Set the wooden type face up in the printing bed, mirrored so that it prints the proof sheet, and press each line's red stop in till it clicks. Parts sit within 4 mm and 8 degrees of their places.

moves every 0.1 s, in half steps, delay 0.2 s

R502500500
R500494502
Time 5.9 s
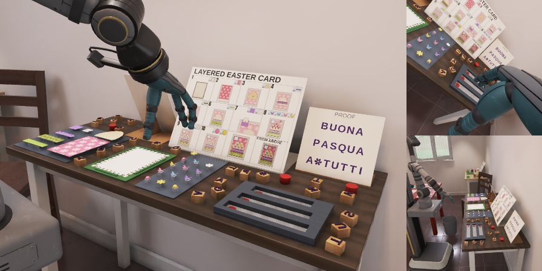C519 R486550399500600500564500577081t513490603i518589604m503590605e399478361

R500480502e500482500
R500462502e500464500
R502450500e500450500
R502448500e502448500
R502456500e502452502
Re502468502
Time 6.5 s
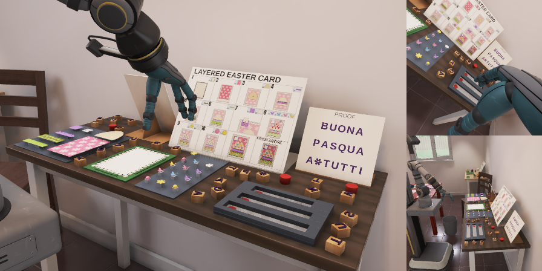C519 R485544399500600500564500577081t513490603i518589604m503590605e399471361

hold
hold
hold
R508506513500506500500t500502501i500498501m500498500
R518516525500514500500t500507501i500493501m500492500
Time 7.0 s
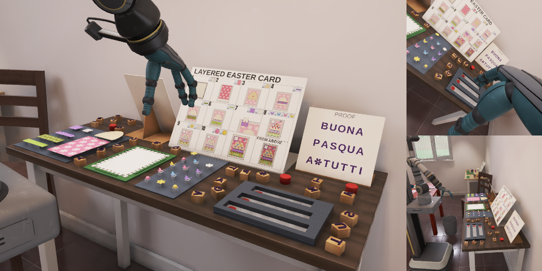C519 R486539399500600500564500577081t513490603i518589604m503590605e399467361

R532532543500526502500t500511501i500489501m500488500
R544548557500534502500t500512500i500488500m500488500
R556564568500540502500t500512500i500489500m500488500
R561576575500542502500t500502500i500500499m500499500
R557582574502540502500t500512500i500493500m500495500
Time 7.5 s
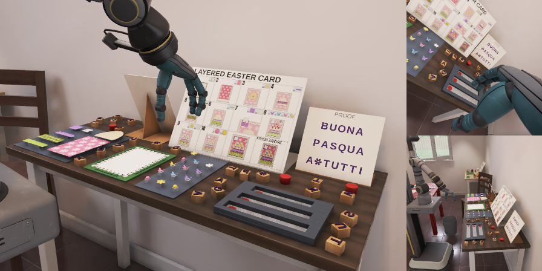C519 R492547408498600500577501564058t513504604i518574605m503575605e408466367

R550582571502538502500t500504500i500498500m500498500
R540584566502536500500t500504500i500495500m500495500
R534588567502538500500t500507500i500494500
R524598569502540500500t501520497i500486499m500493499
R514606571500544498500t500503500i500498500m500498500
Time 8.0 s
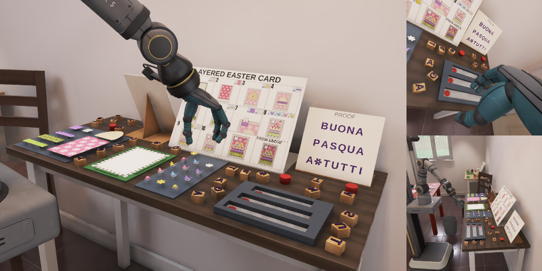C519 R502565422496600501592503539045t513511605i518568605m503570605e424470383

R504612570497548496500t500493500i500504500
R493610568497550494500
R486602559497552492500m500501500
R480590550497552492500
R478570536497546494500
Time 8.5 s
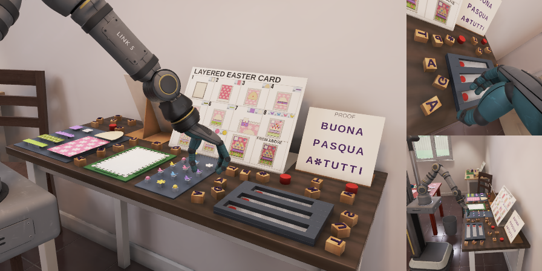C519 R503589437497600501600503505043t513512604i518568605m503568605e423488415

R480548524499536496500
R486526513499522496500
hold
hold
hold
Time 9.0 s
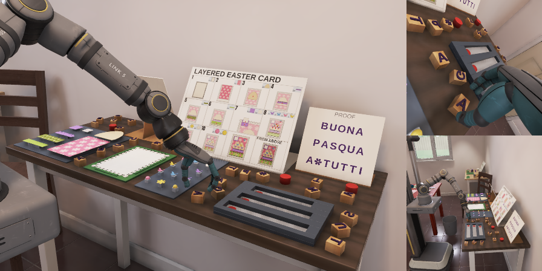C519 R499599442500600500598500481045t513511604i518568605m503568605e413504428

hold
R502500500
R502502500t500504500i500497500m500497500
R502516498t500506500i500495500m500495500
R500530498i500495500m500495500
R500530498t500504500i500495500m500495500
R502522498t500504500i500495500m500495500
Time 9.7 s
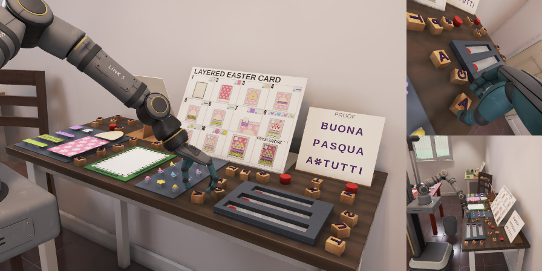C519 R499601442500600500598500480036t513515604i518564605m503564605e413506429

Rt500504500i500495500m500495500
R502504500t500504500i500495500m500495500
Rt500499500i500495500m500495500
R500500500t500504499i500498499m500499499
R500496500t501511498i500495499m500498499
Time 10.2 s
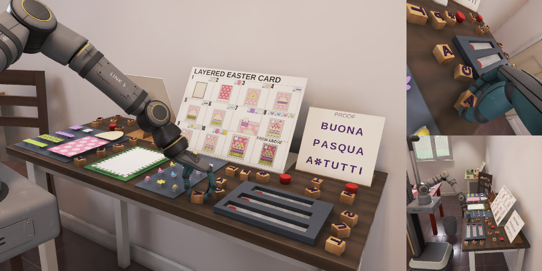C519 R499604442500600500598500480027t513518605i518558606m503558606e414507429

R500490498t501518496i500493498m500497499
R502474498t501517496i500491498m500496499
R502458500500498502500t501517496i499489497m500493498
R510452498500490502500t501516496
R518454497501480504500
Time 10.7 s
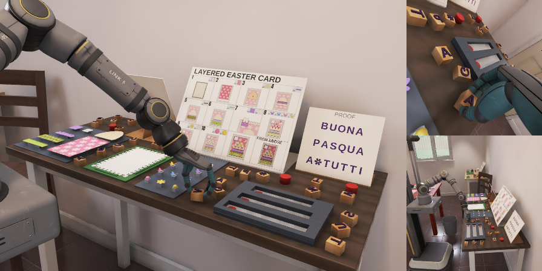C519 R499600442500600500598500481025t513520604i518558605m503558605e413505428

R534458494501464506500
R546456496501450506500
R558462494499438506500
R562470496499434508500
R564482495499432508500
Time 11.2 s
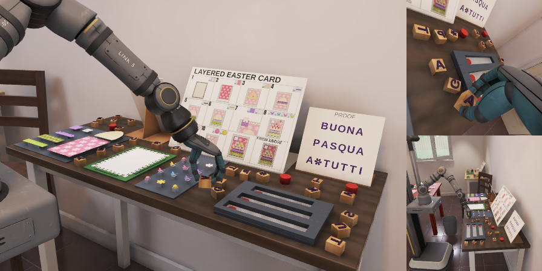C519 R506592441496600499600504508025t513520604i517558605m503558605e426492417

R562488498499432506500
R564496497499430506500
R566502497499426506500
R568512495499428508500
R564518495499432506500
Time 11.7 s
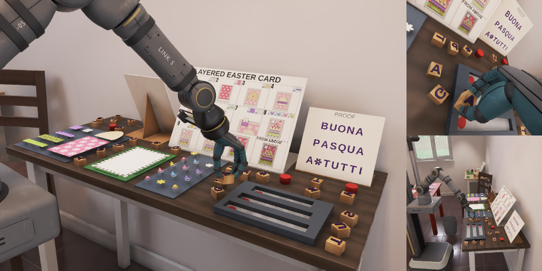C519 R519590440492599493582511556025t513520604i517558605m503558605e451491395

R552526495499444506500
R538528496499458504500
R522520496500474502500
hold
hold
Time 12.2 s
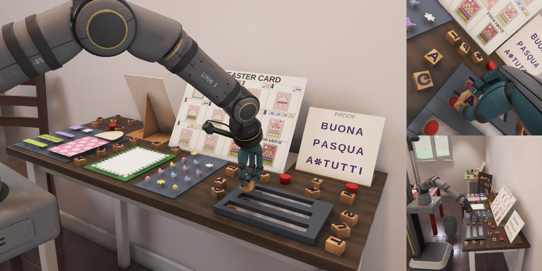C519 R529595439492599488554514583025t513520604i517558605m503558605e464506384

hold
hold
R498514502
R498524502500500498500
R498526502
R500518500
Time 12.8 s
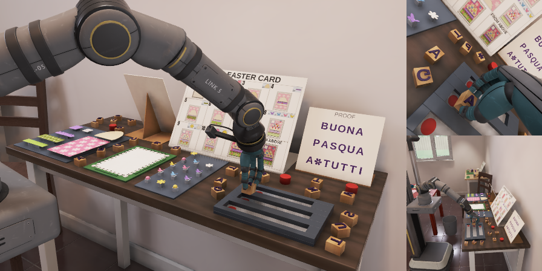C519 R529597439493599488553514584025t513520604i517558605m503558605e465508383

R503510504
R505504507
R503504506504500497500
R500506500509500494500
R497510494516500489500
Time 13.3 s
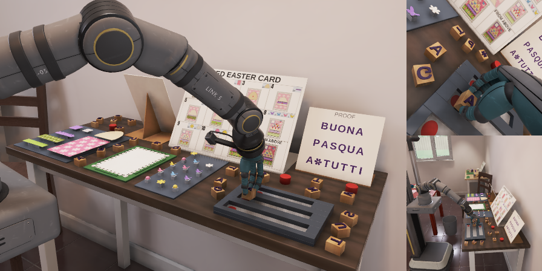C519 R530599440494599488553513584025t513520605i517557605m503557605e466510384

R494510491520500486500
R495510493516500489500
R497508494
hold
hold
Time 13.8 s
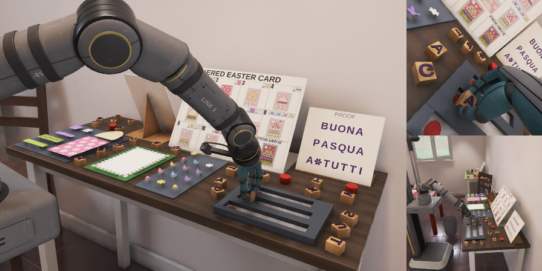C519 R529601439501600499553500585025t513520605i517557605m503557605e467509376

hold
hold
R500502500t500509498i500495499m500497499
Rt500499500i500499500m500499500
Ri500501500m500501500
Rt500499500i500502500m500502500
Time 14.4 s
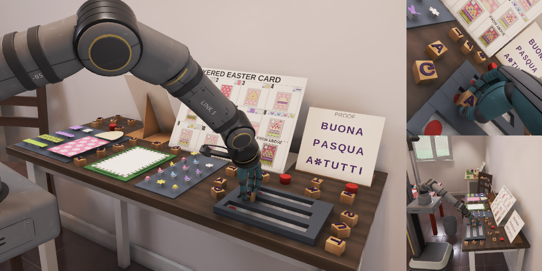C519 R529602439501600500553500585027t513518605i517558605m503558606e467510376

R500498500t500498500i500502500m500502500
R500492500t500497500i500503500m500503500
R500478500t500491500i500509500m500509500
R500466500t500493500
R500456500
R500454498t500499500
R498458486
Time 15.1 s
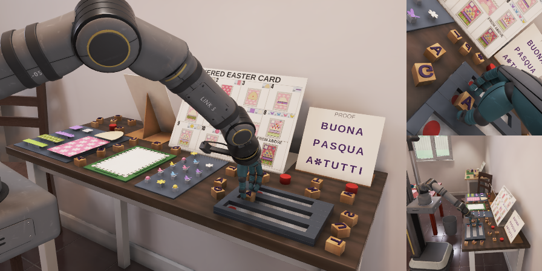C519 R529598439501600500553500585044t512511605i517567605m503567606e466507376

R493466471
R489466445
R483464422
R476462396500498502500
R474462381
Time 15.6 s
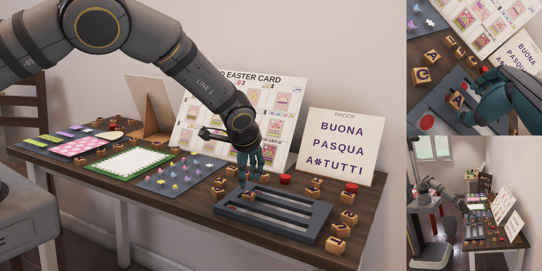C519 R528590433501600500553500585045t512510605i517568605m503568606e463499369

R472464373
R470470369500498502500
R471480375
R475488387500498502500
R480496408
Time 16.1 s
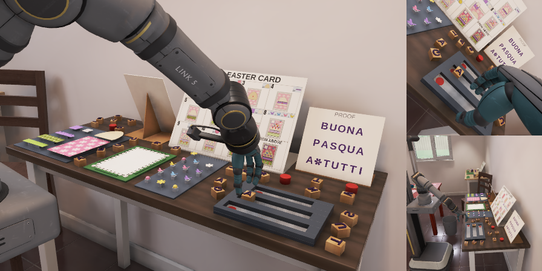C519 R522582407501600500552500585045t512510605i517568605m503568606e454491349

R484500432
R489502461
hold
hold
hold
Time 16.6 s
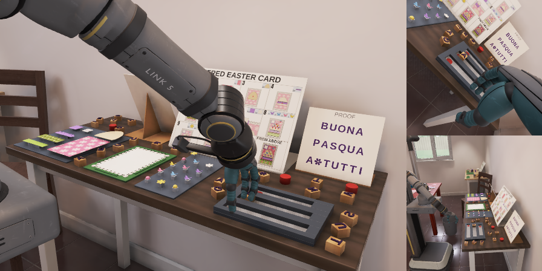C519 R518582391500600500551500586045t512510605i517568605m503568606e449491340

hold
B504503500
B512509500
B521515500
B529521500
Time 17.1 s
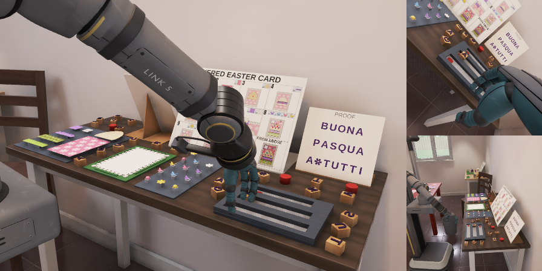C519 R518582393500600500551500586045t512510605i517568605m503568606e449491343

B536526500
B543530500
B548534500
B551537500
B554538501
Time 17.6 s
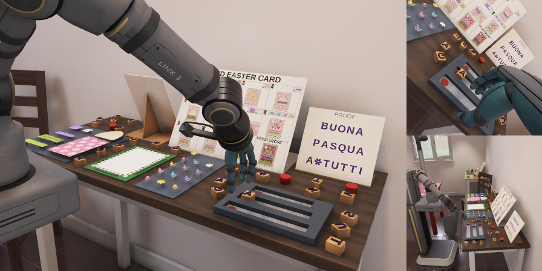C519 R520582419500600500551500586045t512510605i517568605m503568606e451491368

B555539501
B555539500
B553537500
B549535500
B544532500
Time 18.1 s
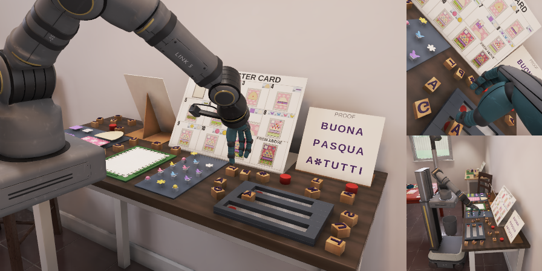C519 R523582455500600500551500586045t512510605i517568605m503568606e453491404

B539528500
B533523500
B525517500
B516511500
B507506500
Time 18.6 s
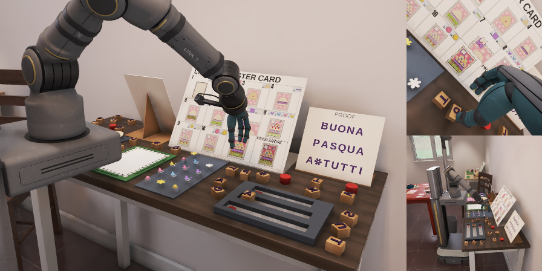C519 R525582480500600500551500586045t512510605i517568605m503568606e455491428

hold
hold
hold
hold
R505498507500510500500t500499500i500502500m500501500
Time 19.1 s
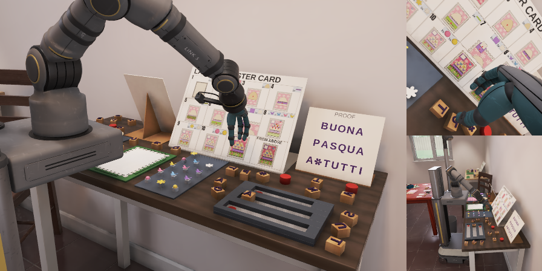C519 R525582481500600500551500586045t512510605i517568605m503568606e455491431

R510496512500522500500t500498500m500502500
R508490525498540500500
R500482536496554501500
R476468551492560501500
R453458559490560502500
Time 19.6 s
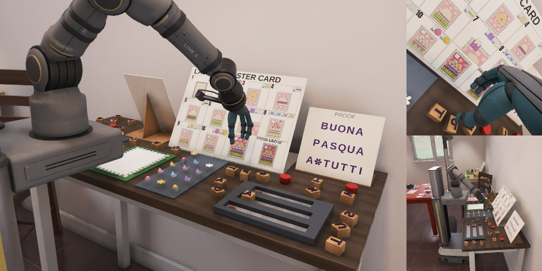C519 R526581485499600499567501574049t512509605i517570605m503570606e454486438

R437452559490550502500
R432454552492538501500
R435460545494528501500
R438466539496522503500
R439472537496518503500
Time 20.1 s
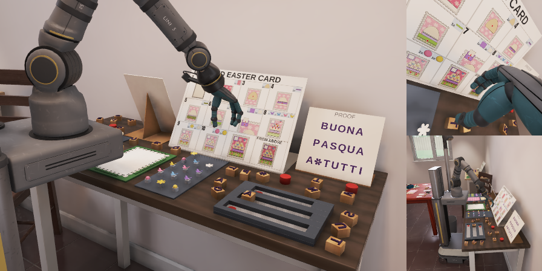C519 R513572496497600494588506546049t512508605i517570605m503570606e439472463

R441476534496516503500
R441478536496516503500
R439480537496516503500
R434480540496516503500
R426480543496518503500
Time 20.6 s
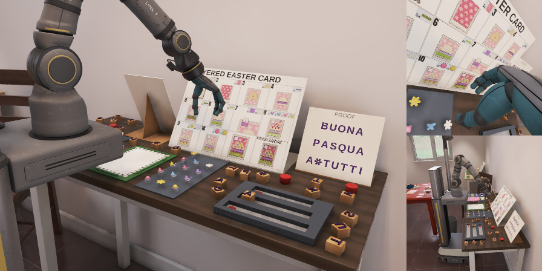C519 R500567503494599492593508535049t512508605i517570605m503570606e425468469

R411478551497520505500
R400478557496524503500
R389480565496526503500
R386482568498528502500
R384488572498528502500
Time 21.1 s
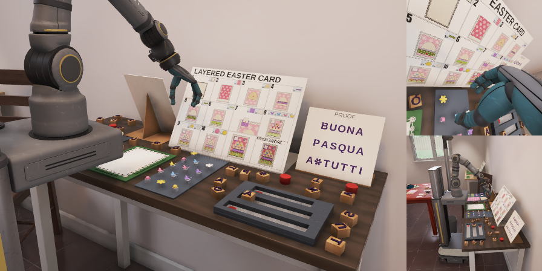C519 R481562514491599490597511520049t512508605i517570605m503570606e418466464

R383492575500530502500
R383496576500530500500
R385502578502532500500
R388508580502532498500
R390514581504532497500
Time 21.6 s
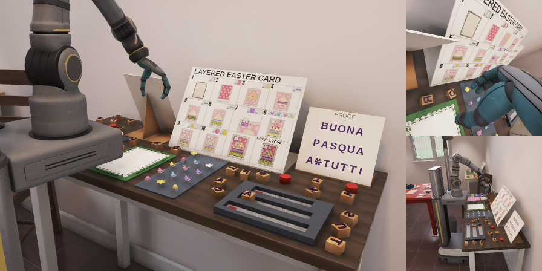C519 R456561530490599492599510498049t512508605i517570605m503570606e415467470

R393522585503534495500
R395528587503534495500
R402538590503534493500
R410548590503532493500
R420564591503532491500
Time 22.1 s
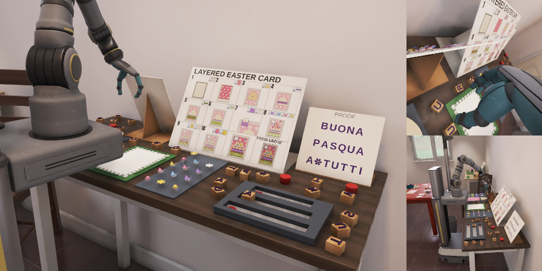C519 R433565549492600497596506473049t512508605i517570605m503570606e412473489

R432576589503530491500
R450592586503528491500
R469602580503524493500
R489606567503518495500
R503602554504512497500
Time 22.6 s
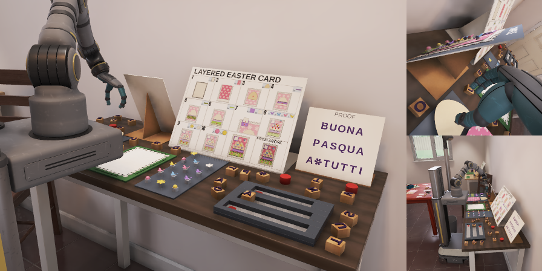C519 R418582568498600498588501453049t512508605i517570605m503570606e406494513

R511584539504508497500
R513562526
R511536514502502500500
R507516507
hold
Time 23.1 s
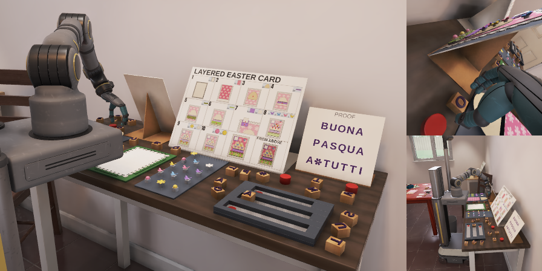C519 R419599577500600499585499447049t512508605i517570605m503570606e404513521

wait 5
R504498499
hold
hold
hold
R499512496t500503500i500497500m500497500
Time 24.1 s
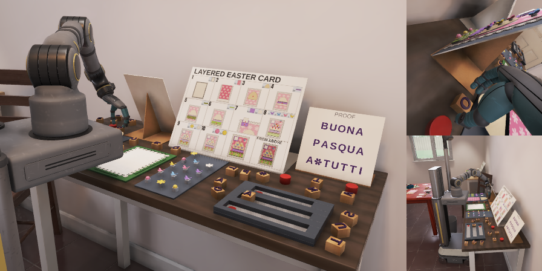C519 R420600577500600500585500447049t512508605i517570605m503570606e405513521

R499522494t500505500i500495500m500495500
R499526494m500495500
R501518496t500504500i500495500m500494500
R502510498t500504500i500495500m500494500
Rt500504500i500495500m500494500
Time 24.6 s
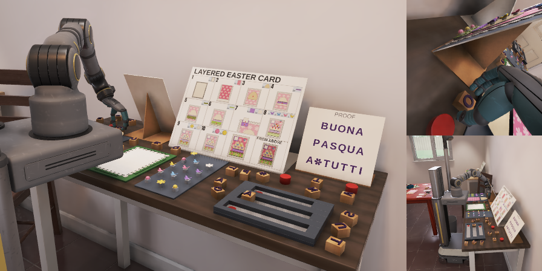C519 R420603576500600500585500447039t513513605i517565605m503565606e404515522

Rt500504500i500495500m500494500
Rt500504500i500495500m500494500
Rt500505500i500495500m500494500
Rt500505500i500495500m500494500
Rt500505500i500495500m500494500
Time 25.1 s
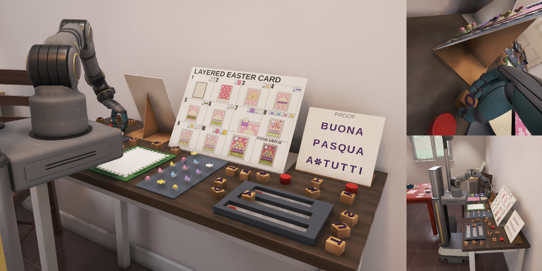C519 R420604576500600500585500447025t513519605i517557605m503555606e404515522

Rt500501500i500495500m500499500
R502496500t500505499i500498499m501498499
R502490500t501511497i500495498m501496498
R502474498t501518495i500492497m500494497
R502458498t501518495i500490497m500493497
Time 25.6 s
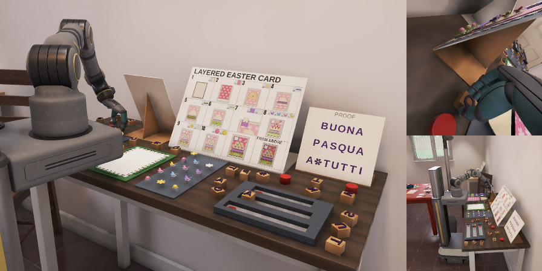C519 R420603576500600500585500447020t513521605i517554605m504553606e404515522

R499448496500498500500t501518495i500489497m500492497
R501446492500496500500
R505434479502494500500
R512420462502494500500
R526410437
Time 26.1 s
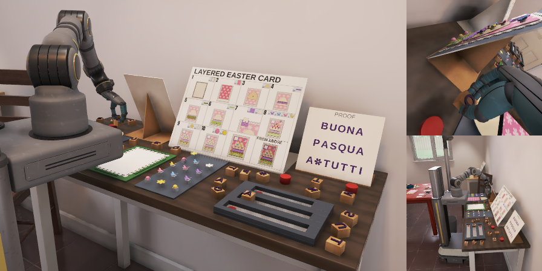C519 R420593575500600500586500448019t513521605i518553605m503553606e404506519

R539408418500496498500
R553418404500498498500
R562428396500500498500
R571440391500502498500
R576448388500504498500
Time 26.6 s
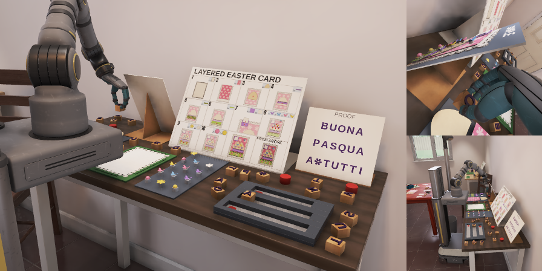C519 R428575558501600502587500451019t513521605i518553605m503552606e408484504

R581456389500504498500
R583462389500506498500
R587468390
R589472392498506498500
R594476393497506496500
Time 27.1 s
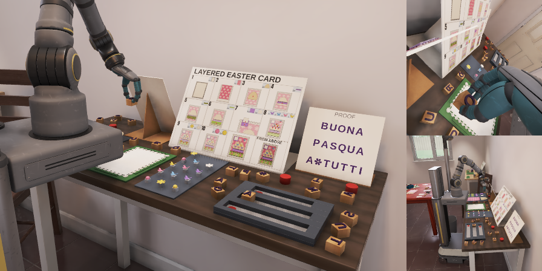C519 R444566535502600503586499449019t513521605i518553605m503552606e413471483

R596478397499508496500
R596480397
R598484398500506498500
R599486400500506498500
R601488404500506498500
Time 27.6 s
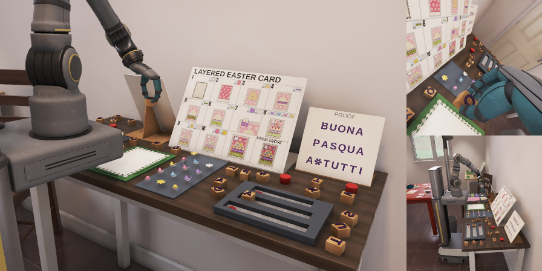C519 R465561512504600503584498445019t513521605i518553605m503552606e415466466

R604490405
R606494405502504498500
R608496407502504498500
R610498408
R613502410501502496500
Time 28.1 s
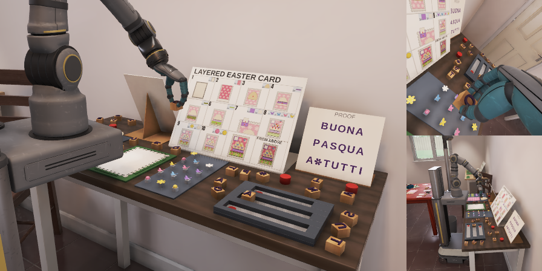C519 R486559492504600504582499442019t513521605i518553605m503552606e417466460

R613504412
R613508414
R614512416502498498500
R616516416
R616520416503496495500
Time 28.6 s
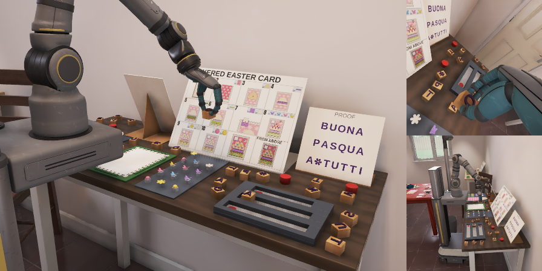C519 R510561473505600505581499441019t513521605i518553605m503552606e424468467

R616528418503496495500
R614536420504494497500
R610548421504492497500
R605560424504492497500
R596576429506492497500
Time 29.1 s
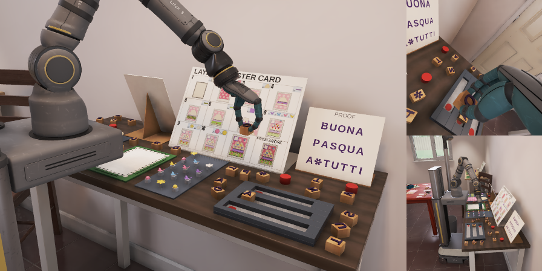C519 R534567456505600507583500444019t513521605i518553605m503552606e444475471

R587590437506494497500
R567600452506496497500
R549602467506498497500
R528588485504500497500
R515570495504502497500
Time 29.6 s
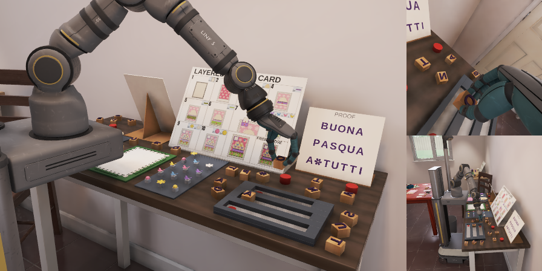C519 R550586443506599511585501448019t513521605i518553605m503552606e463490461

R506542501502502498500
R502520502
hold
hold
hold
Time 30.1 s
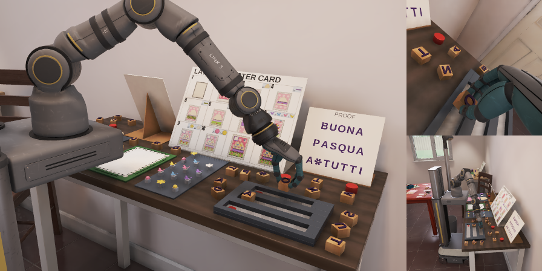C519 R552595442507599512585500447019t513521605i518553605m503552606e468497462

hold
hold
R500500502
hold
R500500502
Rt502518495m501493497
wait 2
R497502496498496500500
R497506492496492501500
R497514492496492501500
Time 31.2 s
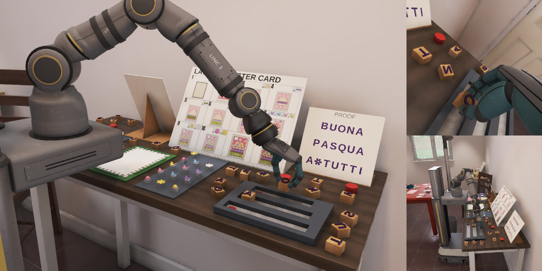C519 R552595442507599512585500447019t514521605i518553605m504552606e468497462

R499522494
R500522498
R500518498
R497510496
R495506493
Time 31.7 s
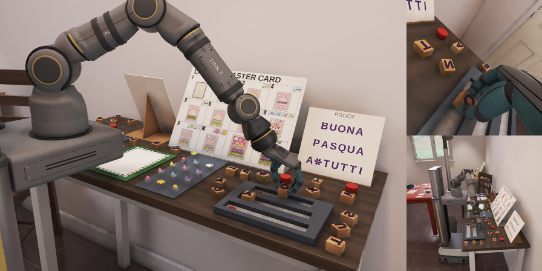C519 R552599441506599510587500450019t514521605i518553605m504552606e469499461

R495504495496500503500
R500506500491500506500
R503510506484500511500
R506512509480500514500
R506510509484500511500
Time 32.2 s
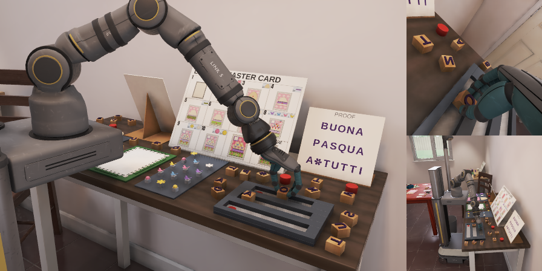C519 R551600440504600506587500451019t514521605i518553605m504552606e470501464

R503506506
R501504504
hold
hold
Rt502514496i499492497m500495498
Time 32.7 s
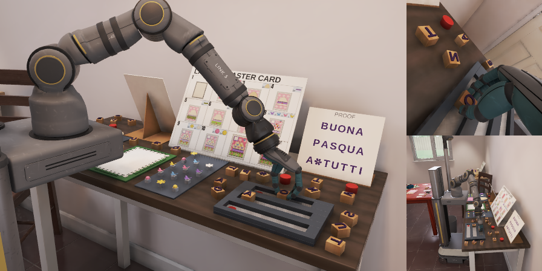C519 R552602441499600499587501450019t513521605i518553605m504552606e471503468

R500502500t501505499i500497499m500498499
Rt500499500i500501500m500501500
Rt500499500i500501500m500501500
R500496502t500499500i500502500m500502500
R500490502t500498500i500502500m500503500
R500478500t500495500i500507500m500507500
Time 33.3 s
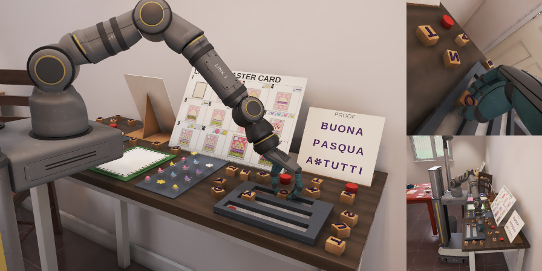C519 R552602441499600499587501451023t513519605i518555605m504554606e471504468

R500466500t500490500i500511500m500512500
R500458500i500511500m500512500
R500454500500498500500t500495500
R502456500500490500500
R502456502500482500500
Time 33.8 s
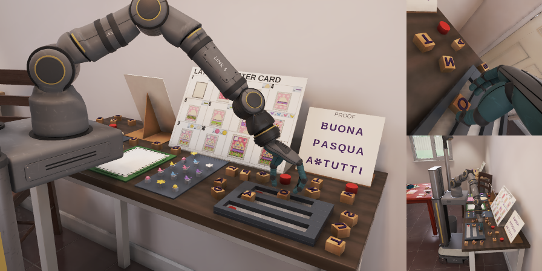C519 R552595441499600499587500451045t513510605i518567605m504568606e469499467

R503452506500468500500t500501500
R500446512500454502500
R491444522502442502500
R481446532503434504500
R464458541502428502500
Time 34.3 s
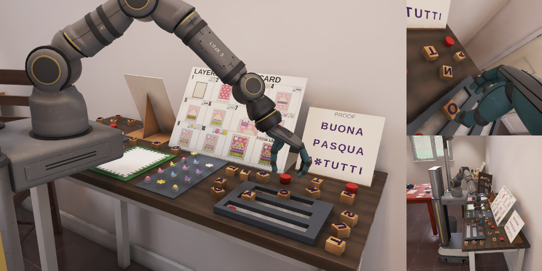C519 R552585443498600499597501474045t513510605i518568605m504569606e464491455

R448472543502424502500
R430488542502424502500
R415502539502424500500
R406518532504424499500
R401532529504424499500e445550379
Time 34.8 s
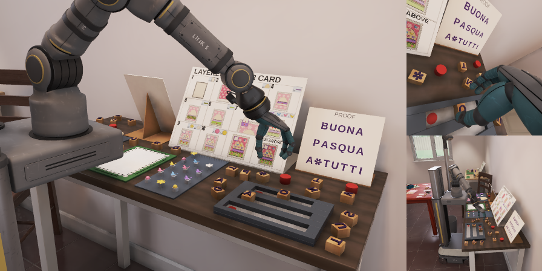C519 R540581451498600498596503528045t513510605i518568605m504569606e453488433

R403546526504426499500e452568386
R408558530504430497500
R420566532504436499500
R435568533504444499500
R452560528504456501500
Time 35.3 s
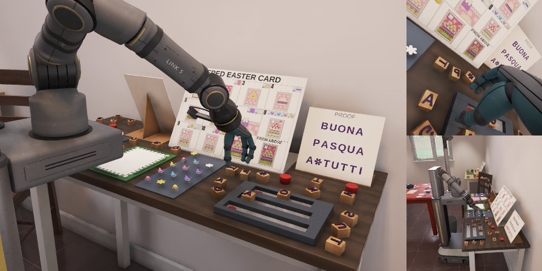C519 R520590457500600499569501573045t513510605i518568605m504569606e444500411

R467548524502468502500
R482530515
R493514509500492500500
hold
hold
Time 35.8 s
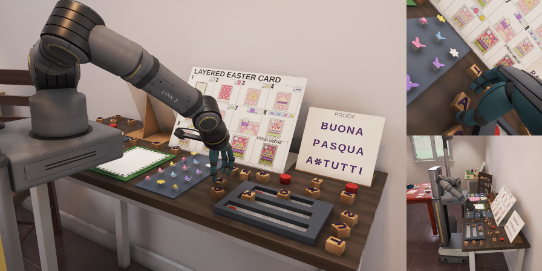C519 R513600461500600500551500586045t513510605i518568605m504569606e445510406

hold
R500512502t499505500i500495500m500494500
R503524504500498500500
R503526504i500495500m500494500
R502518502t500505500i500495500m499494500
R500510500t500505500i500494500m499494500
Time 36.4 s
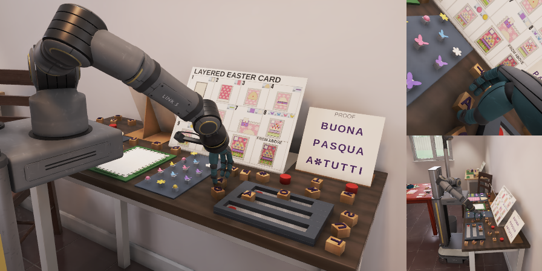C519 R513603462500600500550500587036t512515605i518563605m504563606e446512406

Rt500505500i500494500m500494500
Rt500505500i500494500m500494500
R500500502t500504499i500498499m500498499
R500496502t501510497i499495498m500497498
R500490502t502517495i499492497m500495497
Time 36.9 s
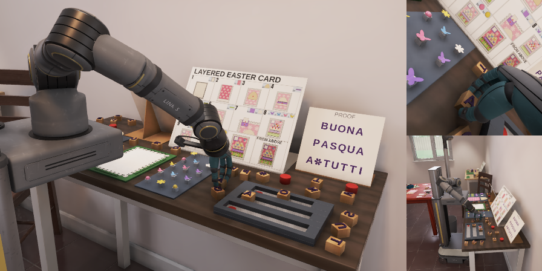C519 R513604462500600500550500587027t512518605i518557606m503557606e446513406

R500474502t502518495i499490497
R502458502m500494498
R510456496498500502500t501516496
R519460491
R537464482494502503500m501494498
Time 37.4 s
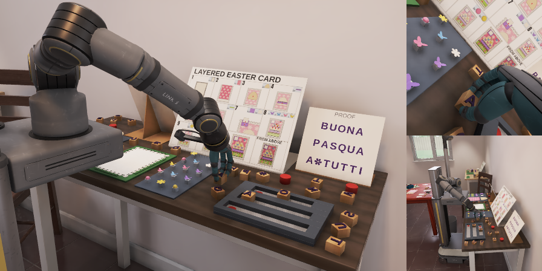C519 R513598462500600500550500587025t513520604i517557605m503557605e445510406

R554464473493502505500
R575472465489504508500
R589486461487506508500
R593500462487506506500
R588508467488504504500
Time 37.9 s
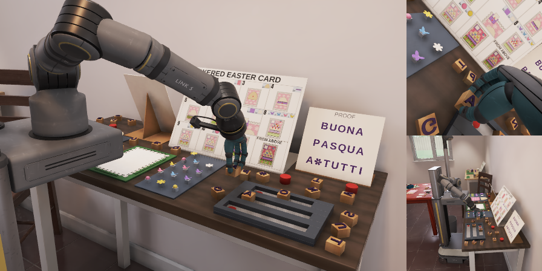C519 R525592455495600494551507586025t513520604i517557605m504557605e451509410

R569514474490502504500e547542529
R548518482
R527514489496502501500
R511508494
hold
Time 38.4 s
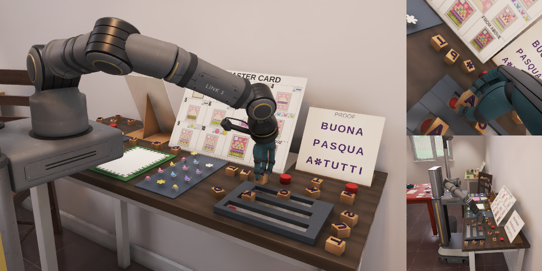C519 R539595449492599489553514584025t513520604i517557605m504557605e460517416

hold
hold
R500512502498496500500
R500524502498494500500t500516496
R500526500
R500518500
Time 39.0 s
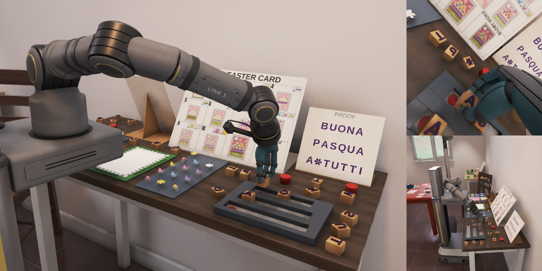C519 R539597449492599488552514584025t513520604i517557605m504557605e461518417

R503510506
R504504510
R503504508504500497500
R500506502509500494500
R497508494516500489500
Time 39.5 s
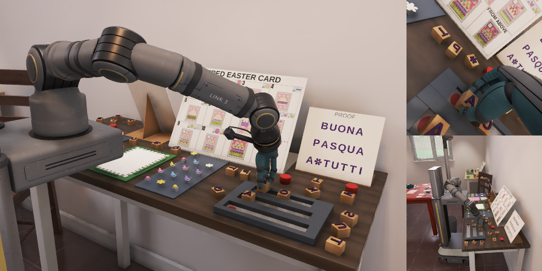C519 R540600450493599488551514585025t512520604i517557605m504557605e462520417

R495510493520500486500
R495510493516500489500
R497508496
hold
hold
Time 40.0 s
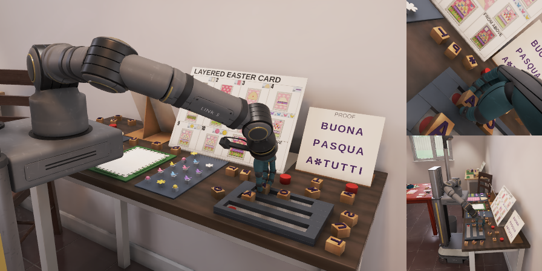C519 R539601449500600499551501586025t512520604i517557605m504557605e458525412

R500500500
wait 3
R500502500t501512497i500492498m500495498
Rt500504500i500497500m500498500
Rt500499500i500501500m500501500
Rt500499500i500501500m500501500
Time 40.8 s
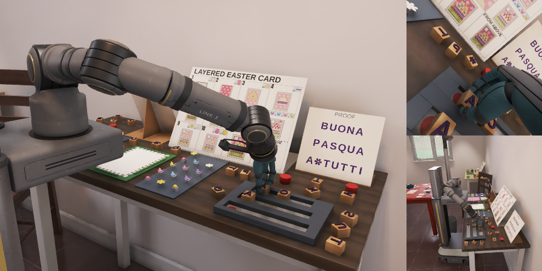C519 R539602449500600499551500586025t512520604i517557605m504558605e458525412

R500498500t500498500i500502500m500502500
R500492500t500498500i500502500m500503500
R500480502t500495500i500506500m500507500
R500466502t500490500i500511500m500512500
R500458502
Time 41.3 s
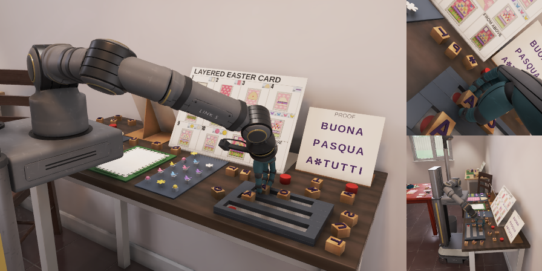C519 R539601449500600499551501586033t512516605i518562605m503562605e457524412

R498454502m500505500
R495452505500494500500
R489450510500488500500t501499500
R481438519500480500500
R470422529500472500500
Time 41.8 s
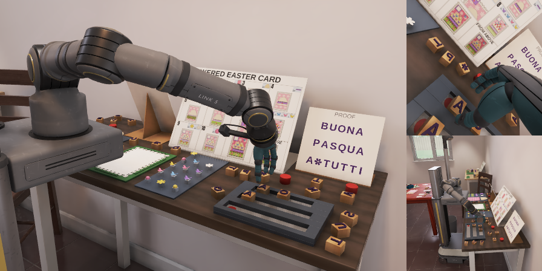C519 R539591449500600499549501587051t512508605i518571605m503571605e456519411

R454408542500464500500e479462495
R440404553500460500500
R428410565500460500500
R417418573502462500500
R410432578502464500500
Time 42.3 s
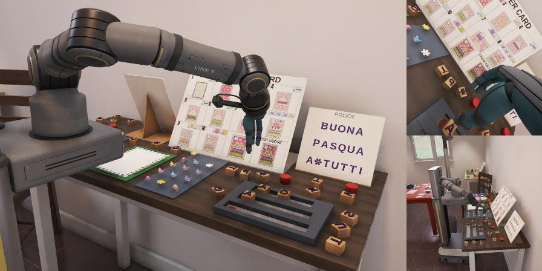C519 R529573458501600499526501597051t513507605i518571605m503571605e451510410

R404442581502466500500
R398454582500468500500e467468495
R397462584502468500500e469472497
R395468585502470502500e473476498
R393474585502472502500e478476502
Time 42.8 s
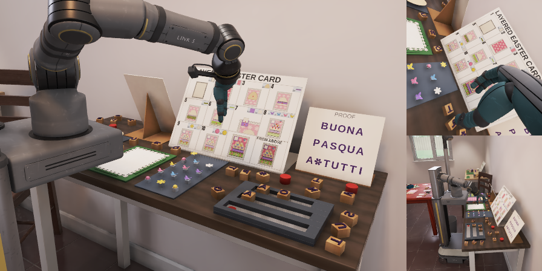C519 R508560475503600500501500600051t513507605i518571605m503571605e443501410

R393478587502474502500e483478505
R393482587502474500500e489480508
R393486589502476500500
R393488589502476500500
R393492587500476502500
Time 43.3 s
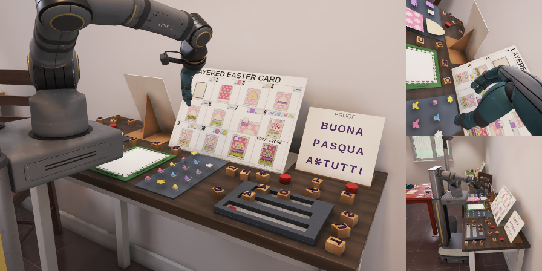C519 R485556493503600501481499598051t513507605i518571605m503571605e440496411

R393494589500476502500
R393496589500478502500
R394496591502478502500
R396498593502480502500
R398502592502480502500
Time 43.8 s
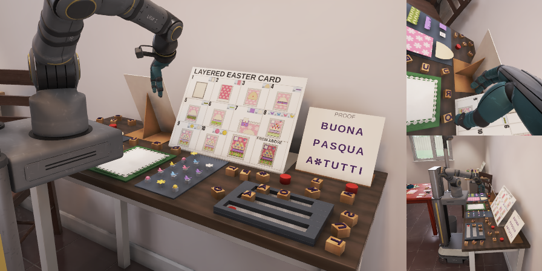C519 R462554512503600501465500594051t513507605i518571605m503571605e443490418

R400506594500480502500
R401508596500482502500
R403510597500482502500
R403514599502482500500
R405518599502484502500
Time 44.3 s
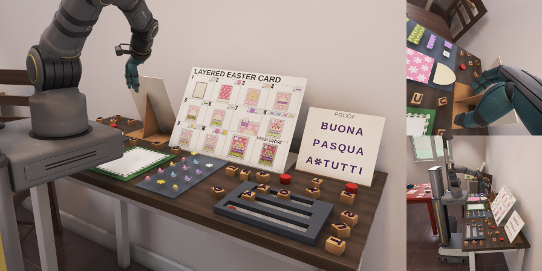C519 R440556532502600501452500588051t513507605i518571605m503571605e451483437

R407522601502484502500
R410526602500486502500
R412532602500486500500
R416540603500488500500
R418546601502488500500
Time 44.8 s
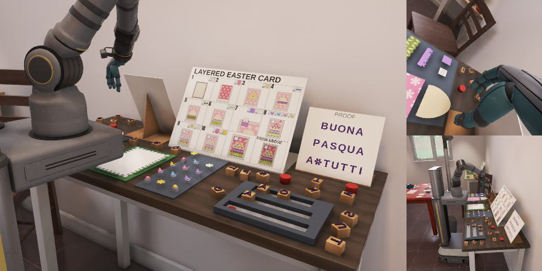C519 R420561553501600500442500581051t513507605i518571605m503571605e452480465

R422552600502488502500
R426560600502490502500
R431570597500490500500
R434578592500492500500
R438588588500492500500
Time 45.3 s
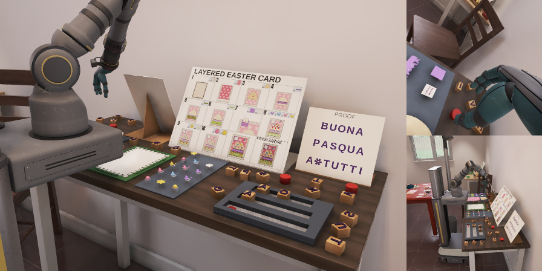C519 R403572575500600500435500576051t513507605i518571605m503571605e448488493

R445594582502492500500
R453598571502492500500
R463594559502492498500
R475580543
R483562529502496500500
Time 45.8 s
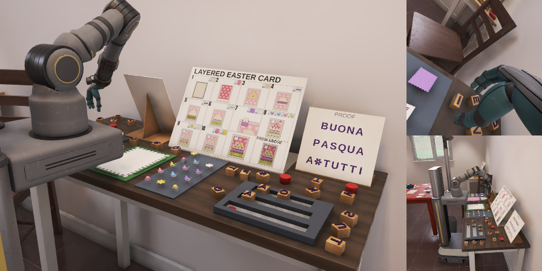C519 R391591591499600499430500571051t513507605i518571605m503571605e440506513

R492538515502498500500
hold
hold
hold
R502500500
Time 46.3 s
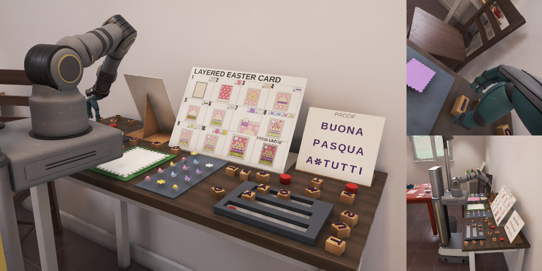C519 R389600595500600500429500570051t513507605i518571605m503571605e437514517

hold
R502498500500496500500
R502498498500488500500
R504498497500482500500
R504498497500478500500
R504498497500480500500
hold
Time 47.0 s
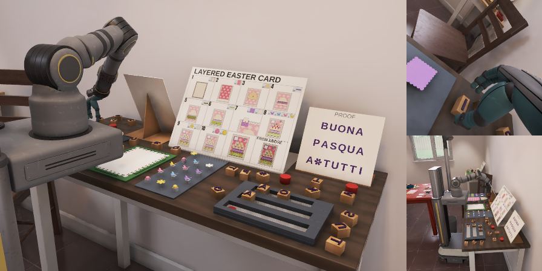C519 R389600595500600500424500565051t513507605i518571605m503571605e439517517

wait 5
R502498498
hold
hold
R502512498t500503500i500497500m500497500
R502522498t500505500i500495500m500495500
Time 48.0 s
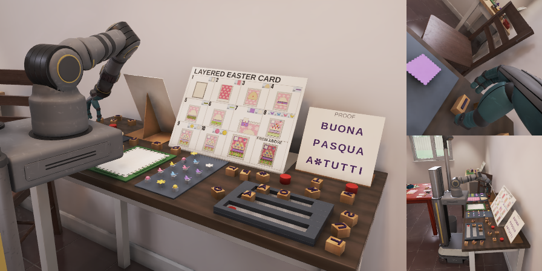C519 R389600595500600500419500559051t513507605i518571605m503571605e440518517

R502524498i500495500m500495500
R502518498t500505500i500495500m500495500
Rt500504500i500495500m500495500
Rt500504500i500495500m500495500
R502500500t500504500i500495500m500495500
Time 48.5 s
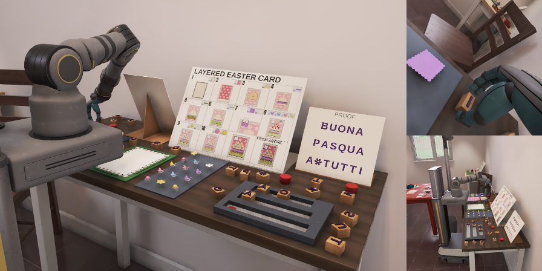C519 R389604595500600500419500559039t513513605i518565605m503565605e439521518

Rt500504500i500495500m500495500
Rt500504500i500495500m500495500
Rt500505500i500495500m500495500
R500496500t500501500i500499500m500499500
R500488500t500507499i500497499m500498499
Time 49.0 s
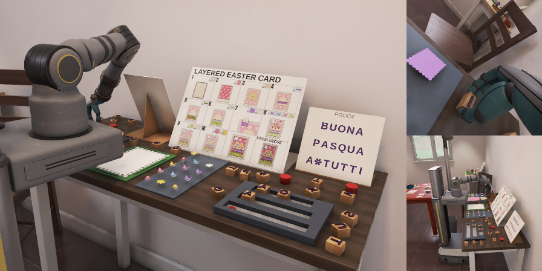C519 R389604595500600500419500559028t513517605i518558605m503558606e439521518

R502472498t500513497i500493498m500496498
R502456498t501518495i500490497m500494497
R502448500500502500500m500495498
R502446502t501517496i499489497m500493498
R510432498500504500500
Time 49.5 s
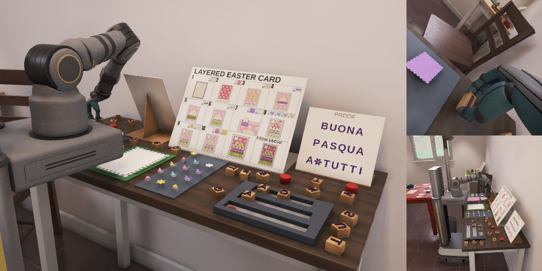C519 R389599595500600500419500559025t513519604i518557605m503557605e440517517

R520414488500506500500
R539402469500510500500
R554402448500510500500
R569414430500510500500
R577426416500510500500
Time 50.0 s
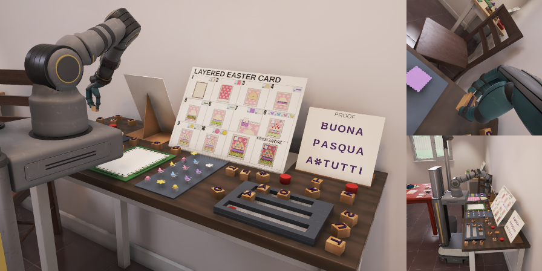C519 R393583592501600500422500563025t513519605i517556605m503557605e444503509

R584440407500512500500
R587450402500512500500e548446386
R588460398500512500500e543456381
R590466398500512500500
R590472396498514500500
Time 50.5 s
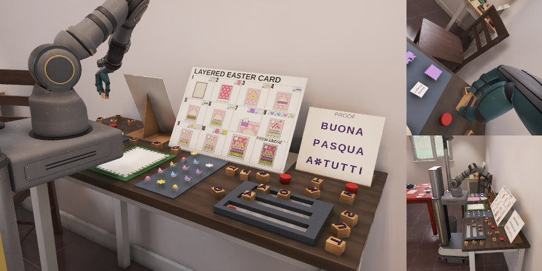C519 R410568574501600501428500569025t513519605i517556605m503557605e454489487

R590478396498514502500
R590482394498516502500
R590484394500516500500
R590486394500518500500
R590488394500518500500
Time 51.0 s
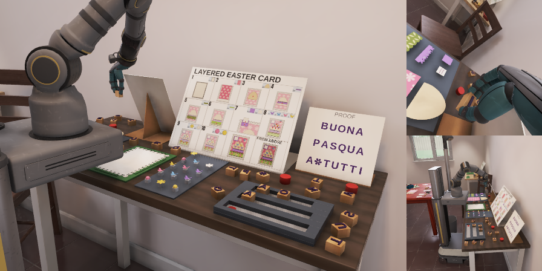C519 R429563552500600502436499577025t513519605i517556605m503557605e457484459

R590492394498518500500
R590494394498520500500
R590494394498520500500
R590496394498522500500
R590498394498524498500
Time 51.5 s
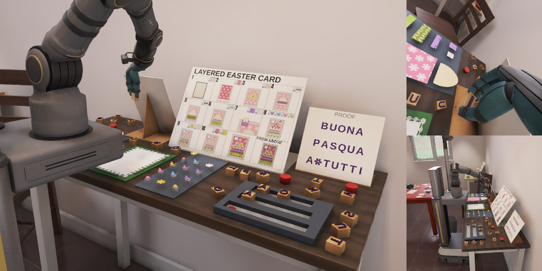C519 R448561529501600502448499585025t513519605i517556605m503557605e452486433

R590500394498524498500
R590502394498524498500
R589504392498526498500
R589506392498528498500
R589508392496528499500
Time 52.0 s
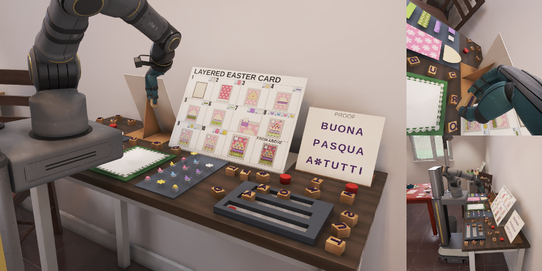C519 R466561506501600501463500593025t513519605i517556605m503556605e441491416

R589510392496530499500
R587512392496530499500
R588514394496532501500
R586518394494532501500
R586522394494534501500
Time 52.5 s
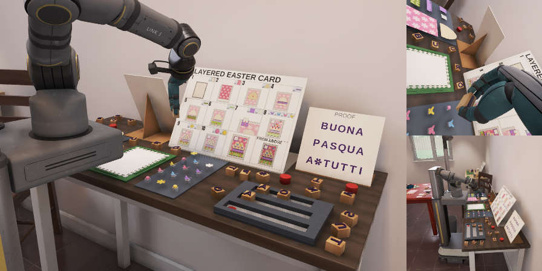C519 R485563483502600498484502599025t513519605i517556605m503556605e434495409

R583524393494536499500
R583528393494538499500
R581534393492538499500
R578542396492538501500
R574550398492540501500
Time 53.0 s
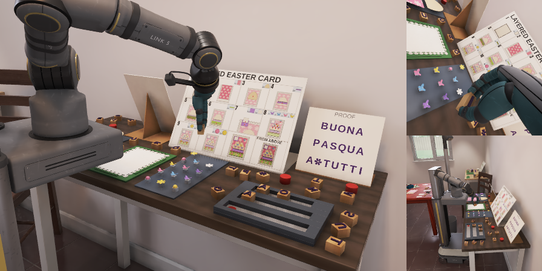C519 R503568459500600495510505599025t513519605i517556605m503556605e435498407

R567562402492542503500
R557574407490542504500
R543584420492538503500e525542490
R528588435492534501500
R513578457494526501500
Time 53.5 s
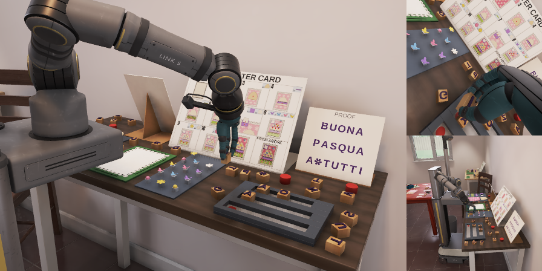C519 R517581438495599490539511592025t513519605i517556605m503556605e440505406

R504562475496520501500t500517495
R500538490
R499518496
hold
hold
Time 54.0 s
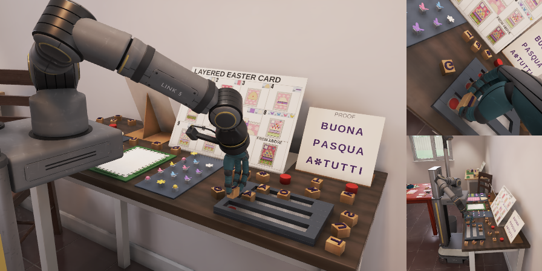C519 R519594430492599489553514584025t512519604i517556605m503557605e442510405

hold
hold
hold
R501500504
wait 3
R501500504
R499504504498498502500
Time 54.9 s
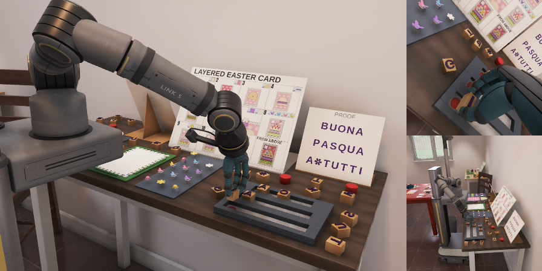C519 R519595430492599488553514584025t512519604i517556605m503557605e442509405

R499514504
R499524504
R500524502
R500516502
R503508506
R506504509
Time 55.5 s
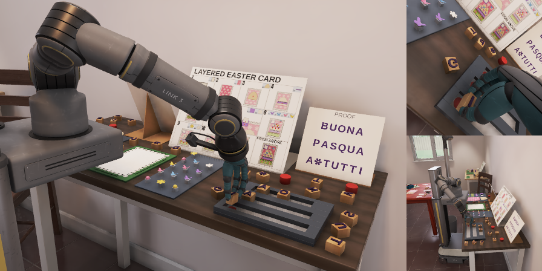C519 R519598430491599488552515584025t512519604i517556605m503557605e444511405

R505504507504500497500
R500506502507500495500
R495508497514500489500
R495510493520500486500
R495510493516500489500
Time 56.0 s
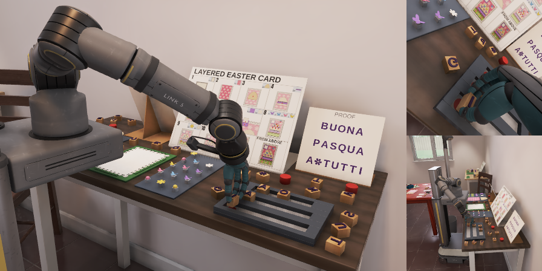C519 R519600431493599490552512585025t512519604i517556605m503556605e443514403

R497508496
R500506500504500497500
R500502500
hold
hold
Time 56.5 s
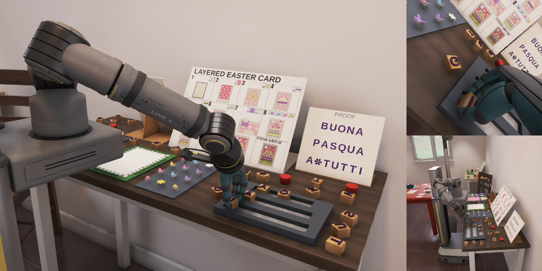C519 R519602430499600499552501585025t512519604i517556605m503557605e439518400

R500502500t501513497i500492498m500495498
Rt500504499i500497499m500498499
Rt500499500i500501500m500501500
Rt500499500i500501500m500501500
R500496502t500498500i500502500m500502500
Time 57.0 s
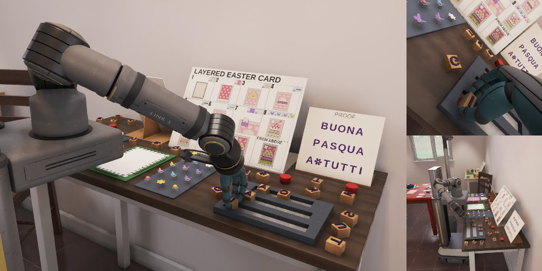C519 R519602430499600499552501585026t512518604i517557605m503557605e439518400

R500490502t500498500i500502500m500502500
R500478502t500495500i500506500m500507500
R500468502t500493500i500509500m500510500
R500458502m500508500
R501456504
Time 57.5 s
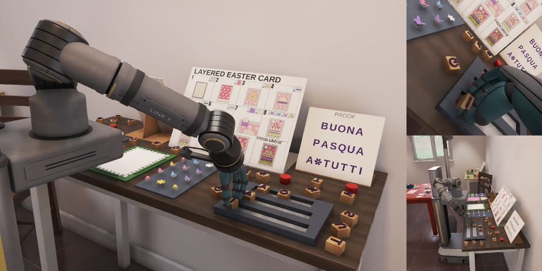C519 R519599430499600499552501585039t512513604i517564605m503565605e438517400

R496462515t501499500m501501500
R489470532
R481474556500498500500
R473472578500496500500e491466510
R466470599500494500500i501500500
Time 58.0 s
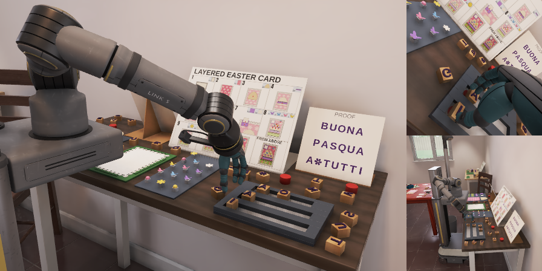C519 R517591435499600499552501585046t513510604i517568605m504569605e436510402

R460468614500494500500
R456470623500494500500
R454474625502494500500
R454478625502494500500
R454480625502494500500
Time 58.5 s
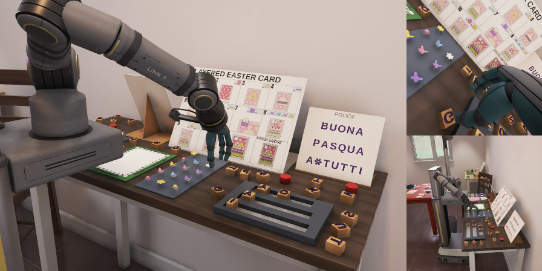C519 R508585458500600499549501587046t513510604i518568605m504569605e436499407

R452484626502494502500
R454486625502494500500
R457492619500494500500
R461496608500494500500
R468500587
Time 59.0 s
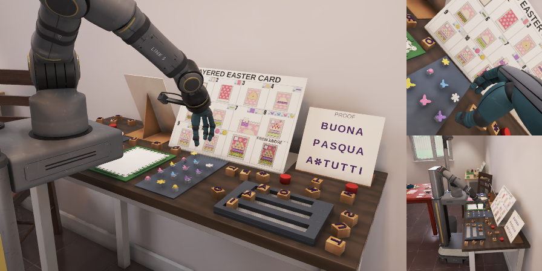C519 R499581485500600500545500589046t513510604i518568605m504569605e442488419

R476500565
R486500537502498500500
R495500517
hold
hold
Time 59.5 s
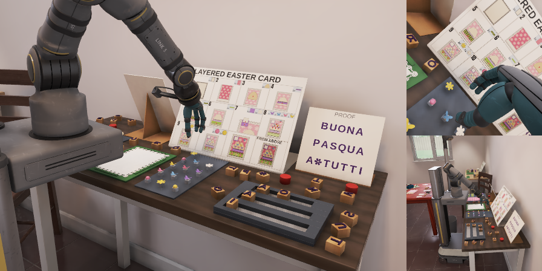C519 R494582497500600500543500590046t513510604i518568605m504569605e446484428

hold
hold
B498495500
B494485500
B490474500
B487464500
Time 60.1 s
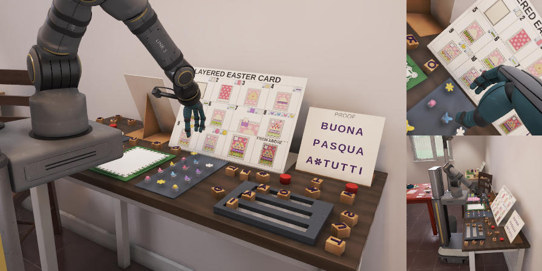C519 R494581497500600500543500590046t513510604i518568605m504569605e447484425

B484455500
B481448500
B479443500
B477440500
B477438500
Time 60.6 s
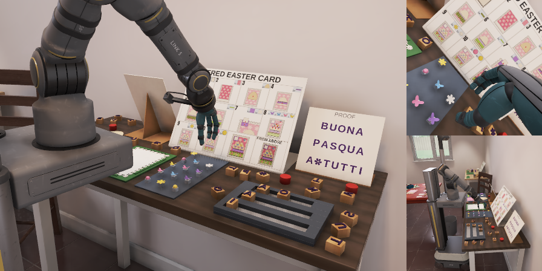C519 R507582475500600500543500590046t513510604i518568605m504569605e461484402

B477439501
B478442501
B480446500
B483453500
B486461500
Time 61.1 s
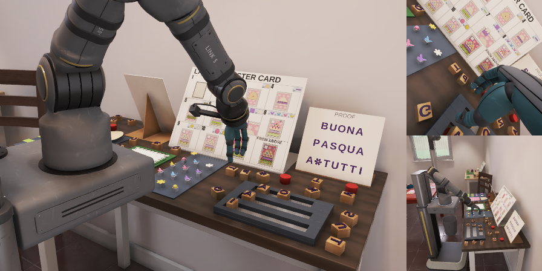C519 R524581445500600500543500590046t513510604i518568605m504569605e478484373

B489470500
R499500504 B492481500
B496492500
hold
hold
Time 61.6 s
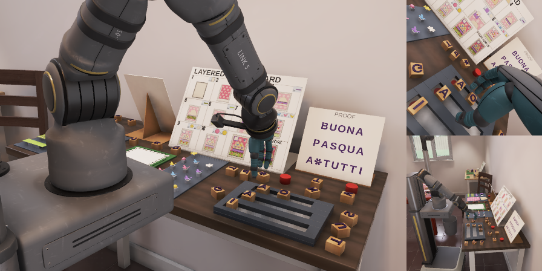C519 R533582429500600500543500590046t513510604i518568605m504569605e485484360

hold
hold
R502504514
R501512532500502500500
R500522559500500502500
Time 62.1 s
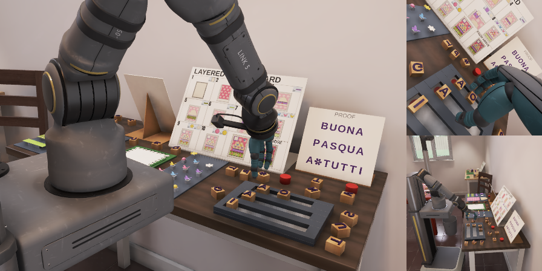C519 R533582430500600500543500590046t513510604i518568605m504569605e485484360

R498534582500496502500
R495542600500494502500
R493550613500492500500
R492548621
R493546625500496498500
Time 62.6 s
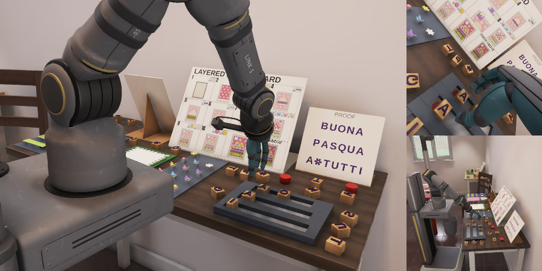C519 R532588445499600500541500591046t513510604i518568605m504569605e496486376

R494538621
R496534610
R497528588499498496500
R498522563
R498512537
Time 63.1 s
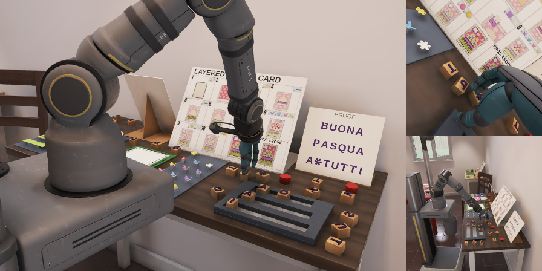C519 R531597470499600500539500592046t513510604i518568605m504569605e502491402

hold
hold
R500500500
hold
hold
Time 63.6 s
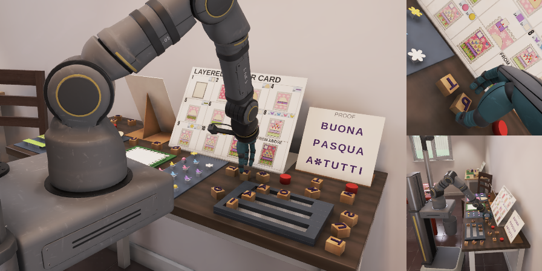C519 R531600476500600500538500593046t513510604i518568605m504569605e501492407

hold
hold
R502500498
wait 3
R500512500500498500500t500503500i500497500m500497500
R502524500t500505500i500495500m500495500
R502526500t500505500m500495500
R502518500t500504500i500495500m500495500
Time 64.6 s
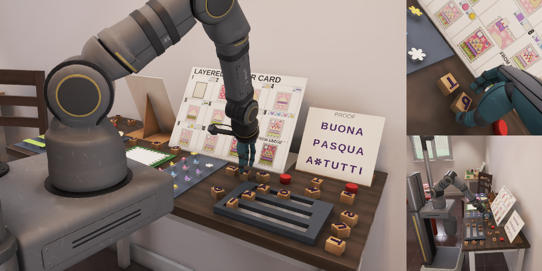C519 R531601476500600500538500593043t513511604i518567605m504567605e502493407

R500508500t500504500i500495500m500495500
R500504500t500504500i500495500m500495500
Rt500504500i500495500m500495500
Rt500504500i500495500m500495500
R502496500t499500500i499500500m500499500
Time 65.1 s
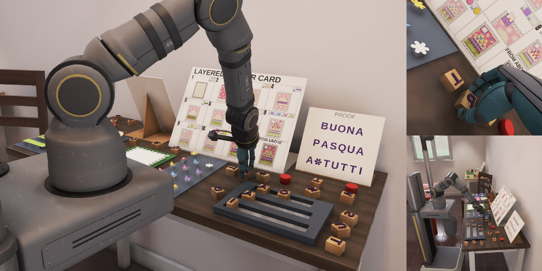C519 R531604476500600500537500593029t513517604i518559605m504559605e503495407

R500490500t500506499i499497499m500499499
R500474500t501513497i499493498m500497498
R502458498t501517496i500490497m500495498
R506454489
R512458476498502502500t501516496i500489497m500494498
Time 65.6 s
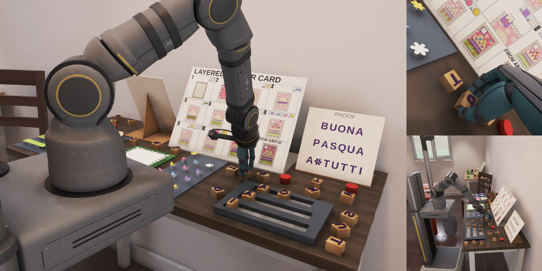C519 R531601476500600500537500593026t513519604i517557605m504558605e502493406

R523456454496504503500
R535454431496506503500
R547458407494508503500
R556466389492510503500
R561480380493512505500
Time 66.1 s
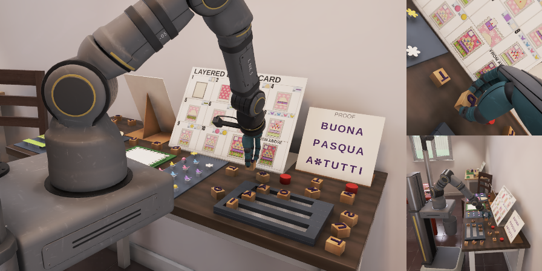C519 R535592467499600498539502592025t513519604i518557605m504558605e500487394

R562490376491512506500
R564502374491512506500
R562510376491512506500
R560520384492512503500
R551528396492510503500
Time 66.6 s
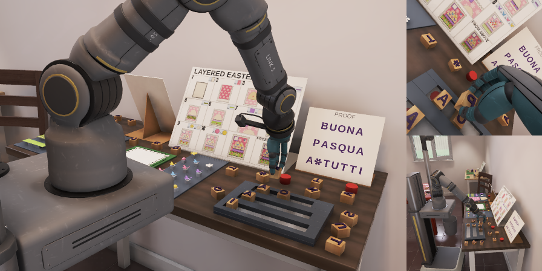C519 R548589441496600492547509588025t513519604i518557605m504557605e499489377

R541530418494508503500
R529528442496506503500
R517518469
R508508487498502500500
R503502495
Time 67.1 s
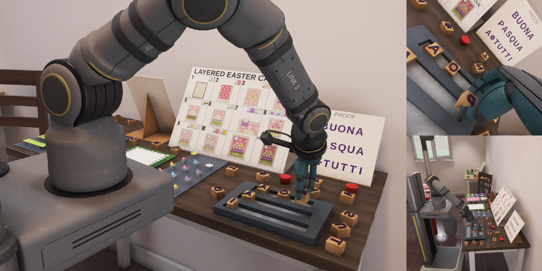C519 R558594422493599489552513584025t513519604i518557605m504557605e501494369

hold
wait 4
R498500502
hold
hold
hold
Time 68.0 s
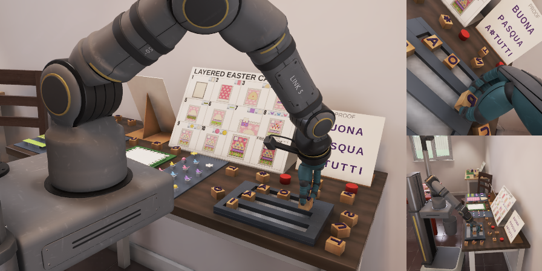C519 R558595421493599488553514584025t513519604i518557605m504557605e501494369

R501512504498502500500
R503526504494506503500
R503528504
R503520504
R503510506
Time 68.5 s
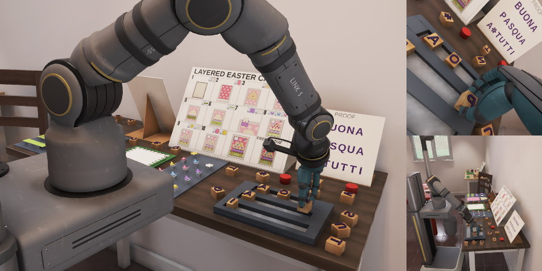C519 R558598422491599487554516582025t513519604i518557605m504557605e503495372

R504504510
R503504506504500497500
R500506500509500494500
R497510494516500489500
R495510493520500486500
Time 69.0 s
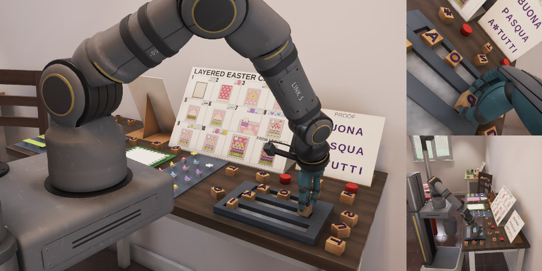C519 R559600422492599488555514582025t513519604i518556605m504557605e504496372

R495510493516500489500
R497508496
hold
R500502500
hold
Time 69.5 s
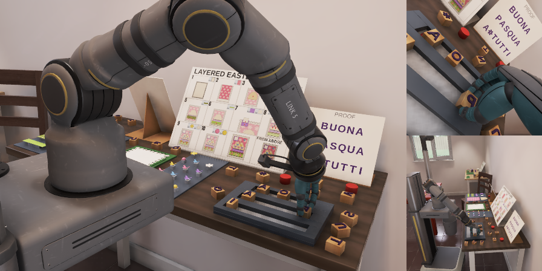C519 R558602422499600498555503583025t513519604i518556605m504557605e502500364

hold
R500500500t501509499i500495499m500498500
R500502500t500499500i500499500m500499500
Ri500501500m500501500
Rt500499500i500502500m500502500
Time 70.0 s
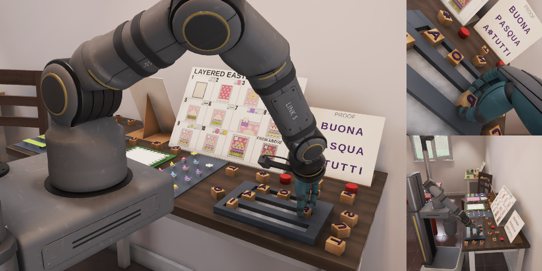C519 R558602422499600498555503583026t513518605i518557605m504558605e502501363

R500498500t500499500i500502500m500503500
R500492500t500498500i500503500m500503500
R500478502t500492500i500511500m500509500
R500466502t500494500i500509500
R500458502
R500456502500502500500
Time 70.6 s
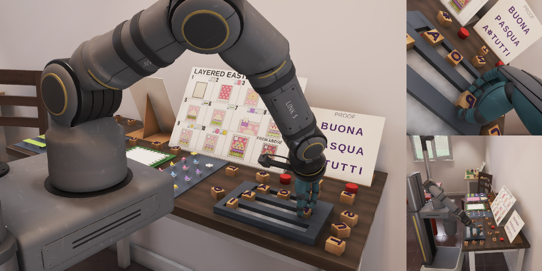C519 R558600422498600498555503583039t512513605i518565605m504565605e501499363

R508464511500506500500
R516476524500514500500
R528486544502524500500
R535492561502534498500
R535498575502538498500
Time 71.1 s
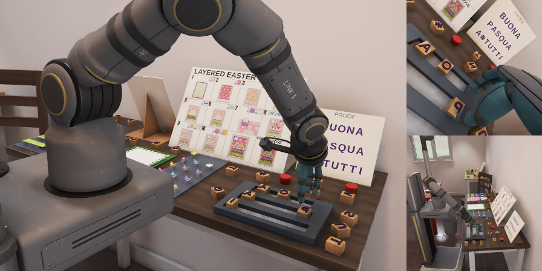C519 R560592424498600498560503580045t512510605i518568605m504568605e500493368

R534504581501540496500
R531514578501542496500
R530524572501542496500
R527528564500540498500
R524530557500536498500
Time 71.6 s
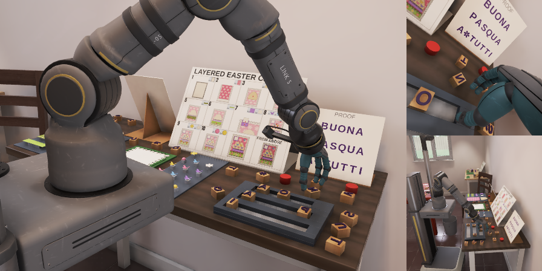C519 R567594439499600500580501560045t512510605i518568605m504568605e502490395

R518524546500530498500
R512518535500522498500
R507510519500514498500
R504506510
R500502502
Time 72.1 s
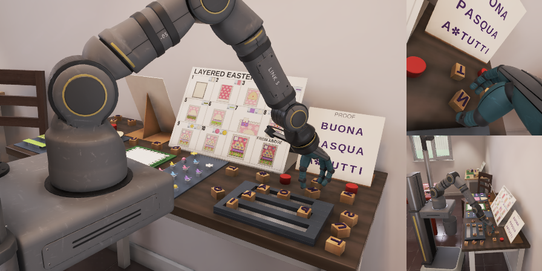C519 R571599450500600501592500540045t512510605i518568605m504568605e500495415

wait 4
R500500498
hold
hold
hold
R502512500t500503500i500497500m500497500
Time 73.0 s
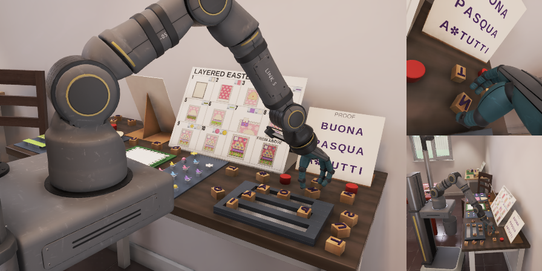C519 R571600450500600500592500539045t512510605i518568605m504568605e500495416

R502524500500498500500t500506500i500495500m500495500
R502526500i500495500m500495500
R502520500t500505500i500495500m500495500
Rt500504500i500495500m500495500
Rt500504500i500495500m500495500
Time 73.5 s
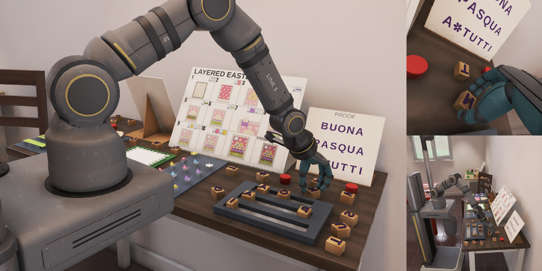C519 R571603450500600500592500539034t513516605i518563605m504563605e501497416

Rt500504500i500495500m500495500
Rt500502500i500495500m500495500
R500496500t500503499i500499499m500499499
R500490500t501510498i500496499m500498499
R500474500t501517496i499492498m500497499
R500458500t501517496i499491498m500495499
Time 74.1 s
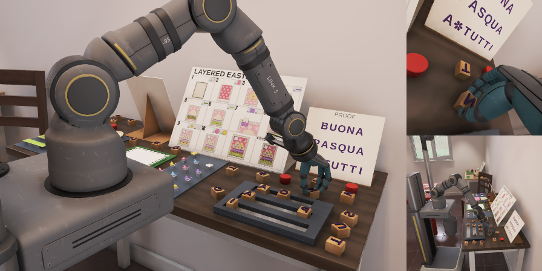C519 R571604450500600500592500539027t513518605i518558605m504558605e501497416

R494452499498496502500t501516496i499489497m500494498
R485454496498490502500m500493498
R466454493497478505500
R450452490495464507500t501516496
R427462486494450511500
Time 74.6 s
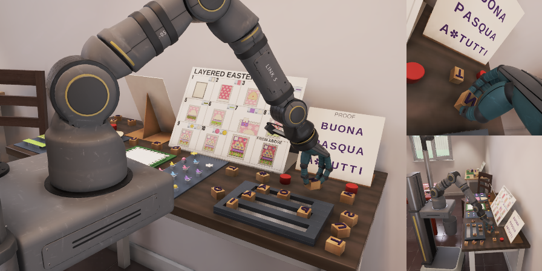C519 R570595450499600500591501543025t513520604i517558605m504558605e498491412

R414478482492440512500
R410500483492436512500
R416514486491442510500
R436526491493454507500
R454528494495468507500
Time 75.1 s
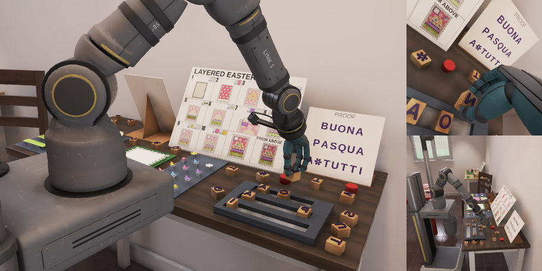C519 R553590447494600492568510573025t513520604i517558605m503558605e498485394

R475522496497482505500
hold
R496504501
hold
hold
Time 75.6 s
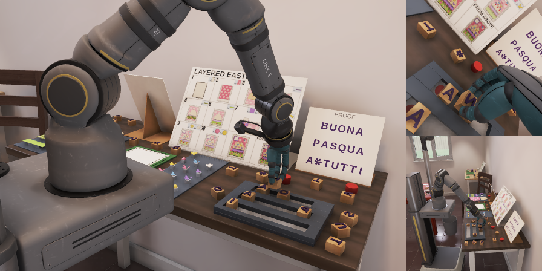C519 R546595445493599488553514584025t513520604i517558605m503558605e500487390

hold
R498500500500498500500
R498504500500498498500
R498514500
R498522500
R500522502
R500518502
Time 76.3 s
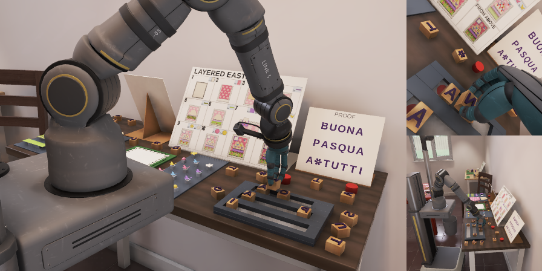C519 R545596445493599488552514584025t513520604i517558605m503558605e500488391

R503510506
R505504507502500498500
R505504505506500497500
R502506500509500494500
R497510494516500489500
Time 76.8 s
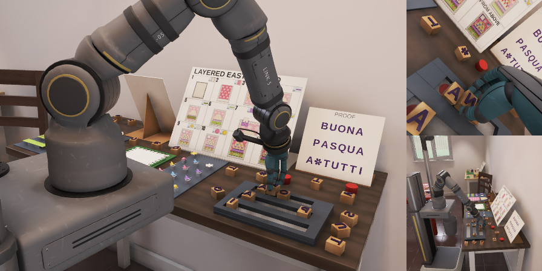C519 R546599446494599488552513584025t513520604i517557605m503558605e502490391

R494512491520500486500
R495510493516500489500
R497508496
hold
hold
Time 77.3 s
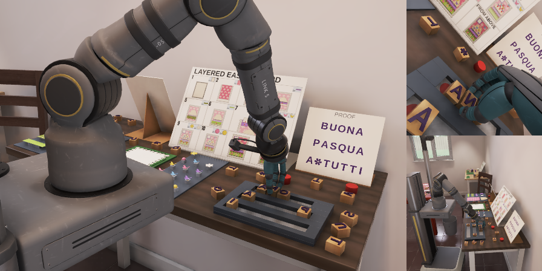C519 R545601445501600499553500585025t512520605i517557605m503557605e504493383

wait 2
Rt500509498i500495499m500497499
R500502500t500499500i500499500m500499500
Ri500501500m500501500
R500500500t500499500i500501500m500502500
R500496498t500498500i500502500m500502500
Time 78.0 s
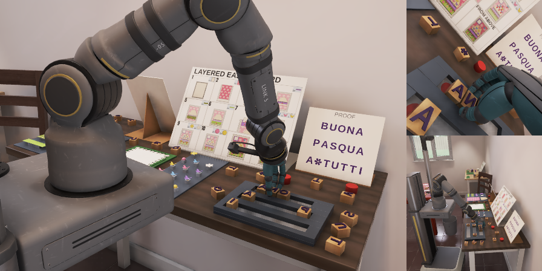C519 R545602445502600500553499585027t512518605i517558605m503558606e504493383

R500490500t500497500i500503500m500503500
R500478500t500493500i500508500m500507500
R500468500
R500458500
R502454500t501499500
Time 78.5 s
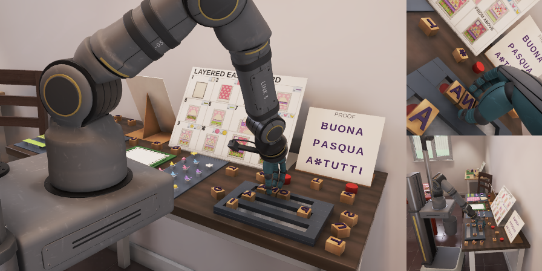C519 R545599445501600500553499585040t512513605i517566605m503565606e503491382

R511462490500494500500
R525472480500488502500
R544480458500476502500
R560484437501466504500
R578488420500454502500
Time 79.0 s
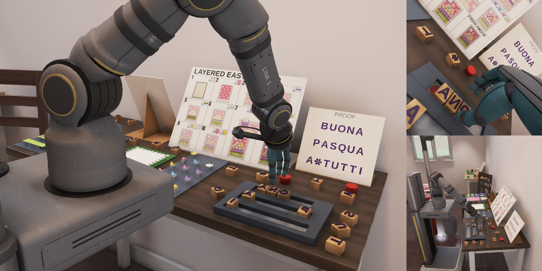C519 R548591442501600500547500588043t513511605i517567605m503567606e500491375

R590494410500444502500
R591506404500438502500
R584518399500434502500
R567534402500438500500
R548546409500446500500
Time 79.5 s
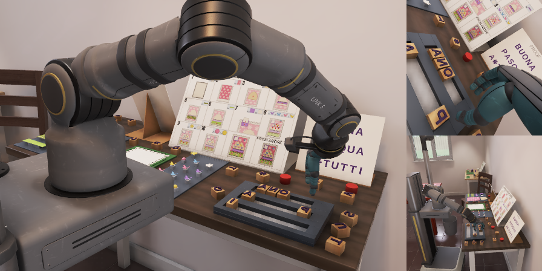C519 R566591423500600500508500600043t513512605i517567605m503567606e506513359

R531548430500458500500
R520540452500470500500
R510524474498482498500
hold
hold
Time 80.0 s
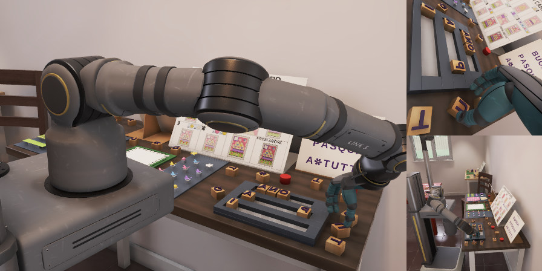C519 R574599409500600501478499598043t513512605i517567605m503567606e511528364

R500500502500500500500
hold
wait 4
R502498502
hold
hold
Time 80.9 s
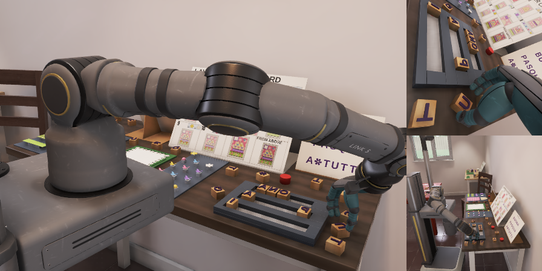C519 R574600408500600500477500597043t513512605i517567605m503567606e511529364

hold
hold
R500512502500498500500t500506500i500495500m500494500
R500524502
R500526502i500495500m500494500
R500520502t500505500i500495500m500494500
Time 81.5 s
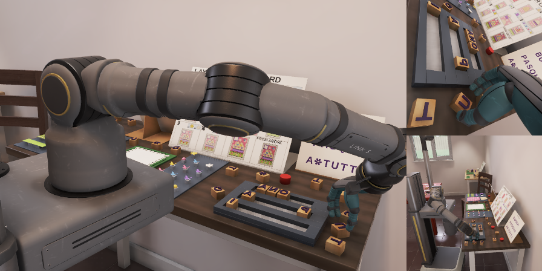C519 R574601409500600501476499597035t513515605i517564605m503563606e512530365

Rt500504500i500495500m500494500
Rt500504500i500495500m500494500
Rt500505500i500495500m500494500
Rt499505500i500495500m500494500
Rt499500500i500495500m500499499
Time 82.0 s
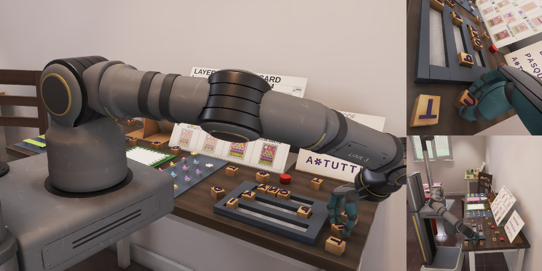C519 R574604409500600500476500597022t513521605i517557605m503555606e512531366

Rt500502500i500498500m500497499
R500496500t500509498i500496499m500496498
R500490500t501516496i500494498m500494498
R500474500t501520494i500491497m500493498
R500458502m501493497
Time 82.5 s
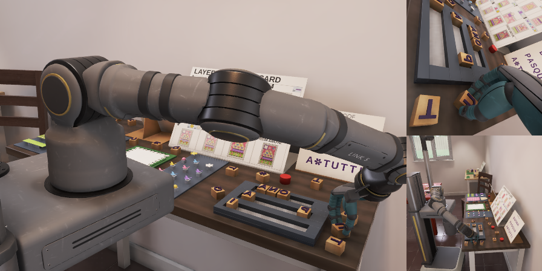C519 R574603409500600500476500597020t513521605i517554606m503553606e512531366

R504456510500508500500i500489497m501491497
R507462519500520498500
R512466535500538498500
R514464548499554496500
R514464559497568496500
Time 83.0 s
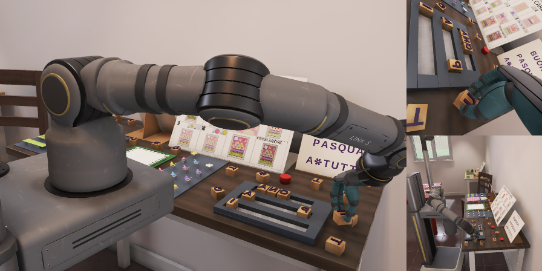C519 R575595411501600500486500599019t513522605i518554606m504553606e511525364

R512466561497576494500
R508474558497580494500
R503480554495580495500
R497488545495578495500
R494492537495576495500
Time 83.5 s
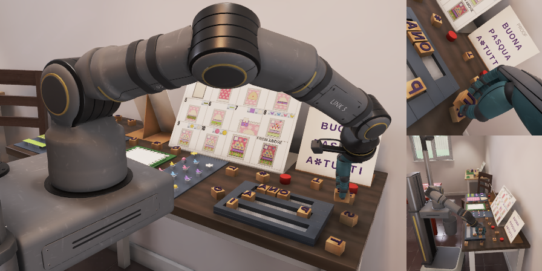C519 R578589423503600496540503592019t513522605i518553606m504553606e507508366

R491492528495574497500
R488492522495570497500
R484490515497566496500
R482490511497562496500
R477490506497560496500
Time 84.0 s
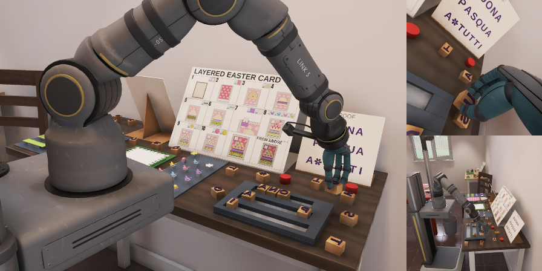C519 R575589429501600491581505558019t513522605i518553606m504553606e502489391

R472492505495558497500
R464494500495560497500t502518495i499489496
R455496495495562497500
R438500490495566497500
R420504485495568497500
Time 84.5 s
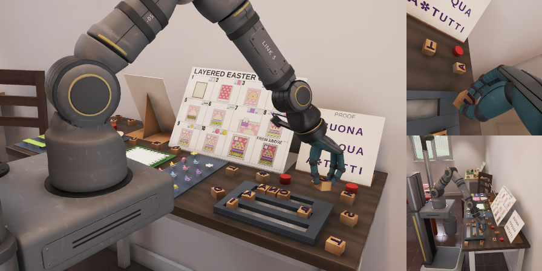C519 R568588430498599490598503517018t514522605i518553605m504553606e488485418

R403512478493570497500
R393518469493570497500
R393526465493566497500
R401530464494556499500
R421528467494544501500
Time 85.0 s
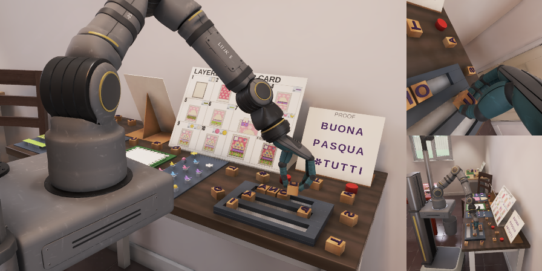C519 R548590425495599489594501467018t514522605i518553605m504553606e467490440

R443524473496532501500
R467516483
R484508490498508502500
hold
hold
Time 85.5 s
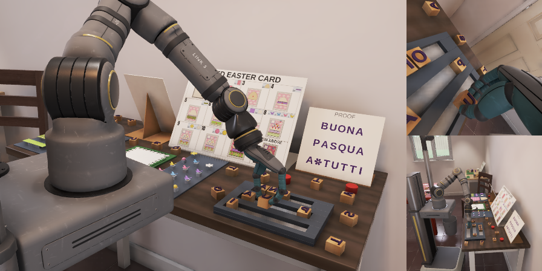C519 R536595420493599489585500447018t514522605i518553605m504553606e458495445

R500500500498500500500
hold
hold
hold
hold
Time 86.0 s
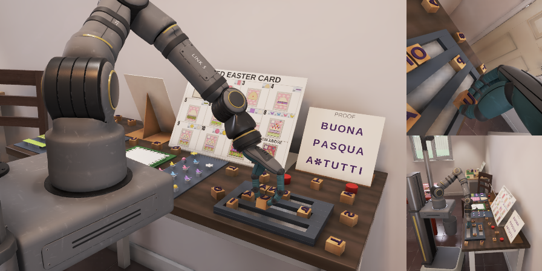C519 R536595420493599488585500447018t514522605i518553605m504553606e458496445

hold
hold
R502500498
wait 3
R502502498500492500500
R501508496498486502500
R501516496
R502524498498492500500
R500524500t500519494i500490496m500493497
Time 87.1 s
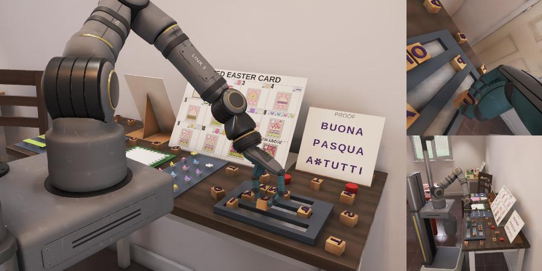C519 R536596419493599487587500451018t514522605i518553605m504553606e459495445

R500518502
R503510504
R505504507502500500500
R505504505506500499500
R502504500509500494500
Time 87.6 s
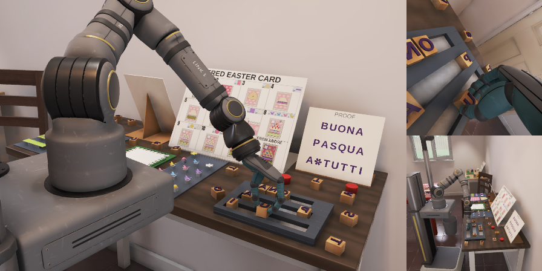C519 R536600419493599486588499453019t514522605i518553605m504553606e460498446

R499508494517500491500
R496510490520500486500
R497510492516500489500
R497508496509500494500
hold
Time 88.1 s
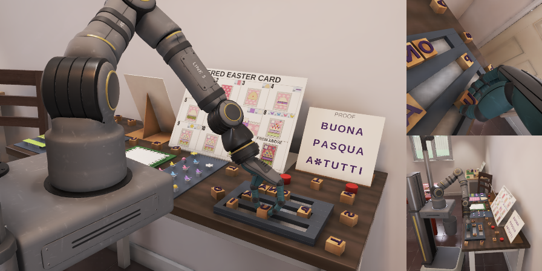C519 R536601419499600496588499453019t513522605i518553605m503553606e462496445

hold
hold
R502502500t501514496i499492498m500494498
Rt500505499i500497499m500498499
Rt500499500i500501500m500501500
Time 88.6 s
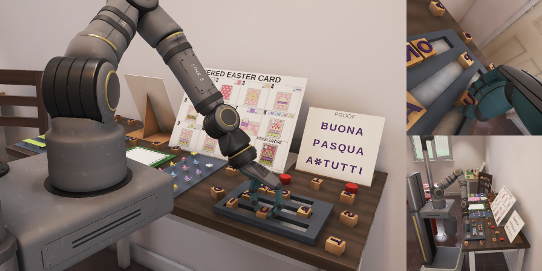C519 R536602419500600498588499453019t513522605i518553605m503553606e463495444

Rt500499500i500501500m500501500
R500496498t500499500i500502500m500502500
R500490498t500498500i500502500m500502500
R500478500t500495500i500506500m500507500
R502468500t500491499i500511500m500512499
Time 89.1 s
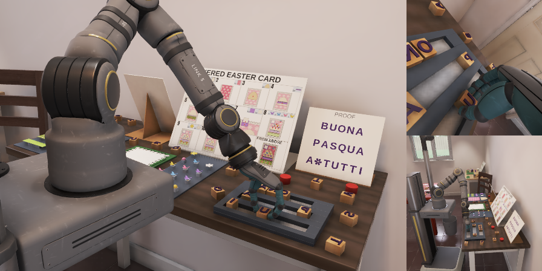C519 R536602419500600498588499453024t513519605i518556605m503556606e463495444

R502458500
R504456499t499496500
R516466497500498500500
R534478496500494500500
R562486496500490500500
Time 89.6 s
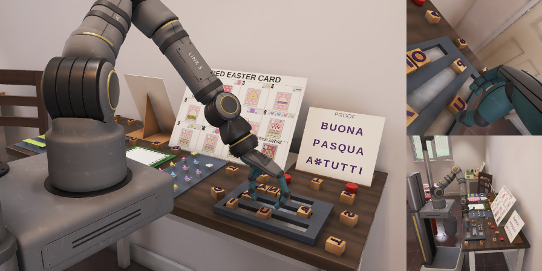C519 R537594419500600499588499453043t513511605i518567605m503567605e460490441

R588490495500482502500
R611492496500474502500
R627494497502466502500
R630496502502458502500
R629498507505452503500
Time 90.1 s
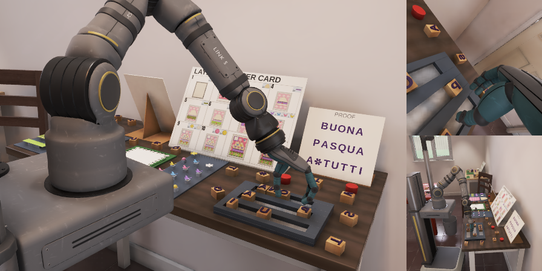C519 R555592418499600498594501466043t513511605i518567605m503567605e476488433

R615498511504444501500
R604498513504440501500
R583498512504436499500
R564502509504434497500
R543506505503432495500
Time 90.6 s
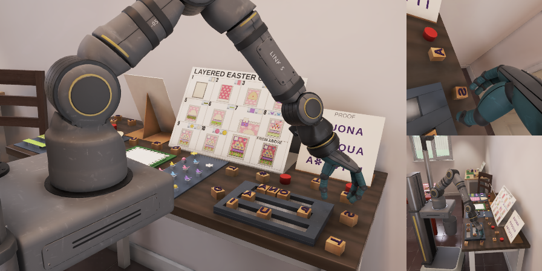C519 R578593420496600499600504506043t513511605i518567605m503567605e499490409

R524512500503430495500
R508520499504430497500
R495526497506434497500
R492528499506446497500
R492526501504458497500
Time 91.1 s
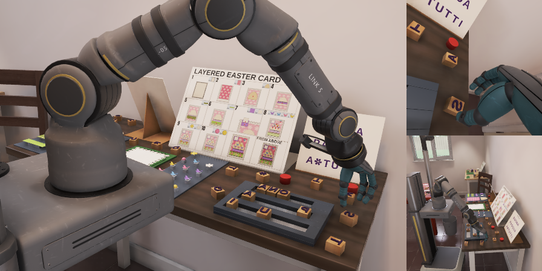C519 R584596420499600498584502554043t513511605i518567605m503567605e508500379

R494518503
R496510503502488500500
R498504502
hold
hold
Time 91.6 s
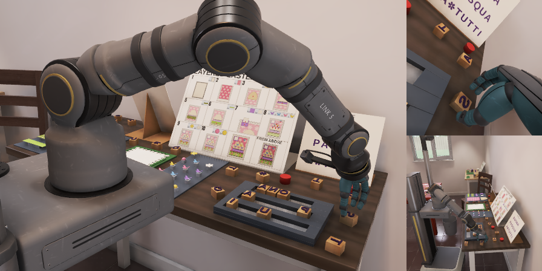C519 R583600420500600500573500569043t513511605i518567605m503567605e509508370

hold
hold
hold
R498500502
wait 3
R500512502500502500500t500505500i500497500m500497500
R502522502t500507500i500495500m500495500
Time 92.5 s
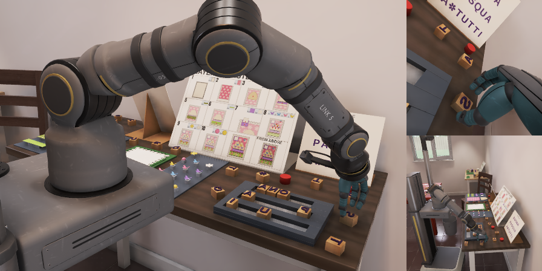C519 R583600421500600500573500569043t513511605i518567605m503567605e509508370

R502524502500504500500m500495500
R502518502t500506500i500495500m500495500
Rt500505500i500495500m500495500
Rt500505500i500495500m500495500
Rt500505500i500495500m500495500
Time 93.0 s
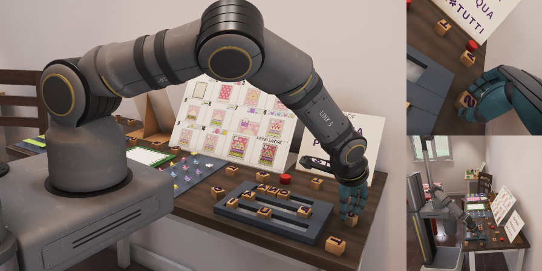C519 R583604421500600500574500567029t513519605i518561605m503561605e510510371

Rt500505500i500495500m500495500
R500496500t500500499i500497500m500495500
R500490500t500506498i500497499m500499499
R500474500t501513496i499494498m500498498
R500460502t502519494i499491497m500497498
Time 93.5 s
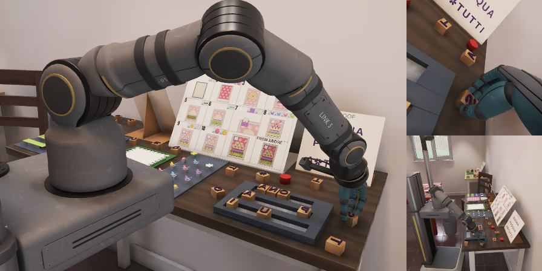C519 R583604421500600500574500567021t513521605i518556606m503555606e510510371

R499458504498506500500t502517495m500495498
R500466510498514500500i500490497
R497466519498526500500
R496464527496538499500
R491462532496546499500
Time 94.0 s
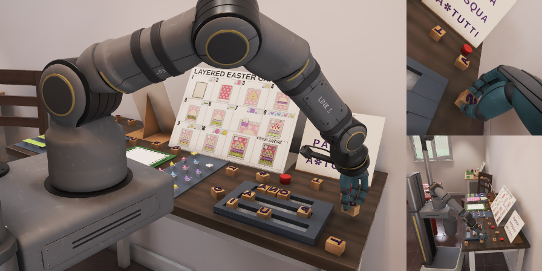C519 R583597422500600500577500563019t513524604i518556605m503556605e508503375

R489464532496552499500
R483468529496552499500
R478476526495552497500
R469484519493550497500
R460492513493552497500
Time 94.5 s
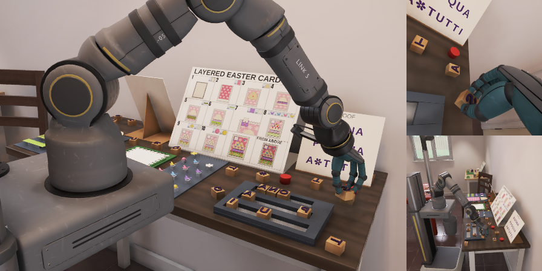C519 R580590428499600497594502533019t513524604i518556605m503556605e500489402

R446500505492556499500
R433506499492560499500
R418510494490566500500
R405514490488568500500
R403516490488566500500e405536589
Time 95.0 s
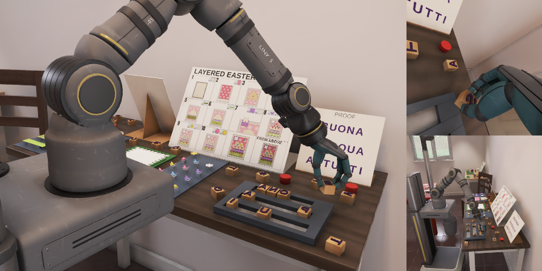C519 R569590429498600493600502493019t513524604i518556605m503556605e484490430

R408518493490558500500
R425520498492546501500
R443520501494534501500t501515496
R466516502494520503500
hold
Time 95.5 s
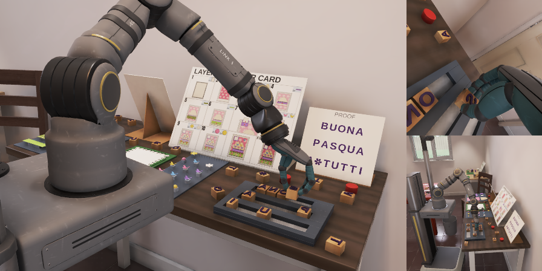C519 R550593428494599490588500452019t513524604i518556605m503556605e468496443

hold
hold
R500500500500500500500
hold
R500500500
R498502502501500496500
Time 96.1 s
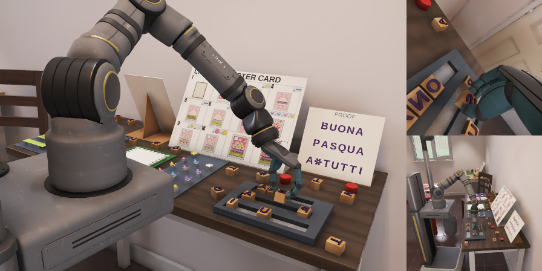C519 R547595428493599488585500447019t513524604i518556605m503556605e467497445

R498508502
R498520502
R500524500
R502520500
R502512502
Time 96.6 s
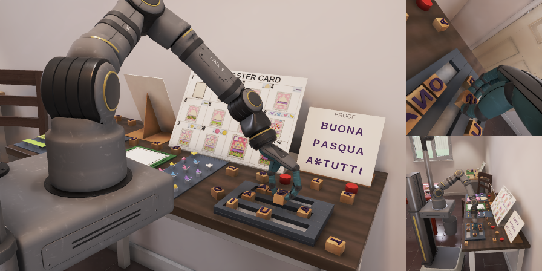C519 R547598429494599489585499447019t513524604i518556605m503556605e466500446

R505506505
R505504505502500498500
R503506504506500497500
R498508498513498492500
R495510493520498488500
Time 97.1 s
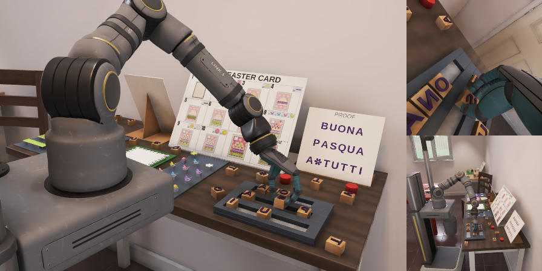C519 R547600430495599490585498447019t512524604i518556605m503556605e467501447

R494510491520500488500
R497508494513500492500
R499506496
hold
hold
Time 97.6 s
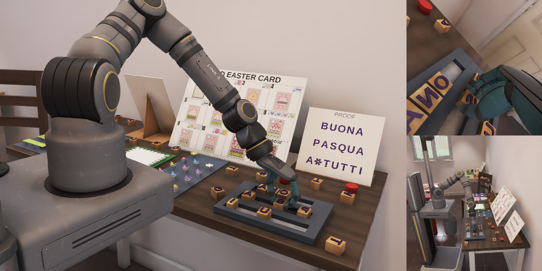C519 R546602429502600500585498447019t512524604i518556605m503556605e467500446

R502500500
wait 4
R502498498
hold
hold
R502500500
hold
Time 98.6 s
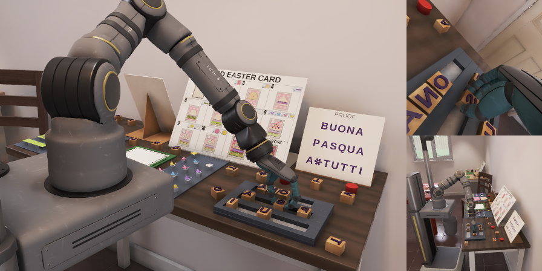C519 R547602428502600500585498447019t512524604i518556605m503556605e467500446

hold
Rt501508498i499495498m500497499
R500502500t501500500i500499500m500499500
Rt500499500i500501500m500501500
Rt500499500i500502500m500502500
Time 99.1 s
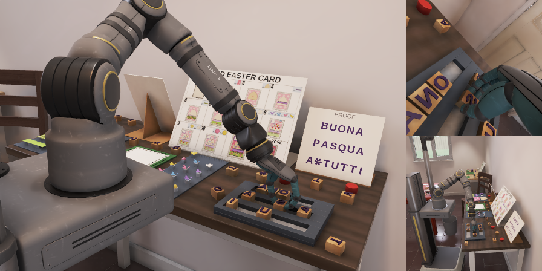C519 R547602429502600500585498447020t513523605i518556605m503556605e467500446

R502496500t500499500i500502500m500503500
R502488498t500498500i500503500m500503500
R502476498t500491500i500508500m500508500
R500466500t500490500i500508500m500508500
R500460500
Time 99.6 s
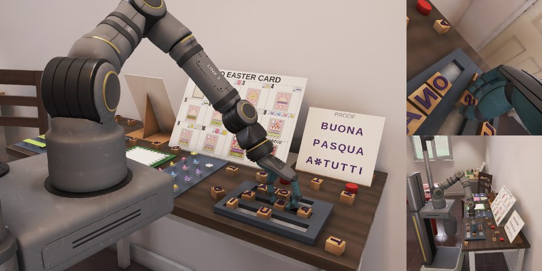C519 R547600428502600500585498447029t513519605i518561605m503561605e467499445

R502456500
R511458502500494500500i500501500
R524462508500488500500
R545462515500478502500
R563456524500466502500
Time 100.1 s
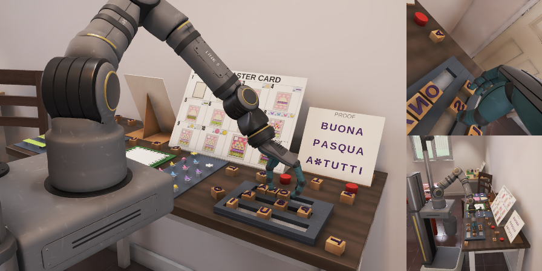C519 R548592429502600501586498450042t513512605i518567605m503567605e465493442

R583452533500456502500
R596452539500448502500
R603458544498442500500
R605466543500436500500
R598478542500434500500
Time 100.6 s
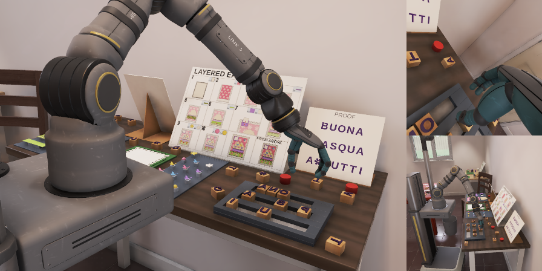C519 R565583436500600500598500480043t513512605i518567605m503567605e478487431

R589486536502434500500
R576496532502434500500
R564504528502432500500
R550514522502432500500
R539524518504432499500
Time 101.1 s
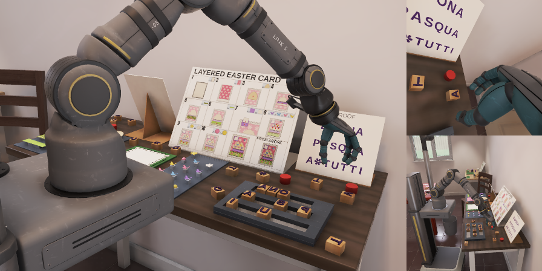C519 R583581444499600499596501528043t513512605i518567605m503567605e498490411

R530538511504432499500
R523550506504434499500
R518564501504438499500
R513572496504444499500
R509568492504456499500
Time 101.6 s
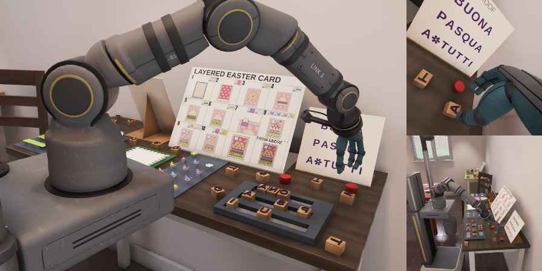C519 R590589446500600499571501570043t513512605i518567605m503567605e512506393

R507556491502470500500
R503536495
R502518498500494500500
hold
hold
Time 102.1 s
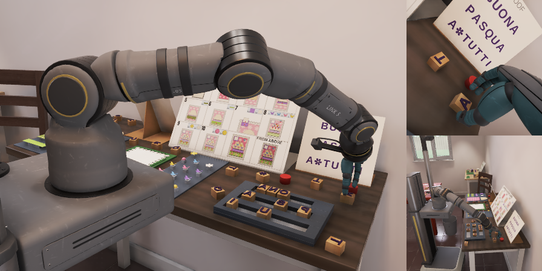C519 R591599445500600500554500584043t513512605i518567605m503567605e516521389

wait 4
R498498502
hold
hold
hold
R502512502t500503500i500497500m501497500
R504524501t500505500i500495500m501495500
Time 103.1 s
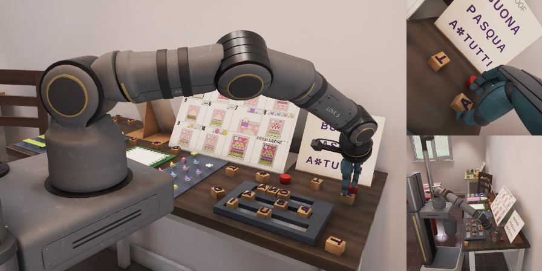C519 R591599445500600500554500584043t513512605i518567605m503567605e516521389

R504526501t500505500i500495500
R502518500t500505500i500495500m500495500
R500510500t500505500i500495500m500495500
Rt500505500i500495500m500495500
Rt500505500i500495500m500495500
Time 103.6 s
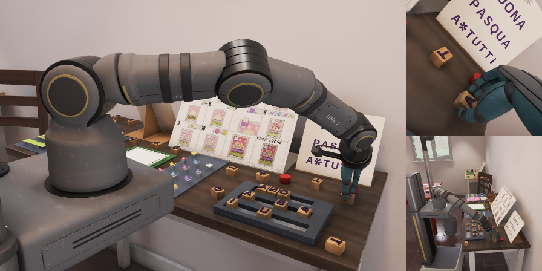C519 R592604445500600500554500584029t513518605i518560605m504560605e517524390

Rt500505500i500495500m500495500
Rt500505500i500495500m500495500
Rt500502499i500499500m499500500
R500496500t500508498i500496499m500499499
R500490500t501514495i499492497m500497498
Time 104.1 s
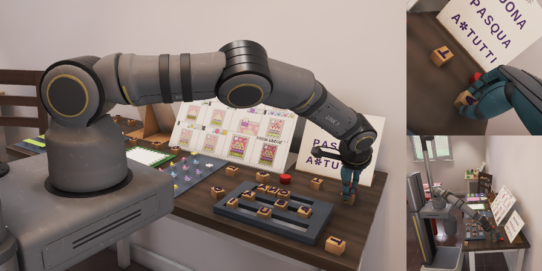C519 R592604445500600500554500584021t513521605i518555606m504555606e517524390

R500474500t501517495i499490497m500495498
R500458500
R495456497500506500500i500489496m500494498
R488462490500514500500
R476464480498526498500
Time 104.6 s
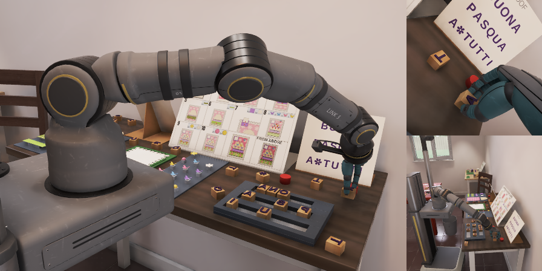C519 R592598445500600500555500584019t513523604i517555605m503555605e516520389

R464462468498540498500
R448460454495556497500
R438466444495568497500
R437472440493572497500
R441480441495572497500
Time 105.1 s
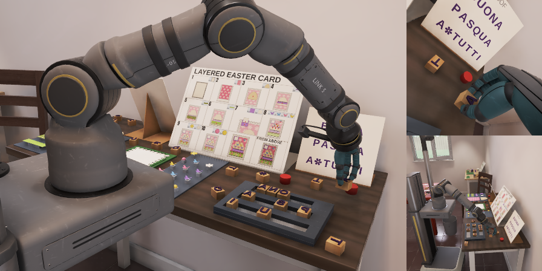C519 R583591438502600497578500563019t513523604i518554605m503555605e508498391

R446486444493568497500
R448490446493564497500
R449494448494564499500
R446498446494568499500
R442504443492574499500
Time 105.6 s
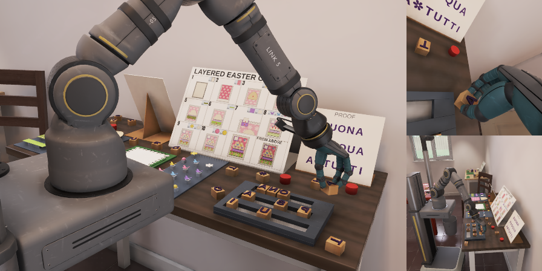C519 R570589426500600493598501517019t513523604i518554605m503555605e491485414

R439510439490578500500
R441516441490574500500
R447522448490568500500
R457524459492554501500
R468524469494540501500
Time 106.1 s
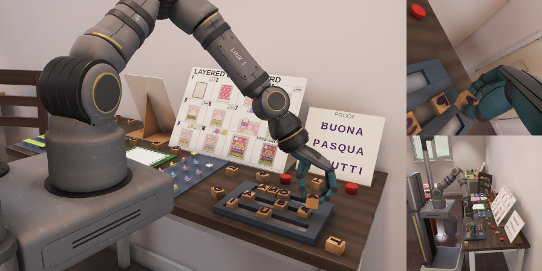C519 R557592413495599490593501464019t513523604i518554605m503555605e477492437

R481516481496524501500
hold
hold
hold
hold
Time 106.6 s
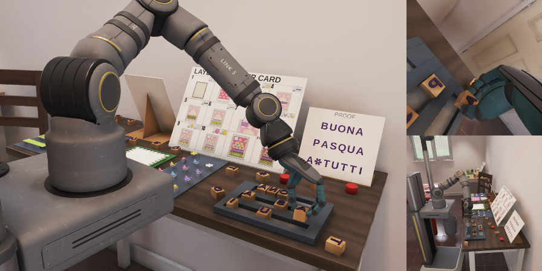C519 R553595408493599489585500447019t513523604i518554605m503555605e474499443

hold
hold
R502502500
hold
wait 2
R500514500500502500500
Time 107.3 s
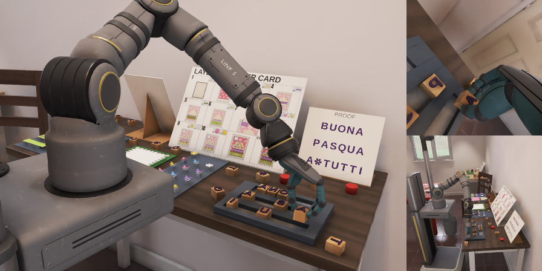C519 R553595408493599488585500447019t513523604i518554605m503555605e474499443

R500526500
R500528502
R500520502500502500500
R503510506
R505504507
R505504505504500497500
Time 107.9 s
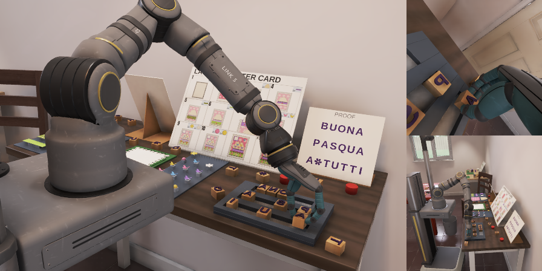C519 R553599409493599488584500446019t513523604i518554605m503555605e475502444

R502506500509500494500
R497508494516500489500
R494510491520500486500
R497508492516500489500
R499508494
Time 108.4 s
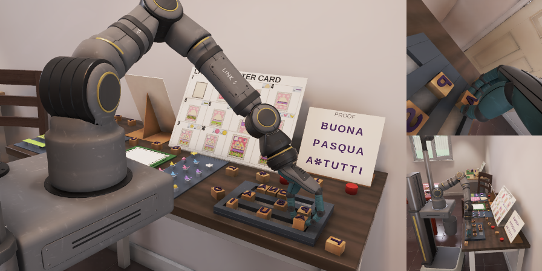C519 R553601409497600494584499446019t512523604i518554605m503555605e478499441

hold
hold
hold
hold
R500500500t501508498i499495499m500497499
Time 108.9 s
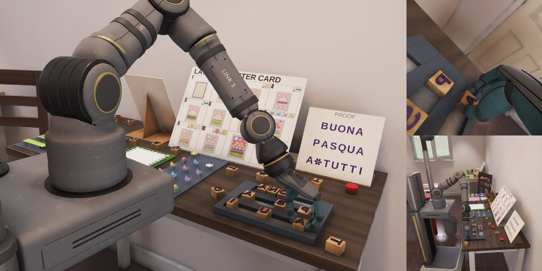C519 R553602409501600500584499446019t513523604i518554605m503555605e480497439

R500502500t499500500i500499500m500499500
Rt500499500i500501500m500501500
Rt500499500i500502500m500502500
R500496500t500499500i500503500m500503500
R500490500t500498500i500503500m500503500
R500478500t500492500i500509500m500509500
R500468500t500490500i500511500m500510500
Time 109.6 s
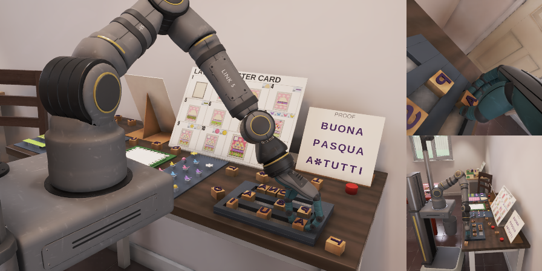C519 R553601409501600500584499446025t512520605i518557605m503558605e479497439

R500458500
R502454502
R508460513500494500500
R516466526500486500500
R528464546500472500500
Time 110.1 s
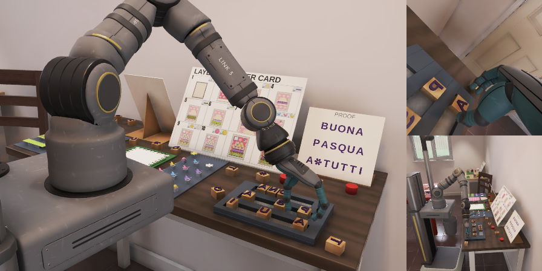C519 R553593409501600500584499446045t512511605i518568605m503568605e475493438

R537458563500458502500
R544452578503442504500
R545448588503430504500
R543450588503422504500
R539454587503418504500
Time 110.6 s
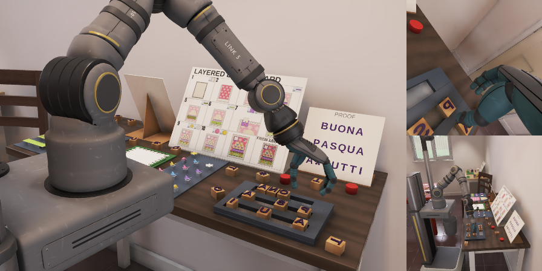C519 R560585423498600500597502477045t512510605i518568605m503568605e477485429

R532458584500418502500
R526462581502420502500
R516470581502418502500
R507476580502416502500
R497482578502414502500
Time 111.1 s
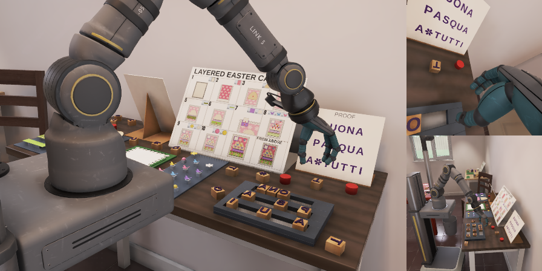C519 R566577441496600498593505536045t512510605i518568605m503568605e488480408

R488488575502412502500
R477496571502412500500
R468502564504412499500
R457514556506412499500
R449524547506412501500
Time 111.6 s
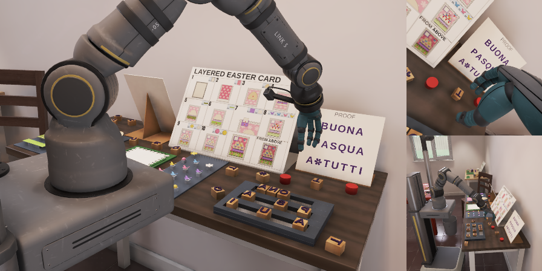C519 R564575456498600495553505585045t512510605i518568605m503568605e499487395

R442538538506412501500
R437548535506412501500
R439562533506414501500
R443570532504416501500
R449576535502422502500
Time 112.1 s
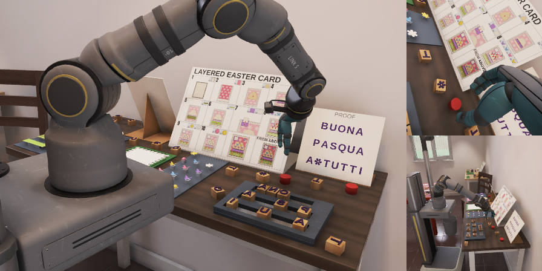C519 R552583465500600499491501600045t512510605i518568605m503568605e509500390

R458576538502430500500
R471566533502444500500
R480550528500460500500
R490528516500476500500
hold
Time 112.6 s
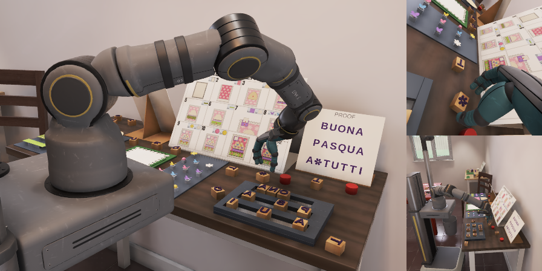C519 R543598472500600500445500583045t512510605i518568605m503568605e515516399

R498504502
hold
hold
hold
R502510500t500506500i500495500m500495500
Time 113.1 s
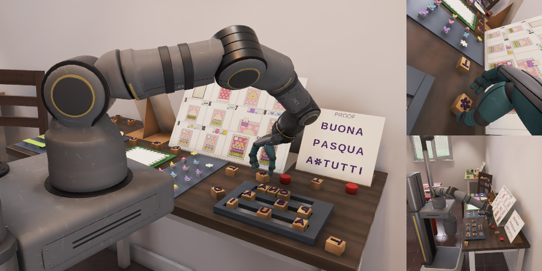C519 R543600473500600500441500581045t512510605i518568605m503568605e515519401

R502522502
R502524502t500506500i500495500m500495500
R500518502t500505500i500496500m500495500
R500510500t500504500i500496500m500495500
Rt500504500i500496500m500495500
Rt500505500i500496500m500495500
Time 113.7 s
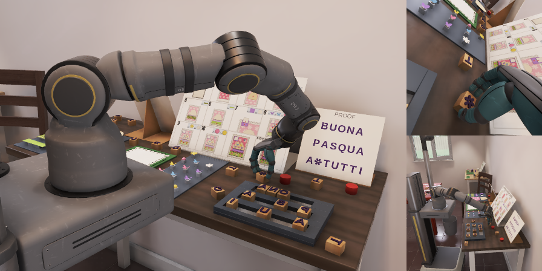C519 R543604473500600500441500581031t512517605i518562605m503561605e515521402

Rt500500499i500496500m500501500
R502496500t500504499i500499500m500499500
R502490500t501511498i500496499m500497499
R502472500t502517496i500492498m501495498
R500458498500502500500t502517496i499490498m501494498
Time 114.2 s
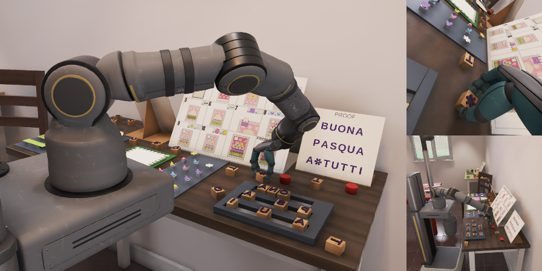C519 R543604473500600500441500581027t512519604i518559605m503559605e515521402

R500456490500506500500i499489497m500493498
R500460476498514500500m500493498
R503460455498524498500
R503456435496536499500
R506458414496548499500
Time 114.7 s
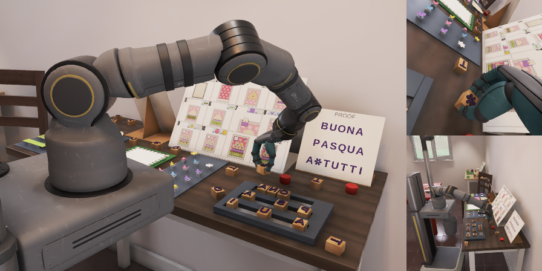C519 R543596471500600500445500584025t513521605i517558605m503558605e514513397

R505466398494558499500
R507476387492564499500
R507486383492566499500
R507494383492566499500
R507502383492564501500
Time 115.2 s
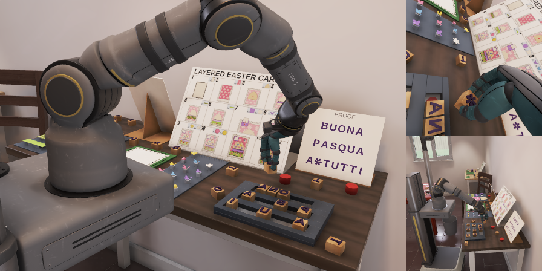C519 R545589451501600495481505598025t513521605i517558605m503558605e505496380

R507508383492564501500t500517495
R509514385492564501500
R508520393492560501500
R508528403492554503500
R506528426494542503500
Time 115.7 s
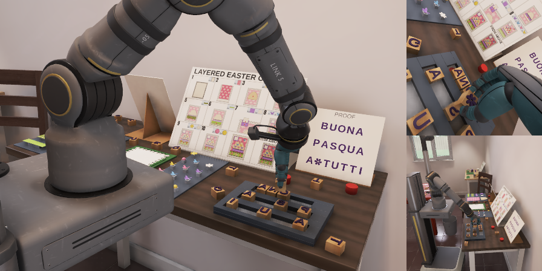C519 R546590426497599490529510595025t512521604i517558605m503558605e495487371

R503526447496530503500
R503516469496518501500
R502508486498508500500
hold
hold
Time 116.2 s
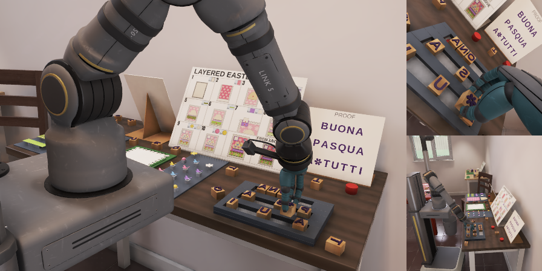C519 R547595412493599488553514584025t512521604i517558605m503558605e494486369

R500500502
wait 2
R498500502500498500500
R499504504500496502500
R499514504
R500524502
R500524502
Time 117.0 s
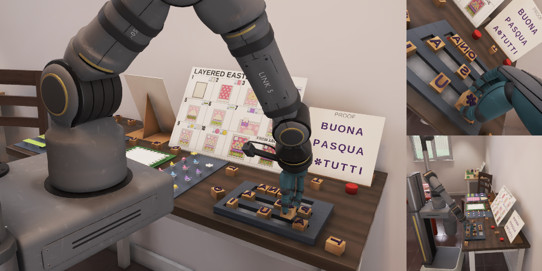C519 R547596412492599488552514585025t512521604i517558605m503558605e494487369

R500516502
R503508506
R505504507500500498500
R503506506504500497500
R500508500507500495500
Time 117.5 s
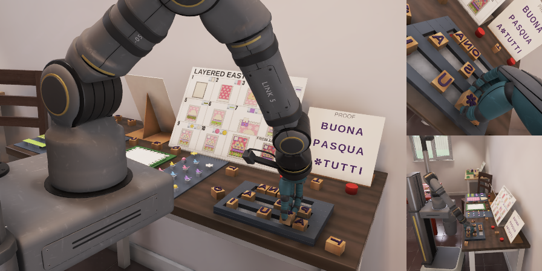C519 R547599413492599488551514585025t512521604i517558605m503558605e497489369

R495510495516500489500
R495510493520500486500
R497508492516500489500
R499506496
R500506498504500497500
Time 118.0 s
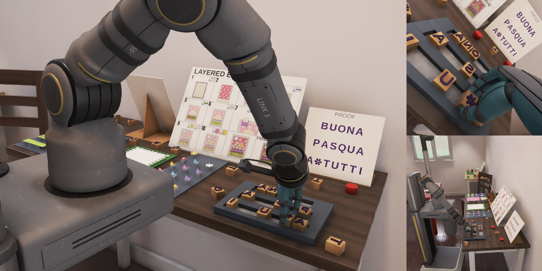C519 R546601413499600498552502585025t512521604i517558605m503558605e495495358

Rt502517496
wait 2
Rt501508498i500495499m500497499
R500502500t500500499i500499500m500499500
Rt500499500i500501500m500501500
Rt500498500i500501500m500501500
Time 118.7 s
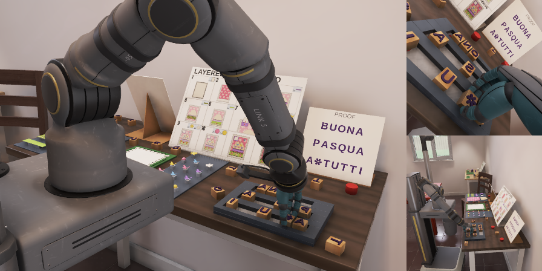C519 R546602412500600500552500586026t512521604i517559605m503559605e495497356

R500498500t500498500i500502500m500502500
R500492500t500497500i500503500m500503500
R500480502t500491500i500509500m500509500
R500468502
R500458502i500504500m500505500
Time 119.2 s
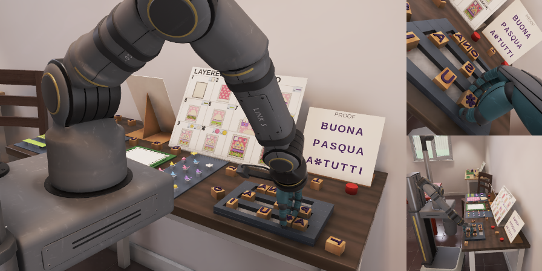C519 R546601412500600500552500586035t512516604i517564605m503564605e494496356

R503454504t501498500i500501500
R509460515
R517470530
R533476553500502502500
R547476575500504500500
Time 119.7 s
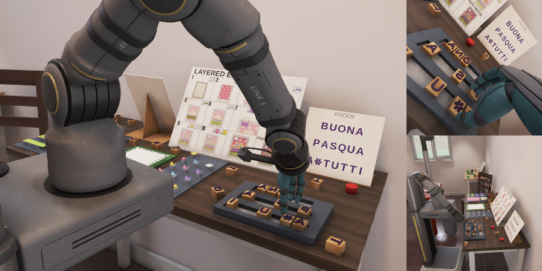C519 R548592414500600500552500585046t513510604i518568605m503569605e491490359

R559478598500504500500
R568484612500504500500
R573490620500504500500
R574498624500504498500
R574508624500506498500
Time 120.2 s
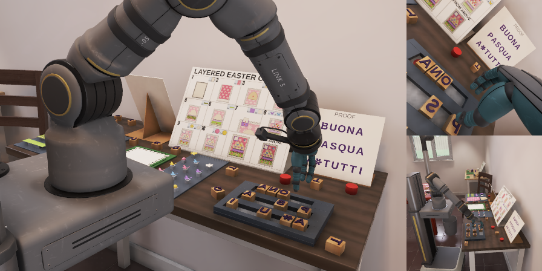C519 R560589434499600500554501584046t513510604i518568605m503569605e500490377

R571522620
R565538607502504498500
R556550592502504498500
R542552568
R528546546
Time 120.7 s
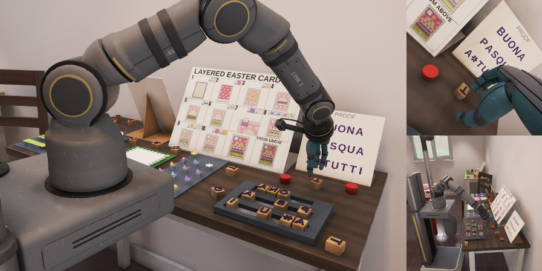C519 R575594458499600500557500582046t513510604i518568605m503569605e510502398

R516530524500502498500
hold
hold
hold
hold
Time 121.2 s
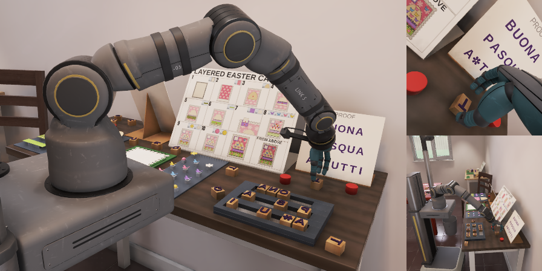C519 R578600464500600500558500582046t513510604i518568605m503569605e512510404

hold
R500512500500502500500t500503500i500497500m500497500
R500524500500504500500t500506500i500495500m500495500
R500526500i500495500m500495500
R500520498t500505500i500495500m500495500
Rt500504500i500495500m500495500
R500504500t500504500i500495500m500495500
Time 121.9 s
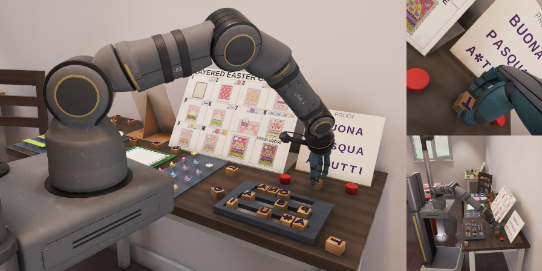C519 R578603464500600500559500581036t513515604i517564605m503564605e512512405

Rt500504500i500495500m500495500
Rt500504500i500495500m500495500
R500496500t500501500i500499500m500499500
R500490500t500507499i500496499m500498499
R500474500t501514497i500493498m500497498
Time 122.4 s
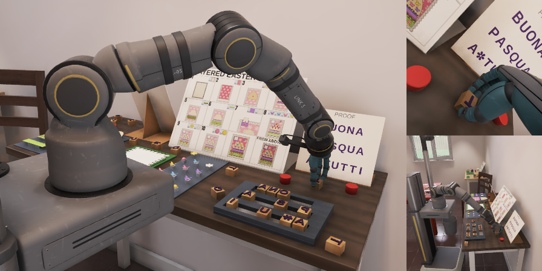C519 R578604464500600500559500581027t513518605i517558606m503558606e513512405

R502458500500502500500t501517495i500490497m500495498
R506456497498510500500
R512462496496520503500t501517495i500489497m500493498
R519464493495534505500
R527462489495548505500t501516496
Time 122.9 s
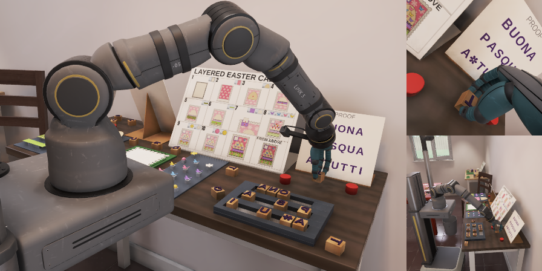C519 R579597464499600499563501578025t513520604i518557605m503558605e510507406

R528462485493560507500
R525462480493570507500
R518464473493578507500
R510466466495582507500
R497470460497584505500
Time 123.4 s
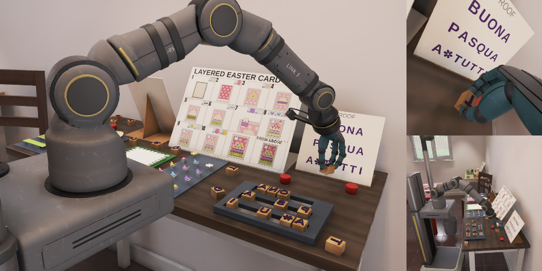C519 R584590460492600497590509543025t513520604i518557605m503557605e502503420

R488474455497586505500
R476478453499586504500
R467484451499588504500
R455490451498588502500
R447494452498588502500
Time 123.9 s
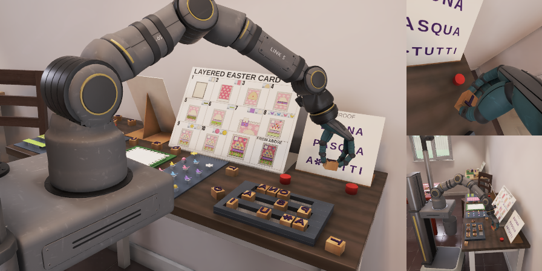C519 R581585451487599503597513482025t513520604i518557605m503557605e492502433

R440498455498588502500
R434500456498586502500
R428504457498586502500
R422508458498586500500
R416512461498586500500
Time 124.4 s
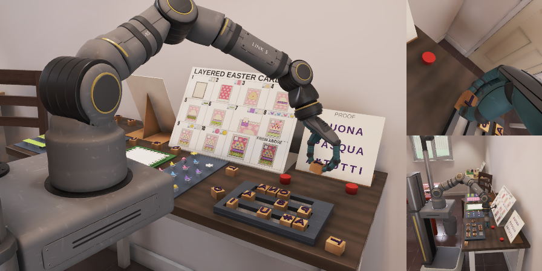C519 R568584442491599511567514427025t513520604i518557605m503557605e482502441

R412514462498586500500e464512526
R411518462498586502500
R410522460498586502500
R408526459498586502500
R407530455498584502500
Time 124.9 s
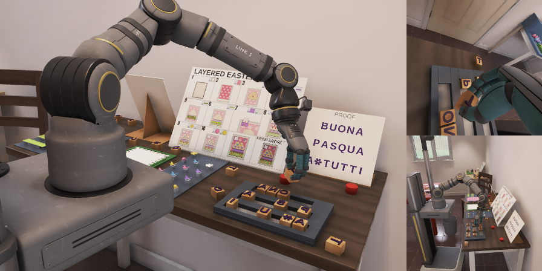C519 R550587434499599514510514402025t513520604i518557605m503557605e475503445

R413532454498578502500
R421534454500570502500
R436530460500556502500
R454524467500542502500
R474514480500524502500
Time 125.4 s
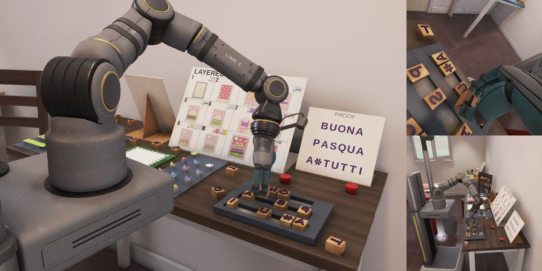C519 R533593425507599512457514411025t513520604i518557605m503557605e471503446

R488506490t502517496i499489497m501494498
hold
hold
hold
R502514498498502500500
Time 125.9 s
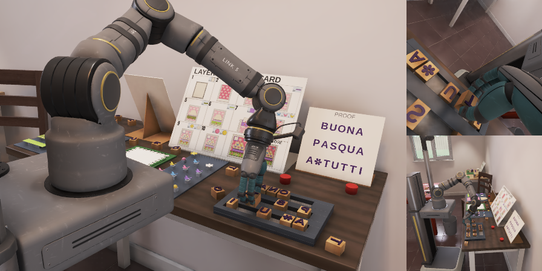C519 R530595423507599512448514416025t513520604i518557605m504558605e472503446

R502526498
R500528498
R500518498
R497510494
R496504490
R497504492496500503500
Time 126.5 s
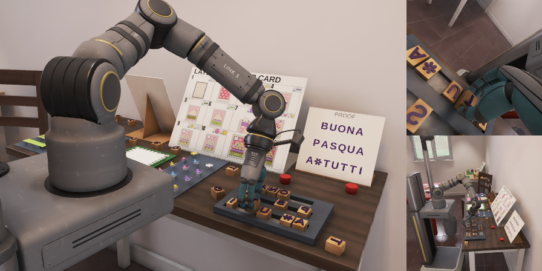C519 R530599422507599511447513416025t513520604i518557605m504558605e473506447

R500506498491500506500
R503510504483500509500
R505510507478500512500
R505510507482500511500
R503508504
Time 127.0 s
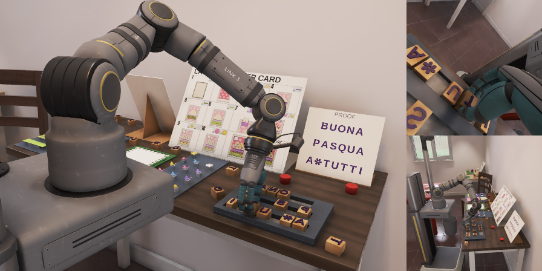C519 R529600422504600505447506416025t513519605i518556605m504557605e474510448

R502506502
hold
hold
hold
Rt501509498i500495499m500497499
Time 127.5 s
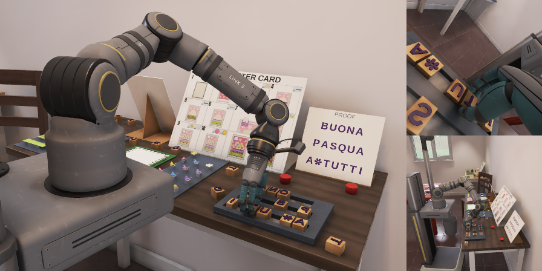C519 R530602422500600499446499416025t513519605i518556605m504557605e476513449

R500502500t500499500i500499500m500499500
Ri500501500m500501500
Rt500498500i500501500m500502500
R502498500t500498500i500502500m500502500
R502492500t500497500i500502500m500503500
R502480500t500491500i500509500m500508500
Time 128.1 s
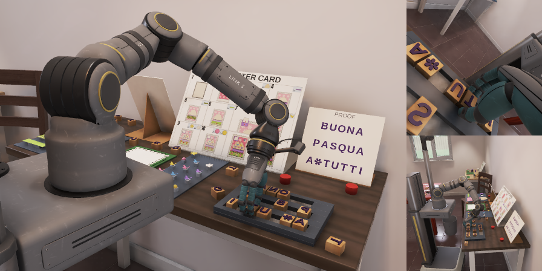C519 R530602422500600499446499416028t513518604i518559606m504559605e476513449

R500466500t500493500i500509500m500508500
R500458500m500506500
R500456502500498500500t500499500
R500462512500490500500
R496472527500480500500
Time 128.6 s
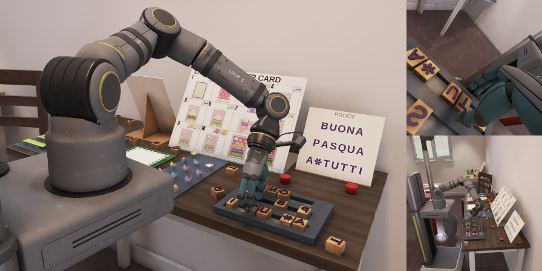C519 R530596422500600499447499416045t513510605i518568606m504568605e474509448

R494476550500462500500
R492478570500446500500
R489480591500432500500
R487484604500424502500
R488488610500418502500
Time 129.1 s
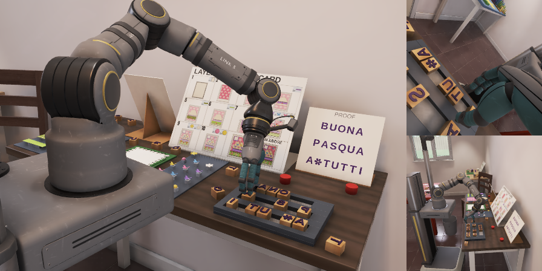C519 R529590432501600499469499405046t513510605i518568606m504568605e465505449

R487492614500416500500e436498507
R487498614502414500500e442502506
R487504614502414500500
R488514611502416500500
R488524610500418500500
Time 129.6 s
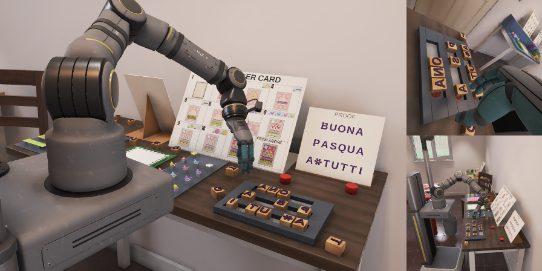C519 R526588455500600499529499404046t513510605i518568606m504568605e452504451

R489538603500424500500
R489548591500432500500
R491548568502448502500
R496542547502462502500
R498528527
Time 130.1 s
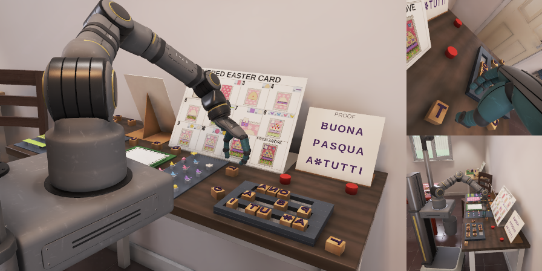C519 R523595478500600499576499435046t513510605i518568606m504568605e448509452

R502514512502490500500
hold
hold
R502498498500500500500
hold
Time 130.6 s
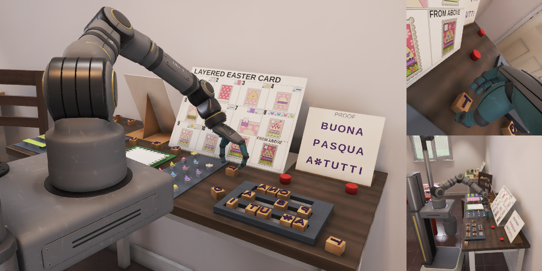C519 R523600483500600500584500446046t513510605i518568606m504568605e448511453

R502506498500502500500t500506500i500495500m500495500
R501518496500504500500
R501524496i500495500m500495500
R502522498t500505500i500494500m500495500
R502514500i500494500m500495500
R502506500t499504500i500494500m500495500
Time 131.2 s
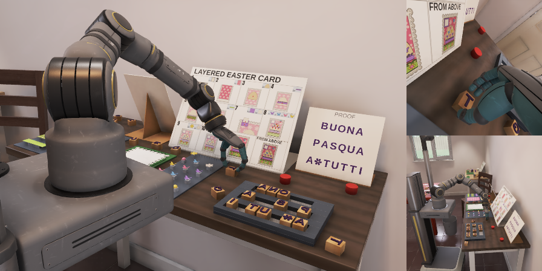C519 R523603482500600500583500444033t513516605i518562606m504562605e448513454

Rt499504500i500494500m500495500
Rt499500500i500499500m500497500
R502498498t501506499i500496499m500498499
R500494498t501513497i499492498m500497499
R500482500t502518495i499489497m500496498
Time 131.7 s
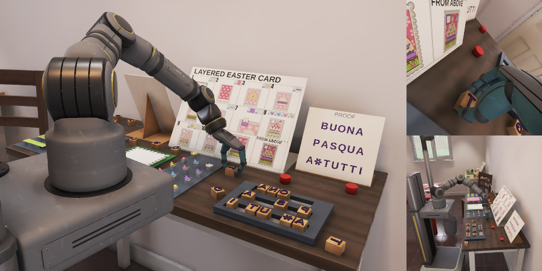C519 R523604482500600500583500444027t513517605i518557606m504558606e448513454

R502466500m500495498
R507458495500496500500t501518496i500488497m500493498
R516464485500486500500t501517496
R530466475500472502500i500488496
R549464463501456504500
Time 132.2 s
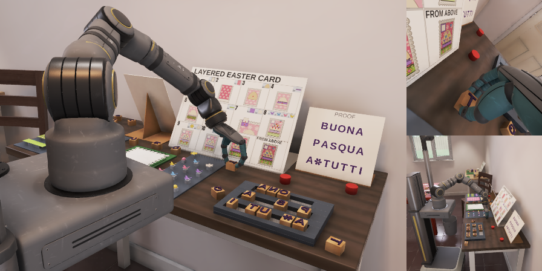C519 R524598481500600500585500447025t513519605i518557606m504557605e448509452

R565460455501440504500
R578456446501426504500
R580460434501420506500
R576468420501418506500
R562480412499424506500
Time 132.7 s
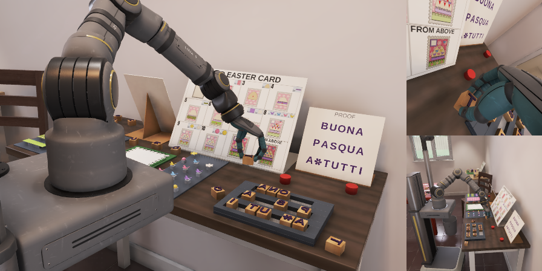C519 R537590472496600500599504488025t513519605i518556605m504557605e457494444

R547488407499432506500
R531494410501442504500
R520498413501450504500
R511504419501458504500
R503508424499462504500
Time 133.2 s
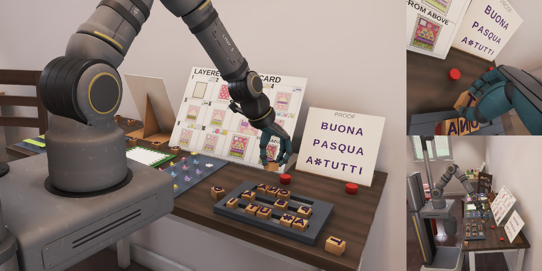C519 R546588453493600496593508537025t513519605i518556605m504557605e480480420

R500510425499464504500
R498510425499466504500
R493514422499466504500
R488516419499464504500
R484520416499460504500
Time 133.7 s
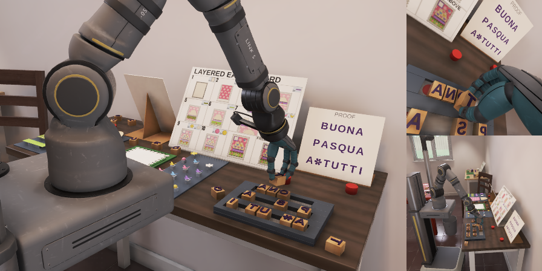C519 R546590436492599493579511560025t513519605i518556605m504557605e491479395

R481518414499458504500
R480518420499460504500
R481514434498466502500
R486510456500476502500
R492506477
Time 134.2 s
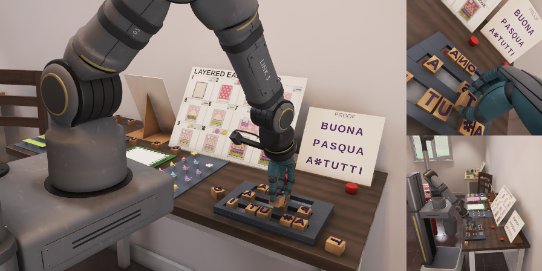C519 R542594419493599489558514581025t513519605i518556605m504557605e493487366

hold
R500502498
hold
hold
R503514504496502501500
R503524506494504499500t502518495i499489497m500494498
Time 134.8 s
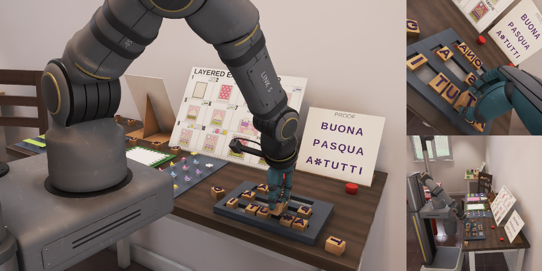C519 R541595416493599489553514584025t513519605i518556605m504557605e492490361

R503526506494504499500
R503518504
R503510506
R505504507
R503504508504500497500
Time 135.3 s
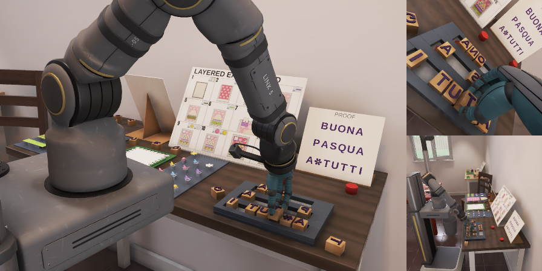C519 R541599416493599486555516582025t513519605i518556605m503557605e495489366

R500506502509500492500
R497510494516500489500
R494510491520500486500
R497510492516500489500
R497508496
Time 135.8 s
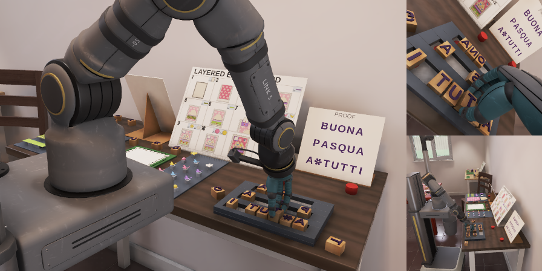C519 R542600417497600492555509583025t513519605i518556605m503557605e495492362

hold
hold
hold
R500502500t502514497i499492498m500496498
Rt501505499i500497499m500498499
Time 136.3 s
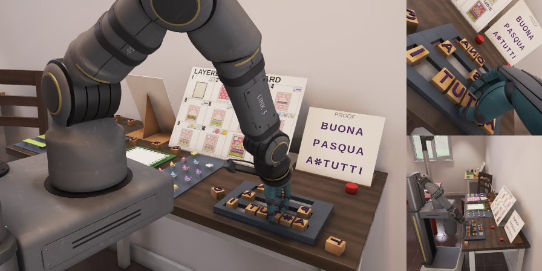C519 R541602416501600497555502583025t513519604i518556605m503557605e494494359

Rt500499500i500501500m500501500
Rt500499500i500501500m500501500
R500498500t500498500i500502500m500502500
R500492500t500498500i500503500m500502500
R500480500t500495500i500507500m500506500
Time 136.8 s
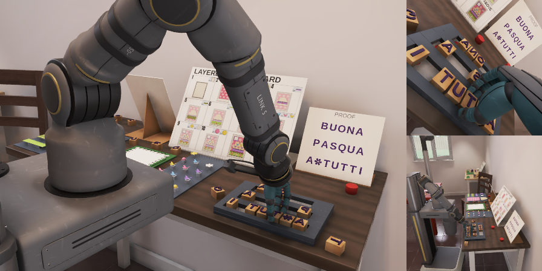C519 R541602416501600497555502583029t513517605i518558605m503559605e494494359

R500466502t500493500i500510500m500509500
R500458502t500495500
R501456504
R494464513i500501500
R485474531
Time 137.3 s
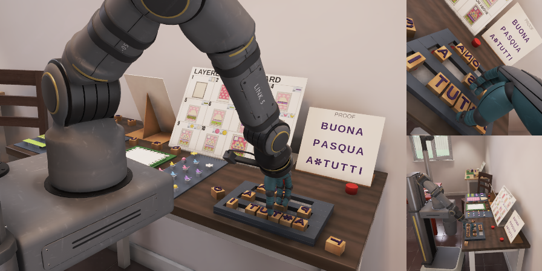C519 R541595416501600497555502583045t513510605i518568605m503568605e490491357

R467482556500496502500
R454484579
R444484599502494500500
R436484612502494500500
R431486619502492500500
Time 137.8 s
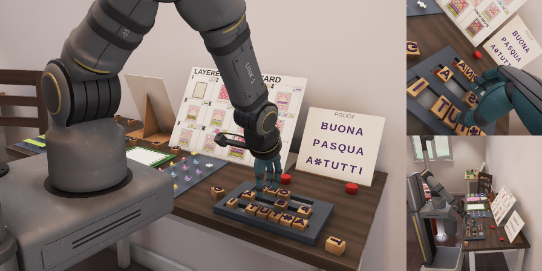C519 R534591428500600497554502584046t513510605i518568605m503568605e489483369

R429490621502492500500
R427492622502492500500
R427494622502492500500
R428494624500492500500
R428496624500492500500
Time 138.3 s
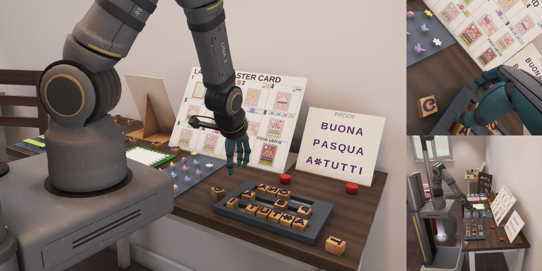C519 R519589454500600498549501587046t513510605i518568605m503568605e485476395

R426498624500492500500
R426500624502492500500
R425502622502492500500
R425506622502492500500
R425510622502492500500
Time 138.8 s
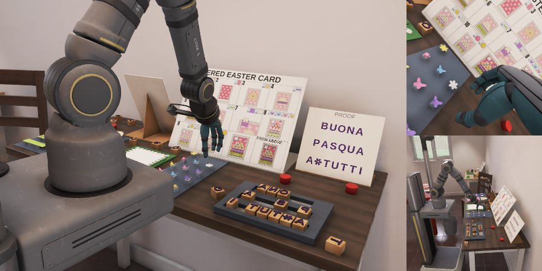C519 R504588480500600498544501590046t513510605i518568605m503568605e476476416

R425514622502490500500
R427522620502490500500
R429528618502492500500
R433536609502494500500
R439540595502494500500
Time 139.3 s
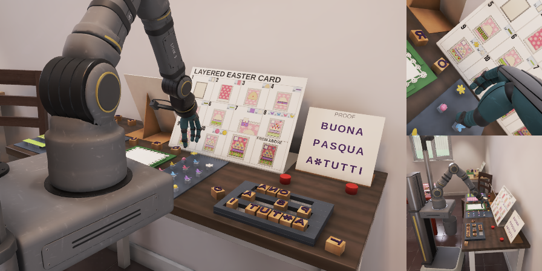C519 R488592506500600499539501592046t513510605i518568605m503568605e464484435

R454536575502494500500
R466530552
R481518530
hold
R499502504
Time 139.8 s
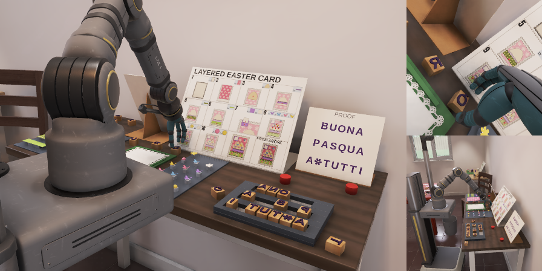C519 R478599522500600499536501593046t513510605i518568605m503568605e455495445

R502500500
hold
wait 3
R504498497
hold
hold
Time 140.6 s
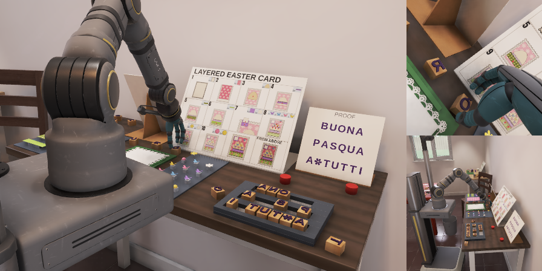C519 R478600522500600500536500593046t513510605i518568605m503568605e455496446

hold
R502512500t500503500i500497500m500497500
R504522497t500505500i500495500m500495500
R504524497500502500500t500505500i500495500m500495500
R502518498t500505500i500495500m500495500
Rt500505500i500495500m500495500
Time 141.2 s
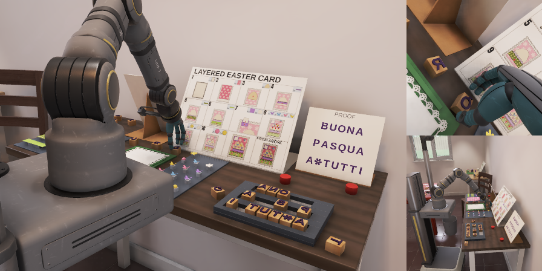C519 R479602522500600500536500593039t513513605i518565605m503565605e456497447

Rt500504500i500495500m500495500
R502500500t500504500i500495500m500495500
Rt500505500i500495500m500495500
R502496500t500502500i500499500m500499500
R502490500t500508498i500496499m500498499
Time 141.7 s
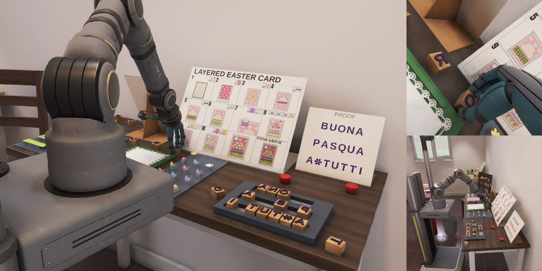C519 R479604522500600500537500593027t513518605i518558606m503558606e455498447

R502474498t501514496i500492497m500497498
R502458498t501517495i499489497m500495498
R509452494500506500500
R521452492498516502500t501516496i499489497m500493498
R542450485498532502500
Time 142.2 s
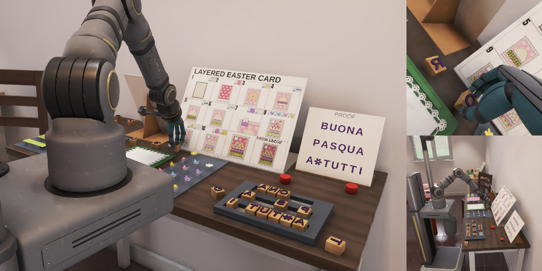C519 R479598522500600500537500593025t513520604i517557605m503558605e454495445

R559442480497546505500
R577440473499562504500
R590442469499574506500
R595454464499580508500
R595466460501584508500
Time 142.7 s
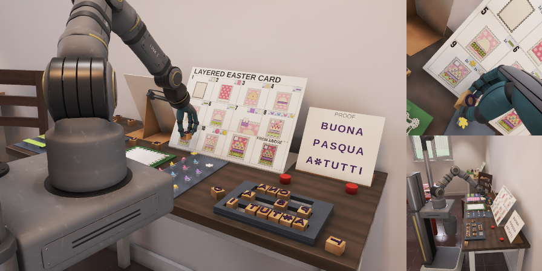C519 R492587517496600499567503574025t513520604i517557605m503557605e442494444

R591480452501586508500
R586490443501586506500
R582496433503586506500
R575500427503586506500
R570502419503586504500
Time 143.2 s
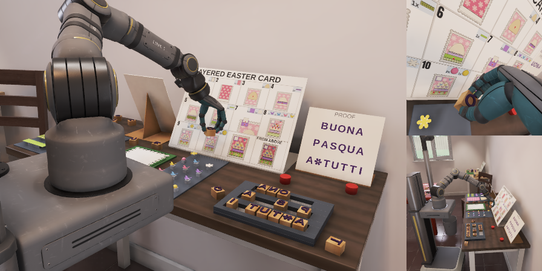C519 R510583507491599504598508520025t513520604i517557605m503557605e437503448

R565504414501584504500
R562504408500584502500
R559502405500584502500
R554502402498584502500
R550504400499584504500e537532516
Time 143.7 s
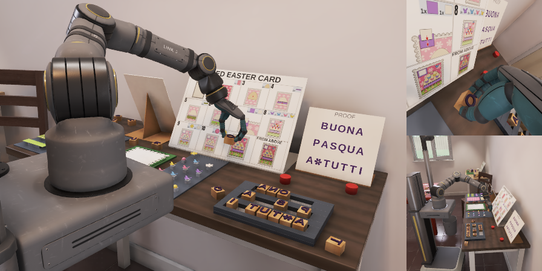C519 R524583488493599512590511459025t513520604i517557605m503557605e439510452

R546504401497584505500
R544506399497584505500
R542506400497584505500
R540508400499586504500
R536512401499586504500
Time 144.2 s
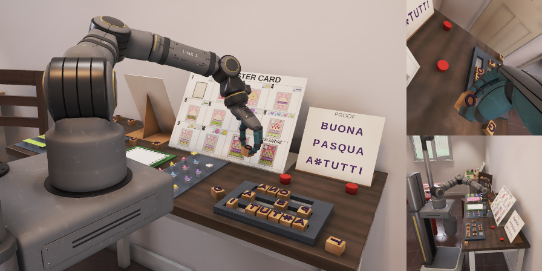C519 R534584467498599513548513413025t513520604i517557605m503557605e449516454

R532518399499586506500
R526524400499584506500
R520528401501584506500e573520490
R515530406501578504500e565524489
R508532414502572502500
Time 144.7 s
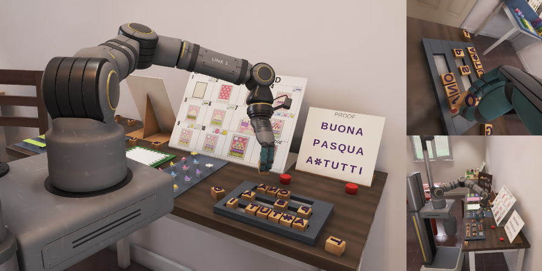C519 R541589446503599513486513402025t513520604i517557605m503557605e465519454

R502530429502556500500
R497524448500542500500
R497516468500524500500
hold
hold
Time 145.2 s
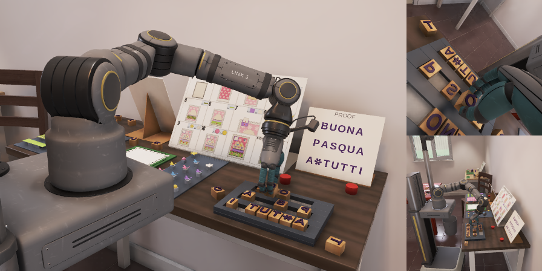C519 R541594432507599511448514415025t513520604i517557605m503557605e474522452

hold
hold
R502512500498498502500
R502522500
R502526500498498502500
R500518498
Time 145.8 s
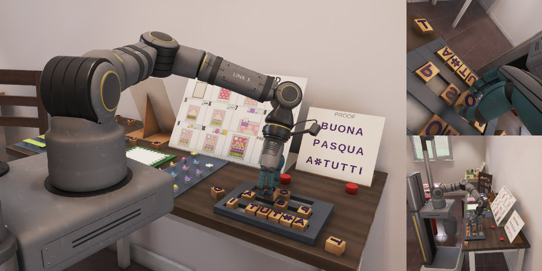C519 R541597431507599511448513416025t513520604i517557605m503557605e475523452

R497510494
R495504493
R497504494496500503500
R500506500491500506500
R503510504484500511500
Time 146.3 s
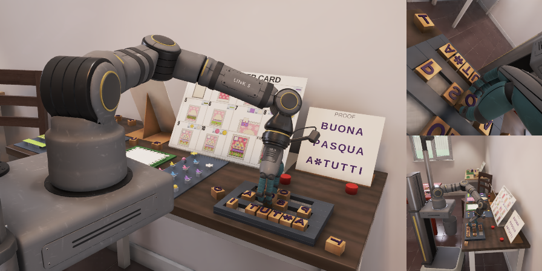C519 R541599430506599510448512415025t513520604i517557605m503557605e475524452

R505512507478500514500t500517495m501495498
R505510507484500511500
R505508503
hold
hold
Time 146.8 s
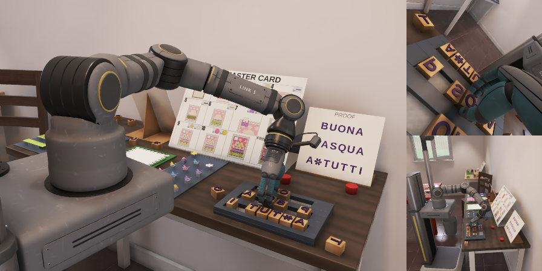C519 R541601431499600499448498415025t512520604i517557605m504557605e479530450

hold
R500500500
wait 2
R498500500
hold
Rt502516496m500494498
R500500500
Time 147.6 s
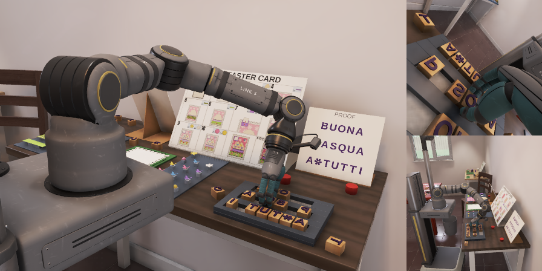C519 R541602431499600499448498415025t512520604i517557605m504558605e479530450

hold
hold
Rt501508499i500495499m500497499
R502502500t499500500i500499500m500499500
Rt500499500i500501500m500501500
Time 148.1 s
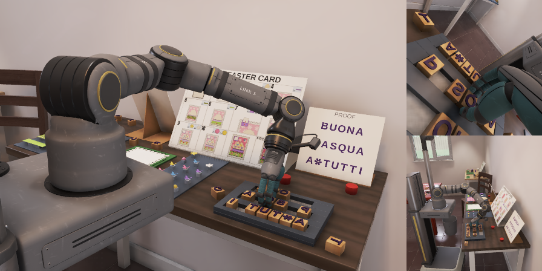C519 R541602431499600499448498415025t512519604i517557605m504558605e479530450

Rt500499500i500502500m500502500
R500496500t500498500i500502500m500502500
R500490500t500497500i500503500m500503500
R500478500t500491500i500509500m500509500
R500468500t501490500i500511500m500511500
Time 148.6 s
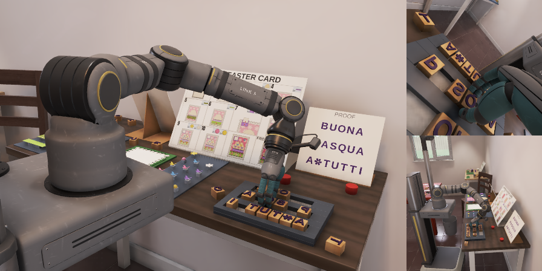C519 R541601431499600499448499415031t512517604i517560605m503560605e479529450

R500458500t501493500
R500456500e492486503
R498466502500490500500
R497480509500478500500
R491488522500460500500
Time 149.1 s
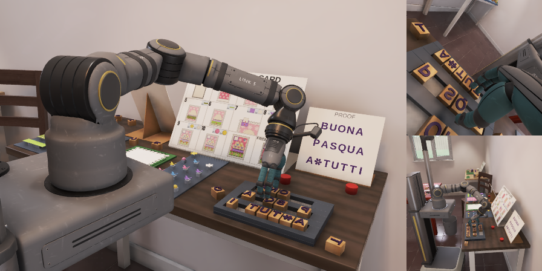C519 R541594431499600499449499414051t512508604i518571605m503571605e477526451

R487488531500446500500
R477486544500432500500
R470486552500422500500
R463484559500416500500
R458482564500414502500
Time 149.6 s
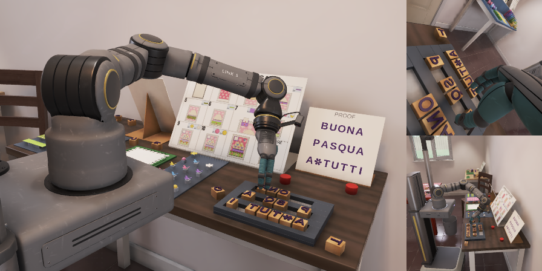C519 R537591439499600499487499401051t512508604i517571605m503571605e464523455

R452482567500414502500e392472496
R448484567502416502500e394470487
R444484566502416502500
R440484565502416502500
R436484564500416502500
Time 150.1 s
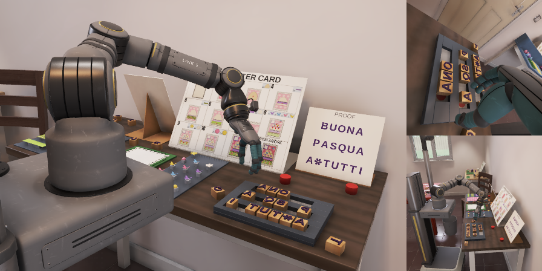C519 R527587453499600500549500413051t512508604i517571605m503571605e441516454

R431486562500416502500
R427486559500416502500
R424488557500416500500
R422490554500416500500
R420490552500416500500
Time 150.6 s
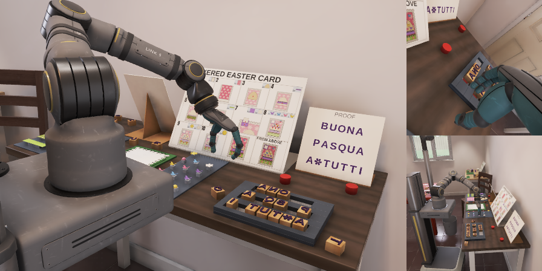C519 R512584466498600499591501459051t512508604i517571605m503571605e424505444

R417492548500416502500
R415494547500416502500
R412496545500418502500
R410496544500418500500
R407498540502418500500
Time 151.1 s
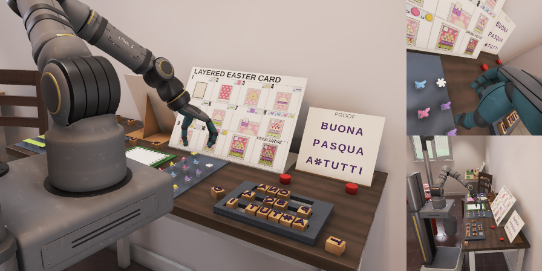C519 R494583477499600497598502521051t512508604i517571605m503571605e418491431

R405500538502416502500
R404504534500418502500
R402504533500418502500
R400506533502418502500
R396508532502418502500
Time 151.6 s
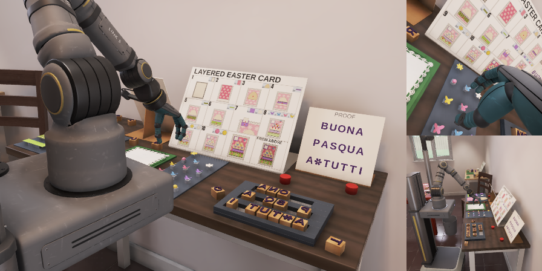C519 R473583485500600497568502574051t512508604i517571605m503571605e427479421

R394510530502420502500
R391512528502420502500
R391516525503420504500
R388520523503420504500
R388524519501422504500
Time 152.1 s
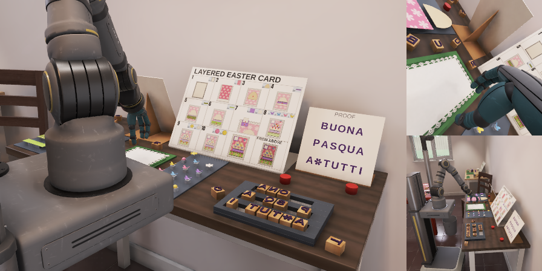C519 R450586492502600499513501599051t512508604i517571605m503571605e441475422

R385528517501424504500
R384534511499426504500
R384538507499426504500
R391540504499432504500
R401538500501440504500
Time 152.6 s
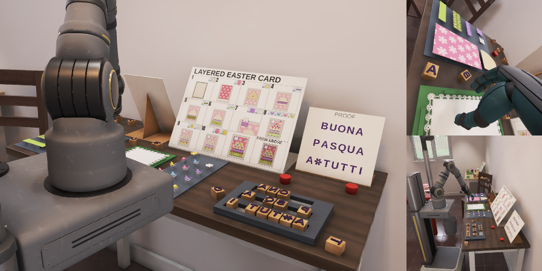C519 R425593495501600500457501590051t512508604i517571605m503571605e450480431

R422534497501454504500
R442526495498466502500
R467516497
hold
R498502500500498502500
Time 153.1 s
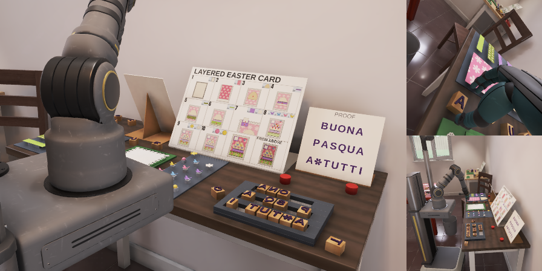C519 R408599495500600500429500571051t512508604i517571605m503571605e456489441

hold
hold
R502500498500500500500
hold
hold
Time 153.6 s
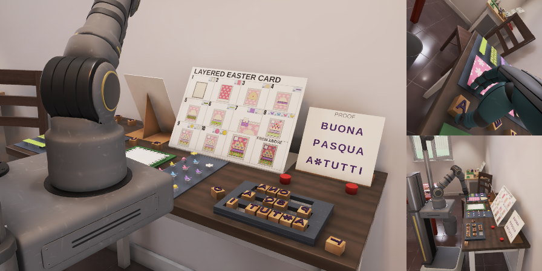C519 R407599495500600500429500570051t512508604i517571605m503571605e457490441

R504498499
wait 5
R502498498
hold
hold
hold
R504512497500494500500t500504500i500497500m500497500
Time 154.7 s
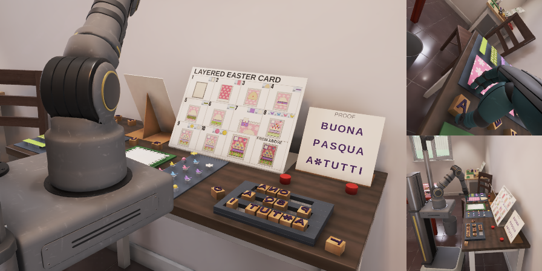C519 R408599495500600500429500570051t512508604i517571605m503571605e457490441

R506524497500488500500t500506500i500495500m500495500
R506526497m500495500
R506518499500494500500t500505500i500495500m500495500
Rt500504500i500495500m500495500
Rt500504500i500495500m500495500
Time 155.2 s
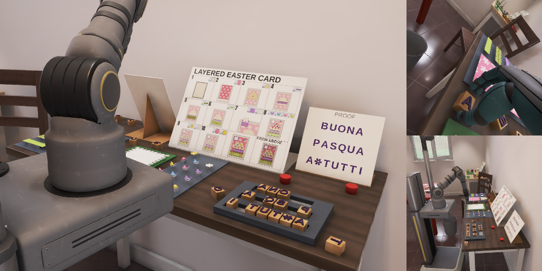C519 R408603494500600500425500566040t513513604i517566605m503566605e460493443

R502500500t500504500i500495500m500495500
Rt500504500i500495500m500495500
Rt500504500i500495500m500495500
Rt500504500i500494500m500495500
R502496498t500502500i500498500m500499500
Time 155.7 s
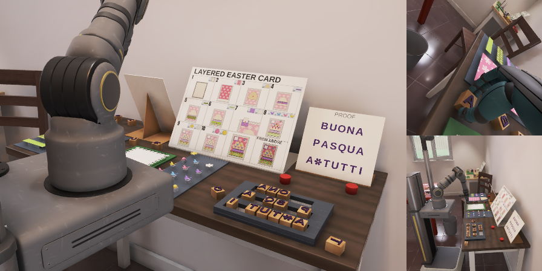C519 R408604495500600500425500566028t513518605i517558606m503559606e460494444

R502488498t501509498i500495498m500498499
R502472500t501516496i500492497m500496498
R504458499t501517495i500490497m500495498
R516460497500502500500t501517496i500489497m500494498
R534468494500504500500
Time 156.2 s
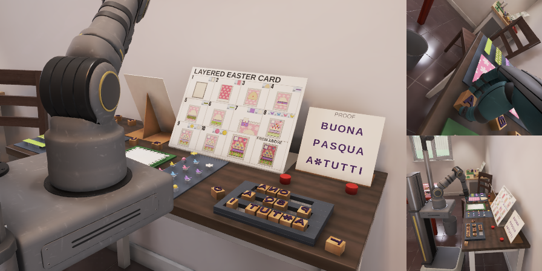C519 R408600494500600500425500566025t513520604i518557605m503558605e462492442

R559472488498506500500
R581472484498508498500
R604470478498510498500
R617472474496512499500
R625476469496512499500
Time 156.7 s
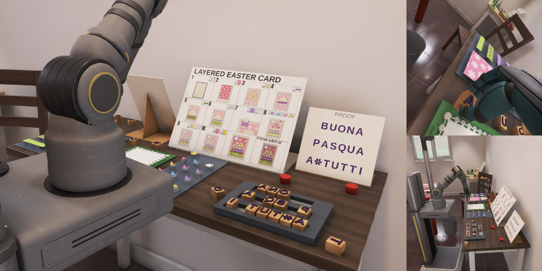C519 R421593492501600499428501570025t513520604i518557605m503558605e476489435

R628480466493512497500
R627486460493512497500
R627488456494514499500e584526399
R626490452494516499500e570522395
R625492448494520499500e555520393
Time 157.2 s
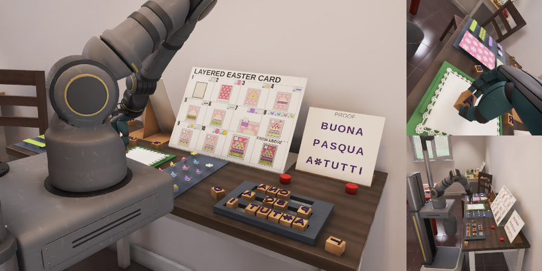C519 R448589485502600495435505576025t513520604i518557605m503558605e498493416

R625494447495522497500e539514394
R623494445495524497500
R622494441496524499500
R620494439496528499500
R620494439496530499500
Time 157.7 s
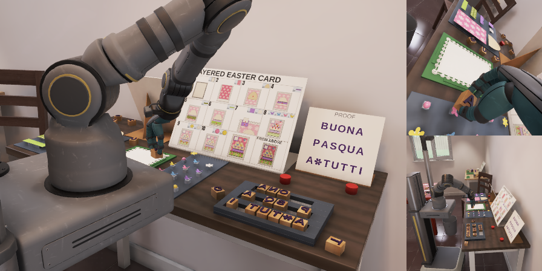C519 R474588473502600492448508585025t513520604i518557605m503558605e507496393

R620494439495532497500
R620494439496536499500
R620494439498538498500
R620496439498542498500e479500437
R620498439497544496500e481502448
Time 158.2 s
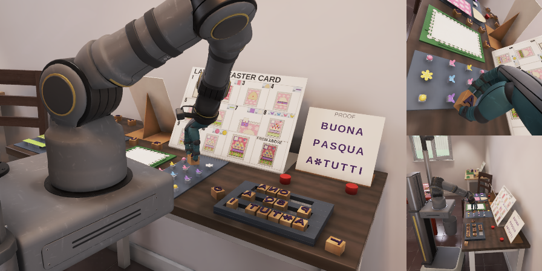C519 R500587460500599489471510595025t513520604i518557605m503558605e505497374

R620502439498548498500e481500459
R620506439498550498500e483496470
R617510438498552498500e485494480
R615512436497554496500e487494486
R612518430497554496500e490494491
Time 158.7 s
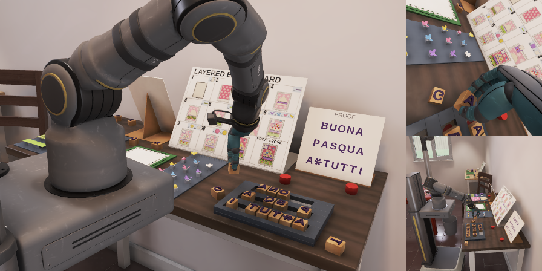C519 R525587447497599488506512599025t513520604i518557605m503558605e501497365

R605522427498554498500e495496497
R595526423498550498500e498496498
R581526428498546498500e500500498
R560524437498536498500
R541520453498526500500
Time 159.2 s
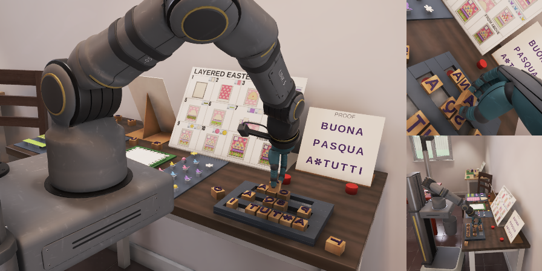C519 R547592431494599489543513589025t513520604i518557605m503558605e500497363

R524512472
hold
R504502497498502498500
R500500500
hold
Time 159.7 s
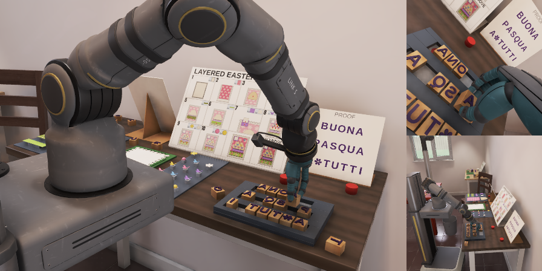C519 R553595425492599489553514584025t513520604i518557605m503558605e500498363

hold
R500512502498500498500
R501524504497500496500
R503526506497500496500
R503520504
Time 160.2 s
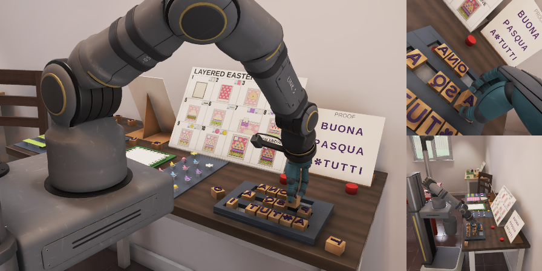C519 R552597425493599487553514583025t513520604i518557605m503558605e501497365

R503510506
R503506508
R503504508504500497500
R500506502507500495500t502517495i499489497
R497508496516500489500
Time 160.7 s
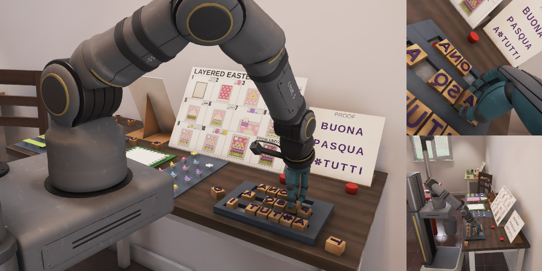C519 R553599426494599487553514583025t513519605i518556605m503557605e502498367

R495510493520500486500
R495510493516500489500
R497510496509500494500
hold
hold
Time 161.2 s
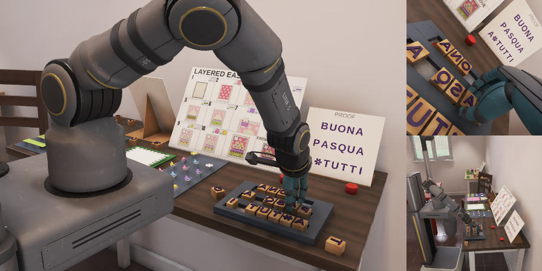C519 R553601425502600498554501584025t513519604i518557605m503557605e501499363

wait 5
R500500502
hold
hold
R500502500t501513497i499492498m501496498
Rt500504499i500497499m500498499
Rt500499500i500501500m500501500
Rt500499500i500501500
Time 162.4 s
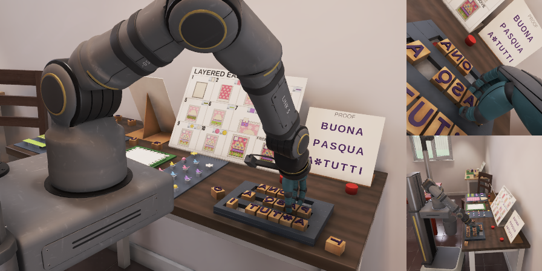C519 R552602425502600498554501584025t513519604i517557605m504557605e501500362

R500498502t500499500i500502500m500502500
R500492502t500498500i500503500m500503500
R500480502t500495500i500507500m500507500
R500466500t500492500i500509500m500509500
R500458500t500495500
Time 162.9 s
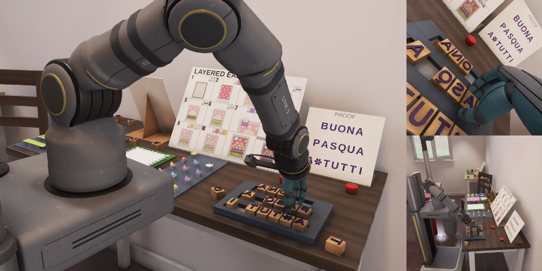C519 R552601425502600498554501584031t513516604i517560605m503560605e501499362

R498456502
R490466512
R478476526500498500500
R459484545500496502500
R442486563500494500500
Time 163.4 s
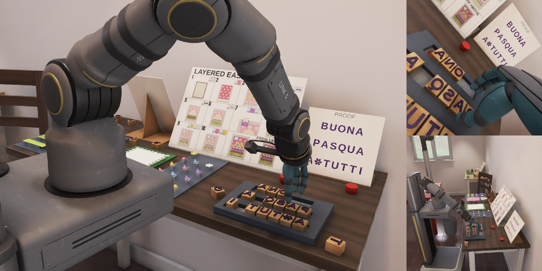C519 R552593426502600498554501584045t513510604i517568605m503568605e497495361

R426486577500492500500
R416486589500490500500
R411488596502490502500
R409490598502490502500
R409490598500490502500
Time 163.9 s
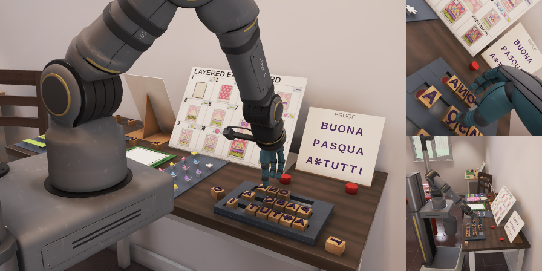C519 R537590441502600498549501587045t513510604i517568605m503568605e494483380

R409492598500490500500
R407492597500492500500
R407494599502490500500
R407494599500490500500
R407496599500490500500
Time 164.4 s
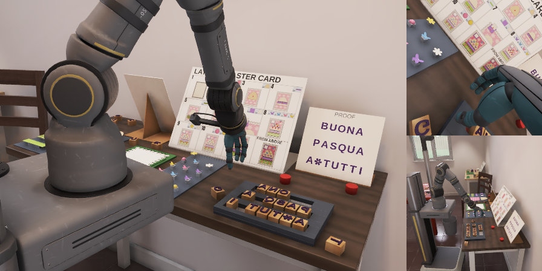C519 R518589462501600499543501590045t513510604i517568605m503569605e484476403

R407496599500490500500
R405498597502490502500
R405500597502490502500
R405500597500490500500
R405500597500490500500
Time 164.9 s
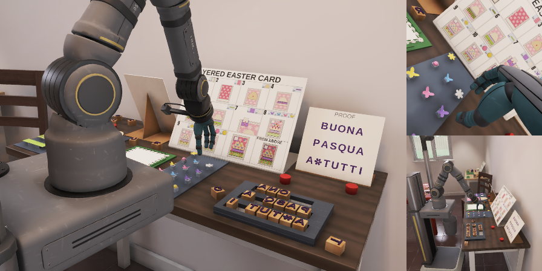C519 R498588483501600499537500593045t513510604i517568605m503569605e472476419

R405500599500490500500
R407502597502490500500
R407506597502490500500
R407508597502490502500
R407510597502490502500
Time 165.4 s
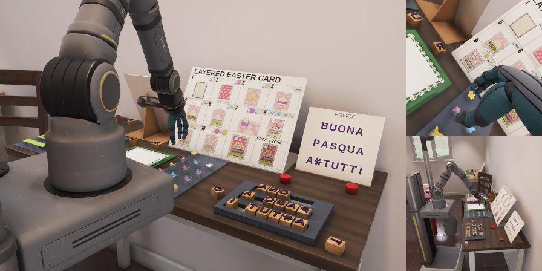C519 R478589504501600499530501595045t513510604i517568605m503569605e457481433

R407514597502490500500
R408518595502490500500
R408522595500490500500
R412528592500490500500
R417532585502490502500
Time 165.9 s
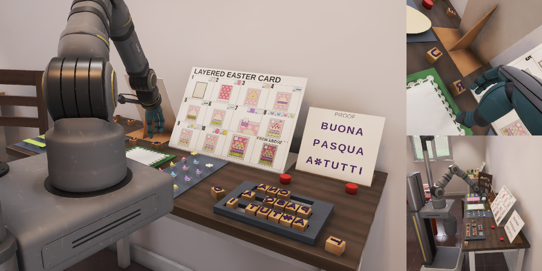C519 R458592525500600499523500597045t513510604i517568605m503569605e442493443

R426532577502492502500
R443528560502494502500
R459524543
R478516524502498500500
hold
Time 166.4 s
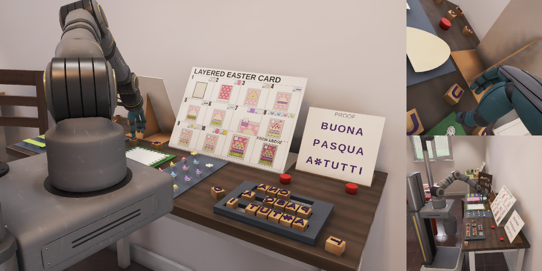C519 R441598542500600499517501598045t513510604i517568605m503569605e434510450

hold
hold
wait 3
R504496499
hold
hold
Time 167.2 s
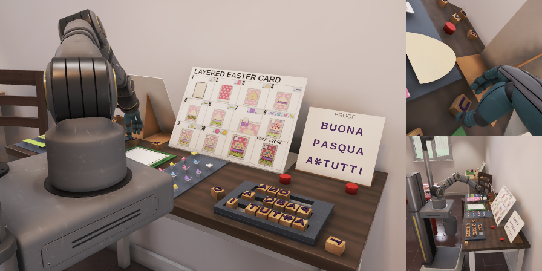C519 R439600544500600500517500599045t513510604i517568605m503569605e434512451

hold
R501512496t500504500i500497500m500497500
R501524496t500506500i500495500m500495500
R501526496m500495500
R502518498t500505500i500495500m500495500
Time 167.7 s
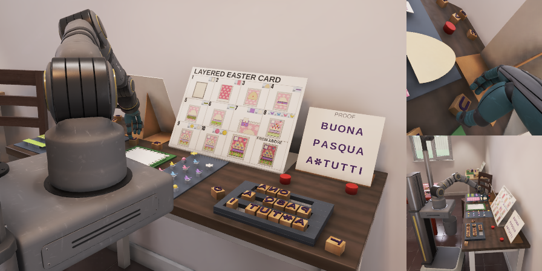C519 R440601544500600500517500599040t513513604i517565605m503566605e434512451

Rt500504500i500496500m500495500
Rt500504500i500496500m500495500
R502500500t500504500i500496500m500495500
Rt500504500i500496500m500495500
R502496500t500501500i501500500m500499500
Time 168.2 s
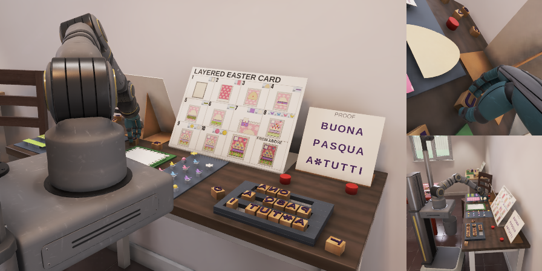C519 R440604544500600500517500599028t513519605i517559605m503559605e434514452

R502490498t500507498i500497499m500499499
R502474498t501513496i500493498m500497498
R504458497t501517496i499490498m500494498
R512458490t501515496
R527466477
R546472460498502500500t501515496i500490497
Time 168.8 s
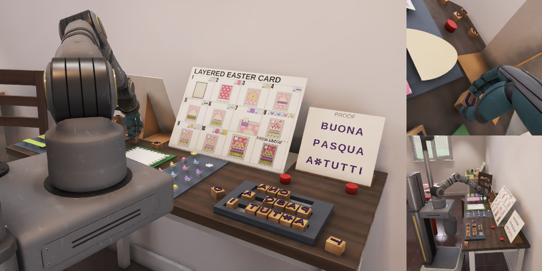C519 R440599543500600500517500599025t513521604i517558605m503558605e434510450

R566470444498504500500
R581470428496506501500
R595470415496508501500
R600476408496510501500
R604482405496510501500
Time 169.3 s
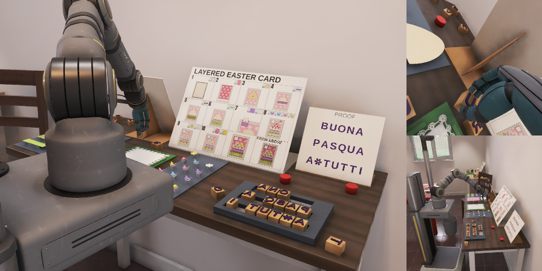C519 R452593533500600499519501598025t513521604i518558605m503558605e442496445

R603488403496510499500
R603492403496512499500
R603496403494512501500
R603500402494514501500
R603500402496514501500
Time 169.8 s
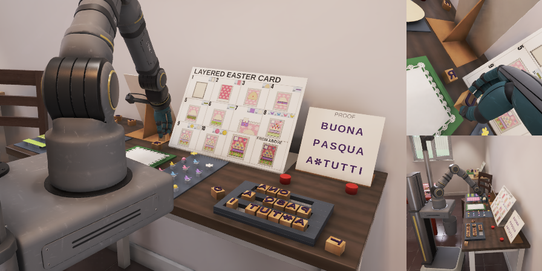C519 R473590513500600497527503596025t513521604i518558605m503558605e457484435

R603502402496512501500
R603502403496512501500
R604500405496512501500
R604498405496510501500
R606496405496510503500
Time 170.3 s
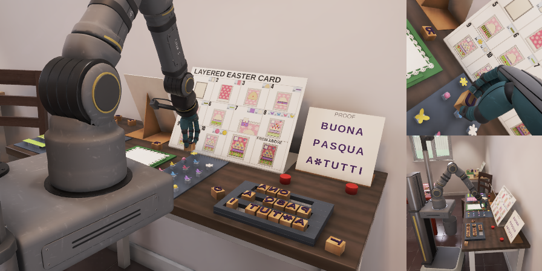C519 R495590492499600495536505593025t513521604i518558605m503558605e473479424

R608494407496510503500
R608492409496510503500
R608492409494508503500
R611492410496506503500
R613494410496506503500
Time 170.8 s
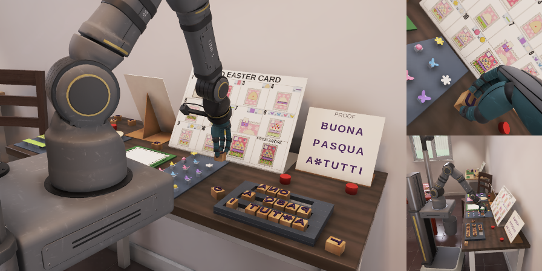C519 R518589472498600492543508590025t513521604i518558605m503558605e487479407

R613496412496508503500
R613502412496508503500
R609508413496510503500
R599520416496510503500
R584528423498510502500
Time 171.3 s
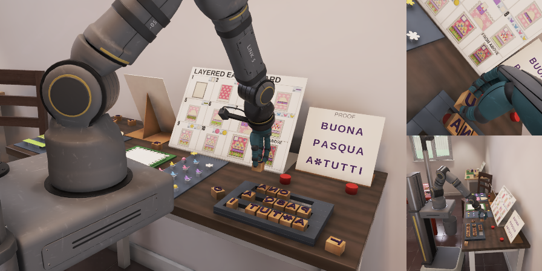C519 R541588453495599489547512588025t513521604i518558605m503558605e498485391

R565532438498508502500
R545530454498506500500
R524520474498504500500
hold
hold
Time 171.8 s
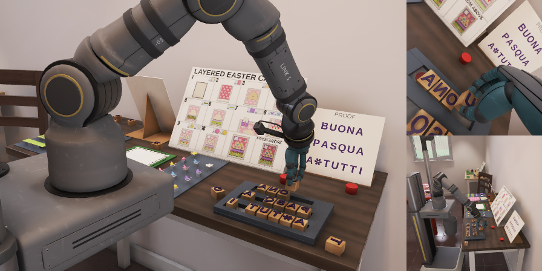C519 R557594439492599488552514584025t513521604i518558605m503558605e504493384

hold
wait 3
R498500502
hold
hold
hold
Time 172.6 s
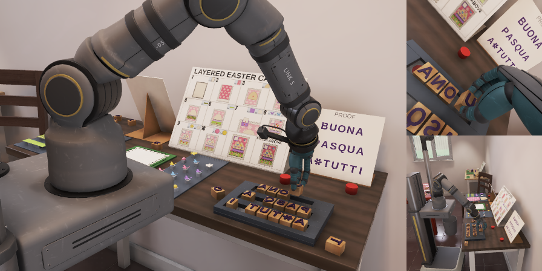C519 R557595438492599488552514584025t513521604i518558605m503558605e504493384

R498512498502498498500
R498522498503496495500
R498524498
R500518500
R503510504
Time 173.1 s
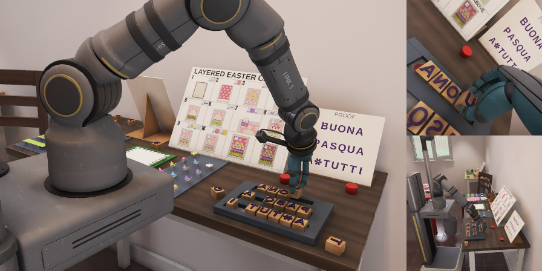C519 R557598438494599489551512585025t513521604i518558605m503558605e505494383

R505506507
R503504506504500497500
R500506502509500494500
R497510496516500489500
R495512493520500486500
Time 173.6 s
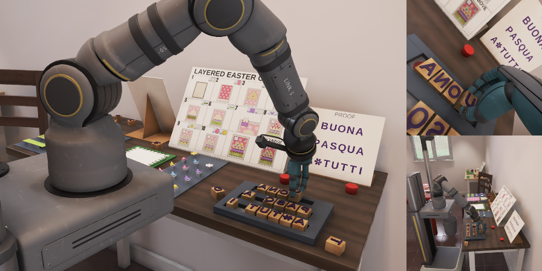C519 R557599439496600491551510585025t513520604i518557605m503558605e506496382

R497510492516500489500
R497508496
hold
R500502500502500500500
hold
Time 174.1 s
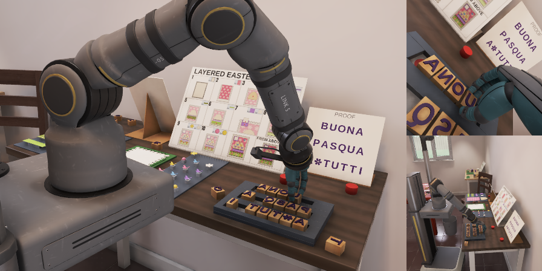C519 R557602438502600501552498586025t513520604i518557605m503558605e506500374

hold
hold
Rt500508498i500496499m500497499
R500502500t500501500i500499500m500499500
Rt500499500i500501500m500501500
Rt500498500i500501500m500502500
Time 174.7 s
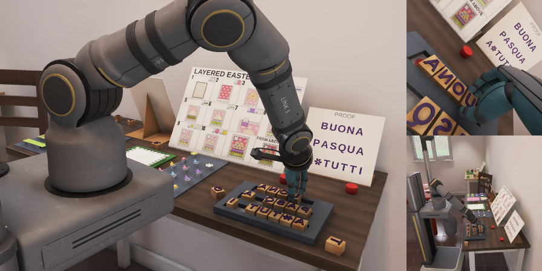C519 R557602438502600501552498586026t513519604i518558605m503558605e506500373

R500498500t500498500i500502500m500502500
R500490500t500497500i500503500m500503500
R500478502t500491500i500508500m500508500
R500466502t500493500m500508500
R500458502
R498456502
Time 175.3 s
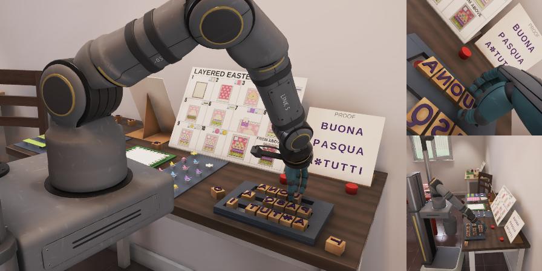C519 R557599438502600501552498586042t512512604i518566605m503566605e505498373

R487466508500496500500i500501500
R473478519500490500500
R451484535500482500500
R429486550500476502500
R411486564500470502500
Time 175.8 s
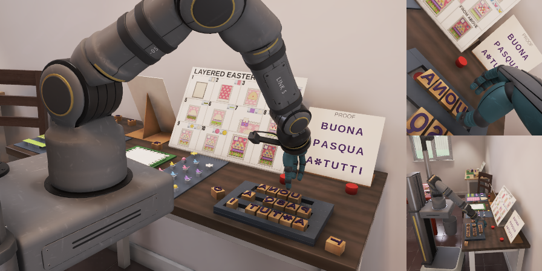C519 R553592441502600501547498588046t512510604i518568605m503568605e502494373

R399486572500464502500
R391488577500462500500
R389490577500462500500
R389492577498462500500
R389492577498460502500
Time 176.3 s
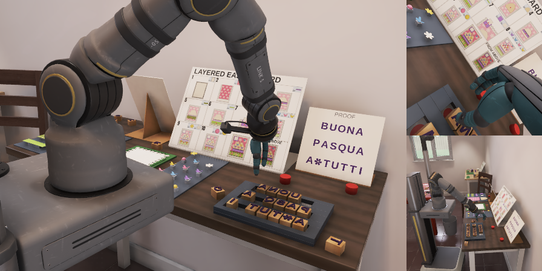C519 R531589456502600502524498597046t512510604i518568605m503569605e500489379

R389494577500460502500
R387496578500460502500
R387496578500462500500
R387496578500462500500
R389498577500462500500
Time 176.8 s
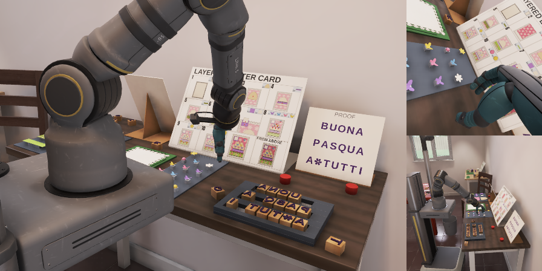C519 R507588472501600501495499600046t512510604i518568605m503569605e500488390

R389498577500460502500
R389500577500460502500
R387500578500460502500
R387502576500462500500
R387504576500462500500
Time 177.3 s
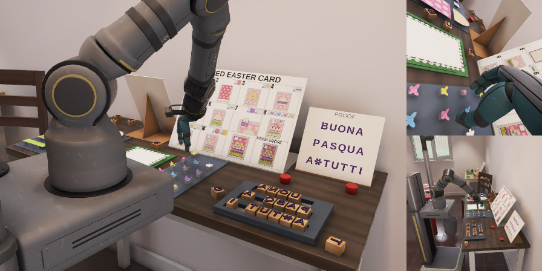C519 R483588489500600501466499594046t512510604i518568605m503569605e499490407

R389508575500462500500
R389510577500462500500
R389514577500462500500
R391516575500462500500
R391522575500462500500
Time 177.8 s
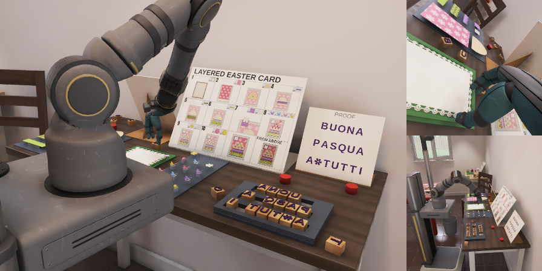C519 R459590506500600500441500581046t512510604i518568605m503569605e494496426

R393528573500462500500
R400532568500466500500
R411534560502470500500
R431530546502476502500
R449524535502482502500
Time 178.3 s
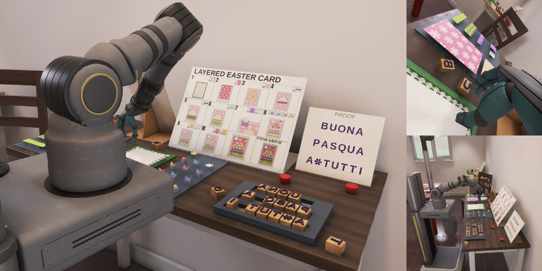C519 R437596521500600499421501562046t512510604i518568605m503569605e484511444

R471514519
hold
hold
hold
R502500500500500500500
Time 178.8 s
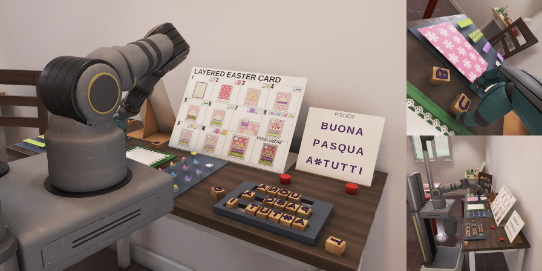C519 R430600526500600500417500555046t512510604i518568605m503569605e480518449

hold
R502506500t500506500i500495500m500495500
R502516500
R502524500m500495500
R500522500t500504500i500496500m500495500
R500514500t500504500i500496500m500495500
Ri500496500m500495500
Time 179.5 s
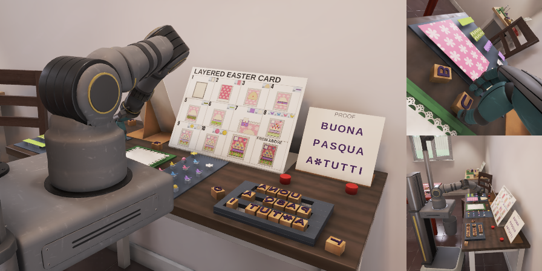C519 R430603526500600500417500555035t513515604i518563605m503563605e479521449

Rt500504500i500496500m500495500
Rt500504500i500496500m500495500
R502496498t500499500i500496500m500500499
R502492498t500505499i500498500m500498499
R502482498t501512497i500495498m501496498
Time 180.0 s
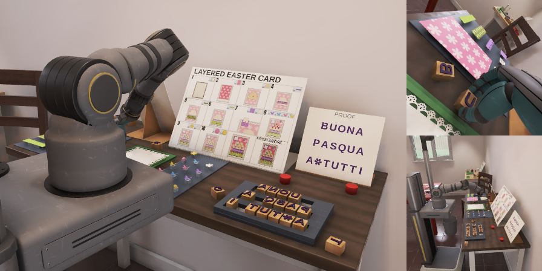C519 R430604526500600500417500555027t513518605i518558605m503558606e479521449

R502464498t502518496i500492498m501494499
R507458495500502500500m500494498
R518462485500506500500t501516496i499491498m500493498
R534468472500514498500i499490497
R554470457498522498500
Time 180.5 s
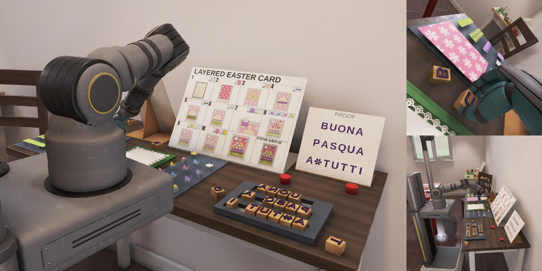C519 R430598526500600500417500556025t513520604i518558605m503558605e480516448

R571468439498528498500
R585468427498534498500
R596472419497538496500
R599476414495542497500
R601480414496542499500
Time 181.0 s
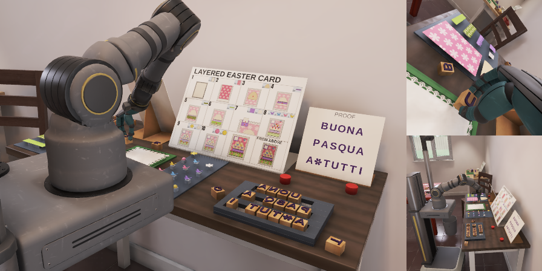C519 R443592515501600499429501570025t513520604i517557605m503557605e488500436

R601486414496542499500
R601490414496542499500
R601492414496542499500
R601494414496542499500
R601496414494542499500
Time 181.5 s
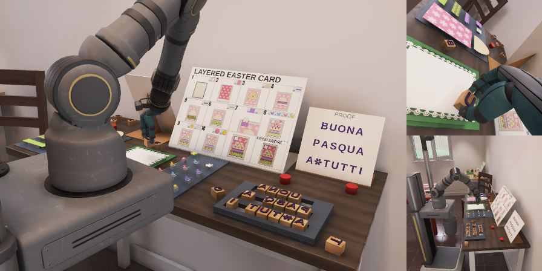C519 R465588496502600497454504589025t513520604i517557605m503557605e491487418

R601498414494542499500
R603500414494542499500
R603500414496542499500
R601502414496542499500
R601502414496542499500
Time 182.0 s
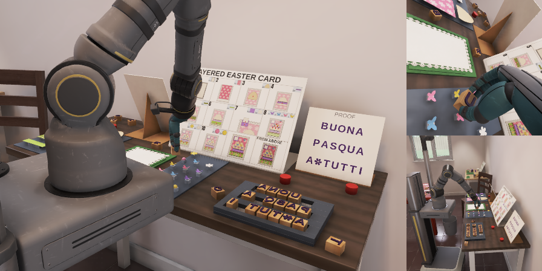C519 R486588478501600493484507599025t513520604i517557605m503557605e491481402

R601504416494542499500
R601506414494542501500
R603508416496542501500
R603512414496544501500
R601516414496542501500
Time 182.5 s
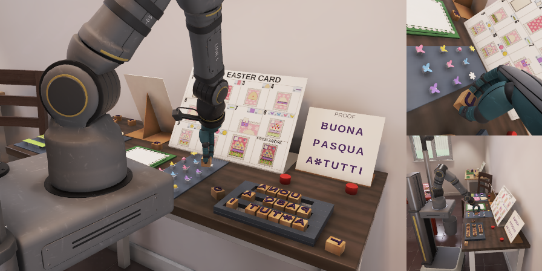C519 R508589459498599490516510598025t513520604i517557605m503557605e491479390

R596518419496540501500
R591520424496538501500
R576520434496532501500
R560518449496526501500t499516496
R539512467498516500500
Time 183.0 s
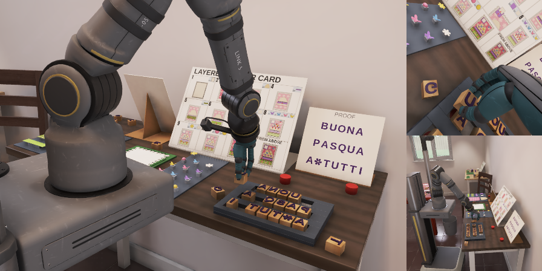C519 R529593442494599489544513589025t513520604i517557605m503557605e493482384

hold
R509502492
R502500498500502498500
R502500500
hold
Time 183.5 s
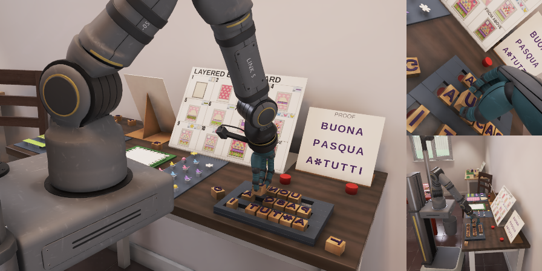C519 R535595436492599489552514584025t512520604i517557605m503557605e495483383

hold
R500512500
R500524500500502500500t502516496i500491498
R500528500
R500520502
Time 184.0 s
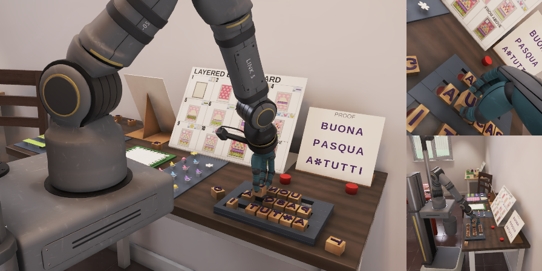C519 R535596436493599489553513584025t512520604i517557605m503557605e496484384

R503510506
R505506507502500500500
R503506506506500497500
R500506500509500494500
R497510496514500489500
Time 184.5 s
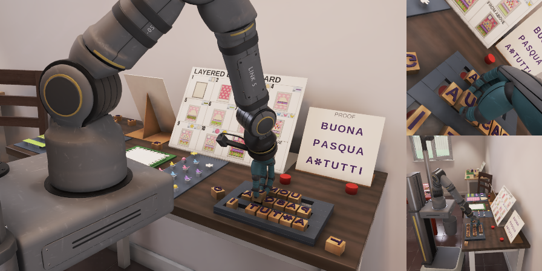C519 R536599437493599490554512583025t512519604i518556605m503557605e498486384

R495512493520500486500
R497510492516500489500
R497506496
R500504500
R500502500502500500500
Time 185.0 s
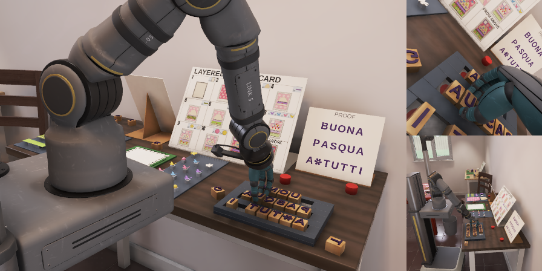C519 R535601436500600500554500584025t512519604i518556605m503557605e499490375

hold
hold
hold
R500502500t502513497i500494498m500496499
Rt501504499i500498499m500499499
Rt500499500i500501500m500501500
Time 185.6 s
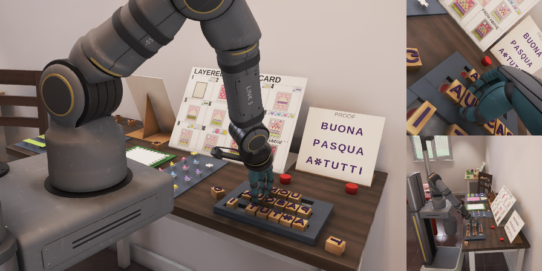C519 R535602436501600501554499584025t512519604i518557605m503557605e500490374

Rt499498500i500501500m500501500
R500496502t500498500i500501500m500502500
R500490502t500498500i500502500m500502500
R500478500t500495500i500506500m500507500
R500468500t500493500i500509500m500509500
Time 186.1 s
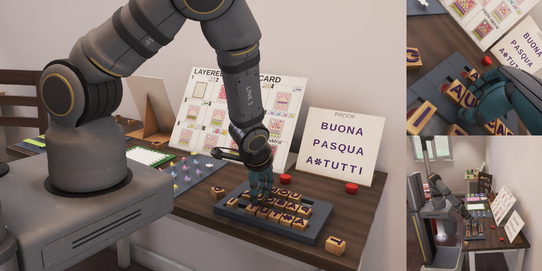C519 R535601436500600501554499584030t512516604i518559605m503560605e500490375

R500458500t500495500
R498456502
R490462512500498500500
R477472522
R458474540500494500500
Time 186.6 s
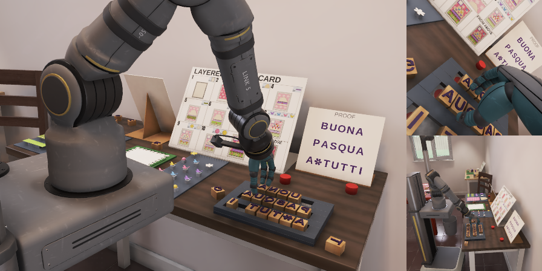C519 R535593436501600501554499584045t512510604i518568605m503568605e494485374

R438472553500492500500
R420468568500490500500
R410466578500490502500
R404468583500488502500
R401470586500488502500
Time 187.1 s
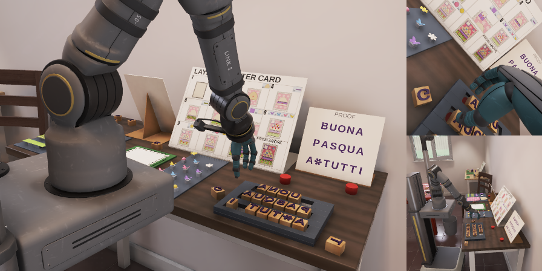C519 R521587448501600501549499587045t512510604i518568605m503568605e487477383

R399474584500486500500
R399474584500486500500
R399478584500486500500
R399480584500486500500
R400484582500486502500
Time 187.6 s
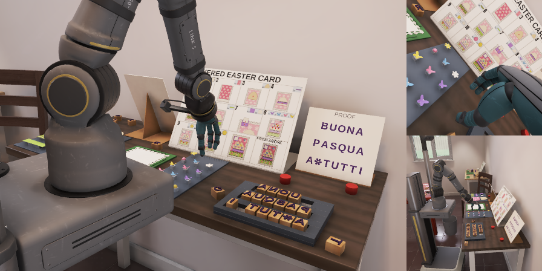C519 R500581466501600500541499591045t512510604i518568605m503568605e475471398

R403486577500486502500
R405488573500486502500
R405490573500486500500
R403490573500486500500e457506544
R399492574500484500500e457508544
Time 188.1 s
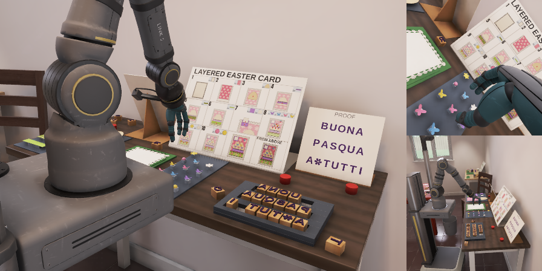C519 R479578482500600500532500595045t512510604i518568605m503568605e464470409

R395494573500482500500e453512546
R393496573500482500500e445514548
R396500568502482500500e443516544
R401502563502482502500
R399506560502480502500
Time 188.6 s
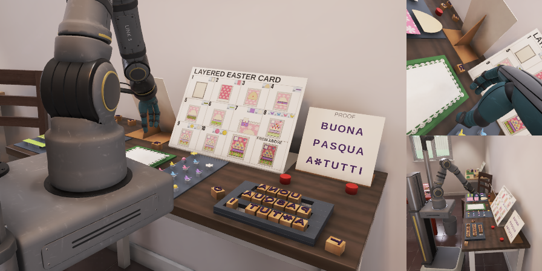C519 R457578498500600500520500598045t512510604i518568605m503568605e453472419

R393514561500478500500
R388526557500476500500
R391540553498474500500
R401552541500474502500
R418562530500478502500
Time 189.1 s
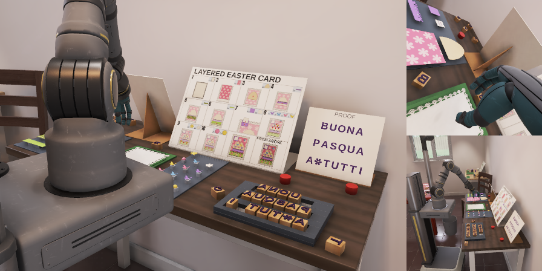C519 R434583510501600500503500600045t512510604i518568605m503568605e446479430

R437562521500482502500
R452560514500486500500
R465550510502488502500
R475544506502490502500
R484528503
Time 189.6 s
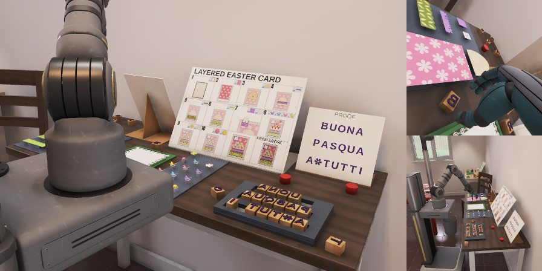C519 R420596515501600499490501599045t512510604i518568605m503568605e442490440

hold
hold
hold
hold
hold
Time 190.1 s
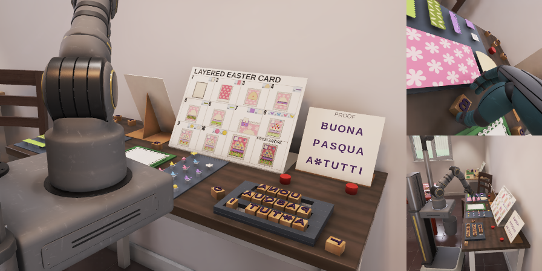C519 R418600515500600500487500599045t512510604i518568605m503568605e444493443

hold
R504498497
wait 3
R502512498t500504500i500497500m500497500
R502524498t500506500i500495500m500495500
R504526499m500495500
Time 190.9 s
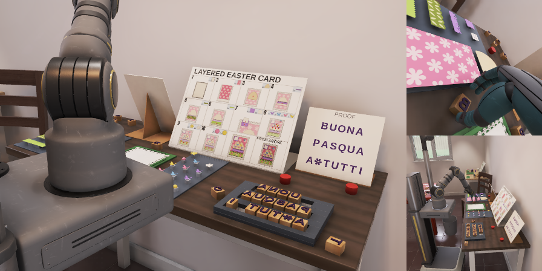C519 R418600515500600500487500599044t512511604i518567605m503568605e445493443

R504518499t500505500i500495500m500495500
Rt500504500i500496500m500495500
Rt500504500i500496500m500495500
Rt500504500i500496500m500495500
Rt500504500i500496500m500494500
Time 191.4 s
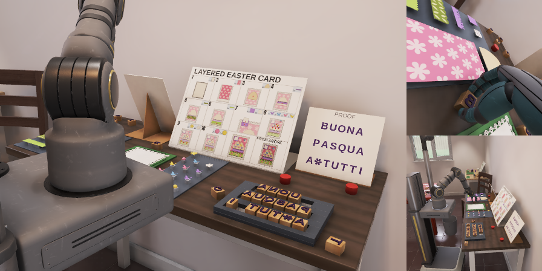C519 R418604515500600500487500599029t512518605i518560605m503560605e447495445

R502496500t500501500i499500500m500499500
R502490500t501507498i500497499m500498498
R502474500t501514496i500493498m500497498
R504460497t501517496i500491498m500495498
R513458492m500494498
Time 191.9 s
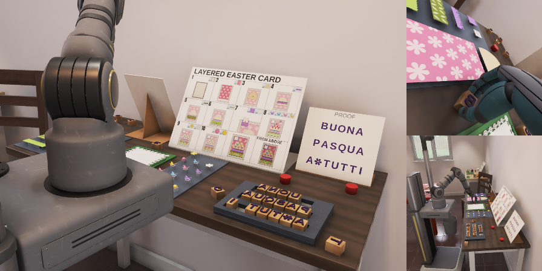C519 R419602515500600500487500599026t513520604i518558605m503558605e446494445

R527466481498500500500i499490498
R549470467m501493498
R569468454t501515496
R590464442498502500500
R602464434
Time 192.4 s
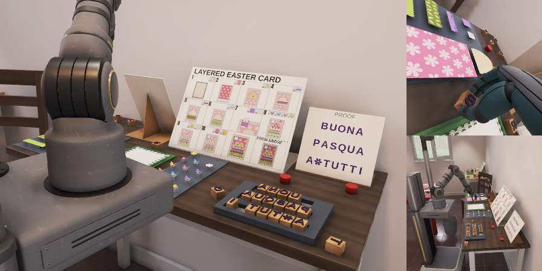C519 R425595510500600500487500599025t513520604i517558605m504558605e450487439

R612468430496506501500
R616474430496508501500
R618482431496510503500
R620486431496512503500
R623492435498516502500
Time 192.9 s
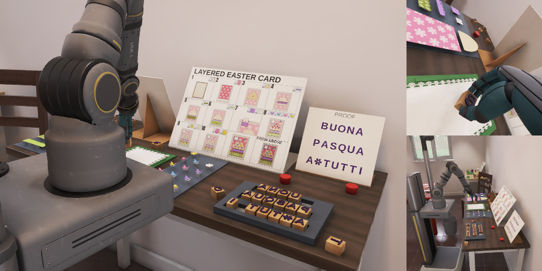C519 R448588496499600498491502600025t513520604i517558605m504558605e467478426

R623496437498518502500
R625500438496522503500
R626502440496524501500
R626504440496524501500
R624504443496526501500
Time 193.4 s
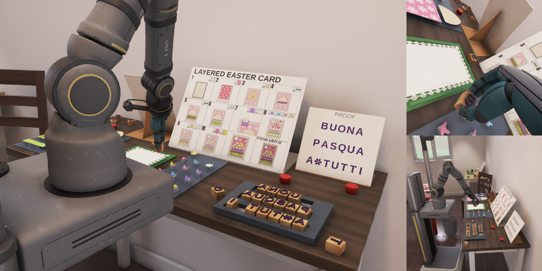C519 R474587483497600497505503600025t513520604i517558605m504558605e480476412

R626504440496526501500
R624504439496528501500
R623504437496528501500
R619504435496526501500
R618504431496526499500
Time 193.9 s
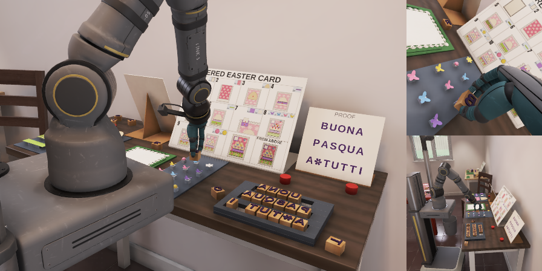C519 R501588470495600495525506597025t513520604i517558605m504558605e488478400

R616504428494524499500
R615502426494524499500
R615502424494522499500
R613504424494520499500
R613508426494518499500e525520480
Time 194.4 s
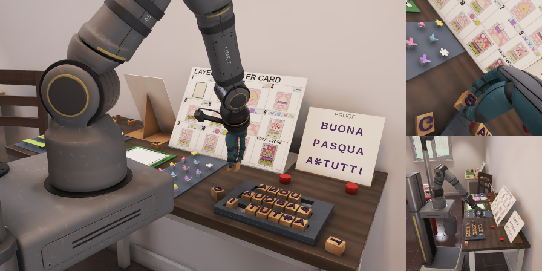C519 R526589454494600492542509590025t513520604i517558605m504558605e492480392

R616512428496514501500e530526483
R616514432496512501500e534534486
R612518441496510501500
R602520452496508499500
R584518468496504499500t500515496i500490497m500494498
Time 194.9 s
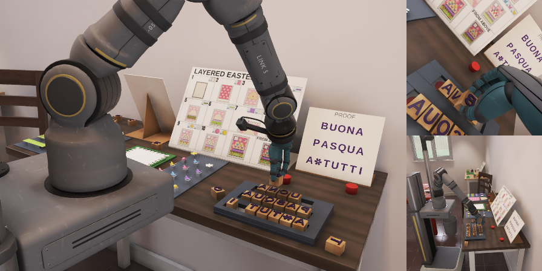C519 R551592439493599490551513585025t513520604i517558605m504558605e499486388

R561516480
R537510490
hold
hold
hold
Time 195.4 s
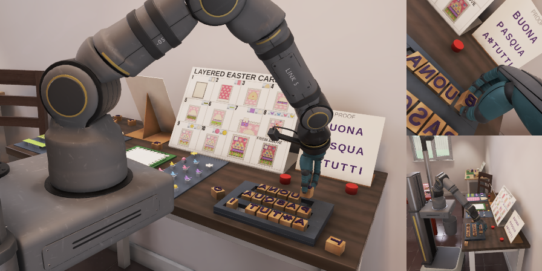C519 R563595434493599488552514584025t512520604i518558605m504558605e504493388

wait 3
R498498502
hold
hold
R500500502
hold
hold
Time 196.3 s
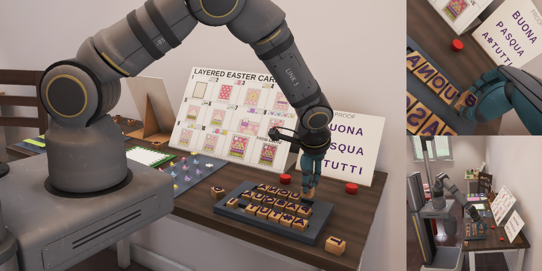C519 R563595435493599488552514584025t512520604i518557605m504558605e504493388

hold
R500514500500502502500
R498526500502502502500
R498528500t502516496
R500520500
R503510504
R505506507
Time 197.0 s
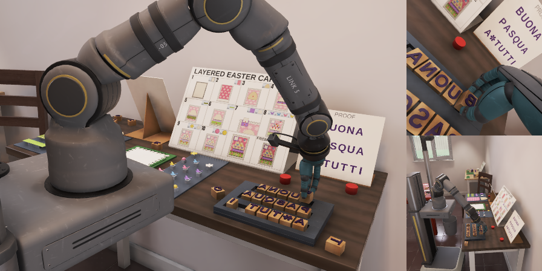C519 R563599435492599489553513584025t512520604i518558605m504558605e506495388

R503504508504500497500
R500506502509500494500
R497510496517500491500i500492498m499496499
R495512493520500488500
R497510494516500489500
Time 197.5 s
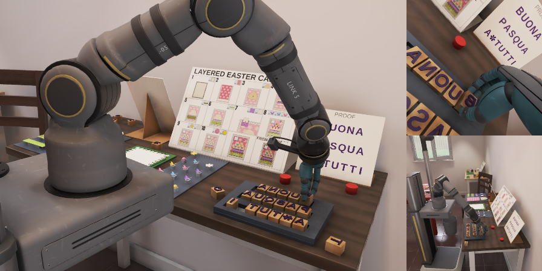C519 R563600435495600493553509584025t512519605i518557605m503557605e507497384

R499506496
hold
hold
hold
R500502502t502513497i500494498m500497499
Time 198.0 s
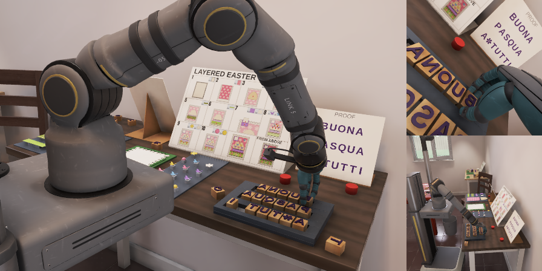C519 R563602435499600501553500584025t512520604i518557605m503558605e507500376

Rt501504500i500498500m500499500
R500502500t500499500i500501500m500501500
Rt500499500i500501500
R500498500t500498500i500502500m500502500
R500490500t500498500i500502500m500503500
R500478502t500495500i500506500m500507500
R500466502t500493500i500508500m500508500
R500458502m501506500
R500456498500502500500
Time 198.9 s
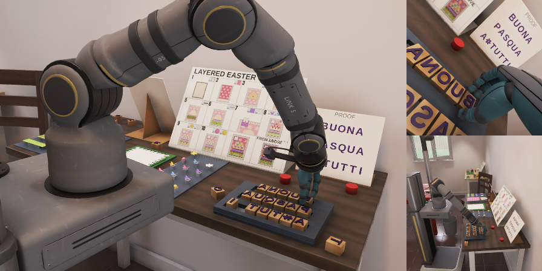C519 R563600435499600500554500584036t512515605i518563605m503564605e506498376

R500462486500504500500t501499500
R501468471500508500500
R503470447500514500500
R505468424500518500500
R505466400500524500500
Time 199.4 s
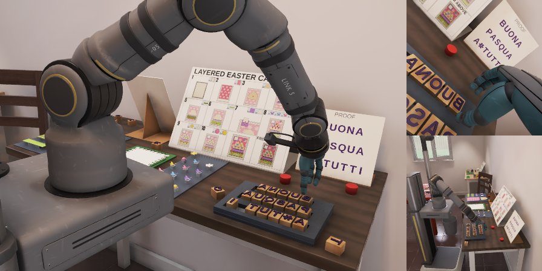C519 R563592432500600501556500583045t513510605i518568605m503568606e501492375

R507466385500528500500
R507468375500530500500
R507472373498532500500
R507476373498532500500
R505480373498532500500
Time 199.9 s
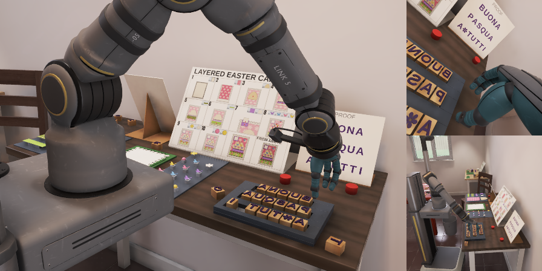C519 R564584409500600501571499571045t513510605i518568605m503568606e491487365

R506486379500530500500
R506492390500528500500
R505498412498522500500
R503502435498516500500
R502502463
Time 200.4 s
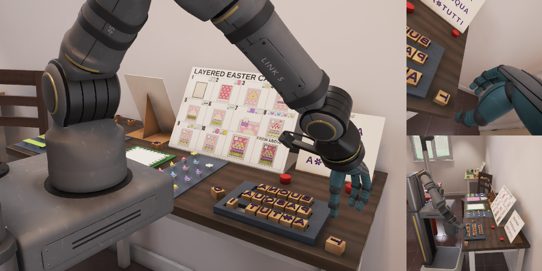C519 R565581383500600501585499553045t513510605i518568605m503568606e484485359

hold
hold
hold
hold
B502502500
B508507500
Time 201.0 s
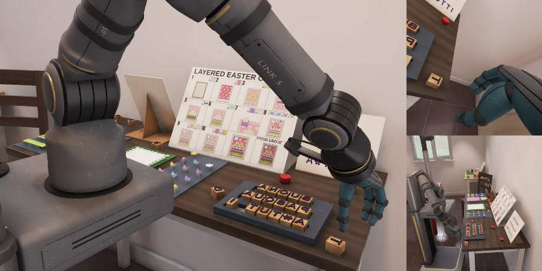C519 R566581376500600500588500548045t513510605i518568605m503568606e484485358

B518514500
B527522500
B535529500
B541535500
B545538501
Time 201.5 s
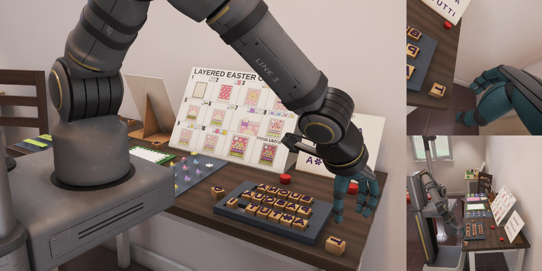C519 R566582388500600500587500548045t513510605i518568605m503568606e484485372

B548540501
B549541500
B549541500
B546539500
B541534500
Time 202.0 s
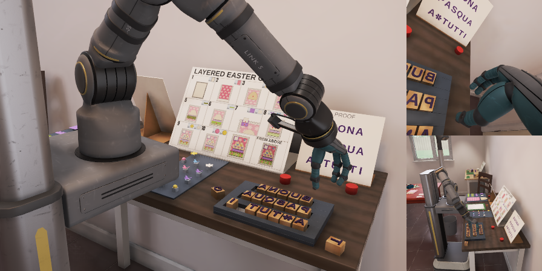C519 R565581421500600500587500549045t513510605i518568605m503568606e483485406

B535529500
B527523500
B518515500
B509507500
hold
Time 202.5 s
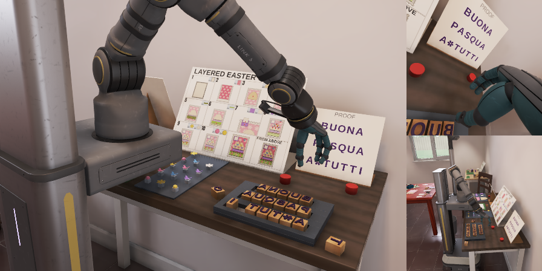C519 R565581447500600499587500549045t513510605i518568605m503568606e483485428

R502500498
hold
hold
hold
hold
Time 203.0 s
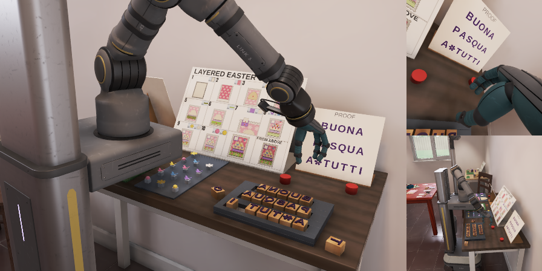C519 R565581448500600500587500549045t513510605i518568605m503568606e483485429

R500500488500510500500
R501500469500520500500
R503504445500538500500
R503510424500552500500
R504516404500564500500
R504520392500572500500
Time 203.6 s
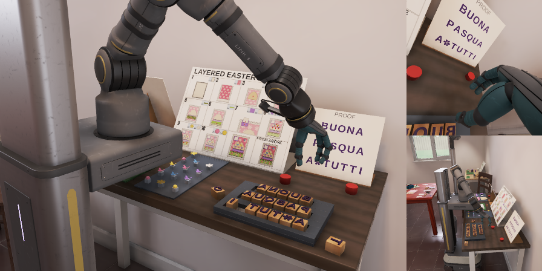C519 R566582442500600500593500535045t513510605i518568605m503568606e483484430

R503524384498578500500
R504526382498580500500
R504532382498580500500
R505538384498578500500
R504546394498572500500
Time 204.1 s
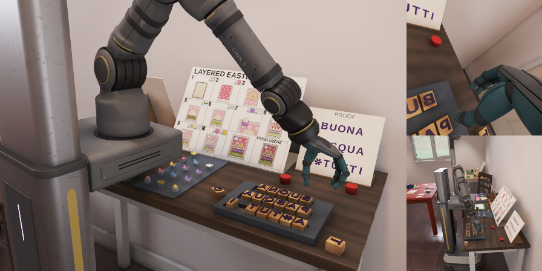C519 R566587418499600501598501482045t513510605i518568605m503568606e488485435

R505550408498564498500
R503548431498548498500
R502540451496534499500
R502526473496520501500
hold
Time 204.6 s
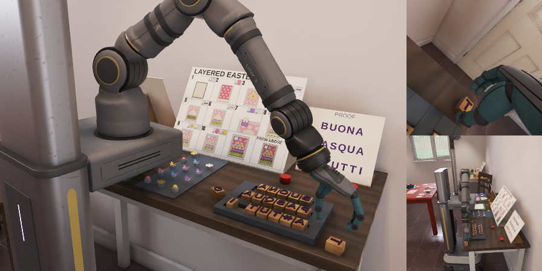C519 R567597397500600501579501439045t513510605i518568605m503568606e501494443

hold
hold
hold
R500512500t500505500i500495500m500495500
R498524500500498500500
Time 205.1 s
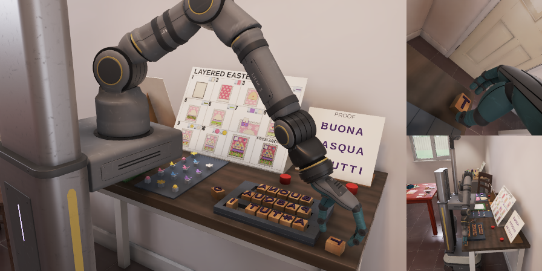C519 R567600395500600500575500434045t513510605i518568605m503568606e503496445

R498526500t500505500i500495500m500495500
R498518502t500505500i500495500m500494500
R500510502t500505500i500496500m500494500
Rt500505500i500496500m500494500
Rt500505500i500496500m500494500
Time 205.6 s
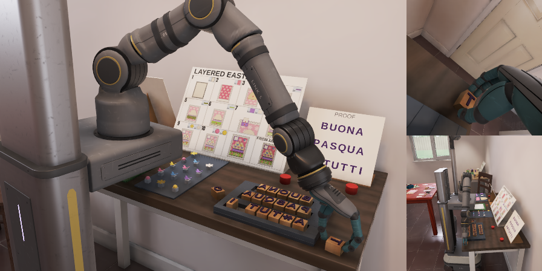C519 R567604395500600500576500435030t513517605i518560605m504560606e504498442

Rt500500499i500496500m500500499
R500496502t500505499i500499500m500498499
R500490502t500512497i499496498m500496498
R500472502t501518496i499492498m500494499
R498458502t501518495i499490497m500493498
R493456505500494500500
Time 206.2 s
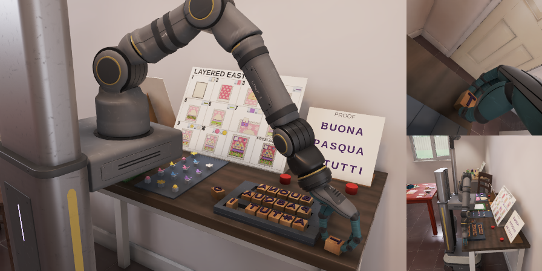C519 R567603395500600500576500435026t513519604i518558605m503558605e503497442

R486462513502484502500t501516496
R473466519502470502500
R462462529503456504500
R449460537503442504500
R443462546503430506500
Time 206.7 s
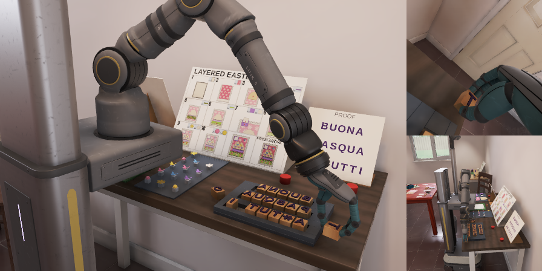C519 R564595397499600501582501443025t513520604i517558605m503558606e495489437

R435470549503422506500
R434478552501418506500
R432486554501416506500
R432492554501416506500e428502459
R430498556501418506500
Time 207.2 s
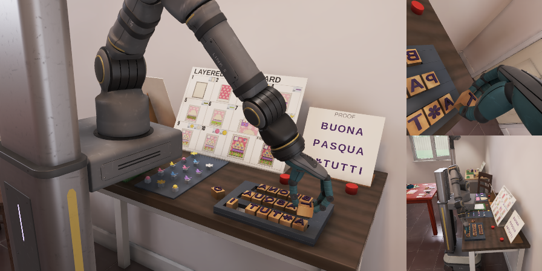C519 R550589407494600500600506493025t513520604i517558605m503558606e474484423

R430504556501418506500
R430510556499416506500
R430516554499418506500
R434522554497422507500
R439526549497430507500
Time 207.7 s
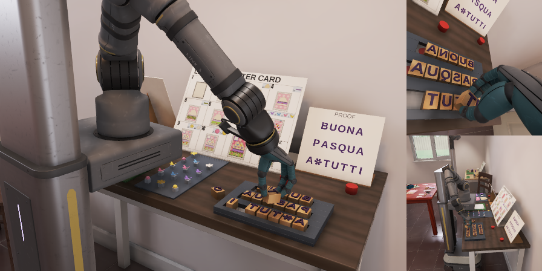C519 R535589418492599494585510551025t513520604i517558605m503558606e464485417

R452526541497444505500
R467524530499458504500
R481516517500476502500
hold
hold
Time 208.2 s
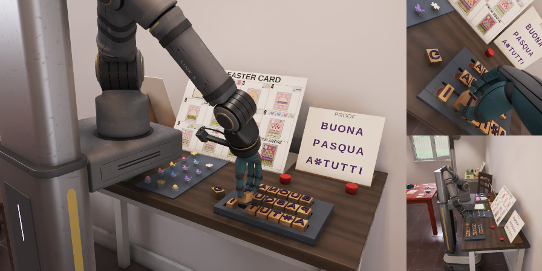C519 R524594427493599488555514582025t513520604i517558605m503558606e463487415

hold
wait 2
Rt500516496
R503500504
hold
hold
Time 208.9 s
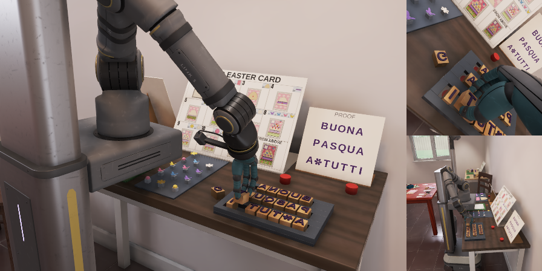C519 R524595427493599489553514584025t513520604i517558605m503558606e463488415

R500500502
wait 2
R500512502496496501500
R502524502494494501500
R502524502
R502518502
R503510506
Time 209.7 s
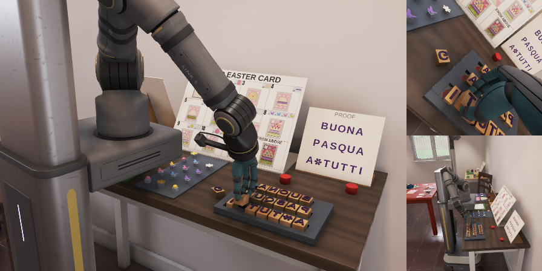C519 R524598427493599487551515585025t512520604i517558605m503558606e465489414

R506506509
R505504507504500497500
R502504502509500494500
R497508496517500491500
R495510493520500488500
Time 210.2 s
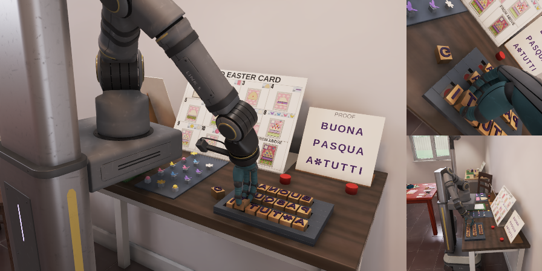C519 R524600428493599487551515585025t512520605i517557605m503557605e466491413

R497510494516500489500
R499508496
hold
hold
hold
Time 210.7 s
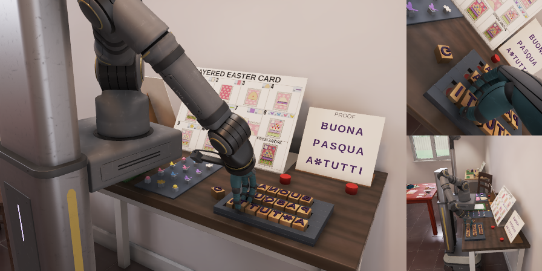C519 R524601427500600498551502586025t512520605i517557605m503557605e460497407

hold
R500500502e507494505
Re514490510
Rt501511498i500495499m500496499
Rt500503500i500499500m500499500e513492508
R500502500t500499500i500501500m500501500
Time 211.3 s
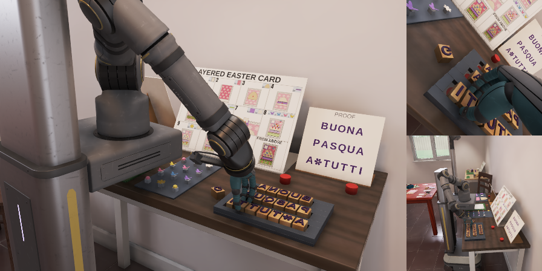C519 R524602427500600498551502586025t512520605i517557605m503557605e462496408

Rt500499500i500501500m500502500
Rt500498500i500502500m500502500
R500496502t500498500i500503500m500503500
R500488502t500494499i500508500m500509500
R500476502t500493500i500509500m500510500
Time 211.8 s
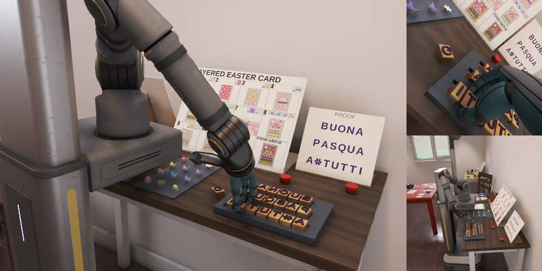C519 R524602427500600498551502586029t512517605i517559605m503559605e463495409

R500466502t501495500i500505500m500507500
R502458502m500502500
R505456505
R513462514
R523472529
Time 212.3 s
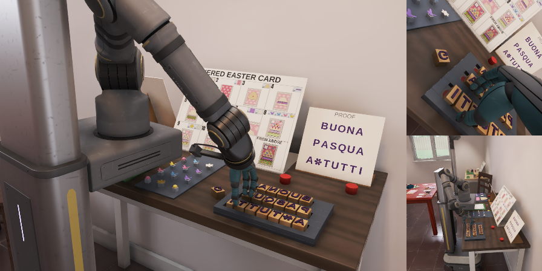C519 R524596427500600498551502586045t513511605i517567605m503568605e461490412

R539476550
R554478570502500500500
R568480588
R575486599502502500500
R580492602
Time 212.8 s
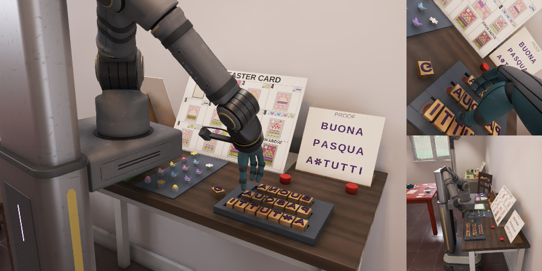C519 R531590436500600498551502586045t513511605i517567605m503568605e466487416

R580500604502502500500
R580512604
R578526600502502500500
R568542590
R557552574
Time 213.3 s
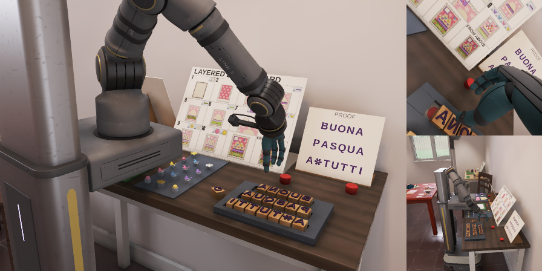C519 R548589457499600499552501585045t513511605i517567605m503568605e483490423

R542550554
R528540534
R513524518
hold
hold
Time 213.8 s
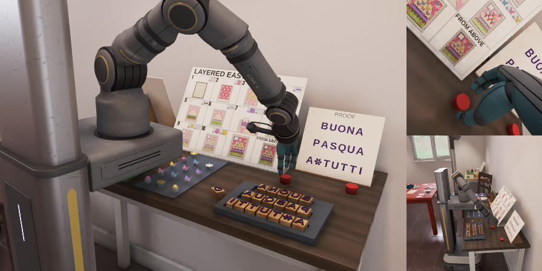C519 R558599470499600500553501585045t513511605i517567605m503568605e495498427

hold
R500512502t500502500i500499501m500499500
R500522502t500506500i500495501m500495500
R500524502i500495500
R500518500t500505500i500494500m500495500
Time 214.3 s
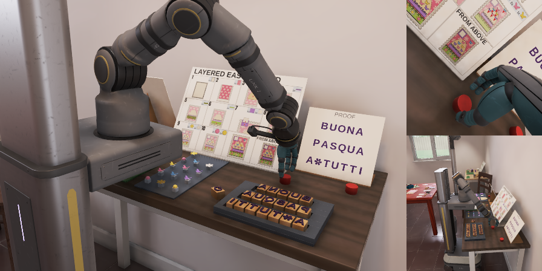C519 R558601471500600500553501585041t513512605i517566606m503567605e496499426

Rt500505500i500494500m500495500
R502504500t500505500i500494500m500495500
Rt500505500i500493500m500495500
R500500502502500500500t500505500m500495500
R500496502t500500499i500499500m500495500
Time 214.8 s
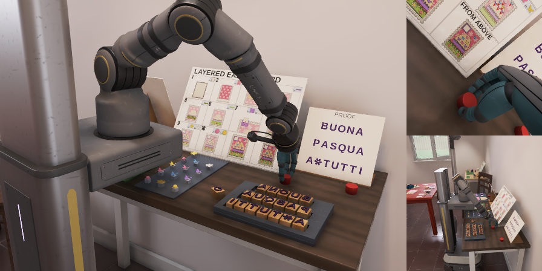C519 R558604471500600500553501585026t513519605i517558606m503559605e497501426

R500490502t500504499i500495499m500499500
R500474502t501511498i500492498m501498499
R498460500t501515496i500490497m501497498
R491454493498500500500
R479458485t501514496i499490497m500496498
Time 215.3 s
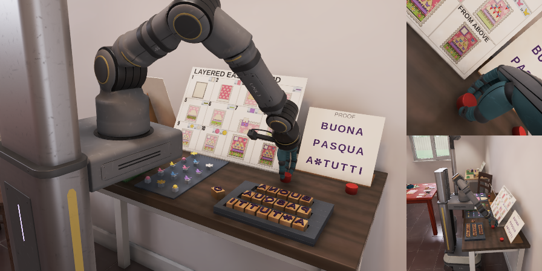C519 R558600471500600500553500585024t513520605i518555606m504557605e495499426

R462458470496500503500t501514497
R444456455496500503500
R425458438494500503500t501515497i500489497m500495499
R408468426493500505500t502517496i500488497
R401480419493500505500t502518495i500487496
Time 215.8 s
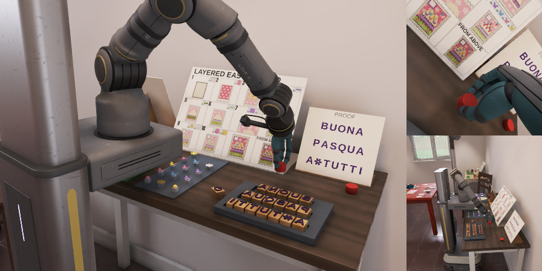C519 R549591464499600498553502585023t513520605i518555606m503557605e484489424

R397492418493500507500m500494498
R397502416493500507500
R397510418491500508500
R404520423491500506500
R413528431493500505500
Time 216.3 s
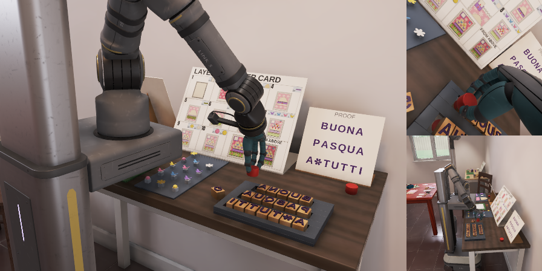C519 R527589446496600492553509584022t513520605i519555606m503556605e466482422

R432530447495500505500
R453528461
R474518480
hold
hold
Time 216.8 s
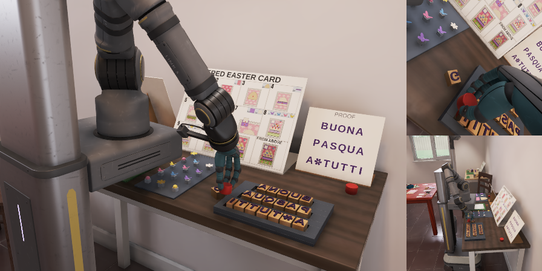C519 R513595434493599489553513584022t513521605i519555606m503556605e459482419

hold
hold
Re508494509
hold
Re517490517
R500508502498498500500
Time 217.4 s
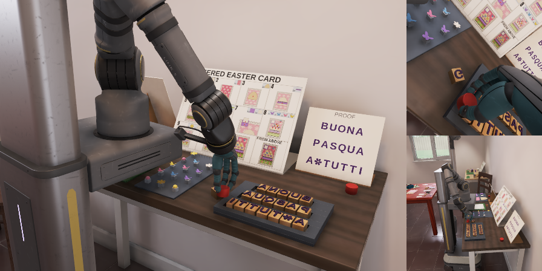C519 R513595434493599489553513584022t513521605i519555606m503556605e460482420

R498520502
R506522497
R515516491498500502500
R522508488
R524502488
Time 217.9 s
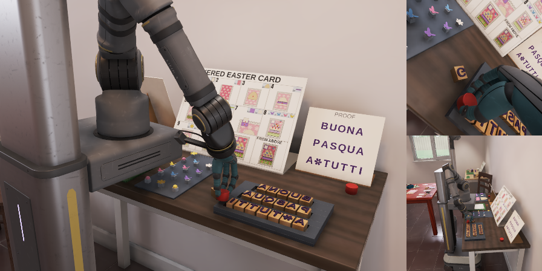C519 R514598433493599488552514584022t513521605i519555606m503556605e463483420

R522500488t503518495i498488496
R519498491
R513502494500500498500
R508506497
R505508503
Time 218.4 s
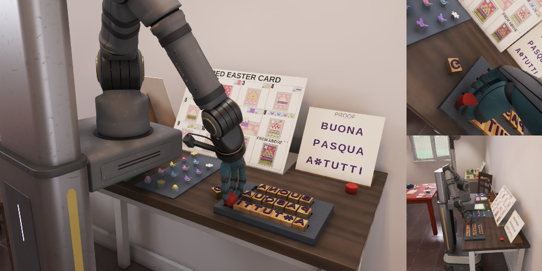C519 R518598431492599488552515584022t514520605i517555606m503556605e466484419

R505506507
R503506508502500500500
R503506504508500497500
R497504496513500492500e482518475
R493502495520500486500
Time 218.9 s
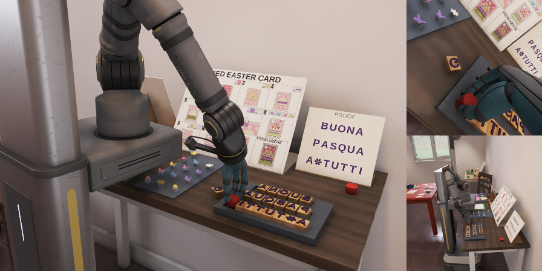C519 R519600431493599489552513584022t515521605i517554606m503556605e466486417

R493502495518500489500t500518495m501495498
hold
hold
hold
R504504497505500507500
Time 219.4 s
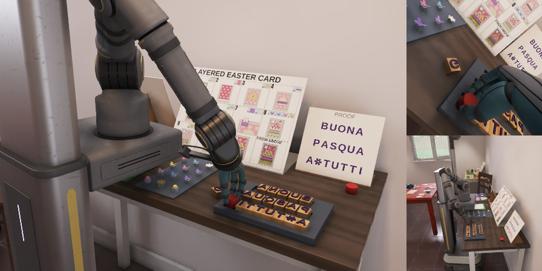C519 R518600431499600499553501585022t514521605i517555606m503556605e461490412

R506508497508500513500t501524492i499483494m501491497
R506512497508500513500t501527490i499482493
R504514499
R500514500m501490496
R500516500
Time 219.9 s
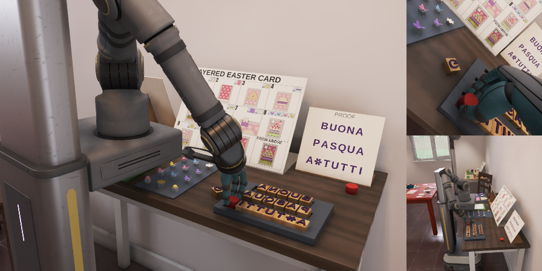C519 R518601431494600504553500585021t514522604i517554605m503556605e465491412

R500516500
R502516500
Rt502527490i500482493m500492498
hold
hold
R500504500t500514496i500491497m500496499
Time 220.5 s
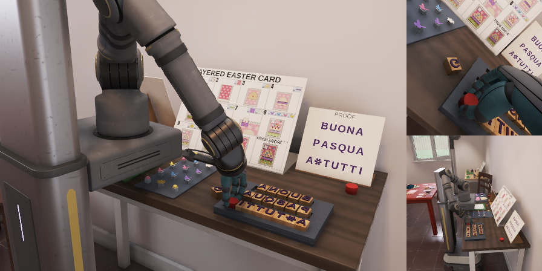C519 R518602431493600504553500585021t514521604i517554605m503556604e465492411

R500498500t499500500i499500500m501500500
Rt500499500i499501500m500501500
R500498500t500499500i499501500m500501500
Rt500498500i500501500m500502500
Rt500498500i500502500m500502500
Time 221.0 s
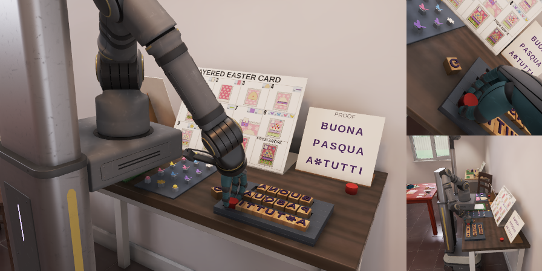C519 R518602431493600504553500585026t514519605i517557606m503558605e465492411

Rt500493500i500510500m501509500
Rt499493500i501513499m500510500
R502494502i501508500m500507501
R502486502m500502501
R500472502497500492500i500499500
R498460502492500487500m500499500
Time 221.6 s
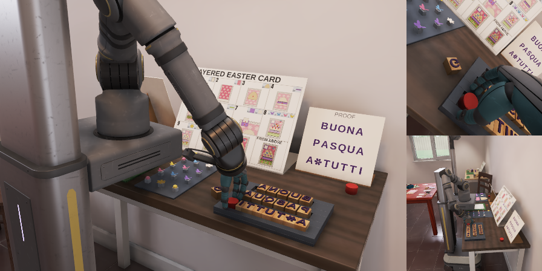C519 R518601430493600504553501585044t513512605i518568605m503568605e465491412

R498468502492500487500
R498482502
hold
hold
hold
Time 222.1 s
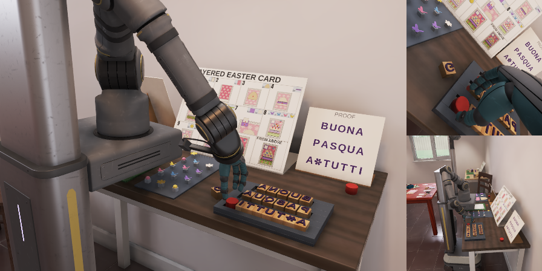C519 R518595430500600500553501585043t513511605i518567605m503567606e460487415

R502502502t500506500i500494500m500494500
Rt500511500i500489500m500488500
Rt500512500i500488500m500487500
R500502502t500511500i500488500m500487500
R500502502t500510500i500495500m500494500
Rt500504500i500494500m500495500
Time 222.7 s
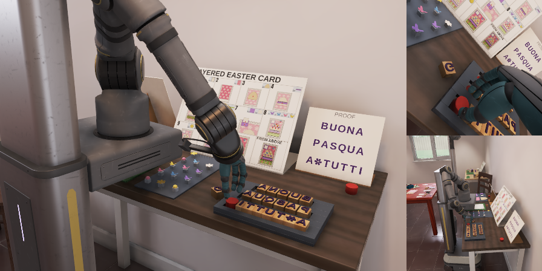C519 R518596430500600500553500585021t513521605i518556605m503555606e460487414

R502502502t500504500
R502502502t500504499i500496499m500497499
Rt500502500i500499500m500499500
R500504500
R500506500m500501500
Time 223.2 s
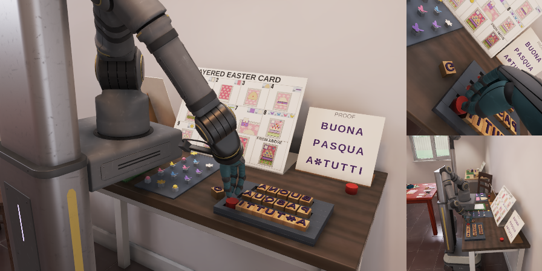C519 R518596430500600500553500585006t513530604i518548605m503548605e460487414

R500508502
R500512502
R500516502
R500518502
R502518502
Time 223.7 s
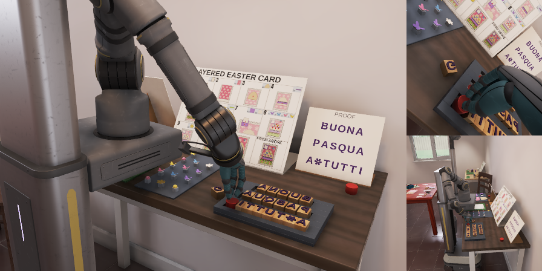C519 R518598430500600500553500585007t513530605i518549606m503549605e461489413

R502516502
R502518500
R502518500t500502499i500501500
R502518500
hold
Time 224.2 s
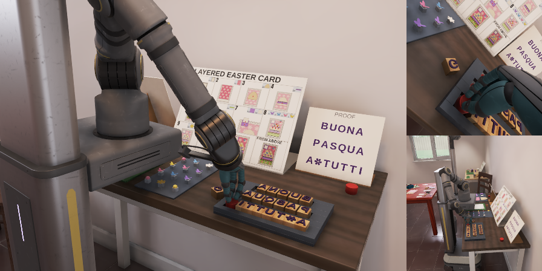C519 R518599431500600500553500585007t513529605i518548605m503548605e461490412

hold
Rt499503500
hold
R500516500t500506498i500498499m500499500
R498514502t501510497i500494498m500497499
R497514505
R495512505t501510497
R497512509502500500500
Rt502507498i500501500
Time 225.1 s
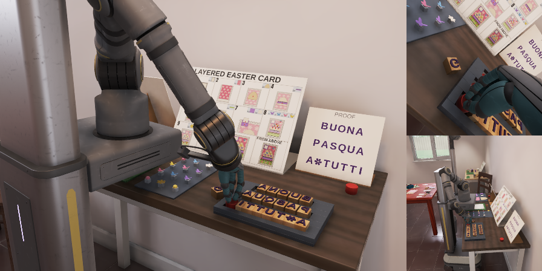C519 R517600430500600499553501585000t511531604i518543603m503546604e461489412

R501510508t502505499
Rt503504499i500502501m500501501
hold
Rt503499501i500505502m500503501
Rt503499501m500504501
R503510508t504499501i500505502m500504502
R506512509t504499501i500505502m500504502
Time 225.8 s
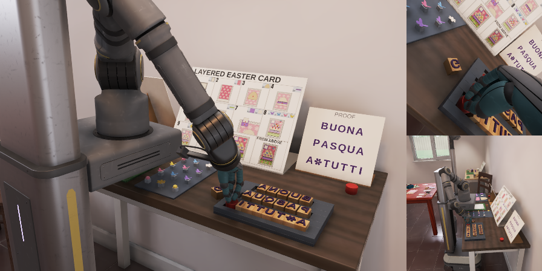C519 R517600430500600499553501585002t510530604i518545604m503546604e461489412

R508512509t505500501i500506502
hold
Ri501506501
Rm500503501
Rt505504499
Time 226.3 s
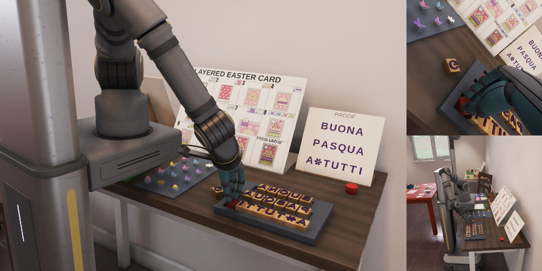C519 R518599431500600499553501585008t512527605i517548605m504548605e461489413

Ri500499500
Rt505505499i500497500
hold
R498514502t505506499
R495514495t505507499
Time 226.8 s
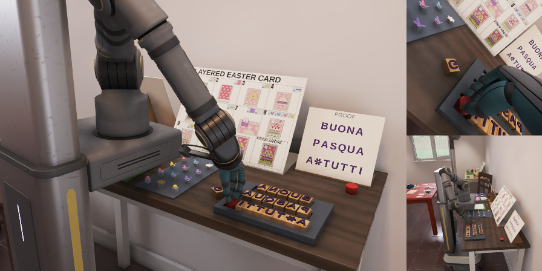C519 R518599431500600499553501585010t512527605i518550606m504549605e461489413

R495514493t505507498
R495514493i499499499
Rm499500502
Rt503503499i499497499m499499502
Rt499500500
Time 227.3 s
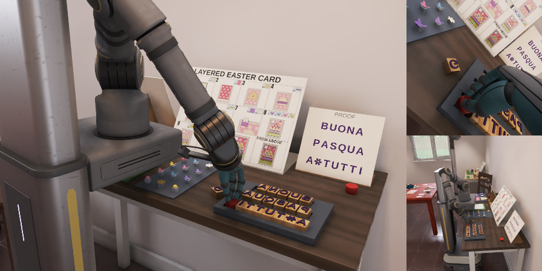C519 R518600431500600500553500585005t516533603i518551606m503551605e460490412

Rt497497501i500496499m500499502
Rt496496501m500498502
Ri500495498
R499510494t497493501i500499499m501502502
R499494494t498486501i500507499m500509502
R499478492498500502500t498479500i500514499m501514501
R508468488498492502500t500482499i500518500m501520500
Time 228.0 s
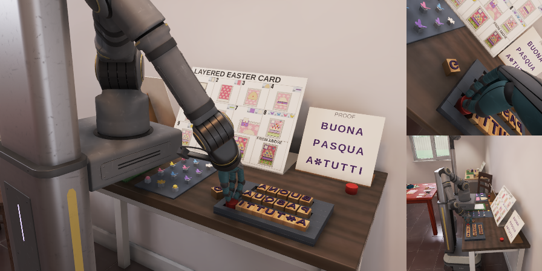C519 R517599430501600501553499585008t513529604i518549605m503551605e460490412

R522462484500482502500t501490500i500513501m501513499
R537452480500468502500t501497500m500505499
R550438482500456502500m500499499
R554418505501446504500
R553404536503444506500
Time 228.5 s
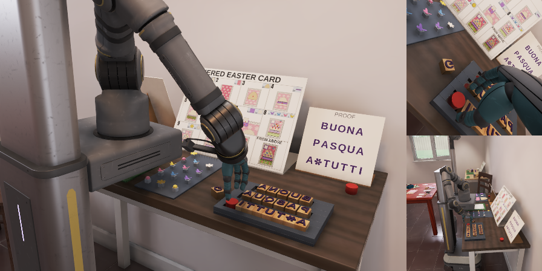C519 R521592427500600500542500591046t513510604i518568605m504570606e463487415

R541402572503448508500
R524408597504456510500
R509418614502464510500
R498426622502470510500
R491434625502474510500
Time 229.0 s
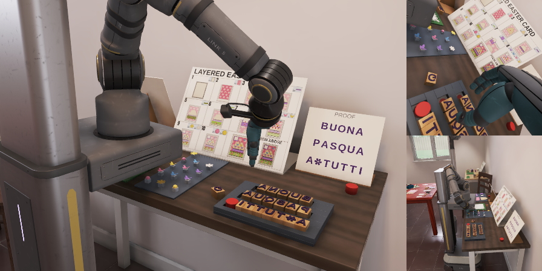C519 R530572438495600501506499600045t513510604i518568605m504569605e470481424

R483440629502478510500
R477446630501482508500
R471450631501484508500
R465454630501484508500
R463458630501486508500
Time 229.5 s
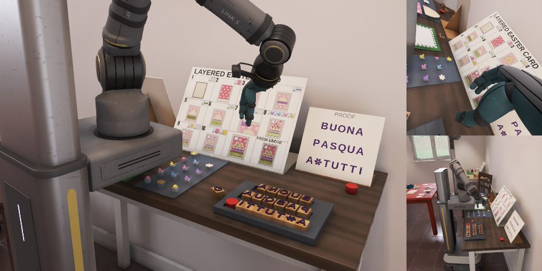C519 R526558465488599500488499599045t513510604i518568605m504569605e470474438

R457462631501488508500
R453466630501488506500
R449470628501490506500e484486549
R446472627501490506500
R442476625501492506500
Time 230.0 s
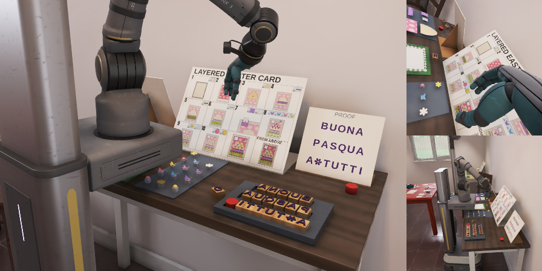C519 R517550493483599498478498598045t513510604i518568605m504569605e467469450

R438478624501492506500
R433482623501492504500
R429484621501494504500
R425488620503494504500
R423492618502494502500
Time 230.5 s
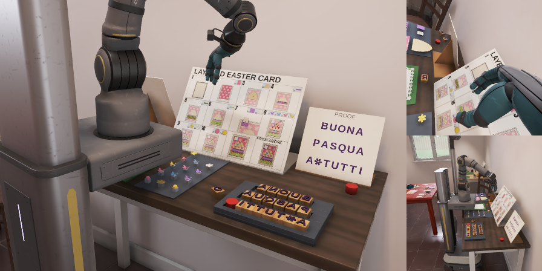C519 R504545519480598496472498596045t513510604i518568605m504569605e464467459

R420494615502496502500
R417498611500496502500
R413502610
R408506607502498500500
R406510605
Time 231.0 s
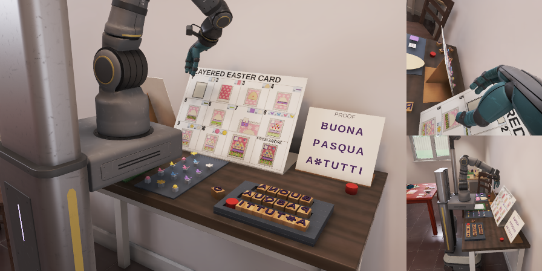C519 R486543544479598495468498595045t513510604i518568605m504569605e469469463

R404512601
R401516598504500497500
R396520595
R393524589503502495500
R393528585
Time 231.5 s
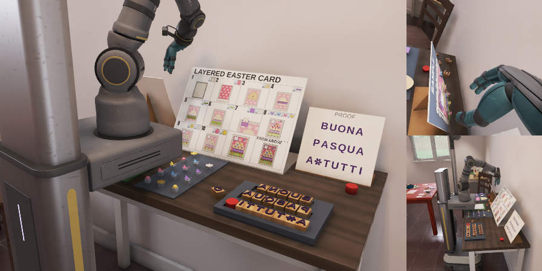C519 R465546566479598495467498594045t513510604i518568605m504569605e475472475

R390532581503504493500
R389538577503504493500
R387542574503506491500
R386546568503508491500
R385552562505510491500
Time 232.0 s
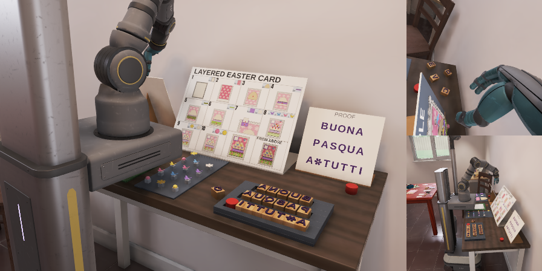C519 R441552584483598496468498595045t513510604i518568605m504569605e470477492

R386560556504512489500
R389568549504514489500
R391576541504518487500
R401590527502522486500
R415602510502524486500
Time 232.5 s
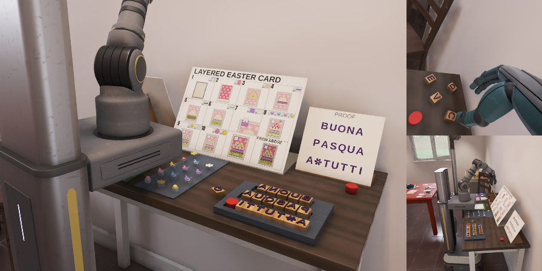C519 R416565596489599498476500597045t513510604i518568605m504569605e450484507

R445614487504526485500
R478618465504528487500
R514606449502524489500
R537588445503520493500
R547566452501516496500
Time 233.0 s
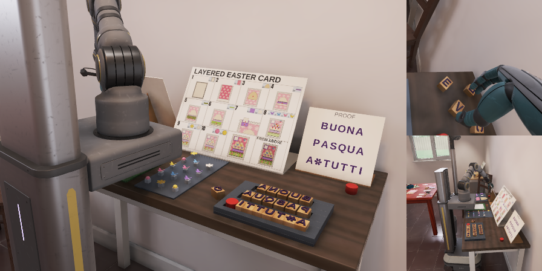C519 R402588595497600499494501600045t513510604i518568605m504569605e424494508

R540546461
R526526475500506498500
hold
hold
R504500499
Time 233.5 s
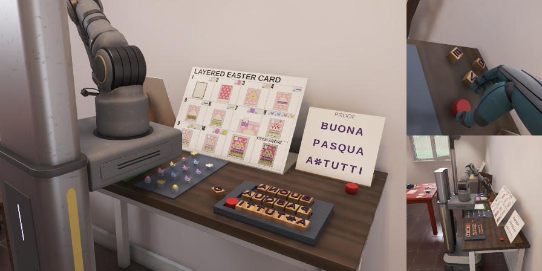C519 R410600586500600500503500600045t513510604i518568605m504569605e417496506

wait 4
R502498498
hold
hold
hold
R502510500t500503500i500497500m500497500
R504522499t500505500i500495500m500495500
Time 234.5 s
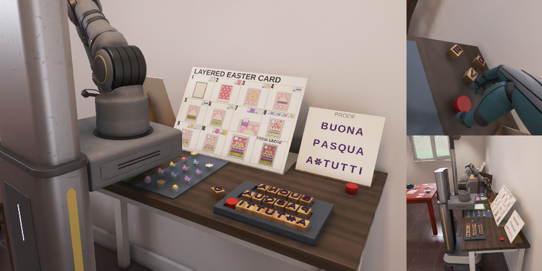C519 R410600586500600500504500600045t513510604i518568605m504569605e417496505

R504524499t500505500i500495500
R504518499t500504500i500495500m500495500
R502508500t500504500i500494500m500495500
Rt500504500i500494500m500495500
Rt500504500i500494500m500495500
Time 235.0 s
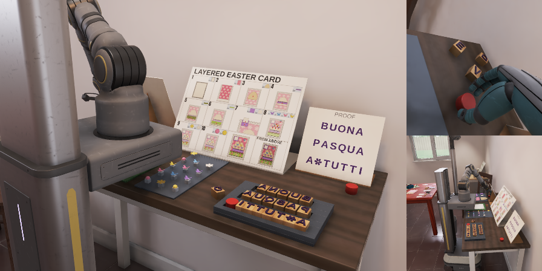C519 R410604586500600500504500600032t513516604i518561606m504562605e416499507

Rt500504500i500494500m500495500
R502496500t500499500i500499500m499495500
R502490500t500501500i500498500m499500500
R502474498t500508498i500495498m500499499
R502458500t501515496i500491497m500498498
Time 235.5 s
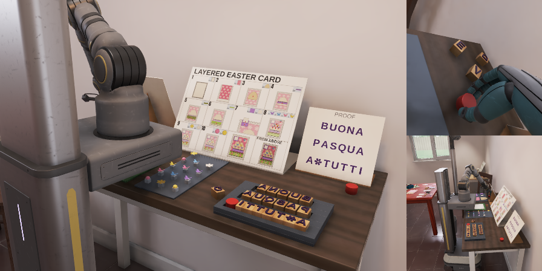C519 R410603586500600500504500600026t513517605i518556606m503556606e416499507

R499448504500502500500t501518495i499489496m500495498
R496444511500504500500t501516496
R491430520500506500500i499489497
R492410526500510500500
R500388526498512500500
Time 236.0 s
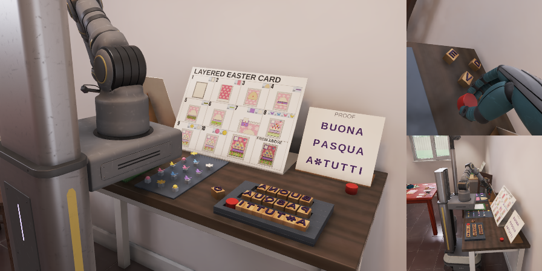C519 R409593587500600500506500600023t513520604i517555605m503556605e419493504

R510372523496512501500
R525366516496510503500
R543366505496508503500
R561374492494506503500
R578382479494504501500
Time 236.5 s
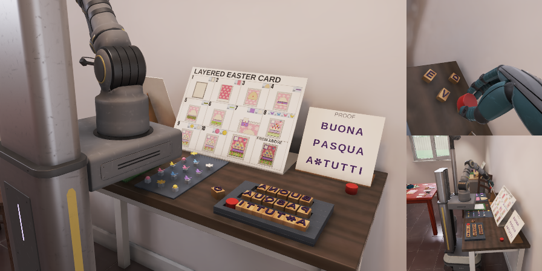C519 R412567592499600498513502599023t513520604i518555605m503556605e427483498

R592396468494502501500
R603410458494500503500
R613426450492500503500
R618438444492498503500
R622450439492498501500
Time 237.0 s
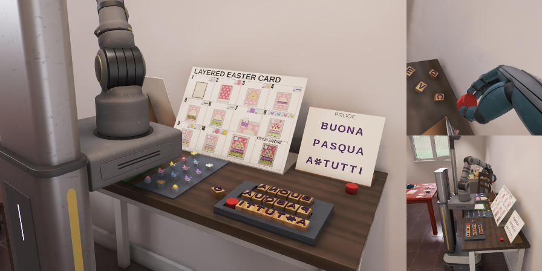C519 R431545585497600494515506599023t513520604i518555605m503556605e441472487

R623460435494498501500
R623468433494498501500
R624476428494498503500
R624484426494500503500
R623490424494500503500
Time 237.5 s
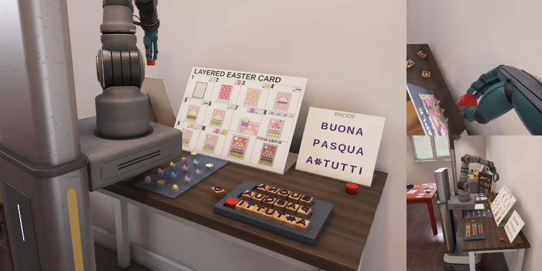C519 R457536571496599490513510599023t513520604i518555605m503556605e451467474

R621494423494500501500
R620500419
R618506417496502501500
R615512414496504501500
R613518412496504501500
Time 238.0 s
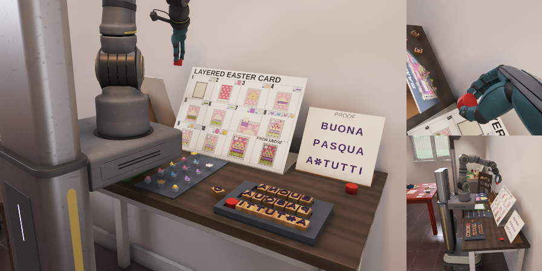C519 R482536554494599487513513598023t513520604i518555605m503556605e455466464

R609522411496504501500
R606528407496506501500
R601532404496508501500
R597536401498508498500
R591540400498510498500
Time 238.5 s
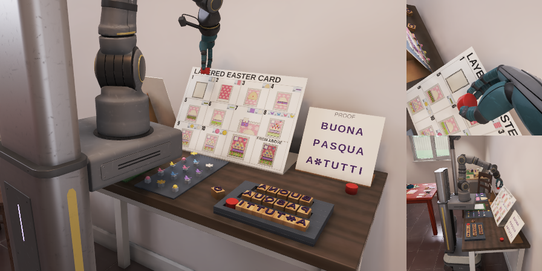C519 R506541534492599485517516597023t513520604i518555605m503556605e456466461

R584546395498510498500
R579550391498512498500
R572554388500514498500
R564558386500514498500
R556562385499516496500e526510548
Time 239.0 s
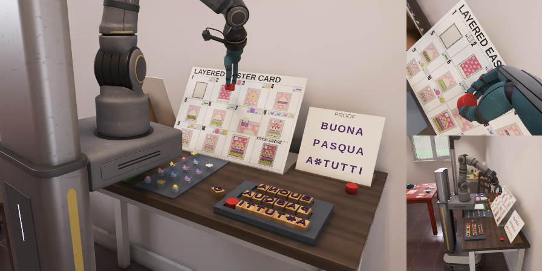C519 R523551511492599485525516595023t513520604i518555605m503556605e459466465

R545566383499516496500
R537570382499516496500
R528574380499516496500
R521578381499518496500
R513580382499518496500
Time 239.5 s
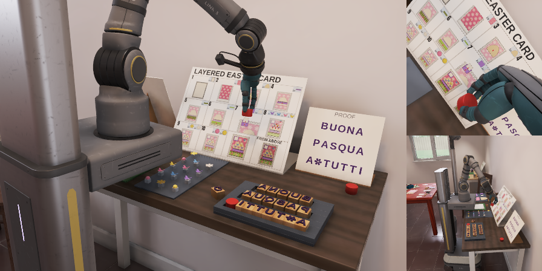C519 R533565486492599487536515592023t513520604i518555605m503556605e467470476

R505584386499516496500
R500588391499516496500
R496590401500514498500
R494586416500514498500e586556492
R496574440500510498500
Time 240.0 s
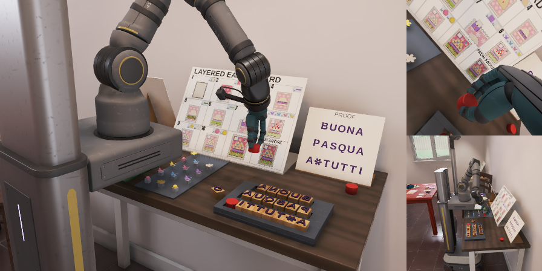C519 R534583462493599488548514587023t513520604i518555605m503556605e485478478

R497558460498508498500
R501534480
hold
hold
R500500500
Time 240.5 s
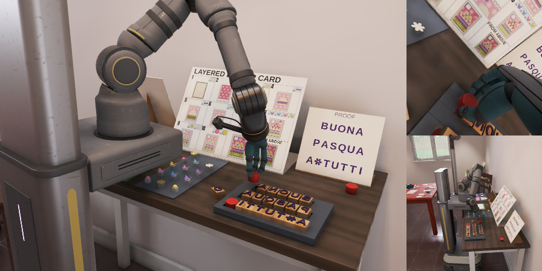C519 R533595453493599488553514584023t513520604i518555605m503556605e495486477

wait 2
R498502500500500502500
R494506503
R496514503503502504500t500515496m501495498
R498520500
R508518497
R513510492500500500500
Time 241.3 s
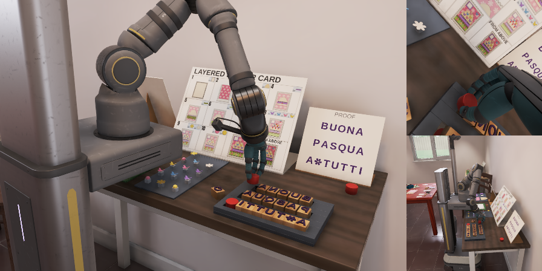C519 R533596453491599489553514584023t512520604i518555605m503556605e497487476

R517504491
R518502489
R517500491
R513500494
R508502497
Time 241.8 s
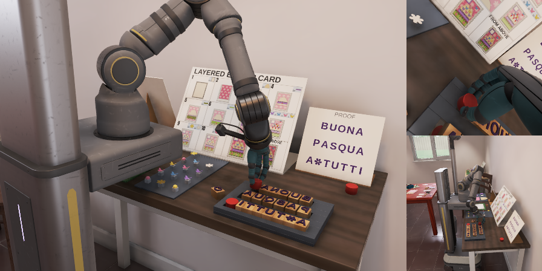C519 R535598452491599489553514584023t512520604i518555605m503557605e499490475

R504508499
R503508504
R503506506
R503504504504500497500
R502504500507500493500t502515496
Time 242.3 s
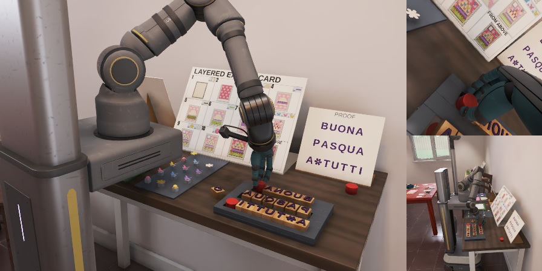C519 R537600451491599489553514584023t512520604i518555605m503557605e500491475

R497504496514500489500
R495504493520500486500
R495504495516500489500
R497502496
R500502498504500497500
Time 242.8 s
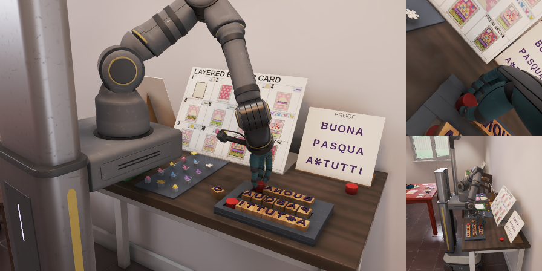C519 R537600451497600498554503584023t513520604i518554605m504556604e502492470

R500502500
hold
hold
R502504500503500508500t502524492i499484494m501492497
R504508497508500513500t503530489i499480492m501490497
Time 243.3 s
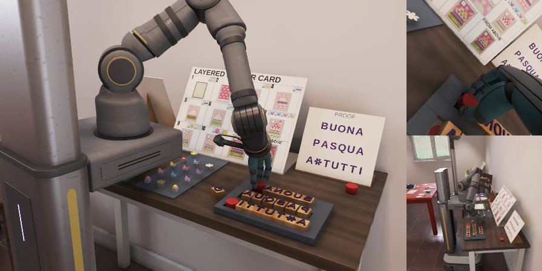C519 R536600451499600501554500584023t513520604i518554605m504556604e502492470

R504512497508500513500
R504514497t503530488i499479492
R502516500
R500518500
R498518502
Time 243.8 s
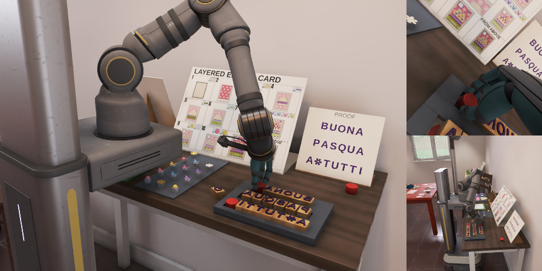C519 R537601451493600505554500584021t513521604i520553605m504556605e505495468

hold
R500512500
R500512500t504531488i497480491
hold
hold
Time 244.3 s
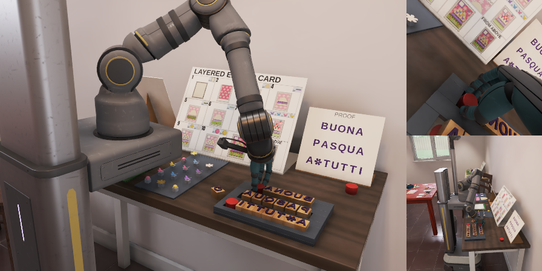C519 R537602451494600505554499584021t513521604i521552605m505556604e505495468

R500506500t502516496i495490497m500494499
R500502502t500499500i498501500m500499500
Rt500499500i499503500m500501500
R500502500t500499500i499503500m500502500
Rt500499500i499503500m500502500
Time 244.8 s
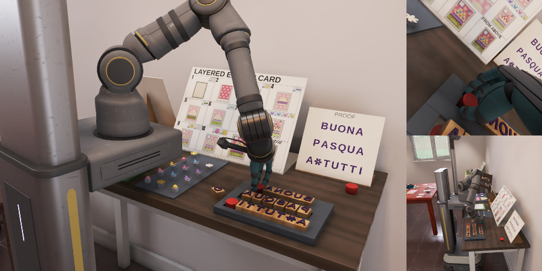C519 R537602451493600505554500584023t512519604i522553605m505557604e505495468

R500500500t500498499i500503500m500503500
R500496502t501492500i499512500m500510501
R500490502t501490500i498513500m499514501
R500478502t500494501m499513501
R500468500i497504500m499503500e486482511
R500458500m500497500
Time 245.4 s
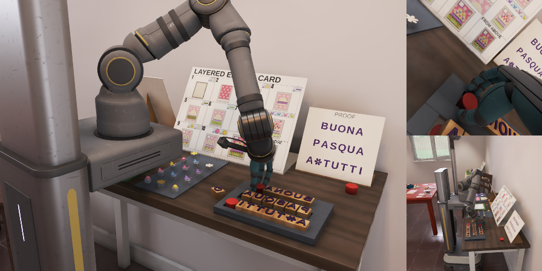C519 R537601451493600505554500584044t513511604i521566605m504569605e504494468

R504456501
R514462502500502500500
R529472503500506500500
R552478507498512498500
R575478510498518498500
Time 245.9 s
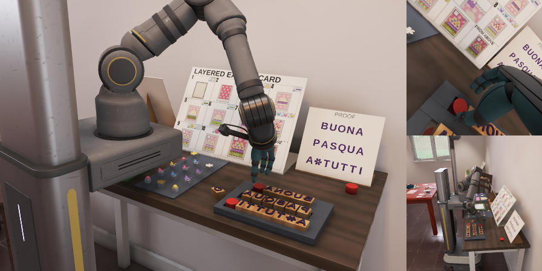C519 R538593451493600505554500584046t512510605i518568605m504568605e500489470

R595480512497524496500
R610484514497526496500
R618490515497528496500
R620494516497530496500
R622498516497530494500
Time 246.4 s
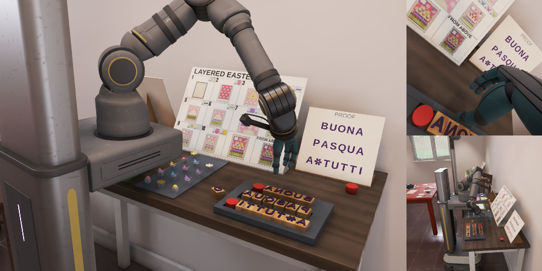C519 R556589453495600504566501575045t512510605i518568605m504568605e502492472

R620504516497530494500e531550513
R620516516497530494500
R616528517495528495500
R604542515497526494500
R589550513497522496500
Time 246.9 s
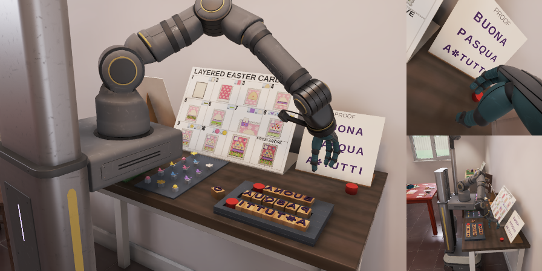C519 R582590456497600502581501559045t512510605i518568605m504568605e509504474

R566548509497516496500
R546540506497512496500
R525526504
hold
hold
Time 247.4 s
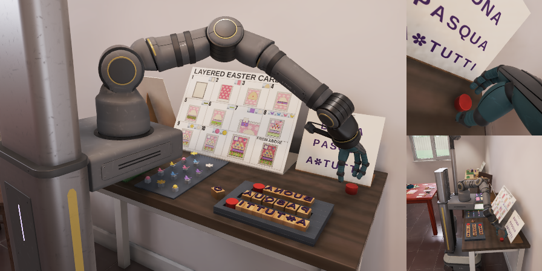C519 R598599458499600500588501548045t512510605i518568605m504568605e514516472

hold
hold
hold
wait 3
R502510500t500505500i500495500m500495500
R502520500
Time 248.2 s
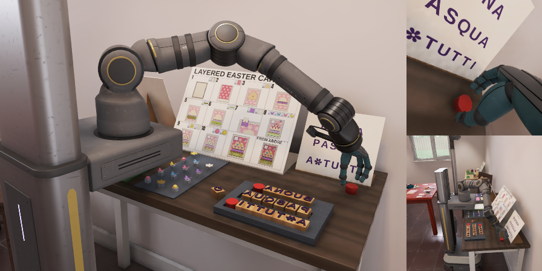C519 R599600458500600500588500547045t512510605i518568605m504568605e514517472

R502524500i500495500m500495500
R502518500t500504500i500495500m500495500
Rt500505500i500495500m500495500
Ri500495500m500495500
Rt500505500i500495500m500495500
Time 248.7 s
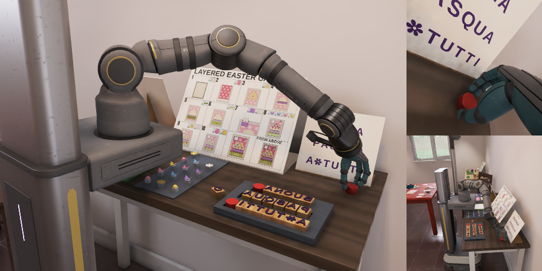C519 R599604458500600500588500547031t513517605i518560605m504560605e515520471

Rt500505500i500495500m500495500
R500496500t500500499i500495500m499500500
R500490500t500505498i500498499m500499499
R500474500t501512497i499495498m500497498
R498458500t501517496i499493497m500495498
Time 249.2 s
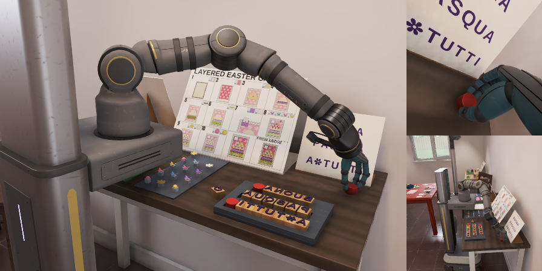C519 R599603458500600500588500547026t513518604i518556606m503557605e515519471

R488456498500498502500t501512498i499494499m500496499
R473462496500496502500
R450464492498490502500i500493498e483452517
R429460488498486502500i500492498
R406460483497482505500t501513497
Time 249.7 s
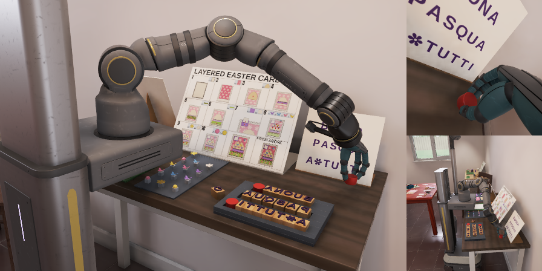C519 R595596457500600500587500549023t513521604i518557605m503557605e512512473

R391464480497478507500t501515496i499491497m500495498
R381474479497476507500t501516496i499490497m500494498
R375484479495474507500
R373492479495474507500e462446502
R373496479495474509500e464452500
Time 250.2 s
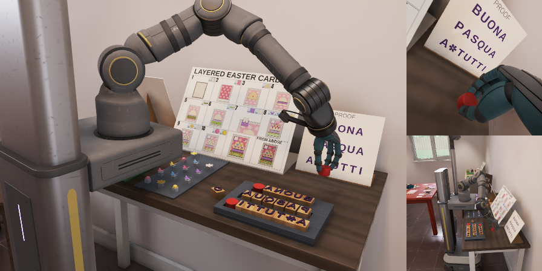C519 R573589453497600497579504562023t512521604i517556605m503557605e505496475

R375500479495476507500e467458497
R375504479495476507500e468462493
R372510477495474507500e472468491
R375516479495474507500
R383522479495476507500
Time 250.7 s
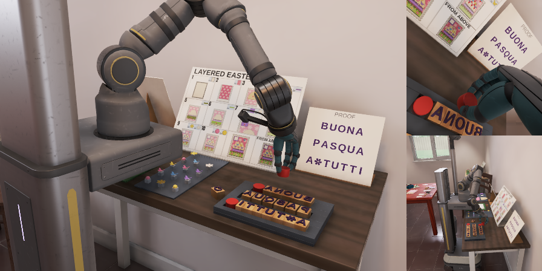C519 R545589448494600492566509575023t512521604i517556605m503557605e497487474

R395526481497480505500
R418526485497484505500
R441524490497488505500
R467516495
hold
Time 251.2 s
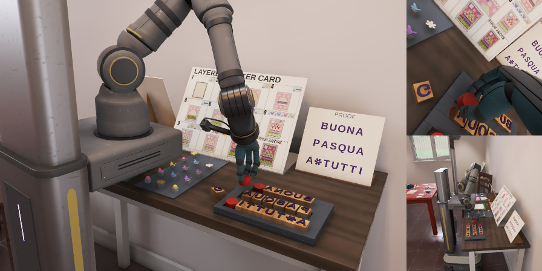C519 R525594444493599489554513583023t512521604i517556605m503557605e495484471

hold
hold
hold
R498512500
R498522500
R505522495
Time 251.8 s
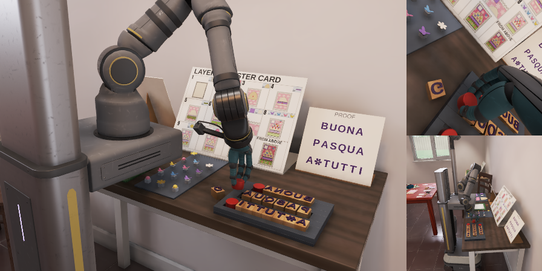C519 R522595444492599488553514584023t512521604i517556605m503557605e496485471

R515512491502500500500
R520504488
R520500488
R516500489
R515500491
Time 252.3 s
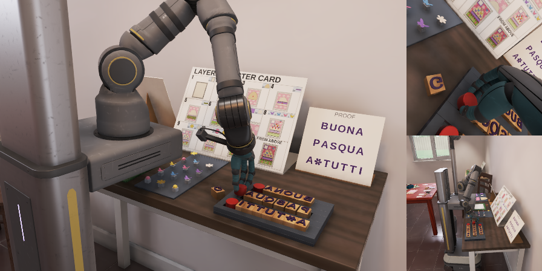C519 R525598442492599489553513584023t512521604i517556605m503557605e499488470

R509504494
R504508499
R503508504
R505506507
R503504506504500497500
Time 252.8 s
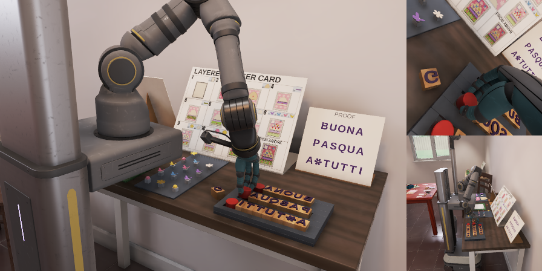C519 R527599441492599489553513584023t512521604i517556605m503557605e501489469

R500504502507500495500e509510492
R495504495514500489500
R493504493520500486500
R493504495516500489500
R497502496
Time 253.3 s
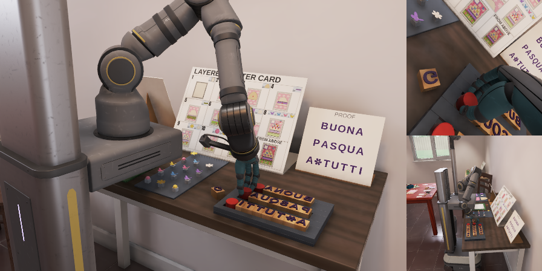C519 R527600441497600496554505584023t512521604i517556605m503557605e502491466

hold
hold
R500506498505498507500t501519494i500488496m501493498
R502510498509498515500t503528489i499481493m501490496
R504512497509500515500t503530488i499480493m501489496
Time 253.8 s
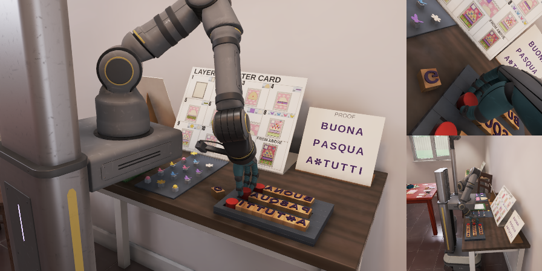C519 R527600441499600501554500584023t512521604i518556605m503557605e503492464

R502514498
R500516500i500480492
R500518500
R500518500
hold
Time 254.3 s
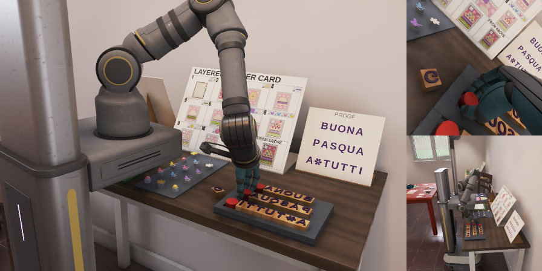C519 R527602441493600505554500584021t512522604i519555605m503557605e506495462

Rt504530487i498481493
hold
R500514500
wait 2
R500508500t502516495i498491497m500494498
R500502500t500500501i499500500m500499500
R500500500t500499500i500501500m500501500
Rt500499500i501501500m500502500
Rt500499499i501501500m500502500
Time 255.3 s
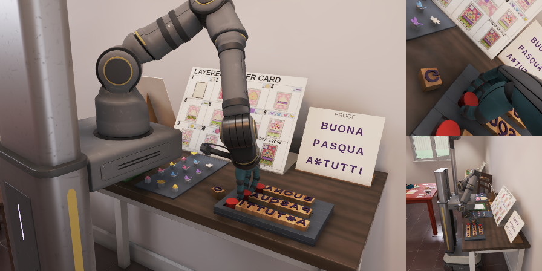C519 R527602441493600505553500585024t512520604i520557605m503558604e505495462

Rt500498500i500502500m500503500
R500496502t501491500i499509500m500509501
R500490502t501486500i498514500m500517501
R500478502t501483500i498517500m501523500
R500468500t500482500i498517500m500519500
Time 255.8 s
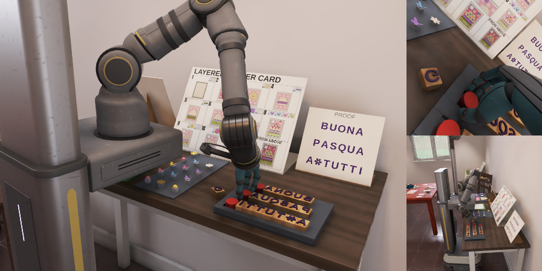C519 R527601441493600505554500584042t512513604i520566605m503568605e505495462

R500458500t500483499i499515500m500515500
R500454500t500487499m500512500
R501456494498506500500i500506499m500505500
R500460486494514503500m500501500
R502454473489528506500m500498500e469468519
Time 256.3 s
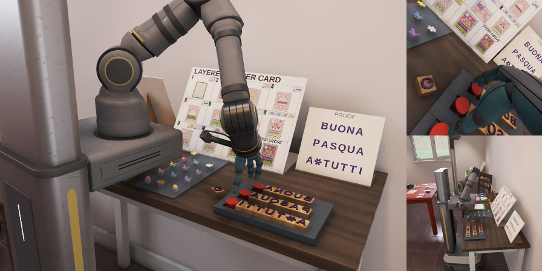C519 R527593440493600504554500584081t513490603i518587605m504591605e500489464

R504442461484538511500
R504430449478550516500
R504424440477556518500
R505424436477562520500
R505428432480564524500e476488537
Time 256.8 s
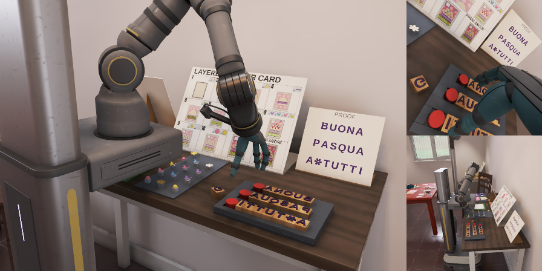C519 R527581431484599496575515564081t513489603i518588604m504590605e491481469

R506432430480566526500e500508538
R506436430483566529500e520522535
R507444434487564529500e533532525
R504454440490558526500e540536511
R504468451493546521500
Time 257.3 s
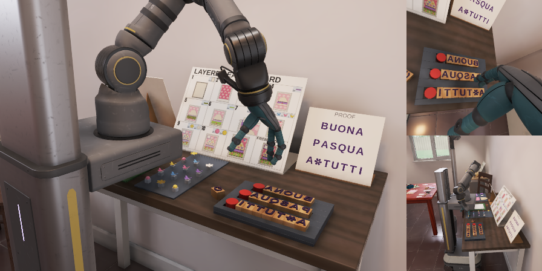C519 R527566416463593495591537520081t513489603i518588604m504590605e491482475

R502480463495534517500
R503490479496520511500
hold
hold
hold
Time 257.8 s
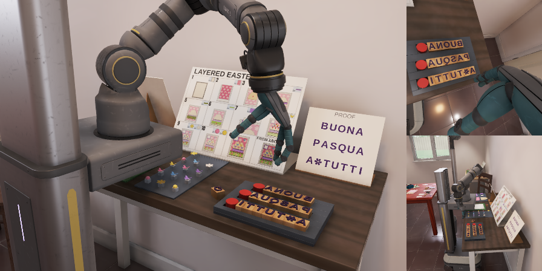C519 R527561409452588502588548496081t513489603i518588604m504590605e497487475

R500500500500500500500
hold
hold
hold
hold
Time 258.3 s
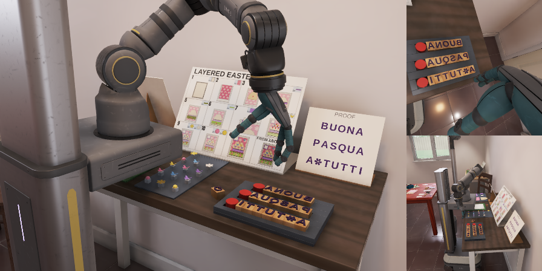C519 R527561409452588502588548496081t513489603i518588604m504590605e497487475

hold
hold
hold
hold
hold
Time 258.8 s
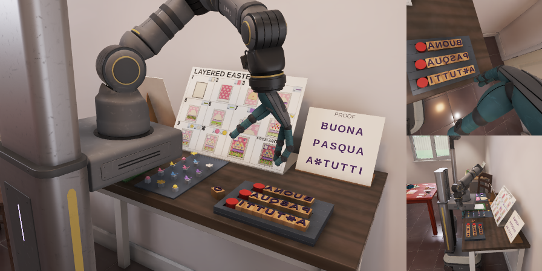C519 R527561409452588502588548496081t513489603i518588604m504590605e497487475

done
